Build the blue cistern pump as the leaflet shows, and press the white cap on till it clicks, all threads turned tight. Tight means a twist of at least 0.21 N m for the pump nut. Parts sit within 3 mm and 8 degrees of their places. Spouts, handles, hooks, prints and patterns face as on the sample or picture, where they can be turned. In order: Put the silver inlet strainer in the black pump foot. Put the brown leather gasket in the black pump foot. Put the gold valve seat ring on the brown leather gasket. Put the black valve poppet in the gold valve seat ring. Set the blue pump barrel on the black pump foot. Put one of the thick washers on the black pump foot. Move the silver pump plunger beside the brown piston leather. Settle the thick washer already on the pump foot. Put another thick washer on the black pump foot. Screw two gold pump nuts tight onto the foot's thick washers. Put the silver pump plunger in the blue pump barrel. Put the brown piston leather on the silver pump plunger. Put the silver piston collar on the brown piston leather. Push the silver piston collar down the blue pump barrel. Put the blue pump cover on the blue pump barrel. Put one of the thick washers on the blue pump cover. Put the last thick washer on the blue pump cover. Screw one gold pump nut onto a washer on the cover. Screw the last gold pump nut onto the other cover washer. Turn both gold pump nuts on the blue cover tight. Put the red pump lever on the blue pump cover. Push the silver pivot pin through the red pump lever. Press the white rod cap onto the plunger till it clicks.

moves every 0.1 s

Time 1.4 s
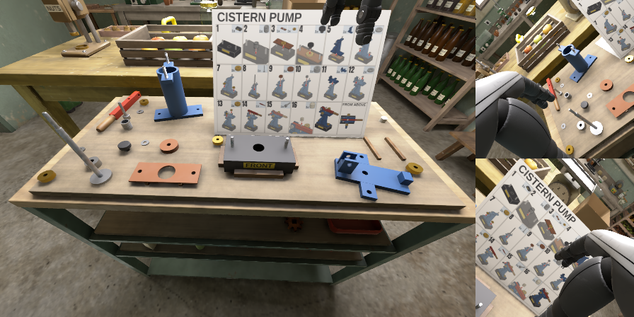C546 R538512325500600500501500600096t515488623i521606624m504606625e597495270 L426506282500600500499500400096t515512623i521394624m504394625e374507244 E500546

hold
R503500498 L498500502
R508500494 L494501505500501500500
R517499487500499500500 L490503508500505500500
R528497480500497500500 L487506509500510500500
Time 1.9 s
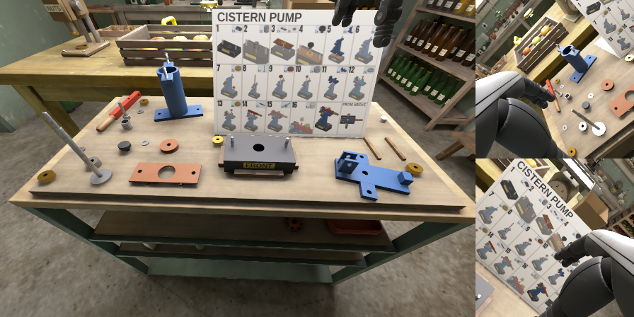C546 R543512321500600501500499600096t515488623i521606624m504606625e600496268 L423507284500600500493500400096t515512623i521394624m504394625e373509243 E500546

R537496473500495500500 L487504509500514500500
R542494468500493500500 L489499509500516500500
R544494465499491500500 L490496508500513500500
R544494465499490500500e532516467 L491496507500507500500
R544493465499490500500 L494497505500503500500
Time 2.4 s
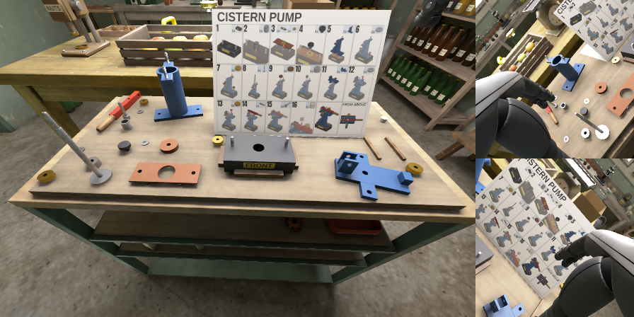C546 R565509303500600501485499599096t515488623i521606624m504606625e619504253 L417506288500600500473500404096t515512623i521394624m504394625e371514243 E500546

R545493465499491500500
R543494467499493500500
R538494471500495500500
R529495478
R519497485499499499500
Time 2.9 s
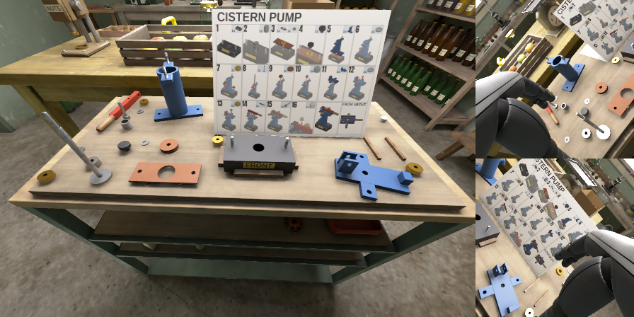C546 R584506288499600501476499597096t515488623i521606624m504606625e629514240 L417506289500600500472500404096t515512623i521394624m504394625e371514243 E500546

R510499492
hold
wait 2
B501500500
B510501499
B525503496
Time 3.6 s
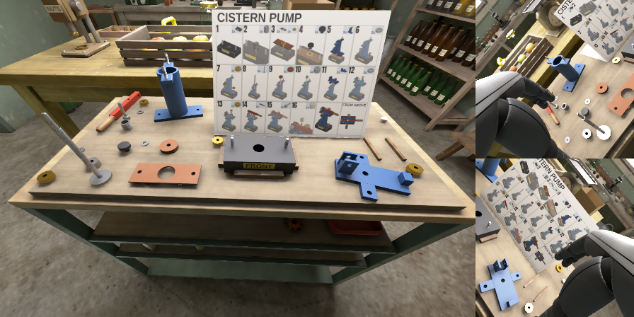C546 R586506286500600501475500597096t515488623i521606624m504606625e629515239 L417506289500600500473500404096t515512623i521394624m504394625e371514244 E500546

B540505494
B549505493
R500500501 B552505492
B548505493
B539505494
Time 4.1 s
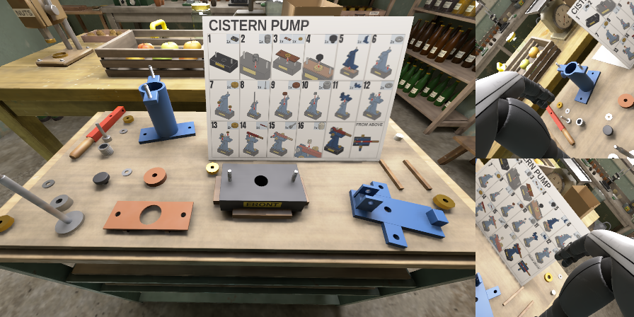C547 R586506286500600500475500597096t515488623i521606624m504606625e629514238 L417506289500600500473500404096t515512623i521394624m504394625e371513242 E500546

B524503496
B509501499
L501498497501500500500
L500499498
hold
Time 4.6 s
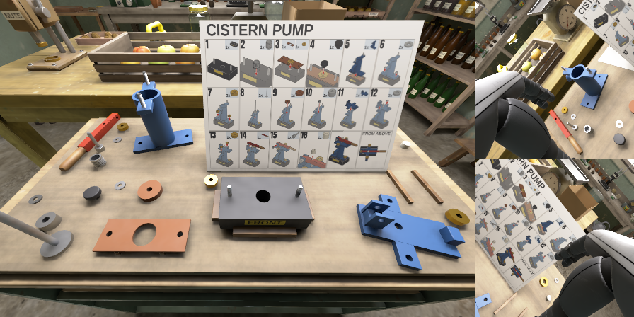C546 R586506286500600500475500597096t515488623i521606624m504606625e629514239 L417506289500600500473500404096t515512623i521394624m504394625e371514243 E500546

hold
hold
hold
R500501500
Re501499498 L500501501e499499498
Le498498496
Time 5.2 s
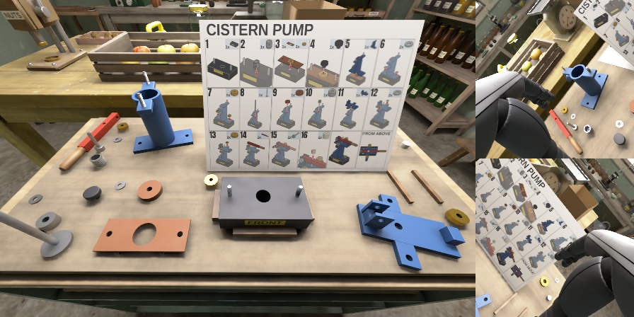C547 R586506287500600500475500597096t515488623i521606624m504606625e629515238 L417506289500600500473500404096t515512623i521394624m504394625e371514243 E500546

R500500500e502496493 Le497496493
R500501501e503495491 Le497495491
Re503493490 L500501500e496494490
Re504492488 Le496492489
R500501500e504491487 L500501500e496491487
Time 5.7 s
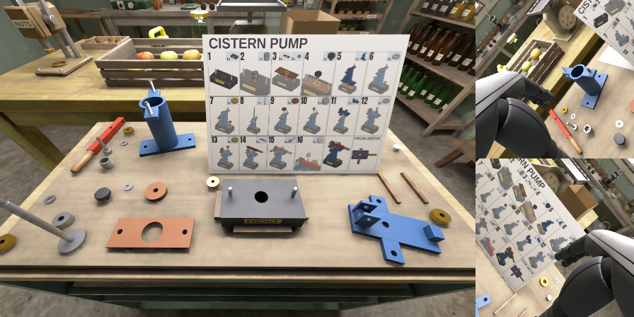C547 R586514291500600500475500597096t515488623i521606624m504606625e631519238 L417514293500600500473500404096t515512623i521394624m504394625e369518242 E500546

Re504491487 Le496491487
Re504490486 Le496490486
Re503488485 Le496488486
Re503488485 Le496488486
Re503487485 Le497487486
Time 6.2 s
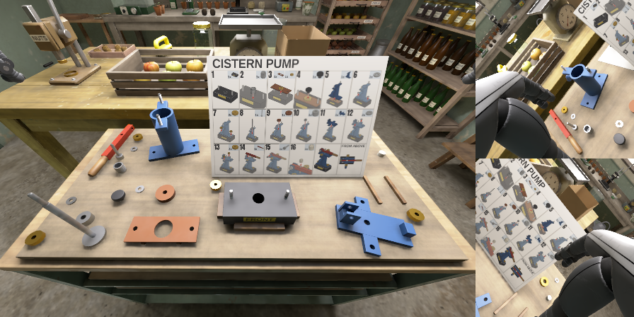C546 R587525297500600500475500597096t515488623i521606624m504606625e633525236 L417525299500600500472500404096t515512623i521394624m504394625e367524241 E500546

R500500500e503486486 L500500500e497486485
Re502487487 Le498487487
Re502488489 Le498489489
Re501490490 L500500500e498490491
R500499500e501491492 Le499491492
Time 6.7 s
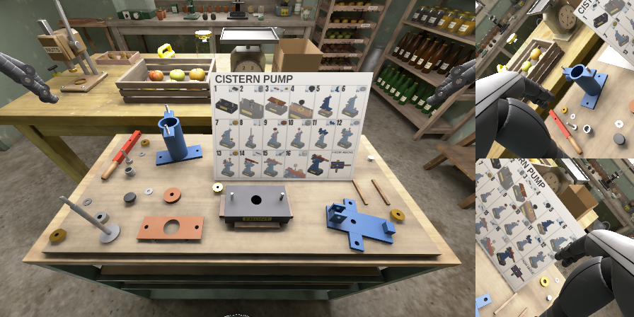C546 R587536302500600500475500597096t515488623i521606624m504606625e634529235 L417536305500600500473500404096t515512623i521394624m504394625e366528240 E500546

Re501492494 Le499493493
Re501494495 L500499500e499494495
hold
hold
hold
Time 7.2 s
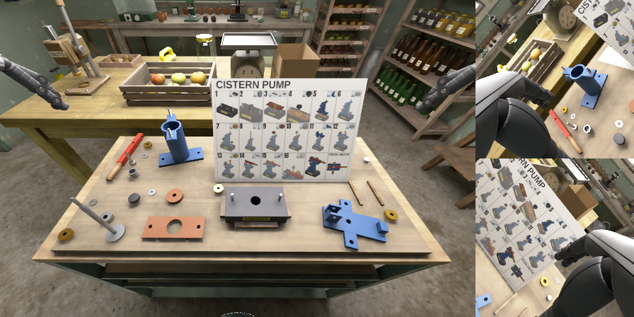C546 R587540304500600500475500597096t515488623i521606624m504606625e634530235 L417540306500600500473500404096t515512623i521394624m504394625e366529240 E500546

hold
hold
hold
E500502
E499512
E499524
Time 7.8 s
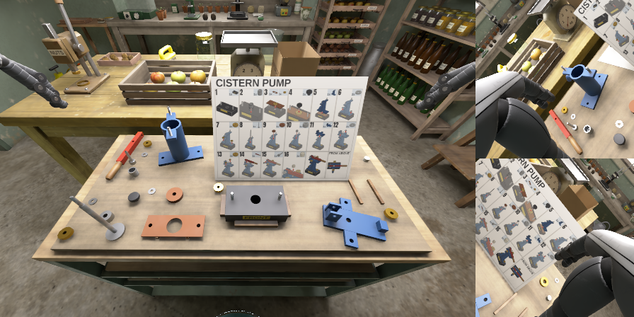C547 R587539304500600500475500597096t515488623i521606624m504606625e634529235 L417539306500600500473500404096t515512623i521394624m504394625e366529240 E500547

E499526
hold
hold
hold
hold
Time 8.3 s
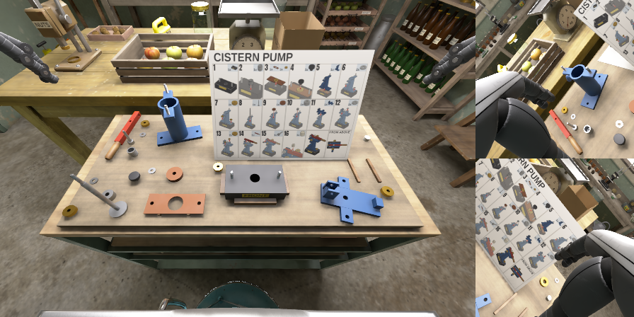C553 R586537306500600500475500597096t515488623i521606624m504606625e634527237 L417537307500600500473500404096t515512623i522395624m504394625e366527240 E500552

hold
hold
hold
hold
Li501500500
Li502500500m501500500
Lm502500500
Li502500500
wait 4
L500503504t500496501i500508501m500505500
L499509509t500490501i500514501m500511500
L499519517t500488501i500514500m500512500
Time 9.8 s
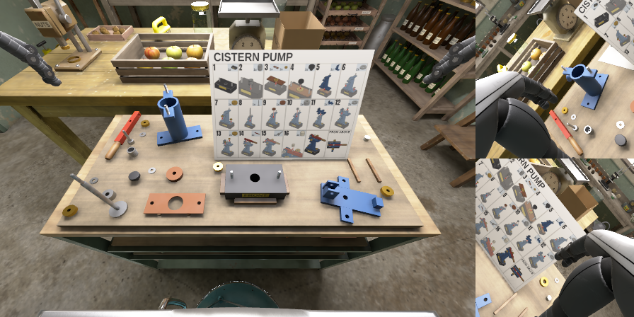C552 R586537306500600500475500597096t515488623i521606624m504606625e634527237 L417538308500600500473500404096t515510624i524400625m506397625e366527241 E500552

L499528523t500487500i500511500m500512500
L500538527500502500500t500488500i500512500m500512500
L500545529500503500500t500488500i500513500m500512500
L499548530501503500500t500488500i500512500m500512500
L499549529501503500500t500489500i500505500m500512500
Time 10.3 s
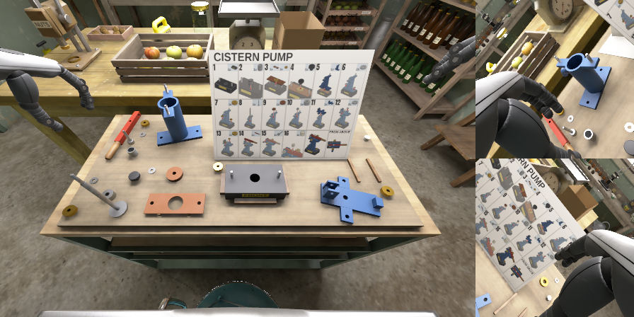C553 R586537305500600500475500597096t515488623i521606624m504606625e634527237 L417559323500600500470500405052t515488624i524423625m506418625e366530245 E500552

L499550527501504500500t500491500i500504500m500505500
L499551526501504500500t500497500m500505500e503503514
L499551524t500497500e505504516
L500549522501501500500t500496499i500503499m500504499
L500543517500501500500t500499500i500501500m501501500
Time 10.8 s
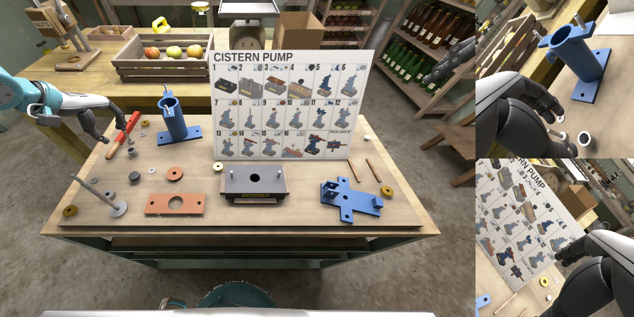C552 R586537306500600500475500597096t515488623i521606624m504606625e634527237 L416586337500600500465500406037t515479624i524427625m506427625e369533253 E500552

L500534511
L500524505
L500516501i500499500
L500508500
hold
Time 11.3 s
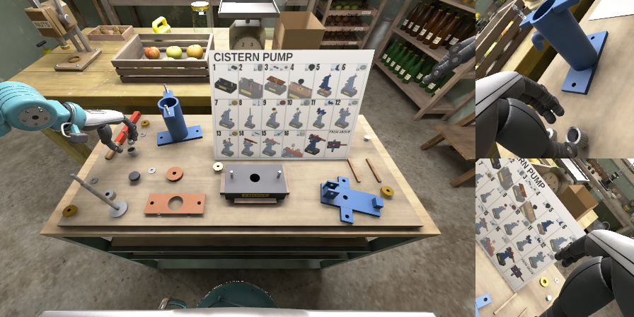C553 R586537306500600500475500597096t515488623i521606624m504606625e634527237 L416598340500600500464500407038t515480624i524427625m507427625e370536257 E500552

L500500500
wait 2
L500504500
L500508501
L500514501
L500517500t500497500i500503500m500503500
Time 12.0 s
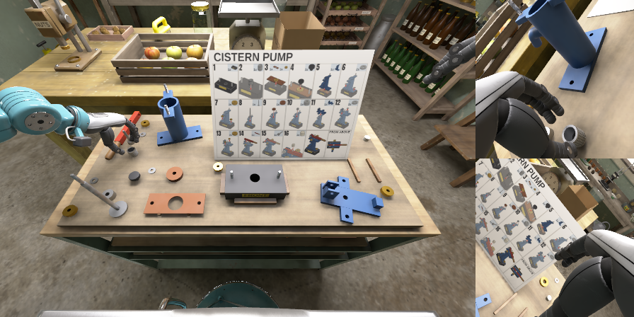C553 R586537306500600500475500597096t515488623i521606624m504606625e634527237 L416602340500600500464500407038t515480624i524427625m507427625e370537258 E500552

L500513500501500499500i500501500m500502500
L500508500t500494499i500502500m499503499
L500504500t500496500i500504500m500504500
Lt500492500i500510500m500510500
Lt500499500i500501500m500501500
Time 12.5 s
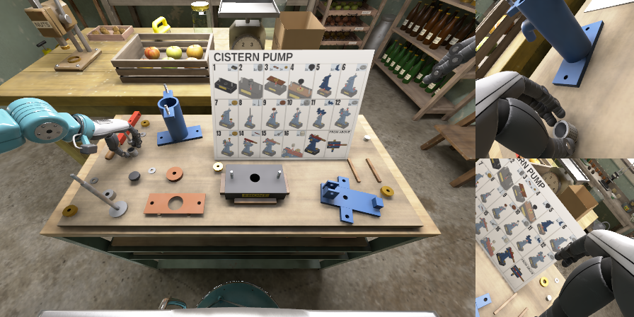C553 R586537306500600500475500597096t515488623i521606624m504606625e634527237 L417606340501600501464501407025t515473624i524433625m507434625e370539258 E500552

Lt500494499i499502499m500502499
Lt500501500i500504500m500504500
Lt500499500i500502500m500502500
Lt500496499i500502500m500502500
hold
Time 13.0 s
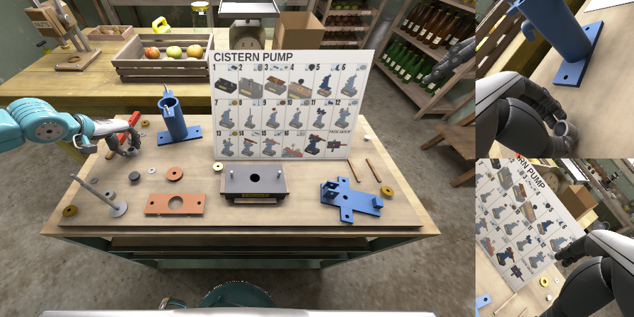C553 R586537306500600500475500597096t515488623i521606624m504606625e634527237 L417606340501600501464501407020t515471624i524436625m507436625e370539258 E500552

L500499500t500495499i500502500
L500494500m500502499
L501487499
L509479495t500496499i499503499m500503499
L520474491500499500500t500495499
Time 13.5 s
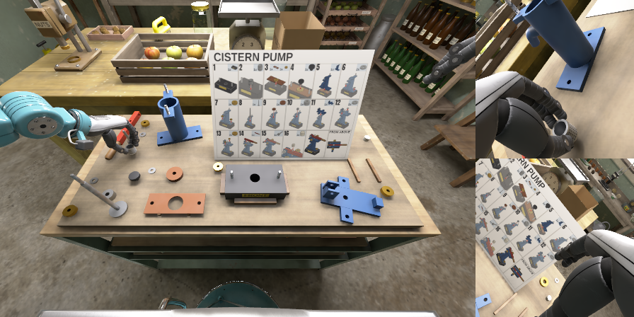C553 R586537306500600500475500597096t515488623i521606624m504606625e634527237 L418601339501600501464501407019t515470624i524436626m507436625e370537257 E500552

L535475485499497500500e502490505
L547477481500496500500
L554481479500494501500
L555485479500492500500
L556488480500490500500
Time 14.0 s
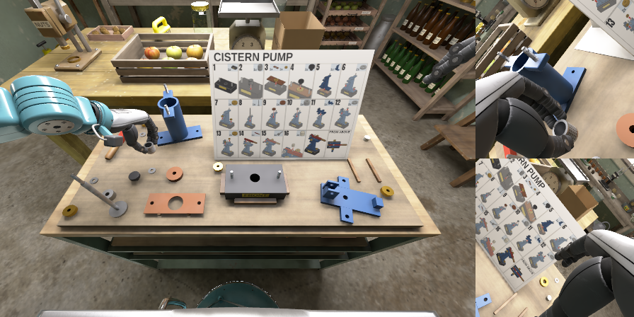C552 R586537306500600500475500597096t515488623i521606624m504606625e634527237 L442590329500600501473501404019t515470624i524437625m507437625e374534265 E500552

L556490481499490500500e530490543
L556491483499490500500e540487547
L557491484500490500500e549489548
L558493484500491499500e556493545
L559494485500492499500e561493540
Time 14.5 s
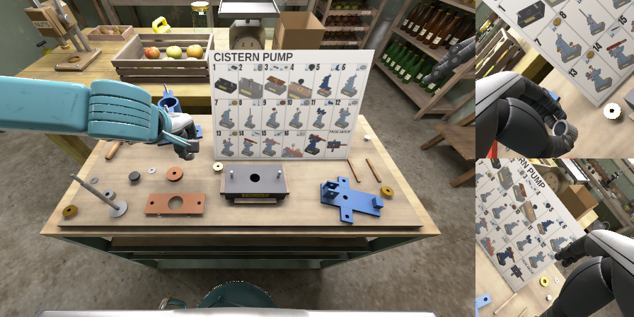C553 R586537306500600500475500597096t515488623i521606624m504606625e634527237 L469585320500600501489501401019t515470624i523437625m507437625e397529289 E500552

L560496485500494500500e567493534
L561498486500496500500
L560503488
L557508489500499499500
L544515492e550508506
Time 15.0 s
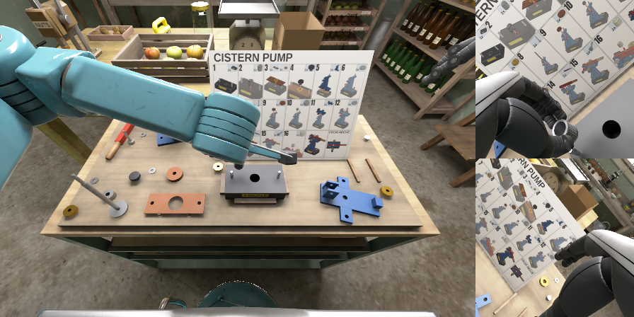C553 R586538306500600500475500597096t515488623i521606624m504606625e634528237 L504586312500600501498501400019t515470624i523437625m507437625e432529302 E500552

L529521495
L514520498
L504516499
L500509500
hold
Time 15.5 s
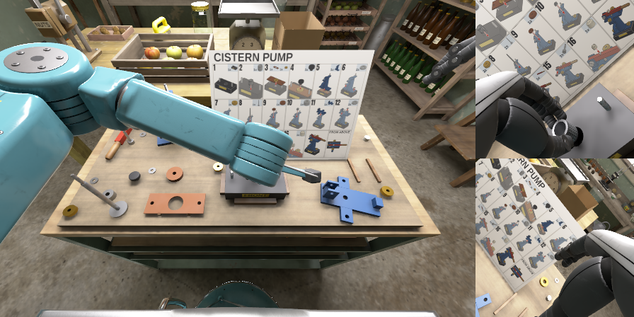C553 R586537306500600500475500597096t515488623i521606624m504606625e634528237 L512594311500600501498501400019t515470624i523437625m507437625e441534303 E500552

hold
L500500500
hold
L500502499501500500500
L500503498502500499500
L501505499
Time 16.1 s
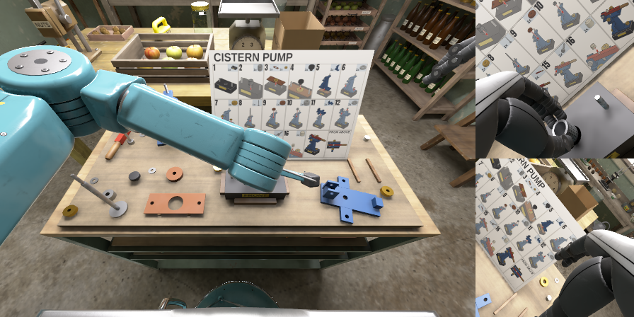C553 R586538306500600500475500597096t515488623i521606624m504606625e634528237 L512595311501600502498502400019t515470624i523437625m507437625e441534303 E500552

L500506500
L500507500
L500507500
L500507500
L500507500
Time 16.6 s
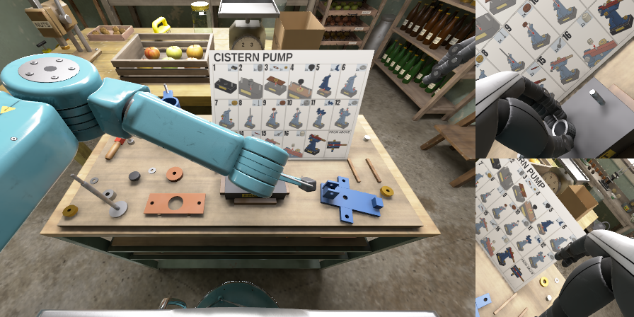C553 R586538306500600500475500597096t515488623i521606624m504606625e634528237 L512598311501600503498503400019t515470624i524437625m507437625e441536303 E500552

L500505500
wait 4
Ri501500500
Ri502500500m501500500
Rm502500500
Rm502500500
Ri501500500
hold
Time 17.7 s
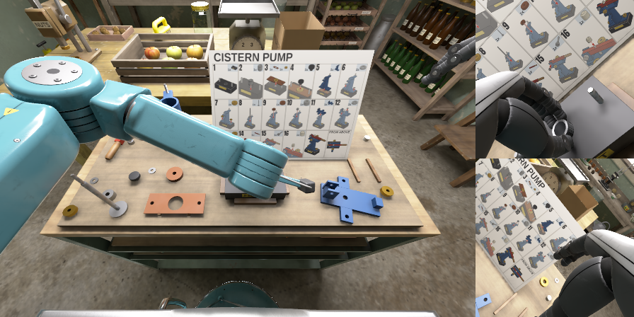C553 R586538306500600500475500597096t515488623i523605624m506606625e634528237 L512600311501600503498503400019t515470624i524437625m507437625e441537303 E500552

hold
hold
R493502500t500505501i500492501m500494500 Lt500497500i500501500m500502500
R485504499t500510501i500486501m500489500 Lt500499500i500501500m500501500
R471508499t500512501i500486500m500488500 Lt500501500i500499500m500499500
R459513499t500512500i500496500m500488500 L500499500t500502500i500498500m500498500
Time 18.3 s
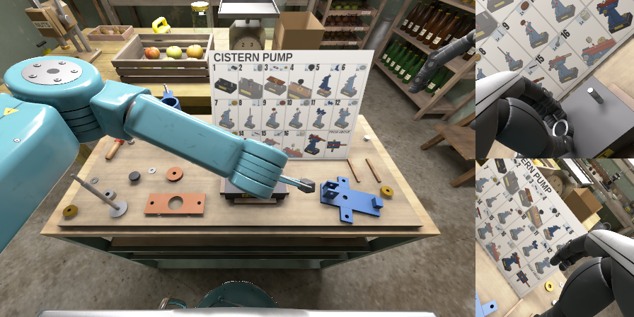C552 R577540305501600500475500597078t515499624i524591625m506595625e633526239 L512600311501600503498503400021t515472624i524436625m507436625e441537303 E500552

R449517499t500505500i500496500m500495500 L500493500t500502500i500497500m500497500
R443519498500501500500t500504500m500495500 L498486500t500503500i500497500m500497500
R441520497500502500500t500506500i500494500e480477540 L489480502500501500500i500497500m500496500e485484500
R440521497500503501500t500502500i500499500m500498500e472475545 L476477504500504500500m500498500
R441521497500503501500e465475547 L462480505500509500500t500506500i500494500m500494500
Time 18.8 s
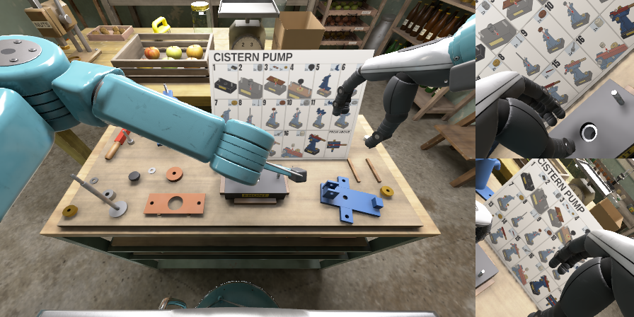C553 R547551304501600500478500598066t515506624i524587625m506588625e624516259 L505591312502600503494503400028t515475624i524431626m507431626e435531302 E500552

R441522497500504501500 L452486506500513500500t500507500i500494500m500494500
R442522497500505500500i500501500 L449492506500516500500i500495500
R442523497500505500500 L450495506499519500500
R443523496500506501500 L452497505499521501500e433499464
R443524495500506501500 L453499504500522501500e439499458
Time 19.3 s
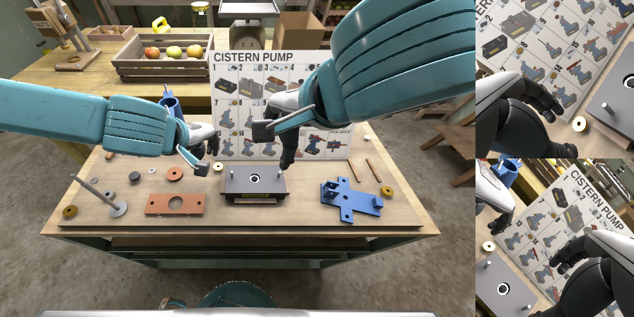C553 R516563303501600500487500599068t515505624i524588625m506588625e595506285 L479587315502600502461502408041t515481624i524425626m507426626e399529290 E500552

R444525495500506500500 L454500503500522501500e445500454
R444526495501505500500 L454501503499522500500e453503452
R444526495501505501500 L454502503499522501500e461504453
R445527494500505501500 L453503502500522501500e469505455
R446529494500504500500e437529507 L452504502500521500500
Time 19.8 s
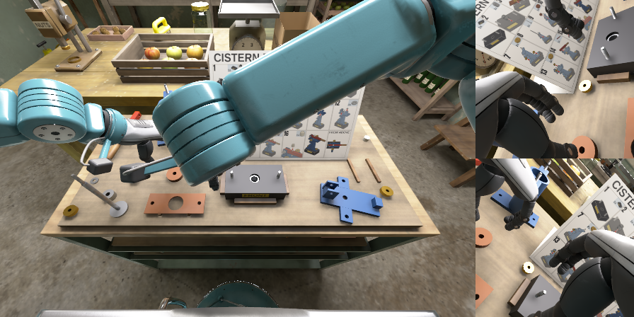C552 R486577301501600500497500600068t515505624i524588625m506588625e558510297 L454588316501600500428501430041t515481624i524425626m507426626e375530266 E500552

R446532493500504500500e443551507 L451506502500520500500
R448534493500503501500e448563502 L448509502500518501500
R452535492501502501500e454559494 L448512500500515501500
R462534493e465550490 L457516499500510501500
R473531495e477542490 L468519499500505501500
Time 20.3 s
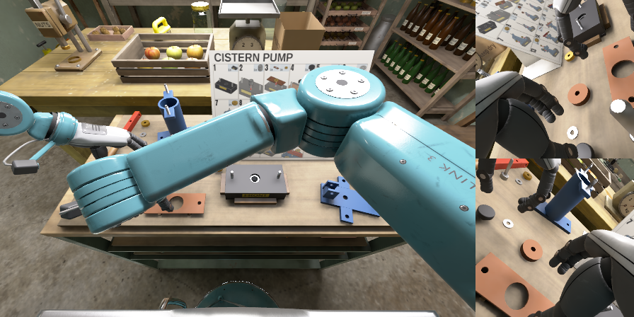C552 R461595297501600500502500600068t515505624i524588625m506588625e531537296 L429595317501600500413501450041t515481624i524425626m507426626e367535249 E500552

R487525498e490535493 L483519500500502501500
R496518500e499526496 L495516500
R500509500e503514499 L500509499
R501504500
hold
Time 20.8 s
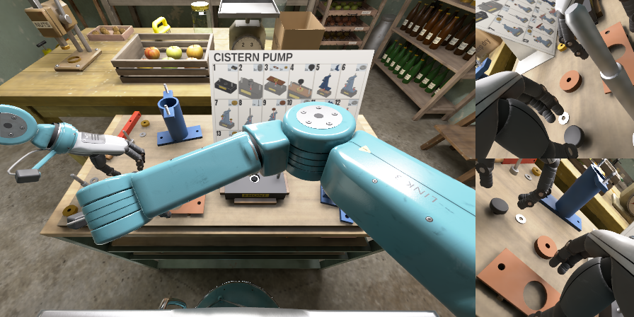C553 R459602297500600501501499600068t515505624i524588625m506588625e528549294 L426600317501600500413501451041t515481624i524425626m507426626e367536248 E500552

hold
R500504500499500500500
R500509500e501511498
R500514500e501520496
R500517500t500503500i500498500m500497500e502523495
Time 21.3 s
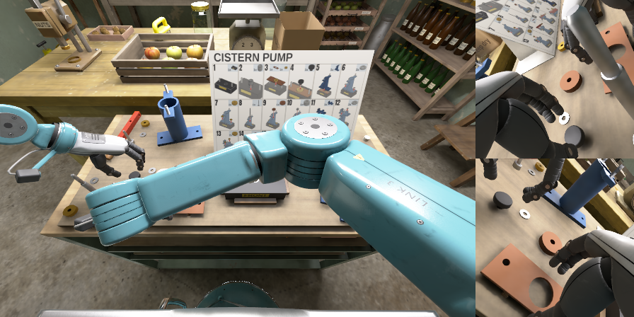C552 R459606297500600500501500600068t515505624i524588625m506588625e529553293 L426600317501600500413501451041t515481624i524425626m507426626e367536248 E500552

R500514500i500499500m500498500e501520495
R500509500t500506500i500498500m500498500e501513496
R500504500t500504500i500496500m500496500e501509497
R500501500500501500500t500505500i500495500m500495500e500508498
Rt500504500i500495500m500495500e500508498 L500501500
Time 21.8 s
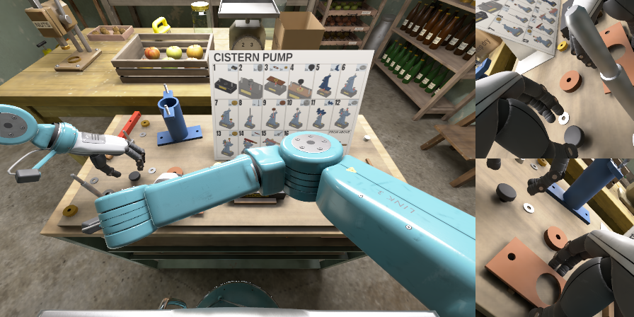C552 R459609296500600499502501600056t516512624i524583625m506583625e529560291 L426600317501600500413501451041t515481624i524425626m507426626e367536248 E500552

R500500500500500500500t500504500i500495500m500495500
R500500500t500499500i500495500m500499500
Rt500503500i500499500m500499500
Rt500507500i500499500m500498500
hold
R500499500i500498499m500497499
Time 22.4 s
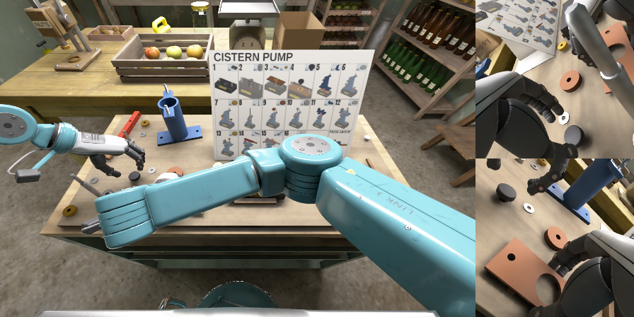C552 R459609296500600500502500600053t515513625i524581626m506581626e529562290 L426600317501600500413501451041t515481624i524425626m507426626e367536248 E500552

R500494500t500506499i500497500m500496499
R501488500
R508480501
R517475503e515486511
R530470506e526471518
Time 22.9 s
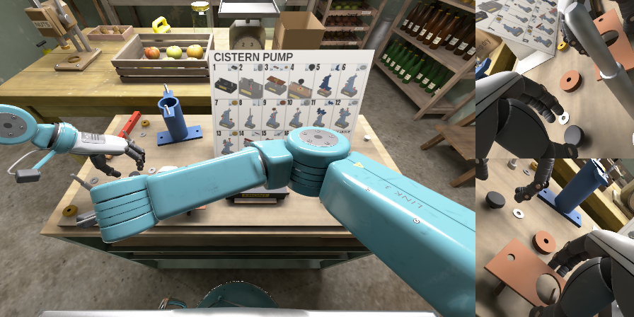C553 R463601297500600500502500600052t515513624i524581626m506581625e532558293 L426600317501600500413501451041t515481624i524425626m507426626e367536248 E500552

R542468508e537458522
R549470510e545450520
R552474513e550450514
R554479515e555449507
R556485517e558460500
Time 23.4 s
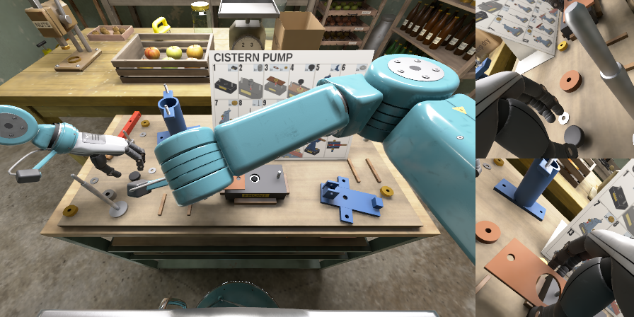C553 R488587303500600500502500600052t515513624i524581626m506581625e557533301 L426600317501600500413501451041t515481624i524425626m507426626e367536248 E500552

R555492519e560480495
R551499519499501499500e557496492
R538508515e541504492
R524514510
R511516505
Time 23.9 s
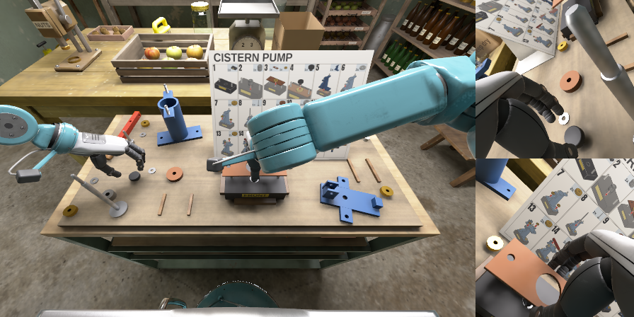C552 R511588311500600499502501600052t515513624i524581626m506581625e582530298 L426600317501600500413501451041t515481624i524425626m507426626e367536248 E500552

R504514502
R500509500
hold
hold
hold
R500502500501500501500
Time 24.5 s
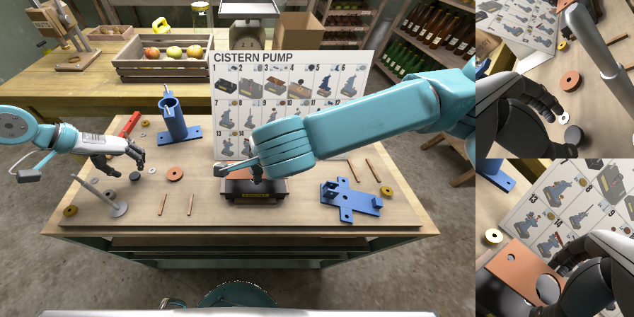C553 R512592311501600499502501600052t515513624i524581626m506581625e583533298 L426600317501600500413501451041t515481624i524425626m507426626e367536248 E500552

R499504500501500502500
R499506500501500502500
R500506500
R500507500
R500507500t501506500
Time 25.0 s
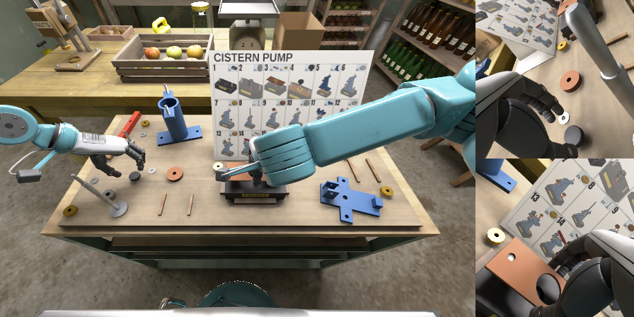C553 R512595311499600501502499600052t515513624i524581626m506581625e583535298 L426600317501600500413501451041t515481624i524425626m507426626e367536248 E500552

hold
hold
hold
R500504499500500499500
R500508499499500498500
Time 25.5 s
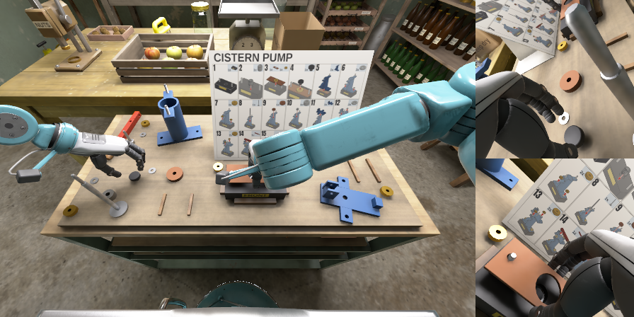C552 R512597311499600500502500600052t516513624i524580626m506581625e583536298 L426600317501600500413501451041t515481624i524425626m507426626e367536248 E500552

R500509499
R500508500
hold
hold
hold
hold
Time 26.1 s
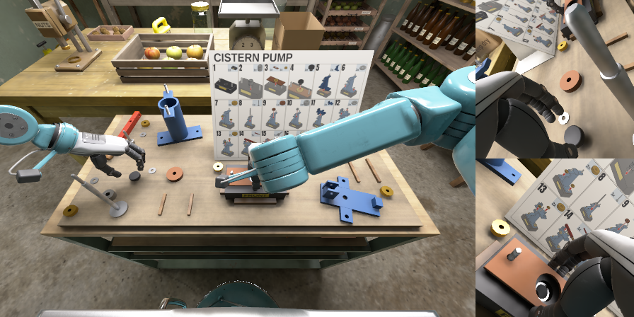C552 R512600311500600500502500600052t516513625i524580626m506581625e582538298 L426600317501600500413501451041t515481624i524425626m507426626e367536248 E500552

R500501500500501500500t501505500i499498500m500498500
Rt500502500i500499500m500499500
Rt500499500i500501500m500501500
R500500500t500499500i500502500
R501494500t500498500i500503500m500502500e500493500
R503487501t500498500i500503500m500503500
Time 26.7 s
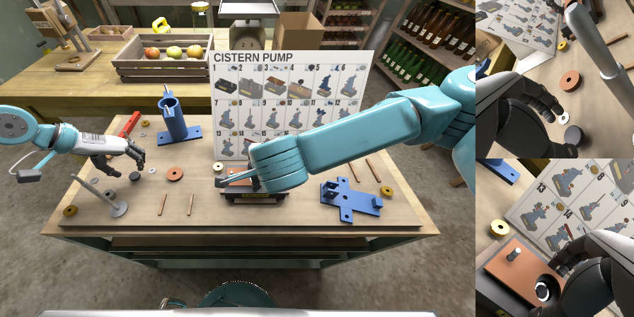C552 R512600311500600500503500600055t516511625i524582626m506582625e582537298 L426600317501600500413501451041t515481624i524425626m507426626e367536248 E500552

R512478501t500496500i500504500m500504500
R525473501t499503500i500497500m500497500
R540471503t500503500i500499500m500498500
R550472505500499500500t500507500i500497500m500496500e555481469
R555474507t500503500i500497500m500497500
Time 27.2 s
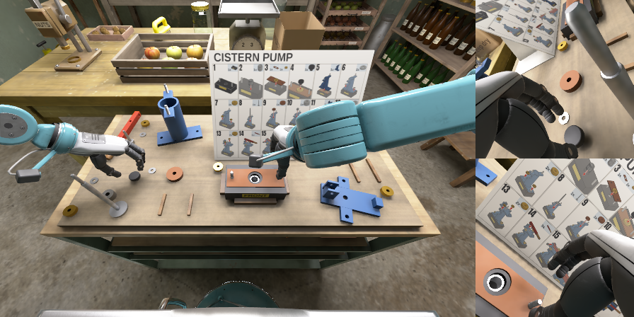C553 R528585312500600500503500600054t515513625i524582626m506582625e600529289 L426600317501600500413501451041t515481624i524425626m507426626e367536248 E500552

R556475508500498500500i500498500m500498500
R556475511500497500500t500505499i500497499m500496499
R556475512500496499500t500501500i500499500m500499500
R555475515500496499500t500499500i500499500
R554475517500495500500
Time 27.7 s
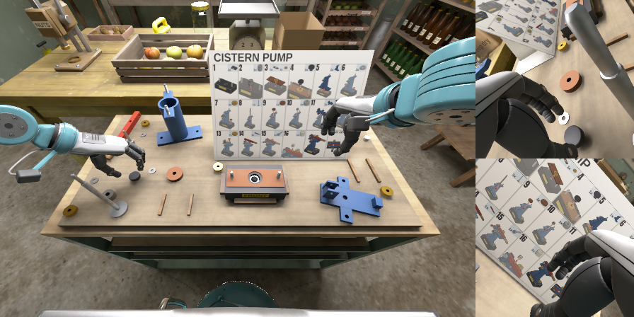C552 R557572318500600500497500600047t515516624i524579625m506578625e625527262 L426600317501600500413501451041t515481624i524425626m507426626e367536248 E500552

R552475520500494500500
R550474522500494500500
R548473526500494500500e506497485
R546474530500493499500e502495495
R542476536500493499500e497494507
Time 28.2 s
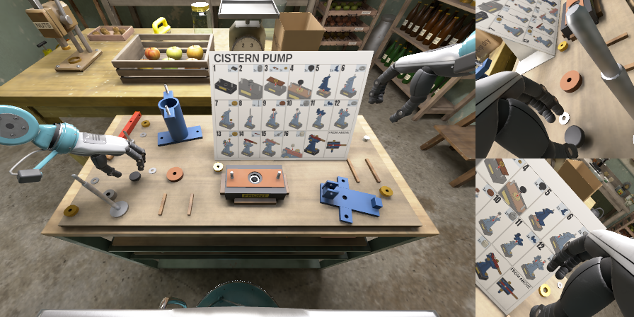C552 R584558331499600500486500599049t515515624i524579625m506578625e631528250 L426600317501600500413501451041t515481624i524425626m507426626e367536248 E500552

R537481541500493499500e493494518
R529491544501494500500e490494524
R521504544501495500500e487496526
R513522540501495499500
R506539535501495499500
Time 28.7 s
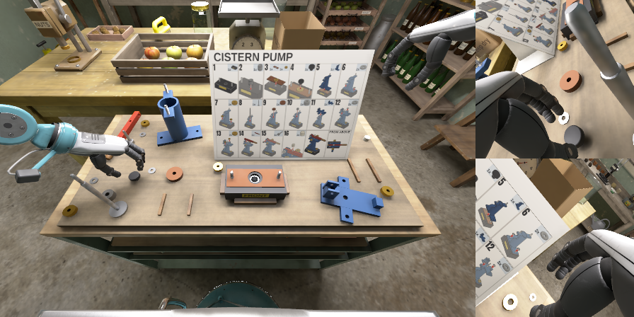C553 R598556352499600500475500597049t515515624i524579625m506579625e625525262 L426600317501600500413501451041t515481624i524425626m507426626e367536248 E500552

R502553526500496499500
R499559518500496499500
R498562511501497500500
R498561507501497500500e497520505
R500555503e497517504
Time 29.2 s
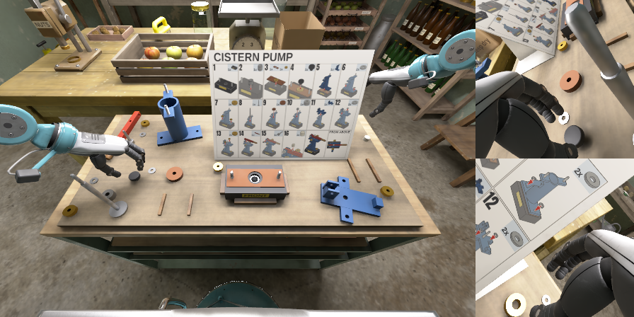C553 R598587362500600500468500595049t515515624i524579625m506579625e622536269 L426600317501600500413501451041t515481624i524425626m507426626e367536248 E500552

R500546501e497515504
R499534500
R499521500
R500509500
R501502500
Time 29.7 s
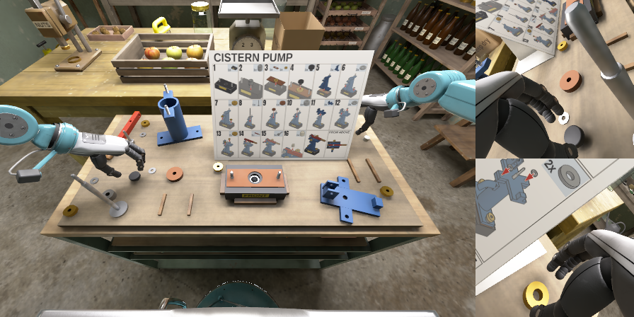C553 R598603362500600500467500595049t515515624i524579625m506579625e621542271 L426600317501600500413501451041t515481624i524425626m507426626e367536248 E500552

hold
hold
R500504500
R500508500
R500514501
R500516501t500503500i500497500m500497500
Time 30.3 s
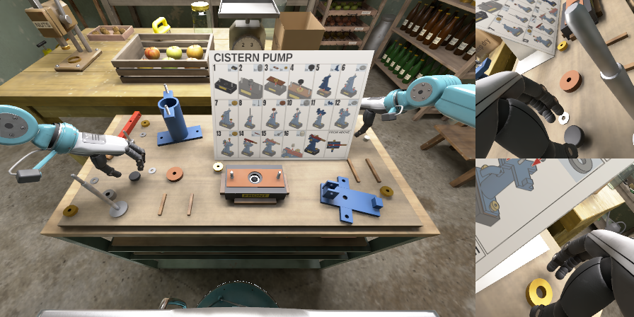C552 R599606362500600500467500595049t515515624i524579625m506579625e620543271 L426600317501600500413501451041t515481624i524425626m507426626e367536248 E500552

R500513500i500498500m500498500
R500508500t500505500i500497500m500498500
Ri500496500m500496500
Rt500508500i500490500m500491500
R500501500t500505500i500495500m500495500
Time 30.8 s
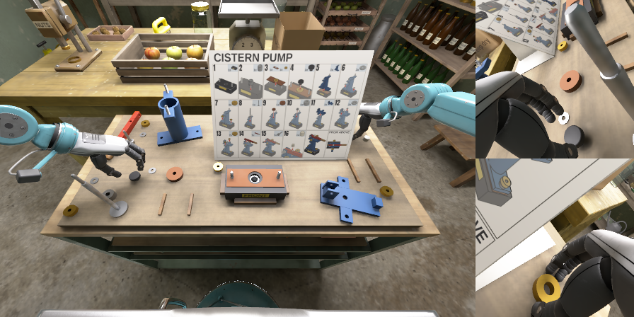C552 R599610363500600500467500595038t515520625i524572626m506572625e620545271 L426600317501600500413501451041t515481624i524425626m507426626e367536248 E500552

Rt500505500i500494500m500495500
Rt500505500m500496500
Rt500506500m500499500
Rt500505499m500499499
Rt500507498i500497499m500498499
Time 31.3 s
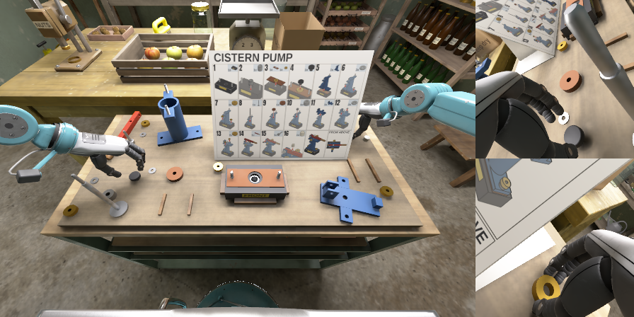C552 R599610363500600500467500595031t515522625i524568626m506569626e620545272 L426600317501600500413501451041t515481624i524425626m507426626e367536248 E500552

R500500500 L501501501
R500494500t500509498i499496499m500495499 L501504501
R500486500t501507499m500496499 L500508501
R500473500t501506499 L499514500
R500461499 L500517500t500497500i500503500m500503500
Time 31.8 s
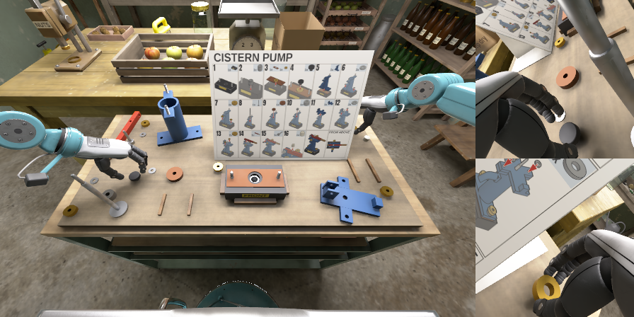C553 R598602362500600500467500595030t515523624i524567625m506569625e620543271 L426605317501600500413501451041t515481624i524426626m507426626e367537249 E500552

R501449497e506479493 L500514500t500495499m500503499
R503441494500499500500t500507499e506476493 L500509500t500497500m500502500
R503438490500498500500t500508499i500496499m500496499 L500504499500501500500t500494500i500506500m500505500
R503439486499497500500 Lt500492500
R503441481499496500500t501508499 L500500500t500496500i500506500m500505500
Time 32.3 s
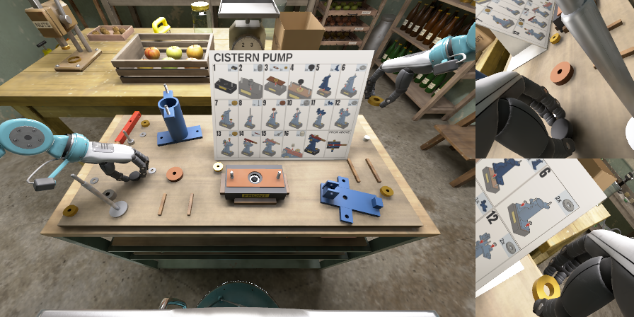C553 R600570357500600500464500593030t515523625i524567625m506568626e624532266 L426608317501600500412501452026t515473624i524433626m507432625e367538250 E500552

R503443475500495500500 Lt500501500i500505500m500505500
R500448467500494500500 L500500500500499500500t500499499i500502499m500501499
R496455461499493500500e511488478 Lt501494499i500501499m500501499
R487466455499493500500e510492474
R477479452499492501500 Lt501493499i499502500
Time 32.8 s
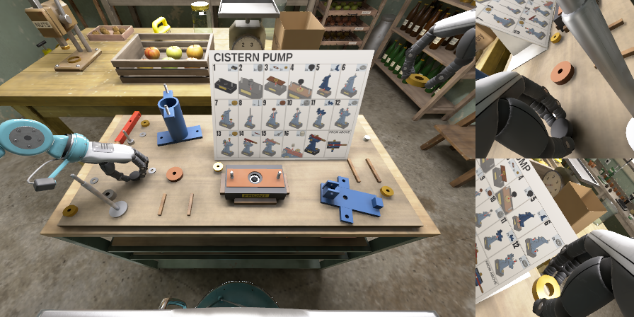C553 R596547337500600501454500589030t515523625i524567625m506568626e629526255 L426608317501600500413501451024t515472624i524434625m507433625e367538250 E500552

R466494454499492501500 Lt500495499m499502500
R458505459500491500500 Li499504499
R452514466499491500500 Lm500503499
R448519472499491501500 Lt500495499m500503499
R446523478499491501500
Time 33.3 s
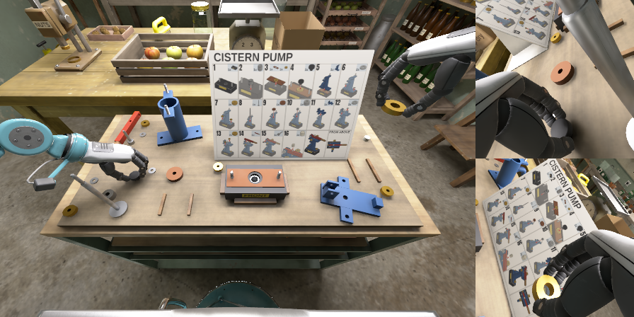C553 R573552318501600501440500580030t515523625i524567625m506568626e632528247 L426608317501600500413501451023t515472624i523434625m506434625e367538250 E500552

R446525482499491501500e495498515
R445526485499492501500e492496521
R445527488500492501500e488496527
R445529491500493501500e484498533
R445529493500494501500e479498538
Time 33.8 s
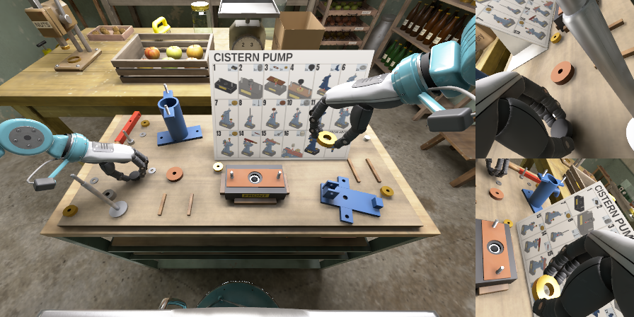C553 R543566312500600500430500571030t515523625i524567625m506568626e626526260 L426608317501600500413501451023t515472624i523435625m506434625e367538250 E500552

R446530494500494501500
R447533496500495500500
R448536498500496500500
R452538499
R462540500500499501500
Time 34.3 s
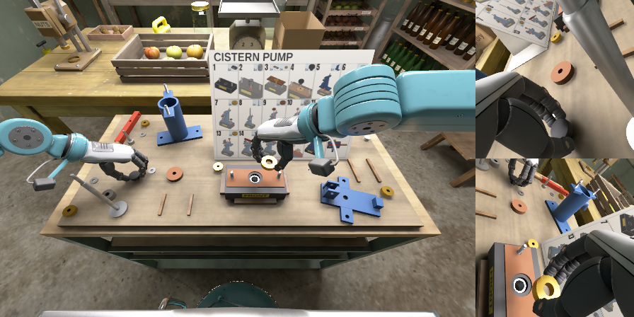C553 R516585310500600500425501566030t515523625i524567625m506568626e609530283 L426608317501600500413501451023t515472624i523435625m506434625e367538250 E500552

R474538501
R487530501
R496519501e495510503
R500509501e499503500
hold
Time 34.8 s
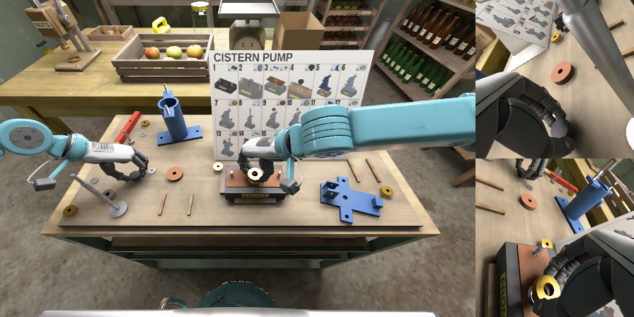C553 R511596311500600500425500566030t515523625i524567625m506568626e602538288 L426608317501600500413501451023t515472624i523435625m506434625e367538250 E500552

R501501500
hold
hold
R501502500501500499500
R501504500502500498500
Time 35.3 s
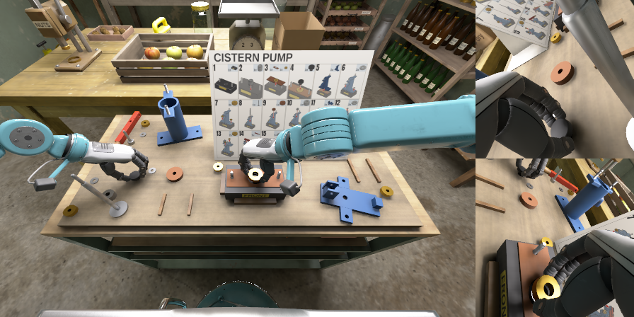C553 R512597311500600501425500566030t515523625i524567625m506568626e603539288 L426608317501600500413501451023t515472624i523435625m506434625e367538250 E500552

R501505499
R500504500t501506499i499497500m500497499
R500503500t500502500i500499500m500499500
R500501500t500499500i500501500m500501500
Rt500499500i500502500m500502500
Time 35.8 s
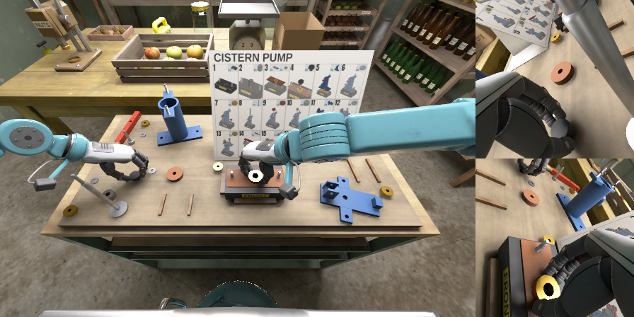C552 R512599311501600501424500566031t515522625i524568626m506569626e602540288 L426608317501600500413501451023t515472624i523435625m506434625e367538250 E500552

Rt500498500i500502500m500502500
Rt500497500i500503500m500502500
Rt500494500i500508500m500505500
Rt500494500i500508500
Ri500507500
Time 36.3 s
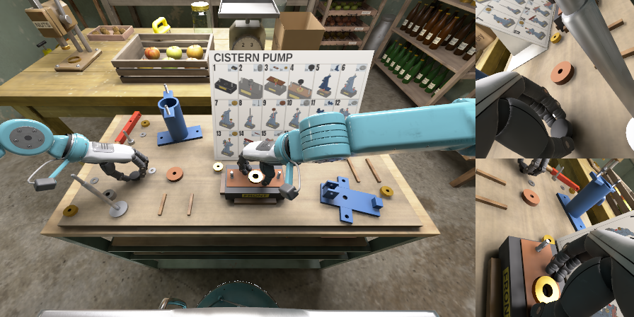C552 R512599311501600501425500566043t515517625i524575625m506574626e602540288 L426608317501600500413501451023t515472624i523435625m506434625e367538250 E500552

Rt500499500i500505500m500502500
Rt500501500
hold
Rt500502500i499500500
hold
Ri499499500
R500500500t500502499i500498499m501501499
R500494501
R500488501i501498500m500499500
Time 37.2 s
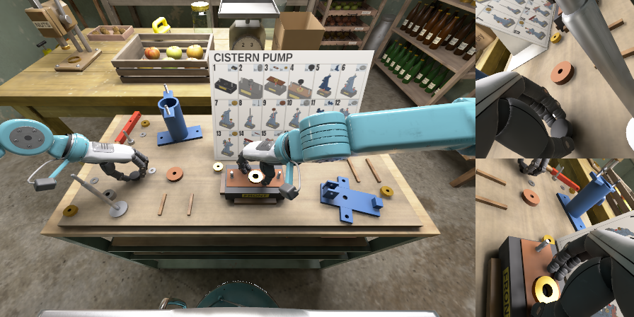C553 R512598311501600501425500566042t515519624i523576625m507576625e602539288 L426608317501600500413501451023t515472624i523435625m506434625e367538250 E500552

R500486501m500499501
R501488501
R500497499
R499505498
R499506498
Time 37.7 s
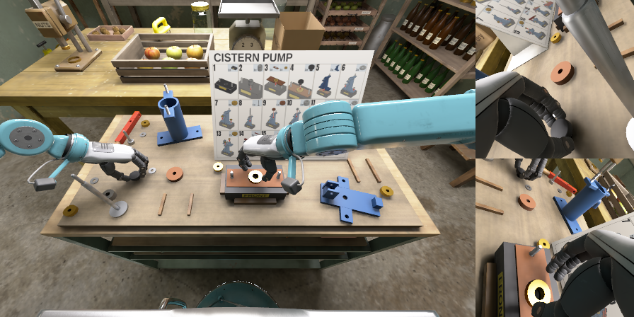C553 R512595311501600501425500566041t515519624i524575625m507575626e602537288 L426608317501600500413501451023t515472624i523435625m506434625e367538250 E500552

Lt499494499i500502500
hold
hold
hold
Rt500496501i499504501m499496498
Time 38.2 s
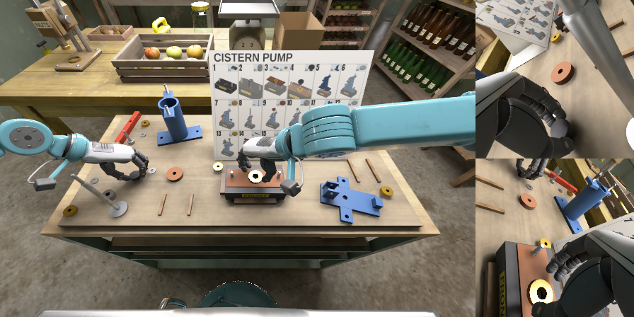C553 R512595310501600501425500566041t515519624i524575625m507575626e602538288 L426608317501600500413501451023t514472624i524434626m506433625e367538250 E500552

Rt500487502i497514502m498482487
Rt499477501i495521501m499470467
Rt500475498i495524497m500476458
Rt500482497i494516496m501488465
Rm501498485
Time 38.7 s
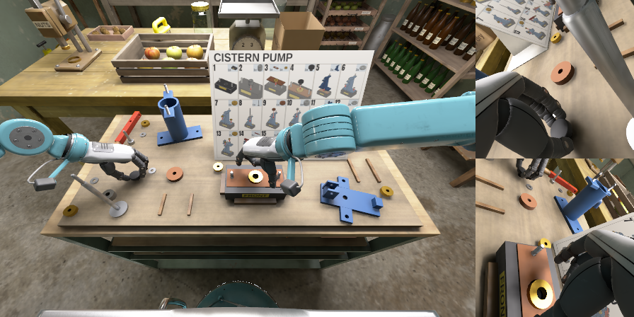C553 R512595310501600501425500566066t515492624i518603624m506544582e602538288 L426608317501600500413501451023t514472624i524434626m506433625e367538250 E500552

Rm501499494
Ri499501500m500500497
Rm500500497
Lt502494498i500503499
Lt501496499i500502499m500502499
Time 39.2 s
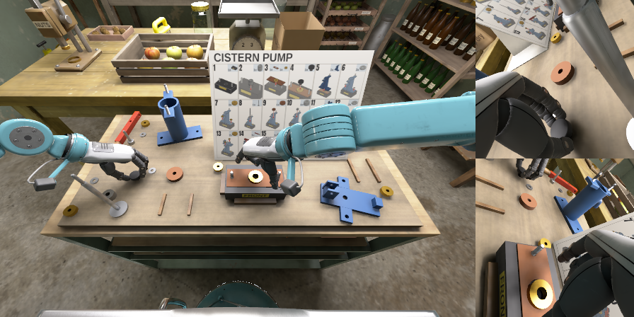C553 R512595310501600501425500566071t515488623i515606624m506544575e602538288 L426608317501600500413501451023t514472624i524434626m506433625e367538250 E500552

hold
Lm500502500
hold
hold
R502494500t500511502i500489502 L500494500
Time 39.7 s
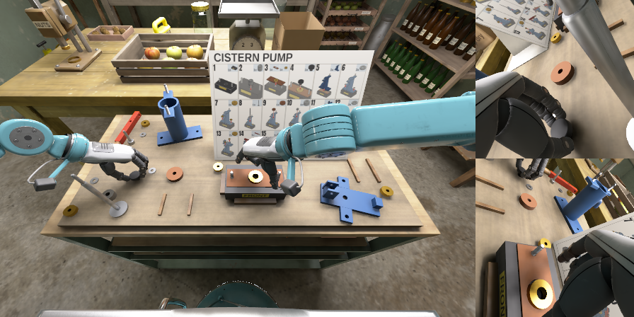C553 R512595310501600501425500566071t515488623i515606624m506544575e602538288 L426608317501600500413501451024t515472624i524434625m506433626e367538250 E500552

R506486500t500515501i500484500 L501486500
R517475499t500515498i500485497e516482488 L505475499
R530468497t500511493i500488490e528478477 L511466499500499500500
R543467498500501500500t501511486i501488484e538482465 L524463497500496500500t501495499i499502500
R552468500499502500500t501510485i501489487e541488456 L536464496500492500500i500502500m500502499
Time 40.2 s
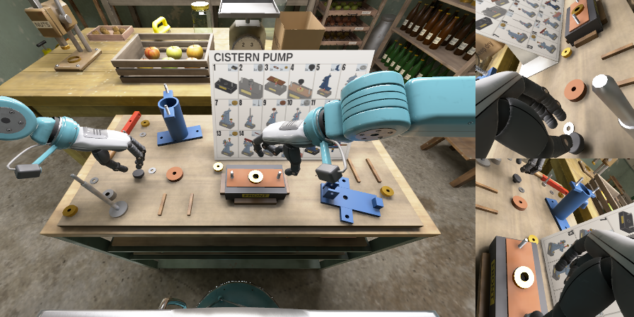C552 R524582310501600502425500566038t516510617i516581615m506544575e614530278 L431594316501600500414501449018t515469623i524436625m506435625e367535249 E500552

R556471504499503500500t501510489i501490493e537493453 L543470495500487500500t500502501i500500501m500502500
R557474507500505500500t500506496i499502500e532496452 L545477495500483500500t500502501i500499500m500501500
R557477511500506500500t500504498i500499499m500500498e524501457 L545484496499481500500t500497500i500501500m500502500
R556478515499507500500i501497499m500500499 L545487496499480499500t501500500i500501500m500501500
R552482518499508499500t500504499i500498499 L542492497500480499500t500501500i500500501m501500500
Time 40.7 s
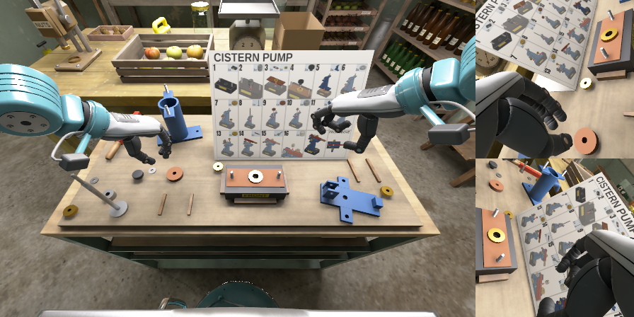C552 R554568314500600501431500573024t516520607i516574608m506544573e629529254 L455582314500600500433500426015t515468624i524437625m506438625e373528263 E500552

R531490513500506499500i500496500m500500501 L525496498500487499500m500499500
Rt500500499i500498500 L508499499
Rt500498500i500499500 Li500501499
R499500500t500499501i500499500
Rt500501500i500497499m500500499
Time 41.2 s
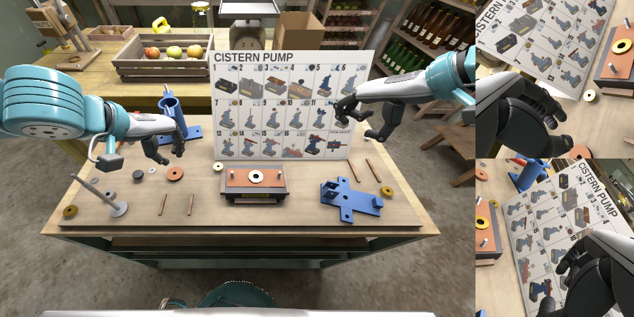C553 R562566317501600501435500576022t516521606i517571608m506544574e631529251 L461581313501600500441501419018t515470624i524437625m506437625e377526269 E500552

Ri500499500m500500501 Lt500502500i500497500m500497500
R503501504t501502500m500500501 L495501501t500508500i500491500m500492500
R509502509m500500501 L490502501500501500500t500511500i500488500m500489500
R521504516 L481504502500504500500
R534505522m500500499 L472506504500509500500
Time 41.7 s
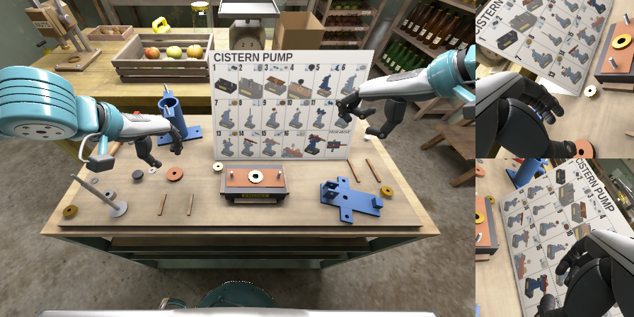C553 R567567321501600501435500576019t517523607i517570608m506544575e631530251 L457582314501600500439500420038t515479624i524426625m506427625e375528265 E500552

R545507525500503500500 L466508505500514500500
R551509525500506500500 L464509505500518500500
R553512525500509500500 L465510505500521500500
R550515526500511500500 L467511505500523501500
R543519530500513500500 L469514505501522500500
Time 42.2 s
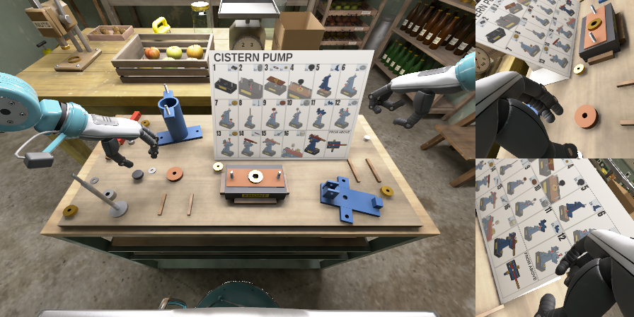C552 R593572334500600500445500583018t517523607i517570608m506544574e632533248 L439587316501600499417500445041t515481624i524425625m506425625e368533253 E500552

R536523535500514499500e495500514 L471517504501521500500
R529526539500515499500 L477521503500516501500
R522527543501515500500 L485523503500511501500
R515531545501514500500 L492521502
R510532546501514499500 L497516500500502500500e501500503
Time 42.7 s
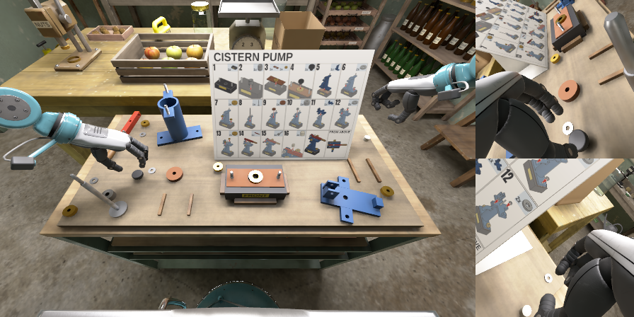C553 R608586355500600500468500595018t517523607i517570608m506544574e626535262 L428598318501600500406501467041t515481624i524425625m506425625e368536253 E500552

R505534547501512499500 L500509499
R501535547501510500500 L500503500
R498533540501507500500
R496529530501504500500 L500500500
R496524517
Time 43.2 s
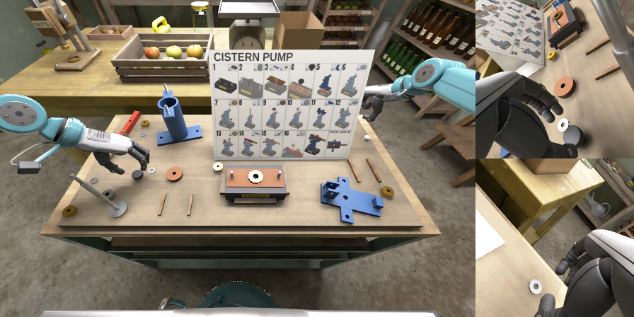C553 R609603376500600500484500599018t517523607i517570608m506544574e610544282 L428600318501600500405500467041t515481624i524425625m506425625e369536253 E500552

R497519507
R499510502
hold
R499501500
hold
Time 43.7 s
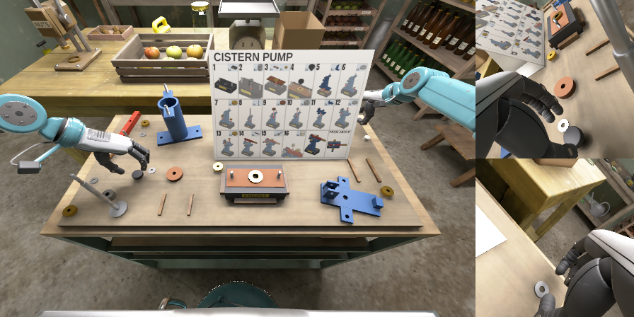C553 R609608378500600500484499599018t517523607i517570608m506544574e607547284 L428600318501600500405501467041t515481624i524425625m506425625e368536253 E500552

R500500500
L500503501
L500508501
L500513501
L499516501t500499500i500501500m500501500
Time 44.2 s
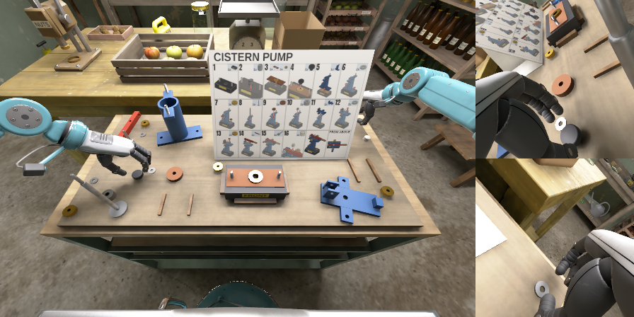C553 R609608378500600500484499599018t517523607i517570608m506544574e607547284 L428603318501600500405501467041t515481624i524425625m506425625e369537254 E500552

L499514500i500500501m500501500
L500509500t500495500i500501500m500502500
L501505500t500497500i500503500m500503500
Lt500492501i500509500m500508501
Lt500500501i500503500m500501500
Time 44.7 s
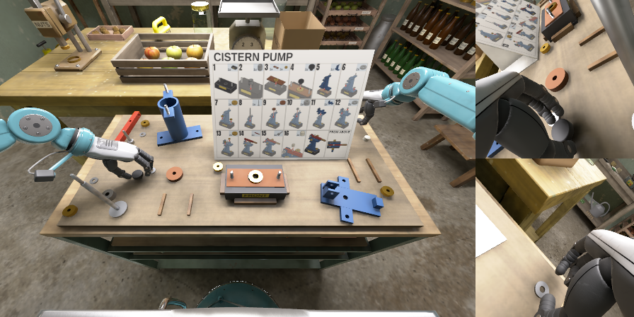C553 R609608378500600501484499599018t517523607i517570608m506544574e607547284 L428608318501600500405501467035t515477624i524427625m506428625e369538255 E500552

Lt500496499i500502499m500502499
Lt500493498i500503499m500504499
hold
Lm500503500
hold
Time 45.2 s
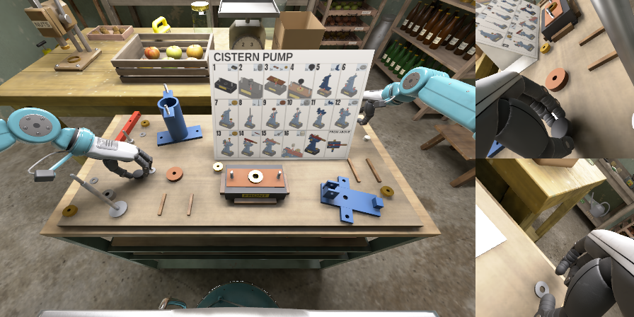C553 R609608378500600500484499599018t517523607i517570608m506544574e607547284 L428607318501600500405501467024t515472624i524433625m506433625e369538255 E500552

hold
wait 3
L500494500
L501486500
L507477499500499500500
L515470498500497500500
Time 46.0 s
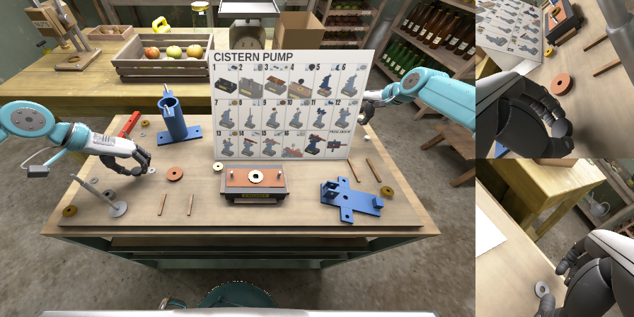C553 R609608378500600500484499599018t517523607i517570608m506544574e607547284 L429602318501600500406501467024t515472624i524433625m506433625e369537254 E500552

L528468497500492500500
L539471496500487500500
L544477496500483500500e507486515
L544483495500481500500
L543487495500479499500
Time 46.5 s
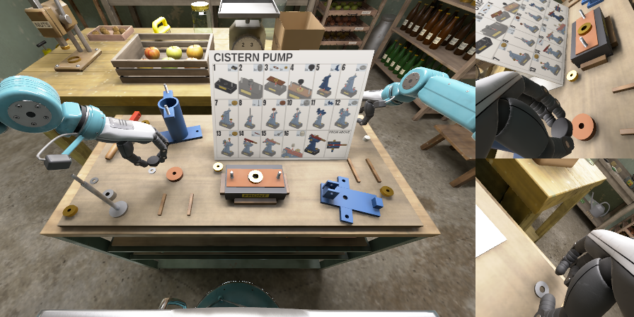C553 R609608378500600500484499599018t517523607i517570608m506544574e606547284 L448589316500600500416500445024t515472624i524433625m506433625e372531260 E500552

L542490496499477499500
L541491497499477499500
L541492497500477499500
L540494497500476499500e537489541
L541496497500476499500e546488543
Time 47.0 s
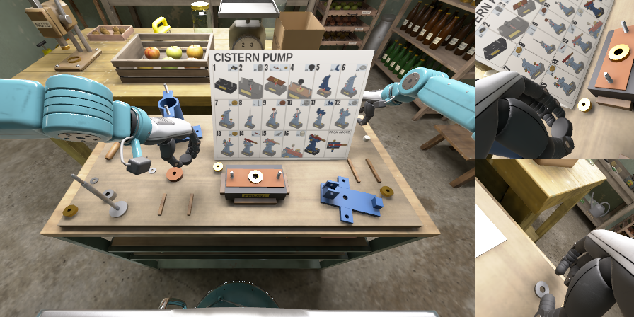C553 R609608378500600500484499599018t517523607i517570608m506544574e606547284 L468585314500600500442500419024t515472624i524433625m506433625e386525279 E500552

L542497497501477499500e551489541
L543498497500478499500e558492538
L544499497500479499500e564493533
L546502497500480500500
L549505497500482500500
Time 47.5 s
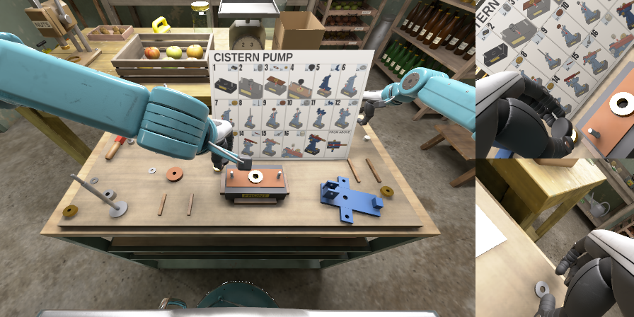C553 R609609378500600500484500599018t517523607i517570608m506544574e606547284 L491583312501600500479501402024t515472624i524433625m506433625e418521298 E500552

L549509496500485500500
L540514497500491500500
L528518498500496499500
L514518499e519509501
L505515500
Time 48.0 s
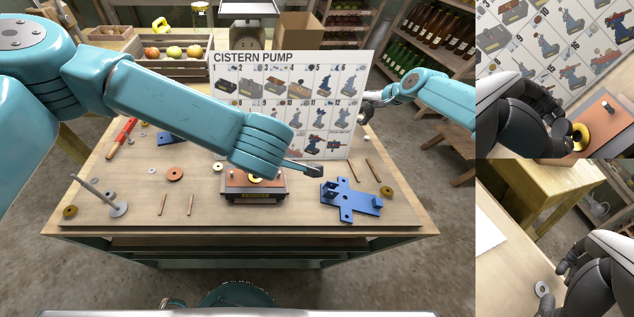C553 R609609378500600500484500599018t517523607i517570608m506544574e606547284 L512590311501600500498500400024t515472624i524433625m506433625e441527302 E500552

L501509500501500500500
hold
hold
hold
L500501500
L500503499
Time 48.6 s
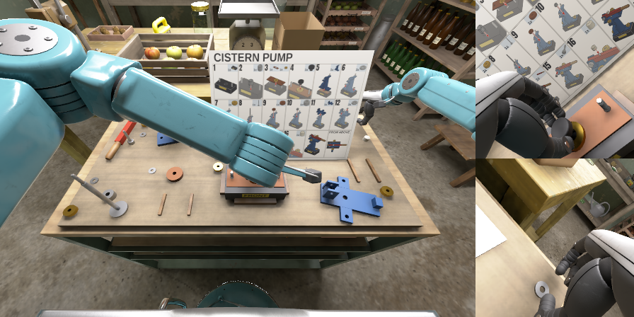C553 R609608378500600500484499599018t517523607i517570608m506544574e606547284 L512594311501600501499501400024t515472624i524433625m506433625e442528302 E500552

L500505499501500500500
L500506499
L500506499
L500506500
hold
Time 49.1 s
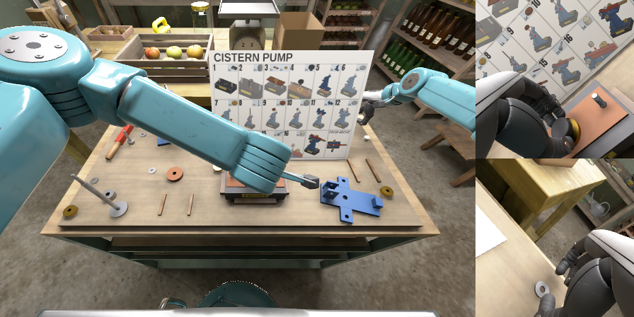C553 R609609378500600500484499599018t517523607i517570608m506544574e606547284 L512597310501600502499502400024t515472624i524433625m506433625e443530302 E500552

hold
hold
L499496500
L499493500t501496500m500503499
L500492500
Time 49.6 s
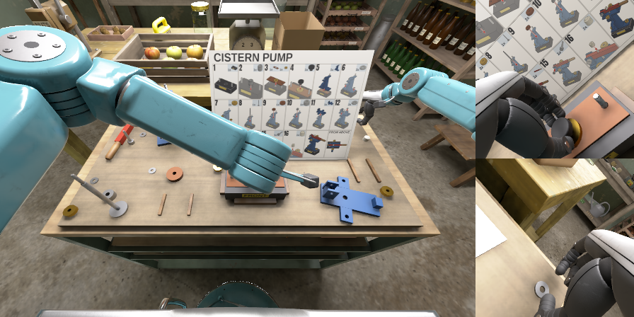C553 R609608378500600500484499599018t517523607i517570608m506544574e606547284 L512596311501600502499502400024t515472624i524433625m506433625e443529302 E500552

L501493500
L500495500
L500498500
hold
hold
L500500499502500500500
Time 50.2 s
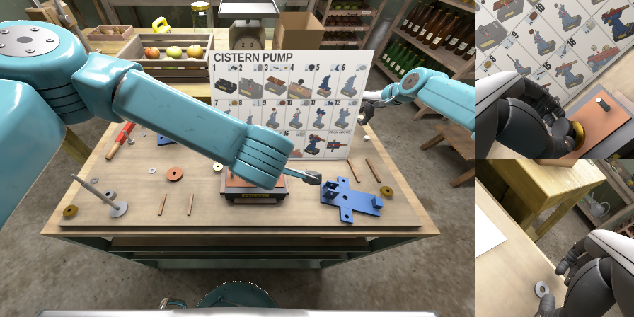C553 R609608378500600500484499599018t517523607i517570608m506544574e606547284 L512594311501600502499502400024t516472624i524433625m506433625e442528302 E500552

L500500499505500501500
L501500499507500502500
L501500499506500502500
hold
hold
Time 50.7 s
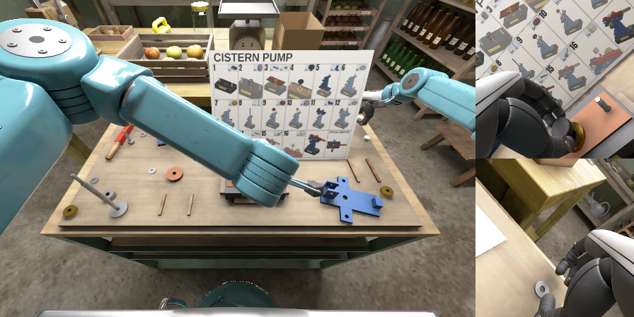C553 R609609378500600500484499599018t517523607i517570608m506544574e606547284 L512594310499599510498510401024t516472624i524433625m506433625e446528302 E500552

L500500500501500500500
hold
hold
L499502500
L499504500t499495499i499503500m500503499
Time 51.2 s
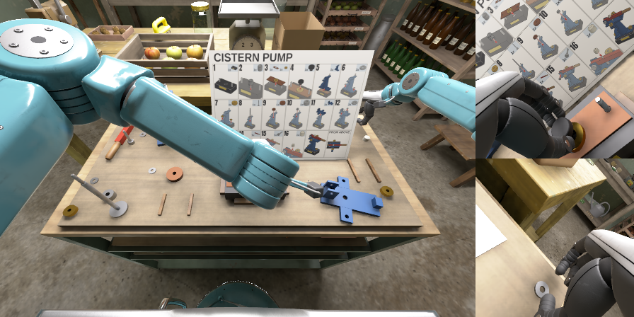C553 R609608378500600500484499599018t517523607i517570608m506544574e606547284 L512594310499599511498511401024t516472624i524433625m506433625e446528302 E500552

L500504500
L501503501
hold
L500501500
L499501500
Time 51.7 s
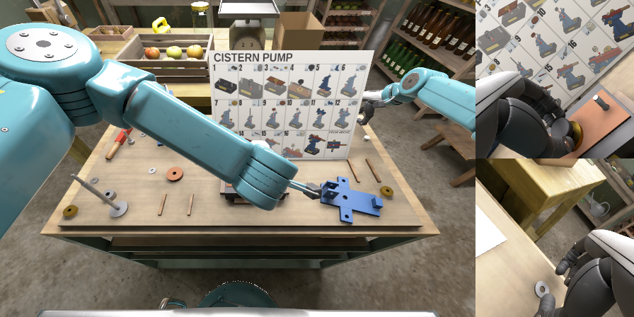C552 R609608378500600501484499599018t517523607i517570608m506544574e606547284 L512596311499599511498511401024t515472624i523433625m506434625e446529302 E500552

hold
L499502500
hold
L499502499
hold
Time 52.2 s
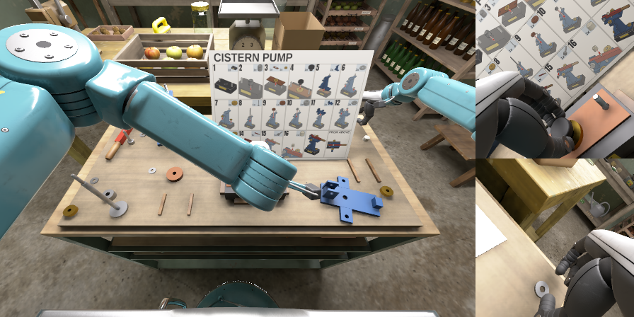C552 R609608378500600501484499599018t517523607i517570608m506544574e606547284 L512596311499599512498512401023t515472624i523433625m506434625e446529302 E500552

L500502499
hold
L500502500
L500502501
hold
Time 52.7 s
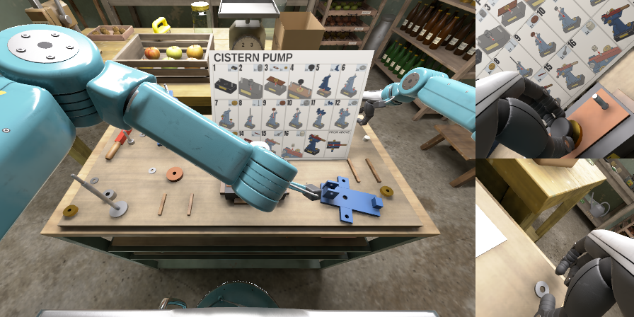C552 R609608378500600500484499599018t517523607i517570608m506544574e606547284 L512596311499599512498512401024t515472624i523433625m506434625e446529302 E500552

L500502501
L499503501e500497500
hold
L499504500
L500505499
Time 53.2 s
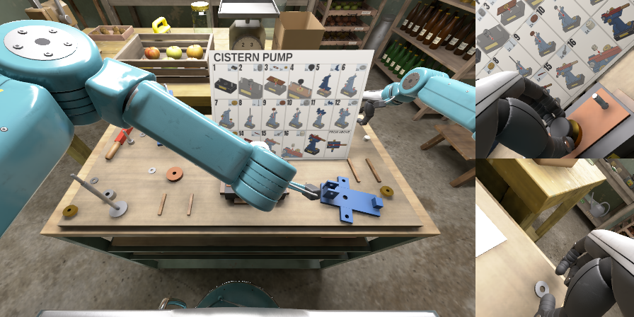C552 R609608378500600501484499599018t517523607i517570608m506544574e606547284 L512596311499599512498512401024t515472624i523433625m506434625e446528302 E500552

L500505500
Lt501494498
L500500500
hold
Lt501495499i500502499m500502499
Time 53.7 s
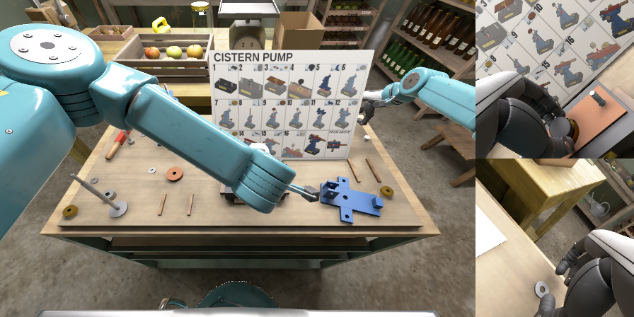C553 R609608378500600501484499599018t517523607i517570608m506544574e607547284 L512598310499599511498511401024t515472624i523433625m506434625e447529302 E500552

Lt500499500i500501500m500501500
L500500500500501501500t500501500i500499500m500499500
Lt500501500
L500499500500500500500t500502500i500498500m500498500
L500493500t500502500i500497500m500497500
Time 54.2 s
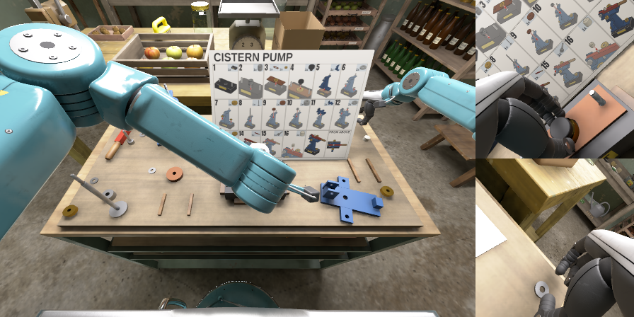C553 R609608378500600500484499599018t517523607i517570608m506544574e607547284 L512598310498599511498511401027t515474624i523432625m506432625e447529302 E500552

L499486500500499500500t500503500m500497500
L494477505500497500500
L487470510500495500500t500503500i500498500m500498500
L479468517499490500500t500508500i500493500m500493500
L473470522499484500500t500513500i500488500m500488500e479483497
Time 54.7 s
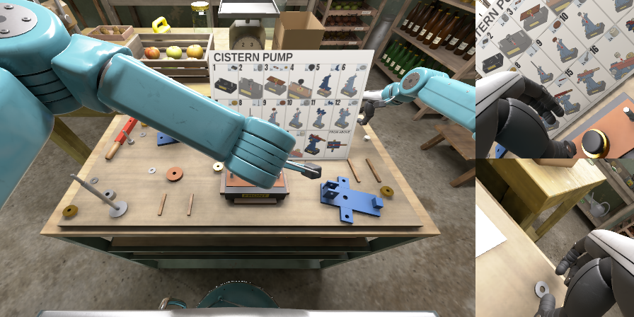C552 R609608378500600501484499599018t517523607i517570608m506544574e607547284 L507585314498599511506511401037t515479624i524427625m506427625e441523301 E500552

L471475524499480499500t500517500i500484500m500484500e483484496
L472479523498478499500e486490497
L473482523498477500500e492491497
L473484522499476500500e495483495
L474485521499475500500m500499500e499480494
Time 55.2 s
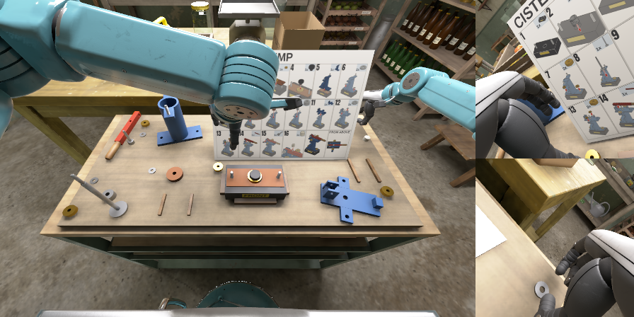C553 R609608378500600501484499599018t517523607i517570608m506544574e607547284 L492574327495600506545508411069t515496624i524411625m506411625e434515299 E500552

L474486521499475499500e501483494
L475487521499475499500e500489496
L474489521499475499500e502489496
L474490521500475499500e503489496
L474488522500475499500e503494498
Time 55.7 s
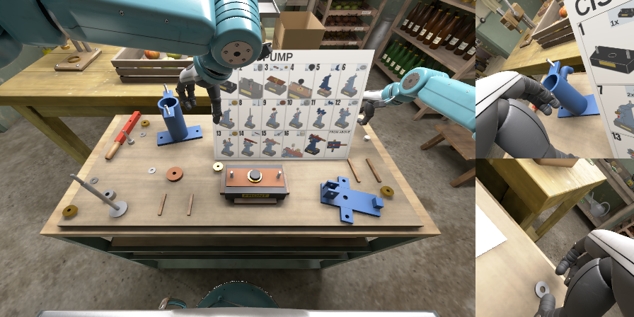C553 R609608378500600500484499599018t517523607i517570608m506544574e607547284 L478567338496600502581504441070t515496624i524411625m506411625e434508297 E500552

L473489522500476499500e501498499
L471491523500476499500e503496498
L470491524500477499500e505499500
L469491526500478499500e505505502
L466495528500481499500e504509503
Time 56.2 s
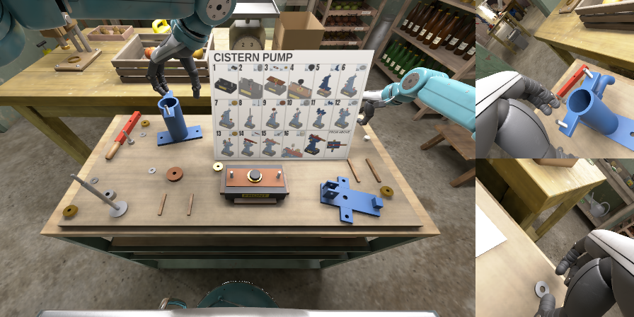C553 R609608378500600501484499599018t517523607i517570608m506544574e606547284 L463562351498600500598502482070t515496624i524411625m506411625e436508297 E500552

L465498528501484499500e505511505
L471505523501490500500e504513505
L480512516501495500500e501513505
L490515509e500510504
L497514503
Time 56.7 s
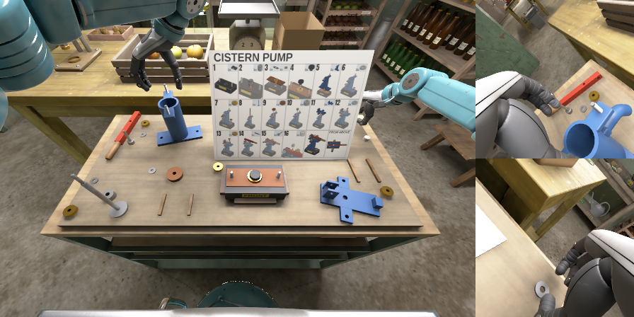C553 R609608378500600500484499599018t517523607i517570608m506544574e606547284 L450565361500600500600500499070t515496624i524411625m506411625e437514299 E500552

L500509500500500500500
hold
hold
L501500500
L501501500
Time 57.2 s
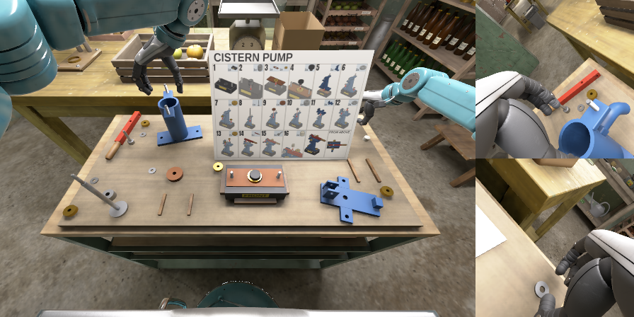C553 R609608378500600501484499599018t517523607i517570608m506544574e606547284 L450568362500600500600500499070t515496624i524411625m506411625e437515300 E500552

L500505500
L500510500
L500518500
L501524500
L500525500
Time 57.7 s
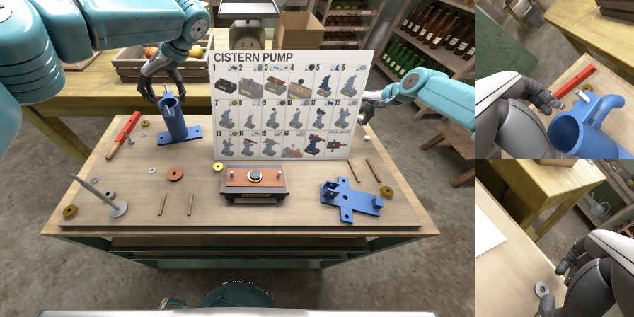C553 R609608378500600500484499599018t517523607i517570608m506544574e606547284 L450576361500600500600500499070t515496624i524411625m506411625e436519301 E500552

L500522500t500497500i500502500m500503500
L500515500501500500500t500495500i500501500m500502500
L500509500t501488500i500505500m500505500
Lt500497500i500501500m500501500
L500501500t500502500i500501500
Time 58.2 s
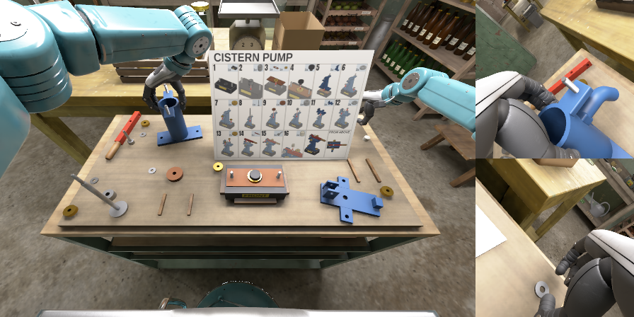C553 R609608378500600500484499599018t517523607i517570608m506544574e606547284 L450582362499600501600501499059t516488624i524414625m506415625e436522301 E500552

Lt500501500i500502500m500503500
Lt499500500i500505500m500505500
Lt500499500m500505500
Li500505500m501500500
Li500505500m500499500
Li501500500m500501500
Lt501489499i500504499m500506499
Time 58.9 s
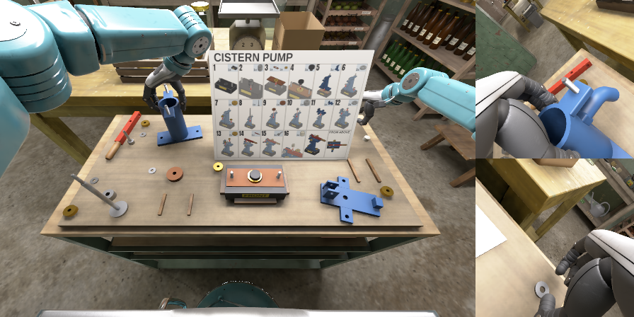C553 R609608378500600500484499599018t517523607i517570608m506544574e606547284 L450582362499600501600501499057t515490624i524420626m507417625e436522301 E500552

Lt502474496i499512498m500513497
Lt503461490i498519497m499520495
Lt503459488i498521496m499521494
Lt504458487i498523495m499524493
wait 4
R500504500 L500497499
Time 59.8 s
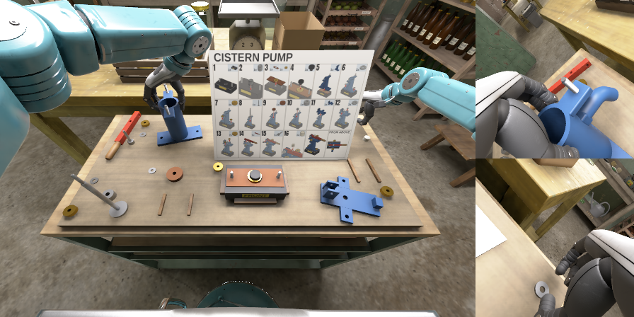C553 R609608378500600500484499599018t517523607i517570608m506544574e606547284 L450582362500600501600500499050t515485624i525422625m506419625e436522301 E500552

R500508500499501499500 L500493499
R500511500 L500489500
R500513500 L500484499
R500511499 L501478497e501486497
R499507499t500503500i500497500 L502471495500502501500
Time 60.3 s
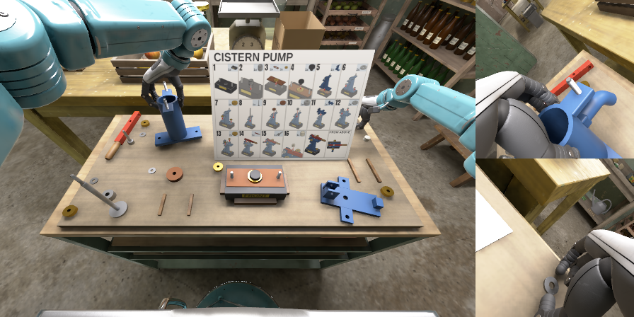C553 R609614378501600499485501599018t517523607i517570608m506544574e604550285 L450578361500600500600500499050t516486624i525423625m506420625e435520300 E500552

R501503499t500508500i501492500 L504469491500506501500
Rt500505500i500499500 L505471486500509500500
Rt500502499i500498499m500500498 L507475483500513500500
Rt500501499i500498499m500500497 L507477483500515500500
Rm500500497 L508481484500517500500
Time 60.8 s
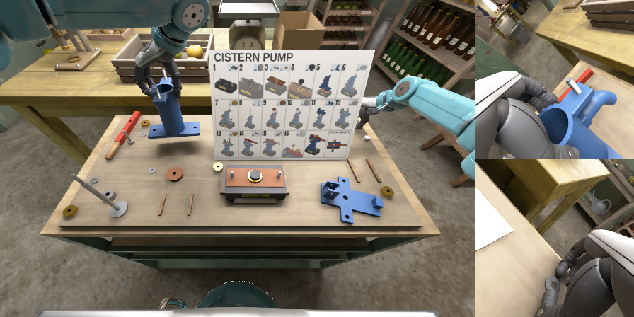C553 R609615378500600500485500599010t517529606i518566607m506544572e604550286 L453566354499600500598501480050t516486625i525423625m506420625e428509297 E500552

Rm500500497 L508483484500517500500e484484490
Rt500501500i500498500m500500497 L508485485500517500500e486485490
Rt500502500i500498500m500500497 L508486486500518500500e486487490
Ri500498500m500500497 L508488487500518500500e486490491
Ri500498500m500500497 L508488487500518500500e486491491
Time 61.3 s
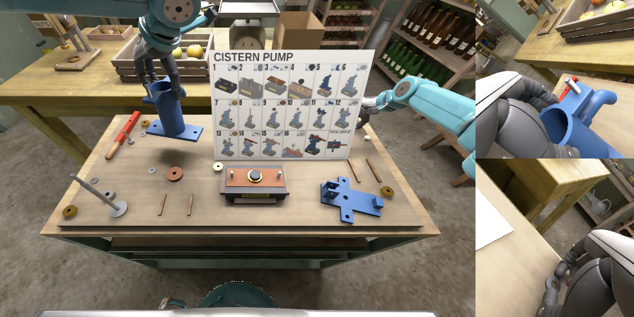C553 R609615378500600500485500599008t517531606i518564606m506544567e604550285 L457560346499600501586501449050t516486625i525423625m506420625e420503292 E500552

Ri500498500m500501498 L508489488500518500500e487492491
Rt500502499 L508490488500518500500e487493491
Ri501497500 L508490489500517500500e487495492
L508489489500517500500e488495492
Rt501502500 L508491489500518500500e488496492
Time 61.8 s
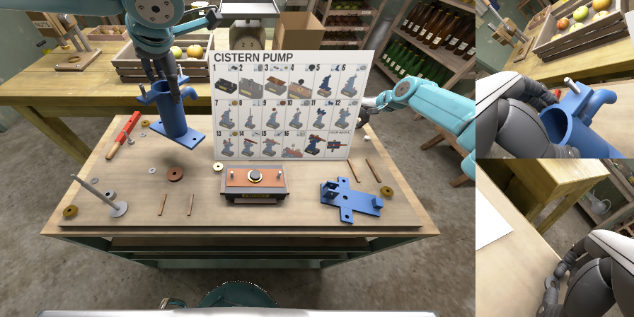C553 R609615378501600500485500599008t517531606i518563607m506545565e604550286 L461557341499600501565501424050t516486625i525423625m506420625e413500288 E500552

L507492489500518500500t503457485i496521495e488497492
L508491490500518499500e487498492
L508491490500518499500e487499492
L508492490500518500500e488500493
L508492490500518500500e489500493
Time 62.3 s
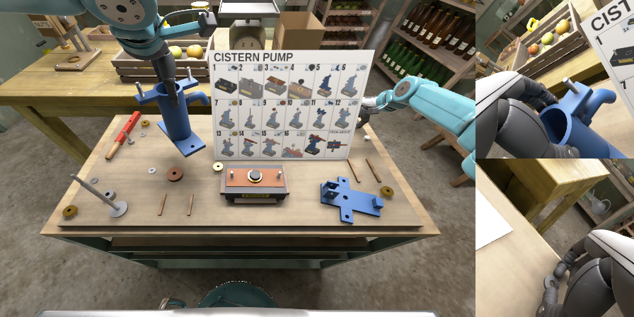C553 R609614378500600500485500599007t518531606i518563607m506545565e604550286 L465555335500600501535501406050t516485624i524422625m505420625e406500284 E500552

L508492490500518500500e489500493
L509493491500518500500e489502494
L509493491500519500500e490503495
L509493491500519500500e490502494
L508493491500518500500e491503495
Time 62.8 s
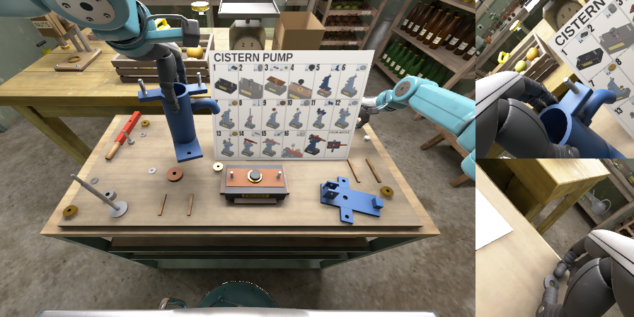C553 R609615378500600500485500599007t518531606i518563607m506545565e604550286 L469553331500600500505500400050t515485624i524422625m505420625e400502281 E500552

L509493491500518500500e492504496
L509493492500518499500e492504496
L509494491500518499500e492504496
L510494491500518500500e494504498
L510494492500518500500e494504498
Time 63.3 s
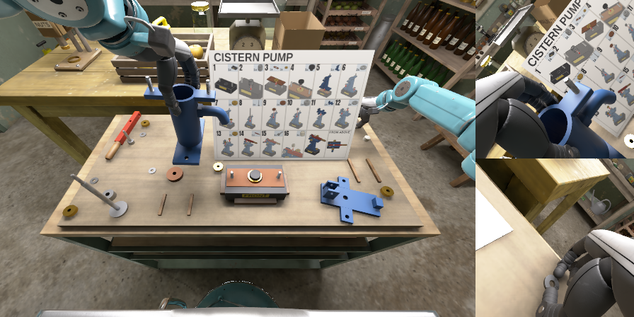C553 R609615378501600500485500599007t518531606i518563607m506545565e604550286 L474552326500600500468500405050t515485624i524422625m505420625e396505280 E500552

L510494492500518499500e495504498
L510494492500518499500e495505499
L510495492500518500500t502457486m501523493e498505501
L510495492500518500500e499504501
L511495492500518500500e499504502
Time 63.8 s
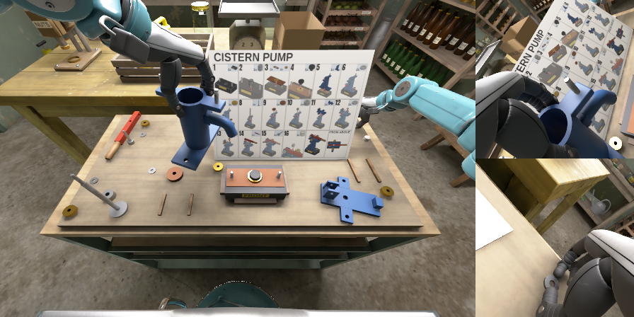C553 R609614378500600500485500599007t518531606i518563607m506545565e604550285 L479551321500600500438500421050t514485624i524423625m506419625e394507280 E500552

L511494492500518500500e501505504
L511495492500518500500e502504504
L512496492500518499500e503506505
L512496493500518499500e504506506
L512496493500518500500e506504507
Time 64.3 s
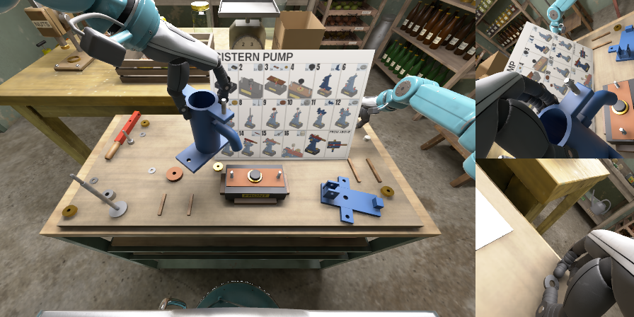C553 R609614378500600500485500599007t518531606i518563607m506545565e604550285 L485551317500600500416500446050t514485624i524423625m506419625e396511283 E500552

L513496492500518500500e508504508
Ri500497499 L513496492500517500500e509505509
L508497496500511500500e505503505
Le502499501
L500496499
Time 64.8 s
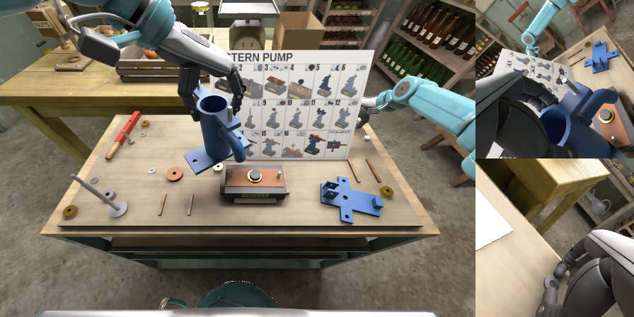C553 R609614378500600500485500599007t518531606i518563607m506545565e604550286 L490551315500600500405500468050t514485624i524423625m506419625e399513286 E500552

L500495499
Lt505457486
hold
L502496499
L505497498
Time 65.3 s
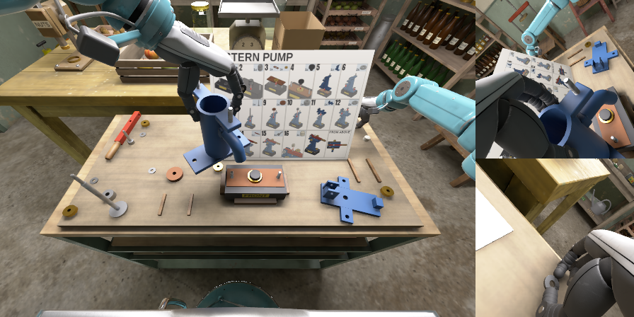C553 R609614378500600500485500599007t518531606i518563607m506545565e604550286 L490551315500600500406500467050t514485624i524423625m506419625e399513286 E500552

L510497497500502500500
L514498495500505500500
L516498494500509499500
L517499494500512499500
L517499494500514500500
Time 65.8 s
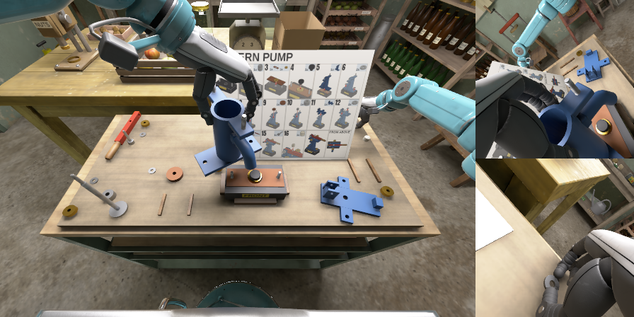C553 R609614378501600500485500599007t518531606i518563607m506545565e604550286 L497552312501600500402501479050t514485624i524423625m506419625e404514290 E500552

L517500494500515500500
L517500494500516500500e517505510
L516501495500516500500e518506510
L515502495500516500500e516508509
L515503494500516499500t506457485e518508509
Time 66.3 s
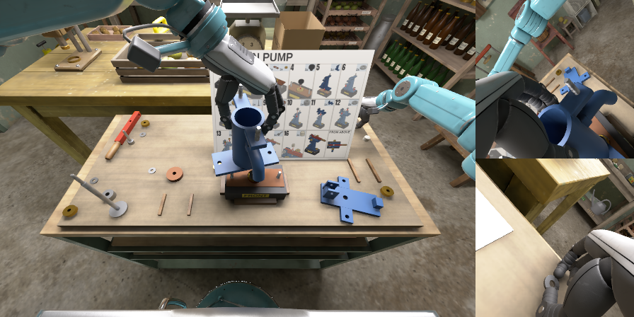C553 R609614378500600500485500599007t518531606i518563607m506545565e604550286 L505555310500600500400500508050t514485624i524423625m506419625e414518296 E500552

L514504494500514499500e517508508
L513504495500512500500e516508507
L510505497500508500500e512506505
L507507497500505500500e507505503
L504508498e504505502
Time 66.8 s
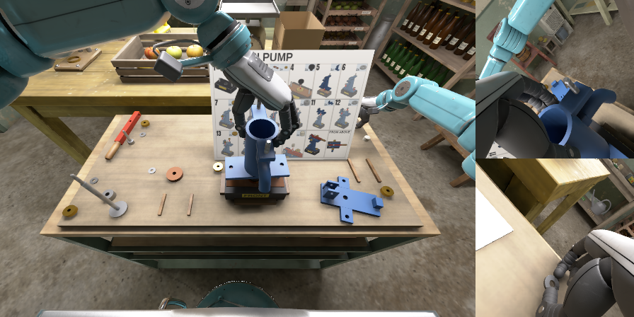C553 R609614378500600500485500599007t518531606i518563607m506545565e604550286 L511560307500600500404500527050t516485624i524422625m506420625e421523299 E500552

L502506499e501504501
L500503499e499501500
Le500500500
Le501498500
Lt503457485
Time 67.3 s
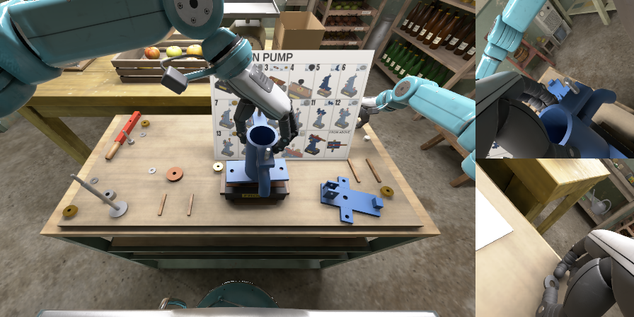C553 R609614378500600500485500599007t518531606i518563607m506545565e604550286 L512563307500600500404500527050t516485624i524422625m506420625e421524299 E500552

hold
L500496501500501500500
L499497502500504500500
L499499501499504500500
L500501500
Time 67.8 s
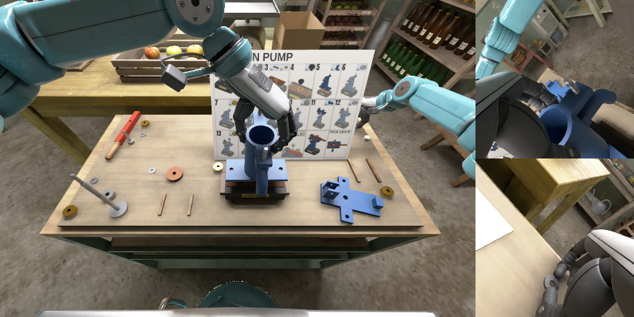C553 R609614378500600500485500599007t518531606i518563607m506545565e604550285 L511564308500600500405500531050t516485624i524422625m506420625e421525300 E500552

L500502500
L500503500e500500500
L500502500e500501500
Le500500500
hold
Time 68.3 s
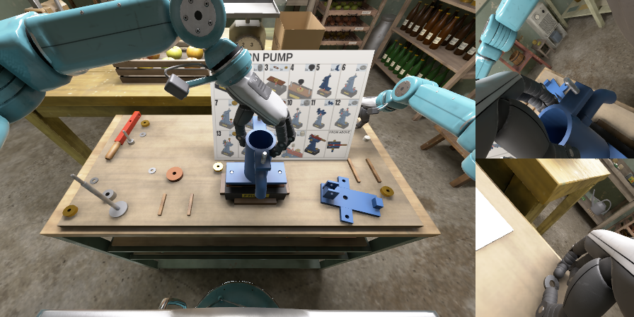C553 R609614378500600500485500599007t518531606i518563607m506545565e604550286 L511567308500600499405500531050t516485624i524422625m506420625e421527300 E500552

hold
L501501502
L501505504
L501507504t502457485e500502500
L501504503e500501500
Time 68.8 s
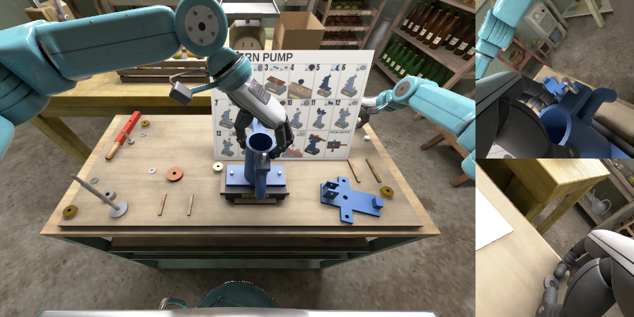C553 R609615378500600500485500599007t518531606i518563607m506545565e604550286 L512570309500600499405500531050t516485624i524422625m506419625e422528300 E500552

L500501501e500501500
L500498501e500500500
Le500500500
hold
hold
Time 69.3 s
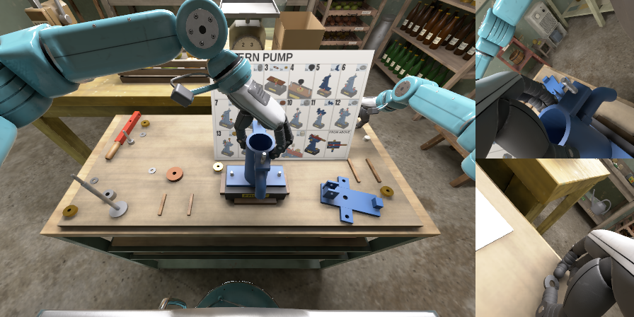C553 R609614378500600500485500599007t518531606i518563607m506545565e604550286 L512571310500600499405501531050t515485624i524422625m506419625e422529300 E500552

R500498499 L500501499t501467491i497516497m500517495
R500494499 L500501499501501500500t500488499i499506500m500506499
R500490500 Lt500501500i500499500m500499500
R500487500t499503500i500496499 L500500500500500501500i500499500m500499500
R500481496e512485493 L500494500t500501500i500498500m500498500
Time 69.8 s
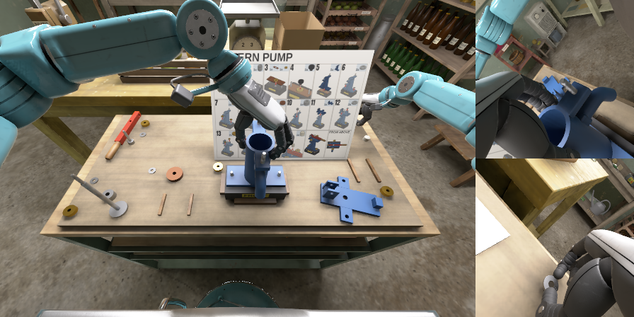C553 R609610378501600500485500599007t518531607i518562607m506545565e605548285 L512571310500600500405500532054t515488625i524421625m506418626e422529300 E500552

R501473489 L500486500t500501500i500498500m500498500
R500464477t500504498 L500479499t500505499i500494500m500495500e500486498
R498458465 L499475499t500507499i500492500m500493500e501484498
R494456457 L498475499t500504500i500495500m500496500e501486498
R490458453 L495477499t500500501i499500500m500500499e497489497
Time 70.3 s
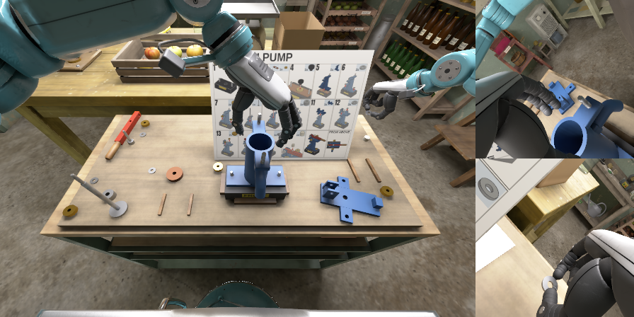C552 R607590361501600500485500599007t517531607i518561607m506545565e622536269 L511559310500600500405500532067t515494624i524413625m506411626e422523300 E500552

R484462452 L483480497500499500500m500503500e485491494
R478465451 L469484493500498500500t500496500i500503500e469494489
R471469451 L455488490500495500500t500491500i500507500m500507500e456497483
R466473453 L446490488500493500500t500489500i500512500m500512500e448499476
R459479456 L442492487500491500500t500489500i500512500m500512500e446502470
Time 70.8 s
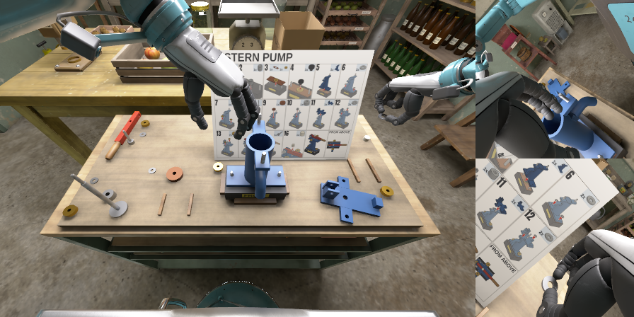C553 R592574336501600501485499599007t517531607i518561607m506545565e631531250 L490552305501600500403501523046t515484625i524424625m506422625e405520292 E500552

R453484459 L442495488499489500500t500490500i500512500m500512500e448504465
R449491463 L442497489499488501500t500490500i500505500m500505500e451506461
R445497468 L443499489499488501500t500497500i500505500m500505500e455507457
R442503473 L443501489499487501500t500496500m500504500
R441507477499499500500 L443503490500488500500t501494498i500504499m500504499
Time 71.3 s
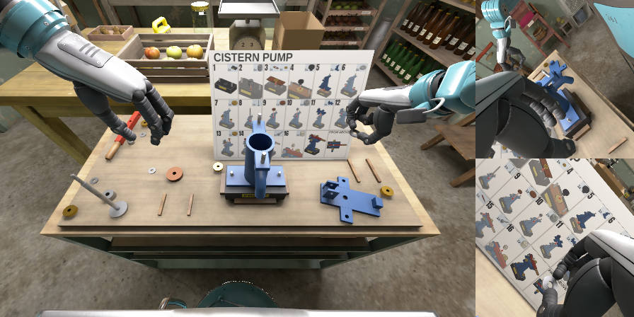C552 R564571319501600500485500599007t517531607i518561607m506545565e630528253 L459551299501600500400501501027t515474625i524434625m506433625e379524270 E500552

R441513480 L442506490500489500500t500498500i500501500m500502500
R441519484e470490549 L442508490499489501500
R443525488 L442512490499491501500
R447530491 L444516491500494500500
R458534494 L455520493500497500500
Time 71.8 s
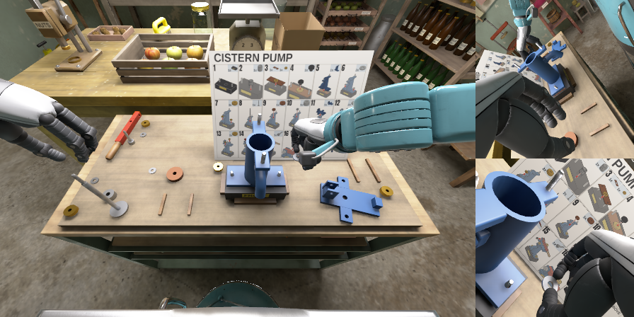C552 R534584312501600500484501599007t517531607i518561607m506545565e613527279 L429557294501600500401501485025t515473625i524434625m506434625e365532242 E500552

R471535497 L468522495500499501500
R486529499e483515515 L484520497
R495520499t501503498i501497498e494509506 L495516499
R500509500t501502499i501498499m500500501 L500509500
Ri500498499
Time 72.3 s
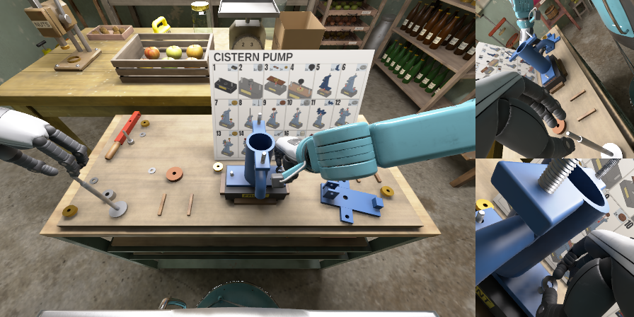C553 R528595311501600500484500599007t518531607i518561607m506545566e604533287 L422565293500600500401500485025t515473625i524434625m506434625e364535233 E500552

Rm500499502
hold
R500501500 L500501501
R500501500499500501500 L500504501
R501501501498500503500 L500510501499499500500
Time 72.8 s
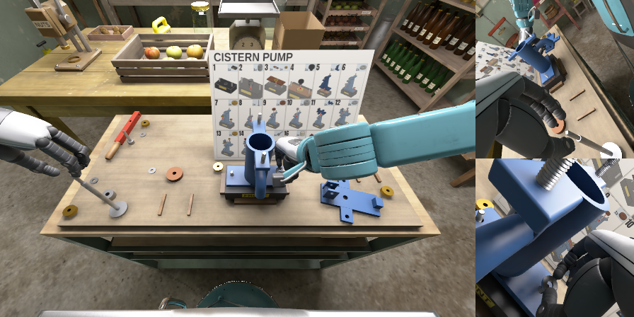C553 R528595311499600499484501599006t518531607i518561607m506544567e605533286 L422566293500600500401500485025t515473625i524434625m506434625e364535233 E500552

R501501502498500504500 L500517500
R501502502498500504500 L500523500
R500503501499500503500 L500524500
R500505500 L500521500t500496500i500503500m500503500
R500507500 L500514500t500496499i500502499m500502499
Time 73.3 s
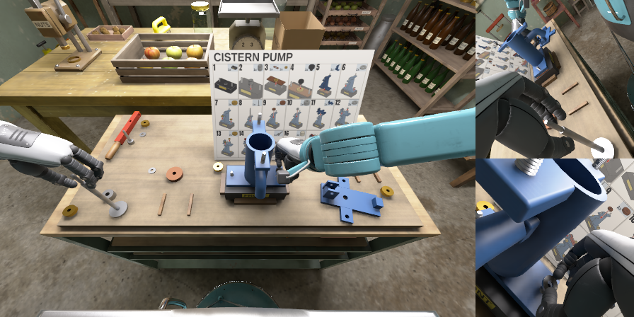C552 R528597312494600497484502599006t518531607i518562607m506544567e608535284 L422577293500600499401500484021t515471625i524435626m506435625e364536232 E500552

R500507499 L500508500t500494498i500503499m500503499
R500510499 Lt500496500i500505500m500504500
R501512500 Li500503501
R500507501 L500500501i500503501m500504501
R500501500t500502499i500499500 Lt500496500i500505500m500505500
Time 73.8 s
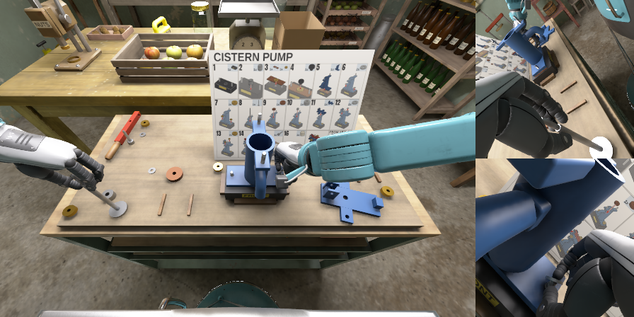C553 R528600311494600497484503599004t518533606i518560607m506544568e607537284 L422579293500600499401500484012t515467624i524440626m506440626e364536231 E500552

Rt500501500i500500501m500500507 Lt500495500i500506500m500505500
Rm500500506 Lt500495500i500506500m500506500
Rt500502499i500498499m500500502 Lt500495500i500506500m500505500
Ri500497499m500500497 Lt500499499i500502499
Rt500500501i500500501m500500502 Lt500495498i499503498m500501498
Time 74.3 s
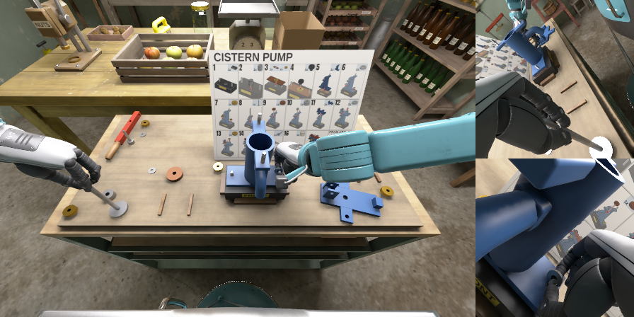C552 R528600311495600497484502599001t518535605i518558607m506543571e607537284 L422579294500600499401500484003t515464625i524446626m506446626e364536231 E500552

Ri500501501m500500502 Lt501493497i499503498m500501498
Lt501492498
Rm500501501 Li499504499m500502499
Lt501494499m500503499
R500499500m500500501 L500499500
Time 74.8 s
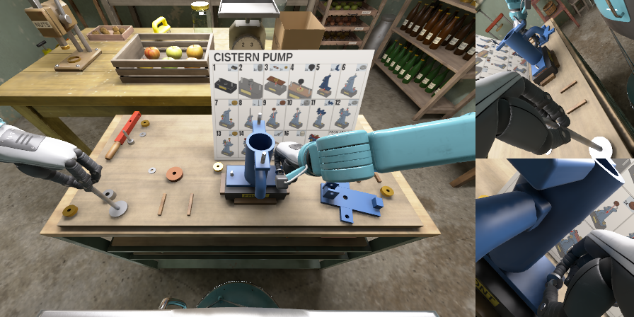C553 R528600311495600497484502599003t518534607i518560608m506544574e608537284 L422579294500600499401500484001t515462624i524446626m506446625e364536231 E500552

R500496500 L500497500
R500496500
hold
hold
R500495500 L500497500
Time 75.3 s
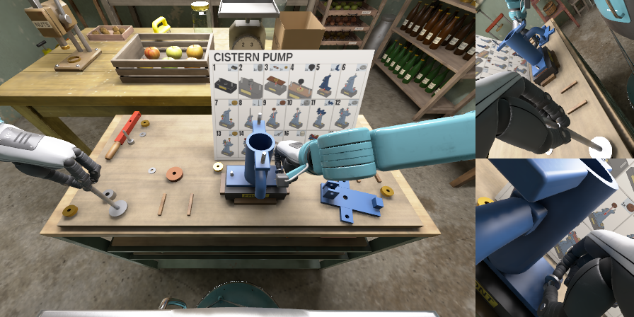C553 R528599311495600497484502599003t518534607i518560608m506543574e608536284 L422578293500600499401500484001t515462625i524446626m507446625e364536231 E500552

R501489501498500500500 L500494500
R503485502494500501500 L500492500
R503485503491500502500 L500490500
R500492501492500502500 L501489500
R496501498495499502500 L502489501
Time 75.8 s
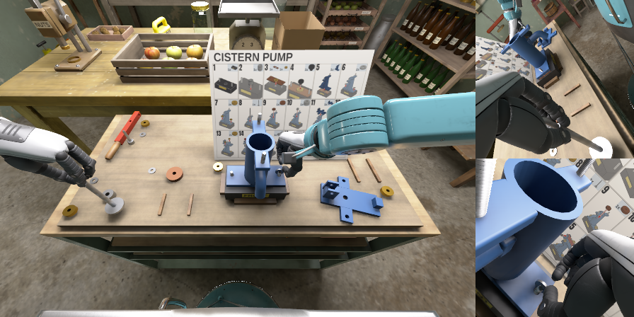C553 R529593312492599487484512598002t518534607i518560608m506543574e609532283 L422574294500600499401500484001t515462625i524446626m507446625e364535232 E500552

R497508498 L505489506
R499511499499500500500 L510488512
L516490517
R500503500 L520491521
L522493523
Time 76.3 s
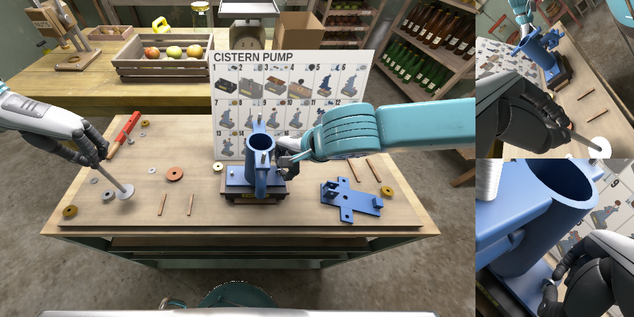C553 R528596311492598484483514598002t518534607i518560608m506543574e609534283 L430568302500600499401500484001t515462625i524446626m506446625e365535243 E500552

L523495524
L524497524
L525498523
L525499523
L524500523e515497530
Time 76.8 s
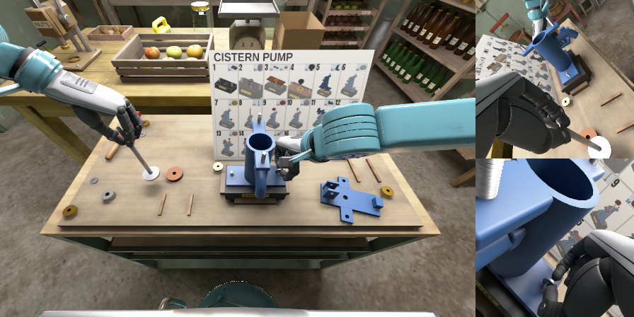C553 R528596311492598484483514598002t518534607i518560608m506543574e609534283 L443567314500600499401500484001t515462625i524446626m506446625e372534261 E500552

L524501523e516495528
L525501523
L525503522
L525505522
L525506522
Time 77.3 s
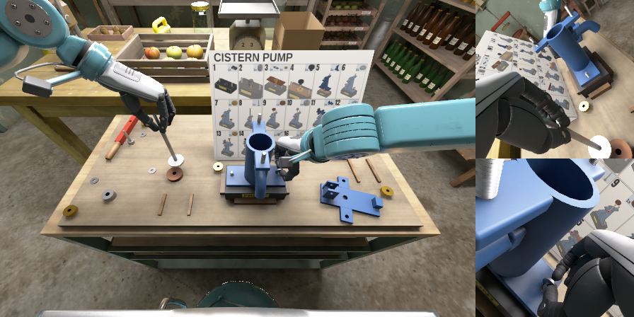C553 R528597311492598484483514598002t518534607i518560608m506543574e609535283 L457569326500600499401500484001t515462625i524446626m506446625e381533276 E500552

L524508521
L522511519
L519513517
L513514511
L507514506
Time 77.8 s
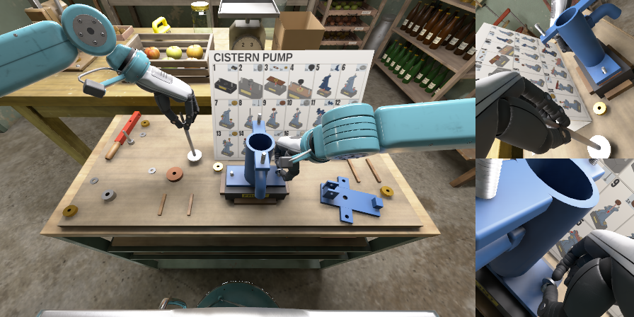C553 R528597311492598484483514598002t518534607i518560608m506543574e609535283 L466576335500600499401500484001t515462625i524446626m506446625e391536285 E500552

L502511502e501502501
L500507501e500500500
L500503500e499500499
hold
hold
hold
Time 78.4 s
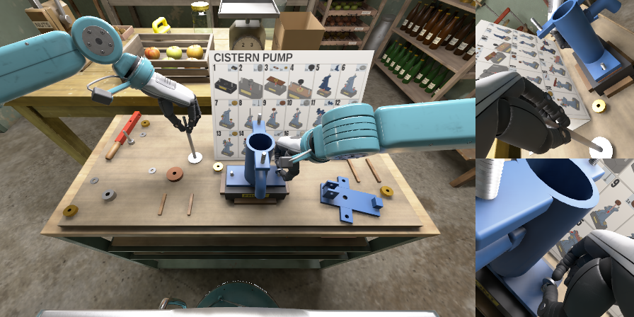C552 R528597311492598484483514598002t518534607i518560608m506543574e609535284 L467579335500600499401500484001t515462625i524446626m506446625e391537286 E500552

R500500501501500500500t500494501i499506500 L500501500t501497499i499502499m500501500
R500500502502500499500t500492501i499508500 Lt500499500i500499500m500500501
R500500503503500498500 Lt500501500m500499500
R499500504504500498500t499497499 L500500500t500502500i500498500m500498500
R499500505504500498500 L500496500t500502500i500498500m500497500
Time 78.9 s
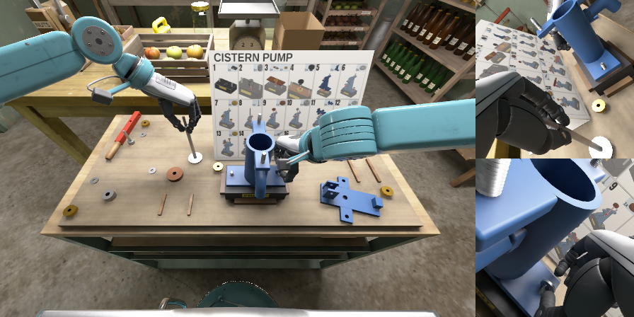C553 R528597313494599489484510598014t518526608i517567608m506543574e608535284 L467579335500600499401500484004t515464625i524445626m506445625e391537285 E500552

R499500504504500498500 L500490500t500503500i500497500m500496500
R499500504504500498500 L500483500t500507500i500491500m500492500
R499500504504500498500 L500478500t500509500i500489500m500490500
R499500505504500498500 L500477500
R499500504504500498500 L500477500
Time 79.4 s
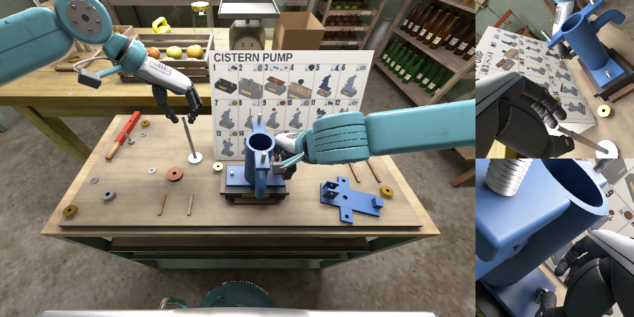C553 R528597315498600496484504599014t517526607i517568608m506543574e606535286 L467570335500600499401500484024t515473625i524434626m507434625e392533286 E500552

R500500504504500498500 L500480500
R500500502503499498500 L500485501i499500500
R500500501501496499500e502496499 L500496501
R500500500500493501500 L500504500
R501499500500489501500 L500505499
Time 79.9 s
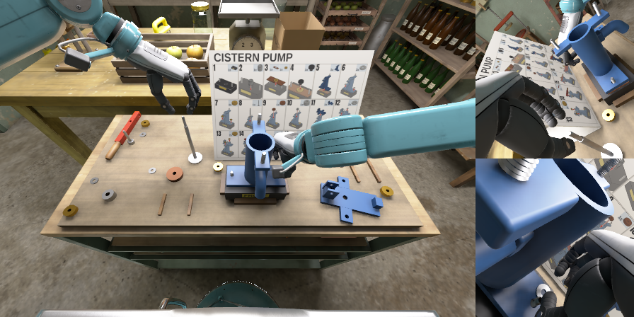C553 R528597317500600500479500598014t517526607i517568608m506543574e606534286 L467565335500600499401500484027t515474625i523432626m507433626e393531286 E500552

R501499499500485501500
R500498499500484502500 L500501500
R501498499499484502500
R501499500499484502500
R501499500499484501500
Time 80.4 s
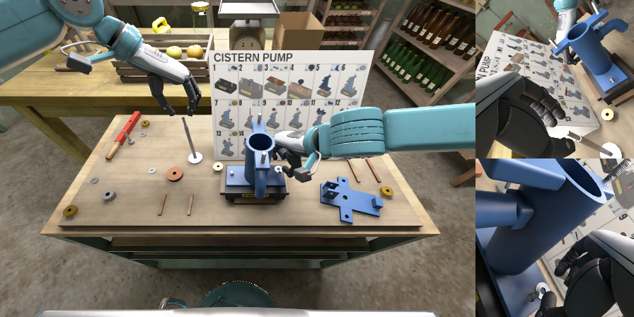C553 R528596316497600498452500587014t517526607i517568608m506543574e612534280 L467566335500600499401500484027t515474625i523432626m507433626e392532286 E500552

R501499499499484501500e507493493
R500499499499485501500 Le500496500
R500499499499487501500
R500499500500490501500
R501500500500495501500
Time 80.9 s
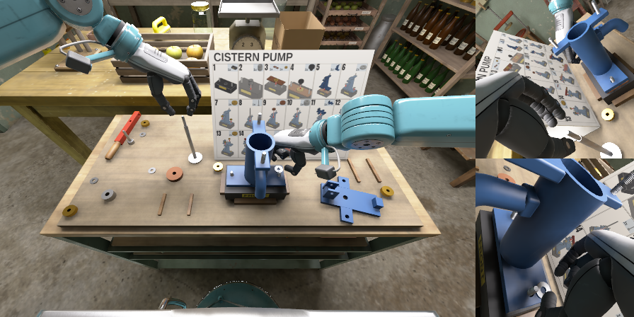C552 R528595316497600497431500572014t517526607i517568608m506543574e615531277 L467565335500600499401500484027t515474625i523432626m507433626e392531286 E500552

hold
R500500500
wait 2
Lt500504500i500495501m500503497
Lt500515501i498482502m499516486
Lt500528500i497470500m499523468
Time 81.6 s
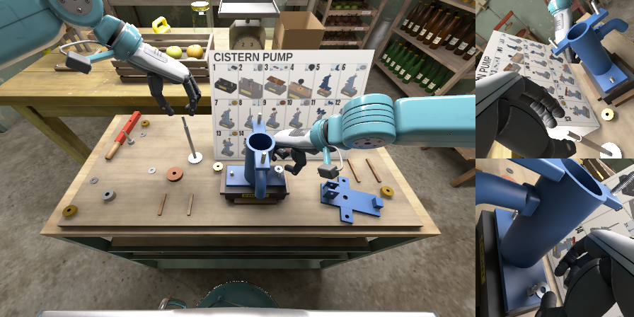C553 R528595316496600496430500572014t517526607i517568608m506543574e615531277 L467565335500600499401500484029t515476625i523429627m506435623e392531286 E500552

Lt500532498i493470497m499518457
Lt500524497i494480496m501507466
Li495491497m501501485
Li498497499m501500495
Lm500500497
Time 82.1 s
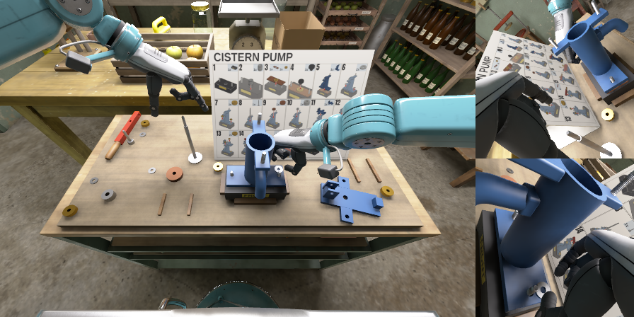C553 R528595316496600496430500572014t517526607i517568608m506543574e615531277 L467565335500600499401500484071t515512623i515395624m506457577e392531286 E500552

hold
L500500499t500497501i500503501
R500503499502500498500 L497502495t500492502i500508502
R499507499503500496500 L493504488t500489501i500511501
R499511499502500497500 L487510477500498500500t500488501i500513500
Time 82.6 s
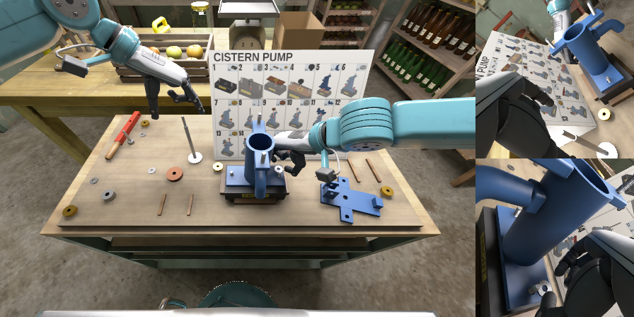C553 R528597315499600499430500572014t517526607i517568608m506543574e614532278 L465566333500600499401500484060t515505625i515402626m506457574e390531284 E500552

R499512500 L481516469500495500500t500491498i499511494
R499510500501500499500 L473526469500491500500t500491493i500512486
R500507500t501503500i500497500 L468533476500488500500t500489486i501511484
Rt501505500i501495500 L465539487500487500500t501489484i502510488
L465541496500487500500t501490488i501509495
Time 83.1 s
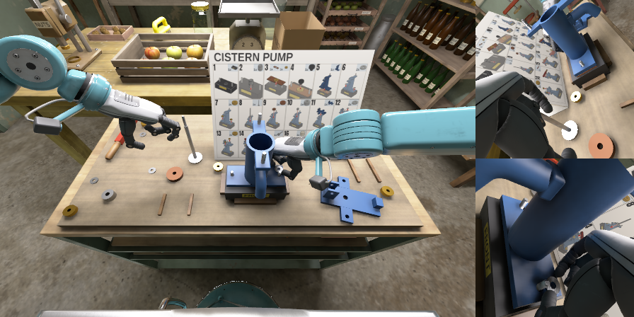C552 R528601316500600500430500572010t517529607i518565608m506543574e614534279 L451581320500600500406500467032t516487612i516423609m506457574e375537266 E500552

Ri500495500 L467543504500487500500t501490494i500503499
L468544510500489500500t500497498i500504500e492508483
Rt500497499i499500500 L473543512500493500500t500496500
Rt500500499i500498499m500500499 L481539510500496500500
Rt500501499m500500497 L490529505t500499500
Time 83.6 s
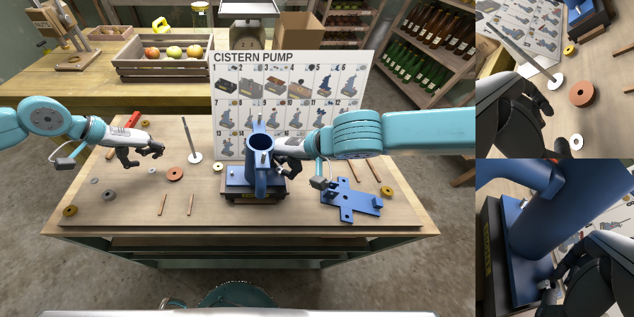C553 R528601316500600500430500572008t518529606i518562607m506543574e613534279 L436603324501600500412501452020t516478607i517429608m506457574e371543259 E500552

Rt500503499i500497499 L497518502t500501499i500502499m500500499
Rm500500497 L500509500t501500500i500500501m500499500
Rm500500497 Lt500499500i500501500
Rm500500497 Li500499500m500500501
Rm500500497 Lt500499500
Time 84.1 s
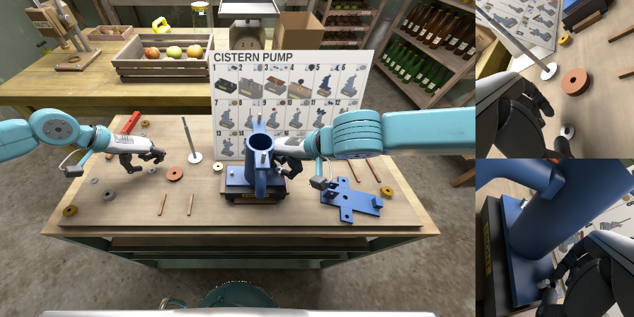C552 R528601316500600500430500572007t518531606i518562607m507543569e613534279 L435609324501600500413501451019t517477607i517430608m506456574e371545259 E500552

Ri501496499m500500497 L500500501
R500498500 L501503501
R500494500 L501507501
R499491500 L500511500
R499489500 L500513500
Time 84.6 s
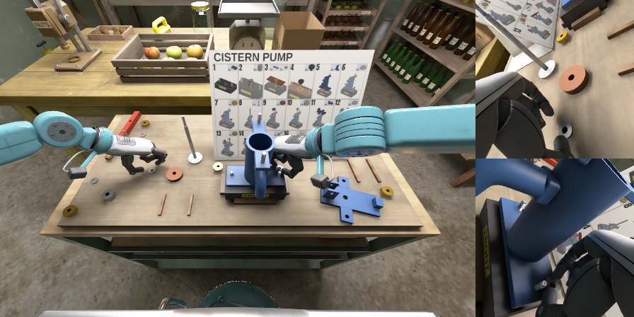C553 R528599315500600500430500572007t518531606i518562608m507543566e614533279 L435611325501600500413501451019t517477607i517429607m506456575e372545259 E500552

R500488501 L500511500
R502489501 L500508500t500497500i500503500
R506489503500504500500 Lt501492500i501508500
R509489504500509500500e504492495 Lt501494500i500501500
R505491498500513500500 Lt500498499i500502499m500500498
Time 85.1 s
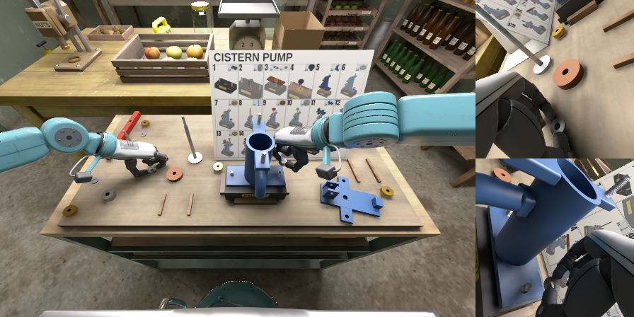C553 R530593316500600500435500576007t518531606i518562608m507543566e615530277 L435615325501600500413501452011t517471607i517434608m506457575e372547260 E500552

R497492491500515500500 Lt500499499i500501499m500500497
R492497487500513500500 Lm500500497
R492503488500509500500 Li500502500m500500497
R495509492500505500500 L500500500t500500501i500501501m500500502
R498512497 Lt500497501i500504501m500500503
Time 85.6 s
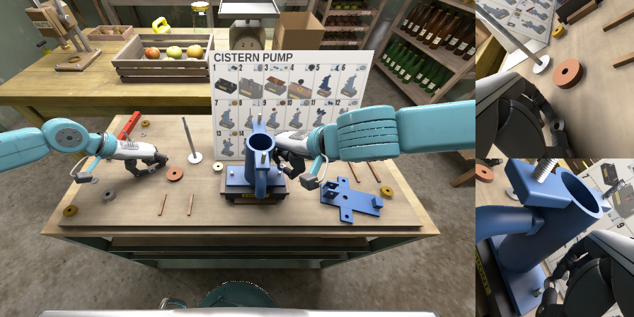C552 R528593311500600500451500587007t518531606i518562608m507543566e612531280 L435615325501600500413501452009t517470606i518435607m506457571e372547260 E500552

R500509499 Lt500496501
Li500504500
Lt500499499i500501499
L500500500t501498498i501503498m500500497
hold
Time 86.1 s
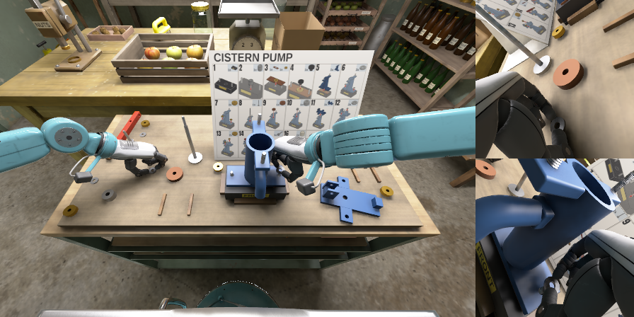C553 R528595311500600500451500587007t518531606i518562608m507543566e612532281 L435615325501600500413501451007t517468606i518437608m506457573e372547260 E500552

Lm500500497
Lt500497499i500503499m500500497
Lm500500497
Lm500500497
R500502500500500502500 L500497500
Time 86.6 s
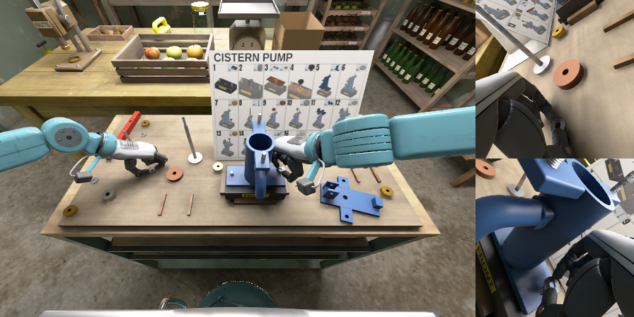C553 R528595311500600500451500587007t518531606i518562608m507543566e612532281 L435615325501600500413501452007t518469606i518438607m506457568e372547260 E500552

R500503501499500504500 L500493500m500499498
R500505500 L500490500
R500506500 L500488500
R500507500 L504484499500499500500
R500507500 L510478497500498500500
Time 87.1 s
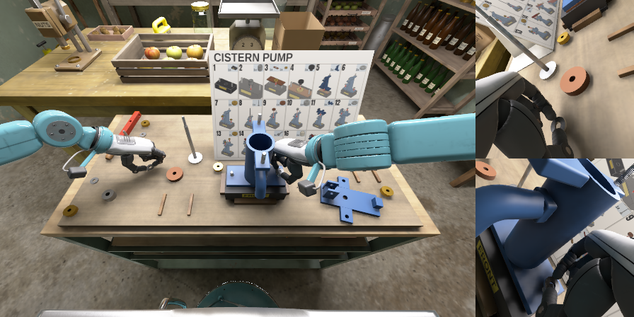C553 R528598311497600499451499587007t518531607i518562608m507543566e613535280 L436609325501600500413501451007t518469606i518438607m506456566e372545259 E500552

L521472494500494500500
L531470491500489500500
R500500500 L537472490500484500500
L539477490500481500500
L540481490499479500500
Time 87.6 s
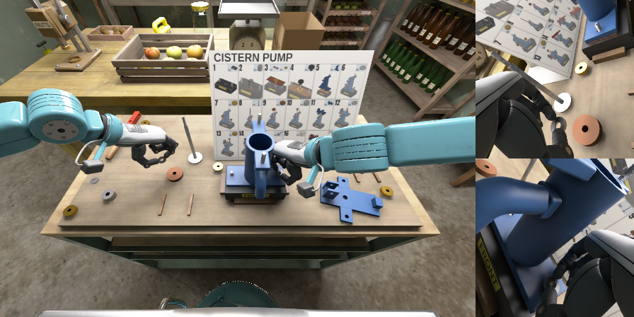C552 R528599311497600499451499587007t518531607i518562608m507543566e613535280 L452595320500600501426500433007t518469606i518438607m506456566e373542264 E500552

L540485490499478499500e521496532
L541487491500478499500
L541490492500478499500
L542493492500478499500
L544495492500479500500
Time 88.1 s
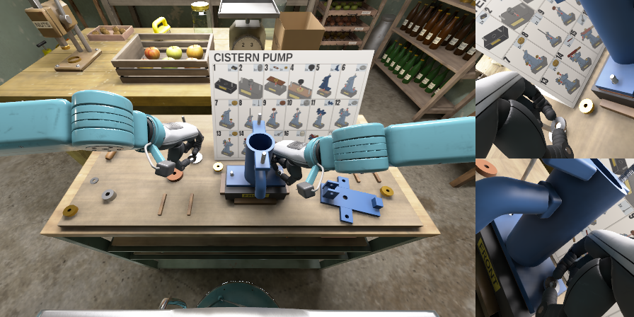C553 R528599311497600499451499587007t518531607i518562608m507543566e613535280 L474588315501600500458500409007t518469606i518438607m506456566e390541284 E500552

L547500492500481500500
L546504493500484500500e561503534
L537510494500490500500
L527513497500495500500
L514515498500498500500
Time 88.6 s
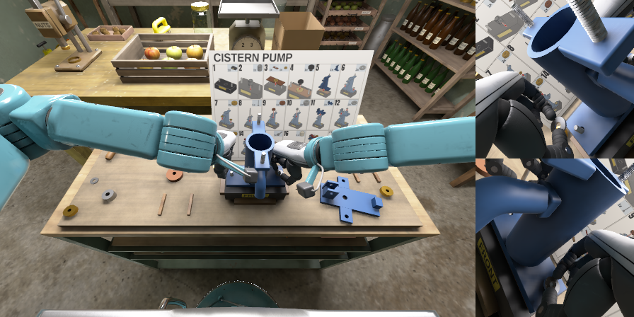C552 R528599311497600499451499587007t518531607i518562608m507543566e613535280 L494591312500600500480500402007t518469606i518438607m506456566e417545299 E500552

L504514500
L500509500
hold
hold
R500503500501500501500 L500501500498500500500
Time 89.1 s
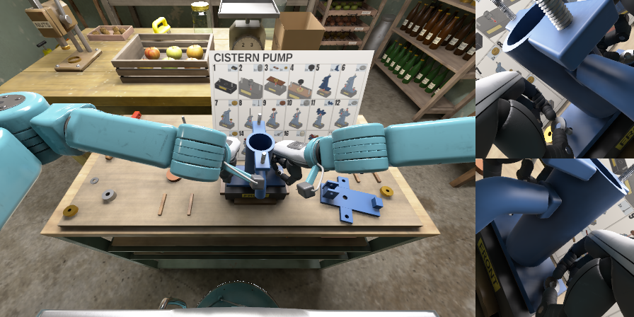C553 R528599311497600499451499587007t518531607i518562608m507543566e613535280 L496595312500600500481500402007t518469606i518438607m506456566e418547299 E500552

R500505500 L499502500497500500500
R501504500501500501500 L500504500
L500505500499500500500
L500507500
L500507500
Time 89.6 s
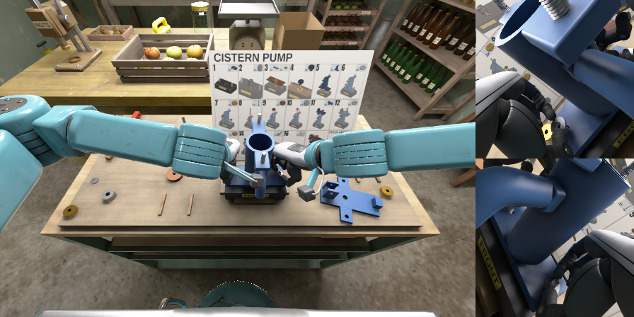C552 R528600311495600501451497587007t518531607i518562608m507543566e613537279 L496597311500600497481497402007t518469606i518438607m506456566e418548299 E500552

L500508500
L500507500
hold
L500502500
hold
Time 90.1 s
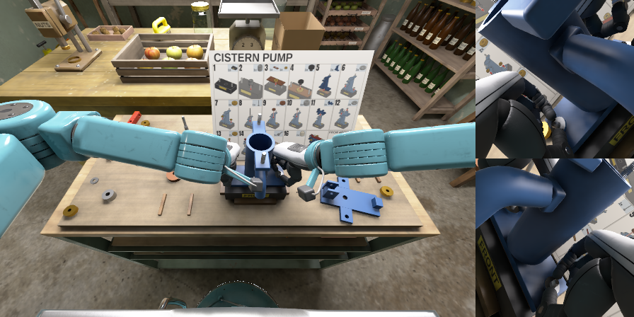C553 R528600311495600501451497587007t518531607i518562608m507543566e613537279 L496600311500600497481497402007t518469606i518438607m506456566e418550298 E500552

L500500500
Rt500501499i500497498m500501499 Lt499498499
Rt500501500i500499500m500501500 Lt500499500i500501500
Rt500499500i500501500m500499500 Lt500501500i500499500
Rt500498500i500502500m500499501 Li500498500
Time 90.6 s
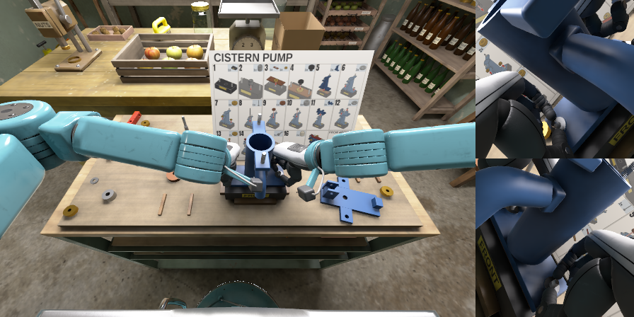C553 R528600311495600501451497587007t518531607i518562608m507544566e613537279 L496600311500600497481497402007t518469606i518438608m506456566e418550298 E500552

Rt500497500i500503500 L500499500t500503500i500497500
R500495500t499496500i499505500m500500503 L500495500t500505500i500496500m500501504
R500490500m500500505 L500491500m500501505
R501486501m500500506 L499487500m500500506e499489502
R503485501 L498485500i499499500m500500504
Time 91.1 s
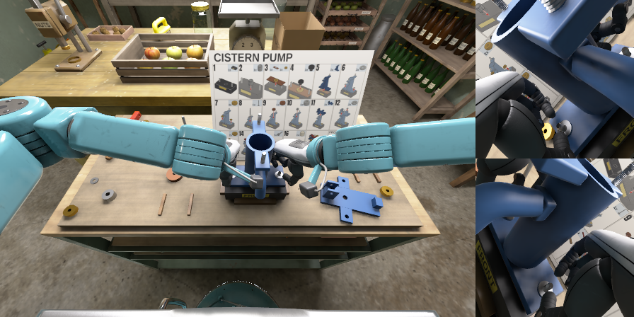C553 R528597311495600501451497587014t517526607i517567608m507543570e614535279 L496598311500600497481497402014t518474606i518433608m506457570e418548299 E500552

R507487502m500501503 L497487501m500500503
R512491503 L497491502
R511497500 L500498501
R507502497 L504502499
R503504497 L504503499
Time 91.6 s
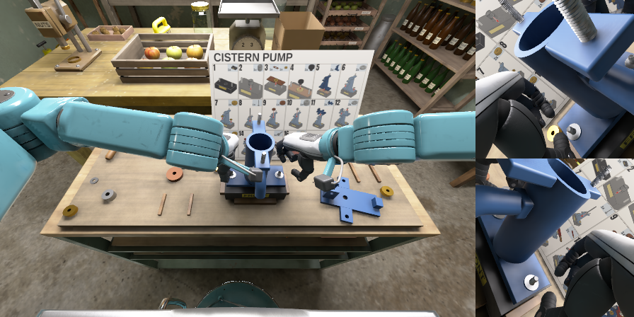C552 R532593312495600501451497587015t517526607i517568608m507544574e618533274 L495593312500600497481497402014t518474606i517432608m506457574e417545299 E500552

hold
hold
hold
Lt500500501i500499502m500500501
Lt500506509i499491511m499499511
Lt500519517i501478517m499488533
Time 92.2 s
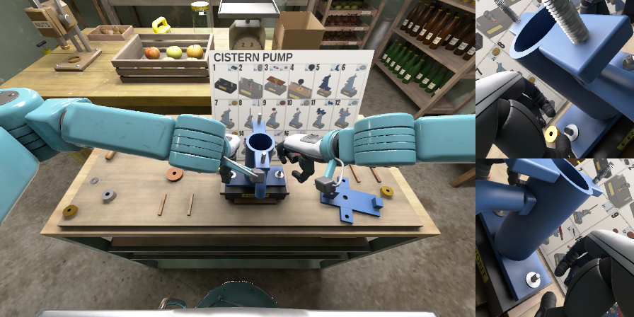C553 R533594311495600501451497587015t517526607i517568608m507544574e618533274 L496593312500600497481497402021t518477612i516426616m506457581e418546299 E500552

Lt500531515i502468513m499459547
Lt500530507i505476505m500446538
Lt498520500m501455516
Li505495499m501472502
Lt498504499
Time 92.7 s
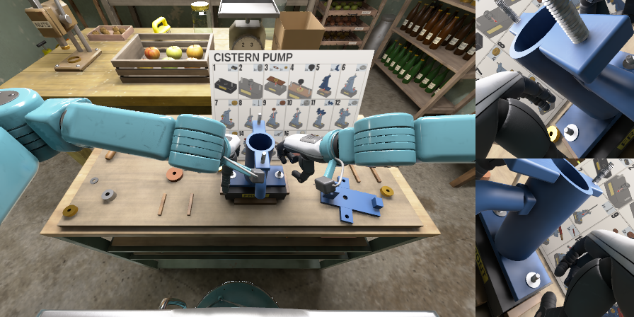C553 R533593311495600501451497587015t517526607i517568608m507544574e618533274 L496593312500600497481497402096t516511623i523396625m506397625e418546299 E500552

hold
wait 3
Rt501499503i500503504m499500503
Rt501491511i500513513m499502518
Rt502477517i502526517m498519539
Rt498468513i505530511m500551545
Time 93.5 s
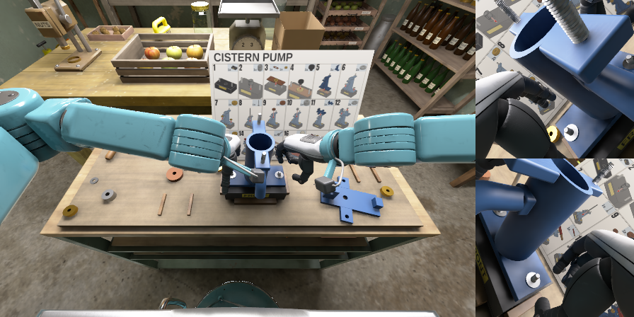C553 R533593311495600501451497587025t518521614i517577618m506544586e618533274 L496593312500600497481497402096t515513623i524395624m506394625e418546299 E500552

Rt497472505i505522502m501554531
Ri505510499m502542511
Ri503505499m501520501
hold
hold
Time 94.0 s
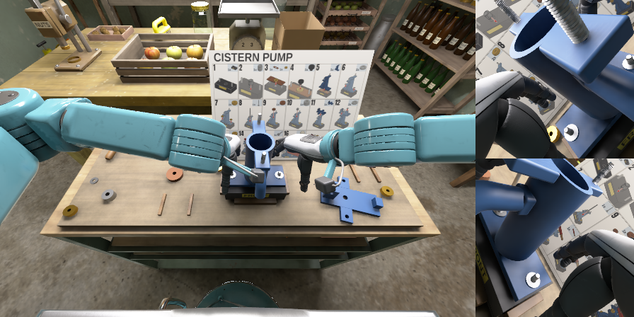C553 R533593311495600501451497587096t515488623i524606624m506606626e618533274 L496593312500600497481497402096t515513623i524395624m506394625e418546299 E500552

hold
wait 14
Le500511498
Le501524496
Le503531494
Le504532493
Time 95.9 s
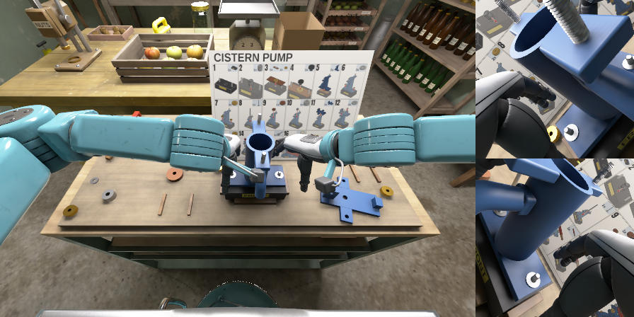C553 R533594311495600501451497587096t515488623i524606624m506606626e618533274 L496594312500600497481497402096t515513623i524395624m506394625e418554298 E500552

Le506532492
Le506528492
hold
hold
hold
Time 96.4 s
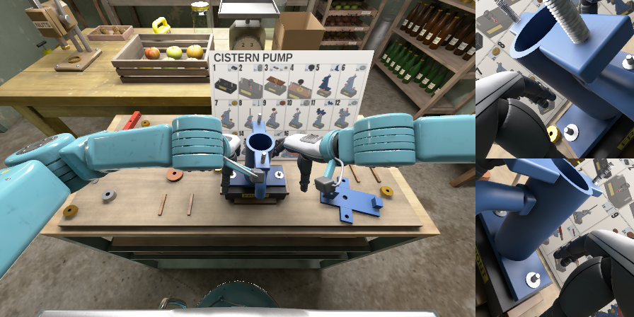C553 R533594311495600501451497587096t515488623i524606624m506606626e618533274 L496594312500600497481497402096t515513623i524395624m506394625e420565295 E500552

hold
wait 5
R505496499t500507501i500496501m500496499 L500493500t500490502i500507501m501504500e500493503
R511492499t500513501i500490501m500491499 L500484500t500485502i500513501m501510500e499480507
R523490499500498500500t500515501i500488501m500489500 L499471499500501500500t500484501i500514500m500512500e497462511
R536490498500496500500t500512500i500488500m500487500 L497459499500502500500t500488500i500512500m500512500e493447511
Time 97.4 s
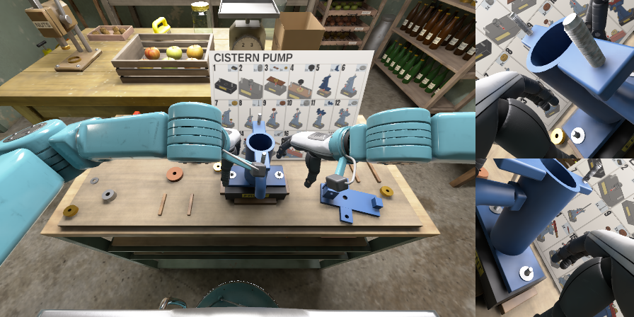C553 R538591311495600501450497587081t516500625i524596626m506598625e622532268 L495587312500600498480498402079t516499625i524407625m507403625e420556297 E500552

R546492497500493500500t500512500i500489500m500487500 L494450498500505500500t500489500i500512500m500512500e488440507
R551495496500489499500t500513500i500489500m500488500 L490445497500508500500t500487500i500513500m500512500e485450500
R552498496500487499500t500512500i500488500m500488500 L484446496500511500500t500489500i500511500m500512500e480465494
R551500495500486498500t500504500i500489500m500489500 L479450495500513500500t500496500i500505500m500511500
R550503495500485498500t500502500i500495500m500495500 L471458493500515500500t500498500i500503500m500505500
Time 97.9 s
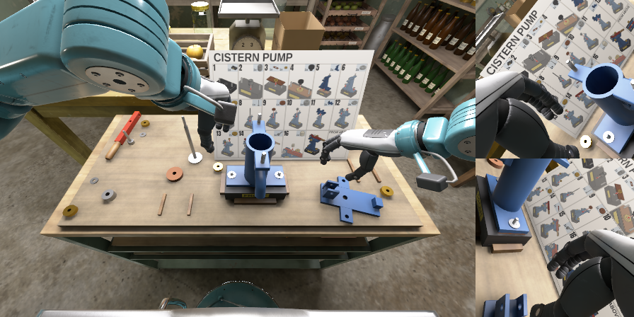C552 R564589309497600500435498576046t515517625i524578626m506578625e634535241 L489559310500600498465498406045t516483625i524424625m507422625e410533297 E500552

R550505495500484498500t500499500i500499500m501500500 L463467491500516500500t500501500i500501500m499500500
R550507494500484498500t500505500i500498500m500499500 L457479490500516500500t500496500i500503500m500501500
R550508494501485498500t500501500i500498500m500498500 L453490490500517500500t500499500i500501500m500502500
R550512493501488499500t500502500m500499500 L452500490500517500500t500497500i500501500
R547515493500491499500m500499500 L451507490500517500500t499500500i500499500
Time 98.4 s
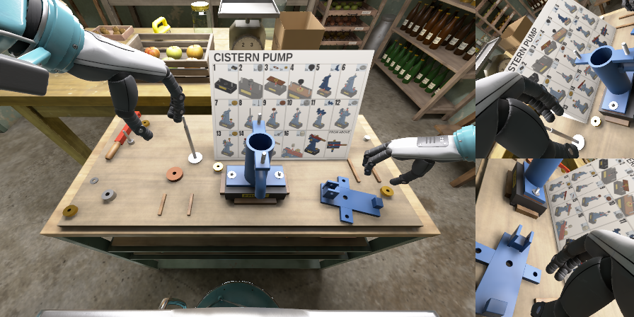C553 R591593305498600500417498556041t516518625i524575626m506575625e635538226 L466549305500600499438499421041t516482625i524426625m506425625e386535280 E500552

R536517495500494499500 L452514490500517500500
R524517497500496499500 L452518491500516500500
R512516498 L452522491500515500500
R504514499 L452525491500514500500
R500508500500500499500 L451528491501512500500
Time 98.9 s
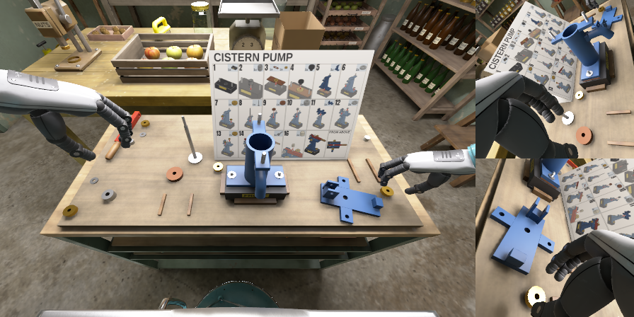C553 R603601303499600500414499551041t516519625i524575626m506575625e635539225 L443558300501600499420500440041t515481625i524425625m506425625e367539247 E500552

L450530491501510500500
L450533491500507501500
R500500500 L451535492
L451537492
L452538491
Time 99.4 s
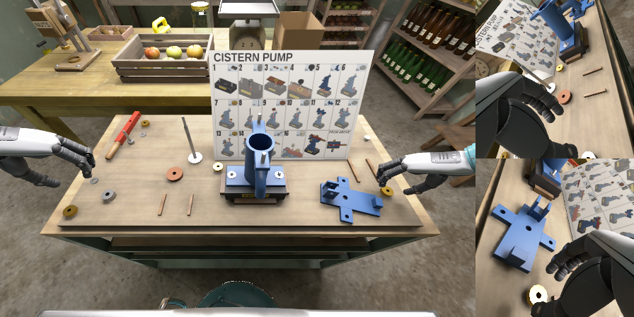C553 R603602303500600500414499551041t516519625i524575626m506575625e635539225 L414577295501600499413501451041t515481625i524425625m506425625e365526220 E500552

L454540492
L457541493
L465537494
L476532496
L488524498
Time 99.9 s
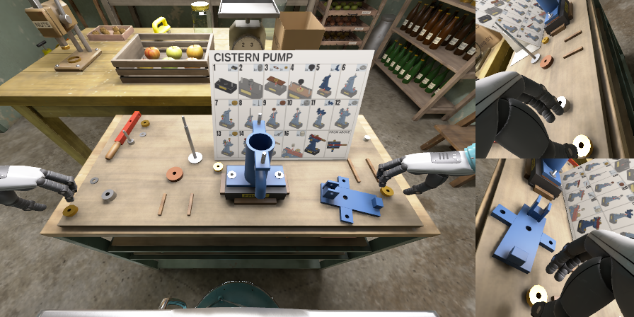C552 R603602303500600500414500551041t516519625i524575626m506575625e635539225 L394597292501600500413501451041t515481625i524425625m506425625e365525217 E500552

L496517499
L500509500
hold
hold
hold
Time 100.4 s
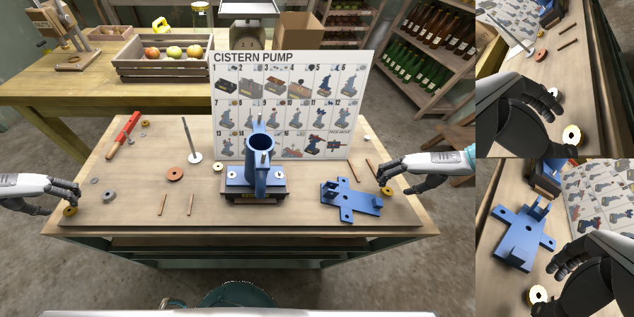C553 R603602303500600500414500551041t516519625i524575626m506575625e635539225 L393602292501600500413500451041t515481625i524425625m506425625e365526218 E500552

R501504501 L500503500500501500500
R501509501 L500508501
R501514501 L500513501
R501516501t500503500i500497500m500498500 L500516500t500497500i500503500m500503500
R500514500t500504500i500498500 L500513500t501496499i500502500m500502500
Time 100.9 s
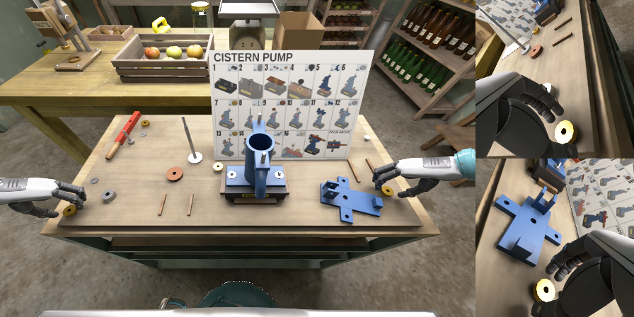C553 R603608304500600500414500551038t516520625i524573626m506574625e635539227 L393608292501600500412500452039t515480625i524427625m506427625e365528220 E500552

R500509500t500512498i500494499m500495499 L500508500501500500500t501487498i500506499m500505499
R500504500t500504500i500495500m500496500 Lt500496500i500504500m500504500
R500501500500501500500t500504500i500495500m500496500 L500501500t500498500i500504500m500504500
Rt500502501i500496501m500496501 Lt500505501i500503501m500504501
Ri500496500m500496500 Li500504500m500504500
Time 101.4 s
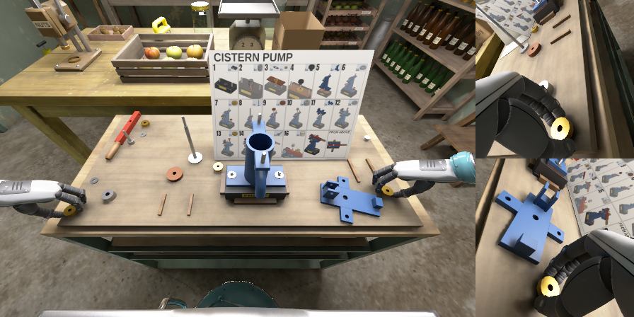C553 R603609304500600500414500552025t516527625i524567626m506568625e635539227 L393609292501600500412501452028t515476624i524433626m506432625e364528221 E500552

Rt500502500i500498500m500499500 Lt500494499m500503499
Rt500510497i499495498m500497498 Lt502477494i499509497m500509496
Rt501516495i499493498m500494498 Lt503465487i498515495m499514494
Rt501513496i499494498m500495498 Lt502474491i498513496m499512496
Rt501513496i499493498m500493498 Lt502477492i498514496
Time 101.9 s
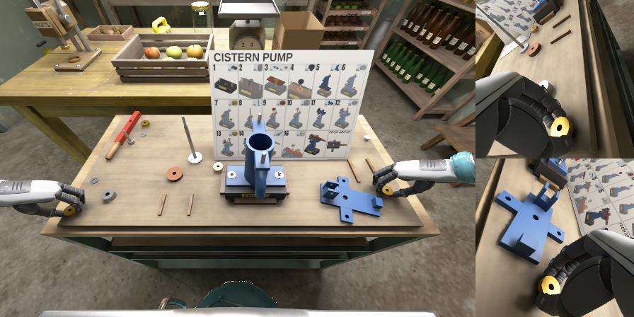C553 R603609304500600500414500552021t516530624i524565625m506567625e635539227 L393609292501600500412501452020t515470624i524434625m505436624e364528221 E500552

Ri499492498 Lt502479493i498513496m500510496
Lt502481494i498511497m501509497
Lt501485496i499508498m501506498
Lt501487496i499507498m500505498
Lt501489497i499506498m500504498
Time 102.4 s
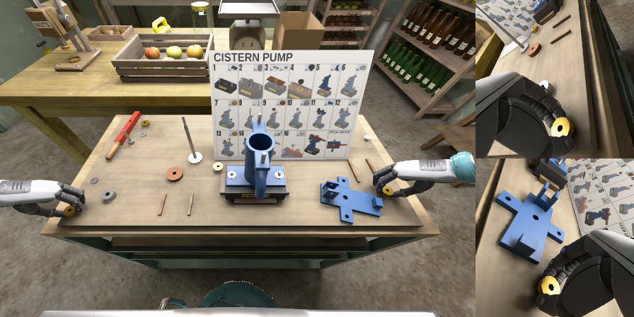C553 R603609304500600500414500552021t516530624i524565625m507567625e635539227 L393609292501600500412501452021t515471624i524434625m506435625e364528221 E500552

Lt501491498
L500499500
L500494500t501489497i499507498m500505498
Rt501512497i499494498 L501489500t501487496i499507498
L507485503t501485496i499508498m500506498
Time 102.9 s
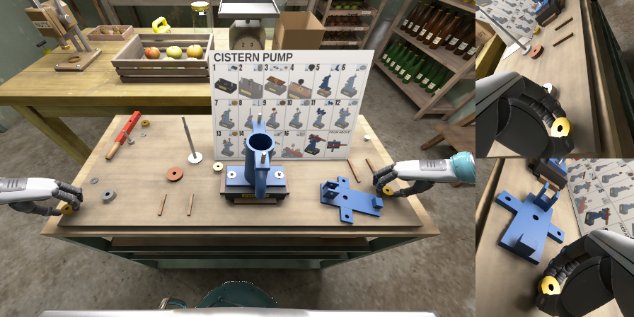C553 R603609304500600500414500552021t516530624i524564625m507567625e635539227 L393606292501600500412501452022t515472624i524435625m506435624e365528220 E500552

L515483507i499509498m500507498
L527479513500498500500t501484496
L537475518500495500500
Rt501511497m499495498 L544474519500492500500t502486496
Ri499495499 L547475518500489499500t501488497i498507498m499506498
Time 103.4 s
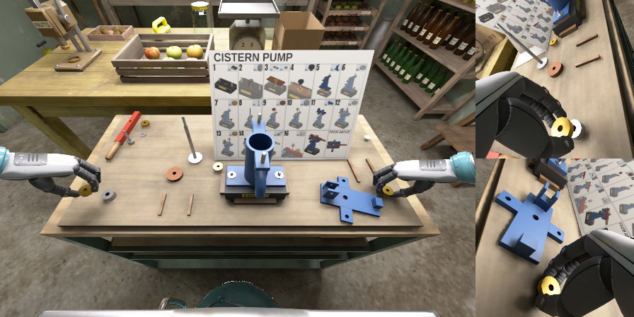C553 R603609304500600500414500552021t515529624i524564625m506567625e635539227 L411594300500600500417500445021t515471624i524435625m507436625e364529224 E500552

L547478516500486499500t501489497i499506498m499505498
L547480515500485499500t501490498
L547483514500484499500t501491498m500504499
L547485512500483500500
L547487511500482500500
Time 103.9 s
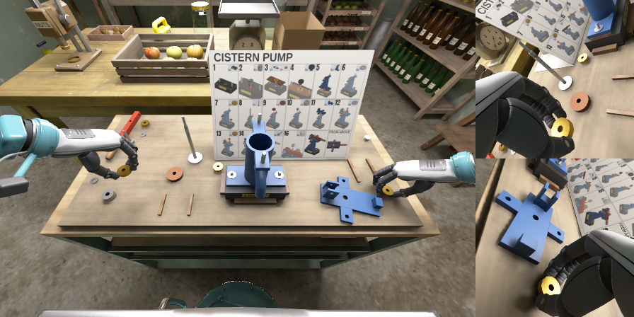C553 R603609304500600500414500552021t516529624i524565625m506567625e635539227 L436585307500600500435500424022t515472624i524435625m506436625e365540239 E500552

L547488510500481499500e518531556
L548490509501481499500e526528561
L549492508501482500500e537525566
L551494507500483500500
L552496505500484499500t501491498i499505499m500503499
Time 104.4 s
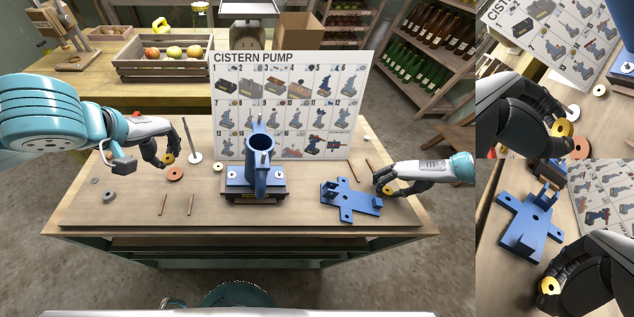C553 R603610304500600500414500552021t516529624i524565625m506567625e635539227 L462580311500600501464501407022t515472624i524435625m506436625e382555272 E500552

L554499503500486499500
L556502501500488500500e563501549
L557506499500491500500t501492498e559487541
L554510498501494500500e552479531
L541514497e539484519
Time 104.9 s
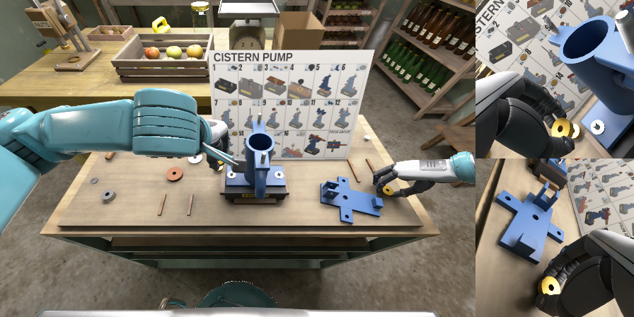C553 R603609304500600500414500552021t516529624i524565625m506567625e635539227 L491583311500600502481502402022t515472624i524435625m506436625e413553296 E500552

L527516497e525496509
L514515499e512506502
L505513499e503507499
L500508500
L499503500
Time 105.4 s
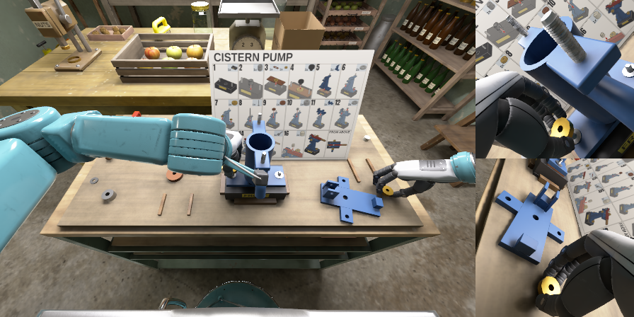C553 R603609304500600500414500552021t516529624i524565625m506567625e635539227 L496590311500600502480502402022t515472624i524435625m506436625e420553298 E500552

hold
hold
L500503500
L500505501499499501500
L500506501
L500506500
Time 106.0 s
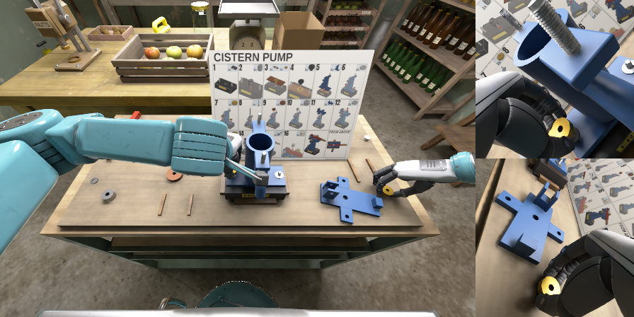C553 R603609304500600500414500552021t516529624i524565625m506567625e635539227 L496592311499600501481500402022t515472624i524435625m506436625e420554298 E500552

L500507500
L500506500
L500504500
hold
hold
L500501500500501500500t501496499i499503499m500502499
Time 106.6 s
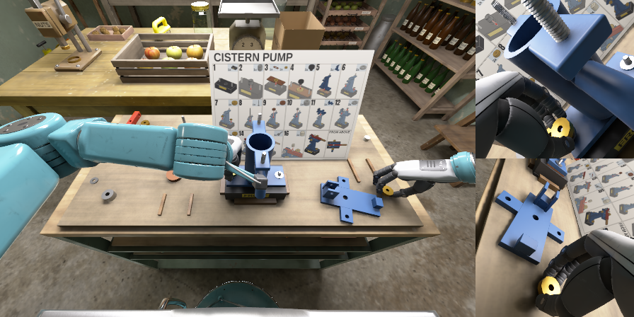C553 R603609304500600500414500552021t516529624i524565625m506567625e635539227 L496594311499600501481501402022t515472624i524435625m506436625e420556298 E500552

Lt500501500i500501500m500501500
Li500499500m500499500
L500500500500500499500t500501500i500498500m500498500
L499500501499500494500t500502500i500497500m500497500
L498500502498501488500t500503500i500497500m500497500
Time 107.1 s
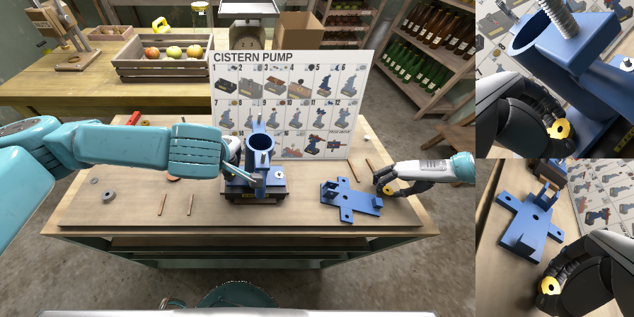C553 R603609304500600500414499552021t516529624i524565625m506567625e635539227 L496594311503600500480501402027t515475624i524433625m506434625e418557297 E500552

L497501503496501482500t500504500i500496500m500496500
L497502503496502479500
L498502503496502481500
Rt500510497 L497501504497501485500m500499500e474506482
L493501509498501491500
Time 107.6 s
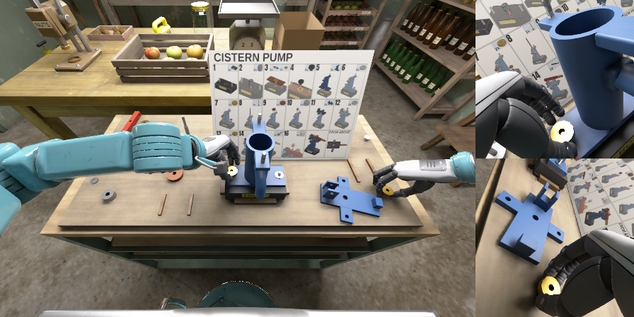C553 R603609304499600500414499552021t515529624i524565625m506567625e635539227 L496595313536593492478501403036t515480625i524429625m506430625e402563287 E500552

L490500515t500499500
L493500521t500497499
Rt500512497i499494498m501494498 L500500524t500493499
L512500521t502490499
L522500512t504490499
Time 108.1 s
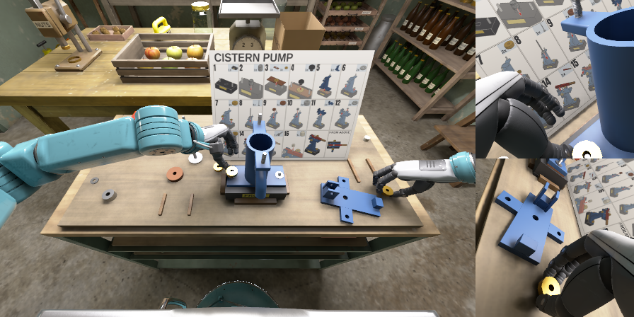C553 R603610304500600500414500552021t515529624i524564625m507566625e636539227 L497595323537593492477500403034t511478624i524429625m506429625e401562287 E500552

L524499498t505494500
L519500486t504498500
L506501480t501502501
L494501478t500503501e493501496
L486501484t498506501e485498493
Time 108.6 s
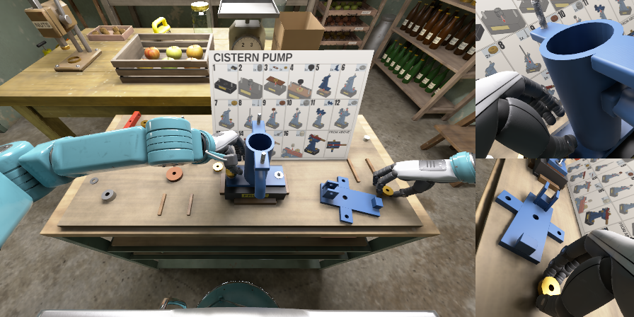C553 R603610304499600500414499552021t515529624i524564625m507566625e635539227 L501594315537593492477501403029t520473624i524429625m506429625e405564289 E500552

L481501492t495507501e482497491
L480501503t493506500e482496490
L482501512t492501499e485495492
L490501519t493497499e493495497
R500500500t502512497 L499500523t495492499
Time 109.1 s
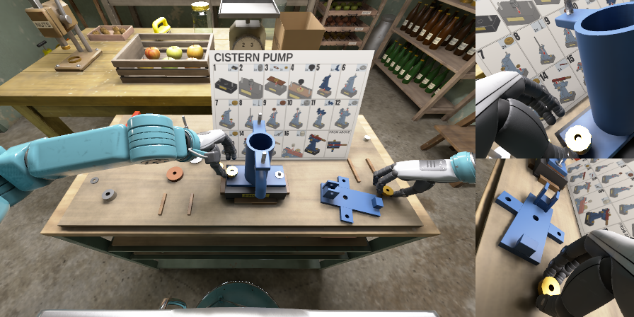C552 R603609304500600500414500552021t515529624i524564625m507566625e636539227 L494595319537593492477500403042t511486624i524429625m506429625e399562286 E500552

R501495500 L511500521t499490499
R499488501 L521500513t502490499
R491483504 L523500499t503494500
R481481507500502500500 L518500487t504498500
R469480510500507500500 L506500479t504501501
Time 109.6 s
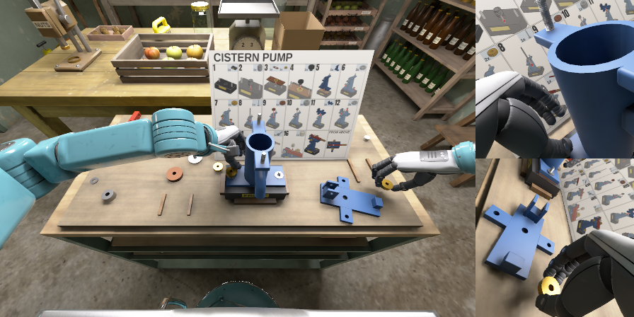C553 R598602306500600500416500554021t515529624i524564625m507566625e635539227 L503595319537593492477501403027t514471623i524429625m506429625e407563290 E500552

R460479511500512500500 L494501478t503503501
R456480510500516500500 L485502483t501507501
R456482508500519500500 L480502492t497509501
R457485506500522500500 L479502503t494509501e481494491
R458487505500523500500 L482501512t491505500e484492493
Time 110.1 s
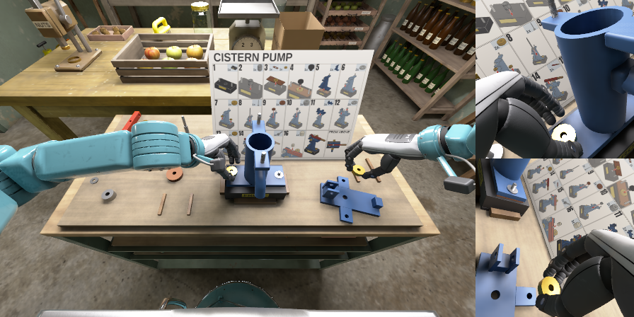C552 R575593311501600500438500578021t515529624i524564625m507566625e635537235 L496595315537593492477500403040t520484625i524429625m506429625e400563286 E500552

R459488505500523501500 L489500520t491498500e492494497
R460489504500524501500 L498499524t493493499e501496502
R460490503500524501500 L511500521t498490499e512499509
R459490502500523501500e479488554 L521500513t502489499e520501513
R457491501500522501500 L522500499t504493500
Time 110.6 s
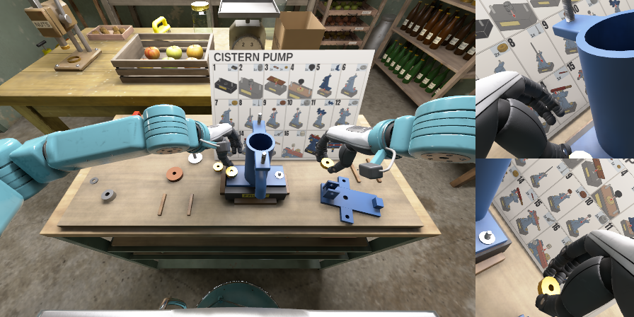C553 R553587312500600500475500597021t515529624i524564625m507566625e629533257 L499595323537593492477500403032t510476624i524429625m506429625e403561288 E500552

R454492499500521501500 L518499487t506497500
R451494497500518500500 L506500479t505500501
R452497497500515500500e446491555 L494501477t504503501
R460503497500509500500e452496540 L485502484t501507501
R471507496500504500500e466501525 L482502491t497509501
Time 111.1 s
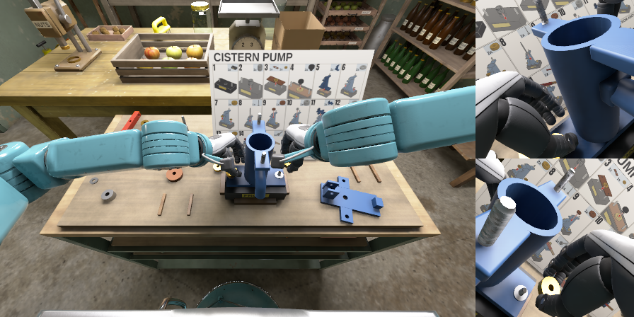C552 R530586311500600500501500600021t515529624i524564625m507566625e605528286 L499595314537592492477501403030t522474624i524429625m506429625e404563288 E500552

R485511498 L486501497t493509501
R495513500 Lt491505500
R500509500 Lt492501500
R500503500 L499500502
R500500500 Lt497497500
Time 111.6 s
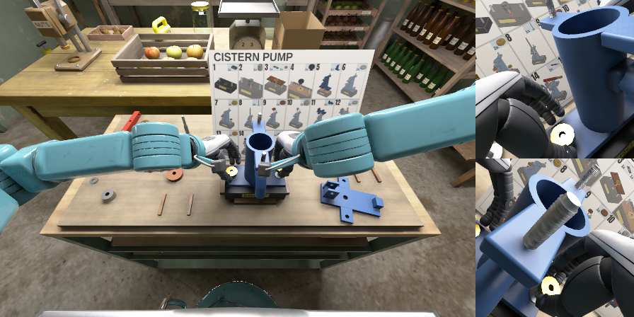C552 R527590311500600500501500600021t515529624i524564625m507566625e600531290 L497595313537593492477500403039t513483625i524429625m506429625e401563287 E500552

Lt499495499
hold
Lt501494499
R500501500 Lt502494499
R499503500 Lt502493499
R499505500 Lt502492499
R499506500 Lt503492499
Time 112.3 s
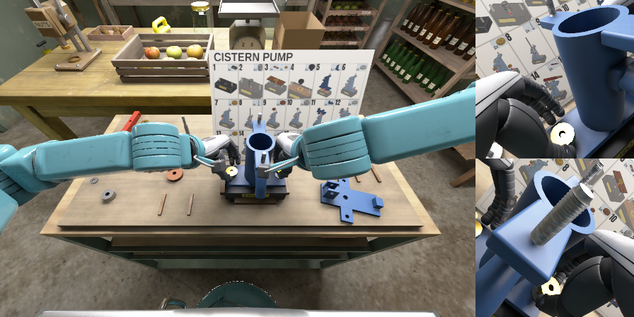C552 R527591311500600500501500600021t515529624i524564625m507566625e600532290 L497595313537593492477500403037t513481624i524429625m506429625e401563287 E500552

R500507500
R500507500 Lt503491499
R500505500t502513496i499495499
Lt503490499
hold
R501501501 Lt504490499
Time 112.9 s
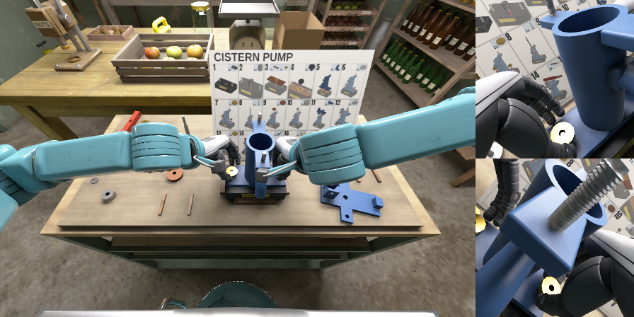C552 R527594310500600500501500600020t516530624i524564625m507567625e599534290 L497595313537593492477500403036t514480624i524429625m506429625e401563287 E500552

Rt501511497m499494498 Lt504489499
R501501501500501500500t500506498i500498499m500497499 L497499505
Rt500501500i500501500m501500500 L491499510
Rt500499500m500501500 L490499517t503489498
Rt500499500i500502500m500502500 L495499524t500487498
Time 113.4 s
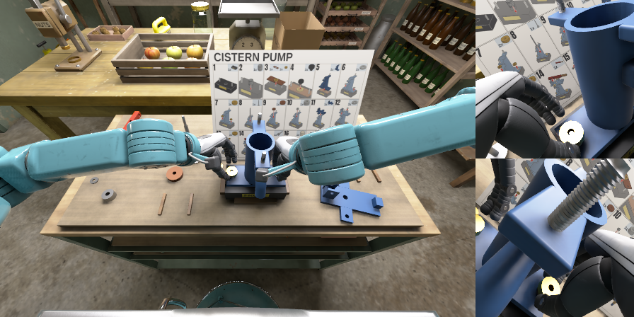C552 R527594311500600501502499600023t517528624i524565625m507567625e599534291 L494595316537593491477500403039t516483625i524429625m506429625e398562285 E500552

R501501501500498503500t500498500i500502500m500502500 L506499524t501484497
R502501502500495509500t500498500i500503500m500503500 L519500517t504486498
R503501502499492515500t500497500i500504500 L524500505t501499500
R504501503498489519500m500501500e541509466 L521500493t499507501m500499500e518501509
R503501504498489520500t500498499e538508464 L511500484t498509501
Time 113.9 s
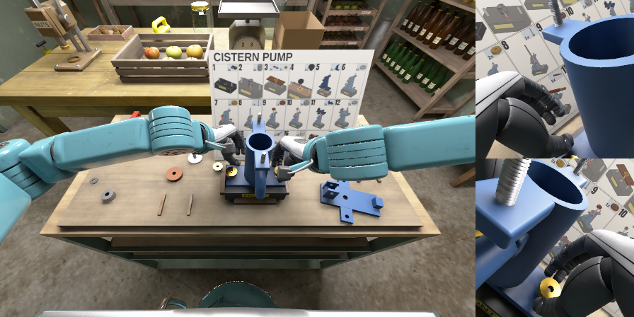C553 R527594311481598498491500600031t517524624i524569625m507571625e612537281 L501595321537593492477500403027t516470623i524429625m506429625e406563290 E500552

R503501503498491518500t499499499e530507468 L500500478t499507501
R498501505498493513500 L489501480t499505501
R488500509t499502500 L482502487t496507501
R484499514 L479502498t494507501
R487500520t500506500 L480502508t493505500
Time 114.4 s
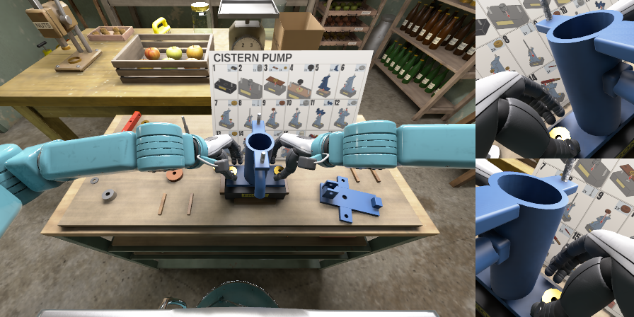C552 R523595315464593492480500598038t516518624i524570625m507571625e616540276 L497595314537593492477501403038t519481625i524429625m506428625e401563287 E500552

R497500524t499509499 L486501516t493500499
R510501524t498510499 L495501522t495495499
R519501515t496507499 L506500522t498494499
R523500501t498501500 L518499516t501493500
R518500489t499497500i500501500 L522499505t503495500
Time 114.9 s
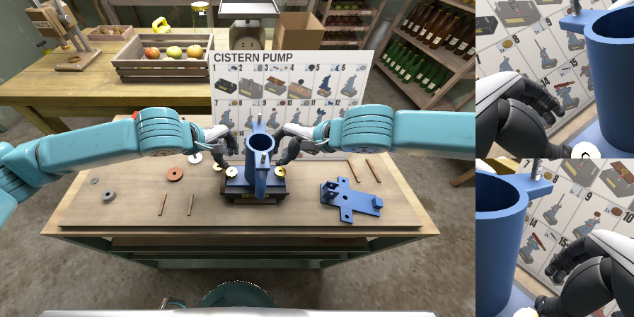C553 R528595322464593493481500598028t516527624i524570625m507571625e618539274 L497595323537593492477500403035t510479624i524429625m506428625e402562288 E500552

R509500480t500496500m499501500e512498486 L521500492t504497500
R498500479t500496500 L512501482t504500500e509502504
R489500482500500501500t501495501 L499501477t503502500e497501498
R482500488 L488501479t502505501e488501493
R477500496t508494502 L482502486t499508502e483501490
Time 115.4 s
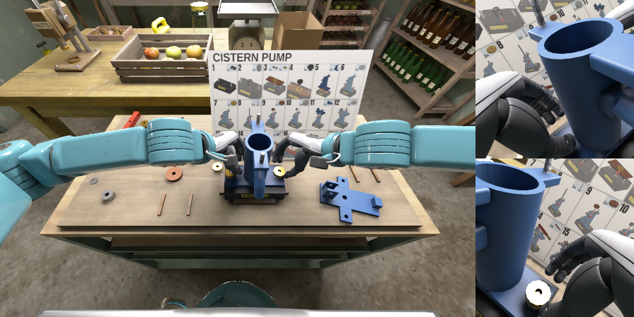C553 R529595315463593493481500598033t508523623i524571625m506571625e619539271 L501595316537593492477501403027t519471623i524429625m506428625e404563289 E500552

R478500508t511500501 L479502497t496509502e481498489
R485500518t509506500 L479502507t493506501e482495490
R496500523t505509500 L485501516t492501499
R509500524t501510500 L494500522t493496499
R519501516t498509499 L505500522t496492499
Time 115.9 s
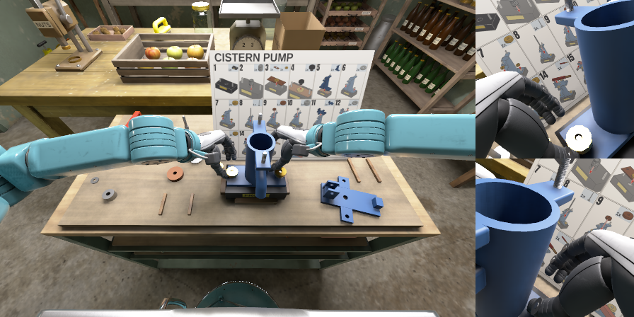C552 R524595322463593493481500598034t522522625i524571625m506571625e616539277 L494596319537593492477500403043t512487625i524429625m506428625e399562286 E500552

R523501502t496505499 L517500517t500490499
R518500490t496500499 L522500506t503490499
R509500480t496497500 L522499492t507493500
R498500478 L513500483t506498500
R489500481t500493501 L500501477t505501501
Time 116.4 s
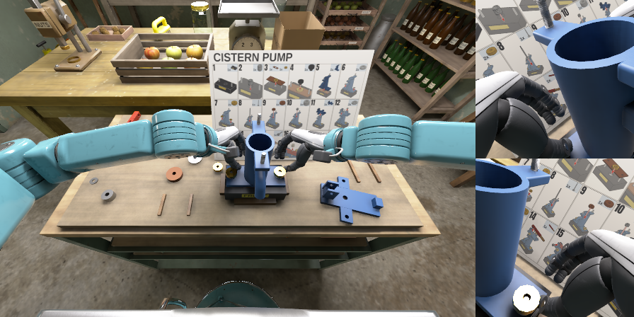C553 R531595318463593494481499598027t514529623i524571625m506571625e621540269 L502595320537593492477500403029t513473623i524429625m506428625e407563290 E500552

R482501488t503491502e491500512 L488501480t502504501
R477501496t507491502 L481501487t499506501e482497491
R478500507t511497501 L482502495t496507501
R484500518t509504500 Lt493506500
R496500523t506508500 L496501502t492501500
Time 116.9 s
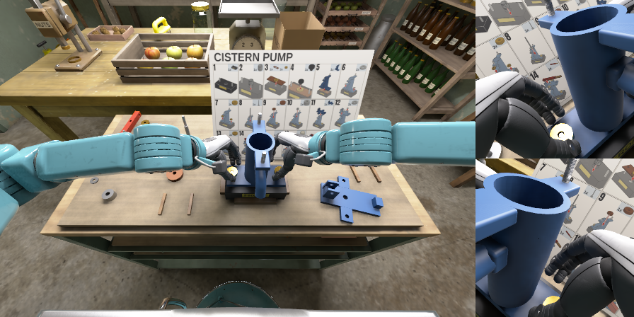C552 R522595317463593493480500598043t518513625i524571625m506571625e616540277 L497595313537593492477501403037t519481625i524429625m506428625e401563287 E500552

R509500524t501510500
R518500516t497510499 Lt495497499
R523501503t495507499 Lt497495499
R519501490t495503499 Lt498494499
R509500480t496500500
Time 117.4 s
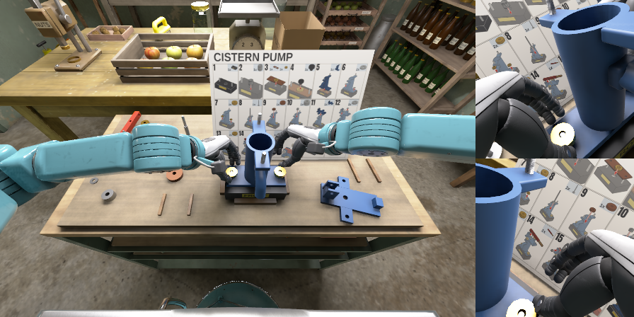C552 R530595321463593493481500598029t518527624i524571625m506571625e620539272 L497596313537593492477500403039t512482624i524429625m506428625e400563286 E500552

R498500479t497497501 Lt501493499
R488501482t499492502e496500505 Lt502492499
R486501487t502490502
Rt508490502 Lt503491499
R494501498500500500500t512495501 Lt503490499
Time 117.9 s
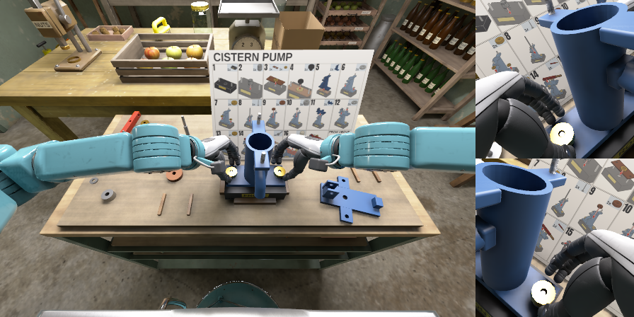C552 R528595313463593493481500598037t509519624i524571625m506571625e620539271 L496596313537593492477500403037t512481624i524429625m506428625e400563287 E500552

R497500501t510500500 Lt503490499
Rt507503500 Lt503490499
R495500503t503504500 L497499505t504490499
R488501505t501505500 L491499510t504489499m500501500
R485501510t500506500 L490499518
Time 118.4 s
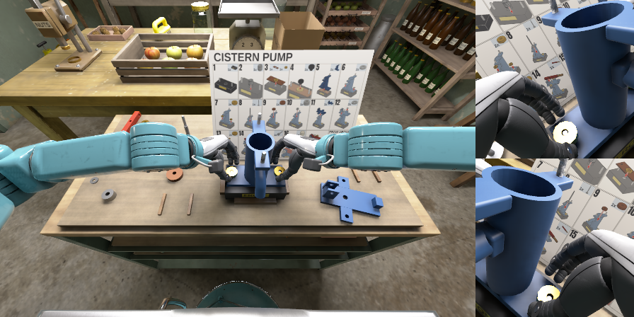C552 R525595314463593493481500598039t519517625i524571625m506571625e618540274 L495596314537593491477500403038t516481625i524429625m506428625e399562286 E500552

R488501517t499507499 L495500524
R498501522t497506499 L506500524t503485498
R511501522 L519500517
R519501513t495503499 L523499506t502498499
R522500501500500500500t496501500 L520499493t499507501
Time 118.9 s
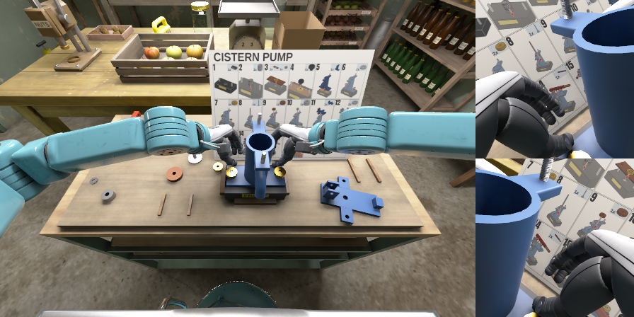C553 R526595323463593493481500598031t517525624i524571625m506571625e616539276 L499596322537593491477500403025t517468623i524429625m506429625e404562289 E500552

R518500489t498499500 L511500483t498509501e507502503
R509500480t499497500 L500500478e497501498
R498500478t500497500 L489500481e488500493
R488500482t501496501 L482502487t496507501
R482500489t504495501 L483502494t494507501
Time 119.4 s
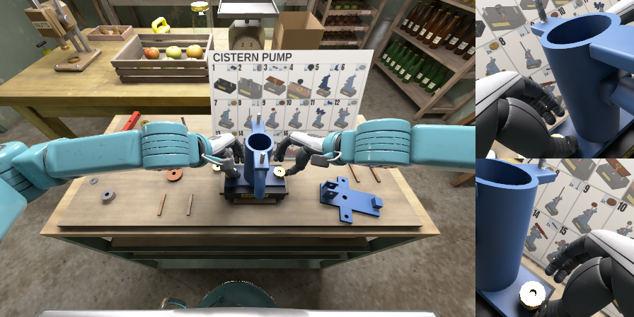C552 R529595315464593493481500598032t509524623i524571625m506571625e620540271 L499595314537593492477501403032t521476624i524429625m506429625e402563288 E500552

R478501497t508496501e485499518 L489502499t492505500
R480500508t510501501e483498519 Lt493501499
R486500518t508506500 Lt495498499
R497500523t504509500 Lt497497500
R509500523t501510499 Lt499496500
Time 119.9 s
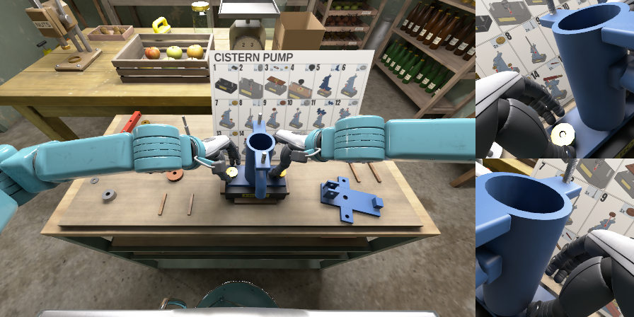C552 R522596319463593493481500598039t521517625i524571625m506571625e615540278 L497596313537593492477501403038t512482624i524429625m506429625e401563287 E500552

R518500516t497509499 Lt500495500
R524501503t494505499 L500500501t501495500
R519500490t495501500 Lt502494500
R508500481t496498500 Lt503493499
R498500479t498495501
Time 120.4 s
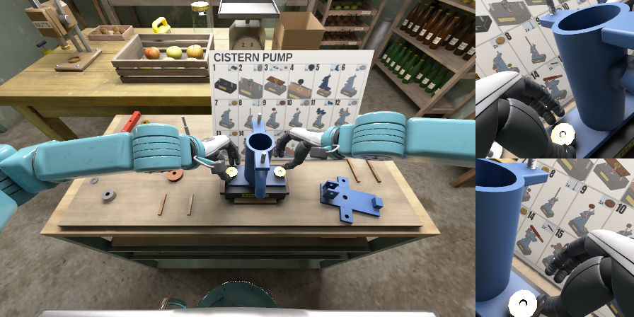C552 R531596319463593493481500598028t515528623i524571625m506571625e621540271 L496596313537593492477500403037t512481625i524429625m506429625e400563286 E500552

R489500482t500493501 Lt504492499
R482501489t504492501e490499513
R477501497t508493502e485500519 Lt504491499
R479500508t511499501 Lt505491499
R486501518t510505500 Lt504491499
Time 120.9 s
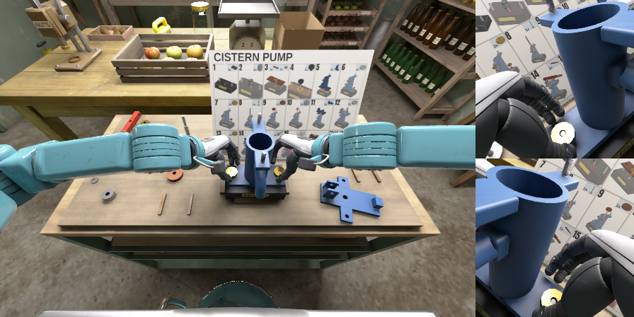C552 R524596315463593493480500598042t514514625i524571625m506571625e617540276 L496596313537593492477500403037t514480625i524429625m506429625e401563287 E500552

R497500523t506508499 Lt504490499
R509500523t502510499
R519500516t497510499 Lt504490498
R524501504 Lt504489498
R519501491t494502500
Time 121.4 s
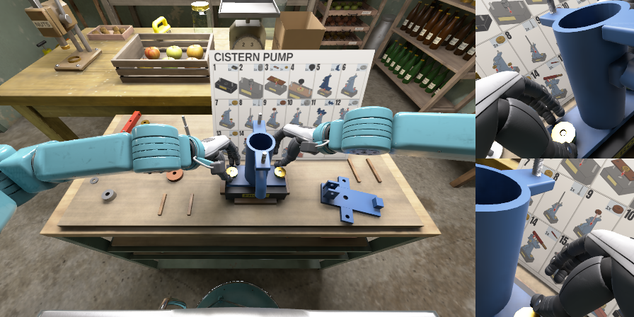C552 R527595323463593493481500598031t521525624i524571625m506571625e618539274 L496596313537593492477500403036t515480625i524429625m506428625e401563286 E500552

R508500481t495499500
R498501479t497496501e503500495 Lt503488498
R489501481t499492502 Lm501501500
R487501487t503490502 Lt503487498
R489501493t508489502
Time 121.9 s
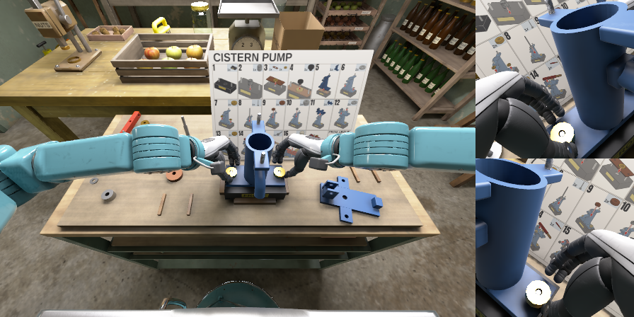C552 R529596314464593493481500598033t507523624i524571625m506571625e620540271 L496596313536593492477500403036t515480625i524429625m507428625e400563286 E500552

Rt511495501
Rt510500501 Lt503487497
Rt507503500 Lt502487497m499502500
R503500499t504500500i500504500m500504500 L503500499t502491498i500496500m499498500
R510500494t501500500 L507499493m499497500
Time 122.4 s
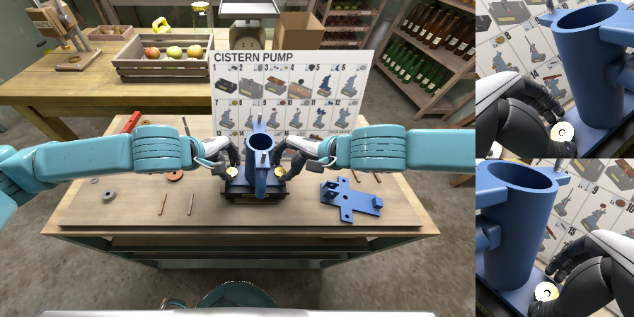C552 R528596313463593493481500598040t519517625i524572625m506572625e620540272 L497596313537593492477501403036t516478624i524428625m507427626e401563286 E500552

R513500500t499500500 L513499496t502493498m499498499
R510500516t496501499 L517500510m500500499
R502500519 L509501516t500500499
R491500504 L493501507t498505501
R481500493t499502500 L480500501t497507501
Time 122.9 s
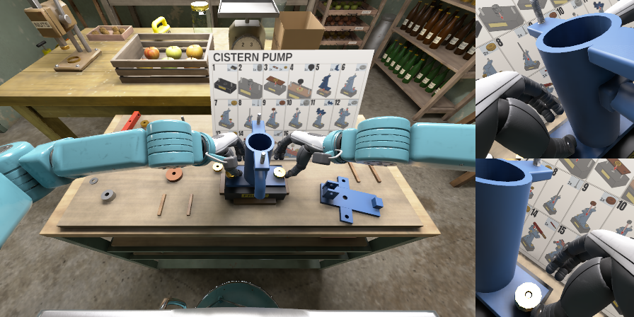C553 R530596316463593493481500598043t513516624i524575625m506575625e620540270 L500595315537593492477501403033t521473623i524425625m506424625e404564288 E500552

R473500494e483501521 L473501505t494509502e476493487
R479500492t506505500 L476501502t489507501e479493489
R498500484t507508500 L488501487e490499493
R517501491t504507500 L510500485500500500500t492495499e508504504
R525500515t500501500 L529500503t499497500e527504516
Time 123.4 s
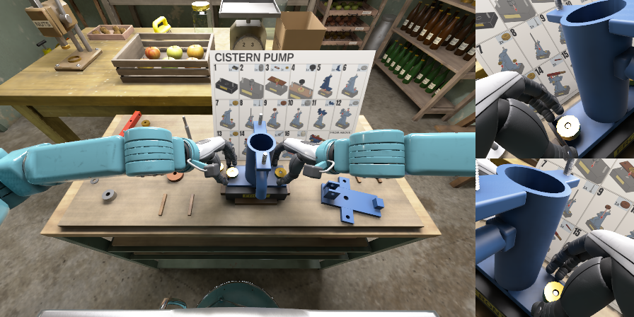C552 R527596311463593493481500598041t516519624i524575625m506577625e620540272 L495596312537593492478501403044t513484624i524425625m506424625e399563286 E500552

R516501523t499499500m500498500 L524501515t502498500
R499500509 L501501508
R483499495t500503500 L482499502
R473499495 L473499506
R479500493t505505500 L478500502t495496499
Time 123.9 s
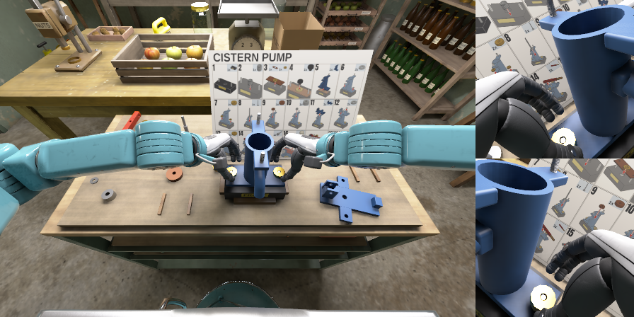C552 R527596315463593493481500598047t510513624i524575625m506575625e618540274 L497596315537593492478500403047t519486625i524425625m506424625e399562287 E500552

R498500484t507509500 L491501486t495492499
R517500490t504508500 L512500484
R524500515t500501500 L529499504t500499500
R515501524e504493495 L524501516m500501500
R499500509t498500500 L501501508t501501500
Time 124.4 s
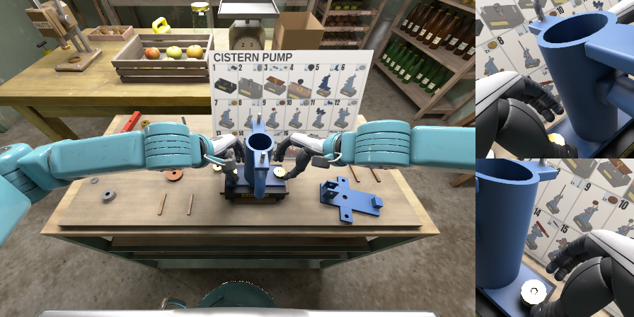C553 R531596316463593493481500598044t515516625i524575625m506575625e621539270 L501596315537593492478500403043t515482624i524425625m506424625e405564289 E500552

R483499495 L481500501e482494492
R473499495 L473500506e475492488
R479500493t506505500 L478500502t494497500e480494489
R497501484t509509500 L490500486t494493500
R516500490t506509499 L511500484t497493500
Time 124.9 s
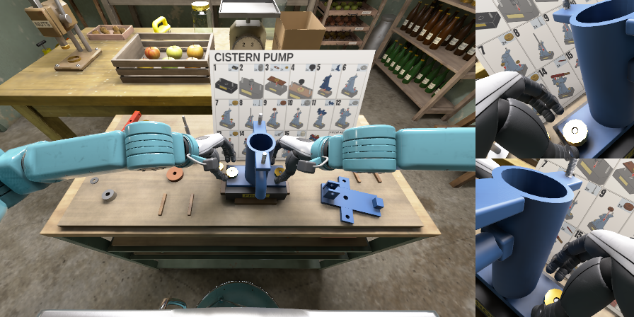C553 R525596312464593493481500598042t515518625i524575625m506575625e619540273 L494596313537593492478500402043t515483625i524425625m506424625e398562284 E500552

R524499514t501502500 L529500504t500498500
R515501524t499499500 L524501515t501500500
R499500510t497500500 L501501508t501501500
R483500495 L481500502
R473500495t501505500e483501521 L473499506
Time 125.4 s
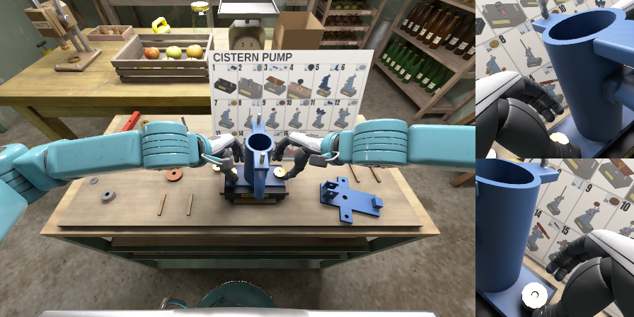C552 R528596315464593493481500598045t510515624i524575625m506575625e619540272 L498596315537593492477500403045t520485625i524425625m506424625e402564287 E500552

R479500493 L478500502t495497499
R498501484t508509500 L491500486t495493499e491498495
R516500490t505509499 L503500477t498494499e499501499
R524500514 L504499485t500499500
R515501523t500499500
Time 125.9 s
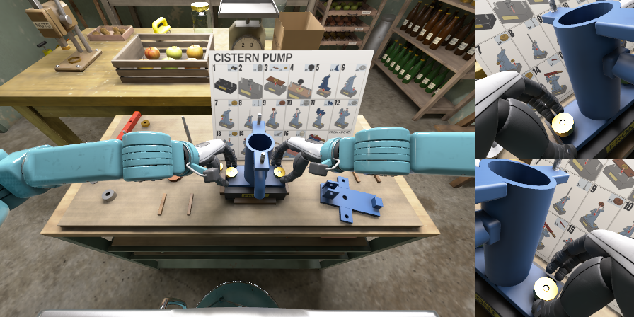C552 R529596314463593493481500598041t517519624i524575625m506575625e621540271 L494596310537593492478501403042t514481624i524424625m506424625e398563285 E500552

R498500509t499500500
R483499496
R473500496
R479500493t505505500
R497501483t509510501e503501497
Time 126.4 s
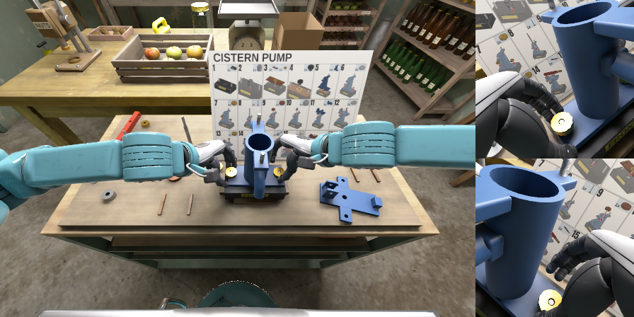C552 R524596314464593492480500598047t512513624i524575625m506575625e617541275 L494596310537593492478501403042t514482624i524424625m506425625e398563285 E500552

R510500480t506509500 Li499501500
R508499488t502503500
Rt499499500 Lm500500501
R499502497t498497500m500492499
Rm500491498
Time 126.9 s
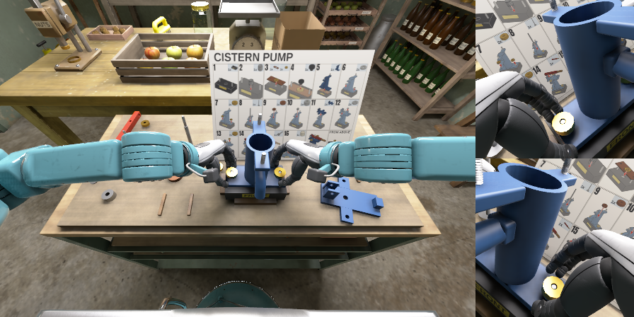C553 R527595309463593494481499598043t516520624i524575625m507582626e620540271 L494595310537593492478501403042t514482624i523425625m506425625e398563284 E500552

R500502499499493499500t499503500i500496500m500498499 L501501500500495501500t501496500i500505500m500504500
R499502501499481498500t500507499i500497500m499495498 L502501501500488501500t501491499i500504499m500504499
R499502503499472498500t500507499 L503500502500482502500t502478495i499510498m499510497
R499501504500469498500 L504500502500480502500t503470490i499514496m499514495
R498500503500475499500e495486506 L503500502500484502500t503474491i499514497m499514496
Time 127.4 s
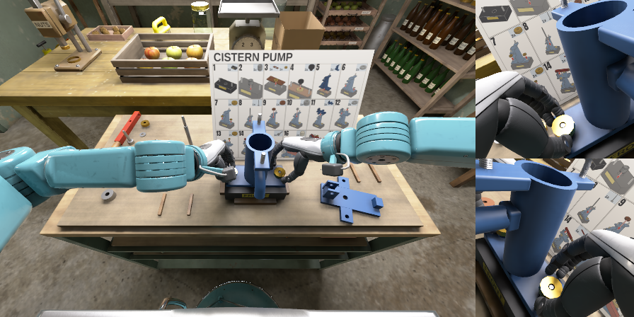C552 R527596311471594483449500586035t516526624i524572625m506580624e620536271 L495596310535594500500500400020t515469622i523432624m506435622e406566288 E500552

R498500502500487500500t500502500i500499500m501495501 Lt505469486i498517495m500512495
R499501501t500504500i500498500m501496501 Lm500510496
Rt500506499i499497500m500496500 Lt507466484i498520494m500513495
Rt500508498i499496499m500496499
Rt500509498i500495499m500495499 Lt508466484
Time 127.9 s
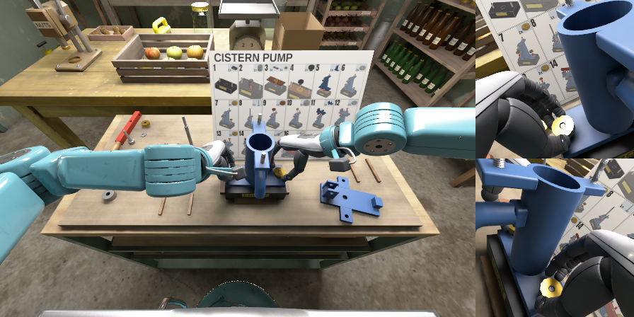C552 R527596311473594480439500580029t516527624i523569625m507574624e620534272 L495596311534594503507500400018t513468622i524434625m506438623e409567290 E500552

Rt500509498i500496499 Lm499513495
Rt500510498i500497500m500497500
Rt501511498i500497500m499497500
Rt501513497i500497500m499496500
Rt501514496i500496499m500496499
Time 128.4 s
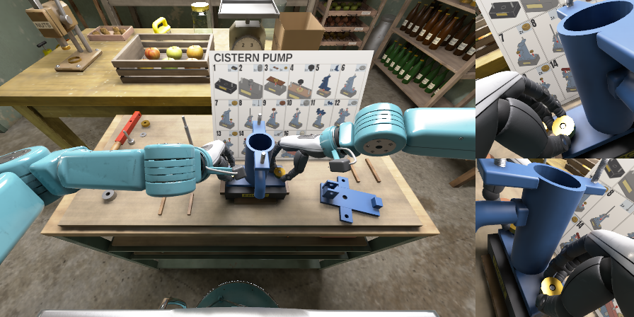C552 R527596311473594479439500580022t516529624i523564624m506569624e620534272 L495596311534594503507500400017t513468623i524434625m505438623e409567290 E500552

Rt501516496i499495499m500496500
R500500503500503500500t501517495i499494498m500496499 L502500502500502500500
R500500503500507500500t501518495m500496499 L502500503500507500500t509466484m500512495
R500500503500510500500t501519494i499493498m500495499 L502501503501511499500
R500500503501512500500t502520493 L502500503501512499500
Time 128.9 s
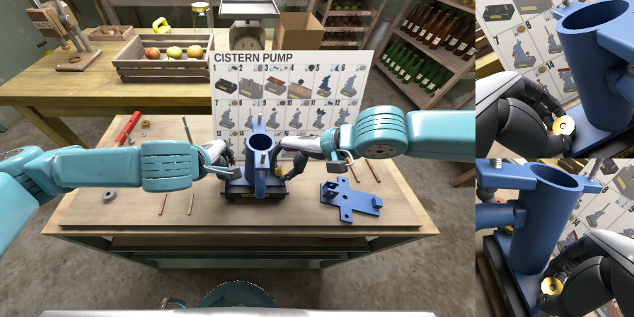C552 R527596311472594481446501584020t515530624i523563624m506567624e620535272 L495596311534594500499500400018t515469623i524434625m505439623e406566289 E500552

R501501503501512500500t502521493i499493498m500494498 L503500503500512499500m500510496
R501501503500512500500t503522493 L503500503500512500500
R501501504500512500500t503523492i499492498m499493498 L504500502500512500500e491492499
R502501504500512500500 L504500502500512499500t505467484i497518493m500508496
R502501503500512500500t504525491 L504500502500512499500
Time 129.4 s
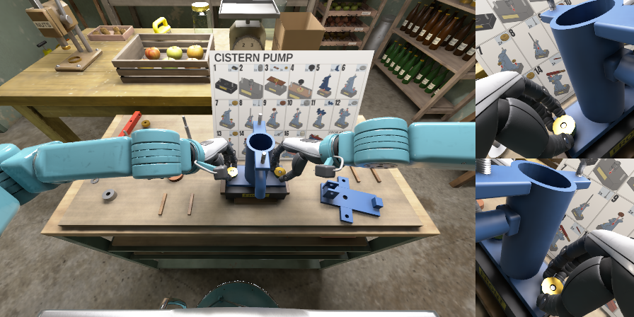C552 R527596311468594488465500594019t515530624i524562624m506567624e620538272 L495596311533594493479500402018t517469623i524434625m505440623e401563287 E500552

R502501503500512500500t504526490i498491497m499492497 L505500502500512499500t505467485i497518494
R502501503501512500500 L505500502500513499500t504466484i498519494
R503501503501513500500t504527489i498490496m500491496e496501505 L505500501500513499500t504464483m500508497
R503501503500513500500 L505500501500513499500i499520493
R503501504500512500500t504528488i499489496m500490496 L505500501500512499500
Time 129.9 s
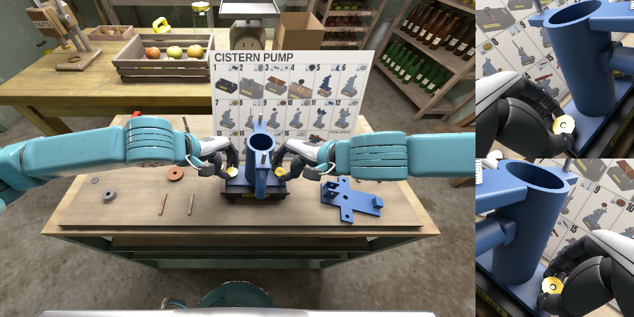C552 R527596310466594495485500599019t515531624i523563624m507567624e619539274 L495596312531594486459500409018t518469623i523433625m505440622e398560286 E500552

R503500503500512500500t504529488i498488496 L506500501500512500500
R504500503500513500500t504530487m499489496 L506500500500513500500t503465484i498519494m500507497
R504500503500513500500 L506500500500513499500t502466484
R504501503500512499500t504532486i498487495m499488495 L506500499500513499500
R504501503500510499500 L506500499500510499500
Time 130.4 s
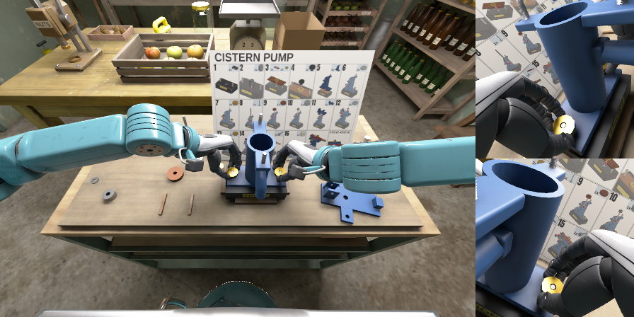C552 R527596310466594501505500600018t515531624i523563624m507567624e616541277 L495596312527594480441500419018t517469623i524433625m505440622e397558286 E500552

Rt505533485i498485495m499487495 Lt503467485m501506498
R505500503501503500500t505534484
Rt505535483i497485494m499486494
Lt502468486i497518494
Rt503519493i499492497m500493497 L505500498500502499500t501483495i498509498m500503499
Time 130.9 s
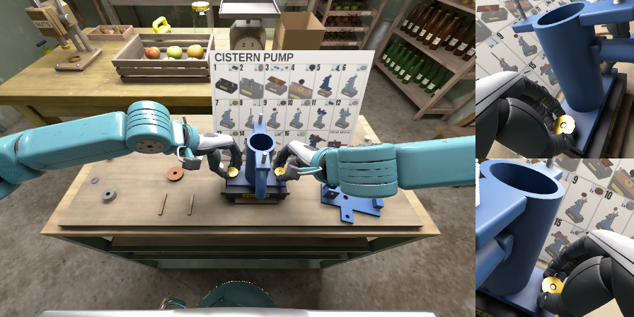C552 R527596310466594503509500600018t515532623i523563624m506567624e615542278 L495596312527594479439500421018t517470623i524433625m506440623e397558286 E500552

R505501503500502500500t500499500i501500500m501500500 Lt499500500i501500500m500501500
R504501504499491500500i501501500m500501500 L504501497500491500500t500501500i501499500m500499500
R502501503499470500500t499499500i500502500m500502500 L503501496500471500500t500501500i501498500m500498500
R501501503500459500500t499500500i500502500m499503501e518483480 L501500496500459500500t501500499i500498500m500498500
R500500502500460501500t499499499i500502500m500505501e509478489 L500499497501460499500t501501499i500497500m500498500
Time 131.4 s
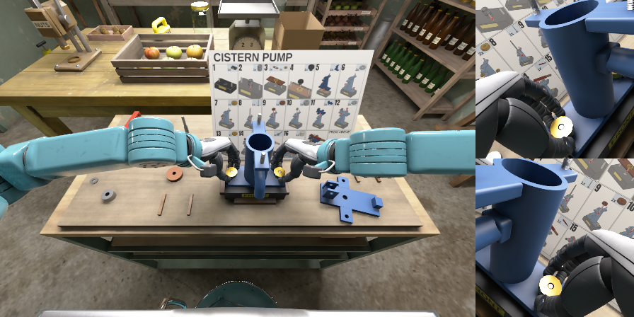C552 R527596311468594490474501597024t516527624i525566625m506567622e619538273 L495596311532594489469500405025t516474624i524431625m506436623e399562286 E500552

R498500502500463501500t499499499i499502500m500507502 L500499498501464499500t500504500i500497500m500495501
R497500502501473502500t501515497i498494499m500498501 L499499498500473499500t498502501i500504500m501497502
R499500502501487502500t502530490i498486496m500489498 L500499499500486500500t498502501i500510500m501497502
Rt504540482i497481494m499483495 Lt499493499i499503499m500502500
R499500502 Lt502476493i498508497m499511496
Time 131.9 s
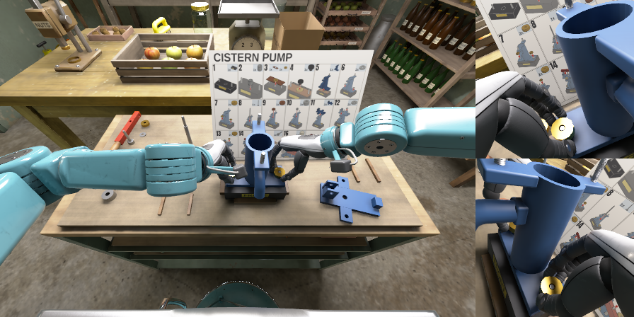C552 R527596310473594479439500579019t516530624i524563624m506566623e619533272 L495596311534594503508501400028t515475624i524434626m506432625e409567290 E500552

Rt504538481i498483494m499485494 Lt504463485i497515494m499518492
Lt503472489i498514495m500512495
R500500503500503500500 L500500502500503500500t502475491i498514496m500510497
R500500503500508500500i497485494 L500500502500507500500t502471489i498516495m500511496
R500500503500511500500t505537482e500500500 L500500502500510500500t503467486i498518494m500513495
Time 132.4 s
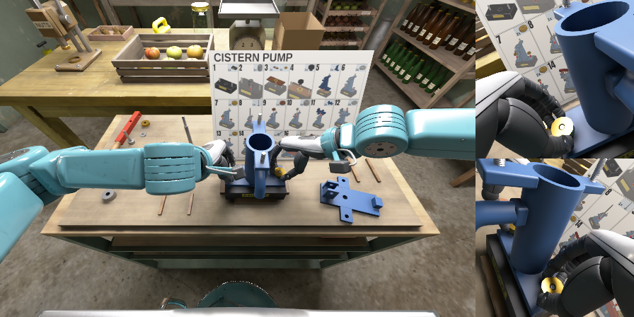C552 R527596310472594480443500582018t515531624i525561624m506566623e620533272 L495596311534594501503501400020t516471623i523433625m506437624e408567289 E500552

R500500503500512500500t505536483i497486495 L500500502500511499500t503463483i498520493m500514494
R501500504500513500500 L501500502500512499500
R501500504500513500500t506535484i497487495m500486495 L502500502500512500500
R501500504500512500500t506534485i497488495 L502500502500512500500
R501500504500512500500t506533485 L502500502500512499500
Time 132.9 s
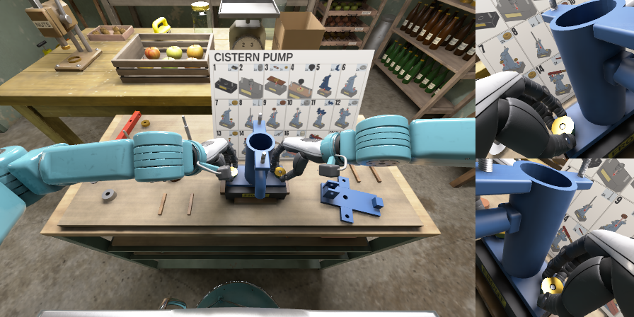C552 R527596310468594486460500592018t514531624i524561624m506567624e620535272 L495596311533594495483500401019t519471624i525434625m506439623e402564287 E500552

R502501504500513500500t506533486m499486495 L502500502500512499500t499464483i496518494m499512495
R502501503501513500500 L503500501500512499500
R502501503501513500500 L503500501500513500500t498465484i496517494m500510496
R503501504500513500500t507532486i497489496m500486495 L503500502500513500500
R503501504500513500500 L503500502500512500500t497466484
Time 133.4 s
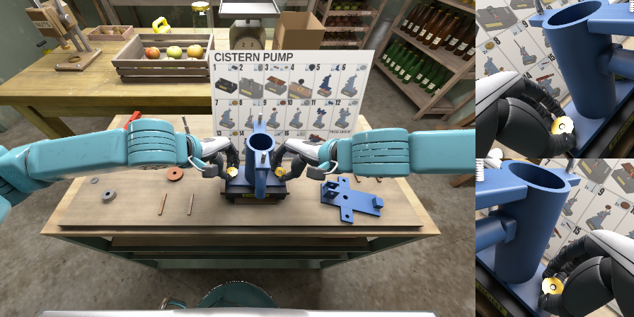C552 R527595310466594493480500598019t513531624i524561624m506567624e619537273 L496596312532594488463500407019t520471624i523434625m505439623e399562286 E500552

R503501504500513499500 L503500501500512499500
R503501503500514500500t508532486 L503500501500512499500
R504501503500514500500t509532486i498488495 L503500501500513499500t495465484
R504501503500514500500e493501508 L504500500500513500500
R504501503500513500500 L504500500500512500500
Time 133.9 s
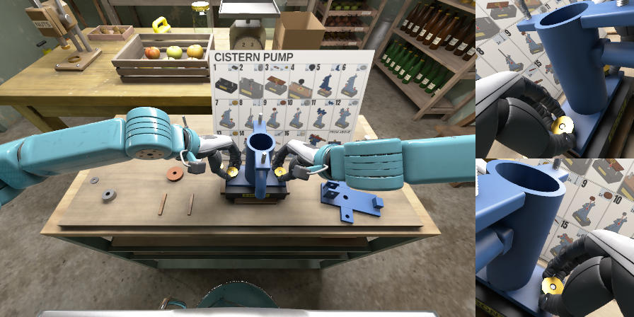C552 R527595310466594500500500600019t513531623i525562624m507568624e616539277 L496596312529594482445501417019t520471624i523434625m505439623e397560285 E500552

R504501503500511500500 L504500500499510500500
Lt494465484m501509497
Rt511532486m498484493
L503500499500502499500
Lt493465484
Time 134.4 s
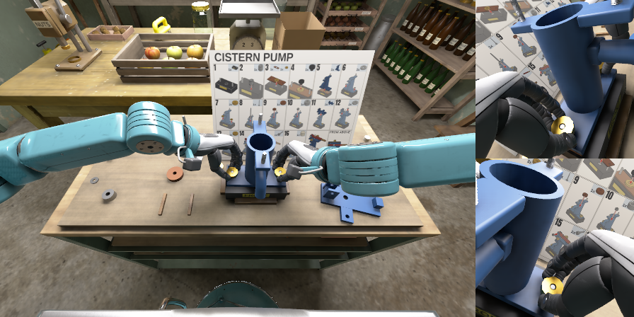C552 R527596310466594502508500600019t514531624i525562624m507568624e615539278 L496596312527594479438501421019t520471624i523434625m505439623e397559285 E500552

hold
Rt505517494i498494498m499492497 L504500499t495482494i499509498m501504499
R505501503500503500500t499500500i500501500m500499500 L504500499500502500500t501500500i500501500m500501500
Rt500499500m500501500 Lt500501500i500499500m500499500
Rt500499500i500502500m500502500 Lt499501500i500498500m500498500
R503497502t500500499i500501500m500503501 L503497498t499500499i500497500m500498500e500495502
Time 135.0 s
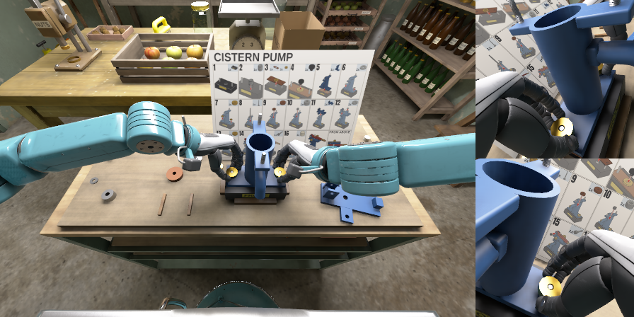C553 R528596311466594503509500600024t514527624i525565625m507568623e614539278 L496596312527594479437501422024t520474624i523433625m505437623e397559285 E500552

R501491501t500500499i500501500m500504501 L501491499t500501500i500497500m500498500
R502484501501500500500t500499499i500502499m500504500 L498485501t500502500m500498500
R506481501501497500500m500501500 L494482504500500501500t500502500i500501500
R512483500500492499500t500492500i499507500m500505500 L488478508501501502500t495500500i501501500m502496502
R518486499499485498500t501487501i499513501m500511501 L482471513503503504500t496492499i500502500m502500501
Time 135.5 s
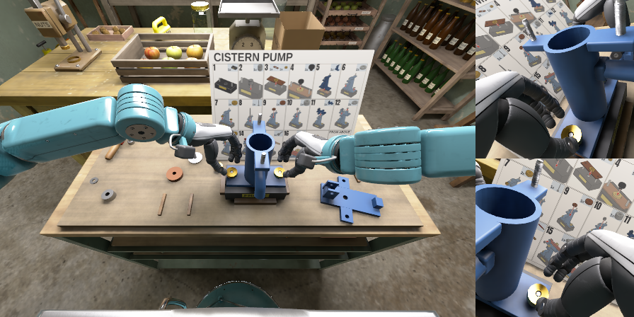C553 R531589311467594501504500600031t514524623i525569624m507573624e618535274 L494588313526594480437501423029t519476624i523431625m505434624e395553286 E500552

R521489498500478497500t501483501i499517501m499516501 L476467517506506507500t496499500i500501500m501499501
R521491497501474496500t501482501i499518501m499518501 L474465519508507509500t499496499i500502500m500502500
R520492497501472496500t500482500i500518500m499518500e517492470 L473466520509508510500t501486496i499507498m500507498
R518493497501472497500t500482500i500515501m500518500 L472467521509508510500t500501500i500499500m500499500
R516494497502471497500t500487499i500511500 L471470523509508509500t500494499i500503500m500503499
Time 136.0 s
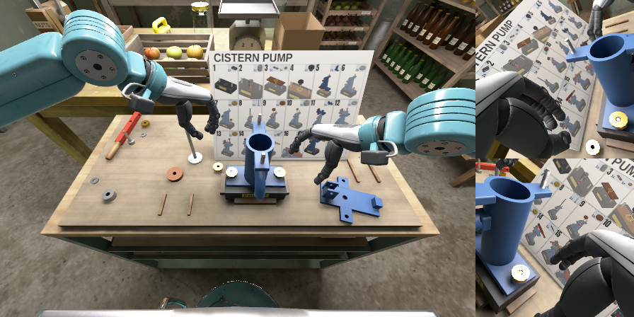C552 R542584309475596489459500591087t515497625i524597626m506600626e628532258 L479570324509599492427501431014t516465622i523436624m506437624e392541286 E500552

R515496496503471497500i499506499m500505500 L471474524508507508500t499508502i501498501m500497501
R515496496503471497500i500503499m500500499 L474482523506505505500
R515496495503471496500m500499500 L480492519503502503500
R514497495503470497500 L487503512m500499501
R514498495503470498500i500503499 L495510505
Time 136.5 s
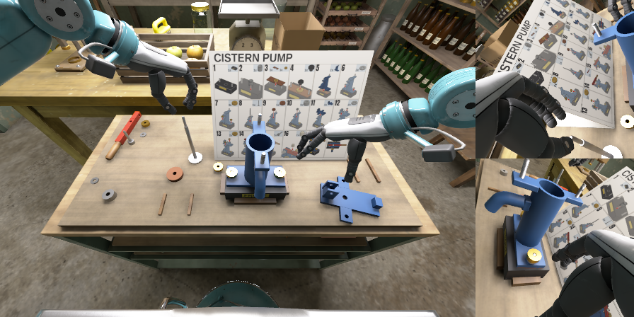C553 R550582307489598484419500558096t515490624i524601626m506605625e630532254 L467563335501600500422500437023t515472624i524434625m506434625e390537284 E500552

R515498495504471498500 L499510501
R515498494504471498500 L501505500
R515499494504471499500e498498505
R515500495504471499500
R516501495504471499500 L500500500
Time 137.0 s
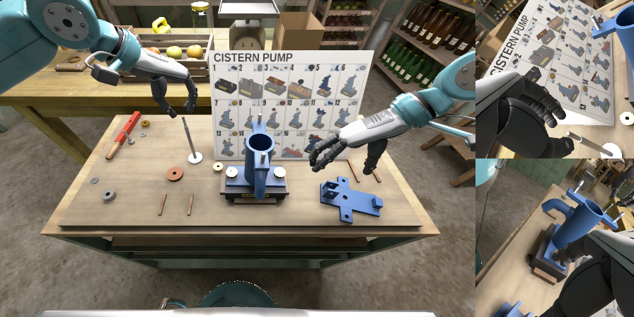C553 R559581304499599488400500508096t515490624i524602626m506605626e629532256 L467565335500600500422500437024t515473624i524434625m506434625e389538284 E500552

R516503494504471500500
R516505493505471501500
R517508493504472501500
R517512494504472501500
R516518495504473501500e497501506
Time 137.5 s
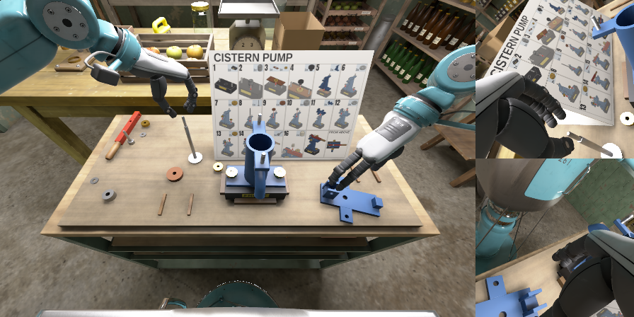C552 R567584301501600495408499462096t515490624i524602626m506605626e628534259 L467565335500600500422500437024t515473624i524434625m506434625e389538284 E500552

R513523495503477501500
R508527496502483501500
R505527498501489501500
R502521500
R500513500
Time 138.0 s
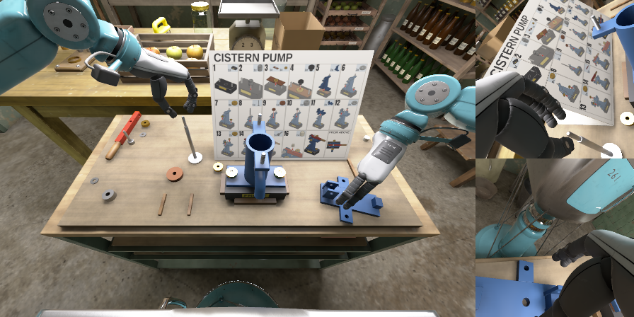C553 R572597299500600500425499434096t515490624i524602626m506605626e627538261 L467565335500600500422500437024t515473624i524434625m506434625e389538284 E500552

hold
R500501500
hold
hold
L500505500
L500511500
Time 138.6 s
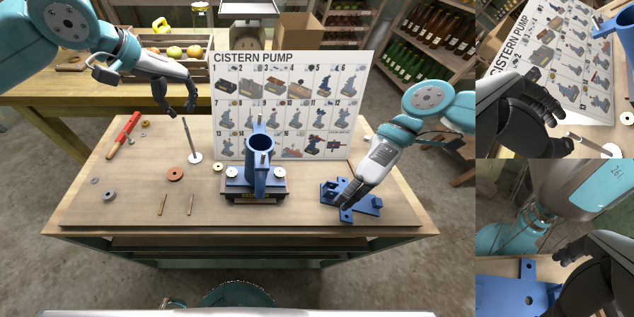C552 R572599299500600500425500434096t515490624i524602626m506605626e626538261 L467566335500600500422500437024t515473624i524434625m506434625e389539284 E500552

L500518500
L500523500e496507496
L500524500
L500521501t500498501i500501501m500503500
L500515500t500499500i500499500m500501499
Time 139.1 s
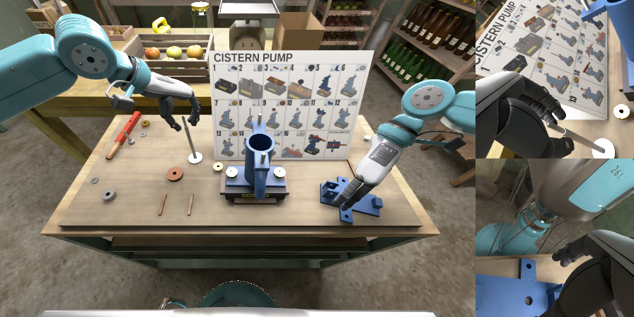C552 R572599299500600500425500434096t515490624i524602626m506605626e626538261 L467577335500600500422500437023t515472624i524434625m506434625e388543282 E500552

L499509500t501495499i500502499m500503499
Lt500496500i500505500m500504500
Li500503501
Lt500498501i500503501m500504501
Lt500496500i500506500m500504500
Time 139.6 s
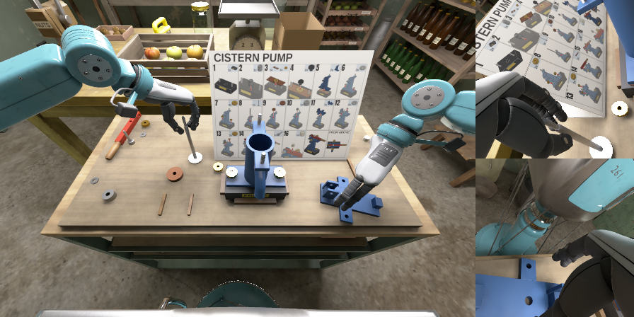C553 R572599299500600500425500434096t515490624i524602626m506605626e626538261 L467579335500600500422500437014t515468624i524438626m506439625e388544282 E500552

Lt500495500i500507500m500505500
Lt500495500i500507500m500505500
Lt500495500i500507500m500505500
Lt500497500i500506499m500505500
Lt500497499i499503499m500501499
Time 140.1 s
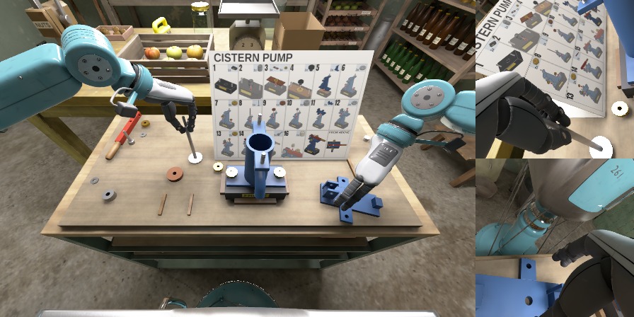C552 R572599299500600500425500434096t515490624i524602626m506605626e626538261 L467579335500600500422500437002t515463625i525447626m506446626e388544282 E500552

L501498500t501493497i499502498m500502498
L500495500
L500491500t501492498i499504499m500504499
L500488500i499505499
L501487500
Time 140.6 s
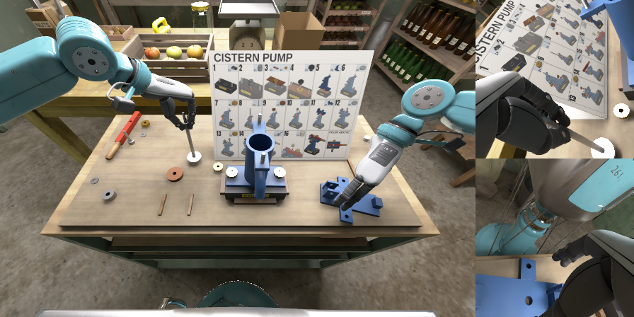C553 R572599299500600500425500434096t515490624i524602626m506605626e626538261 L467576335500600500422500437001t515462624i525446626m507446626e388543282 E500552

L501486500
L503482499
L505477497
L510471494
L515466492
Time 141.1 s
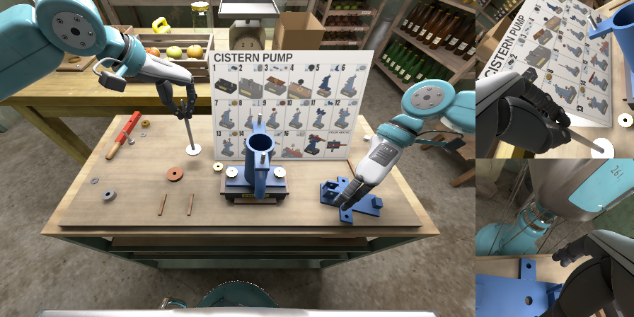C553 R572599299500600500425500434096t515490624i524602626m506605626e627538261 L469565334500600500422500437000t515462625i525447626m507446626e390538285 E500552

L520461489
L524459487e515476511
L527458485e520472512
L529459484e522472511
L532461483
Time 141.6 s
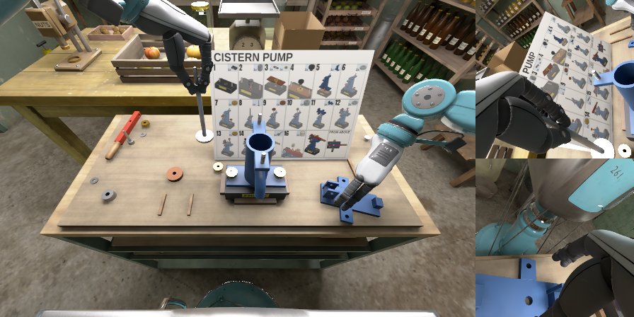C553 R572599299500600500425500434096t515490624i524602626m506605626e627538261 L482544327500600500422500437000t515462625i525447626m507446626e400525291 E500552

L533463482
L535467481
L537471481
L537478481
L534486482
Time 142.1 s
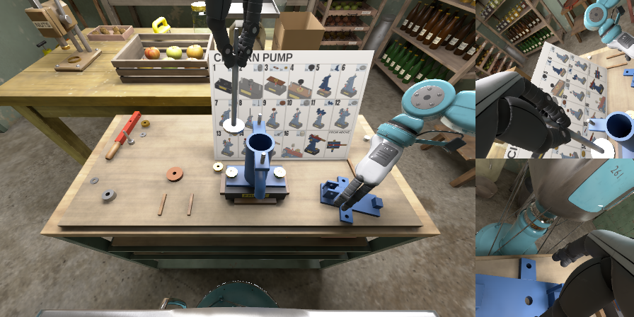C553 R572599299500600500425500434096t515490624i524602626m506605626e626538261 L501528316500600500422500437000t515462625i525447626m507446626e417512295 E500552

L529495485
L523501488
L515507492
L508511496
L503511499e499503501
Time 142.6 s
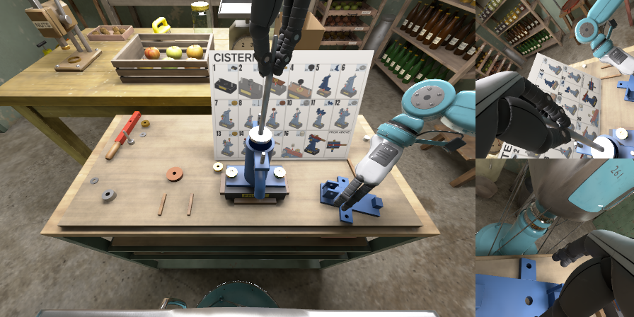C552 R572599299500600500425500434096t515490624i524602626m506605626e626538261 L512528311500600500422500437000t515462625i525447626m507446626e426510296 E500552

L500508500e497502500
Le498501500
L500501500
hold
hold
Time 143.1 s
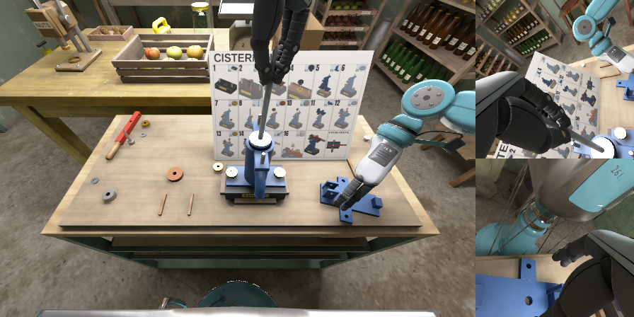C552 R572599299500600500425500434096t515490624i524602626m506605626e626538262 L512531311500600500422500437000t515462625i525447626m507446626e425511297 E500552

L501502501
L502504503
L502506502
L501506501
L500507500
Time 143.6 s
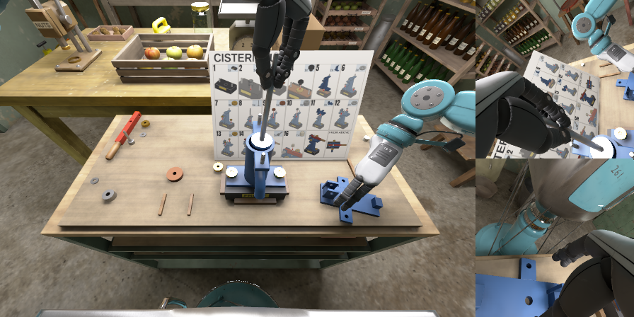C553 R572599299500600500425500434096t515490624i524602626m506605626e626538261 L513534312500600500422500437000t515462625i525447626m507446626e425512297 E500552

L500507500
L500505500
hold
hold
hold
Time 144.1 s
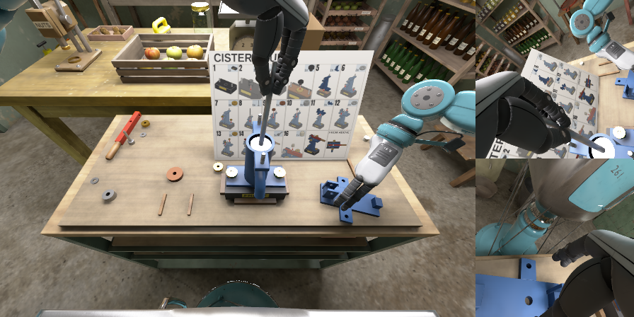C553 R572599299500600500425500434096t515490624i524602626m506605626e626538261 L513536312500600500422500437000t515462625i525447626m507446626e425513298 E500552

L500505500
L499511500
L499518500
L499522500
L500525500
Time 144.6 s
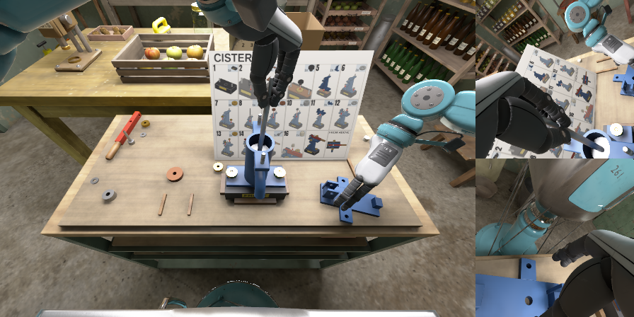C553 R572599299500600500425500434096t515490624i524602626m506605626e626538261 L512543312500600500422500437000t515462625i525447626m507446626e423517298 E500552

L500525500
L500525500e496512502
L500524500e495509501
L500523500
L500521500
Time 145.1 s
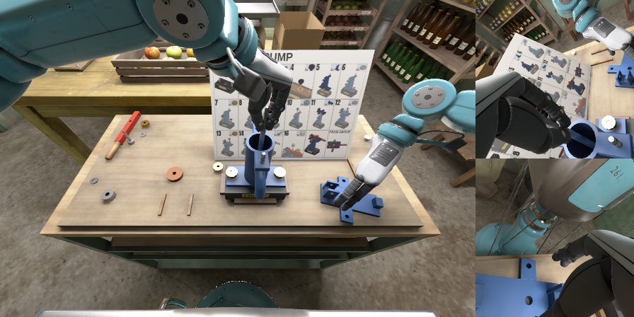C553 R572598299500600500425500434096t515490624i524602626m506605626e627538261 L512556312500600500422500437000t515462625i525447626m507446626e421523299 E500552

L500515500
L500509500
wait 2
L500500500
hold
Lt500494498
Lt500498499i499500499m500499499
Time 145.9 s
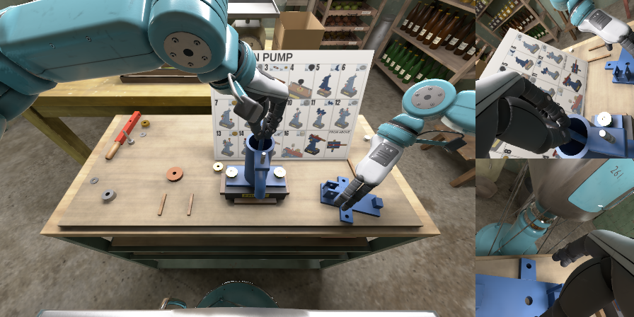C553 R572599299500600500425500434096t515490624i524602626m506605626e627538261 L512561312500600500422500437000t515462625i525447626m507446626e421526300 E500552

Lt500506500i499492500m500492500
Lt500511500i500487501m500487500
L500499500t500511500i501486500m500488500
L500494500i500492500m500493500
L500487500i499497499m500498500
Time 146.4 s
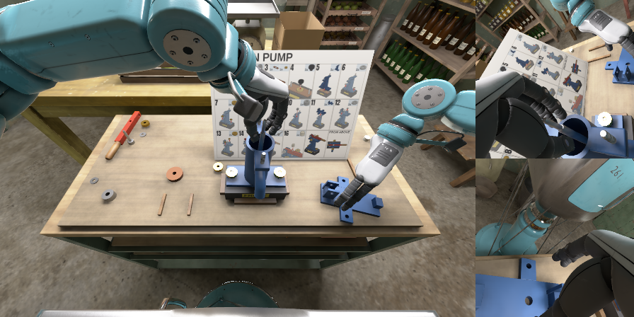C553 R572599299500600500425500434096t515490624i524602626m506605626e627538261 L512560312501600500422500437025t515473624i525433626m507433625e421526300 E500552

L500480500t500501500
L499475500
L498475500
L495478502
L483486508
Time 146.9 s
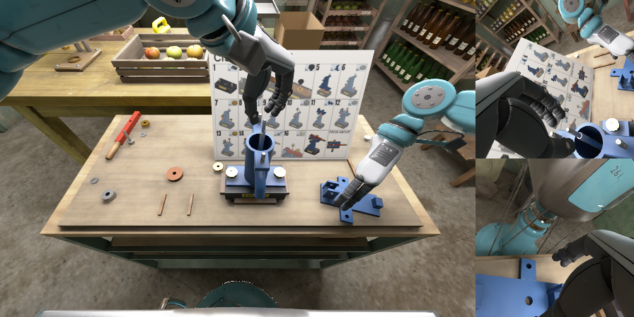C552 R572599299500600500425500434096t515490624i524602626m506605626e626538261 L511548312500600500422500437027t515474624i524432625m507433625e421520299 E500552

L470496513t500502500i500498500m500497500
L458511514t500508500i500492500m500492500
L451523514t500513500i500487500m500487500e454520484
L449531511t500513500i500487500m500487500e452523479
L451535508e455526476
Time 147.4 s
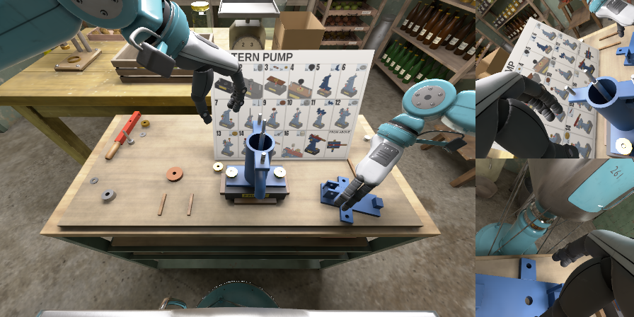C553 R572598299500600500425500434096t515490624i524602626m506605626e627538261 L490555319501600500422501437050t515485625i524420625m507420626e401528292 E500552

L453538505500500500500e458526472
L455541503
L457544501t500501500
L459546500
L462548499
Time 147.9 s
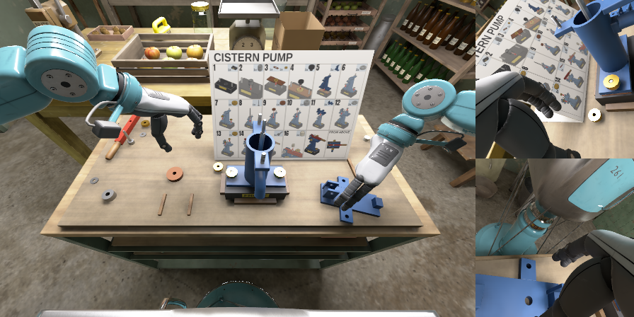C553 R572599299500600500425500434096t515490624i524602626m506605626e627538261 L466578321501600500422501437058t515490625i524417625m507417626e381541275 E500552

L466548498
L474546498
L483540498
L492530499
L498519500e500503499
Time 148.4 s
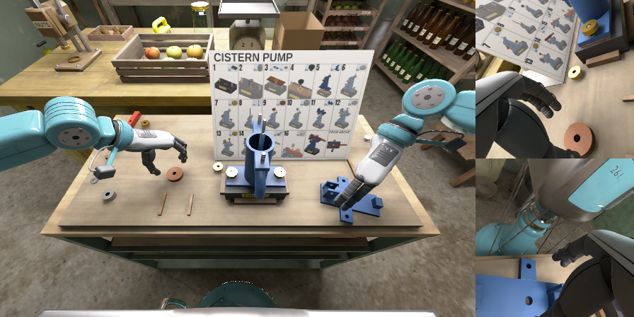C553 R572599299500600500425500434096t515490624i524602626m506605626e627538261 L454600320501600500422501437058t515490625i524417625m507417626e375549264 E500552

L500509500
hold
hold
hold
L501504500
L501508500
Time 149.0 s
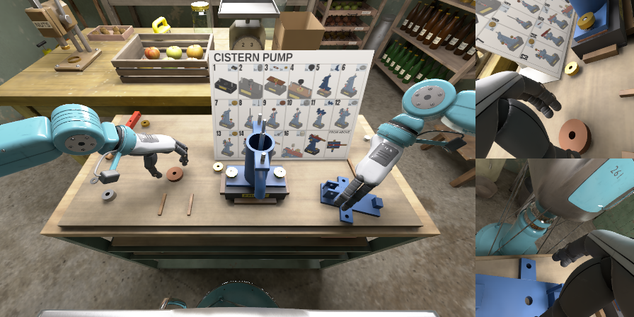C553 R572599299500600500425500434096t515490624i524602626m506605626e627538261 L454603320501600500422501437058t515490625i524417625m507417626e375549264 E500552

L500513500
L500516500t500497500i500503500m500503500
L500513500i500502500m500502500
L500508500t500495500i500503500m500503500
L500504501i500504500m500504500
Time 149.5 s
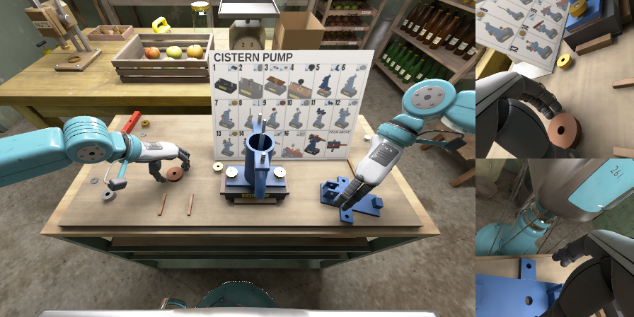C553 R572599299500600500425500434096t515490624i524602626m506605626e627538261 L454609320501600500422501437053t515487625i524419625m507419626e375551264 E500552

Lt500492500i500509500m500510500
Lt500499500i500501500m500501500
Lt500494499i500502500m500503499
Lt500501500i500504500
Lm500501500
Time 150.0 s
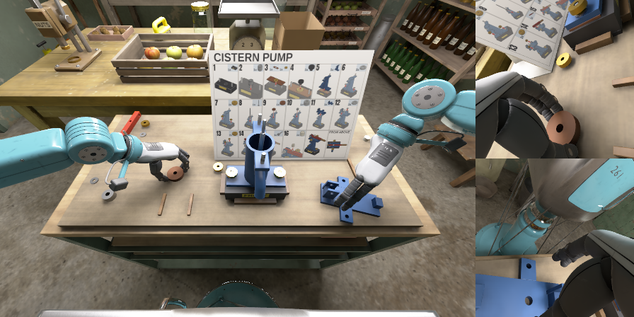C553 R572599299500600500425500434096t515490624i524602626m506605626e627538261 L454610320501600500422501437042t515482624i524425625m507424625e375552265 E500552

Lt500499500i500500499
Lt501492499i500499500m500502500
L500499500t501491499
L500494500i500502500m500503499
L501486499i500505499m500504499
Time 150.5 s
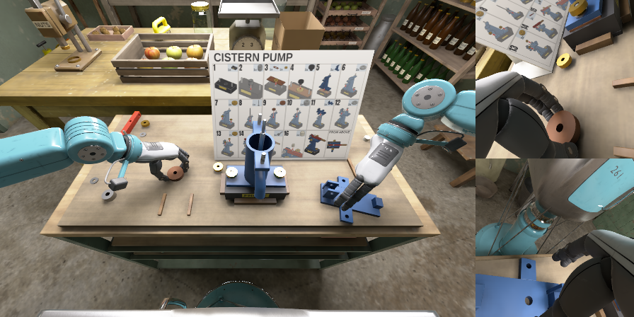C553 R572599299500600500425500434096t515490624i524602626m506605626e627538261 L454609320501600500422501437040t515480624i524424626m507425625e375551265 E500552

L505476499
L511466499
L520456498t500495499i499503500
L527450497e513483523
L531448495
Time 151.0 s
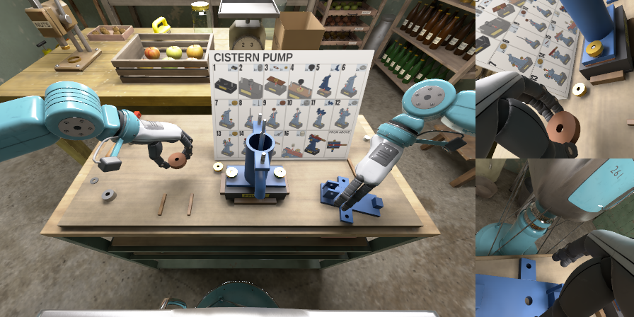C553 R572599299500600500425500434096t515490624i524602626m506605626e627538261 L462589319501600500422501437040t515480624i524426625m507426625e378545270 E500552

L533448495
L536450495
L538452495
L540453495e534472530
L542455495e537468527
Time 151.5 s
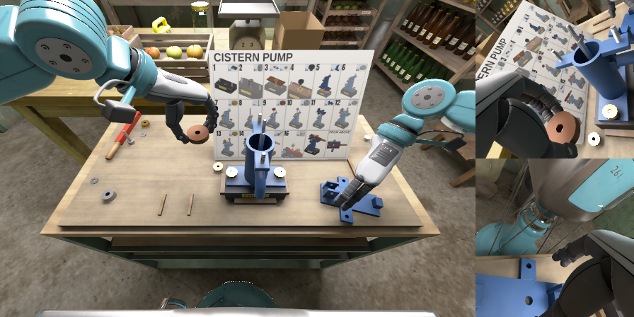C553 R572599299500600500425500434096t515490624i524602626m506605626e627538261 L481562316501600500422501437040t515480624i524426625m507426625e393533287 E500552

L545458494
L547462493
L548469493
L546477493i500502500
L536489495t500496500i500501500m500502500
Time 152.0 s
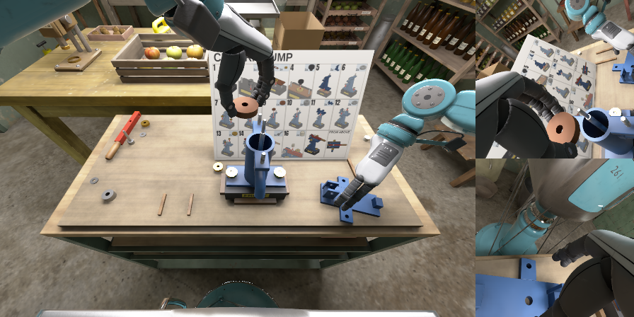C553 R572599299500600500425500434096t515490624i524602626m506605626e626538261 L506544312500600500422500437039t515480624i524426625m507426625e417519297 E500552

L524500497500500499500
L511509498
L503512499
L500508500
L500503500
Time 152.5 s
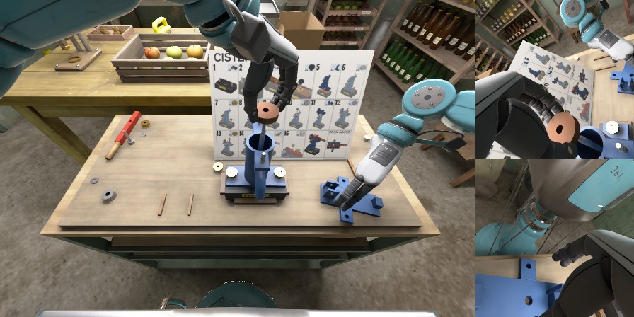C553 R572599299500600500425500434096t515490624i524602626m506605626e627538261 L512547311501600500422501437039t515480624i524426626m507425626e423520299 E500552

hold
hold
L500501500501500500500
L500503499502500499500
L500505499
L500506499
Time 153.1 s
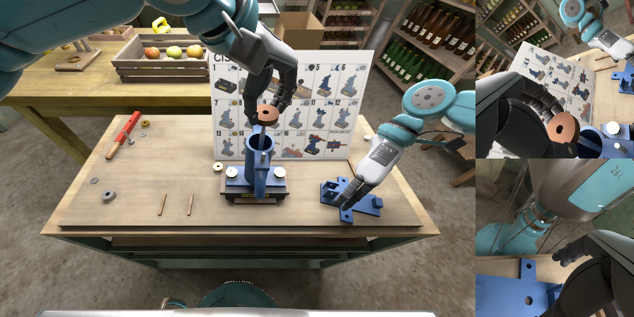C552 R572599299500600500425500434096t515490624i524602626m506605626e627538261 L513548311502600502422503437039t515480624i524426626m507425626e422520299 E500552

L500506500
L500507500
L500511500
L500514500
L500513500e499503500
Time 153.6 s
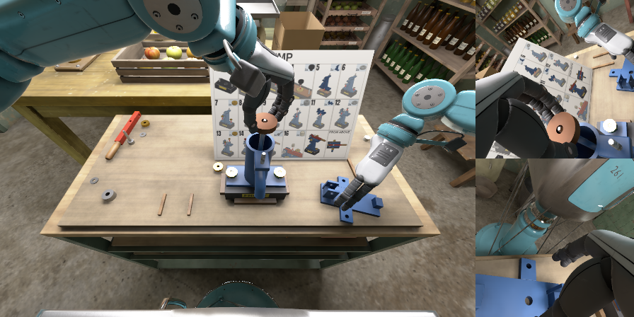C553 R572599299500600500425500434096t515490624i524602626m506605626e627538261 L513553311502600501422503437040t515480624i524426626m507425626e421523299 E500552

L500510500
L501505500
hold
L500500500
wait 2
L500502499
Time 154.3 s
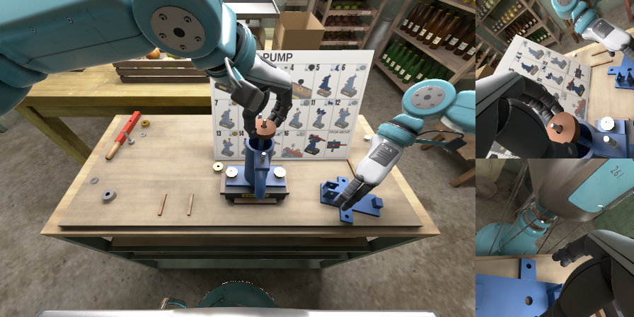C553 R572599299500600500425500434096t515490624i524602626m506605626e627538261 L513556311502600501422503437040t515480624i524426626m507425626e421524299 E500552

L499504499
L499507500
L499509500
L499510500
L498511500
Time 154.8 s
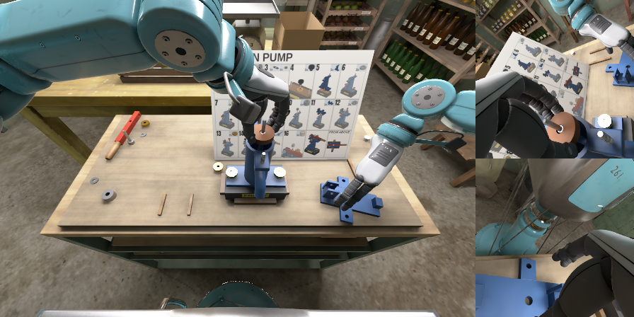C553 R572599299500600500425500434096t515490624i524602626m506605626e626538261 L512560310502600501422503437039t515480624i524426626m507425626e420526299 E500552

L499511500
L500510500
hold
L500502500
hold
hold
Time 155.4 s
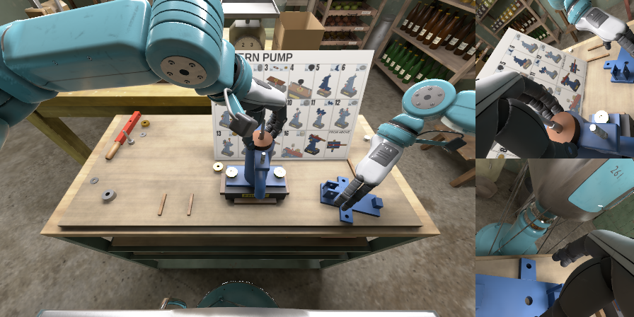C552 R572599299500600500425500434096t515490624i524602626m506605626e626538261 L512564311502600501422503437039t515480624i524426626m507425626e420529300 E500552

Lt500498500i500501500m500501500
Lt500501500i500501500m500501500
Li500499500m500499500
L500499500t500502500i500498500m500498500
L499493500t500502500i500497500m500497500
L499485500t500503500i500497500m500497500
L498471500t500504500i500497500m500497500
L496459500t500499500i500501500m500501500
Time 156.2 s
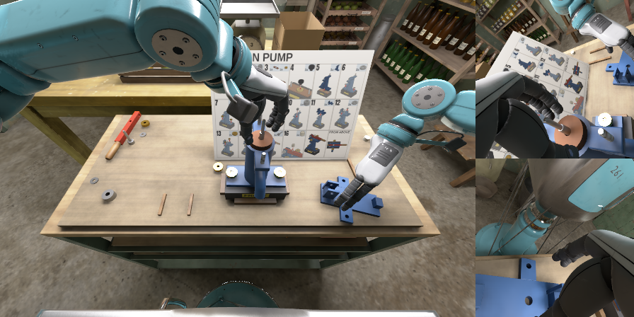C553 R572599299500600500425500434096t515490624i524602626m506605626e627538261 L511557311502600501422503437047t515484625i524422626m507421626e420525299 E500552

L488455500t500493499i500504499m500504499
L478458499t500497500i500503500m500503500
L465473498t500497500m500502500e472489487
L455490498t500501500e459500483
L448507497t500501500i500501500
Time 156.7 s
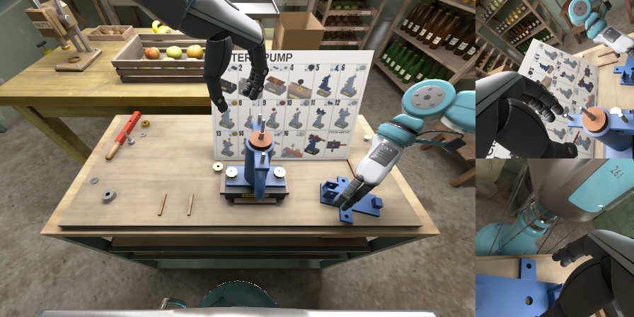C552 R572599299500600500425500434096t515490624i524602626m506605626e626538261 L500541310502600502422503437041t515480624i524425626m507424626e408518294 E500552

L445520497
L444528496
L445531495499500501500
L447533496
L449535496
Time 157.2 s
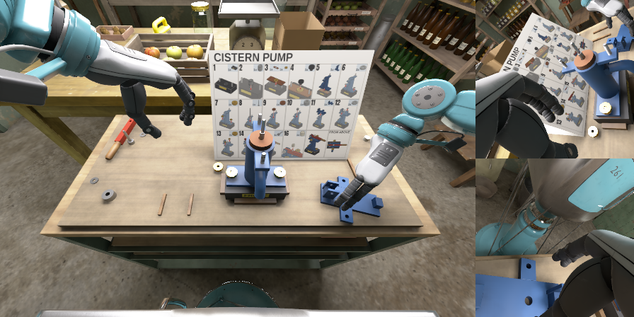C553 R572599299500600500425500434096t515490624i524602626m506605626e627538261 L468555308502600501422503437041t515481624i524425626m507425626e382532276 E500552

L449536495499500501500
L449536495
L449536495
L449537495
L450537495
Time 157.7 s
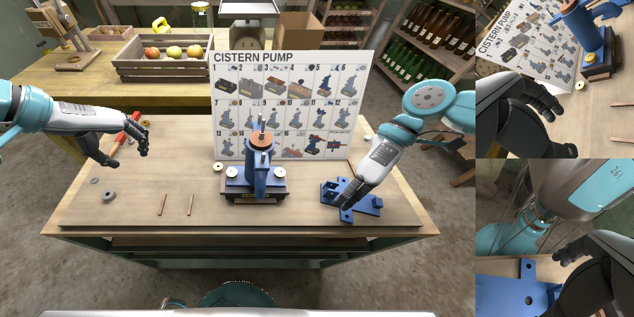C553 R572599299500600500425500434096t515490624i524602626m506605626e627538261 L443572306502600501422502437041t515481624i524425626m507425626e366538245 E500552

L450538495
L452539495500500501500
L454539495
L463534496
L474529497
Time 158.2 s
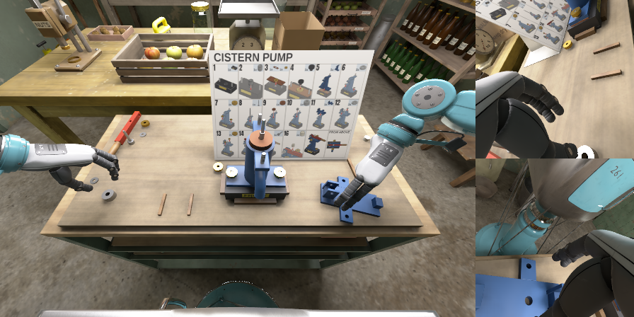C552 R572599299500600500425500434096t515490624i524602626m506605626e627538261 L416594303501600500422501437041t515481624i524425626m507425626e364534227 E500552

L486523498
L495517499
L500509500
hold
hold
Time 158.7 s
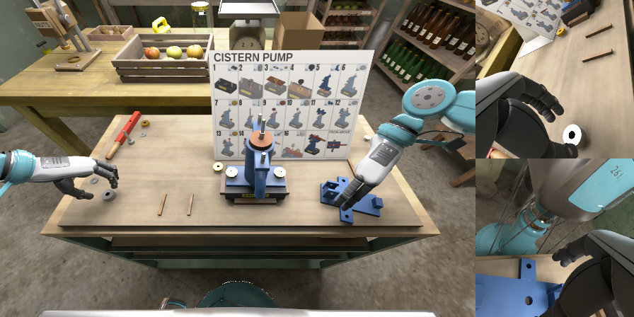C553 R572599299500600500425500434096t515490624i524602626m506605626e627538261 L412602303501600501422501437041t515481624i524425626m507425626e364534227 E500552

hold
L500503500
L500508500499500500500
L500513500
L500516500t500498500i500503500m500503500
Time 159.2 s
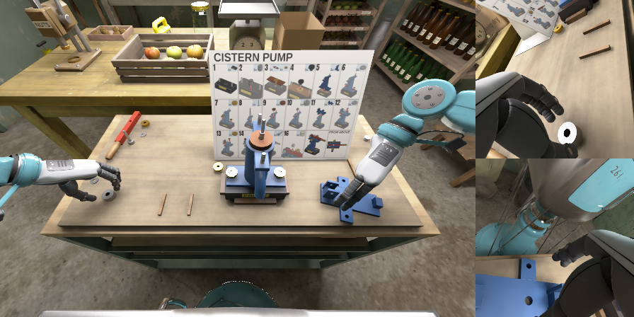C553 R572599299500600500425500434096t515490624i524602626m506605626e627538261 L413606303501600500422500437041t515481624i524425626m507425626e364535228 E500552

L500513500t500495499m500503499
L500508500t500498500m500502500
Lt500494500i500506500m500505500
L500501500t500492500
Lt500497500i500506500m500505500
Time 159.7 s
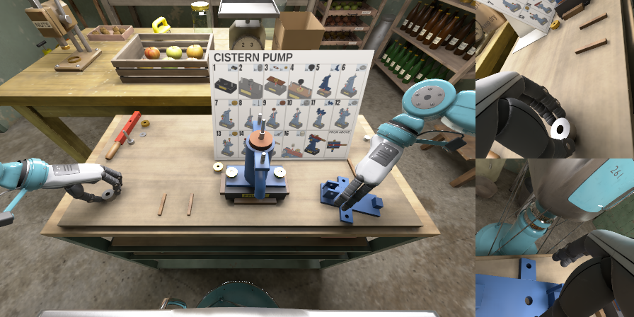C553 R572599299500600500425500434096t515490624i524602626m506605626e627538261 L413609303501600500422500437026t515473624i524433626m507431625e364536229 E500552

Lt500502500i500505500m500505500
Lt500499500i500502500m500501500
Lt501487497i499506498m499505498
Lt501482495i499507497m499506497
Li499507497
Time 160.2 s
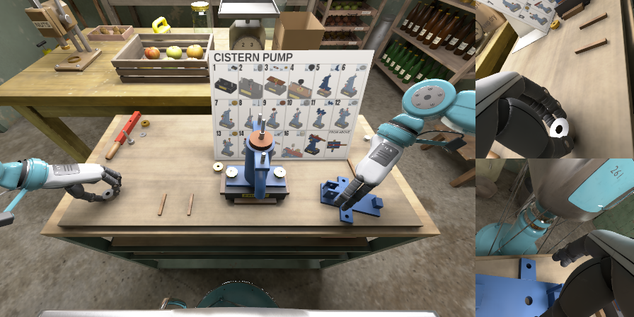C553 R572599299500600500425500434096t515490624i524602626m506605626e627538261 L413609303501600500422500437021t515471624i524436625m506434625e364536229 E500552

L500499500t502483495i498509497m500508497
L500494500t502482494i498510497m500509496
L502487500i498511497m500510496
L509479502
L519473504
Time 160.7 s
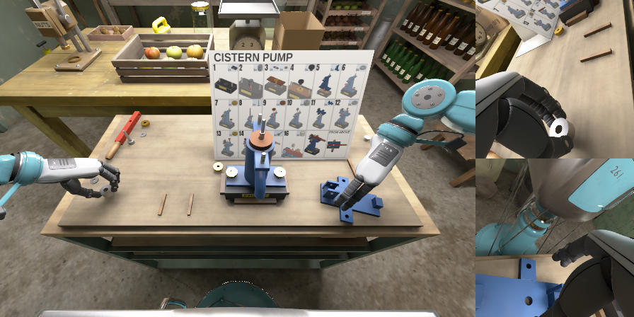C552 R572599299500600500425500434096t515490624i524602626m506605626e627538261 L415602303501600500422500437021t515471623i524436625m506434624e364535229 E500552

L531465506500499500500t502480494
L541460507500498500500t502478493i498512496m500511496
L546458507500497500500t502476492i498513496m500512496
L548458507500497500500t502477492i498512496e505507539
L549459507500497500500t502479493m499511496e510503548
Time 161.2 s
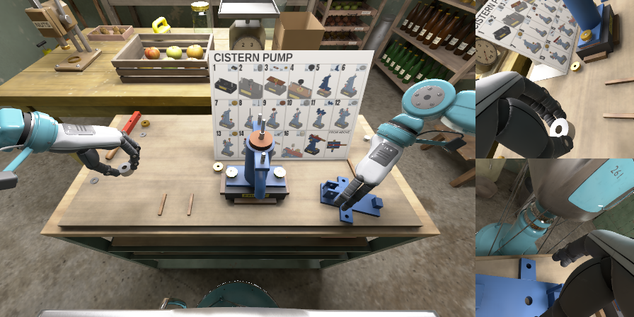C553 R572599299500600500425500434096t515490624i524602626m506605626e627538261 L438581307500600500425500434020t515471624i523436625m507434625e365538241 E500552

L550460507500496500500t502481494i499510497m499510496
L551462506500495499500t502482494m499509496
L552463505500495499500t502483495i499509498
L553464505500496499500t502484495
L554465505500496500500m500508497
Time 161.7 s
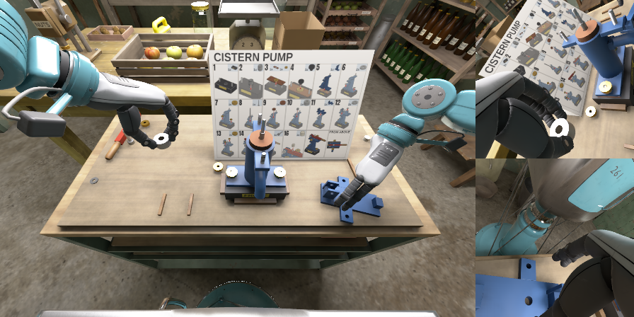C553 R572598299500600500425500434096t515490624i524602626m506605626e627538261 L466561310500600500430500428020t515471624i524437625m506435625e378535272 E500552

L555467505500496500500t501485495i498508497e548474550
L557468504500497499500t501486496m500507497e551471542
L558470503500498499500
L558473502500498499500t501483495m500508497
L557478501t502481494i499509497
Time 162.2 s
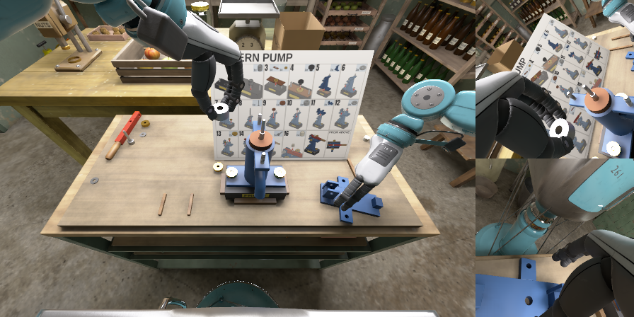C553 R572599299500600500425500434096t515490624i524602626m506605626e626538261 L493546311501600499434500425021t515471624i523437625m506435624e407521294 E500552

L555484500t502480494m500509497
L543494500
L529503500t502481494
L514510500
L505513500e503502501
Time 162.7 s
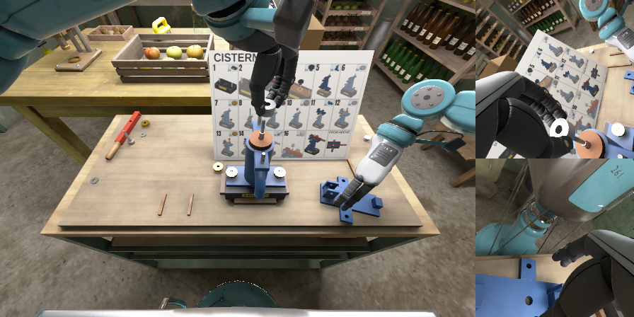C553 R572599299500600500425500434096t515490624i524602626m506605626e626538261 L513544311501600499434500424020t515471624i524437625m507434625e426517299 E500552

L501509500e499501500
L499503500t502483495
hold
hold
L499502499
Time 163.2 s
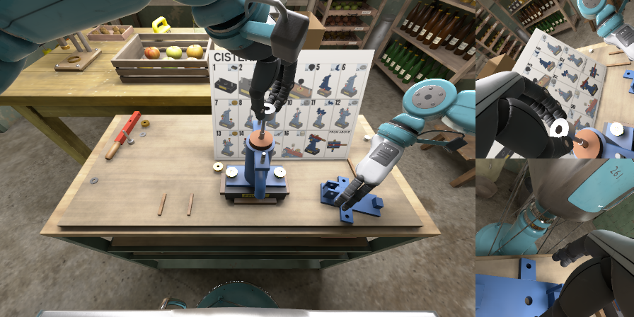C553 R572598299500600500425500434096t515490624i524602626m506605626e627538261 L513546311501600500434500425021t515471624i524437625m506435625e425517299 E500552

L498505498
L498506498501500501500
L499507499
L500511500
L500514500
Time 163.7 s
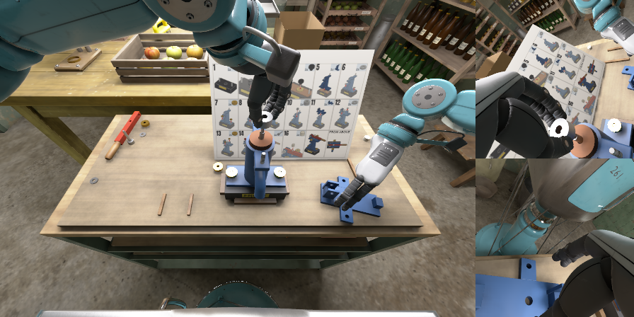C553 R572598299500600500425500434096t515490624i524602626m506605626e627538261 L512551310500600500434500425021t515471624i524437625m506435625e425519299 E500552

L500514500
L500511500
L500506500
Li499508498m499508497
hold
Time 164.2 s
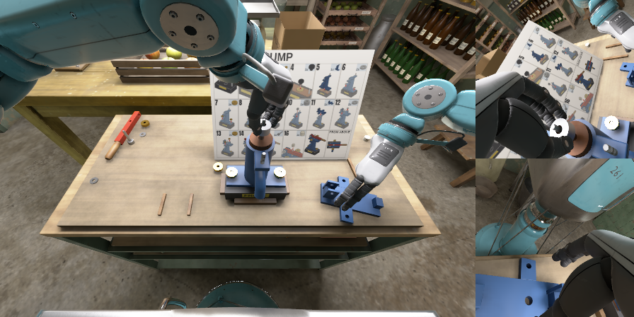C553 R572598299500600500425500434096t515490624i524602626m506605626e627538261 L512555310500600500434501425021t515471624i524437625m506435625e424522300 E500552

hold
L500502500m500508497
L500503500499500500500
L500504500
L500504500t502484496
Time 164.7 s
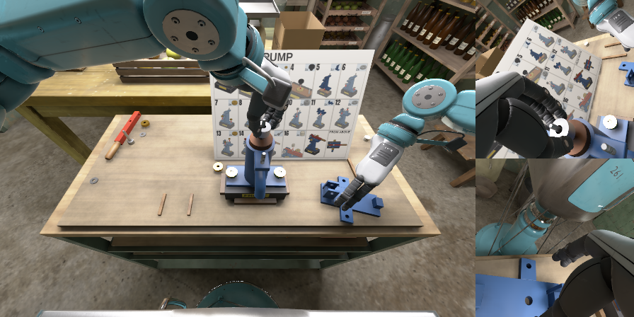C553 R572598299500600500425500434096t515490624i524602626m506605626e627538261 L512556310500600500434500425020t515471624i524437625m506434625e424523300 E500552

L500506500
L500508500
L500509500t502485495i498507497m500507497
L500510500t502486496i498507498
L500509500i498506498
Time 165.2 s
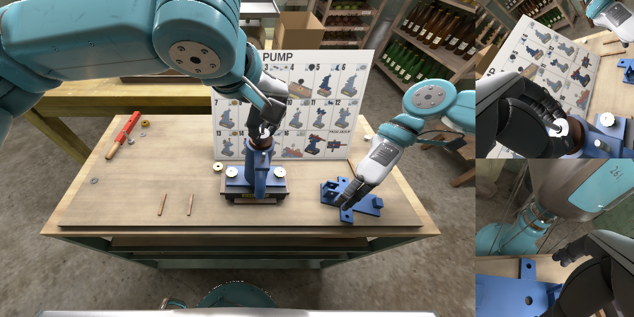C552 R572598299500600500425500434096t515490624i524602626m506605626e627538261 L512561310500600500434500425021t515471624i524436625m506435625e424525300 E500552

L499508500t502484495i499507498
Lt502483495i499508498m500508498
Lt502482494i499509497m500508497
L500504500t501481494m500509497
hold
R500501500 Lt501486496i499507498m500507498
R500507501 Lt500495499i499502500m500502500
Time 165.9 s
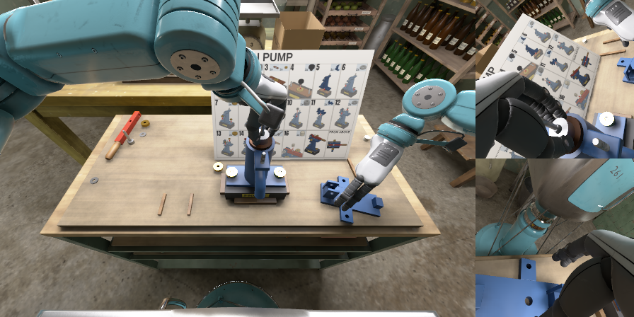C552 R572599299500600500425500434096t515490624i524602626m506605626e627538261 L512562310501600500434500425020t515471624i524437625m507435624e424526300 E500552

R501514502 L500504500t500501500i500499500m500499500
R501521502 Lt500501500i500499500m500499500
R501524501t500502501i500499500m500498500 L500502500t500501500i500498500m500498500
R500520500t500505502i500501500m500499500 L500494500t500502500i500497500m500498500
R500512500t500512502i500499500m500496500 L500488500t500502500i500497500m500497500
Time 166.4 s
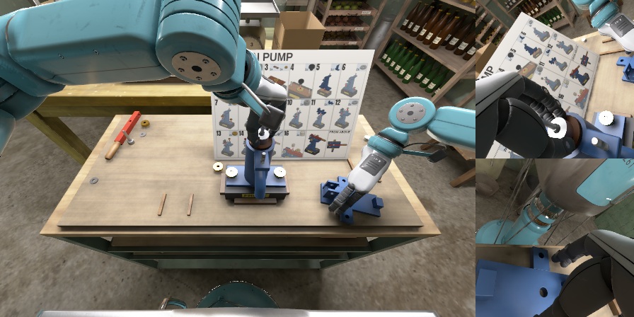C553 R572608299500600500425500434094t515492624i523599626m506604626e626541263 L512561310500600500434500425026t515473624i524434625m507432625e424526300 E500552

R500505500t500505500i500500499m500496500 L500486500
Rt500502499i500500499m500496500 L500489500t500502500i500498500m500499500
Rt500501499m500496500 L500494500i500498500
Rt500503500m500495500
Rt500505500i501504498m500495500 Li500499500
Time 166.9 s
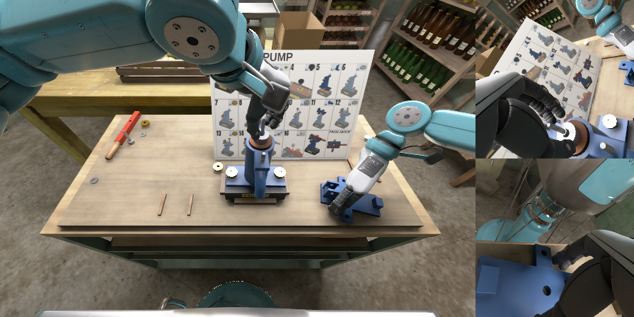C553 R572610299500600500425500434081t515500624i523596627m506597625e625542263 L512557310500600500434500425031t515476624i524431625m507430625e424524300 E500552

Rt500505500i501504498m500495500 Lt500501500
Rt500499500i501508498m500495500
Ri500508498m500495500 L500500500i500499501
Rm500499500 Lt515496501i500488501m500495502
Rt501515501i500496501m500495500 Lt540475493i502466497m500478504
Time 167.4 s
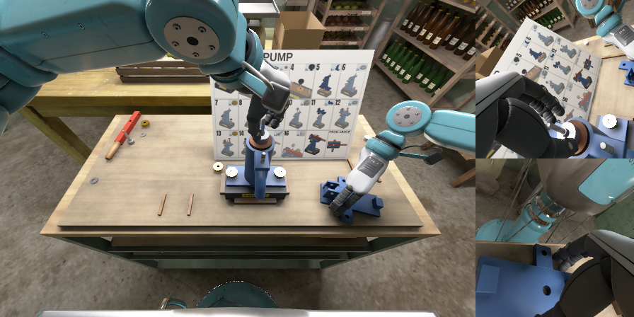C552 R572610299500600500425500434083t515500624i524603625m506593625e625542263 L512557310500600500434500425035t524475625i524423626m507427626e424524300 E500552

Rt501529499i499488503m500488499 Lt550455477i502446486m499444496
Rt502537496i499484503m500483498 Lt535440461i502443474m498432482
Rt502533496i499488502m499482498 Lt501440455i500462476m498446476
Rt502532495i500490501m499480497 L500500500m498477485
Rt502532495m499479497 Lt488482486i500494493m499490491
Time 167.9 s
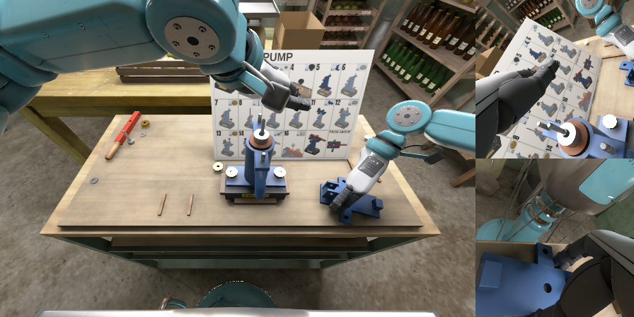C553 R572610299500600500425500434071t515507625i522593628m507593625e625542263 L512557310500600500434500425030t562401578i526360600m505353608e424524300 E500552

Lt493494496i500497497m500494494
Rt502538492i501489501m498476496 L500499499
Rt502542490i501487501m498474495 L498496495t498499501i500499499
Rt502541491 L495491490499499501500m500499499
Ri502487501 L492483486495497504500
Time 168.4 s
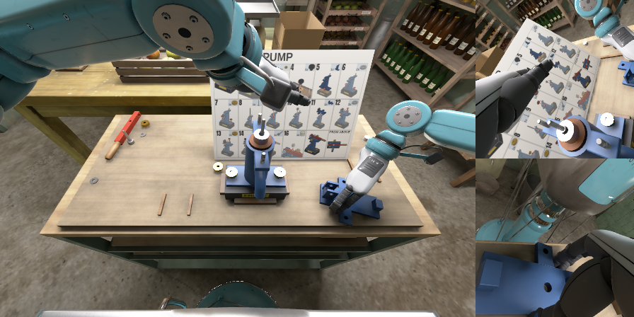C553 R572610299500600500425500434069t516508625i521592628m508593625e625542263 L511554307499600498435498424030t557397574i526357597m505347602e424522300 E500552

L490475484491494507500t495498500
L491472483486491510500t496498500e515471495
Re499495502 L492473483483490512500t499500500e519470494
L493475483480489513500t501500500e519468491
L493477482480489513500t501500500e515467488
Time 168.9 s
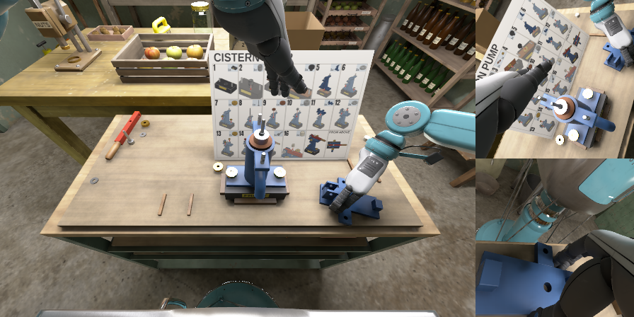C552 R572610299500600500425500434069t516508625i522592628m508593625e625541263 L506540297482593468453463420029t555396574i526356597m505347602e431508297 E500552

L493479481480489511500t501500500e512468486
L494483480481490509500e509472486
L495491481485492507500e505482490
Rt501541491i503488501 L497502485489494505500t501500500e502490494
L500515493493496503500e501500500
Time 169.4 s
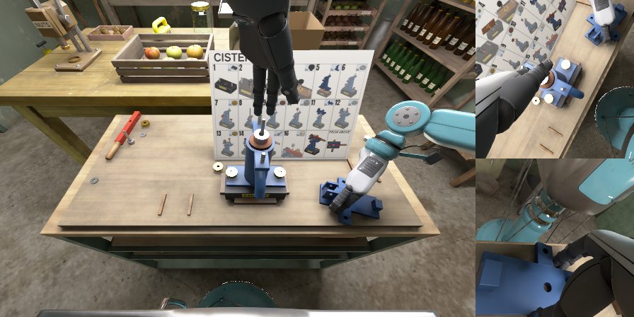C552 R572610299500600500425500434069t516508625i522592628m508593625e625541263 L503535287477577441472437428030t556396574i526356597m505347602e435496291 E500552

L502523501496498501500t499500500e501508505
L503523504t497499500
L502517504t496499500
L501509502t499499500
Lt502501500
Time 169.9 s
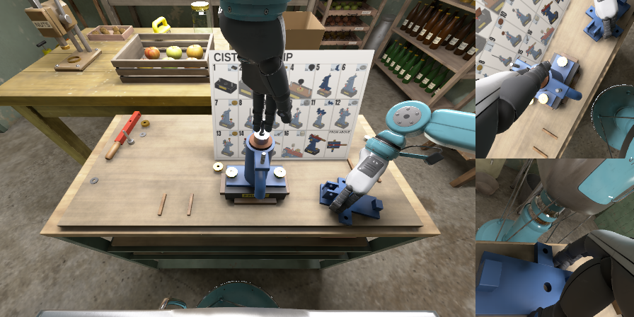C553 R572610299500600500425500434069t516508625i522592628m508593625e625541263 L504544288477576439473435429029t553395574i526356597m505347602e435500293 E500552

R500501500500499500500
hold
Rt500540491i504488501m497473495
L500503500
L500507500
L500510501498500501500
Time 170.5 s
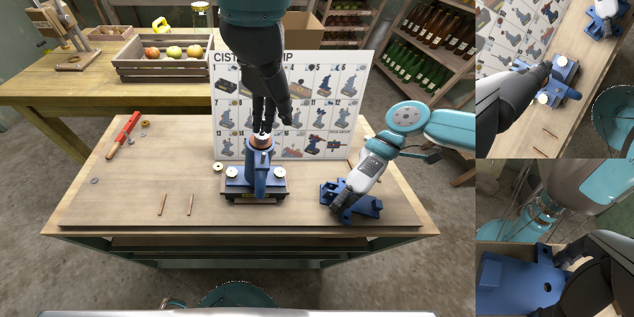C552 R572610299500600500425500433069t516508625i522592628m508593625e625541263 L504545288477576439473435429030t556396574i526356597m505347602e435500293 E500552

L500511500
L500512500498500501500
L500515500497500501500
L500518500
L500522500
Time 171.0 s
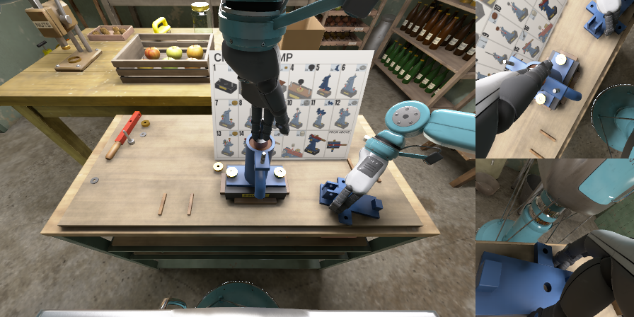C552 R572610300500600500425500433069t515508625i522592628m508593625e625541264 L504551289477576439473435429030t556396574i526356597m503346601e435503295 E500552

L500525501495501502500
L500527501
L500528501493501502500m501501501
L500528502492500503500m502501501
L501528503490500504500e507517507
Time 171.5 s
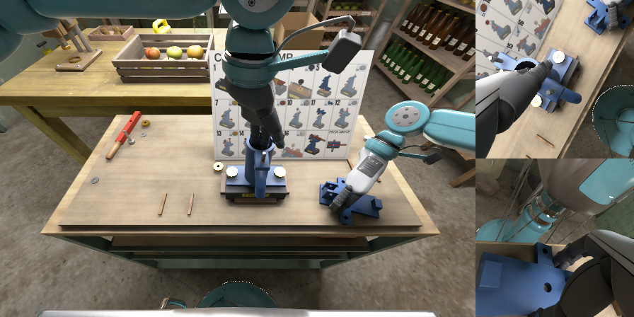C552 R572610300500600500425500433069t515508625i522592628m508593625e625541264 L504560289477576439474435429030t556396574i526356597m504346602e435508297 E500552

Rt500541491i505489501m496473495 L501526503489501504500
L501523502489501503500
L501521501490501503500m501502502
L500519500490501504500
L500516499489501504500m502504505
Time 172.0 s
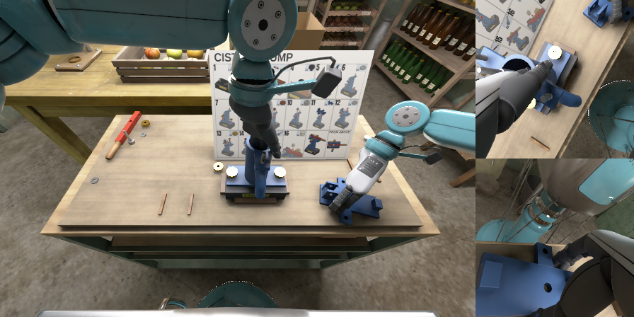C552 R572610299500600500425500433069t515508625i522592628m507593625e625541264 L504568290476572434476430433031t556396574i527357597m504344598e437512299 E500552

L500514498489501503500m502504505
L499512498489502503500
L499510498m503506507
L499510498491501503500m503507508
Lm503507509
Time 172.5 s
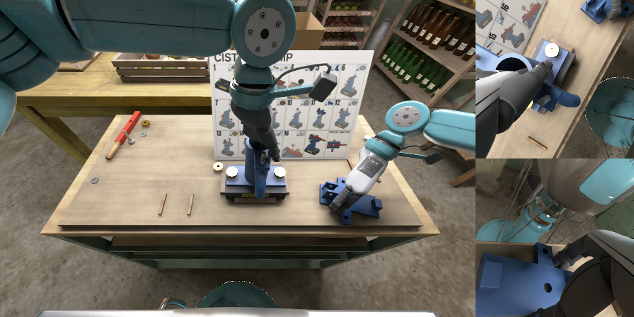C552 R572610300500600500425500433069t515508625i522592628m507593625e625541264 L504570291475569432476428435032t556396574i527357597m503343597e438514300 E500552

Lm503508509
L499509498491501503500m503509510
L499506498493501502500
L499502498496501501500m503510511
L500495498498501500500m503511512
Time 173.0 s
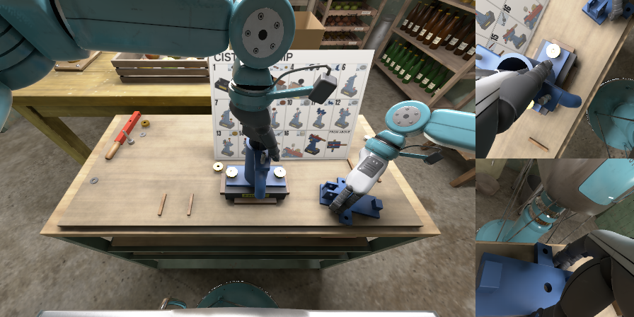C552 R572610299500600499425500433069t515508625i522592628m507593625e625541263 L504569290475571434475429434029t556396574i527357597m504348603e437513299 E500552

L500488497500501500500
L500482497502501499500m502505505
L499479497504500498500m501504503
L499475498503500499500m498494494
L499472498502500499500e499481492
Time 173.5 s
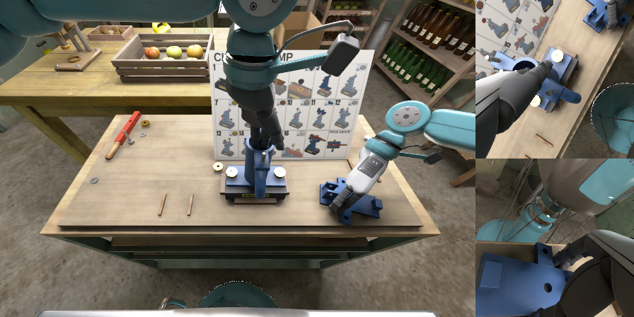C552 R572610299500600500425500433069t515508625i522592628m507593625e625541263 L504559289477575438473434430027t556396574i527357597m506352608e435508297 E500552

L500469499m497492492e499482492
Ri506489501m497472496 L499468499501500500500
L499469497
L497472494m500499499
L492476492502502499500
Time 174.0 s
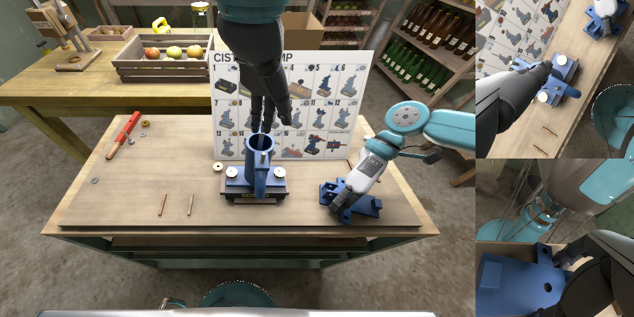C552 R572610299500600500425500433069t514508625i523592628m507594625e625541264 L503544287477576439473435429030t556396574i527357597m504347602e435500293 E500552

L485481493504504498500
L478494496508507497500
L474507501512510495500
L475517506515512492500
L478522511517514490500e459514494
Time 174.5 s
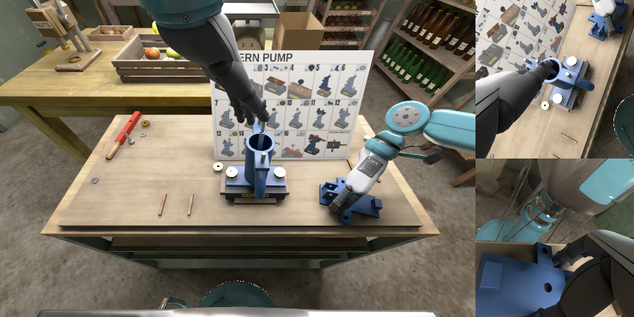C552 R572610299500600500425500433070t514508625i523592628m507594625e625541264 L491545288477589461454455423030t556396574i527357597m504346602e420499290 E500552

L483525514517515489500e461518494
L486526516517516488500
L489526519516515487500
L490527521515514487500
L490529522512512488500
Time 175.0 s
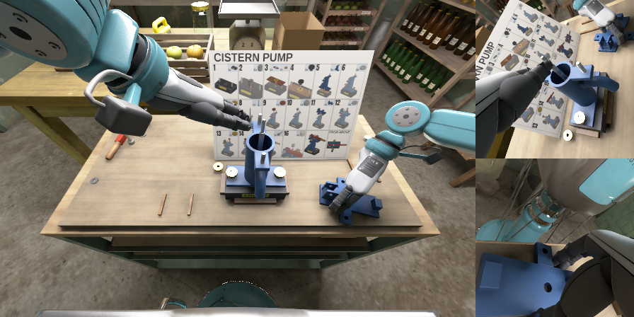C552 R572610299500600500425500433070t514508625i523592628m507594625e625541263 L485559299493600493428491432030t556396574i527356597m504346602e399513287 E500552

L491529522509510491500
L493522518505506494500
L495515512
L496508506
hold
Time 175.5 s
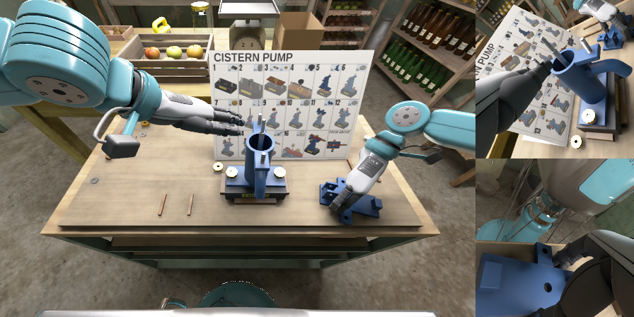C553 R572610299500600500425500433070t514508625i523592628m507594625e625541263 L482568306501600500422500437030t556396574i527356597m504346602e390525283 E500552

L500500501
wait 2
Lt510507504i498505505m500506506
Lt522532520i494516515m499544524
Lt514562538i491524520m500591510
Rt502540491i506490501m496471495 Lt480585544i492530520m502596471
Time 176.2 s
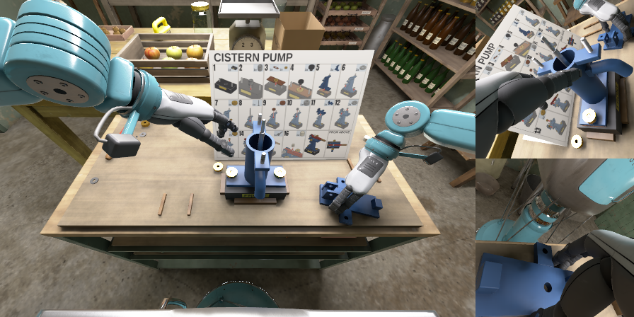C552 R572610299500600500425500433070t514508625i523592628m507594625e625541263 L482568306500600500423500437027t576438602i519375614m503418623e390525283 E500552

Lt442586530i495524513m503561450
Lt450557512m502520462
Lt467530499
Lm500501496
Lt493505498
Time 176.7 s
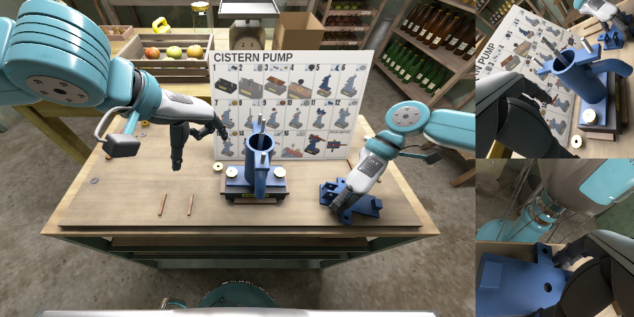C552 R572610299500600500426500433070t514508625i523592628m507594625e625541264 L482568306500600500423500437071t518511623i516394624m506456575e390525283 E500552

Lm500500499
hold
Lt499500500
hold
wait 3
R500497500 L494501501t500490502i500511502
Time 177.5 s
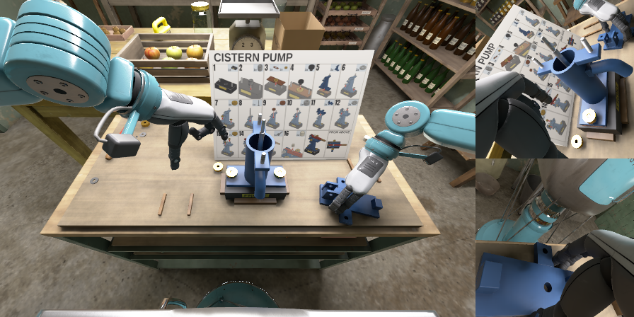C552 R572610299500600500426500433070t514508625i523592628m507594625e625541264 L482568306500600500423500437072t515512623i516394624m506456574e390525283 E500552

R500494500 L485503502t500485501i500517499
R500490500 L471506504500502500500t500485498i500516495
R499486500 L459510506500504500500t500489493i500513488
R499484501 L450515508500506500500t499489487i500512485e466514459
R499480501 L446519510500508500500t500489485i500511489e470513457
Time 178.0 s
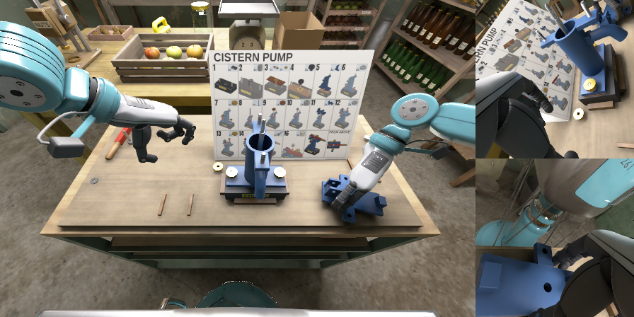C553 R572605299500600500426500433070t514508625i523592628m507594625e626540263 L462573310501600500418500442035t515489615i516422611m506456574e377531270 E500552

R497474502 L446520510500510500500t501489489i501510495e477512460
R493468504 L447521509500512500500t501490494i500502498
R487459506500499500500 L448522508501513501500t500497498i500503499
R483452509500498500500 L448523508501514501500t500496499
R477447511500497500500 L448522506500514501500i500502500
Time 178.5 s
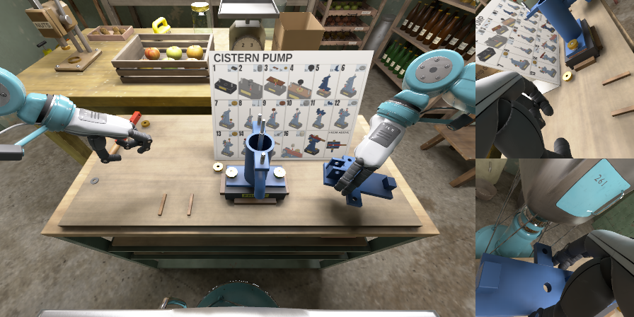C553 R566585303500600500427500432070t515508625i523592628m507594625e624535265 L434585315501600500408501462021t516478606i517429607m506456574e368537252 E500552

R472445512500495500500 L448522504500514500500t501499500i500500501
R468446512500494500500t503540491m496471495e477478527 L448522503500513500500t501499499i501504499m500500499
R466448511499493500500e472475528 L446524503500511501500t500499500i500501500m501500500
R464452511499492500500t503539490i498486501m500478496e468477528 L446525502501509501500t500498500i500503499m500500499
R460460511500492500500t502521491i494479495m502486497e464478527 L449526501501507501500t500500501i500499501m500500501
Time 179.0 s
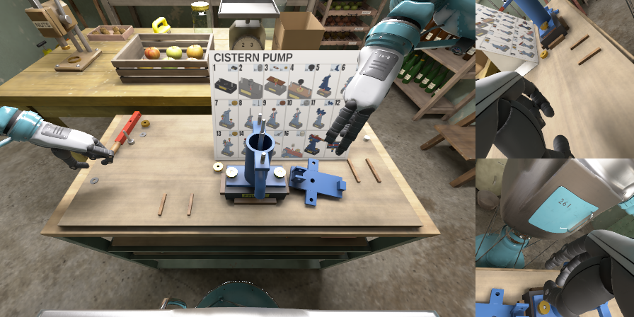C552 R548558309500600499436499423011t517548616i525580629m505567621e611522280 L406597316501600500402501481018t517476606i517431607m506456574e366539247 E500552

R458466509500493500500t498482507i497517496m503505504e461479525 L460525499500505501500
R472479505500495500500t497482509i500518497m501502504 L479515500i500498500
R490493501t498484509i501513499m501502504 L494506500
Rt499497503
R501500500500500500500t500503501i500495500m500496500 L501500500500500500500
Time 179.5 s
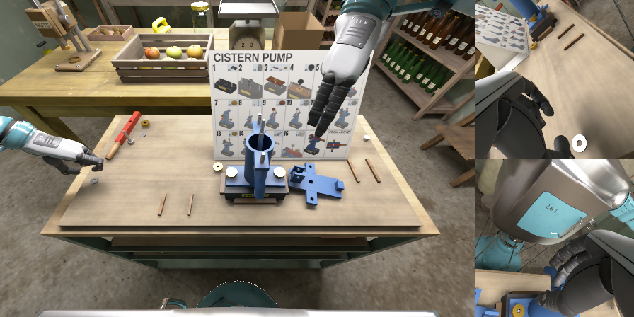C553 R539550311500600499441499419028t515534625i524588625m506566626e600517287 L398603316501600500401501484019t517477607i517429607m506456575e366541248 E500552

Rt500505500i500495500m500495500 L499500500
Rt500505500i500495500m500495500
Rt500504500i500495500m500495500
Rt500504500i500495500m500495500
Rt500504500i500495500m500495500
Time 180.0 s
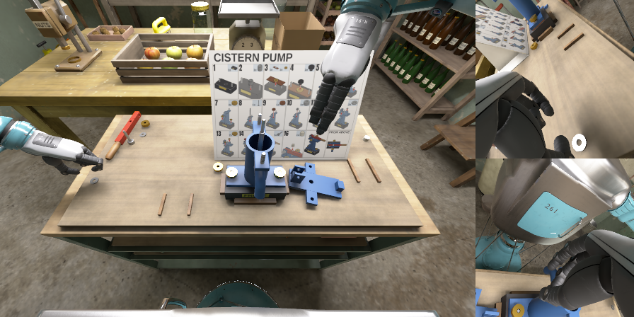C553 R539550311500600499441500419015t515540625i524581625m506559625e600517287 L397603316501600500401501484019t517477607i517429607m506456575e367541248 E500552

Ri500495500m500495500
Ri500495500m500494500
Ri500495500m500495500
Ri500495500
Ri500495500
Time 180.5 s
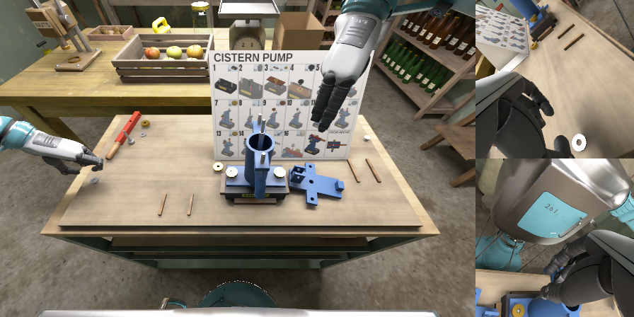C553 R539550311500600499441500419005t515542625i524573625m506552626e600517287 L397603316501600500401501484019t517477607i517429607m506456575e367541248 E500552

R500501500t500492499i500486500m500508499
R503505500t500486499i500494500m500515500 L497499500
R507512500t500481500i500503500m500518500 L495500500
R512525500500502500500t500481500i500513500m500518500 L495507500
R514537499500503500500t500481500i500516500m500517500 L495514500
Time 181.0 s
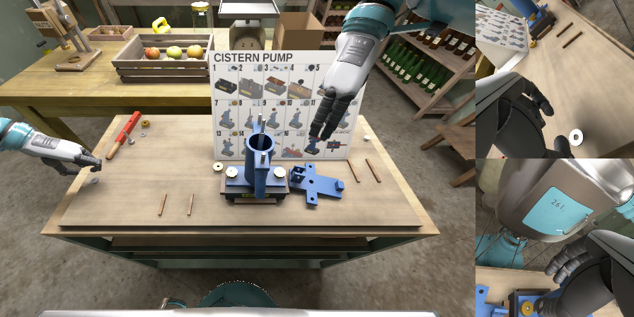C552 R542558311500600499439500420037t515521625i524574626m506573625e603520286 L396605316501600499401501484019t517477607i517429607m506456575e367541248 E500552

R516548499500505500500t500482500i500517500m500518500e518519491 L497514500
R516554500500507500500t500481500i500517500m500518500 L499511500
R515556500500507500500t500482500i500517500m500518500
R513556500500506500500t500483499i500514500m500517500
R510550500501504501500e509520493 L500500500
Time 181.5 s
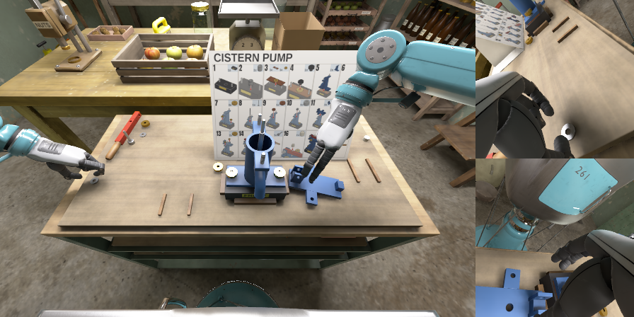C553 R550587311500600499431499427093t515493624i524601626m507602626e611533281 L395609316501600499401501484019t517477607i517429607m506456575e367542248 E500552

R508542500501503500500i500505499m500505499e505515496 L500500500
R504529500e501510499
R501519501500500500500
R500508501
hold
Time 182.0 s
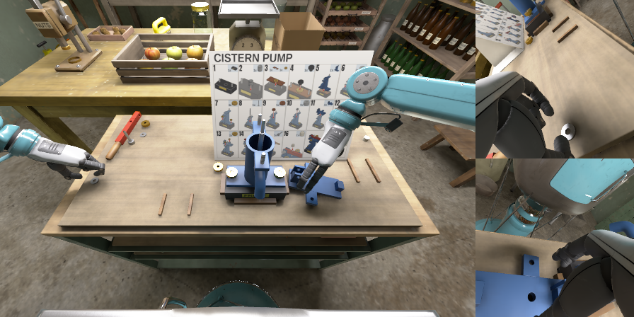C553 R551599311500600500430499428096t515490624i524603625m507604625e612539280 L395609316501600500401501484019t517477607i517429607m506456575e367542249 E500552

hold
R500500500
hold
R499503499500499500500
R498508498500498500500
R498516498500497500500
R499523499
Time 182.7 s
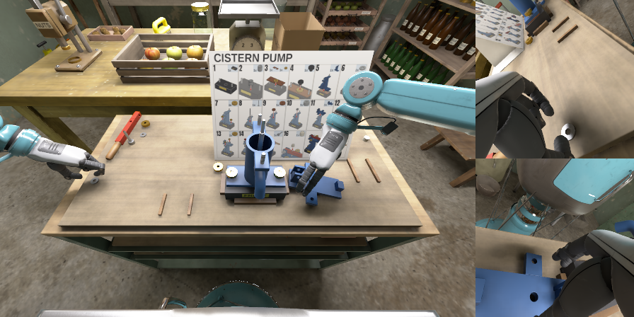C552 R551601310500600500432500427096t515490624i524603625m507604625e612540281 L395609316501600500401501484019t517477607i517429607m506456575e367542249 E500552

R500523499t500503501i500501500m500499500
R501516499t500508502i500498500m500496500
R500508500t500503501i500501500m500499501
R500503500t500506502i500498501m500497501
Rt500497499i500499500m500499500
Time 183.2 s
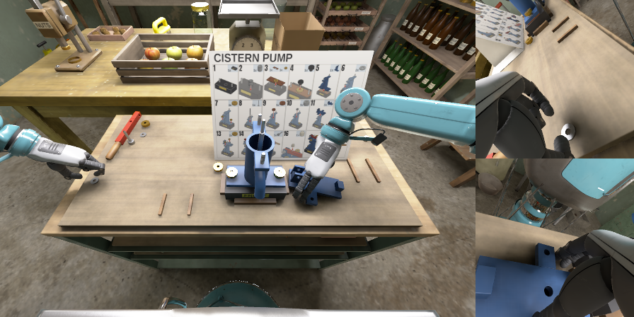C553 R551610310500600500432500426092t515495625i524603625m507602626e611544281 L395609316501600500401501484019t517477607i517429607m506456575e367542249 E500552

Rt500499499i500497500
Rt500496499i500499499m500496499
Rm500495500
Ri500503498m500495500
Ri500503498m500495500
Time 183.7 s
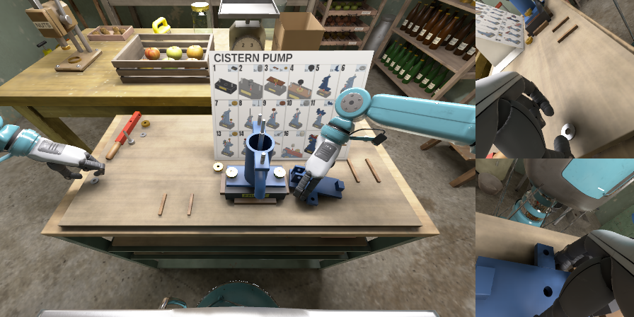C553 R551610310500600500432500426089t515492624i524596627m506596625e611544281 L395609316501600500401501484019t517477607i517429607m506456575e367542249 E500552

Ri500504498m500495500
Ri500508498m500495500
Rm500495500
Rm500495500
Rm500495500
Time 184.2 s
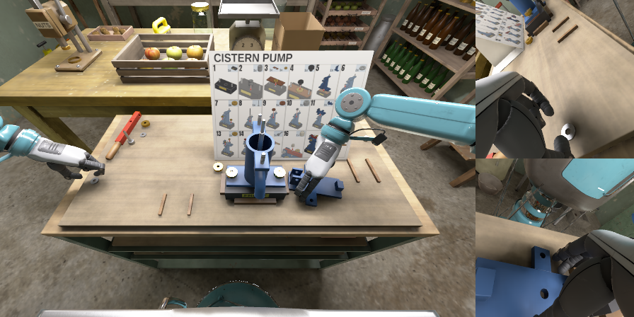C553 R551610310500600500432500426088t515492624i523603625m506588625e611544281 L395609316501600500401501484019t517477607i517429607m506456575e367542249 E500552

Rm500495500
Rt500504501i500499500m500498500
Rt500518503i500492502m500493499
Rt501534502i499485503m500485497
Rt502545498i499479503m499479495
hold
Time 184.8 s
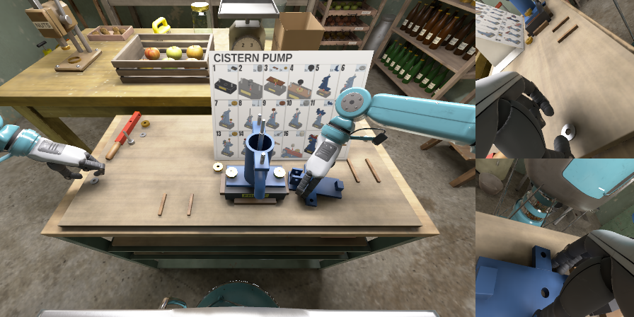C553 R551610310500600500433500426071t515501626i522588628m507586625e611544281 L395609316501600500401501484019t517477607i517429607m506456575e367542249 E500552

Rt502542496i500489501m499476495
Ri501492501
Rm498476494
hold
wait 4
R498497499
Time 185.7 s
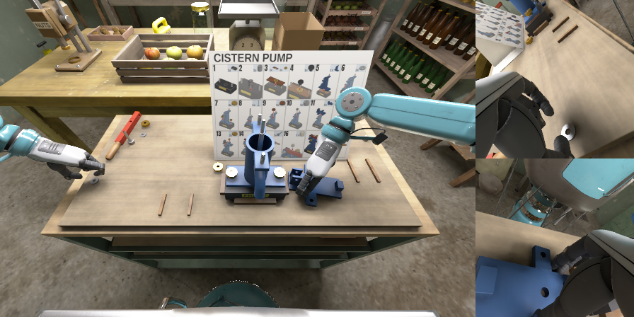C553 R551610310499600500433500426070t515502626i522587629m508586625e611544281 L395609316501600500401501484019t517477607i517429607m506456575e367542248 E500552

R498494499
R498490499
R498488499e501491500
R497484499
R496481499t499538494i500490500m499484496
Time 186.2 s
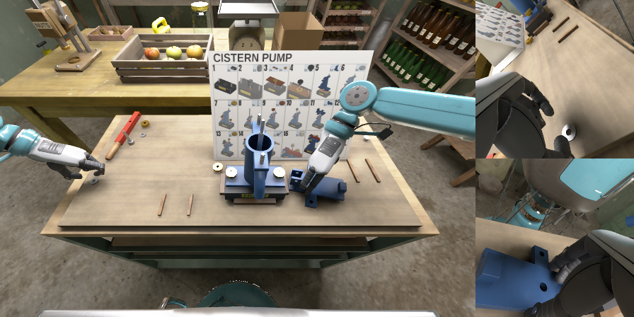C553 R552606311500600500432500427046t520512627i523581629m506566620e611541280 L395609316501600500401501484019t517477607i517429607m506456575e367542248 E500552

R493474496t498534492i500493498m500497501
R492465497t497532491i500494497m500499501
R491465496499498501500t498547480i499476491m500483498
R493480497i499476491m499474494
R499495500500499500500t500518490i499483493
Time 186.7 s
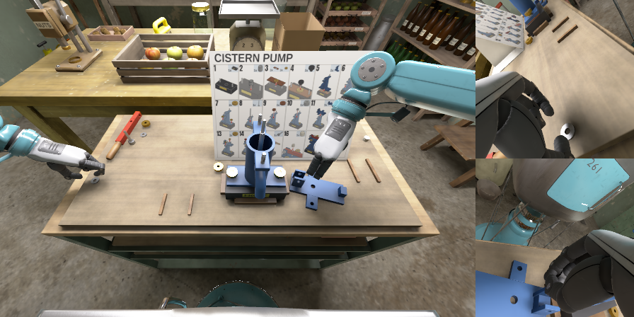C552 R550592310500600500433499426000t519555614i522561623m506549619e612536281 L395609316501600500401501484019t517477607i517429607m506456575e367542249 E500552

Rt496475510i502506502m501506506
Rt496481510i501502502m501511508
Rt496484509m501508507
Rt498497503i500498501
Rt500504500i500497500
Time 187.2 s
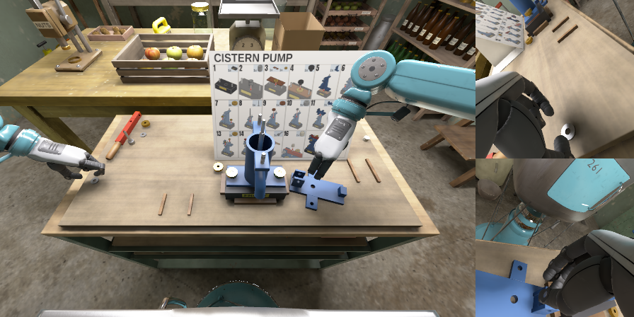C553 R550592310500600500433500425006t515536624i523563625m506552626e612536280 L395609316501600500401501484019t517477607i517429607m506456575e367542249 E500552

Rt500504500i500494500m500502500
R501500499500502500500t500493500i500501500m500512500 L500502500
R504499496500504500500t500485500i500508500m500517499 L500506500
R505504495500507500500t500481500i500515500m500520500 L500510499
R505512497500510500500t500481500i500517500m500519500 L500514499
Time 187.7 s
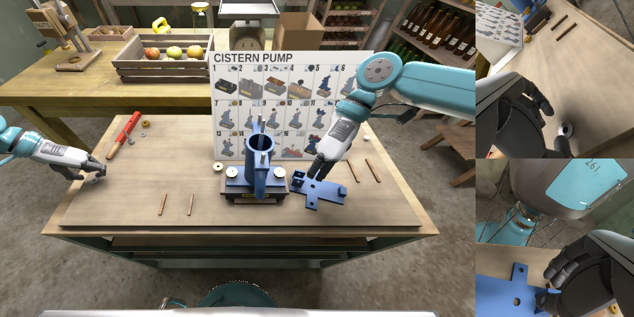C553 R551592309500600500430500428019t515530624i523565625m506564625e614537278 L395610316501600500401501484019t517477607i517429607m506456575e367543249 E500552

R504517498500508500500t500481500i500518500m500518500 L500513500
R502517499500504500500t500482500i500518500m500518500 L500509500
R501512500t500482500i500518500m500518500 L500505500
Rt500482500i500517500m500518500
R500502500t500485499i500512500m500514500
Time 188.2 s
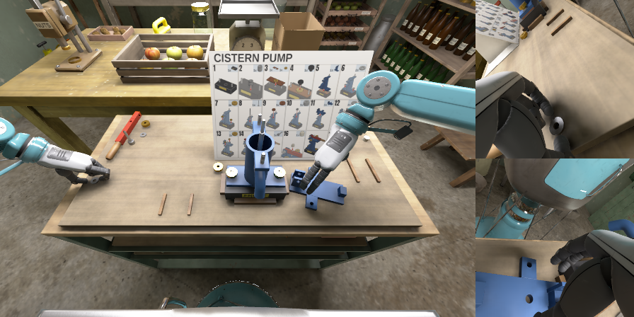C552 R553599308500600500424500435084t515498625i524597626m506596626e616540276 L395615316501600500401501484019t517477606i517429607m506456575e368544250 E500552

Ri500507499 Lt500499500
Lt500494500i500506501
Lt501489500i501511501
Lt500498499i500501499m500500499
Lt500498499i500501499m500500497
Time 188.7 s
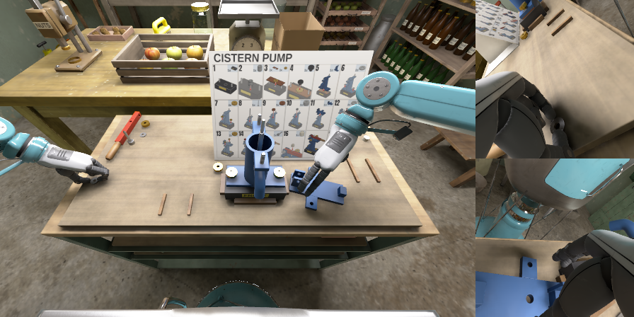C552 R553599308500600500424500435096t515489623i524602626m506604626e616540276 L395615316501600500401501484009t517470607i518436608m506456575e368544250 E500552

Lt500499499i500500499
Lm500500497
Li500502500m500500497
Lt500499500i500502500m500500497
Lm500500497
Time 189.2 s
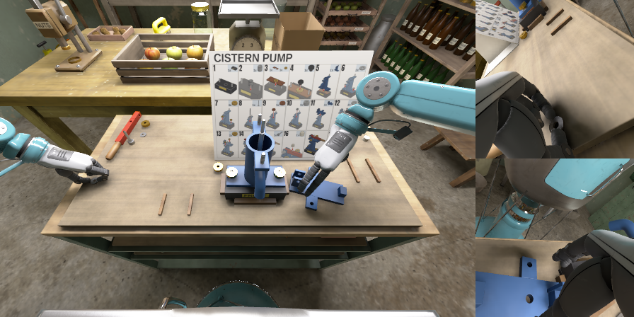C552 R553599308500600500424500435096t515489623i524602626m506604626e616540276 L395615316501600500401501484007t517469606i518436607m506456569e368544250 E500552

R500504500 Lt500498500i500502500m500500497
R500510500 Lm500500497
R500517500500500499500
R499523500t500503501 Lt501498499i501503499
R499522500t500504501i500502500e497506503
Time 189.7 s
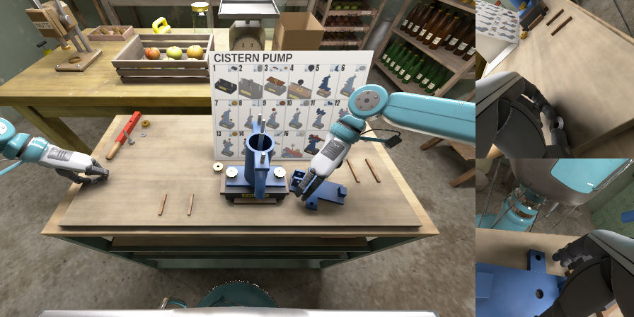C552 R553607308501600500424500435096t515491624i524602626m506604626e615543277 L395615316501600500401501484007t517468606i518437607m506456566e368544250 E500552

R500516500t500508502i500499500m500498500
R500508501t500501500i500499500 Lt500497499
Rt500503501i500498501
R500500500t500497499i501500500m500498500
Rt500499500m500499500
Rt500502500i500497500m500495500
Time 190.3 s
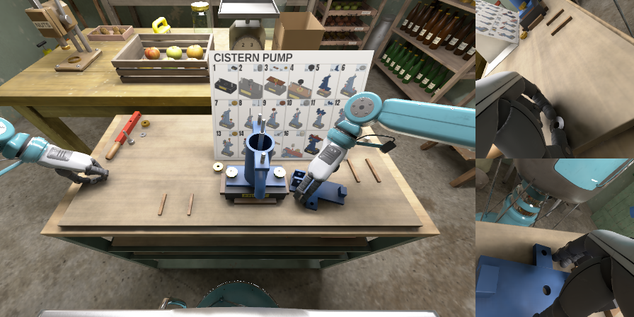C552 R553610308500600500424500435093t515493625i524601626m507603625e615544277 L395615316501600500401501484007t517468606i518437607m506456566e368544250 E500552

Rt500504500i500496500
Ri500496500m500495500
Rt500502500i500497500m500495500
Rt500503500i500497500m500495500
Ri500497500m500495500
Rt500503500i500497500m500495500
Rt500502500i500502500m500495500
Rt500503500m500495500
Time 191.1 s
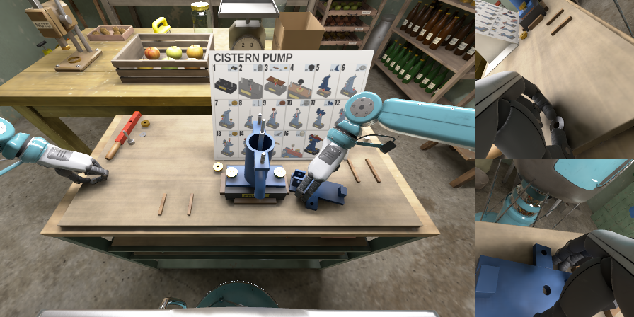C552 R553610308500600500424500435078t515501625i524595626m507592625e615544277 L395615316501600500401501484007t517468606i518437607m506456566e368544250 E500552

Rt500507500i500496500
Rt501524500i499486501m500488499
Rt502540495i499479500m499480497
Rt503543493i499481499m499478496
Rt503543492i500482499m499476496
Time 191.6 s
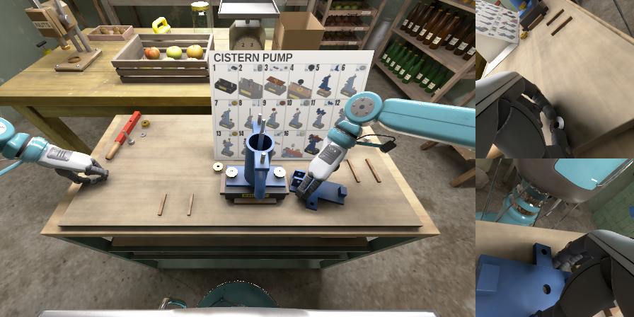C553 R553610308500600500424500435068t515505625i522587626m508591625e615544277 L395615316501600500401501484007t517468606i518437607m506456566e368544250 E500552

Rt503543492m498475496
Ri501485499
Rm498475495
R500498499
R500495499
R499491499
R499487500
R499484500
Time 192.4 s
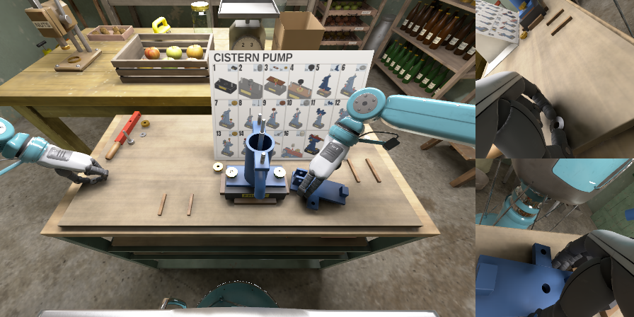C553 R553607308500600500424500435067t516506625i521586626m508591625e615543277 L395615316501600500401501484007t517468606i518437607m506456566e367544250 E500552

R499480500
R499475500
R498468500
R496458501500498500500e499482501
R493448501499497500500i503485499m496474495e495477505
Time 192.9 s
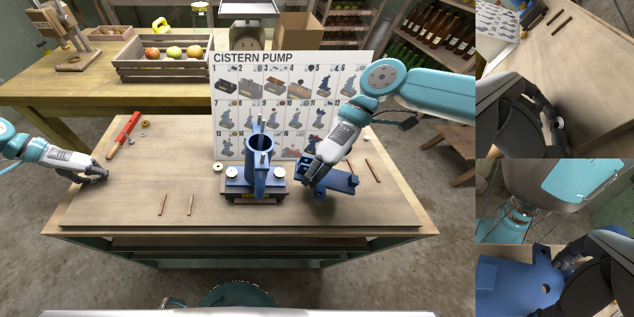C553 R551591309500600500425500434067t516506625i521586626m508591625e616538277 L395615316501600500401501484007t517468606i518437607m506456566e367544250 E500552

R489441502500495500500e491476508
R486439502500493500500e487476511
R482438502500492500500e482475514
R477440502499492500500e476472516
R472443503500492500500t500542491i503486499e470473518
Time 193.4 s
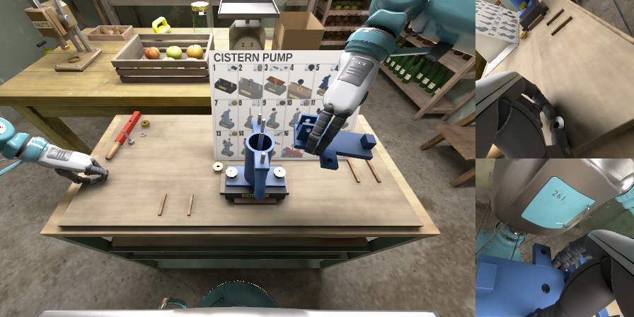C553 R543562309500600500433500425067t517506625i522586626m508591625e607524283 L395615316501600500401501484007t517468606i518437607m506456566e367544250 E500552

R466446502500492500500e465474518
R460454502500492500500e459474518 Lt502497499i500502500
R454463502500493500500e456478517
R453476501500495500500e456484514
R456490501e462491511
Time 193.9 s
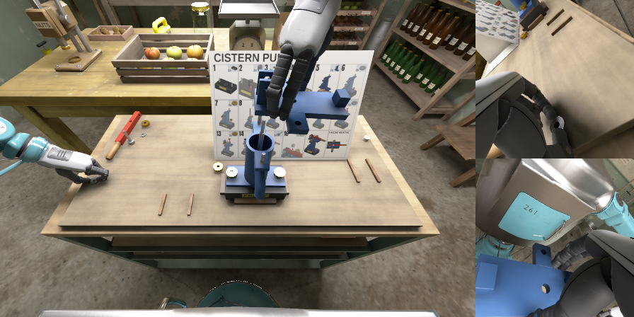C553 R520541311500600499444500417067t516506625i522586626m508591625e586512292 L395615316501600500401501484007t518468606i518437607m506456566e368544250 E500552

R466502501500499500500e473498508
R479510500t499542491e484504506
R490513500e495505503
R497512500e501504501
R500507500
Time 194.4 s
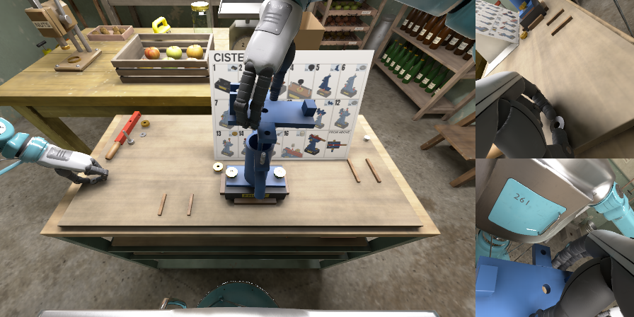C553 R511547311500600499445499417067t515506625i522586626m508592625e578514295 L395615316501600500401501484007t518468606i518437607m506456566e368544250 E500552

hold
hold
hold
R500498500500500499500
R500499500500501498500
R499500499499501497500
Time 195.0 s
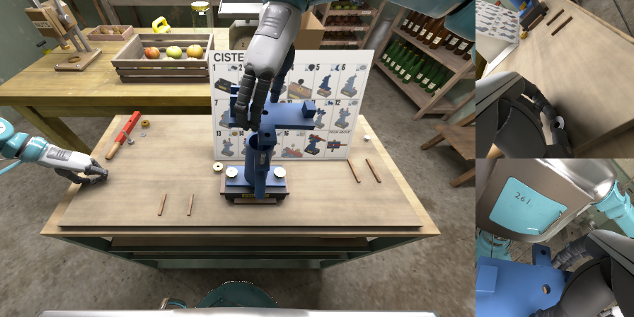C553 R512548311502600499444500417067t515506625i522586626m508592625e578514295 L395615316501600500401501484007t518468606i518437607m506456566e367544249 E500552

R499501499
R500503499t501542492i504486499
R500505500500500499500
R500508500
R499511500
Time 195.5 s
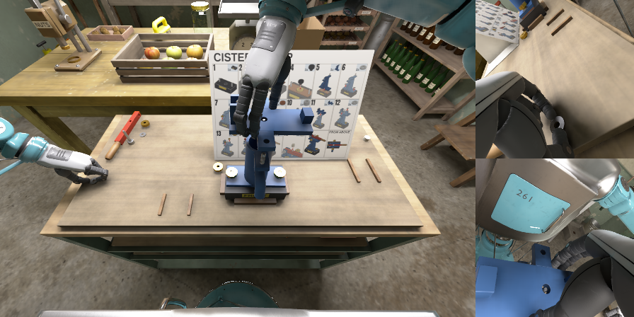C553 R511552311504600498444501417068t514506625i522586626m508592625e578515296 L395615316501600500401501484007t518468606i518437607m506456566e368544250 E500552

R500511500
R500508499
R500503499
hold
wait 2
R500499500
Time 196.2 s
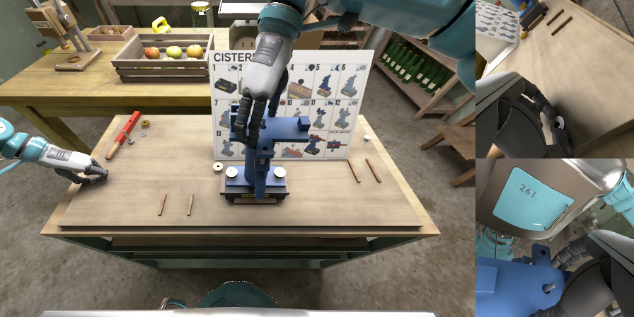C553 R511556311503600498444501417068t514506625i522586626m508592625e579518297 L395615316501600500401501484007t518468606i518437607m506456566e367544250 E500552

R500500500
R500502500
R499502500i504487500m495473495
R499503500
R500502499 Lt500497499
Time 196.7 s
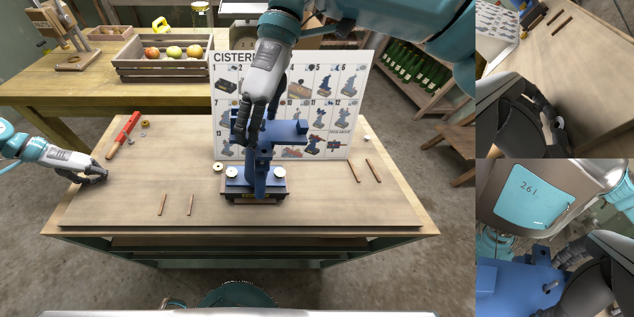C553 R511558311503600498444501417068t515506625i522586626m507592625e579519297 L395615316501600500401501484007t518468606i518437607m506456566e367544250 E500552

R500500499
hold
hold
hold
R500503500499500500500t502542492i505486499e499499500
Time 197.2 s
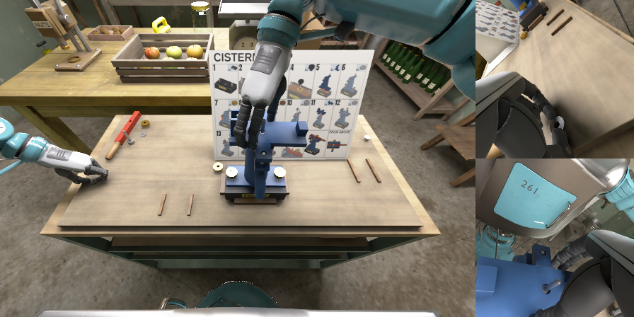C553 R511559311503600498444500417068t515506625i522586626m507592625e579520297 L395615316501600500401501484007t518468606i518437607m506456566e367544250 E500552

R500508500498500500500e500502500
R500510500
R500508500
R500504500
hold
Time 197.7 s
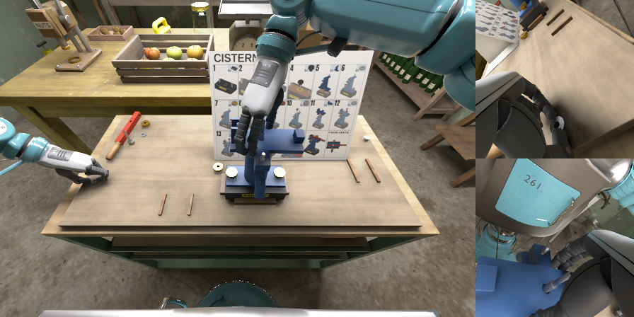C553 R511564311503600497444499417068t515506625i522586626m507592625e579522297 L395615316501600500401501484007t518468606i518437607m506456566e368544250 E500552

hold
R500501500t500522499i502493500m498486499 L500498499
Rt501500500i500499500m500499500 L500494499
Rt500499500i500501500m500501500 L500490500
R500500500t500499500i501502500m499502500 L501489501
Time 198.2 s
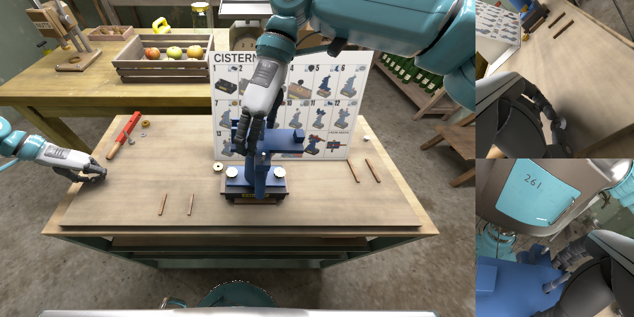C552 R511564311503600497444500417071t515503625i521587626m508593625e579522298 L395613316501600499401501484006t518468606i518437608m506456566e367543249 E500552

R500494500t500499500i501503500m499502500 L506485501
R500487500t500499500i501503500m499502500 L514480500
R500479500t500491500i501510500m500508500 L526474500
R501475500i501510500m500507500 L537469500
R502472500m500503499e497485497 L545465499t499497499i500503499
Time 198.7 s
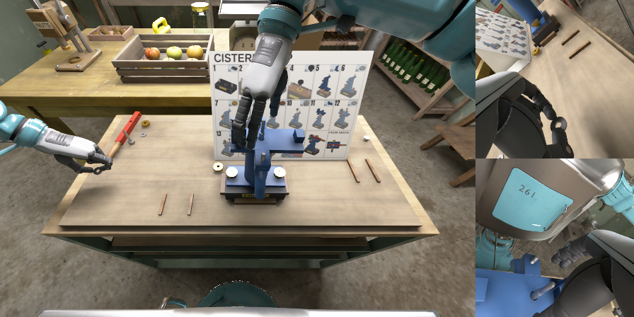C553 R512555311503600497444499417091t515494625i523599626m507601625e578519297 L408599316500600500401500484006t518468606i518437608m506456566e367541248 E500552

R504472501500502500500i501503500e499483496 L549465497
R510474504500508500500m500499500e508486494 L550465496
R518477507500514500500e520489491 L551467496
R525484508501520500500e530492487 L552467495e502497510
R527492508501524500500i500500499e536497485 L552468494e508491522
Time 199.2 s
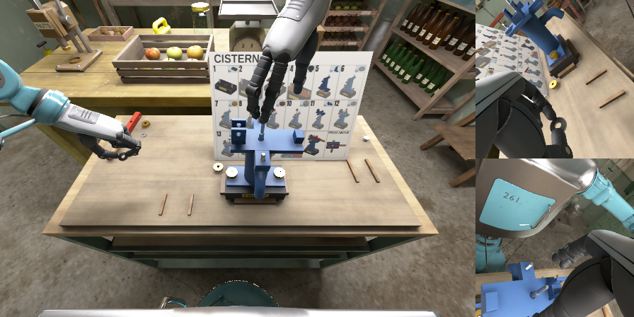C553 R520544314502600497426500433092t515493625i524600626m507600625e585513293 L435582314501600500401501484006t517468606i518437608m506456566e369539254 E500552

R525498508500527501500e538499482 L552469494
R524503507500527500500 L552469494
R522505506501528500500 L552469492
R520509504501528500500 L552471491
R519511504501528500500 L553472491
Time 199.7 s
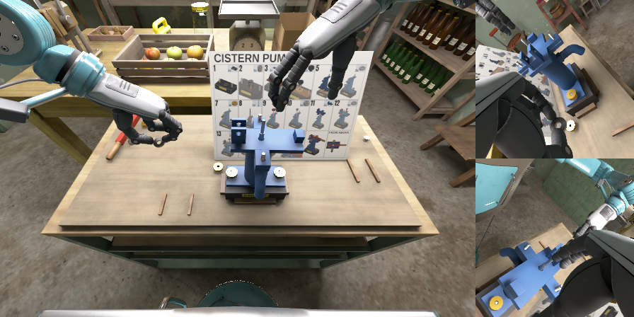C552 R531545317501600497404500473092t515493625i524601625m507600625e604513282 L461566310500600500401500484006t517468606i518437608m506456566e378531271 E500552

R518513504501528500500e528500475 L554473491
R517514503501528500500 L555475490e533477532
R516515502501528500500 L555476489e537476530
R516516502501527500500 L556479488e543475528
R516518502500527500500 L556484488e545478525
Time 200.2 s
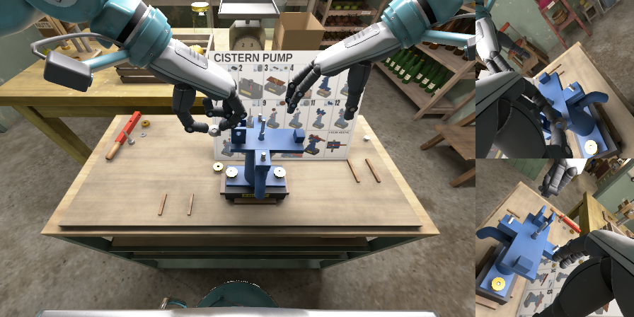C553 R541554319500600499405500530092t515493625i524601625m507600625e617514269 L493552303500600499401500484006t517468606i518437608m506456566e397519287 E500552

R517521502500527499500 L552492488e544484521
R519523502501526499500 L546501489e541488516
R521523503501522499500 L533513493
R522522503500517500500 L520522495
R519518503500509500500 L508522498
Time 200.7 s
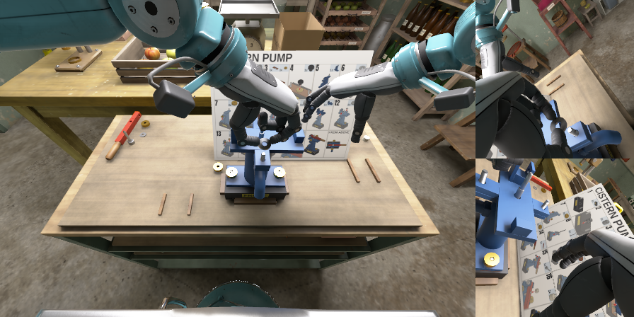C553 R552566320500600500423500564092t515493625i524601625m507600625e625518259 L512557299500600499401500484006t517468606i518437608m506456566e415515295 E500552

R514512503500503500500 L502517500
R508506501 L500509500
hold
R500499500500500499500
hold
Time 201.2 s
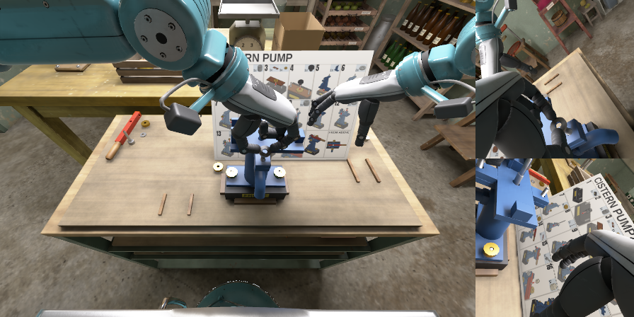C552 R555568321501600500424501565092t515493625i524601625m507600625e627520257 L512561299501600500401501484006t517468606i518437608m506456566e415517296 E500552

hold
R500500500 L499500501496500500500
L499499501493500500500
L500499501491500499500
L500500501490500499500
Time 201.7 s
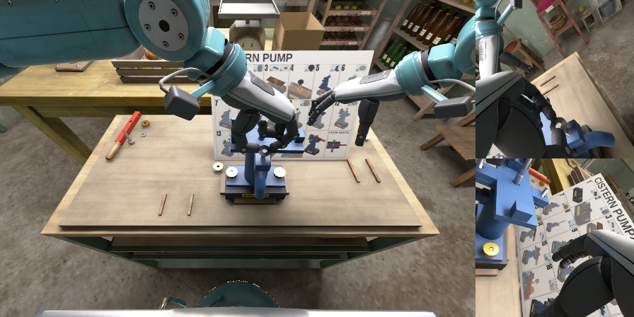C553 R555568321501600500424501565092t515493625i524601625m507600625e626520257 L512560298502599489401500484006t517468606i518437608m506456566e415519297 E500552

L500500501490500499500
L500500501492500499500
L500500500495500500500
hold
L500500500
hold
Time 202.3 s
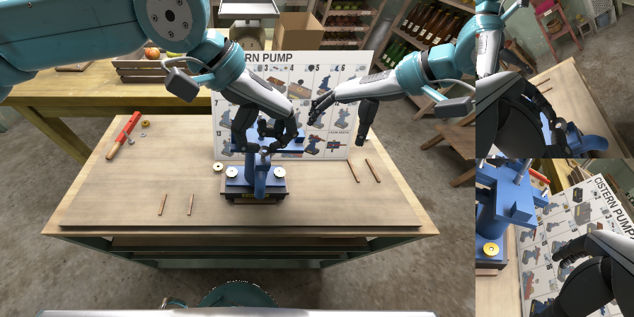C553 R555568321501600500424501565092t515493625i524601625m507600625e626520257 L512560298502598479401499484006t517468606i518437608m506456566e416523298 E500552

Lt501497499i501504498
L499501500499500499500
L499502501497500498500
L499504501
L500505500499500499500
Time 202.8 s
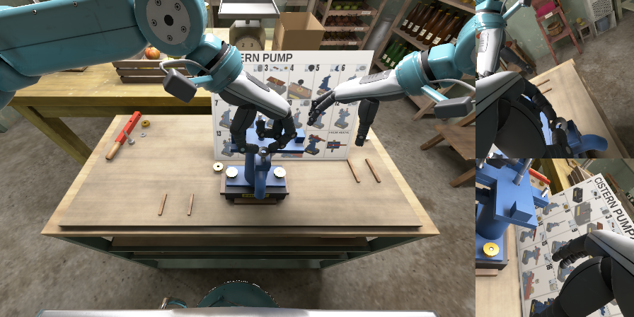C553 R555568321501600500424501565092t515493625i524601625m507600625e627520257 L511561299504597477401500484006t518468607i518437608m506456566e415525298 E500552

L500507499
L500507500
L500508500e500501500
L500508500e500501500
L500505500e499501500
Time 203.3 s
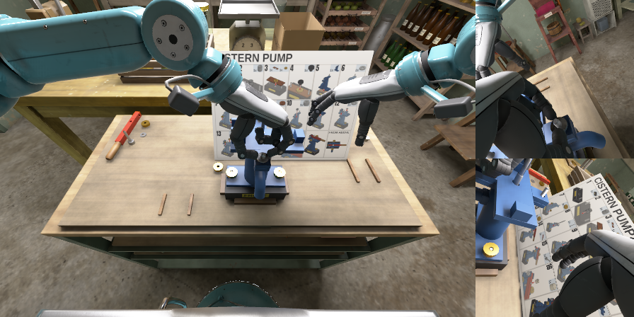C552 R555568321501600500424501565092t515493625i524601625m507600625e626520257 L511565298504597476401500484006t518468607i518437608m506456566e414526298 E500552

Le500501500
hold
hold
Lt500498499i500503499
Lt500499500i500501500
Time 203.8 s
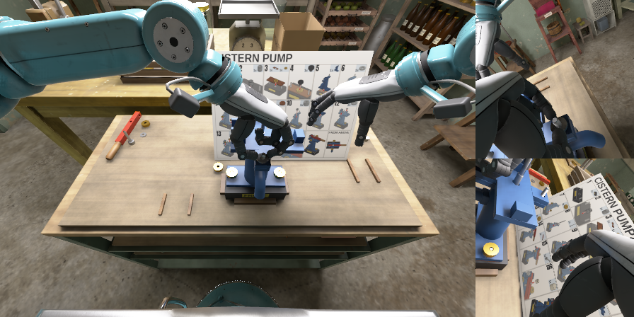C553 R555568321501600500424501565092t515493625i524601625m507600625e626520258 L511566298504597476401500484006t518468607i518437608m506456566e414527298 E500552

Lt500501500i500499500
L500499500t500502500i500498500
L500493500t500503500i500497500
L499485500t500505500i500496500m500500504
L497477501i499497500m500500506
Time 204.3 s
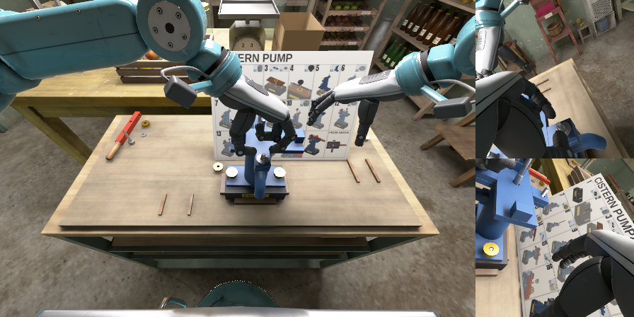C553 R555568321501600500424501565092t515493625i524601625m507600625e626520258 L511561298504597476401500484012t518472607i518434608m506456568e414525298 E500552

L492471504500498500500m500500506
L479473510500495500500t499504500i499496500m500500504e482486490
L465478515500491500500m500500503
L457489518501487500500
L455498520502484501500
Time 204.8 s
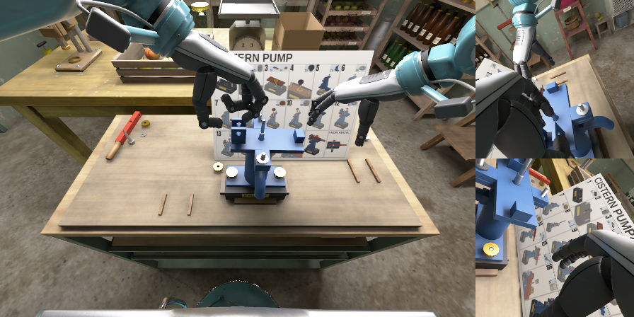C553 R555568321501600500424501565092t515493625i524601625m507600625e627520257 L496551306508597479405501469019t517476606i517429608m506456574e403520292 E500552

L456505521502481501500
L459508521502479502500
L462510520502478502500e472500476
L464511519502477502500
L466513519502476502500
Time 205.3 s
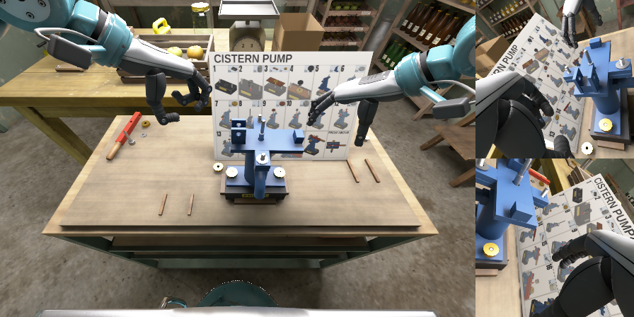C552 R555568321501600500424501565092t515493625i524601625m507600625e626520258 L475556317513598486425500434019t517477607i517429608m506456574e386522279 E500552

L468514519502476502500
L469514519502476503500
L470515518502476503500
L471515518502476503500
L472516519501475503500
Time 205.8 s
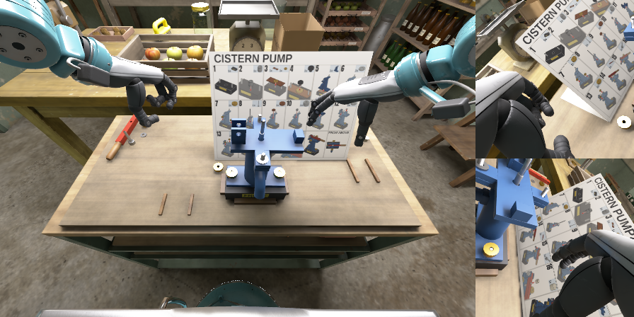C552 R555568321501600500424501565092t515493625i524601625m507600625e626520258 L459564328512599495461500408019t517477607i517429608m506456574e380525272 E500552

L472517519501475503500e499501498
L472518519501476503500
L473518520501476503500
L473518520500475503500
L473520520500476504500
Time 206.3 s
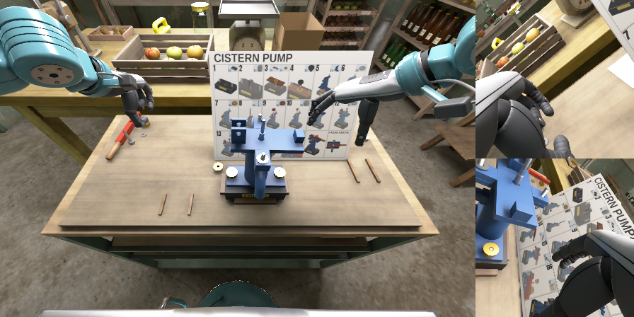C552 R555568321501600500424501565092t515493625i524601625m507600625e626520257 L444573338508600500506500400019t517477607i517429608m506456574e379526272 E500552

L473521521500477504500
L473523522499477503500e508503511
L473524523499477503500
L472525525500479503500
L471529525499480502500
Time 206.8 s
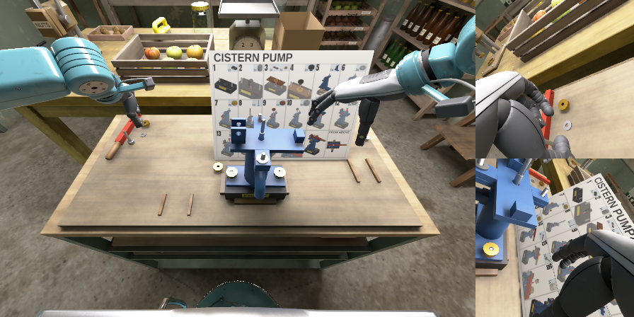C553 R555568320501600500424501565092t515493625i524601625m507600625e626520257 L430584350503600501543500410019t517477607i517429608m506456574e384529278 E500552

L470533526499482502500
L471536526499485502500
L475538523500490501500
L481536518501495501500e510514509
L490529510
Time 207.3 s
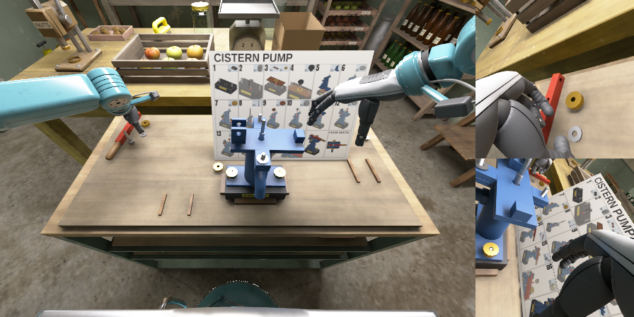C553 R555568321501600500424501565092t515493625i524601625m507600625e627520257 L416605363500600500563500422019t517477607i517429608m506456574e390538284 E500552

L497519503
L500510500500500500500
hold
hold
hold
L501504499
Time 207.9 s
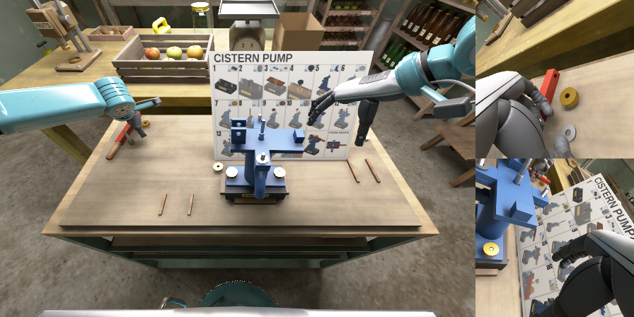C553 R555568321501600500424501565092t515493625i524601625m507600625e626520258 L415609363500600500563500422019t517477607i517429608m506456574e391540285 E500552

L501508498
L501512499
L501513500
L501511500
L500508499
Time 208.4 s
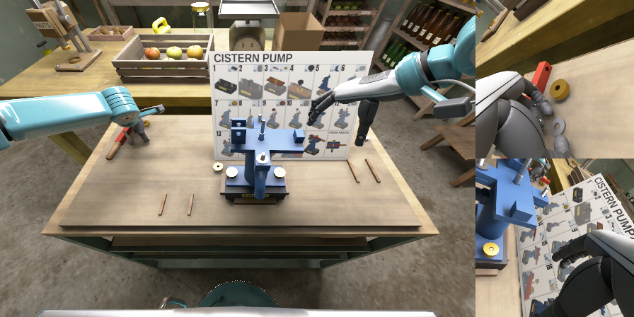C553 R555568321501600500424501565092t515493625i524601625m507600625e626520257 L416614363500600500563500422019t517477607i517429608m506456574e392543286 E500552

hold
hold
L500501500t500497500i500503500
Lt501492500i501508500
Lt500494500i500502500
Lt500498499i500501499m500500498
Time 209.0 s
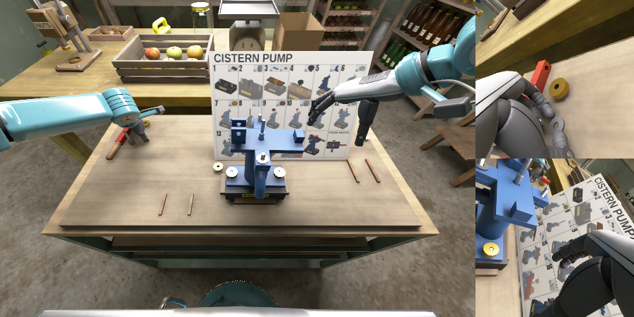C552 R555568321501600500424501565092t515493625i524601625m507600625e626520258 L416615363500600500563500422011t517471606i517433607m506456574e392543286 E500552

Lt500499499i500501499m500500497
Lm500500497
Lm500500497
Lt500498500i500502500m500500497
Li500502500m500500497
Lm500500497
Lt500498500i500502500m500500497
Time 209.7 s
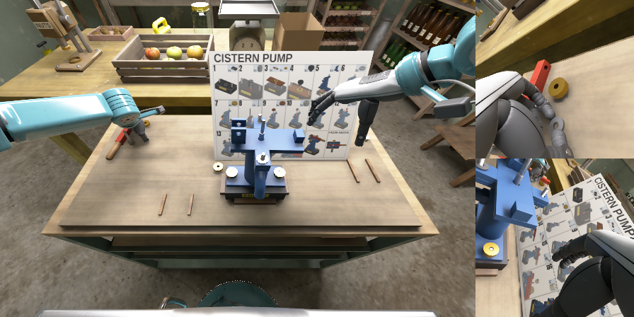C553 R555568321501600500424501565092t515493625i524601625m507600625e626520258 L416615363500600500563500422008t517469606i518436607m506456568e392543286 E500552

Lm500499498
hold
L500501500t501498499i500502500
hold
Lt501497499
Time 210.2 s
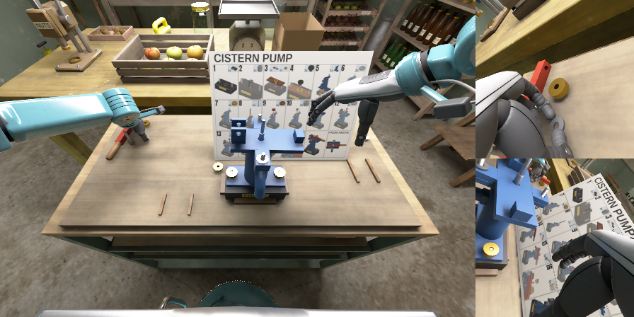C552 R555568321501600500424501565092t515493625i524601625m507600625e626520258 L416615363500600500563500422008t517469606i518437607m506455566e392543286 E500552

hold
L500500500
L500498500i500503499
L500494500
L500491500
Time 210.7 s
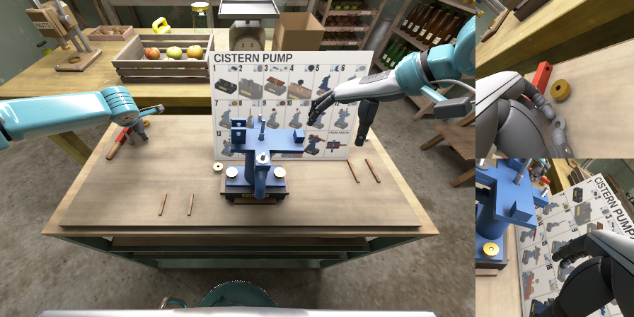C553 R555568321501600500424501565092t515493625i524601625m507600625e626520257 L416614363500600500563500422007t518468606i518437607m506455566e392543285 E500552

R500500500 L501488500t500498499
L506485497500501500500i500501500m500500501
L513481494500502500500e498488499
L522476490500506500500i500502500m500501502
L531472487500510500500
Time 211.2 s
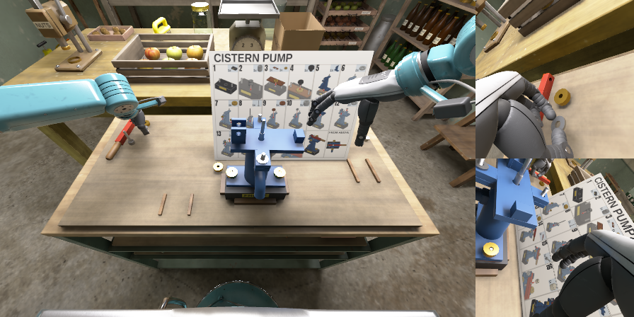C553 R555568321501600500424501565092t515493625i524601625m507600625e626520257 L421605360500600501560500420007t518468606i518437608m506456567e390538285 E500552

L534471486500515500500
L534471486500518500500
L532474486499520500500
L532476487499522500500e498486497
L530478488500523500500e498487497
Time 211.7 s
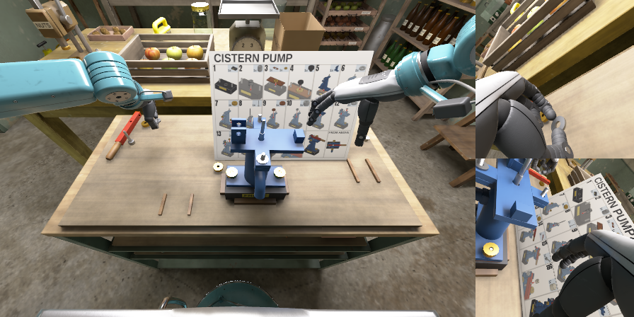C553 R555568321501600500424501565092t515493625i524601625m507600625e626520258 L441589352500600501525501403006t518468606i518437608m506456568e389532283 E500552

L529479489500523499500e498490497
L528481489499524499500e498492497
L528481489499524500500
L528481489500524500500
L528482490500524499500
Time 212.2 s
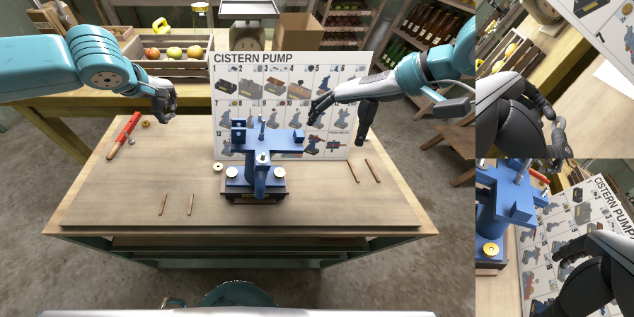C552 R555568321501600500424501565092t515493625i524601625m507600625e626520258 L456579346500600500481500402006t518468606i518437608m506456568e389527282 E500552

L527483490500525499500
L527483490500525500500t500498500i501503498
L528482490500525500500
L528483490499524500500e510492507
L528483490499524500500e510492507
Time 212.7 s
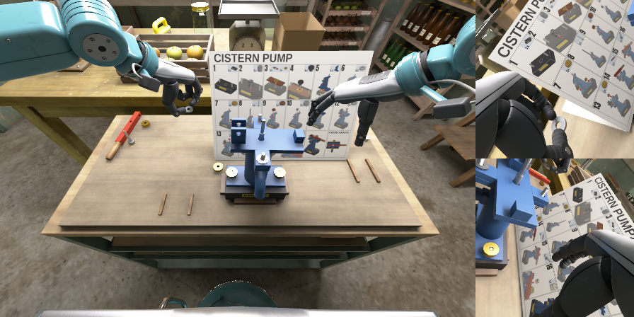C552 R555568321501600500424501565092t515493625i524601625m507600625e626520258 L471569340500600500440500420007t518469607i518438607m506456568e392524284 E500552

L529484490500524499500e513494509
L530483489500524499500
L531483489500524500500
L533484489500523500500
L535484488500522500500
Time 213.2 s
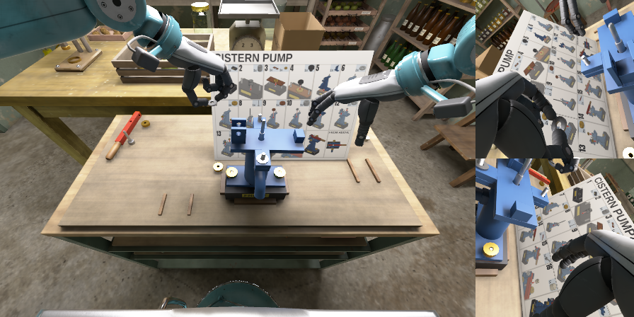C553 R555568321501600500424501565092t515493625i524601625m507600625e626520257 L488560334500600500412500453007t518469607i518438607m506456568e401521290 E500552

L537484487500521500500
L539485486500520500500
L542488486500516500500e534494513
L541493487500512500500e534494511
L532503490500508500500e525500508
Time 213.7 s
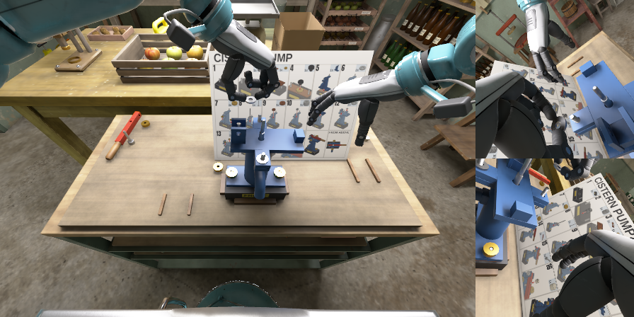C553 R555568321501600500424501565092t515493625i524601625m507600625e626520258 L509554327500600500402500482007t518469607i518438607m506456568e418519298 E500552

L521512493500504499500e514504505
L510516497
L503514499
L500509500500500500500
hold
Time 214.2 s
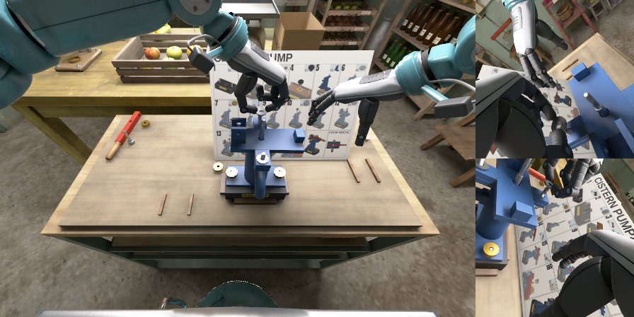C553 R555568321501600500424501565092t515493625i524601625m507600625e626520257 L513560325500600499401500484007t518469607i518438607m506456568e422522299 E500552

hold
hold
L499502501500500499500
L499503502
L499505501500500499500
L500505500
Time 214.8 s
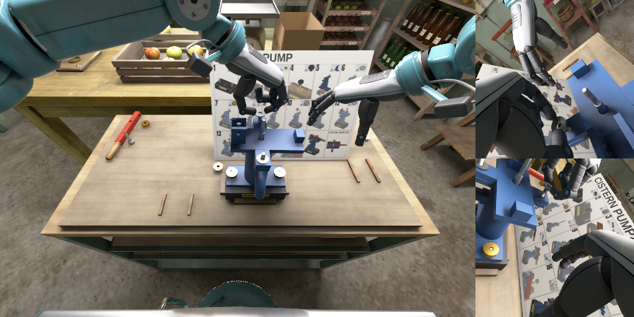C553 R555568321501600500424501565092t515493625i524601625m507600625e626520257 L512562326502600499401502484007t518469607i518438607m506456568e421523299 E500552

L500506500
L500507500
L500508500
L500507500
L500504500
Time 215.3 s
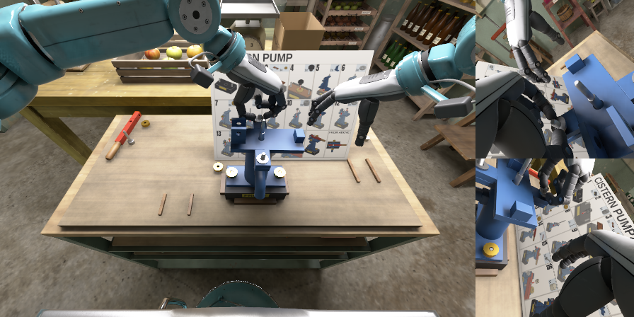C553 R555568321501600500424501565092t515493625i524601625m507600625e626520257 L512565326502600499401502484007t518469607i518438607m506456568e421525299 E500552

hold
Li500502500
hold
Lt500498499i500501500
Lt500499500
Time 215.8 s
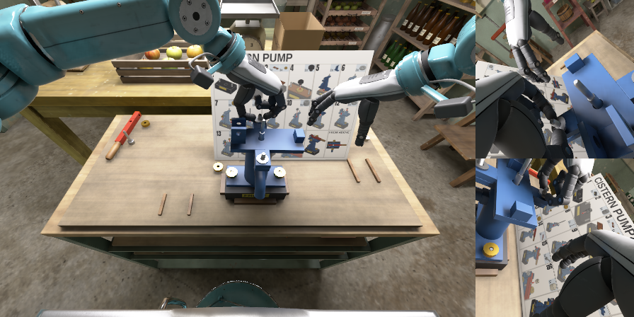C553 R555568321501600500424501565092t515493625i524601625m507600625e626520257 L512566326502600499401502484007t518468607i518438608m506456568e421525299 E500552

Lt500501500i500500499
Lt500502500i500498499
L500499500t500503500
L500494500t500505500i500496500m500500502
L500488500m500500504
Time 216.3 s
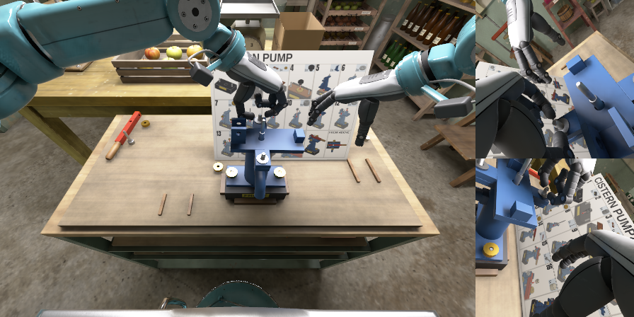C553 R555568321501600500424501565092t515493625i524601625m507600625e626520257 L512564326502600500401502484012t518472607i518435607m506456569e421525299 E500552

L502482500i499497501m500500505
L503481500m500500504
L501489500
L498500500
L497503500m500500501
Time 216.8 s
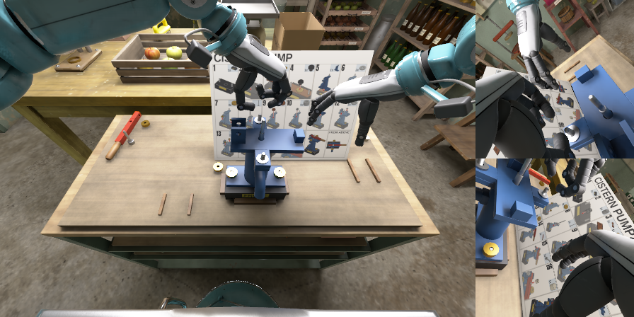C553 R555568321501600500424501565092t515493625i524601625m507600625e626520257 L512559326502600499401502484015t518474607i517432608m506457574e422522299 E500552

L499502500
hold
hold
hold
Lt500502504i500496506m500500504
Lt500512513i500484515m499495523
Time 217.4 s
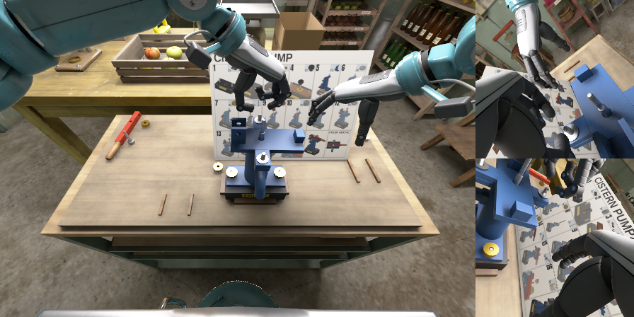C553 R555568321501600500424501565092t515493625i524601625m507600625e626520257 L512559326502600499401502484016t518475608i517431610m506457575e421522299 E500552

Lt499526517i504471516m498472544
Lt500531512i506469509m498448543
Lt500526503i505482502m498449525
Lt498514499i504493499m503463507
Li502498499m503482500
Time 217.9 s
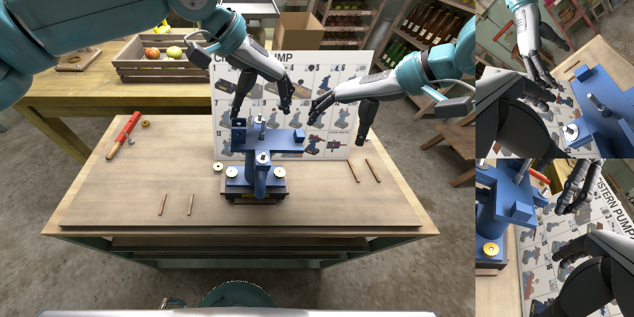C553 R555568321501600500424501565092t515493625i524601625m507600625e626520257 L512559326502600499401502484096t516511623i523396625m505398626e421522299 E500552

hold
L498500500t499497501i500502500m501504500
L491501504t500491501i500506500m500511500
L483502509t500486501i500508499m500513500
L473504514t500487500i501507499m500512500e482504495
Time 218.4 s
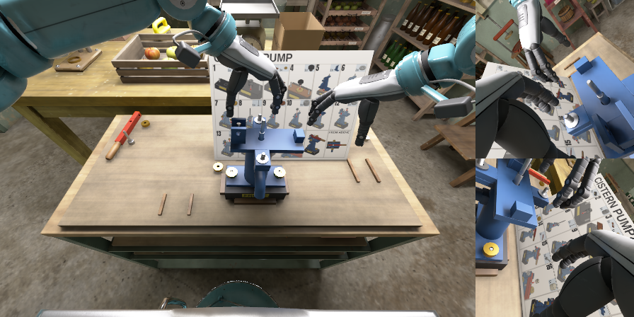C553 R555568321501600500424501565092t515493625i524601625m507600625e626520257 L507560328502600499401502484079t515500625i523407626m507406625e419523299 E500552

L464505518500499500500t500489500i501508499m500512500e477505493
L455507522500496500500t500488500i500511500m500512500e473507491
L449508525500494500500t500486500i500512500m500512500e471509489
L446509526500492500500t500489500i500512500m500505500e472509488
L447509525500490501500t500497500i500505500m500505500e474508487
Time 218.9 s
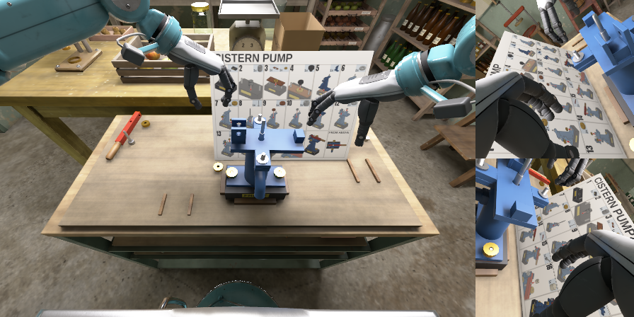C553 R555568321501600500424501565092t515493625i524601625m507600625e627520257 L482564341502600500403502474046t515483624i524423625m506422625e404528294 E500552

L448510524500489501500t500498500i500504500m500504500e476505486
L449511524500488501500i500501500m500502500
L450511523500487500500t500495499i500504499m500502499
L450512522500486500500t500500499i500501500m500501500
L451513522500486501500t500497500i500502500m500503500
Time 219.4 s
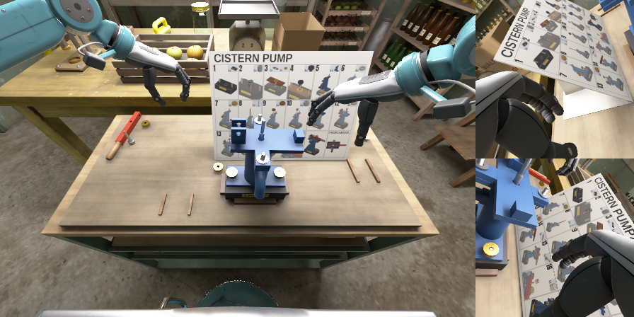C553 R555568321501600500424501565092t515493625i524601625m507600625e626520258 L457569353502600500411502455040t515480624i524426625m506425625e393532287 E500552

L451515521500486501500t500501501i500499501m500500501
L452517521500486501500e489505490
L452520520500486501500t500501500i500499500e492505493
L453524520500487501500e495509496
L455529520500488500500e499512500
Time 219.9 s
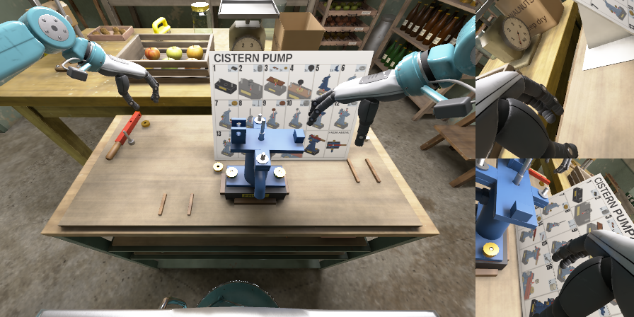C552 R555568321501600500424501565092t515493625i524601625m507600625e626520258 L429581365501600499427500432041t515481624i524425626m506426626e388535283 E500552

L461536522501490500500e504515504
L467539523501492501500
L476538520500495501500
L486531516
L494524509
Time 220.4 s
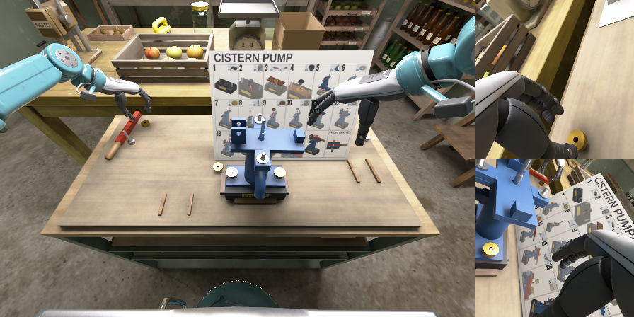C553 R555568321501600500424501565092t515493625i524601625m507600625e626520257 L416599375501600499434500425041t515481624i524425625m506426626e395544288 E500552

L498517504
L500508501501499500500
L500502500
L500500500
hold
hold
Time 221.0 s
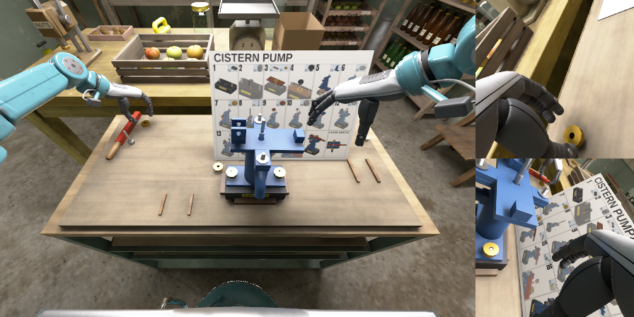C553 R555568321501600500424501565092t515493625i524601625m507600625e626520257 L415603375501600500435501424041t515481624i524425625m506426626e396547288 E500552

L500504500
L500508500499500501500
L500513500
L500516500t500497500i500503500m500503500
L500514500t500495499m500503499
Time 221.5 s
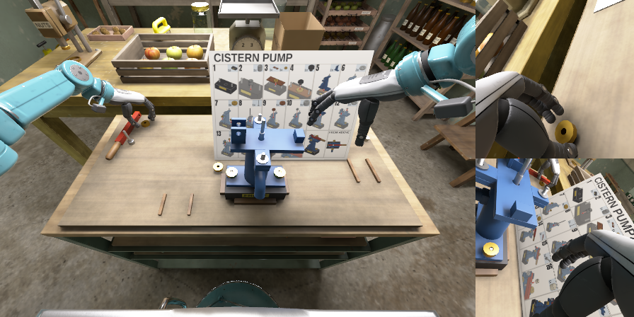C553 R555568321501600500424501565092t515493625i524601625m507600625e626520257 L415608375500600499435500424038t515480624i524426625m506427626e398549289 E500552

L500509500t500498500m500503500
Lt500496500i500505500m500505500
Li500505500
Lt500496500i500505500m500505500
Lt500496500i500505500m500504500
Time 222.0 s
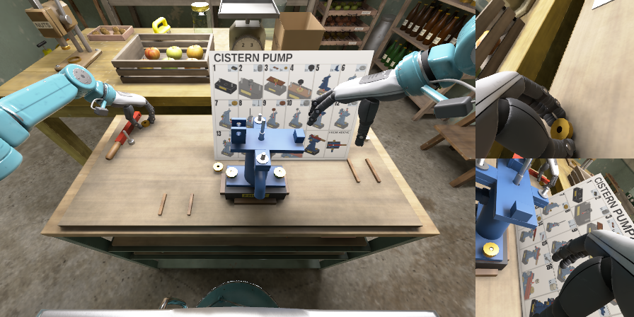C553 R555568321501600500424501565092t515493625i524601625m507600625e626520257 L415610375500600499435500424027t515475624i524433626m506433626e399550289 E500552

hold
Lt500499500i500501500
Lt501489497i499505498m500506497
Lt502479494i498510497m499510496
L500499500
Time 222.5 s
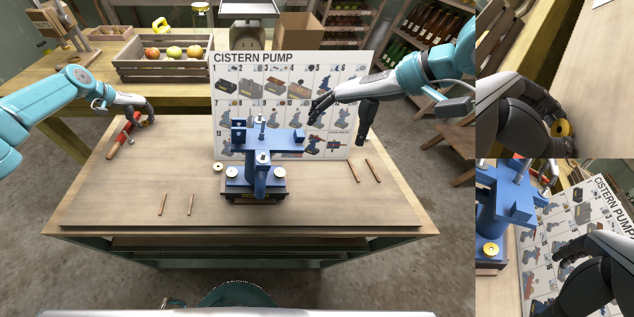C553 R555568321501600500424501565092t515493625i524601625m507600625e626520257 L415610375500600499435500424021t516472624i524436625m506435625e399550289 E500552

L500494500t501481494m500510496
L502486499t500483495
L509478496500501500500t500484496m500509497
L517472491500502500500t500486496i499508498e485482492
L528466486500503500500t500487496i499506498m500507497
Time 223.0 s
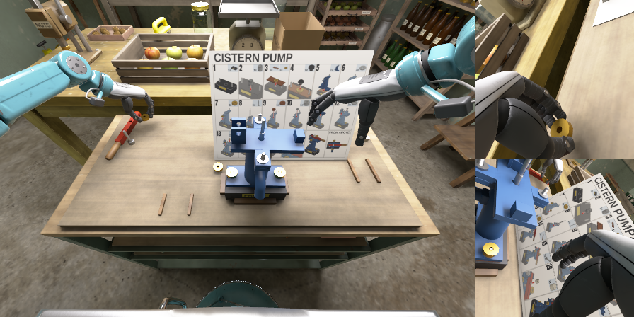C553 R555568321501600500424501565092t515493625i524601625m507600625e626520257 L420599373500600500433500426021t516472624i523436625m506435625e394545287 E500552

L537462482500506500500t500489497i500505499m500506498
L542462480500508499500t500490497i500504499
L543464479500510499500t500490498
L543466478499512500500t500491498m500505498
L544467478499513500500e505484504
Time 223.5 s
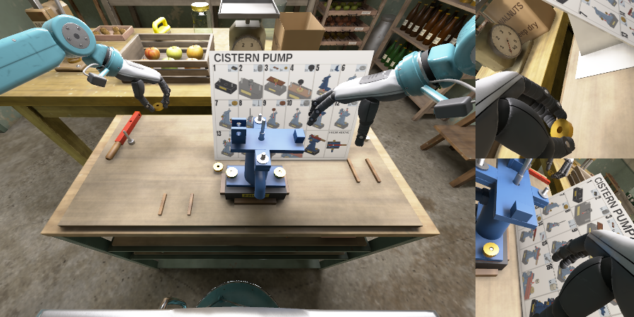C553 R555568321501600500424501565092t515493625i524601625m507600625e627520257 L443580362500600500421500439022t516473624i524436625m506435625e391536285 E500552

L544469479500514499500e508484506
L544471479500514499500
L544472478499514500500
L544474477499514500500
L545475477500514499500
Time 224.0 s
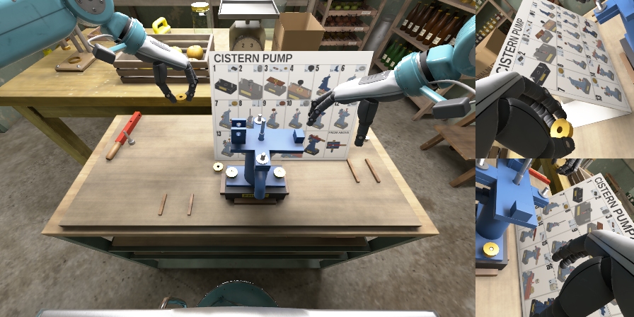C553 R555568321501600500424501565092t515493625i524601625m507600625e626520258 L466565350500600500408500461022t516473624i524436625m506435625e396530289 E500552

L546476476500513499500e519486511
L548476476499512500500e524483512
L549477475499511500500
L550479474500510499500
L551482473500508499500
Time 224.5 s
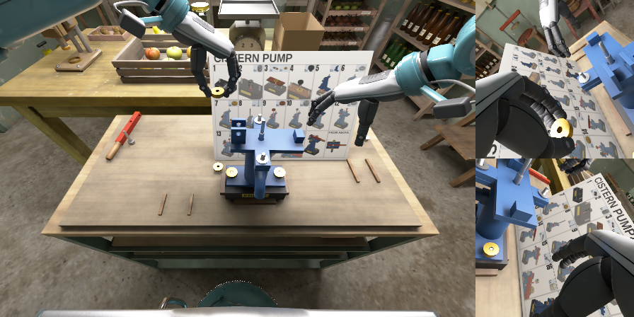C552 R555568321501600500424501565092t515493625i524601625m507600625e626520258 L492553336500600499402500481022t516473624i524436625m506435625e409522295 E500552

L551486473500505500500e531485509
L549490474500503500500e530486507
L538500479e522493505
L526508487e515500504
L513513494e506502502
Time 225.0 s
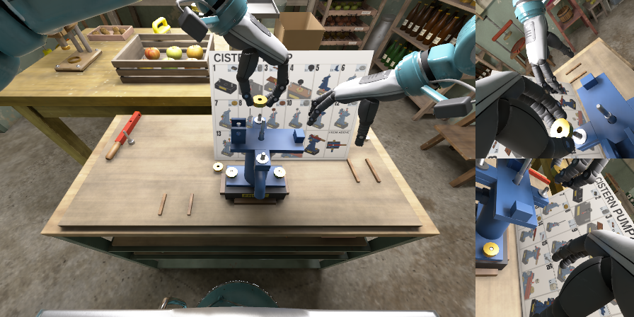C553 R555568321501600500424501565092t515493625i524601625m507600625e626520257 L513552325500600499401500484022t516473624i524436625m506435625e423518298 E500552

L504514498e500504501
L500510500e498506501
hold
hold
hold
L499501500498500500500
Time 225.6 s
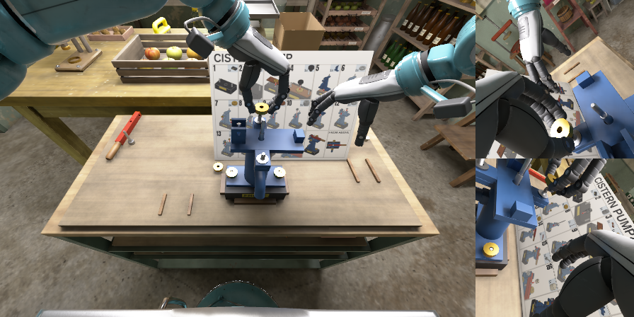C553 R555568321501600500424501565092t515493625i524601625m507600625e626520258 L513556325500600499401500484022t516473624i524436625m506435625e423519299 E500552

L499503500497500501500
L499505500
L500506500499500500500
L500507500
L500507500
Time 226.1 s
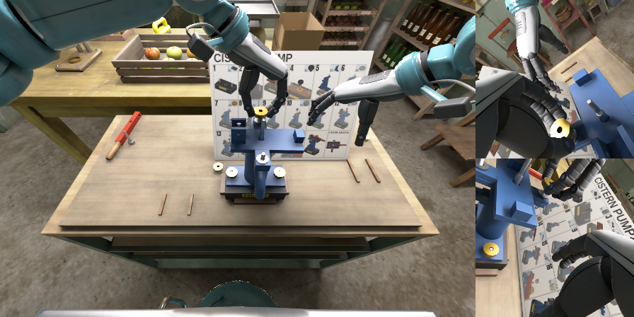C553 R555568321501600500424501565092t515493625i524601625m507600625e626520258 L513558324500600496401499484022t516473624i524436625m506435625e423521299 E500552

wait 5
Lt500495499i499502499m500502499
Lt500499500i500501500m500501500
Lt500501500i500499500m500499500
Lt500502500i500498500m500498500
L500493500t500502500i500497500m500498500
L498486501t500502500m500498500
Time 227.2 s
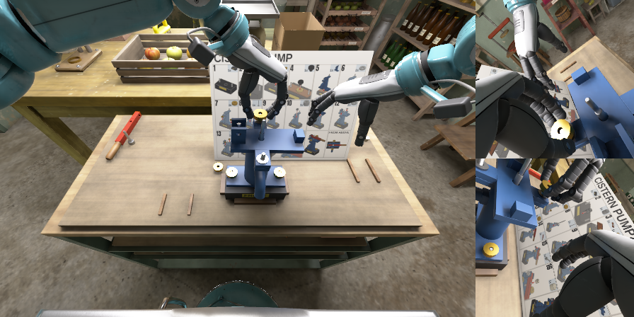C553 R555568321501600500424501565092t515493625i524601625m507600625e626520257 L513558324500600496401499484027t515475624i524434625m506433625e423521299 E500552

L491481504t500501500i500497500m500498500
L482481508500498500500t500501500i500497500m500498500
L469491512501497500500t500505500i500493500m500494500e478497493
L459506514501495500500e467505490
L457525511501493500500e463514489
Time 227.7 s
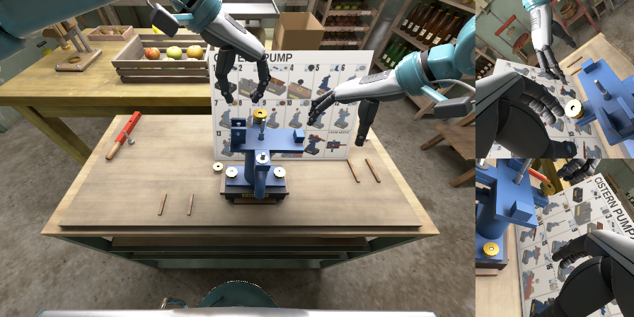C552 R555568321501600500424501565092t515493625i524601625m507600625e626520258 L503552329500600497402499481035t515478624i524428625m506428626e414520296 E500552

L461541505501493500500e463518487
L471552498501493500500e468524488
L481556493501493500500e476525490
L489560490501495501500e484525493
L494560489e490524495
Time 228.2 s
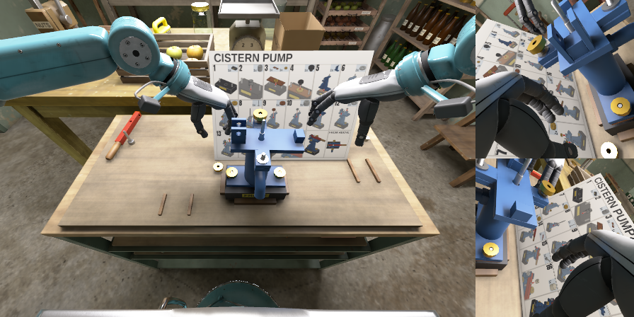C553 R555568321501600500424501565092t515493625i524601625m507600625e627520257 L486580328500600499405500468040t515481624i524426625m506425626e399532291 E500552

L497555491e496524498
L499547494e498521499
L500534497
L501520499
L500509500
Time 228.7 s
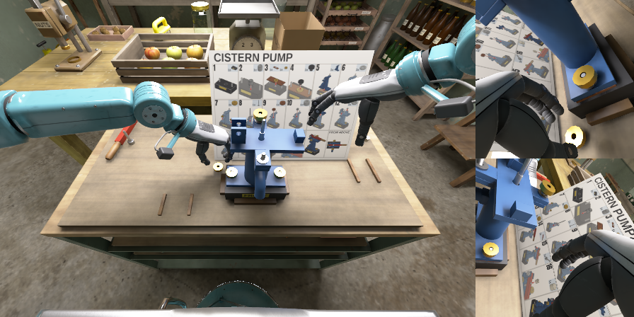C553 R555568320501600500424501565092t515493625i524601625m507600625e626520257 L486601325500600499405500468040t515481624i524425625m506425626e398541290 E500552

L500503500
hold
hold
R494498501t500502500i500496500m500497500 L500504500501499499500
R488496502499499501500t500507500i500490500m500491500 L500508500
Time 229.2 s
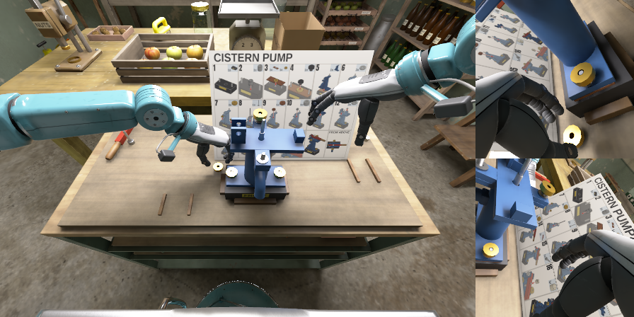C552 R554568321501600500424501565091t515494625i524599625m507600625e626520258 L486603325500600500405500468040t515481624i524425625m506425626e398542290 E500552

R479490503498496502500t500511500i500487500m500488500 L499513500
R473483505497492502500t500510499i500487500m500488500 L500515501t500498500i499503500m500503500
R469479506496487503500t500510499i500487500m500488500 L500514500t500494499m500503499
R468478507494484504500t500511500i500487500m500488500 L500509500t500497500i500502500m500502500
R469478506493482504500t500512500i500488500m500488500e474492529 Lt500496500i500505500m500505500
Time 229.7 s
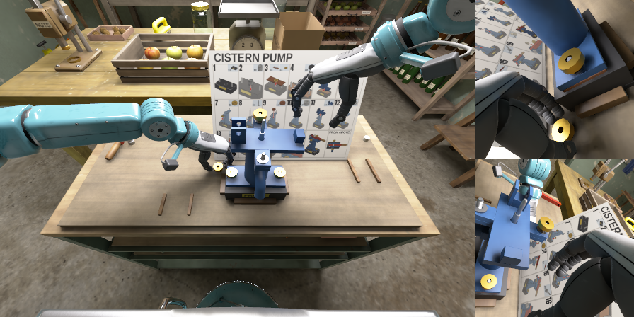C553 R540559323497600493414501551055t515510624i524579625m507581625e617515270 L486609326501600500406501467034t515477624i524428625m506428625e398546290 E500552

R469479506492480504500t500511500i500495500m500495500e470493530 L500501500t500497500i500505500
R468481505492480504500t500509500i500497500m500495500 Lt500497500i500505500m500505500
R466484505492481503500t500502500i500497500 Lt500496500i500504500m500504500
R464488503493483503500t501514497i499490498m499490497 Lt500499500i500503500m500503500
R463494501494486502500t500502500i500499500m500498500 Lt501491498i499505499m500504498
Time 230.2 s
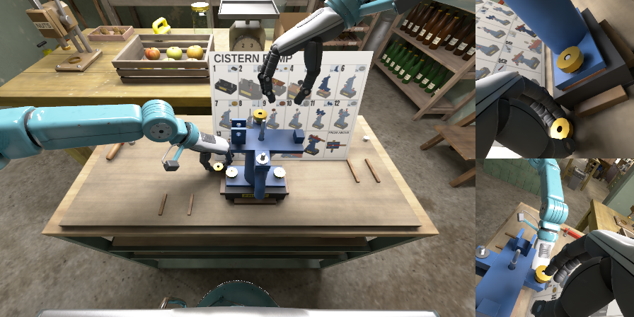C553 R522550325496597477402500517032t516523624i524569625m507570625e599514287 L486610326501600500406501467025t515474624i524434626m506434626e399546290 E500552

R470503500496491501500t500509498i500497499m500496499e471500517 Lt502480494i499509497m499509496
R479511500498495500500t499495501i501505501m500503501 Lt502476492i498511496m499511495
R490513499 Lt502479493m500509496
R497512499m500503501 Lt501479493i499511496m500511496
R501508500 Lt501480494i499511497
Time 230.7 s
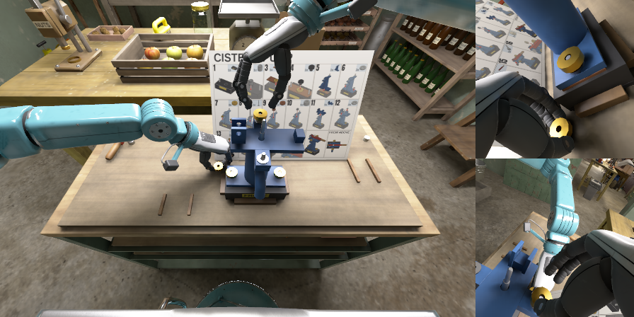C553 R512554325498596473400500508032t515523624i524571625m506571625e590515292 L486610326501600500406501467021t516472624i523436625m506435625e398546290 E500552

Li499510497m500510497
Lt501484495i499508498m500508497
Lt501489497i499505499m500506498
R500501500 L500499500t501492498i499504499m499505498
R500505500 L500494500i499504499
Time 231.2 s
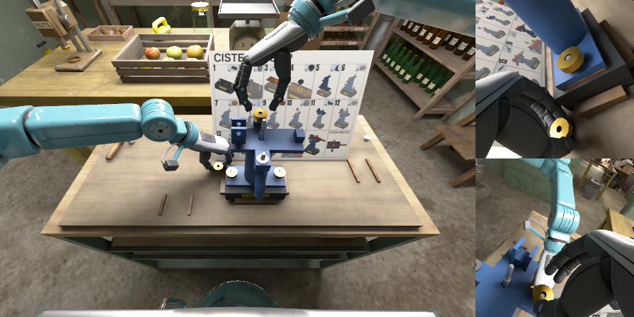C553 R512555325498596473400500508034t515522624i524571625m506571625e590516292 L486610326501600500406501467022t515472624i524436625m507435625e398546290 E500552

R500510500 L500486500t501492498i499504499
R501513500 L499475500
R501512499 L498464500t502490498e496480499
R500507499 L496452499500501500500t502489498i499505499e494474497
L493444498t502487497i499506498m500506498e493473495
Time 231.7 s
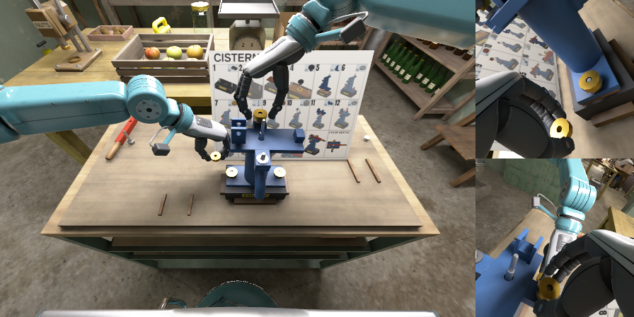C553 R512560325498596473400500508034t515522624i524571625m506571625e591518292 L485594325501600500405501468022t516473624i524435625m506435625e396538289 E500552

R500501500 L489440497500502500500t501485496i499508498m500507498e492474493
L486441495500504500500e491475491
L484442493499504500500t501486496i499507498
L485443490499504500500t501487496i499506498
L490447484500505500500t501488497m500506498
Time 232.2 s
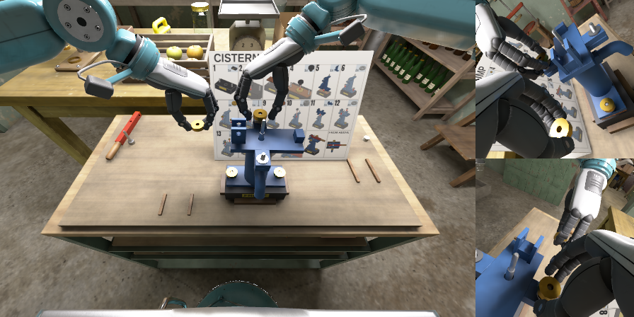C552 R512560325498596473400500508034t515522624i524571625m506571625e591519292 L477563322501600500404501473022t515472624i524436625m506435625e391525284 E500552

L498454479500505500500t501489498
L513465475500504500500i499505499e507479500
L529476472500504500500t501488497e515479507
L543487471500504500500t501489497m500505498e525480513
L551496471499503500500t500491497m500504498
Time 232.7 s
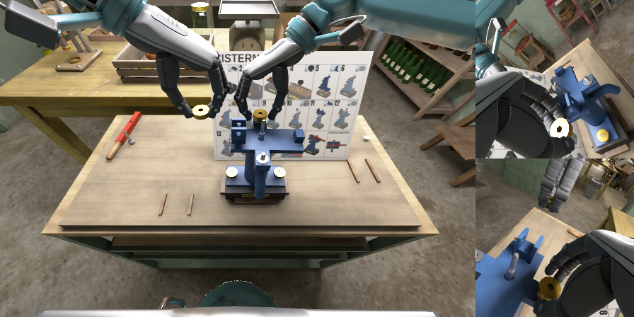C552 R512561325498596473400500508034t515522624i524571625m506571625e591519292 L487546309501600501402501481022t515472624i524436625m506435625e396515286 E500552

L554504474500503500500t500492498i499504499
R500500500 L551510478500502500500t500493498
L540514484t501489497i499505498m500505498e533493513
L527517489t501488497i499506498m500506498e521497508
L514517494t501486496e510502505
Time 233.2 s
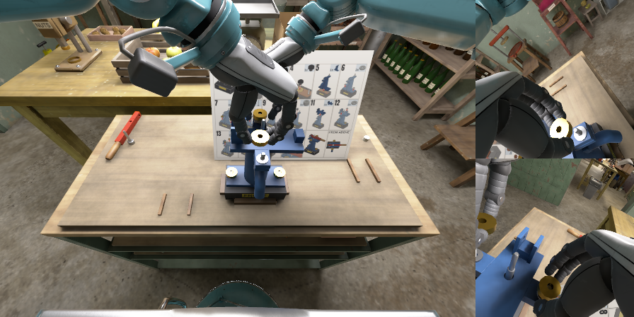C552 R512560325498596473400500508034t515522624i524571625m506571625e591519292 L509550298500600500401500484022t515473624i523436625m506435625e414510293 E500552

L505514498t502485496i499507498m500507498e502505503
L500509500t502484496m500508497e500503501
Lt501490498i499505499m500506498
hold
Lm499505498
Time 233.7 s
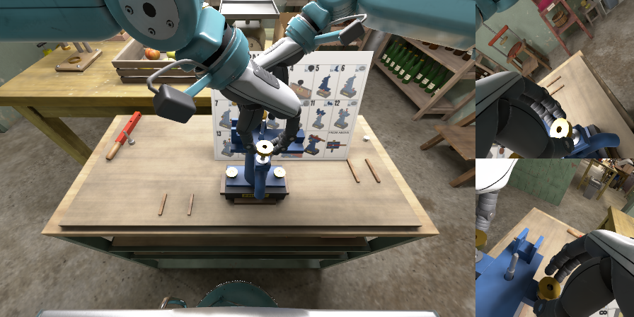C552 R512560325498596473400500508034t515522624i524571625m506571625e591519292 L512556297501600500401501484022t515473624i523436625m507435625e415511294 E500552

R498500499 Lt501491498i500504499
R491500494 L500501501499500499500m500504499
R482500488 L500504501497500499500t501492498
R477500491 L500506501
R476500498t500505500 L500506501i499503499
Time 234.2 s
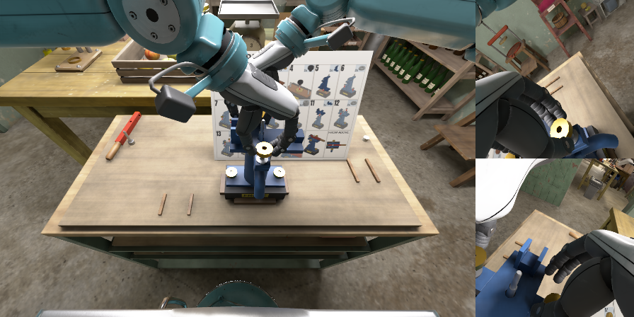C552 R506560322498596473400500508040t517516625i524571625m506571625e588518293 L512557298501600498401501484023t515473624i524436625m507435625e415513295 E500552

R479500510e479497507 L500506500t501493498
R485500520t496508499 L499507500
R498501524t495505499 Lt501492498
R511501520t496501499 L500502501t501491498i499505499m500505498
R519500509t499498500 L500500500t501489497i499507498m499507497
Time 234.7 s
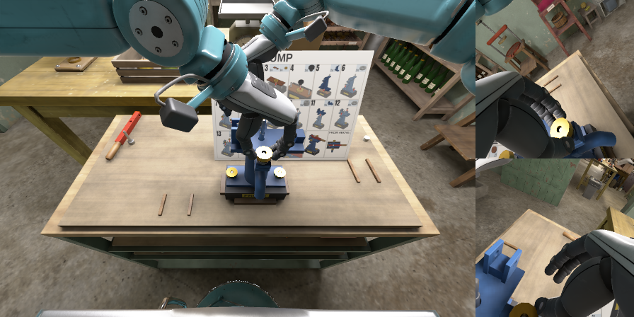C553 R502560329498596472400500508031t514525624i524571625m506571625e581519296 L512559297502600497401501484023t516472624i524435625m507435625e415514295 E500552

R522500498t501497500 Lt500490498i499505499m499506498
R518500488500500500500t502497501 Lt500489498
R511500484t504496501 Lt500487497i499506498m500507498
R504500486 Lt500486496i499507498m500507497
Rt508500501
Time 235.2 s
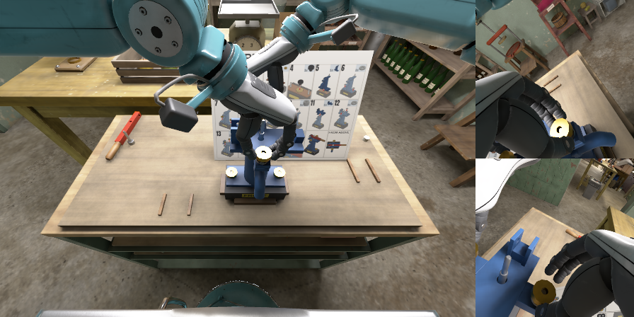C552 R510560326498596473400500508037t512519624i524571625m506571625e589519293 L512559297501600498401501484022t516472624i524436625m506435625e414514295 E500552

Rt507503500 Lt500492498i500503499m500504498
Lt499493498m500504499
Rt504506500 Lt499492498i499504499
Rt503507499
hold
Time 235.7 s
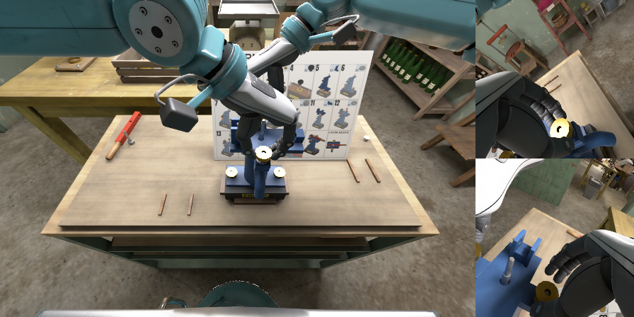C553 R510560325498596473400500508038t516518625i524571625m506571625e589519293 L512559297501600498401501484022t516473624i524436625m506435625e415514295 E500552

Rt502508499
Rt502508499
R496499497t501509499 Lt500495499i500502499m500503499
R492499491t501509499e500493498 L500500500500501500500t500499500i500501500m500501500
R486499488t501510499e498494499 Lt500501500i500499500m500499500
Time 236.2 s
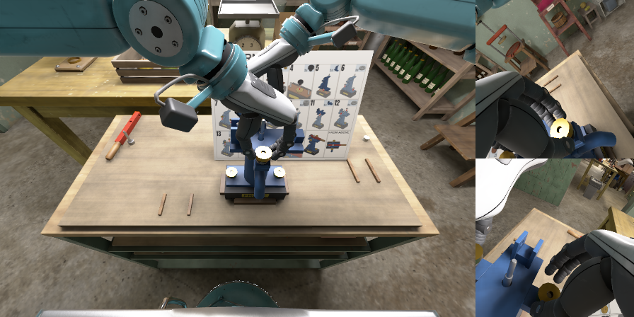C553 R509561324498596473400500508037t517518625i524571625m506571625e590518293 L512559298501600498401501484023t516473624i524435625m506435625e414514295 E500552

R479499492t500511498e490496503 L500500500500500500500t500501500i500498500m500498500
R477500501t499511498 L500501500502502500500t500502500i500497500m500497500
R480500513t497508498 L501501500508507501500t500502500i500497500m500497500
R488501520t496503499 L503501498513512502500t500503500i500497500m500497500
R502500521t498495501 L504501497516514502500t500502500i500496500m500497500
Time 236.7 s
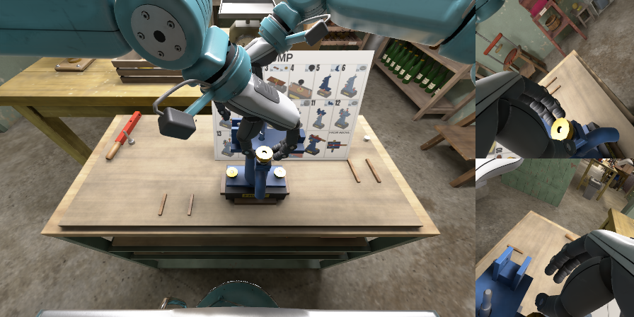C553 R501560326498596472400500508026t516530623i524571625m506571625e582518296 L512560297500600508400501494030t515477624i524432625m506431626e416513295 E500552

R513500516t499493501 L506501500514512501500i500497500
R520500505 L511501508
R521501495e520496492 L516501512502502500500
R517501486t501495501e521495491 L522500509t500495499
R509500481t503494502 L524500499t500493499
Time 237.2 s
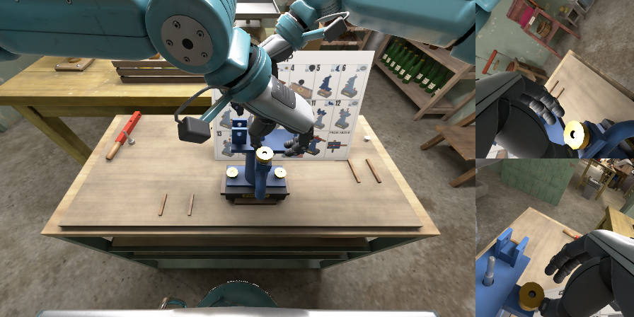C553 R508560329497596473400500509029t511527623i524571625m506571625e587519294 L517560301501598521400500505039t514483625i524429625m506429626e423513297 E500552

R499500478t507493502 L520500486t502492499
R488500480t510498501 L511500478t504493499e513491499
R479500488t510504500 L498500477t504496500e501489496
R477500500t506508500 L487500484t501500500
R480500513t502510499 L479500495t499503501
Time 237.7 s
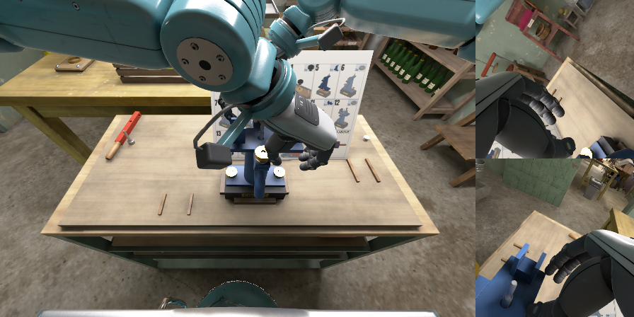C552 R503560322498596473400500508040t521516625i524571625m506571625e586518294 L522560293501598521400500505030t516474624i524429625m506429626e426509297 E500552

R488500520t498509499 L478500506
R501501522t495506499 L483500514t498504501
R512501517t495503500 L492501519t496506501
R521501506t495500500e512499496 L502501522t492506501
R522501496t496498500 L511501520t490501500
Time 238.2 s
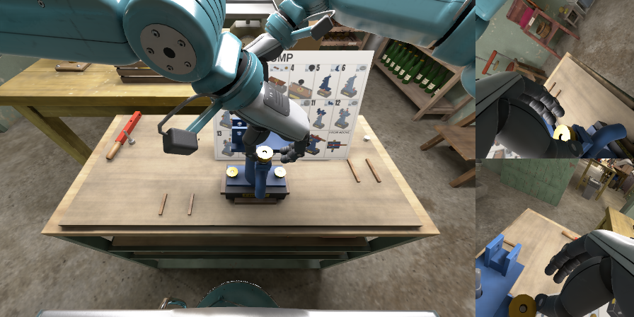C552 R505560330498596473400500509026t516530623i524571625m506571625e583519296 L515560299501598520400500505040t520484625i524429625m506429626e419512296 E500552

R518502487t498493501 L520500511t491495499
R509501481t501490501 L523500499t495493499
R498500478t506489502 L520500487t499494499
R488500480t510494502 L511499479t502495499
R479500487t511502501 L498499478t504497499e501492497
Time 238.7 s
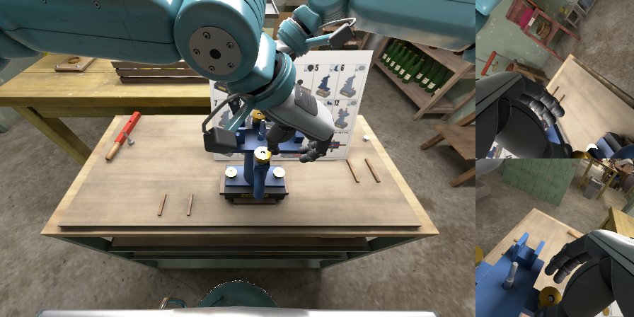C552 R508561323498596473400500508043t512513625i524571625m506571625e589519293 L524560297501598521400500505033t510477624i524429625m506429626e427511298 E500552

R476500499t507507500e483496505 L487500484t504500500e488493494
R479500512t503510499 L479501495t503502501
R487499520t498511499 L478501506t502503501
R501501523t495508499 L483501515t500504501
R513502518t494503500 L492501520t497505501
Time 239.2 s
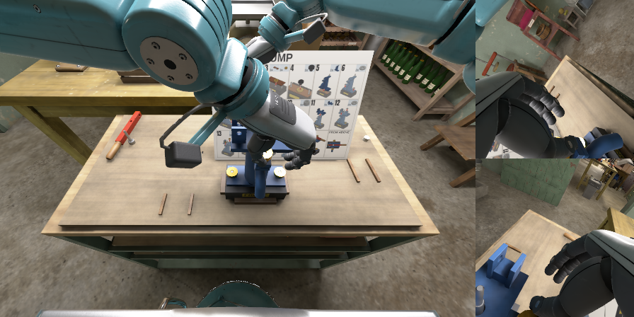C552 R501560328498596473400500509031t520525624i524571625m506571625e581519297 L516560294501598520400500505031t521475624i524429625m506429626e420511296 E500552

R521501506t495500500 L502501521t493505501
R522500495t496498500 L511501518t491500500
R517501486t498494501e520496492 L520500511t492495499
R509501481t501491501 L524499500t495492499
R498500478t506491502 L521499487t499492499
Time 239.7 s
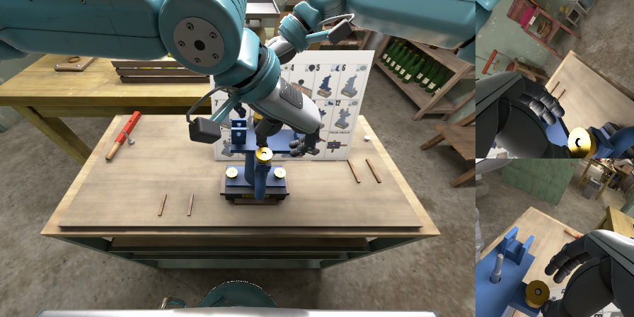C553 R510561326498596473400500508032t506524623i524571625m506571625e588519293 L521560301501598520400500505038t510481625i524429625m506429626e425512297 E500552

R488500480t510495502 L512500479t502494499
R479500488t511502501 L498500478t503496500
R476500499t508507500 L486500484t504500500e488493495
R478500512t503511499 L479500495
R487500520t498511499 L478501506t502502500
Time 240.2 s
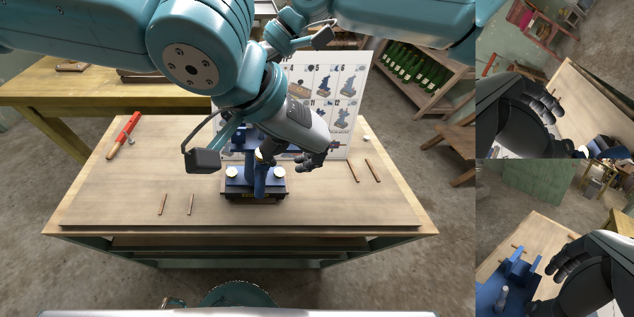C552 R501561324498596473400500508038t523518625i524571625m506571625e584519296 L519560293501598521400500505029t516473624i524429625m506429626e423509296 E500552

R501501523t495508499 L483501515t500505501
R513501518t495504499e498500501 L490501517t497507501
R521501506t495501500 L496501513t493507501
R521500495t496498500 Lt490503500
R517501486t498493501 Lt492499500
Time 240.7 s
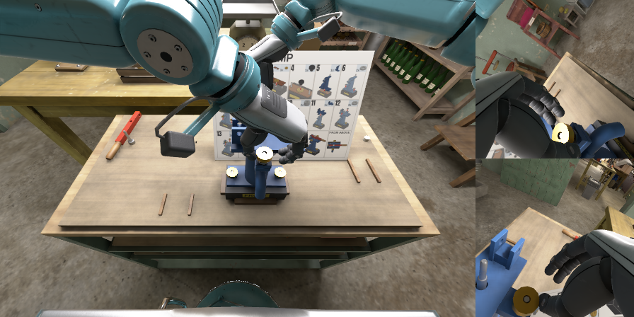C553 R507561330497596473400500509025t514531623i524571625m506571625e585519295 L514561297501598520400500505038t518482625i524429625m506429626e418512295 E500552

R510502483t501490502 Lt495497500
R503501487t506490502 Lt498496500
R499500493t509495502 Lt500495499
Rt509500501 Lt501493499
Rt507502500 Lt502493499
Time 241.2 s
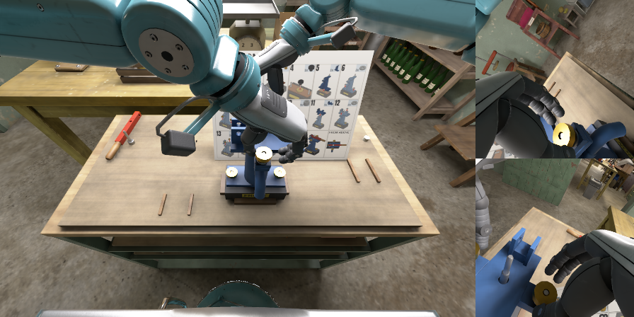C553 R510561325498596473400500508040t514516625i524571625m506571625e589519293 L514561297501598521400500505038t511482625i524429625m506429626e418512295 E500552

R497500496t505505500 L503499502t503493499
R493500490t503506499 L506499509t503492499
R488500488t501507499 L512500512t503491499
R482499492t500508499 L519500508t502490499
R479499500t498509499 L522500499t503489499
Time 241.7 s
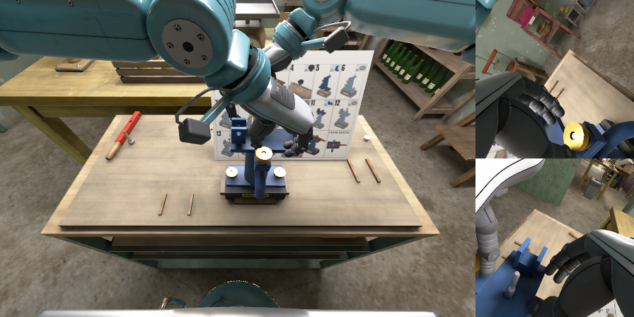C553 R506561321498596473400500508038t520518625i524571625m506571625e588519293 L518561301501598520400500505037t512481624i524429625m506429626e422513297 E500552

R480499512t496509499e477498508 L520500487t505490499
R488500520t495507499 L512500479t506493499e513490499
R501501522t495503499 L499500479t503500500e501489496
R513501516t498498500 L488500484t499505501
R520500505t499496500 L480500494t498506501
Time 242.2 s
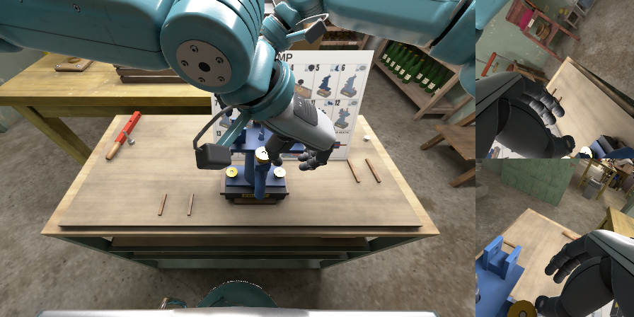C553 R502561329498596472400500508029t515527624i524571625m506571625e581519296 L522560293501598521400500505028t517472624i524429625m506429626e426509296 E500552

R521501495t500496501 L479500505t498505501
R516501486t501495501 L484501514
R509501484t504494502 L491501519t495506500
R503501488t508495501 L501501521t491506500
Rt510500501 L510500520t488502500
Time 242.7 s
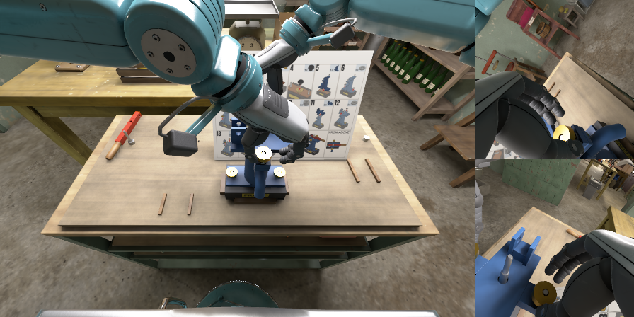C552 R510561326498596473400500508037t510519625i524571625m506571625e589520294 L515561297501598520400500505038t523482625i524429625m506429626e419512296 E500552

Rt508503500 L519500512t489495499
Rt506505500 L523500500t495492499
Rt505506499 L520500488t499493499
Rt503507499 L511500480t502494500e513491499
Rt502508499 L499500478t504497500e500491497
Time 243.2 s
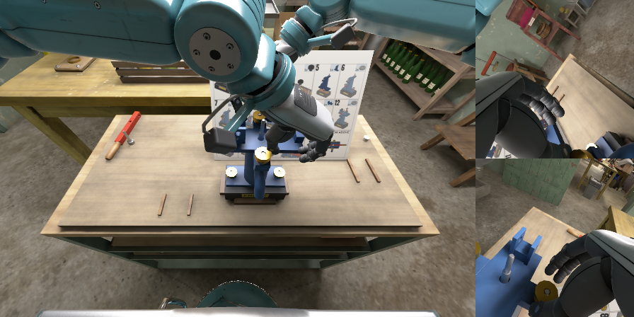C553 R510561325498596473400500508038t518518625i524571625m506571625e589520293 L524560297501598520400500505033t510477624i524429625m506429626e427510297 E500552

Rt501508499 L487500483t505499500e487495496
Rt500509499 L479500494t504501500e480499495
Rt499509499 L478501505t503503501
Rt498510499 L483500515t500505501
L491500519t497507501
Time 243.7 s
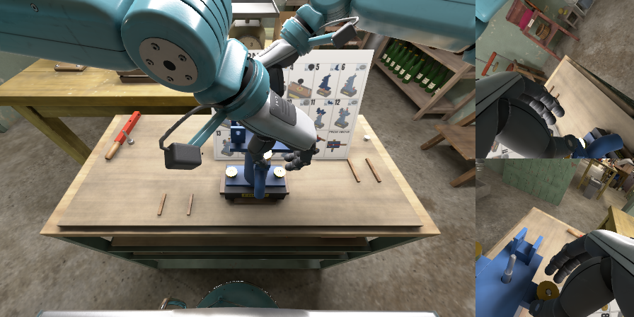C552 R510561325498596473400500508037t518519625i524571625m506571625e589519293 L516560294501598520400500505029t521473624i524429625m506429626e419510295 E500552

Rt497510498 L500501522t493507501
Rt498511498 L509501521t489504501
Rt497512498 L519501514t488496500
L523500501t493491499
R497499500t497513498 L520500488t498490499
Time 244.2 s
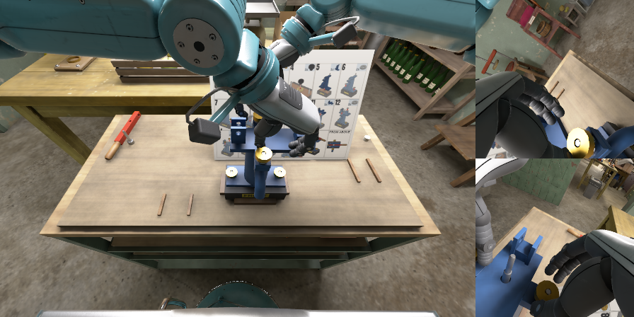C553 R510561325498596472400500508036t517520625i524571625m506571625e590519293 L521560301501598520400500505041t509485625i524429625m506429626e424512297 E500552

Rt497513497 L512500480500500499500t503490499e511490499
Rt497513497 L499500478t505494499
Rt497513497 L487500483t505498500
L479501495t504501500
L478500506t503503501
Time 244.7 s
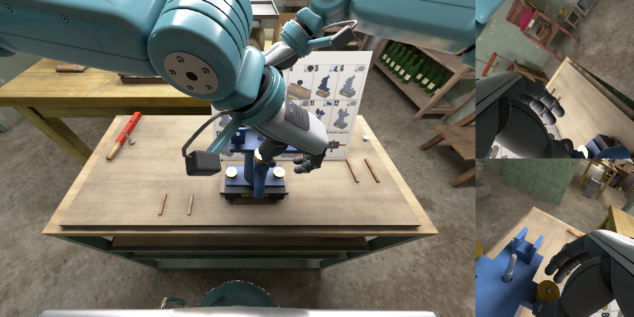C552 R510562325498596473400500509035t515521624i524571625m506571625e589520293 L519561293502598521400501505028t515472623i524429625m506429626e423510296 E500552

Rt498513497 L482500514t500507501
L490501519t496509502
Rt499514497 L500501522t492509501
L509501521t489505500
L519501513t489496499
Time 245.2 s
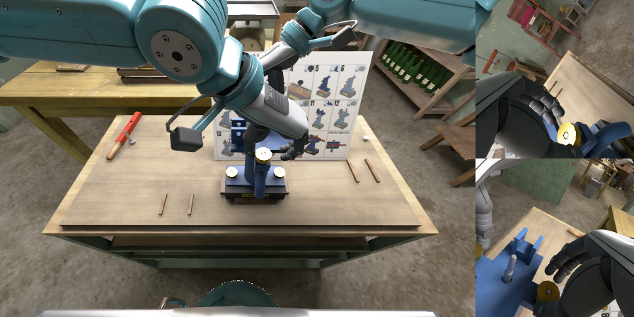C552 R511562325498596473400501509036t514520624i524571625m506571625e590520293 L516562300501598520400500504044t516487625i524429625m506429626e420513296 E500552

Rt500515497 L522500501t494492499
Rt501515497 L520499488t498490499e521491501
Rt501515497 L512499480t503490500
Rt501515497 L499501477t506493500
Rt501515498 L487500483t506497500
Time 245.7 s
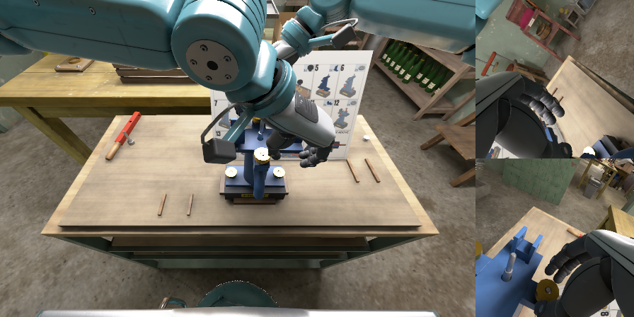C552 R510562325498596473400500509034t513522624i524571625m506571625e589520293 L523561294501598521400500505032t511476624i524429625m506429626e426510297 E500552

Rt502515498 L479499495t504501500
L478500505
Rt503515497 L482501514t500506501
L488501517t497509502
L494501513t493509502
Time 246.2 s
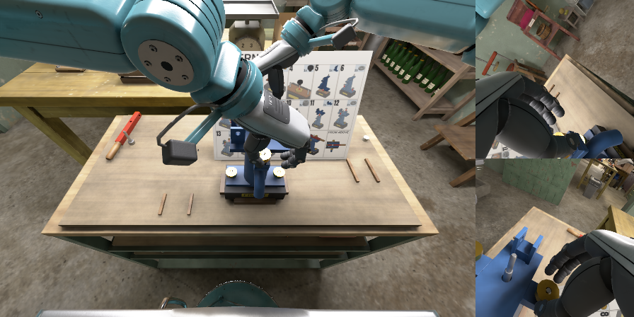C552 R511562326498596473400500509034t513522625i524571625m506571625e589520294 L515561296502598520400501505032t524475624i524429625m506429626e418512296 E500552

Rt504515497 Lt489506501
Lt490501499
Lt492497499
Lt494495499
R497500501t503511497i500504500m500504500 L502500504t497494499
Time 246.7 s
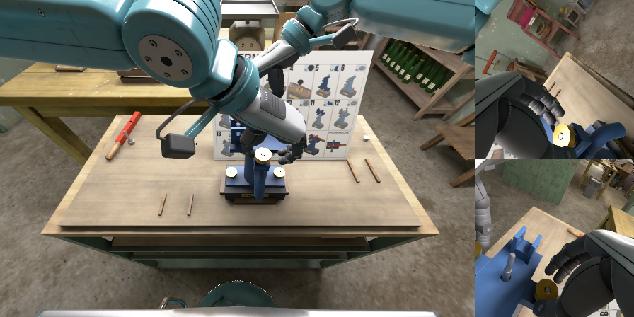C553 R511562325498596473400501508034t515522625i524571625m506571625e589520293 L514561297501598521400500505040t511483625i524429625m506429626e417512295 E500552

R503500506 L506500510t500493499
R502499511t502509497 L511500513t502493499
R488499514t501507498 L518500508t503492499
R480499508t500503499e480497507 L521500499t504494500e521494503
R489500494t500502499 L518500488t505495500
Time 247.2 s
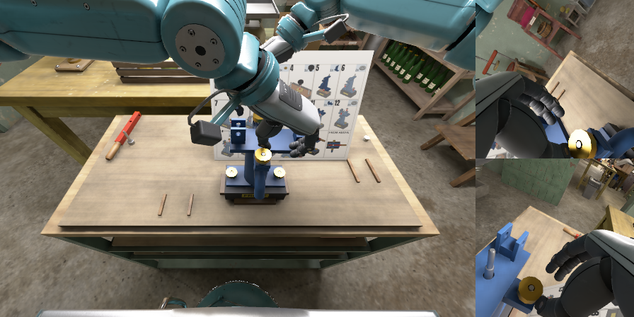C553 R508561330498596472400500508033t515527623i524575625m506575625e585520295 L521561301501598520400500505033t511476624i524429625m506429626e425512297 E500552

R500499481t501500500 L511500480
R499499473t504498501 L500500476t504500500
R499500474t510494502 L488499482t502502500
R512502487t513494502 L479500493t501504501
R516505503t516493503 L476501505t500509502
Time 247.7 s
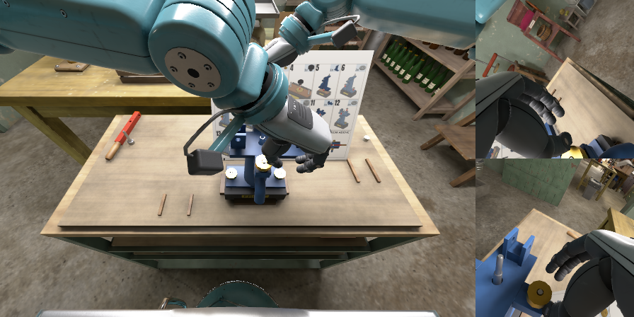C552 R510560323498596474400500508036t508524622i524575625m506575625e591519292 L520561292502598521400501505022t517465622i524429625m506429626e424509296 E500552

R495504520t516494502e483502508 L480503514t499516503
R479500523t502497501 L489501515t498508501
R488501506t495499500 L494501513t492508501
R500501487 Lt490503500
R499500476t495510499 Lt491499499
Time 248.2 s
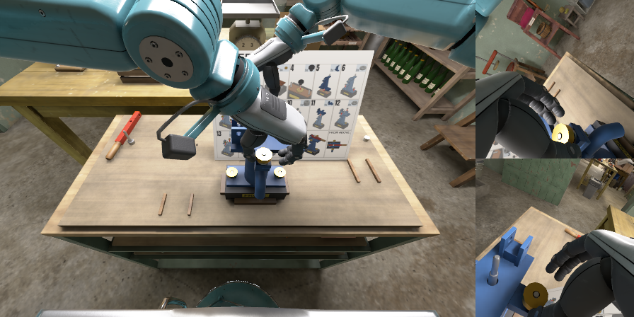C553 R509561327498596473400500508048t514512625i524575625m506575625e587519294 L514561297501598520400501505040t517484625i524429625m506429626e418512295 E500552

R499499478t499510499 L501499501t494496499
R512499492t502511499 Lt496494499
R516500510t502511499 Lt498493499
R497501524t502505500e482501508 Lt499492499
R481500523t501498501 Lt500491499
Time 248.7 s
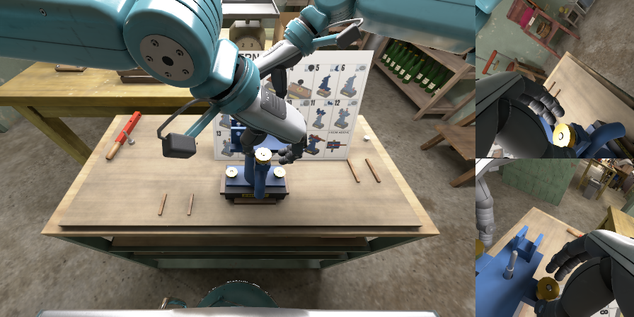C552 R512561325497596473400500509037t514523624i524575625m506575625e589520294 L514561297501598520400500505040t512484624i524429625m506429626e418512295 E500552

R488500504t501497501 Lt501490499
R500500485t502500500 Lt502490499
R500500474 Lt503491499
R499500476t507503500 Lt504490499
R512499490t508507500 Lt505489499
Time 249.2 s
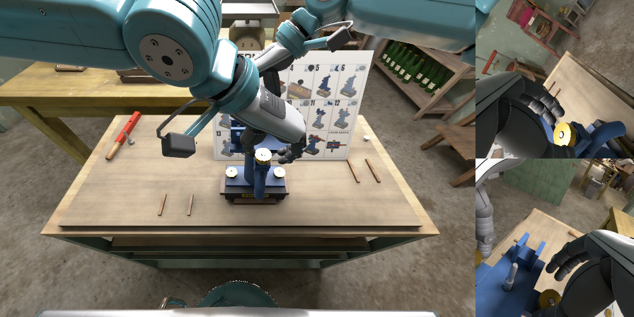C553 R508562322498596473400500508047t513512625i524575625m506575625e590519293 L514561298501598521400500505038t511481624i524429625m506429626e418512295 E500552

R517499509t505508499e507500497 Lt505488499
R498500524t501503500e482501508 Lt506489499
R481500524t498500500e470500512 Lt506488499
R488500504e489500504 Lt506487498
R500500484e510499496 Lt506487498
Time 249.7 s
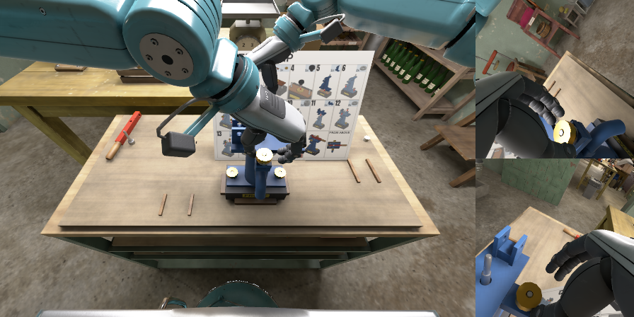C553 R508561329498596473400500508045t513515624i524575625m506575625e586519295 L514561298501598521400500505036t513479625i524429625m506429626e418512295 E500552

R500500474t502504500e515496493
R500500476t505505500 Lt506487498
R512500490t508509500
R517500508t506510500 Lt506486497
R498501524t502503500 Lt505486497
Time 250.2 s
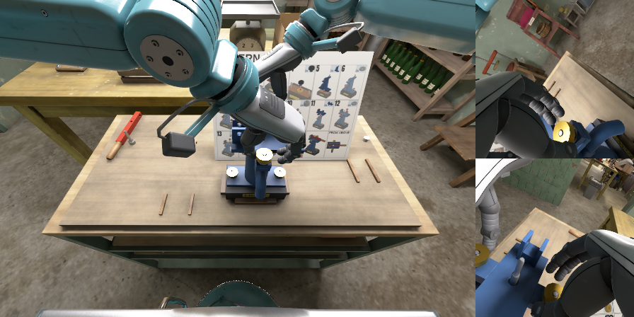C552 R512562324498596473400500508040t516520624i524575625m506575625e592520292 L514562298501598521400500505036t516480625i524429625m506429626e418512295 E500552

R482500524t499499500
R488500505 Lt504484497
R500500485t499502500e508494496
R500499474t501504500 Lt503485497
R500500476t505505500
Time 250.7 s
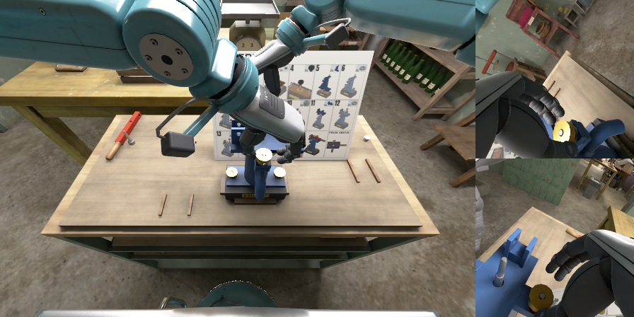C553 R508562325498596473400500508048t508512624i524575625m506575625e588519293 L514561298501598521400500505036t517479625i524429625m506429626e418512295 E500552

R512500490t508509500
R522500503t506510499 Lt502484497
R518500505t502503500
Rt499499500
Lt502484496
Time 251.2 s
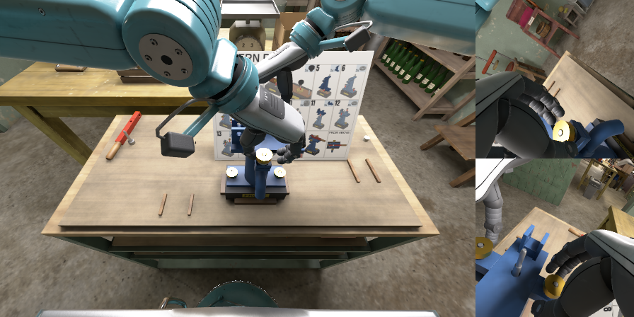C553 R514562323498596473400500508039t517521624i524575625m506575625e594520291 L514561298501598521400500505035t516479625i524429625m506429626e418512295 E500552

Rt499498500 Lt501484496
hold
L504500499
Lt501484497
R502500500
hold
Lt501483497
hold
R500500501 L504500499t501485497i500499500m500498500
R489500512 L500500495t501488497i500496500m500496500
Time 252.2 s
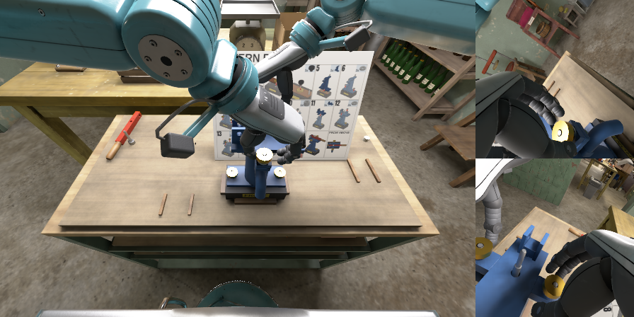C552 R514561324498596473400500508042t515519624i524575625m506575625e594520291 L514562297501598521400500505035t515478625i524428625m506428626e418512295 E500552

R476500524e466498514 L495500490
R481501514e477499509 L504500487t502490497
R496500494t500501500e501497499 L519499487t502494498
R503500479 L518499496t502497499
R499500473t504503500 L504499511t500498500
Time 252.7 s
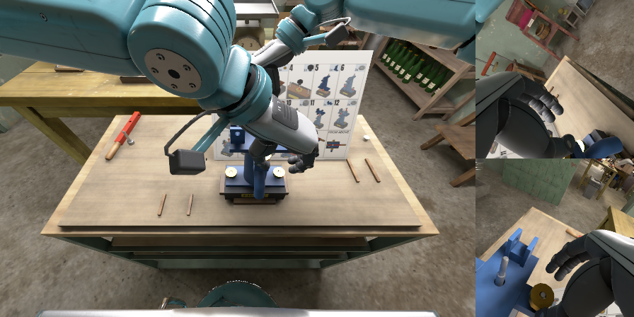C552 R508562325498596473400500508046t510514624i524575625m506575625e587519294 L517561293501598520400500505032t520471622i524425625m506425626e420510296 E500552

R504500483t508505500 L497500522t497503501e497505501
R518500499t506507500 L500500529t493506501e501505503
R522502507t502503500 L493502522t489510502e492505499
R512502506t499500500 L480504506t484510502e479503494
L489502488t485511502
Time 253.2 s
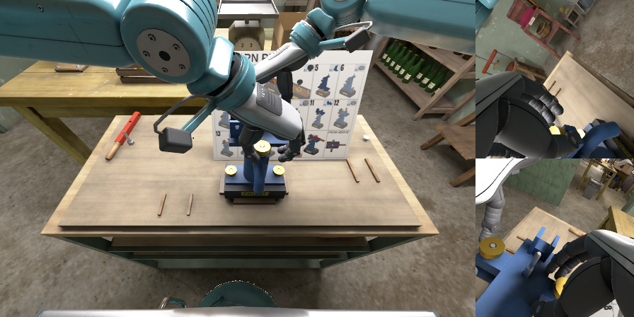C552 R514562323497596473400500508041t516519624i524575625m507576625e594519291 L512561298501598520400500504036t521476624i524425625m506425626e417512295 E500552

L513501478t483513501
Rt499499500 L519501485t495505500
L504500505t501500500
L497499521t502492500
L502500527t500491500
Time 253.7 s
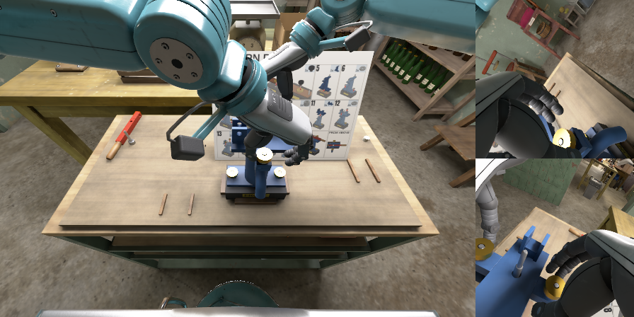C552 R514561323498596473400500508042t515519624i524575625m506576625e594519291 L516562298501598520400500505049t516488625i524425625m506425626e420511296 E500552

L495500516t498491499
L481500498t499489499
L491499482
L516499473t501500500e519487501
L519501485t501503500e519489502
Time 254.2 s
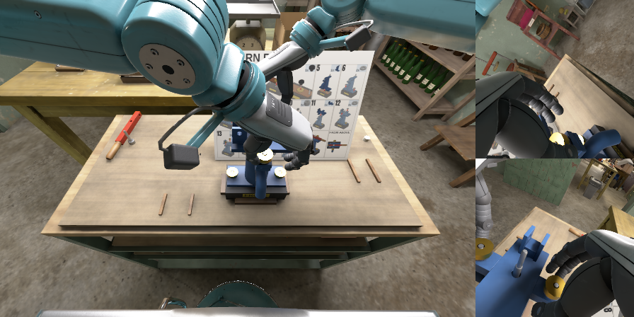C552 R514561323498596473400500508042t515519624i524575625m506576625e594519291 L517561293501598521400500505044t515484624i524425625m506425626e419510295 E500552

L504500506
L498500521t499497500
L502500528t496497500
L495500518t493495500
L482500500t493490499
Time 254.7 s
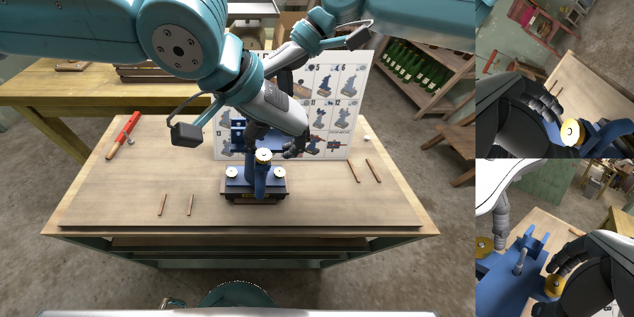C553 R514561323498596473400500508042t515518624i524575625m506576625e593519291 L514561300501598520400500505044t515483625i524425625m506425626e419512295 E500552

L491500482t498494499
L515500473t501499500e519488501
L519501485t502501500e519489502
L504500506
L498500522
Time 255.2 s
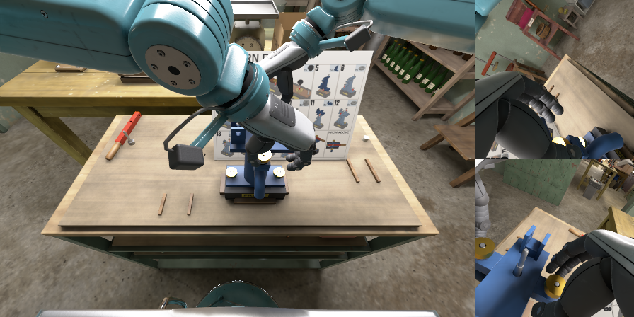C552 R514561323498596473400500508042t515518624i524575625m506577626e593519291 L516561294501598521400500505045t518485624i524425625m506425626e420510295 E500552

L502500528t497496500
L495500518t494494500
L481500501t495490499
L479500493
Lt500499500
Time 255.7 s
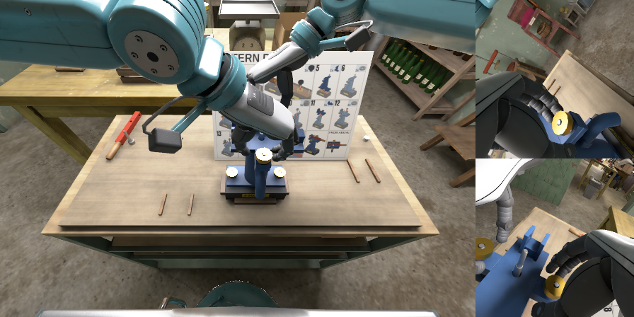C552 R514561323498596473400500508042t515518624i524575625m506576625e594519291 L511561299502598521400501505040t514479624i524425625m506425626e414513295 E500552

L499500500t501502500
hold
hold
hold
hold
R499500500
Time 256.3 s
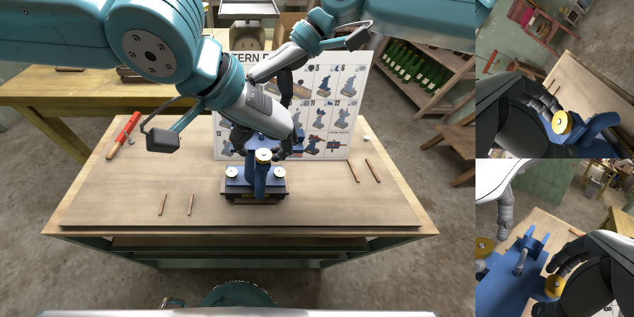C553 R514561323498596473400500508042t515518624i524575625m506576625e594519291 L510561299502598520400501505042t515482624i524425625m506425626e414513294 E500552

hold
Rm500499500
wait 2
R498500501500490500500t500504500i500496500m500495500 L502500499500488500500t500496500i500504500m500504499
R496501502501479500500t500505500i499498500m500497500 L504500498500477500500i500502500m500503499
R494501502501474500500t501517497i499492499m500492498 L505500498500472500500t501484497i499508499m500508498e517476496
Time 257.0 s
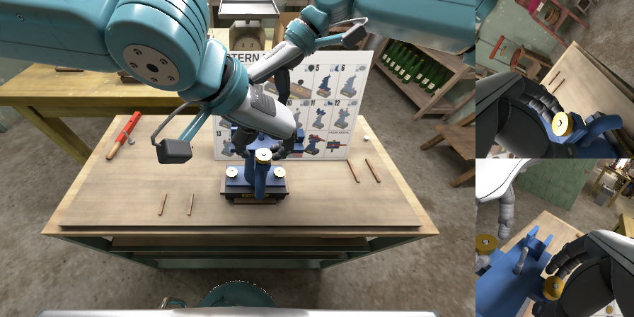C552 R514561324501596473400500498038t515520624i524573625m506573625e589521294 L511561299499598521400500493038t515480624i524427625m506427625e416509294 E500552

R495500502501476500500t502524494i499488498m499489496 L505500499500474500500t500497500i500504500m500504500e518477496
R497499501501485500500t503531488i498483495m499484494 L504500499500483499500t500495501i500508500m500508501
Rt503535485i498484495m499484494 Lt501498500i500501500m500501500
R497499500 Lt503480494i499508498m500507497
Rt503535484i499486496m500483494 Lt505465486i498513495m499512494
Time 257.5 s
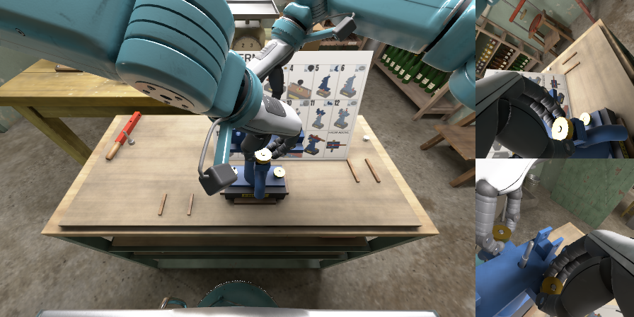C552 R513562324508597475404500470019t517530623i523563623m505566623e581522297 L512562298493598519407501464024t515474624i523434625m506435624e421503293 E500552

Rt503536483 Lt505462483i498516494m499514493
L501499500500501500500t505461483i498519494m499513495
R498500500500505501500t502537482 L502499499500505500500i498519493
R498500500500510501500 L502499499500509500500
R498500501500512500500 L501499499500512500500t507462482
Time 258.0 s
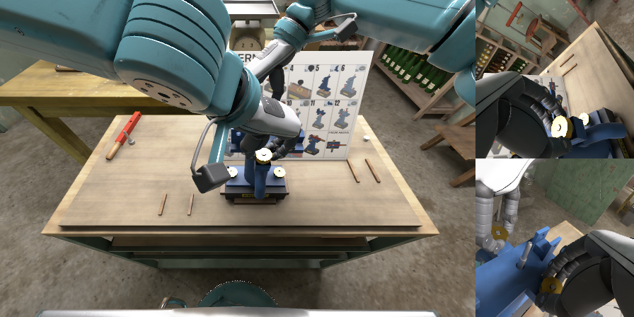C552 R513562324506597475403500476018t517530623i524561624m506565624e583522296 L512562298494598520405500469018t512471624i525436624m505440623e420504293 E500552

R498500501500512500500t502535484i497489496 L501499499500512500500t508464484i496517494m500510496
R498500501500512500500e511495495 L501499499499512500500t508466485i496516494m500509496
R498500501500513500500t502534485i498489496m499485494 L501499499499512500500t508467486
R498500502500513500500 L501500499500512499500t507468487i497516495m501508497
R498500502500512500500 L501500499500512499500
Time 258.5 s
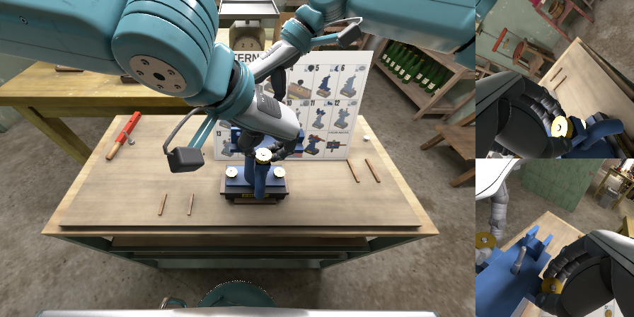C552 R512562324502597474400501495019t517530624i524562624m506566624e589520294 L512562298497598520401500487019t513471624i524436624m505440623e417508294 E500552

R498500502500512500500 L501499498500512500500t507469487i498515495
R499500502500513501500t501532486i498490497 L501500498499512500500
R499500502501513501500e511493493 L501500498499513500500t506470488m499507497
R499500503501513500500 L501500497499513500500
R499500503500513500500 L500500497500512499500
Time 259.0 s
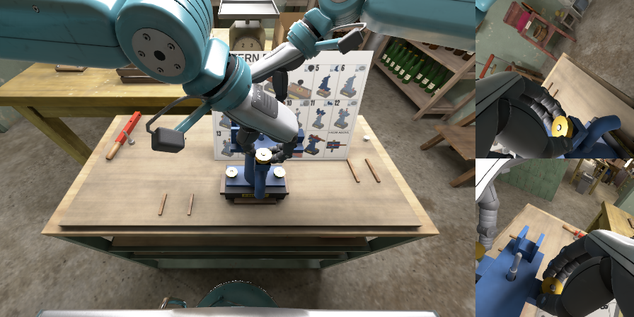C552 R512562324496597474401501517019t515530624i524561624m506566625e594518291 L512562298502598521401500511019t514472624i524435625m505439623e415513295 E500552

R499500503500513500500t503531487i498491497m499486494 L500500498500512499500t506471489i498514495
R499500503500513500500t503530487 L500500497499512500500
R499500504501513501500i498492497 L500500497499512500500
R500500504501513501500 L500500497499513500500
R500500504500513500500 L500500497500512500500i497516495m501507497e501505502
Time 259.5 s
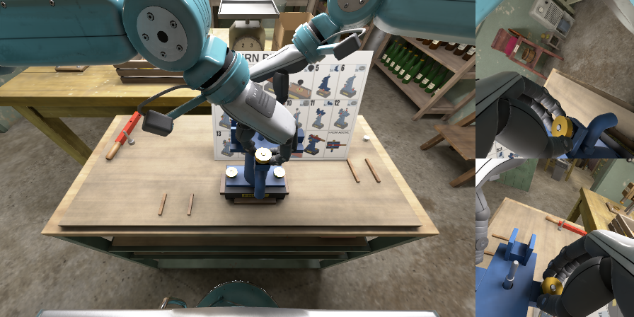C552 R512562324491597476406500535019t514529623i524561624m506566625e598515288 L512562298506598520404500528019t514471624i524435625m505439623e415519297 E500552

R500500505500509500500t505532486i498491496m499485493 L500500497500508500500t505470488
hold
Rt507533486m499483493 Lt504469487i499518493m500508496
Rt508534484i498490496m499482492 L500500496
Rt506527490i498492498m499486495 Lt502476491i499514495m500506497
Rt502510497i499497499m500495498 Lt501491498i499504499m500502499
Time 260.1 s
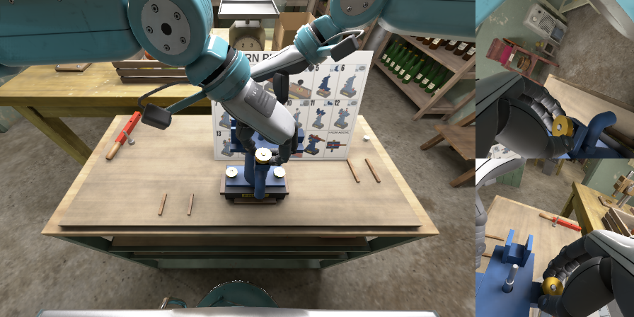C552 R512562324490596476409501542020t513529623i524561624m507567625e598514287 L512562298508598520407500536020t516472624i524434625m506440623e416519297 E500552

R499500505501500500500t500499500i500501500m500501500 L500500496499499500500t500501500i499499500m500499500
R499500504501485500500t499499500e490508509 L501500497499484500500i499498500m500498500e498482494
R499500502500467501500t499500499i500501499m500503500e477516518 L501500498499466500500t501501499i499498500m500498500
R498500500500458501500t499500499i500501499m500503500 L500500500500458500500t501501499i499497500m500498500
R498500498500456501500t499498500i500503500m500504500 L501500501500456499500t501504500i500496500m500495500e514460487
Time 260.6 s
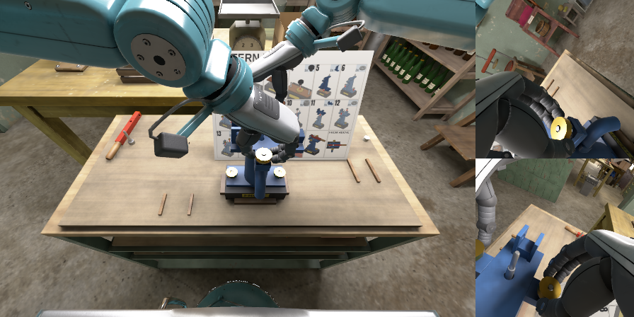C552 R512561325500597474400501503027t513525623i524564624m507570625e590519293 L512562298499598521400499497026t515475624i522432625m506436624e417507293 E500552

R498500498500464501500t502498501i500505502m500495501 L501499502500464499500t500501501i502503501m501497502
R499500499500481500500i500505502m500493501 L501499501500480499500t500501501i502509501m501497502
Rt503514497i499496499m499495498 Lt501487498i500505499m500504499
R500500500500500500500t504531490i498485495m499489494 L500500500t500498500i500502499m500501500
Rt504536486i498482494m499486493 Lm500504500
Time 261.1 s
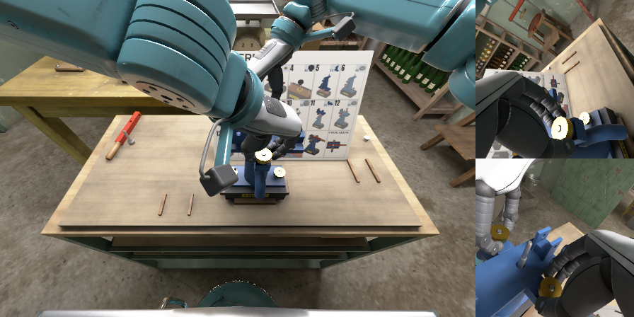C553 R512562324508597476404500471022t515527623i523564624m506565624e581522297 L512562298493598519407500463025t516475624i524434625m506435624e422499291 E500552

Rt505536485i498484495m499484493 Lt500501500i500501500m500503501
Rt505537483i497483494m499484493 Li499500500m500504500
Lt501487497i499505498m500504498
Lt502472491i498513496m500510495
Lt503463486i498517494m499514493
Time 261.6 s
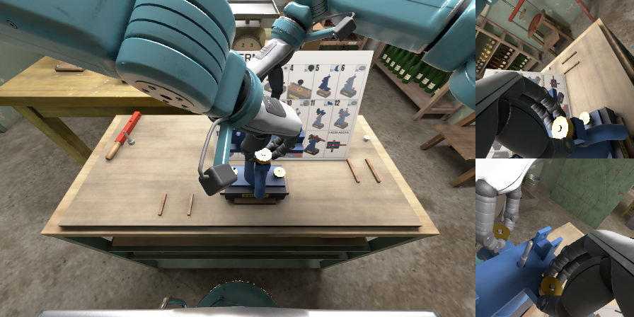C553 R512562324508597476404500470020t514529623i523564624m505564624e581522297 L512562298493598519407500464021t516473624i524435625m506439624e422499291 E500552

R498499499500502500500 L500499500500502500500t503463484i498518493m499514493
R498499500500507500500 L501499499500507500500t504461482i497520492m499514492
R498499500500511500500 L501500499500510500500m500513493
R498499500500512500500 L501500499500512499500t503464484i497520493m500512494
R498499500500512501500e512495495 L501499498499512499500t503465485i498519494m500511495
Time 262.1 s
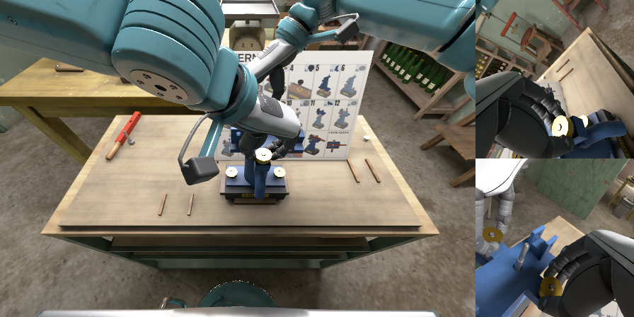C553 R512562324505597475401501484020t512529623i523563624m505564624e584522296 L512562298496598520403500477019t516472624i524435625m506440623e419502291 E500552

R498500500500512501500 L501499498499512500500t502467486i498518494m499510495
R498499500500512500500 L501500498500512500500t502469487i497517494m499510495
R498500501500512500500 L501500498500512500500t501471489i497516495m500508496
R498500501500512501500 L501500498500512499500t501473490i497515495
R499500501500513501500t512536484m500486494 L501500498500512499500m501507497
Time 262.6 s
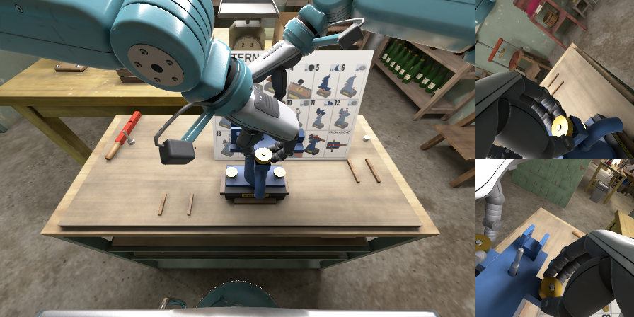C553 R512561324499597474400500504019t508529623i523563624m505564624e590520293 L512561298500598521400501497020t517472624i524435625m506440624e416506292 E500552

R498500501500513501500 L501500498500513500500t500474491
R499500501500513500500 L501500498500513500500e499508503
R499500501500513500500 L500500497499512500500
R499500501500513501500t514534485i498485494 L500500497499512500500
R499500501500513501500 L500500497500513500500t499473490
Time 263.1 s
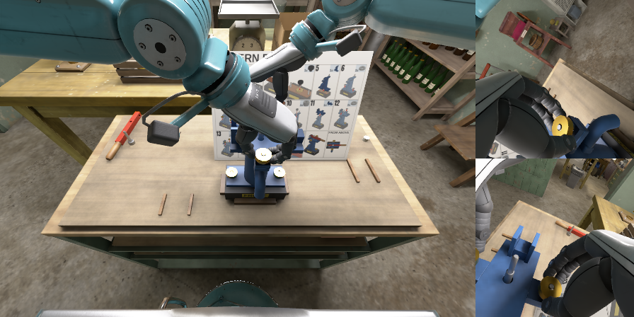C553 R512562325494597475403500525020t508529623i524562624m506566624e595518290 L512562298504598520402500518020t519472624i524435625m506440624e415511294 E500552

R499500502500513500500e506490494 L500500496500513500500
R499500502500513500500 L500500496499512500500t496473489
R500499503500513501500 L500500496499513500500
R500499504500511501500 L500500495499511500500t497473489i498517494
R500499504501507500500 Lt504473490i497520493m500509496
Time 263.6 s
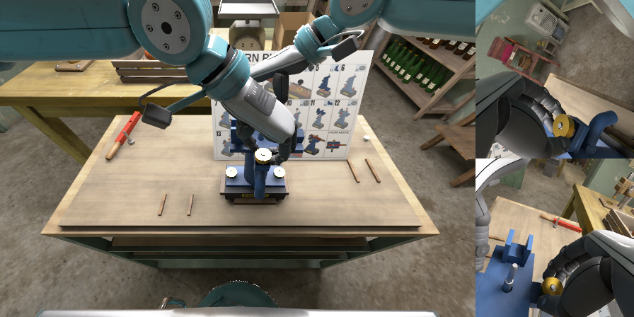C553 R512562324489596476409500541019t513529623i524560623m507566625e598514287 L512562299508598519406500535016t512469623i524434625m506442624e415517296 E500552

L499500494500503500500
Lt505474491m500507497
Rt511535484i497488495 L499500494
Rt506520494i498493498m499491497 Lt503486496i499511497m500504498
Rt500502500i500499500m500499500 Lt500499500i500501500m500501500
R500500504500503500500t500499500i500501500m500501500 L499500494499494501500t500501500i500499500m500499500e498491497
Rt500499500i500501500m500502500 L500500495499477501500i500498500m500498500e499468489
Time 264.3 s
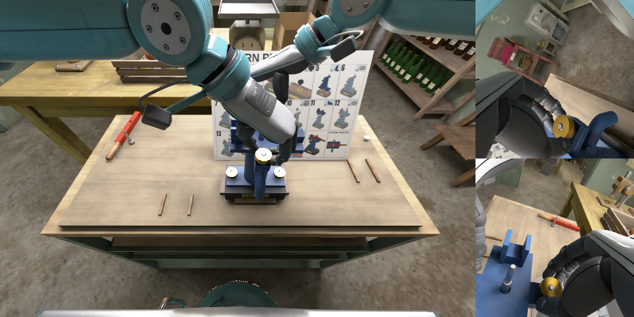C553 R512562324489597476410501543023t514526624i524562624m507567625e599513286 L512561298507598520406500533019t511471624i524433626m505442625e415516296 E500552

R500499502t499500499i500501499m500503500 L500500496499464500500t500501499i500498499m501498499e504455483
R500494501t499500499i500501499m500503500 L500500498499459500500t501502499i500498499m501498499e511456483
R500490500500500500500t500499499i500502499 L501501500499458500500t503503500i499498500m501494500
R504483500501500500500m500500499 L501500500500468499500t505501501i499503500m501498501
R509478500501501500500i500500501m500499500 L501499499501485499500t504502501i500506500m501498501
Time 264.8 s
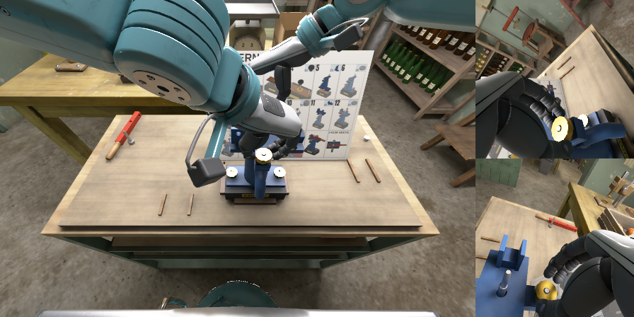C552 R513558325489597477410500544028t513524623i524565623m507570625e599512286 L512562298494598519406500467027t513475623i524431625m506435625e421497289 E500552

R520481500503503499500t501499500i500502501m500500501e514490486 Li500504500m500499501
R533489498505506497500t501499501i499503501e524491478 Li500504500
R542501496507508496500t501499501i499504501e531497473 Lt501492499i499503499m500504499
R544512494508510495500t501500501e533502470 Lt502479495i499509497m500510496
R544519493509510494500e531503468
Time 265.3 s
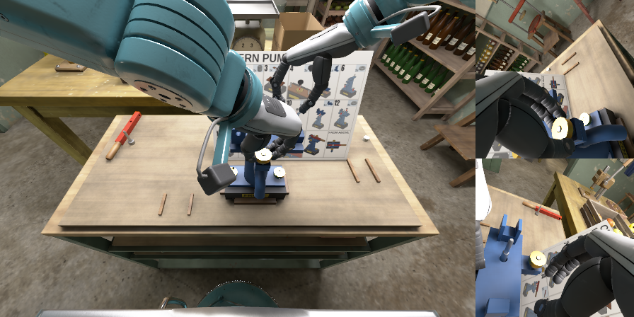C553 R530555324492599488416500554031t514523624i524569625m507570625e611509274 L512562298493598519407501464022t515473624i524436625m506438624e422496289 E500552

R544524492508510493500 Lt502480494i499509497
R542525493507509494500 L501500500500502500500t502477492i498511496m499509496
R539523494505506496500 L501500500500507500500t503474490i497513495m499511495
R531518495502503498500 L500500500500510500500t504470488i497515495m499512494
R521512497501502499500 L501500500500511500500t504467486i498517494m499514494
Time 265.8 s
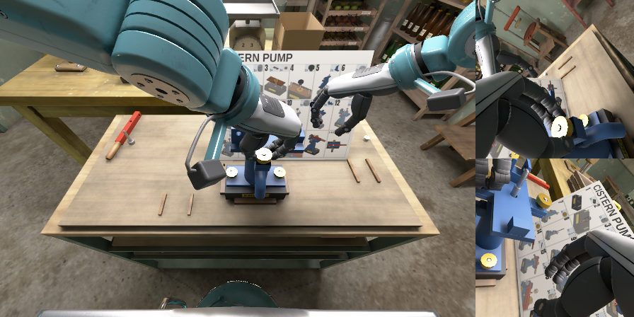C552 R551566321499600500424500565031t515523624i523570625m507570625e625517259 L512561298495598520404500472019t516472624i523436625m506439624e420498289 E500552

R511506499 L501500499500512500500t504464483i498520492m499515492
R504502500500500499500i500501500 L501500499500512500500m500514493
L501500499500512500500t502466485i497519493m500512494e495506502
L501500498500512500500t501468486i497519493
R500500499 L501500497500512500500t500469487i497519493m500511495
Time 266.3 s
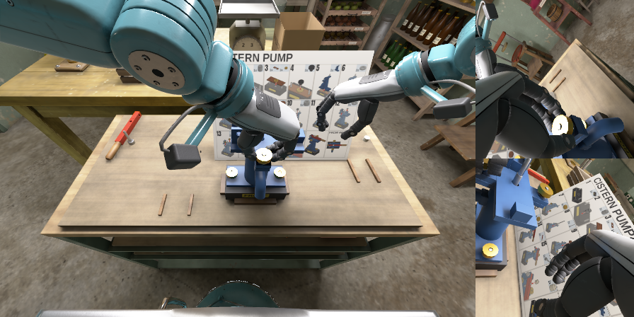C553 R554568321501600500425500566032t515523624i524570625m507570625e626518257 L512562298498598521400500492018t518471624i524435625m505441623e417501290 E500552

L501500497499512500500t499470487i498518493m501510495
L501500497499513500500t498471488i498518494m501509496
L501500497500513500500
L501500496500512499500t498472489i497517494m500509496
L500500496500512500500
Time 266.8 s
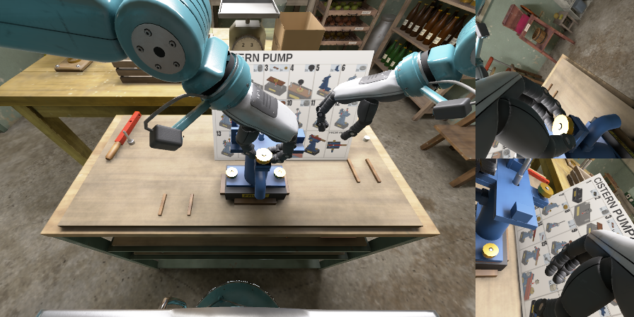C553 R554568320501600500425500566032t515523624i524570625m507570625e626518257 L512561298503598520401500512019t518471624i523434625m506440624e415507292 E500552

L500500496500513500500t497473489i498517494m500508496
L500500495500513500500t496474490
L500500495499513500500i499518494
L500500495499513500500t496473489e502509504
L500500495499510500500
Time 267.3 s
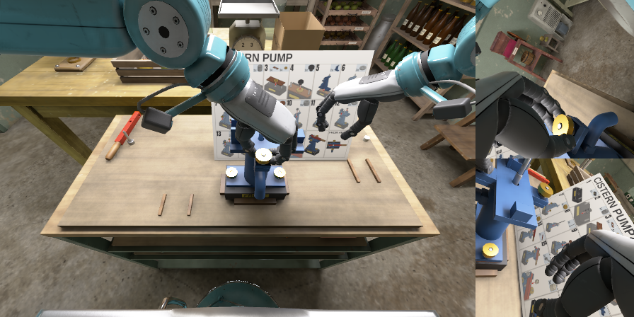C553 R554568320500600500425500566032t515523624i524570625m507570625e626518257 L512561298507598519405501531019t518471624i523434625m506440624e415513295 E500552

hold
L500500495500503501500
Lt495473490
hold
hold
R500499499 Lt494473490m500507497
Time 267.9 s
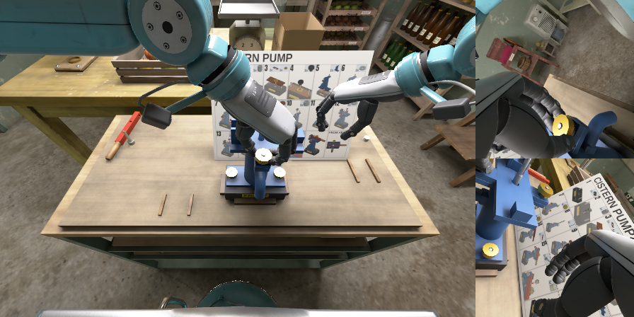C553 R554568320500600500425500566032t515523624i524570625m507570625e626518257 L512562298508598519407500536019t518471624i523434625m506441624e416514295 E500552

hold
R500499498
hold
R500499499
hold
Lt495481494i499512497m500505498
Lt498494498i500504499m500501499
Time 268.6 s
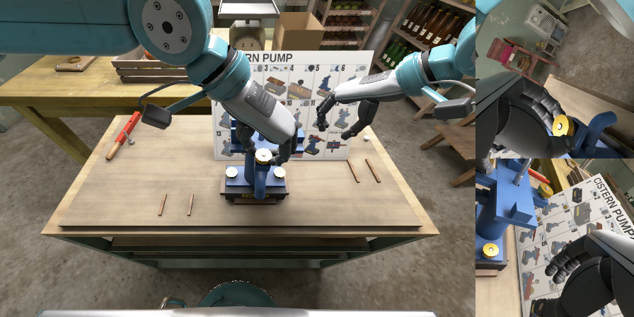C553 R554568320500600500425500566032t515523624i524570625m507570625e626518257 L512562298508598519407500536020t517472624i523434625m506440624e416514295 E500552

Lt500501500i500499500m500499500
Lt500501500i500499500m500499500
L499498496t500501500i500498500m500499500
L499492497t500501500i500497500m500498500
L498485498500500500500t500503500i500496500m501494500
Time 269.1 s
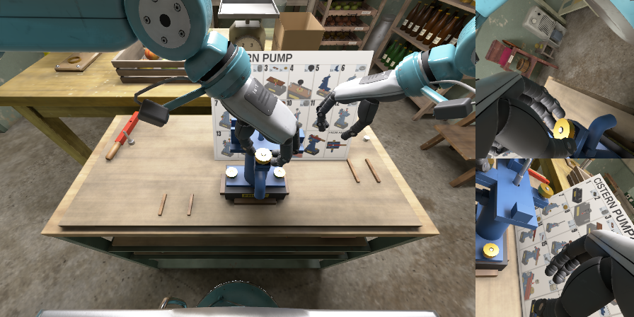C553 R554568320500600500425500566032t515523624i524570625m507570625e626518257 L512559297508598519407500537027t517475624i524431626m506435625e416514295 E500552

L494476502499498500500t499503500i500498500m501494499
L487472506499494500500t499502500
L478474509497487501500t499500500i500501500m500497500
L471479512496481501500e476485482
L470486514495477501500
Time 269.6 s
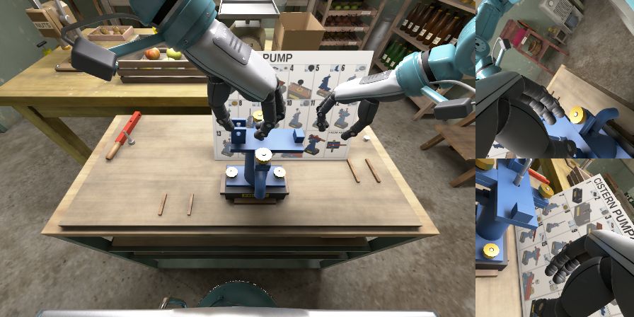C552 R554568320500600500425500566032t515523624i524570625m507570625e626518257 L501547302503599516401501516032t516477624i524430626m507430625e408508290 E500552

L471492515495474500500t499500500
L473498516495473500500
L474503516495473500500
L476510517495473499500e484497486
L479516519495474499500e487497488
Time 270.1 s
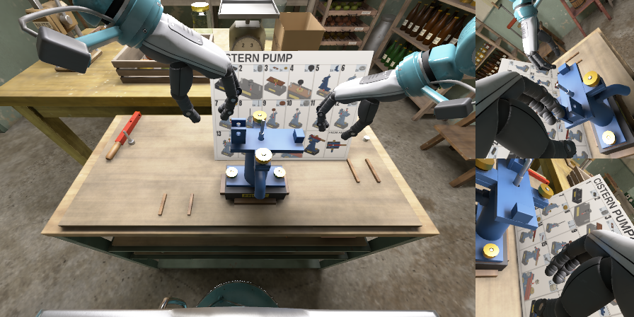C552 R554568320500600500425500566032t515523624i524570625m507570625e626518257 L487549310499600506406501466032t515477624i524430626m507429625e397505281 E500552

L483523519495475498500
L488528519496476498500
L492534519497482498500
L496535518499488499500
L498528514500494500500
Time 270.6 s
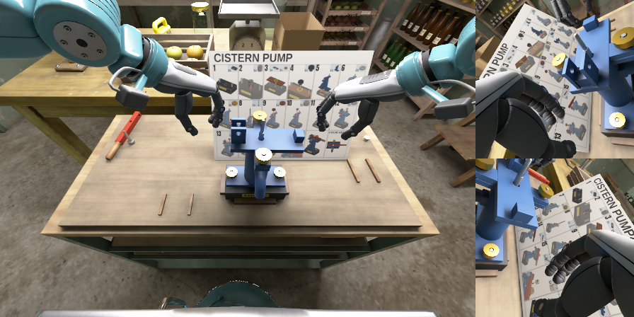C553 R554568320501600500425500566032t515523624i524570625m507570625e626518257 L482565320501600500422500437032t515477624i524430626m507429625e394508281 E500552

L498518508500498500500
L499508504
Le501498500
hold
hold
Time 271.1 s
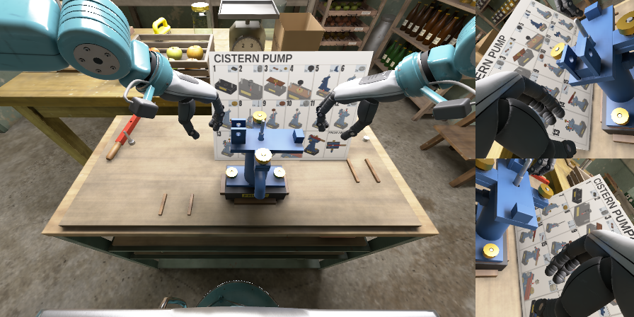C552 R554568320501600500425500566032t515523624i524570625m507570625e626518257 L482568322501600500423500437032t515477624i524430626m507429625e395510282 E500552

hold
R502500499 L502500499 B501502500
R505500498 L505500498 B502505500
R508500498 L508500497 B502508500
R510500497 L510500497 B503510500
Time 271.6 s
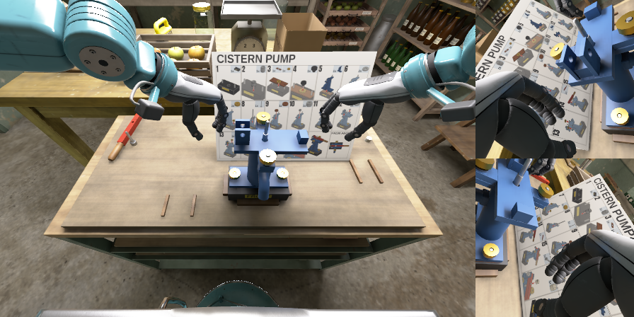C553 R557568320500600500425500566032t515523624i524570625m507570625e628519255 L485568321501600500422500437032t515477624i524430626m507429625e397510283 E500552

R512500496 L512499496 B504512500
R513500496 L513500496 B504513500
R513500496 L512500496 B504512500
R512499495 L512500495 B504512500
R511500496 L512500496 B504511500
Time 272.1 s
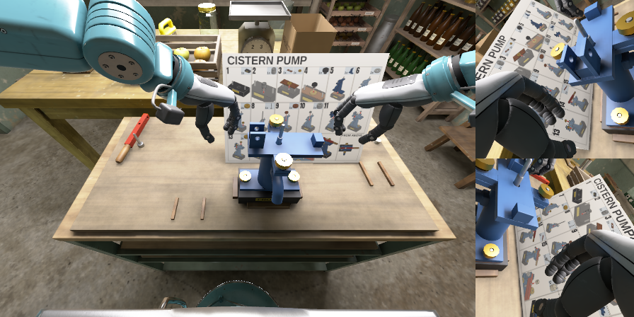C552 R564568317500600500425500566032t515523624i524570625m507570625e631523250 L491568318501600500422500437032t515477624i524430626m507429625e402508286 E500552

R509500497 L509500497 B503509500
R506500498 L506500498 B502506500
R504500499
hold
hold
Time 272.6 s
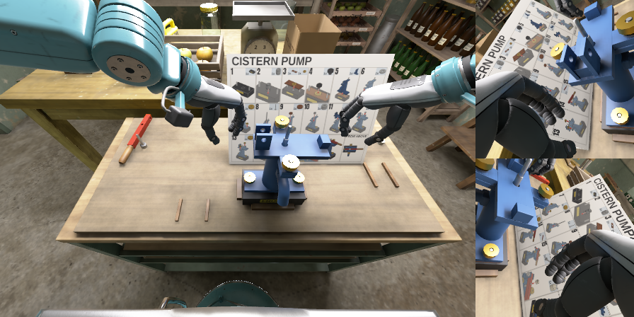C553 R566568316500600500425500566032t515523624i524570625m507570625e631524247 L494568318501600500422500437032t515477624i524430626m507429625e404508287 E500552

L500500500
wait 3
R500499500 L500499500
Re500504500 Le499502500
R500499500e501509501 L500499500e499505500
Re501513502 Le498508501
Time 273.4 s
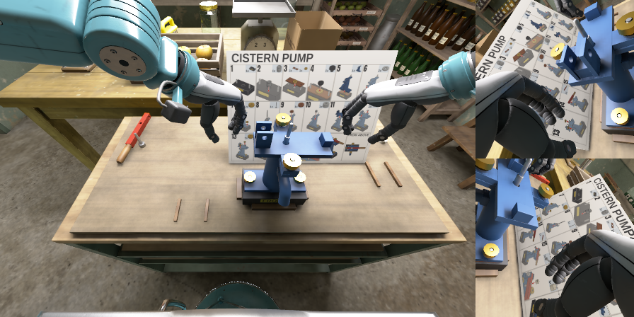C553 R566565315501600500425500566032t515523624i524570625m507570625e631523246 L494565316501600500423500437032t515477624i524430626m507429625e404506286 E500552

Re501514502 Le498509501
R500499499e501515503 Le498510501
Re500517504 Le498512502
Re500516504 Le498511502
R500500500e500514504 Le499510502
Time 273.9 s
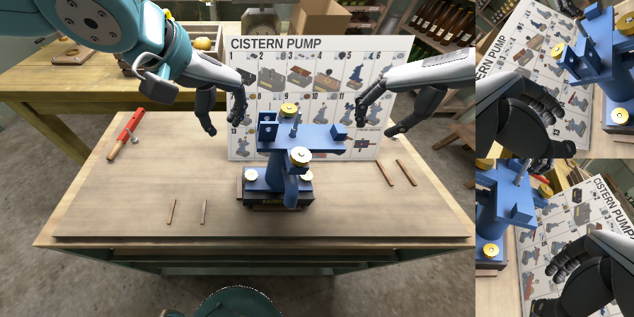C553 R566556311501600500425500566032t515523624i524570625m507570625e632523244 L493556312501600500423500437032t515477624i524430626m507429625e403503283 E500552

R500500500e500511504 L500500500e499509502
R500501500e500508503 L500501500e499507502
Re500505502 Le500504501
hold
hold
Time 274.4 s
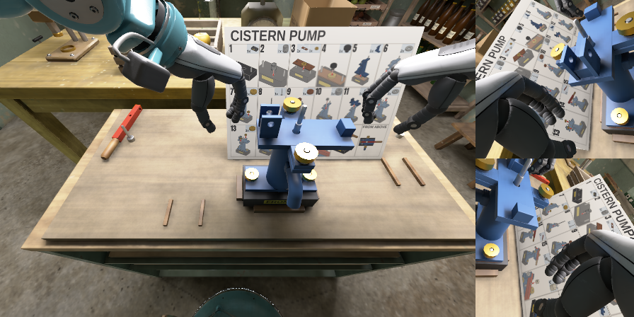C553 R566552308501600500425500566032t515523624i524570625m507570625e632522243 L493552310501600500423501437032t515477624i524430626m507429625e402501281 E500552

hold
hold
R506502504t501499500i500501500m500501500 L494502503
R514503509 L487503507
R527505515t500499500 L476506513500502500500
R539507520500501500500 L467508518500504500500
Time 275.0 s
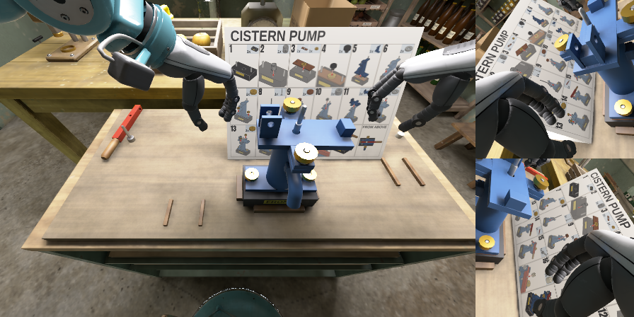C552 R572553312500600500425500566033t515522624i524571625m507571626e632524242 L488553313501600500422501438032t515477624i524430626m507429625e398504280 E500552

R549510523500503500500 L459512523500507500500
R555512523500504500500 L455514525500510500500e474525488
R558515522500505499500 L454515525500513500500
R557517521500505499500 L456515524500514500500
R554522524500506499500 L457515523500516501500
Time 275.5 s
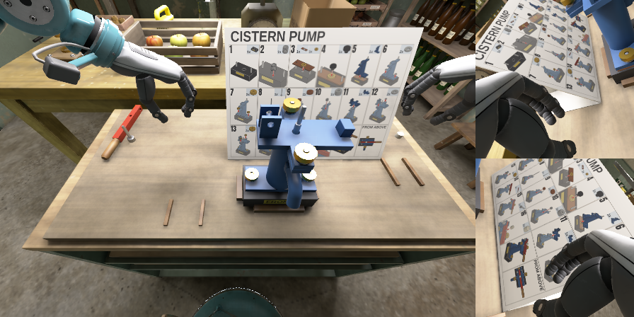C552 R601560324500600500429500571034t515522624i524571625m507571626e633528241 L465560326502600499411501454032t515477624i524430626m507429625e385518274 E500552

R549526528500506500500 L458514523500517501500
R542532533501506499500e493496523 L458513523501517501500e498509501
R534537536501505499500 L458513522501517500500e501510504
R524538532 L457512522501517500500
R514538525500502499500 L456513522500516501500
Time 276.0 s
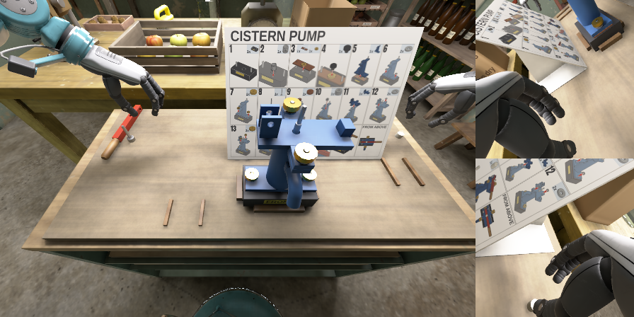C553 R622577340500600500436500577034t515522624i524571625m507571626e629528253 L442567338502600499401501483032t515477624i524430626m507429625e383526275 E500552

R506530514 L456513522500515501500
R501520505 L455514522500514501500
R500510501 L455516521501512501500
L457519520501510501500
L467523515500507501500
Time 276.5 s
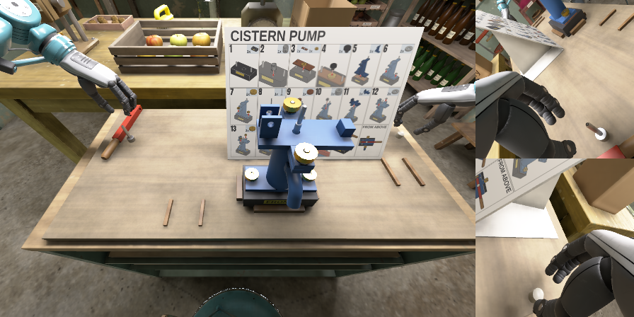C553 R623587343500600500437501577034t515522624i524571625m507571626e627531258 L421574348501600499400501505032t515477624i524430626m507429625e393532285 E500552

L478527510
L488525505501501502500
L495518502
L498510501
L500504501
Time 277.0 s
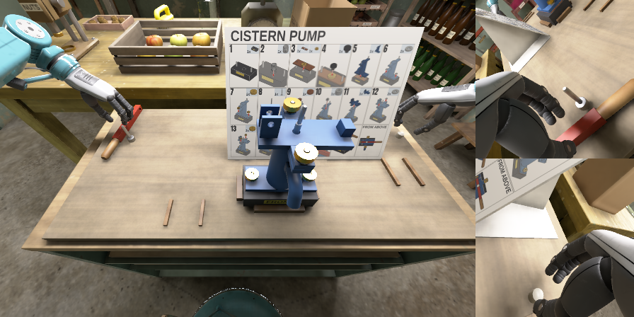C552 R623587343500600500437500577034t515522624i524571625m507571626e627531258 L412586352500600500400501510032t515477624i524430626m507429625e399537289 E500552

hold
hold
hold
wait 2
R500501501
hold
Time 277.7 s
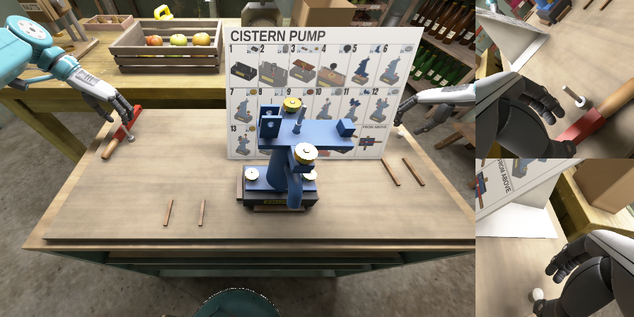C552 R623587343500600500437501577034t515522624i524571625m507571626e627531258 L412586352500600500400500510032t515477624i524430626m507429625e399537290 E500552

hold
hold
L500504500
L500508500
L501513500
L501515500500500499500t500498501i500503500m500502501
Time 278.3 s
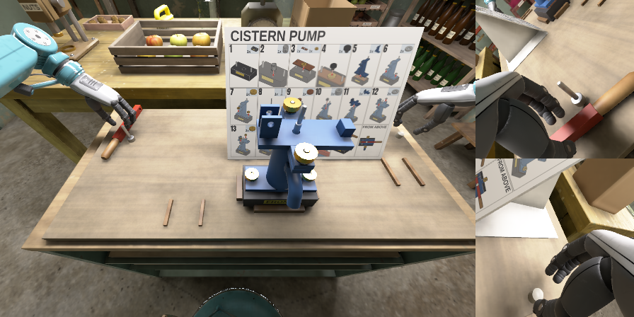C553 R623587344500600500437501577034t515522624i524571625m507571626e627531258 L412590352500600500400500510032t515477624i524430626m507429625e399539290 E500552

L500513500t500498500i500502500m500500501
L500508500t500492498i500504499m500503499
L500503500500501500500t500495500i500505500m500505500
Lm500505500
Lt500499501i500504500m500504500
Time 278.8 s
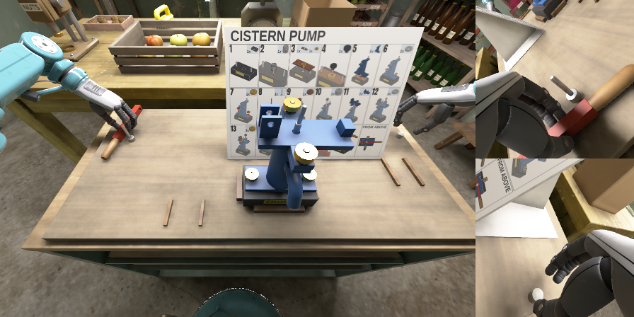C553 R623587344500600500437500577034t515522624i524571625m507571626e627531258 L413593352501600499401501511021t515471624i524436625m507434625e401541290 E500552

Lt500496500i500505500m500505500
Lt500495500i500505500m500505500
Lt500495500i500500499m500505500
Lt500498499i500502499m500501499
Lt501491497i499505498m500503498
Lt501484495i499510498m499507497
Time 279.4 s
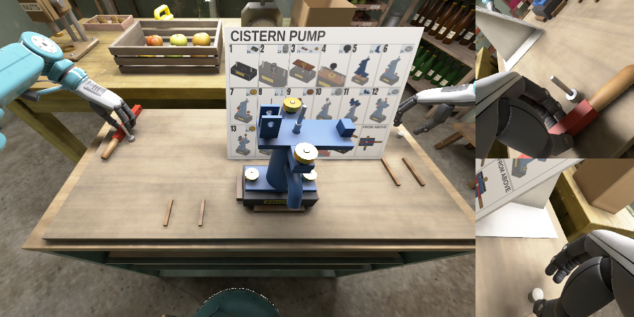C553 R623587343500600500437501577034t515522624i524571625m507571626e627531258 L413593352501600499401501511015t515468624i524439625m507439625e401541290 E500552

L500494500t502480493i498511497m499509496
L500486499500499500500e495489498
L502472498500498500500i498511496m500509496e489483494
L505460495500497500500e484480489
L512454489500494500500e474478480
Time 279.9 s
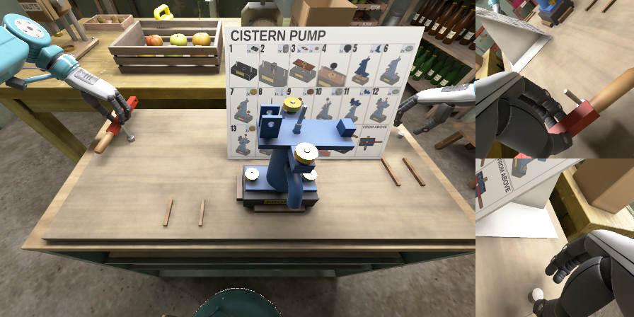C553 R623587343500600500437501577034t515522624i524571625m507571626e627531258 L413583351501600499400501508013t515468624i524440625m507440625e396535287 E500552

L518452483500489500500e468478473
L524457477500485500500e467482468
L528462476500482499500e471485467
L530469476500480499500
L532472477499479499500
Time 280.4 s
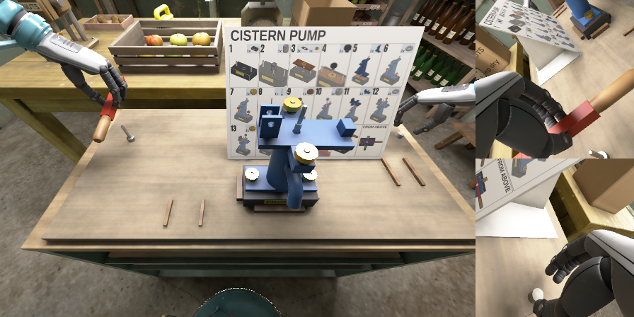C553 R623587343500600500437500577034t515522624i524571625m507571626e627531258 L426562340500600500402500480013t515468624i524440625m507440625e381525272 E500552

L533475478499478499500
L532477479500478499500
L532479480500477499500
L533479482500477499500
L533479483499477500500e503480496
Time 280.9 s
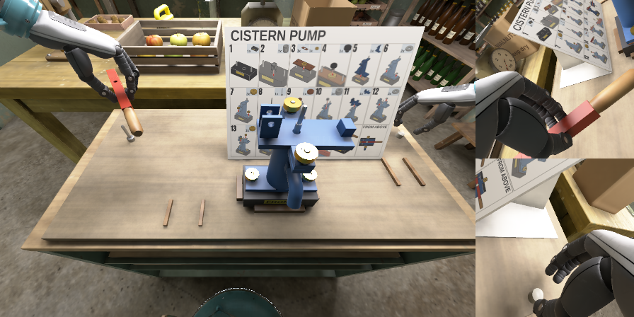C553 R623587343500600500437501577034t515522624i524571625m507571626e627531258 L443550329501600500418501442013t515468624i524440625m507440625e377520264 E500552

L534480483499477499500e508477501
L534480483499476499500e512476505
L535481484500476499500e517473508
L536480485500477500500e523467510
L537480485499478499500e529465511
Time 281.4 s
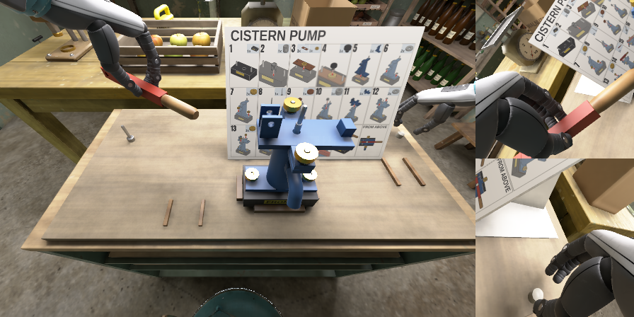C553 R623587343500600500437501577034t515522624i524571625m507571626e627531258 L462540320501600500450501414013t515468624i524440625m507440625e384505267 E500552

L539479485500478499500
L540480485500479500500
L543478486500481500500
L546477485500482499500e551471512
L549477485500485499500e555475511
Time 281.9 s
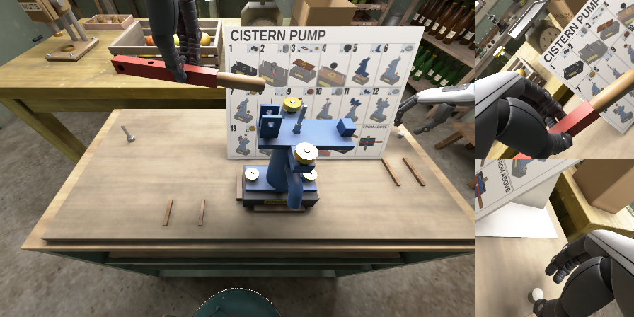C553 R623587343500600500437501577034t515522624i524571625m507571626e627531258 L481530312501600501481501402013t515468624i524440625m507440625e407487272 E500552

L552477485500489500500e558483512
L556477485500494500500
L558480486
L559482487
L559487487500500499500
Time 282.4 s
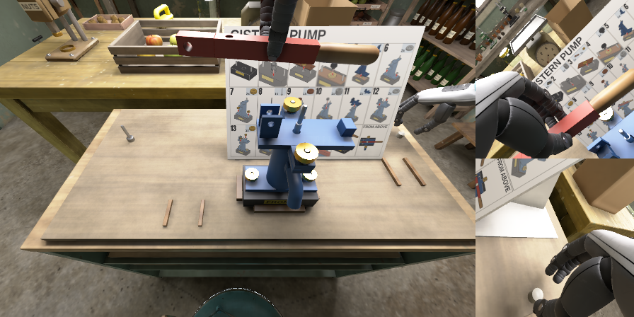C553 R623586343500600500437501577034t515522624i524571625m507571626e627531258 L514518304500600500495500400013t515468624i524440625m507440625e439479275 E500552

L556497489
L549509491e547502492
L533521495
L519528497
L507527499t503480493
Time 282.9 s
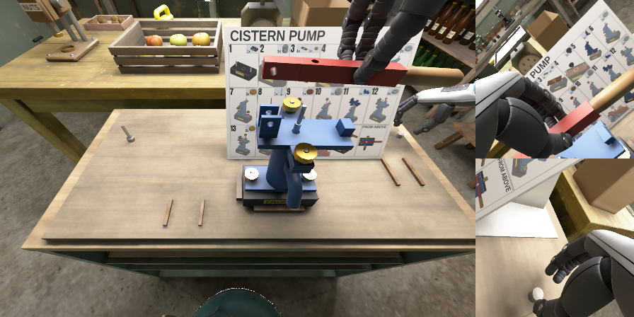C552 R623587343500600500437501577034t515522624i524571625m507571626e627531258 L535525299501600500495500400013t515467624i524440625m507440625e460481273 E500552

L502519500
L500509500
hold
hold
hold
L499499499500499499500
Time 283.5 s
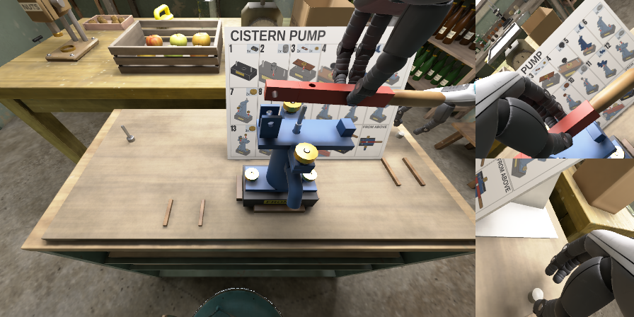C553 R623587343500600500437500577034t515522624i524571625m507571626e627531258 L536530299501600501495501400013t515467624i524440625m507440625e461483274 E500552

L498501499500497498500
L499503500500498498500
L499505500500499498500
L500506500
L500506500
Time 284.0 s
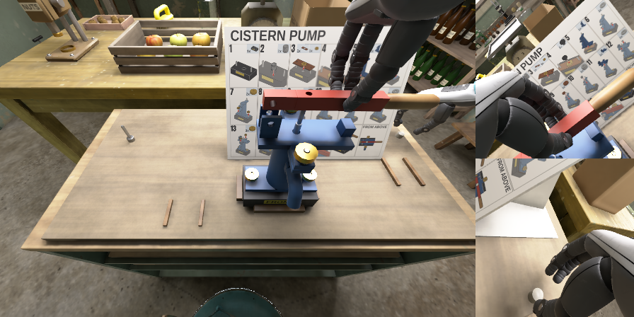C553 R623587343500600500437501577034t515522624i524571625m507571626e627531258 L536533299504600501498501400013t515467624i524440625m507440625e459483275 E500552

L500507500
L500507500500499500500
L500504500
hold
L500499500
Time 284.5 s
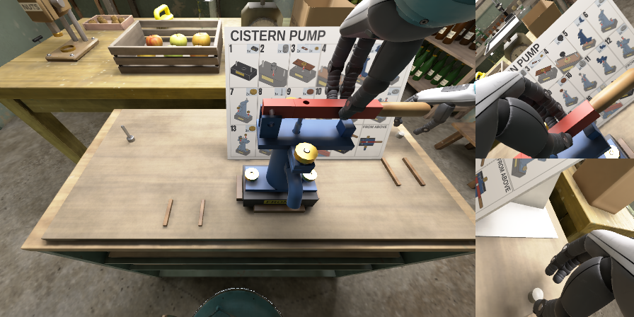C553 R623587343500600500437501577034t515522624i524571625m507571626e627531258 L536536299504600501499501400013t515467624i524440625m507440625e460484276 E500552

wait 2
L500503500
L500508500
L500510500e500508508
L500508500e499509509
hold
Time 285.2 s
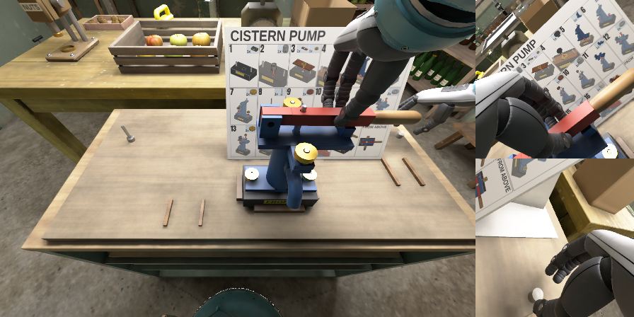C553 R623587343500600500437501577034t515522624i524571625m507571626e627531258 L536540299504600501499501400013t515467624i524440625m507440625e460487279 E500552

L500500500
hold
hold
R500503500 L500501500499501500500t502490497i499505498m499504498
R501508499 Lt500499500i500501500m500501500
R501513499 L500500500500500500500t500501500i500499500m500499500
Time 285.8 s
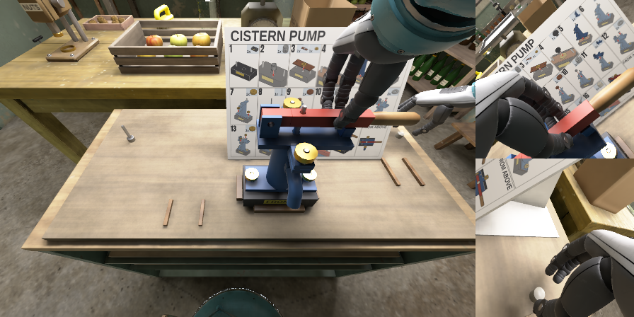C552 R624588343500600500437500577034t515522624i524571625m507571626e627532258 L536540300505600500498500400014t516469624i524440625m507439625e460487279 E500552

R501515500t500503500i500498500m500498500 Lt500501500i500498500m500498500
R500512500t500502500i500499500 L500496500t500501500i500498500m500497500
R500508500t500505499i500498500m499497499 L500490501t500502500i500497500m500497500
Rt500504500i500497500m500495500 L499485504t500505500i500494500m500495500
R500501500i500496500m500495500 L498483507t500505499
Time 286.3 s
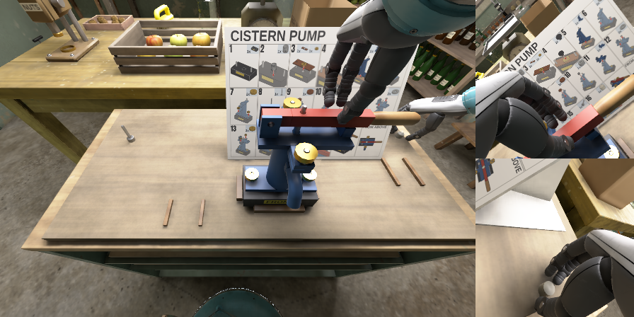C552 R624594343500600500437500577026t515527624i524569625m506567625e627534258 L536536300504600500498500400022t515472625i524435625m507435625e460486278 E500552

Rt500502500i500496500m500495500 L497482509t500502500
Rt500503500i500496500m500495500 L497484509
Rt500503500i500496500m500495500 L500494500
Rt500503500i500496500m500495500 L503506491
Rt500503500i500496500m500495500 L503512489
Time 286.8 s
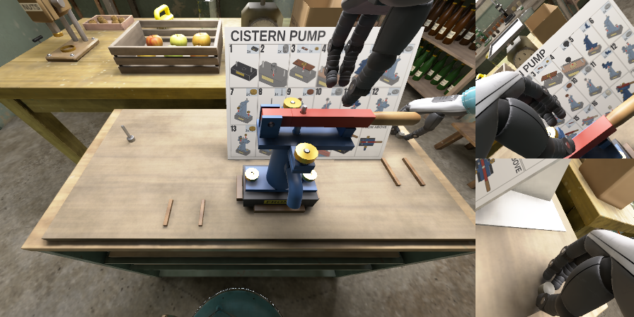C553 R624594343500600500437500577016t515530624i524563625m507560625e627534258 L536532301504600500498500400027t515474625i524432625m507433625e459486278 E500552

Rt500499500i500496500m500499500 L501511493
Ri500496500 L500507497
Ri500496500
Rt500504499i500500499m500497499
Rt500506499i500500499m500496499
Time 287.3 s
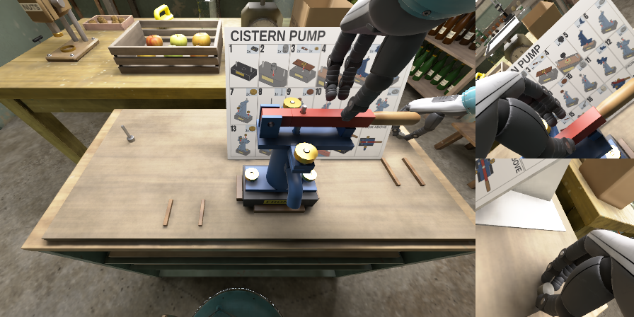C553 R624594343500600500437500577013t515529624i524558625m507558626e627534258 L536535300504600500498500400027t515474625i524432625m507433625e460486278 E500552

hold
Lt500504500i499495501m499503498
Lt500515502i497482503m498516486
Lt500528501i495472501m499524467
Lt500532498i493470497m500519457
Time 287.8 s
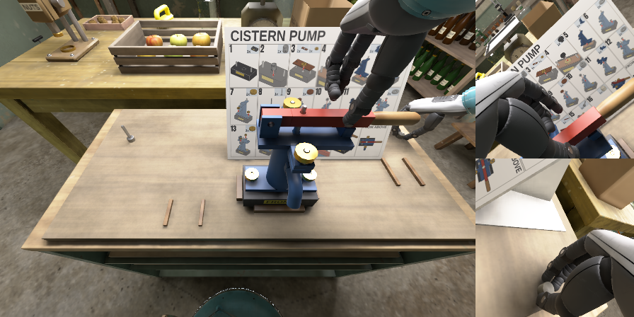C553 R624594343500600500437500577012t516531624i524559625m507558626e627534258 L536535300504600500498500400042t515489627i522414628m505450609e460486278 E500552

Lt500524496i494481495m501505470
Lm501501486
Lm501500494
Lm500501495
Lm500500497
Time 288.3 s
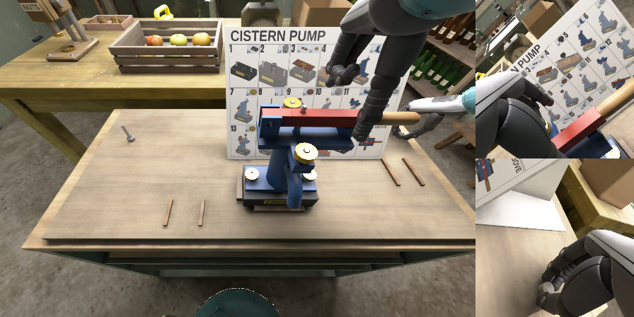C553 R624594343500600500437500577012t516531624i524559625m507558626e627534258 L536535300504600500498500400070t515512623i516399625m506457576e460486278 E500552

hold
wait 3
Rt500505499i500499500m499496498
hold
R500498500 L498500501t500491502i499503500
R500493500i499498500m500496498 L492499503t500485502i499508500
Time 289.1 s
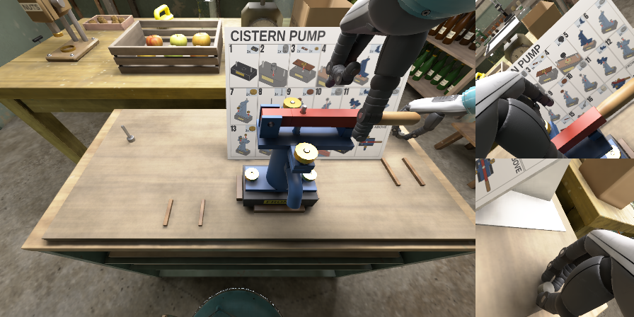C553 R624593343500600500437501577012t516531624i524559625m506558625e627534258 L536535300504600500498500400067t515511623i515401626m506457575e459486278 E500552

R499486498500500501500 L483496505t500484501i500509500
R496477494e504490492 L470492508500500501500t500488500i500506499e473493501
R493470488499498503500e505488488 L459489511500500504500t500490500i500508499
R487465481497496506500e506491487 L450489513500500507500t500488500i500510500
R482464478494495510500e504492489 L447491516500500509500t500488500i500511500
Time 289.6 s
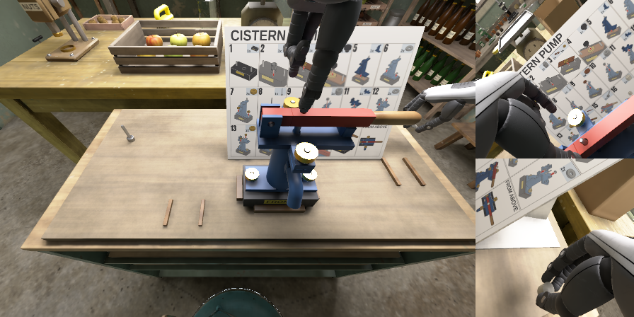C552 R620580338496600498435499576011t516531624i523558625m506557625e629529253 L518530304499600501498501400039t515490625i515415625m506457575e444483279 E500552

R479465479492493512500 L447495517500499512500t500490500i500512500
R477467480491492513500 L448499516500499514500t500502500i500501500
R475471483490491514500 L450504516500500515500t500497499i500505499m500500498
R474472485490491515500 L452507517500500516500t500499500i500504500m500499500
R473474486489491514500 L453510517500500517500t500496500i500505500e481502498
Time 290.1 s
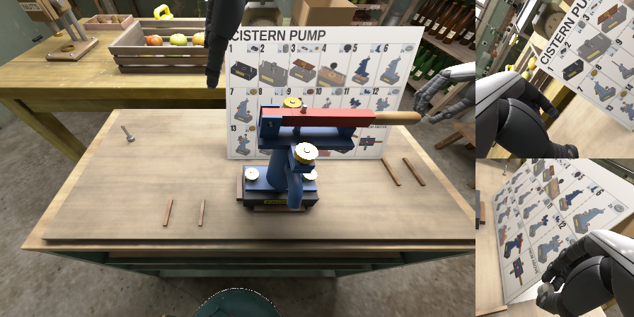C553 R607563327473594480425493566011t516531624i523558625m506557625e628526254 L490531314475597501499500400026t515482624i515426625m506457573e428485279 E500552

R471475487488491514500 L454513517500500517500t500496500i500503500m500500501e483502498
R469475489488491513500t499505499 L455516517500500517500t500496499i500504499m500500499
R467475490489491512500 L456519517500500517500t500501500i500501500m500501500
R464475490489492511500 L458521517500500517500t500499500i500501500
R463475489490493510500e495503509 L458523517500500516500t500496500i500504500m500500498
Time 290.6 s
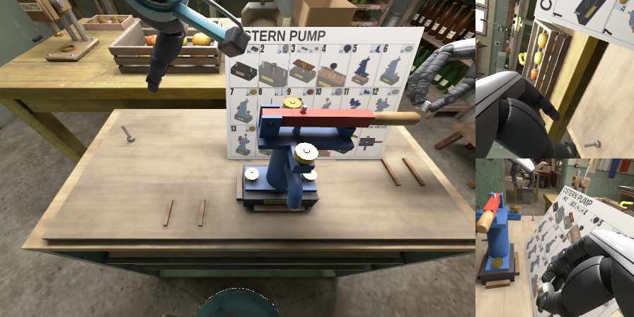C553 R589549321458580456418487555012t515531624i523558625m506557625e625524261 L464540323446584501498500400021t515479624i515429625m506457574e419488280 E500552

R465476488492495507500e498502505 L458527517500500516500t500500501i500499500m500500499
R471479489495497504500 L459530517500500515500t500500501i500499500m500500501
R479484492498499502500 L459533517500500514500t500501500m500500502e489513505
R488490495499500501500 L459535517500500513500
R495496498 L460538517500500511500
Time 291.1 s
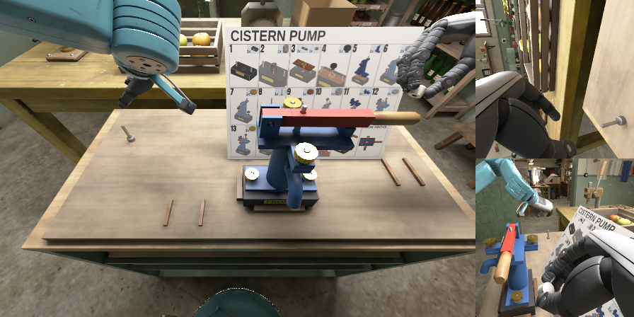C552 R575539315456573448416486552012t515531624i523558625m506557625e624524261 L441555333426567500499499400020t515477625i515429625m506457574e413495283 E500552

L462542517500501508500
R500500500 L463546516501501505500
L467547514
Re500500499 L476545511e486534508
L486540507500500500500e488537508
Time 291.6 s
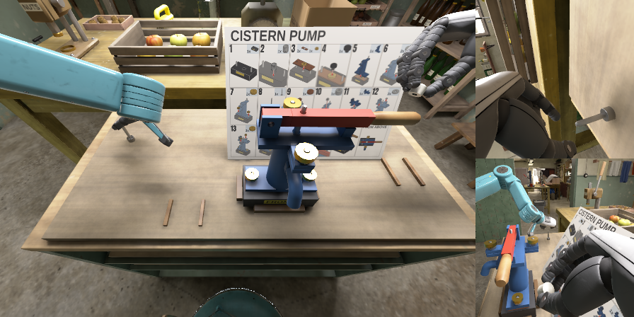C552 R575539315455573448416486552012t515531624i523558625m506557625e624524261 L423579341420560501498500400020t515478624i515429625m506457574e405511288 E500552

L494529503e493529506
Re500503501 L498517501e497515503
L500507499e499506501
hold
hold
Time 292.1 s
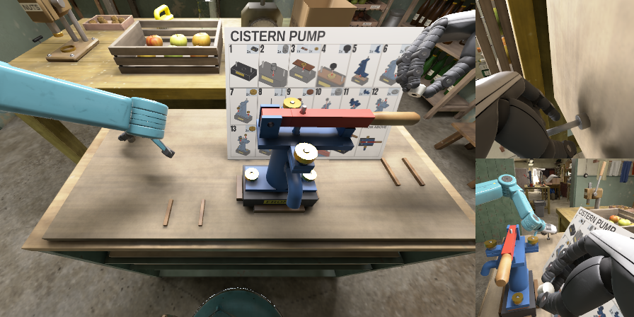C553 R575539315455573448416486552012t515531624i523558625m506557625e624525261 L421588341420560501498500400020t515478624i515429625m506457574e403519290 E500552

L500500500
L500501500
L501505501
L501509501
L501513500
L500515500t500497500i500503500
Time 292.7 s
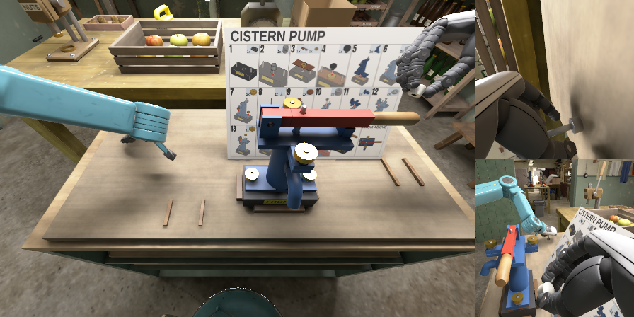C553 R575539315455573448416486552012t515531624i523558625m506557625e624525261 L422591342420560501498500400020t515478624i515429625m506457574e404522291 E500552

L500513500t500496500
L500508500t500499500i499500500
Lt500495500i500504500
hold
Li500505500
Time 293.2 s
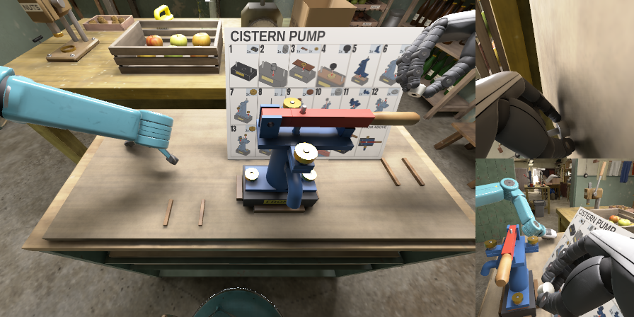C552 R575539315455573448416486552012t515531624i523558625m506557625e624525261 L422595342420560501498500400014t515474624i515432625m506457574e405524291 E500552

Lt500495500i500505500
Li500505500
Lt500495500i500505500
Lt500499500i500502500
Lt501495498i501506498m500500499
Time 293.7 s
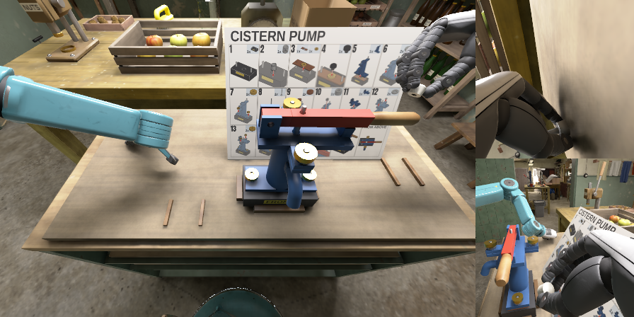C552 R575539315455573448416486552012t515531624i523558625m506557625e624525261 L422595342420560501498500400007t515469625i515437626m506457574e405524291 E500552

L500499500t502490496i502511496m500500497
Rt499506498i500500499m500497499 L500493500t501492498i501508498
L501484499i501506498m500500497
L502473498500501499500m500500497e493481492
L505463495500504497500t500493498m500500497e489476487
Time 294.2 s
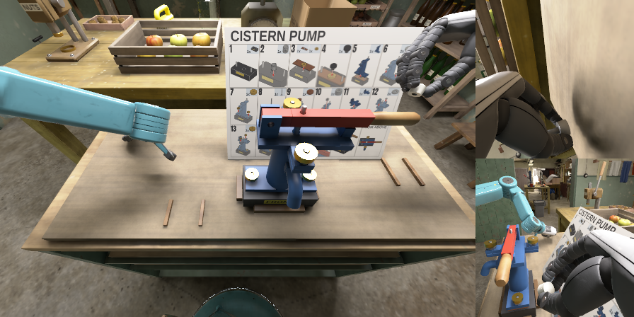C553 R575539315455573448416486552011t515532624i523559624m507558626e624525261 L422589341421561502498500400006t515468624i516438625m507457570e403520290 E500552

L510456489500507493500m500500497e483474481
L515455483501510490500m500500497e479474475
L518459479500513488500t501491498i501508498m500500497
L520464478499514487500t501490497i501510497m500500497
L521470477498515486500t501488497i501511497m500500497
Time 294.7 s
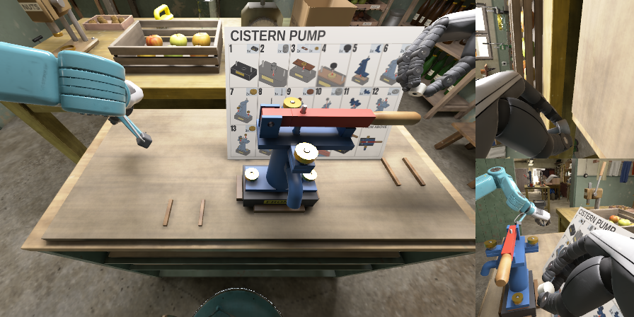C552 R575539315455573448416486552011t515532624i523559624m507558626e624524261 L431567333435574516478502402006t515468624i515438625m507456566e391508276 E500552

L522475477498517485500t501487496i502513496m500499498
L522478478497518484500t501485495i502514495m500499498
L521480478495517484500
L521483479493517485500
L522485480493518485500
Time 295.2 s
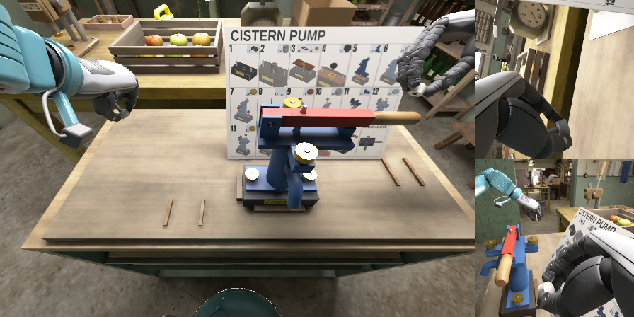C552 R575539315455573448416486552011t515532624i523559624m507558626e624525261 L443556321465590526449506414005t515467624i515439625m507455563e379510262 E500552

L522487481492519484500
L522487481491519484500e489508484
L523488481490518485500e493504489
L523490482489518486500
L523491483488519487500
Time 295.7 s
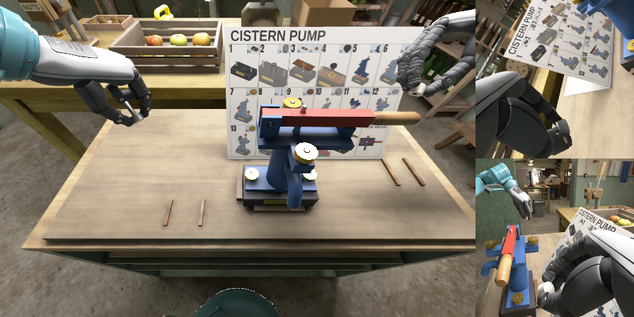C552 R575539315455573448416486552011t515532624i523559624m507558626e624525261 L457550310499599517425510435005t515467624i515439625m507455563e374513255 E500552

L524492483487519488500
Rt500505499i500499500m500495498 L525492483487518489500
L526493483486518489500
L527493483485518490500t502488496i502512496
L528494482485518491500t502486495i502514495
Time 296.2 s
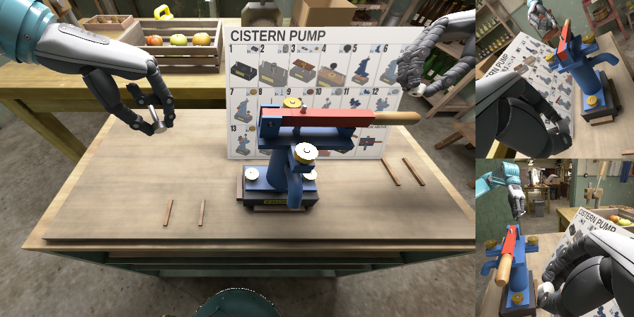C552 R575539315455573448416486552012t515532624i523559625m507558626e625524261 L471545299520597489409514460005t515467624i515439625m507455563e377515263 E500552

L530495482485518493500t502489497i502511497
L531496481485518494500t501493498i501506498e522501530
L533496481485517495500t501494499e526500531
L536497480486516496500e531509535
L540498479486515497500i501506499e535518538
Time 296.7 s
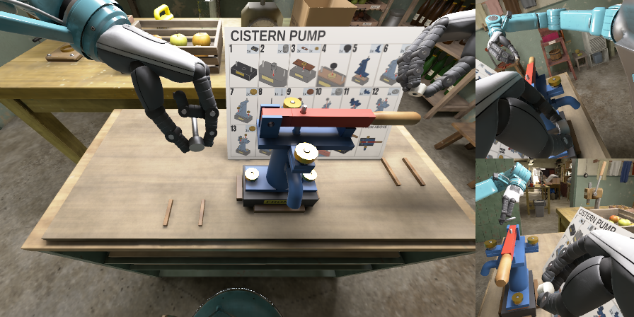C553 R575539315455573448416486552012t515532624i523559625m507558626e624524261 L488543288520588457402516487007t515468624i516439625m507455563e390517279 E500552

L542498479487513497500t501493498m500500501e539524537
L543498481490511498500e541520532
L541499485493508499500e541516526
L532500495496504499500e533513518
L521500505498501499500
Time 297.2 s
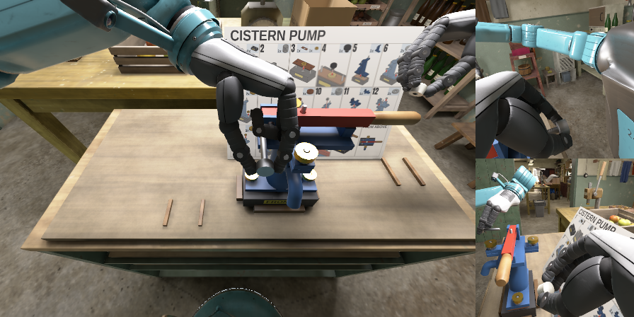C553 R575539315455573448416486552012t515532624i523559625m507558626e624524261 L509541279513579440402518502006t515468624i516438626m507455564e411526295 E500552

L509500512
L502500512500500500500
Rt501505499m499495498 L500500508
hold
hold
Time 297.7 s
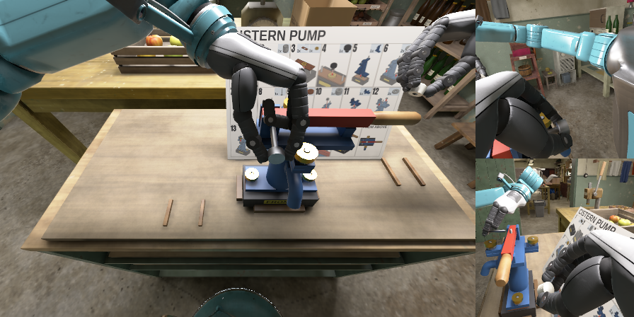C553 R575539315455573448416486552012t515531624i523559625m506558626e624524261 L512541283513578439402518502006t515468624i516438626m507455564e415527296 E500552

L499500501501498500500
L499500503502497500500
L499500505
L500500506
hold
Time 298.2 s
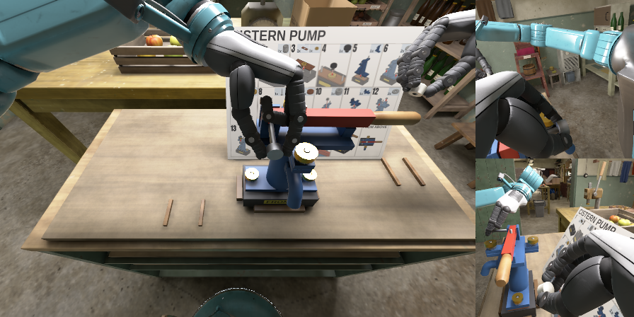C553 R575539315455573448416486552011t516531624i523559625m506557626e624524261 L511541285514579441402518500006t515468624i516438626m507455564e414527296 E500552

L500500501
L500500500
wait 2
L500500502
L500500504
L500500505
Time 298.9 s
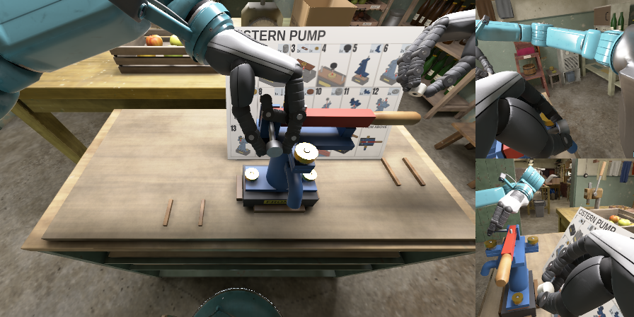C553 R575539315455573448416486552011t516531624i523559625m506557626e624524261 L511542286514579441402518500006t515468624i516438626m507455564e415527296 E500552

L500500505
L500500503
hold
hold
L500500504
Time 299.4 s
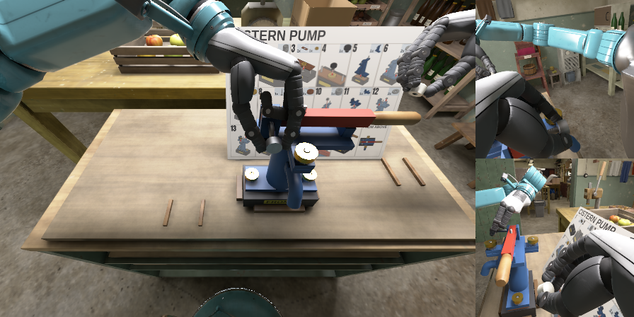C553 R575539315455573448416486552011t516531624i523559625m506557626e624524261 L511542287514579440402518500006t515468624i516438626m507455564e415527296 E500552

L500500508
L500500511
L500500511
L500500511
Rt499506498 L501500510
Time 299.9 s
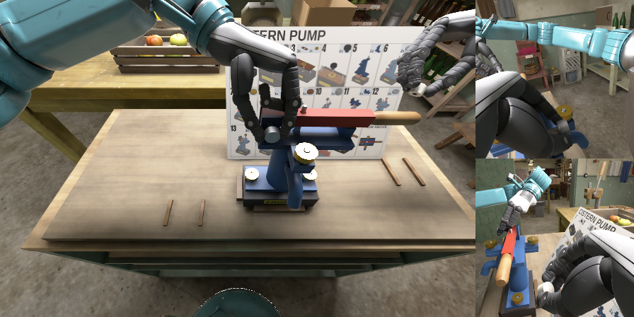C553 R575539315455573448416486552011t516531624i523559625m506557626e624524261 L511542292514579440402518500006t515468624i516438626m507455564e417528297 E500552

hold
L500500502
hold
hold
Lt501496499i501506498
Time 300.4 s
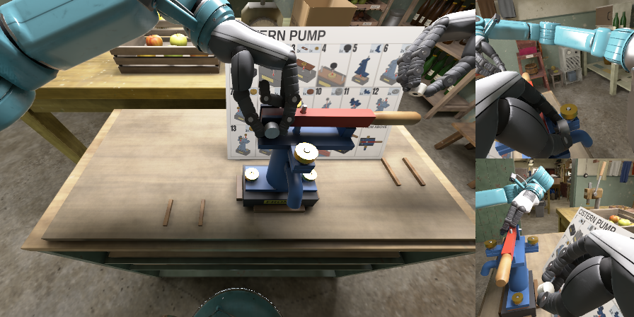C553 R575539315455573448416486552011t515532624i523559625m506557626e624524261 L512542294514579441402518500006t515468624i516438626m507455564e418528298 E500552

Lt500499500i500502500
L501500500t500501500i500499500
L502500500t500501500i500498500e501496500
L502500500t500502500i500498500
L501499499501500500500t500502500i500497500
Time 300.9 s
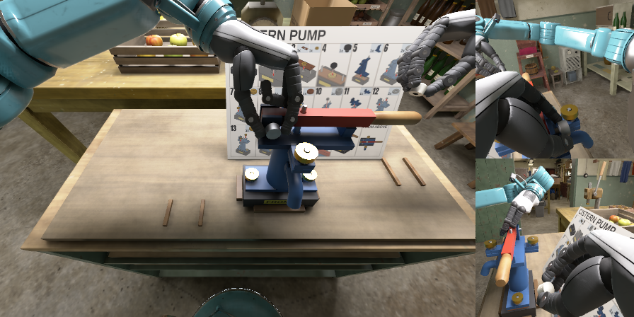C553 R575538315455573448416486552011t515532624i523559625m506557626e624524261 L512542294514579440402518500010t515470624i516435626m507455564e418527297 E500552

L500498496504499501500t500506500i500495500m500500502
L499497491507498502500m500501505
L498497487511498503500m500500506
L496496486515497504500m499500506
L494496486518496505500i499500500m499500505
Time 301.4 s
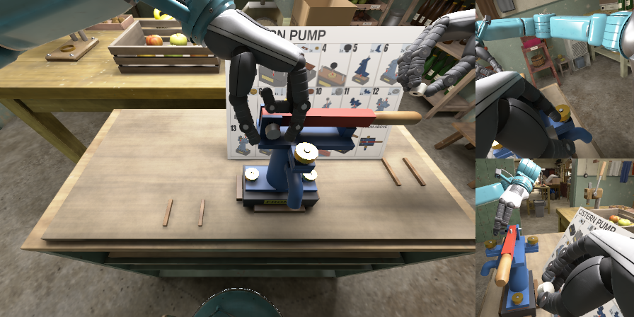C553 R575538315455573448416486552011t515532624i523559625m506557626e624524261 L511541290513588455401514499017t515476624i516431626m507456570e415521295 E500552

L492496488519496506500m500500502
Re500501500 L492498491521496507500m500500502e490466484
L493499494522495507500m500500502
L495500497520495507500
L497501500516497506500
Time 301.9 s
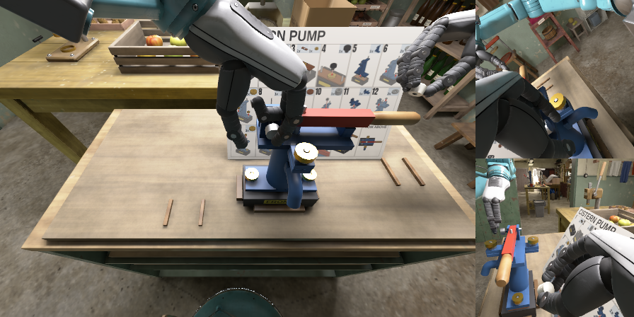C552 R575539315455573448416486552011t515532624i523559625m506557626e625525262 L507540287504600491400503494018t515476624i515430626m506456574e410504288 E500552

L499500501509499503500
L500500501503499501500
hold
hold
L500501502
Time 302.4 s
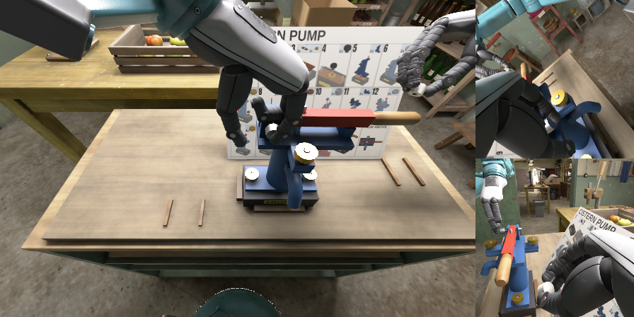C553 R575539315455573448416486552011t515532624i523559625m506557626e624525261 L507540288501600500400501492018t515476624i515431626m506456574e411501286 E500552

L500501504
L500500505
L499499505
L499499505
L499499505
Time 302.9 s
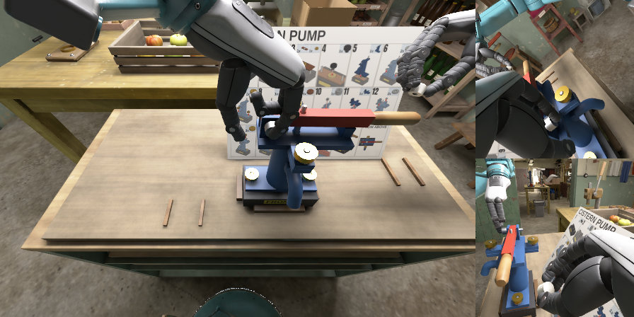C552 R575539315455573448416486552011t515532624i523559625m506557626e624525261 L507540290501600500400501493017t515476624i515431626m506456574e411502287 E500552

hold
hold
hold
R494499499 L500497497
R487498497501500500500t498505499 L498494493
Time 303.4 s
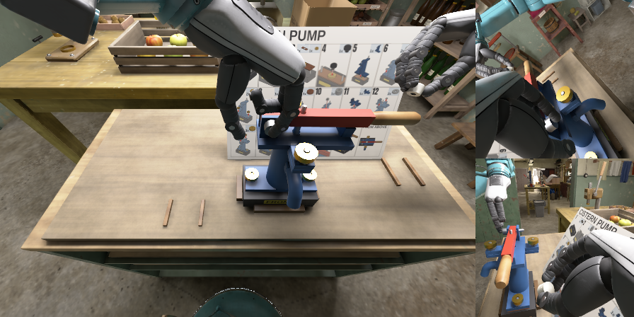C553 R573538315455573448416486552011t515532624i523559625m506558626e624525261 L506539290501600499400501493017t515476624i515431626m506456574e411502286 E500552

R477494495503502497500 L492492487500499500500
R469490493506504495500 L485491482500497500500t500502500i500498500e483491486
R463487492510507491500 L477493480500495500500t500508500i500492500e477491481
R461487491512509488500 L472496482500494500500t500513500i500487500
R462488491513510487500e500482491 L476499487500495500500t500516500i500484500
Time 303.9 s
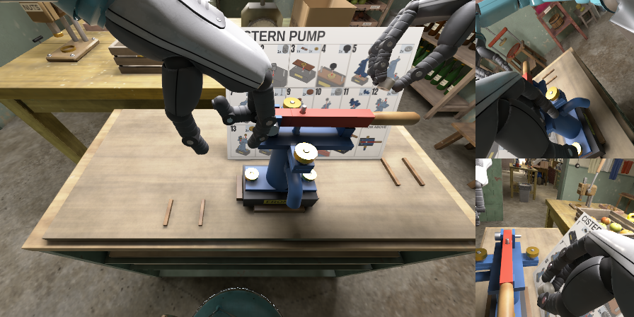C552 R556534312463586465420490559012t514531624i523559625m506558626e626521258 L496536281501600500401501485032t515485624i515421626m506456574e401499279 E500552

R464489490513510486500 L485502492t500513500i500488500
R465489490512510485500 L494502496
R465489489512510484500
R463490487512510484500t501506499
R463491486510510484500
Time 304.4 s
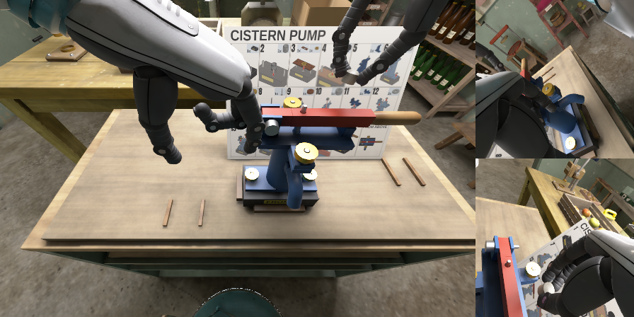C552 R537528307487599491430497572011t515531624i523559625m506558626e621507258 L493536280501600500401501484047t515496624i515411626m506456574e397500277 E500552

R463493485508509486500
R465496483506507489500e472473514
R473501485504504493500e480487515
R483506489
R492510494 L500500500
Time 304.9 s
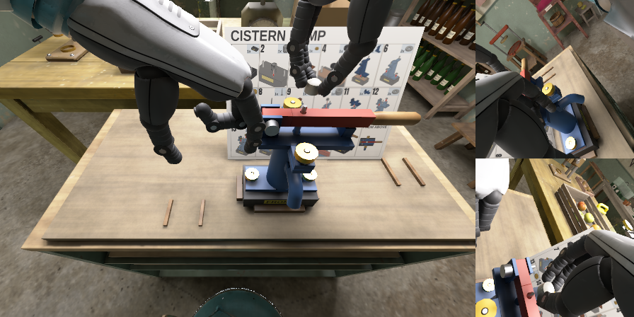C553 R524529300501600499437501578011t515532624i523559625m506558626e609495264 L493537280501600500401501484047t515496624i515411626m506456574e398500277 E500552

R498511497500500500500
R500508499
R500503500
hold
hold
R500502500
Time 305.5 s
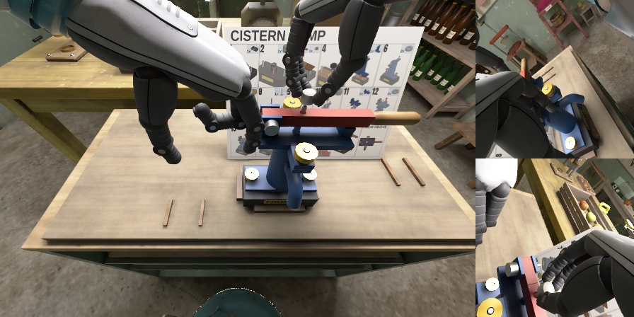C553 R523531300501600499437501578011t515532624i523559625m506558626e609496265 L493537280501600500401501484047t515496624i515411626m506456574e397500277 E500552

R500504500
R500506500
R500506500
R500506500
R500505500
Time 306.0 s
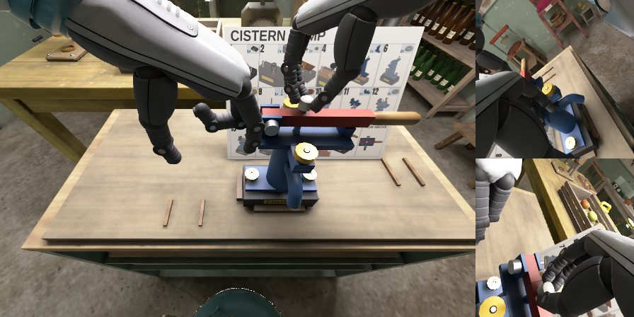C553 R523534300501600499437501577011t515532624i523559625m506558626e609497265 L493537280501600500401501484047t515496624i515411626m506456574e397500277 E500552

hold
hold
hold
R500500500t500503499m500498499
Rt500501500i500499500m500499500
R500498499t500499500i500501500m500501500
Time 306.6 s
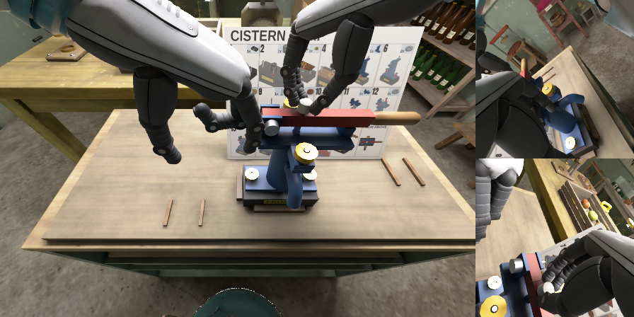C553 R523535300501600499437501578013t515531625i524559625m506558626e609497265 L493537280501600500401501484047t515496624i515411626m506456574e397500277 E500552

R500495499t500498500i500502500m500502500
R499493500t500498500i500503500m500502500
R498492502t500497500i500504500m500503500
R496493505m500505500
R495495507t500499500i500503501m500505500
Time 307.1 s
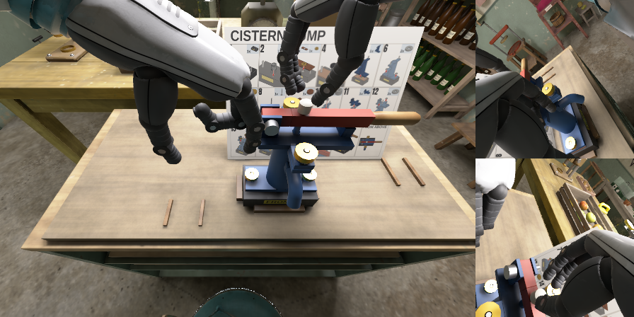C552 R522531301501600499437501578021t515527625i523563625m506563626e608496266 L493537280501600500401501484047t515496624i515411626m506456574e397500277 E500552

R494498507
R495500506t500501500
R497503503
R499504502
R500505501
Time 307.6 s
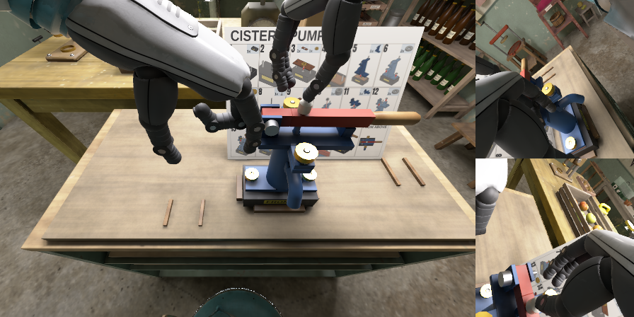C552 R520532303501600499437501578022t515528625i524565626m506565626e606495268 L493537280501600500401501484047t515496624i515411626m506456574e397500277 E500552

R500506500
R500508500
R500510501
R501511501
R501513501
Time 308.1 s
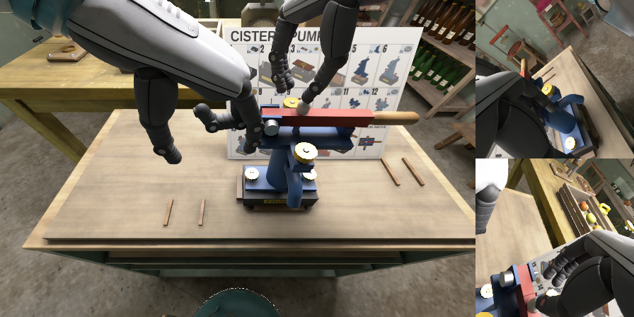C552 R520532303501600499437501578022t515528624i524565626m506565626e606496269 L493537280501600500401501484047t515496624i515411626m506456574e397500277 E500552

R501514501m500500499
R501515501
Rt501501500
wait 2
Rt502500501 L500500502
R501513502
R501509502e502500498
R501504501
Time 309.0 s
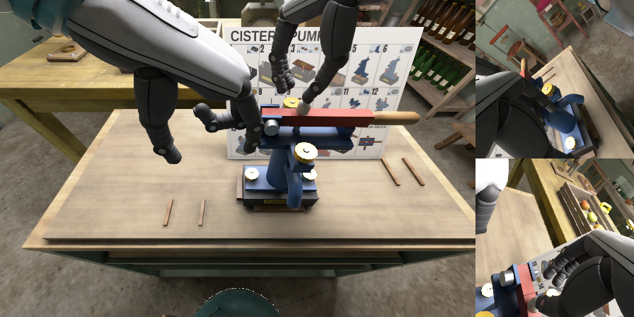C552 R520532303501600498437502578022t515528624i524565626m506565625e606495268 L493537280501600500401501484047t515496624i515411626m506456574e397500277 E500552

R501500501t502501501
R501496500
R502496497
R505497494t499500500
R506501493
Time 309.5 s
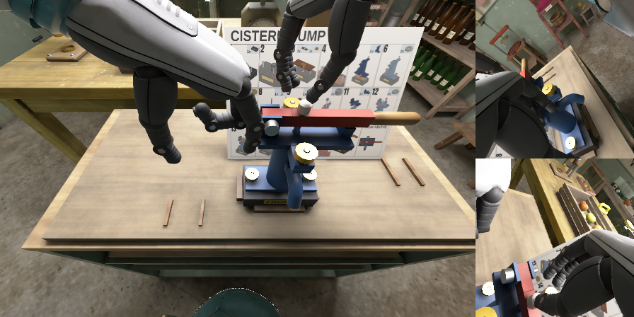C552 R522531302501600499437501578021t516529625i524565626m506565625e607495267 L493537280501600500401501484047t515496624i515411626m506456574e397500277 E500552

R506504493
R504507495
R503510497
R501510499
R500507500
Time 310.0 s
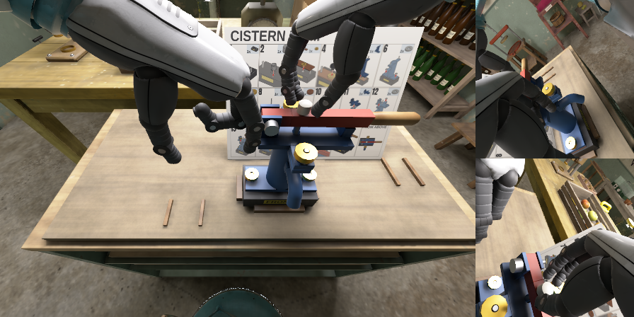C553 R523535300501600499437501578021t516528625i524565626m506565625e609497265 L493537280501600500401501484047t515496624i515411626m506456574e397500277 E500552

R500504500
hold
hold
Rt500505499i500496499m500498500
Rt500507499i500494499m500496500
Ri500495500
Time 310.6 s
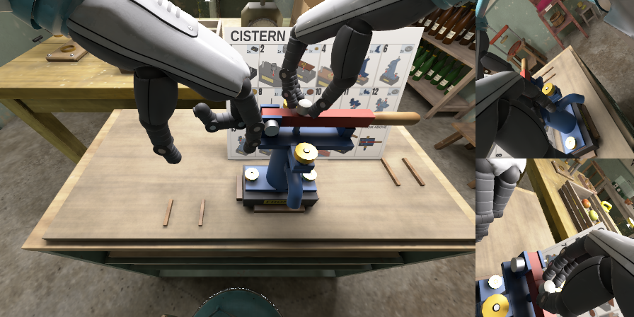C553 R523536300501600499437501578014t516533624i524561625m506563625e610498266 L493537280501600500401501484047t515496624i515411626m506456574e397500277 E500552

Rt500504500i500496500m500496500
Rt500499500i500501500m500496500
Rm500495500
Rt500504499i500498500m500500499
Ri500497500
hold
R500500500t500503499
R500499500m500499500
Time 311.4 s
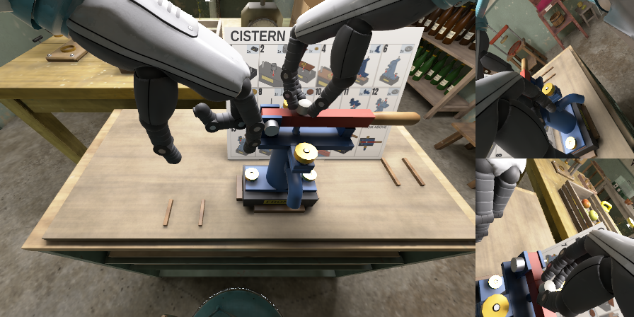C553 R523536300501600499437501578012t515533624i524560626m506561625e610498266 L493537280501600500401501484047t515496624i515411626m506456574e397500277 E500552

R500498500
R500498500
R500497500
R500496500
hold
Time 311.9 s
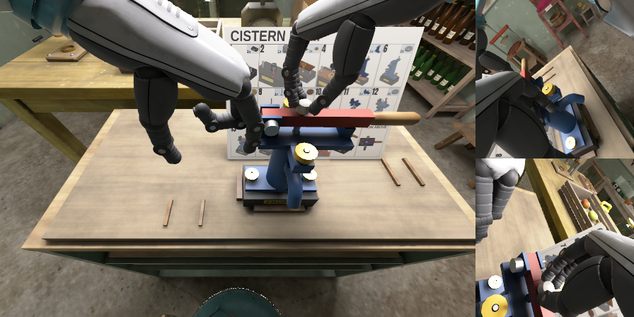C553 R523535299501600499437501577012t515533624i524560626m506561625e610497265 L493537280501600500401501484047t515496624i515411626m506456574e397500277 E500552

hold
hold
Rt500502500 L495499500t500501500i500498500
R500500500500501500500t500501500i500499500m500499500 L489498500
Rt500499500i500501500m500501500 L478496500
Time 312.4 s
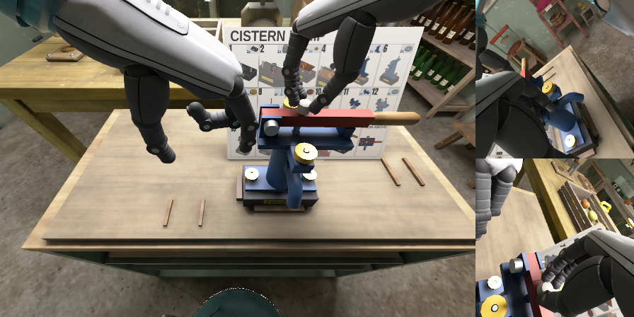C553 R523534300501600499437501578012t515533625i524560626m506561625e609497265 L491536280501600500401501484048t515496624i515410626m506456574e395501276 E500552

R500499500t500499500i500502500m500502500 L469493500
R500493500500499500500t500498500i500503500m500503500 L465491500
R502487500t500497500i500503500m500503500 L467491500e477511480
R511482500500498500500t500497500i500505500m500503500e505498491 L475493500e484507484
R522479499500497500500i500503500m500501500 L485495500
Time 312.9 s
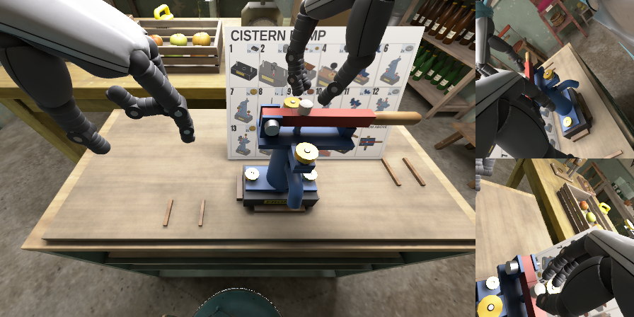C553 R525529299501600499436501577019t515530624i524564626m506565625e610496264 L475532280502600500401501484049t515497624i515410626m506456574e383507267 E500552

R537482495501493500500t500494500i500507500m500505500 L494497500
R547487491501490501500t500489500i500511500m500510500
R550491490500490501500t500484500i500515500m500515500
R545494491500492500500t500482500i500517500m500517500
R532497493t500485500i500514500m500514500
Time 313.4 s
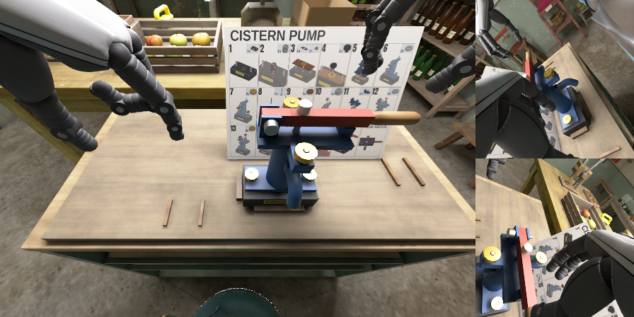C552 R548522295499600501426499567052t515514625i524581626m506581625e624508252 L473531280501600500401501484049t515497624i515410626m506456574e382508266 E500552

R520498496499498499500i500508499m500509500e508507488
R509499498
hold
R500500500
hold
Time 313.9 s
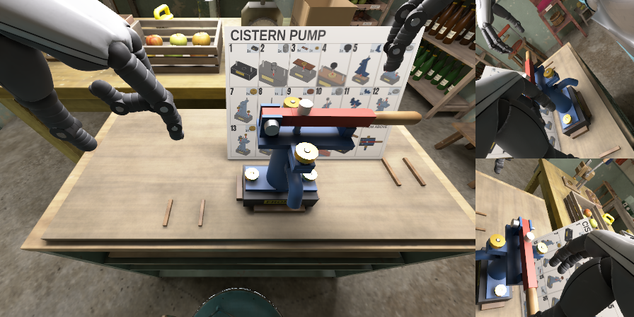C553 R553522294500600500424500565069t515504625i524589625m506589625e626510249 L473531280501600500401501484049t515497624i515410626m506456574e382508266 E500552

hold
hold
hold
hold
hold
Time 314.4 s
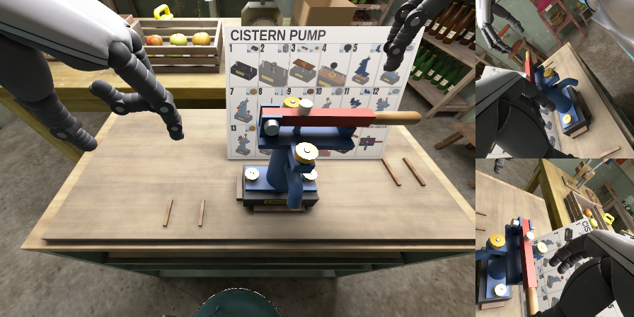C553 R553522294500600500424500565069t515504625i524589625m506589625e626510249 L473531280501600500401501484049t515497624i515410626m506456574e382508266 E500552

done
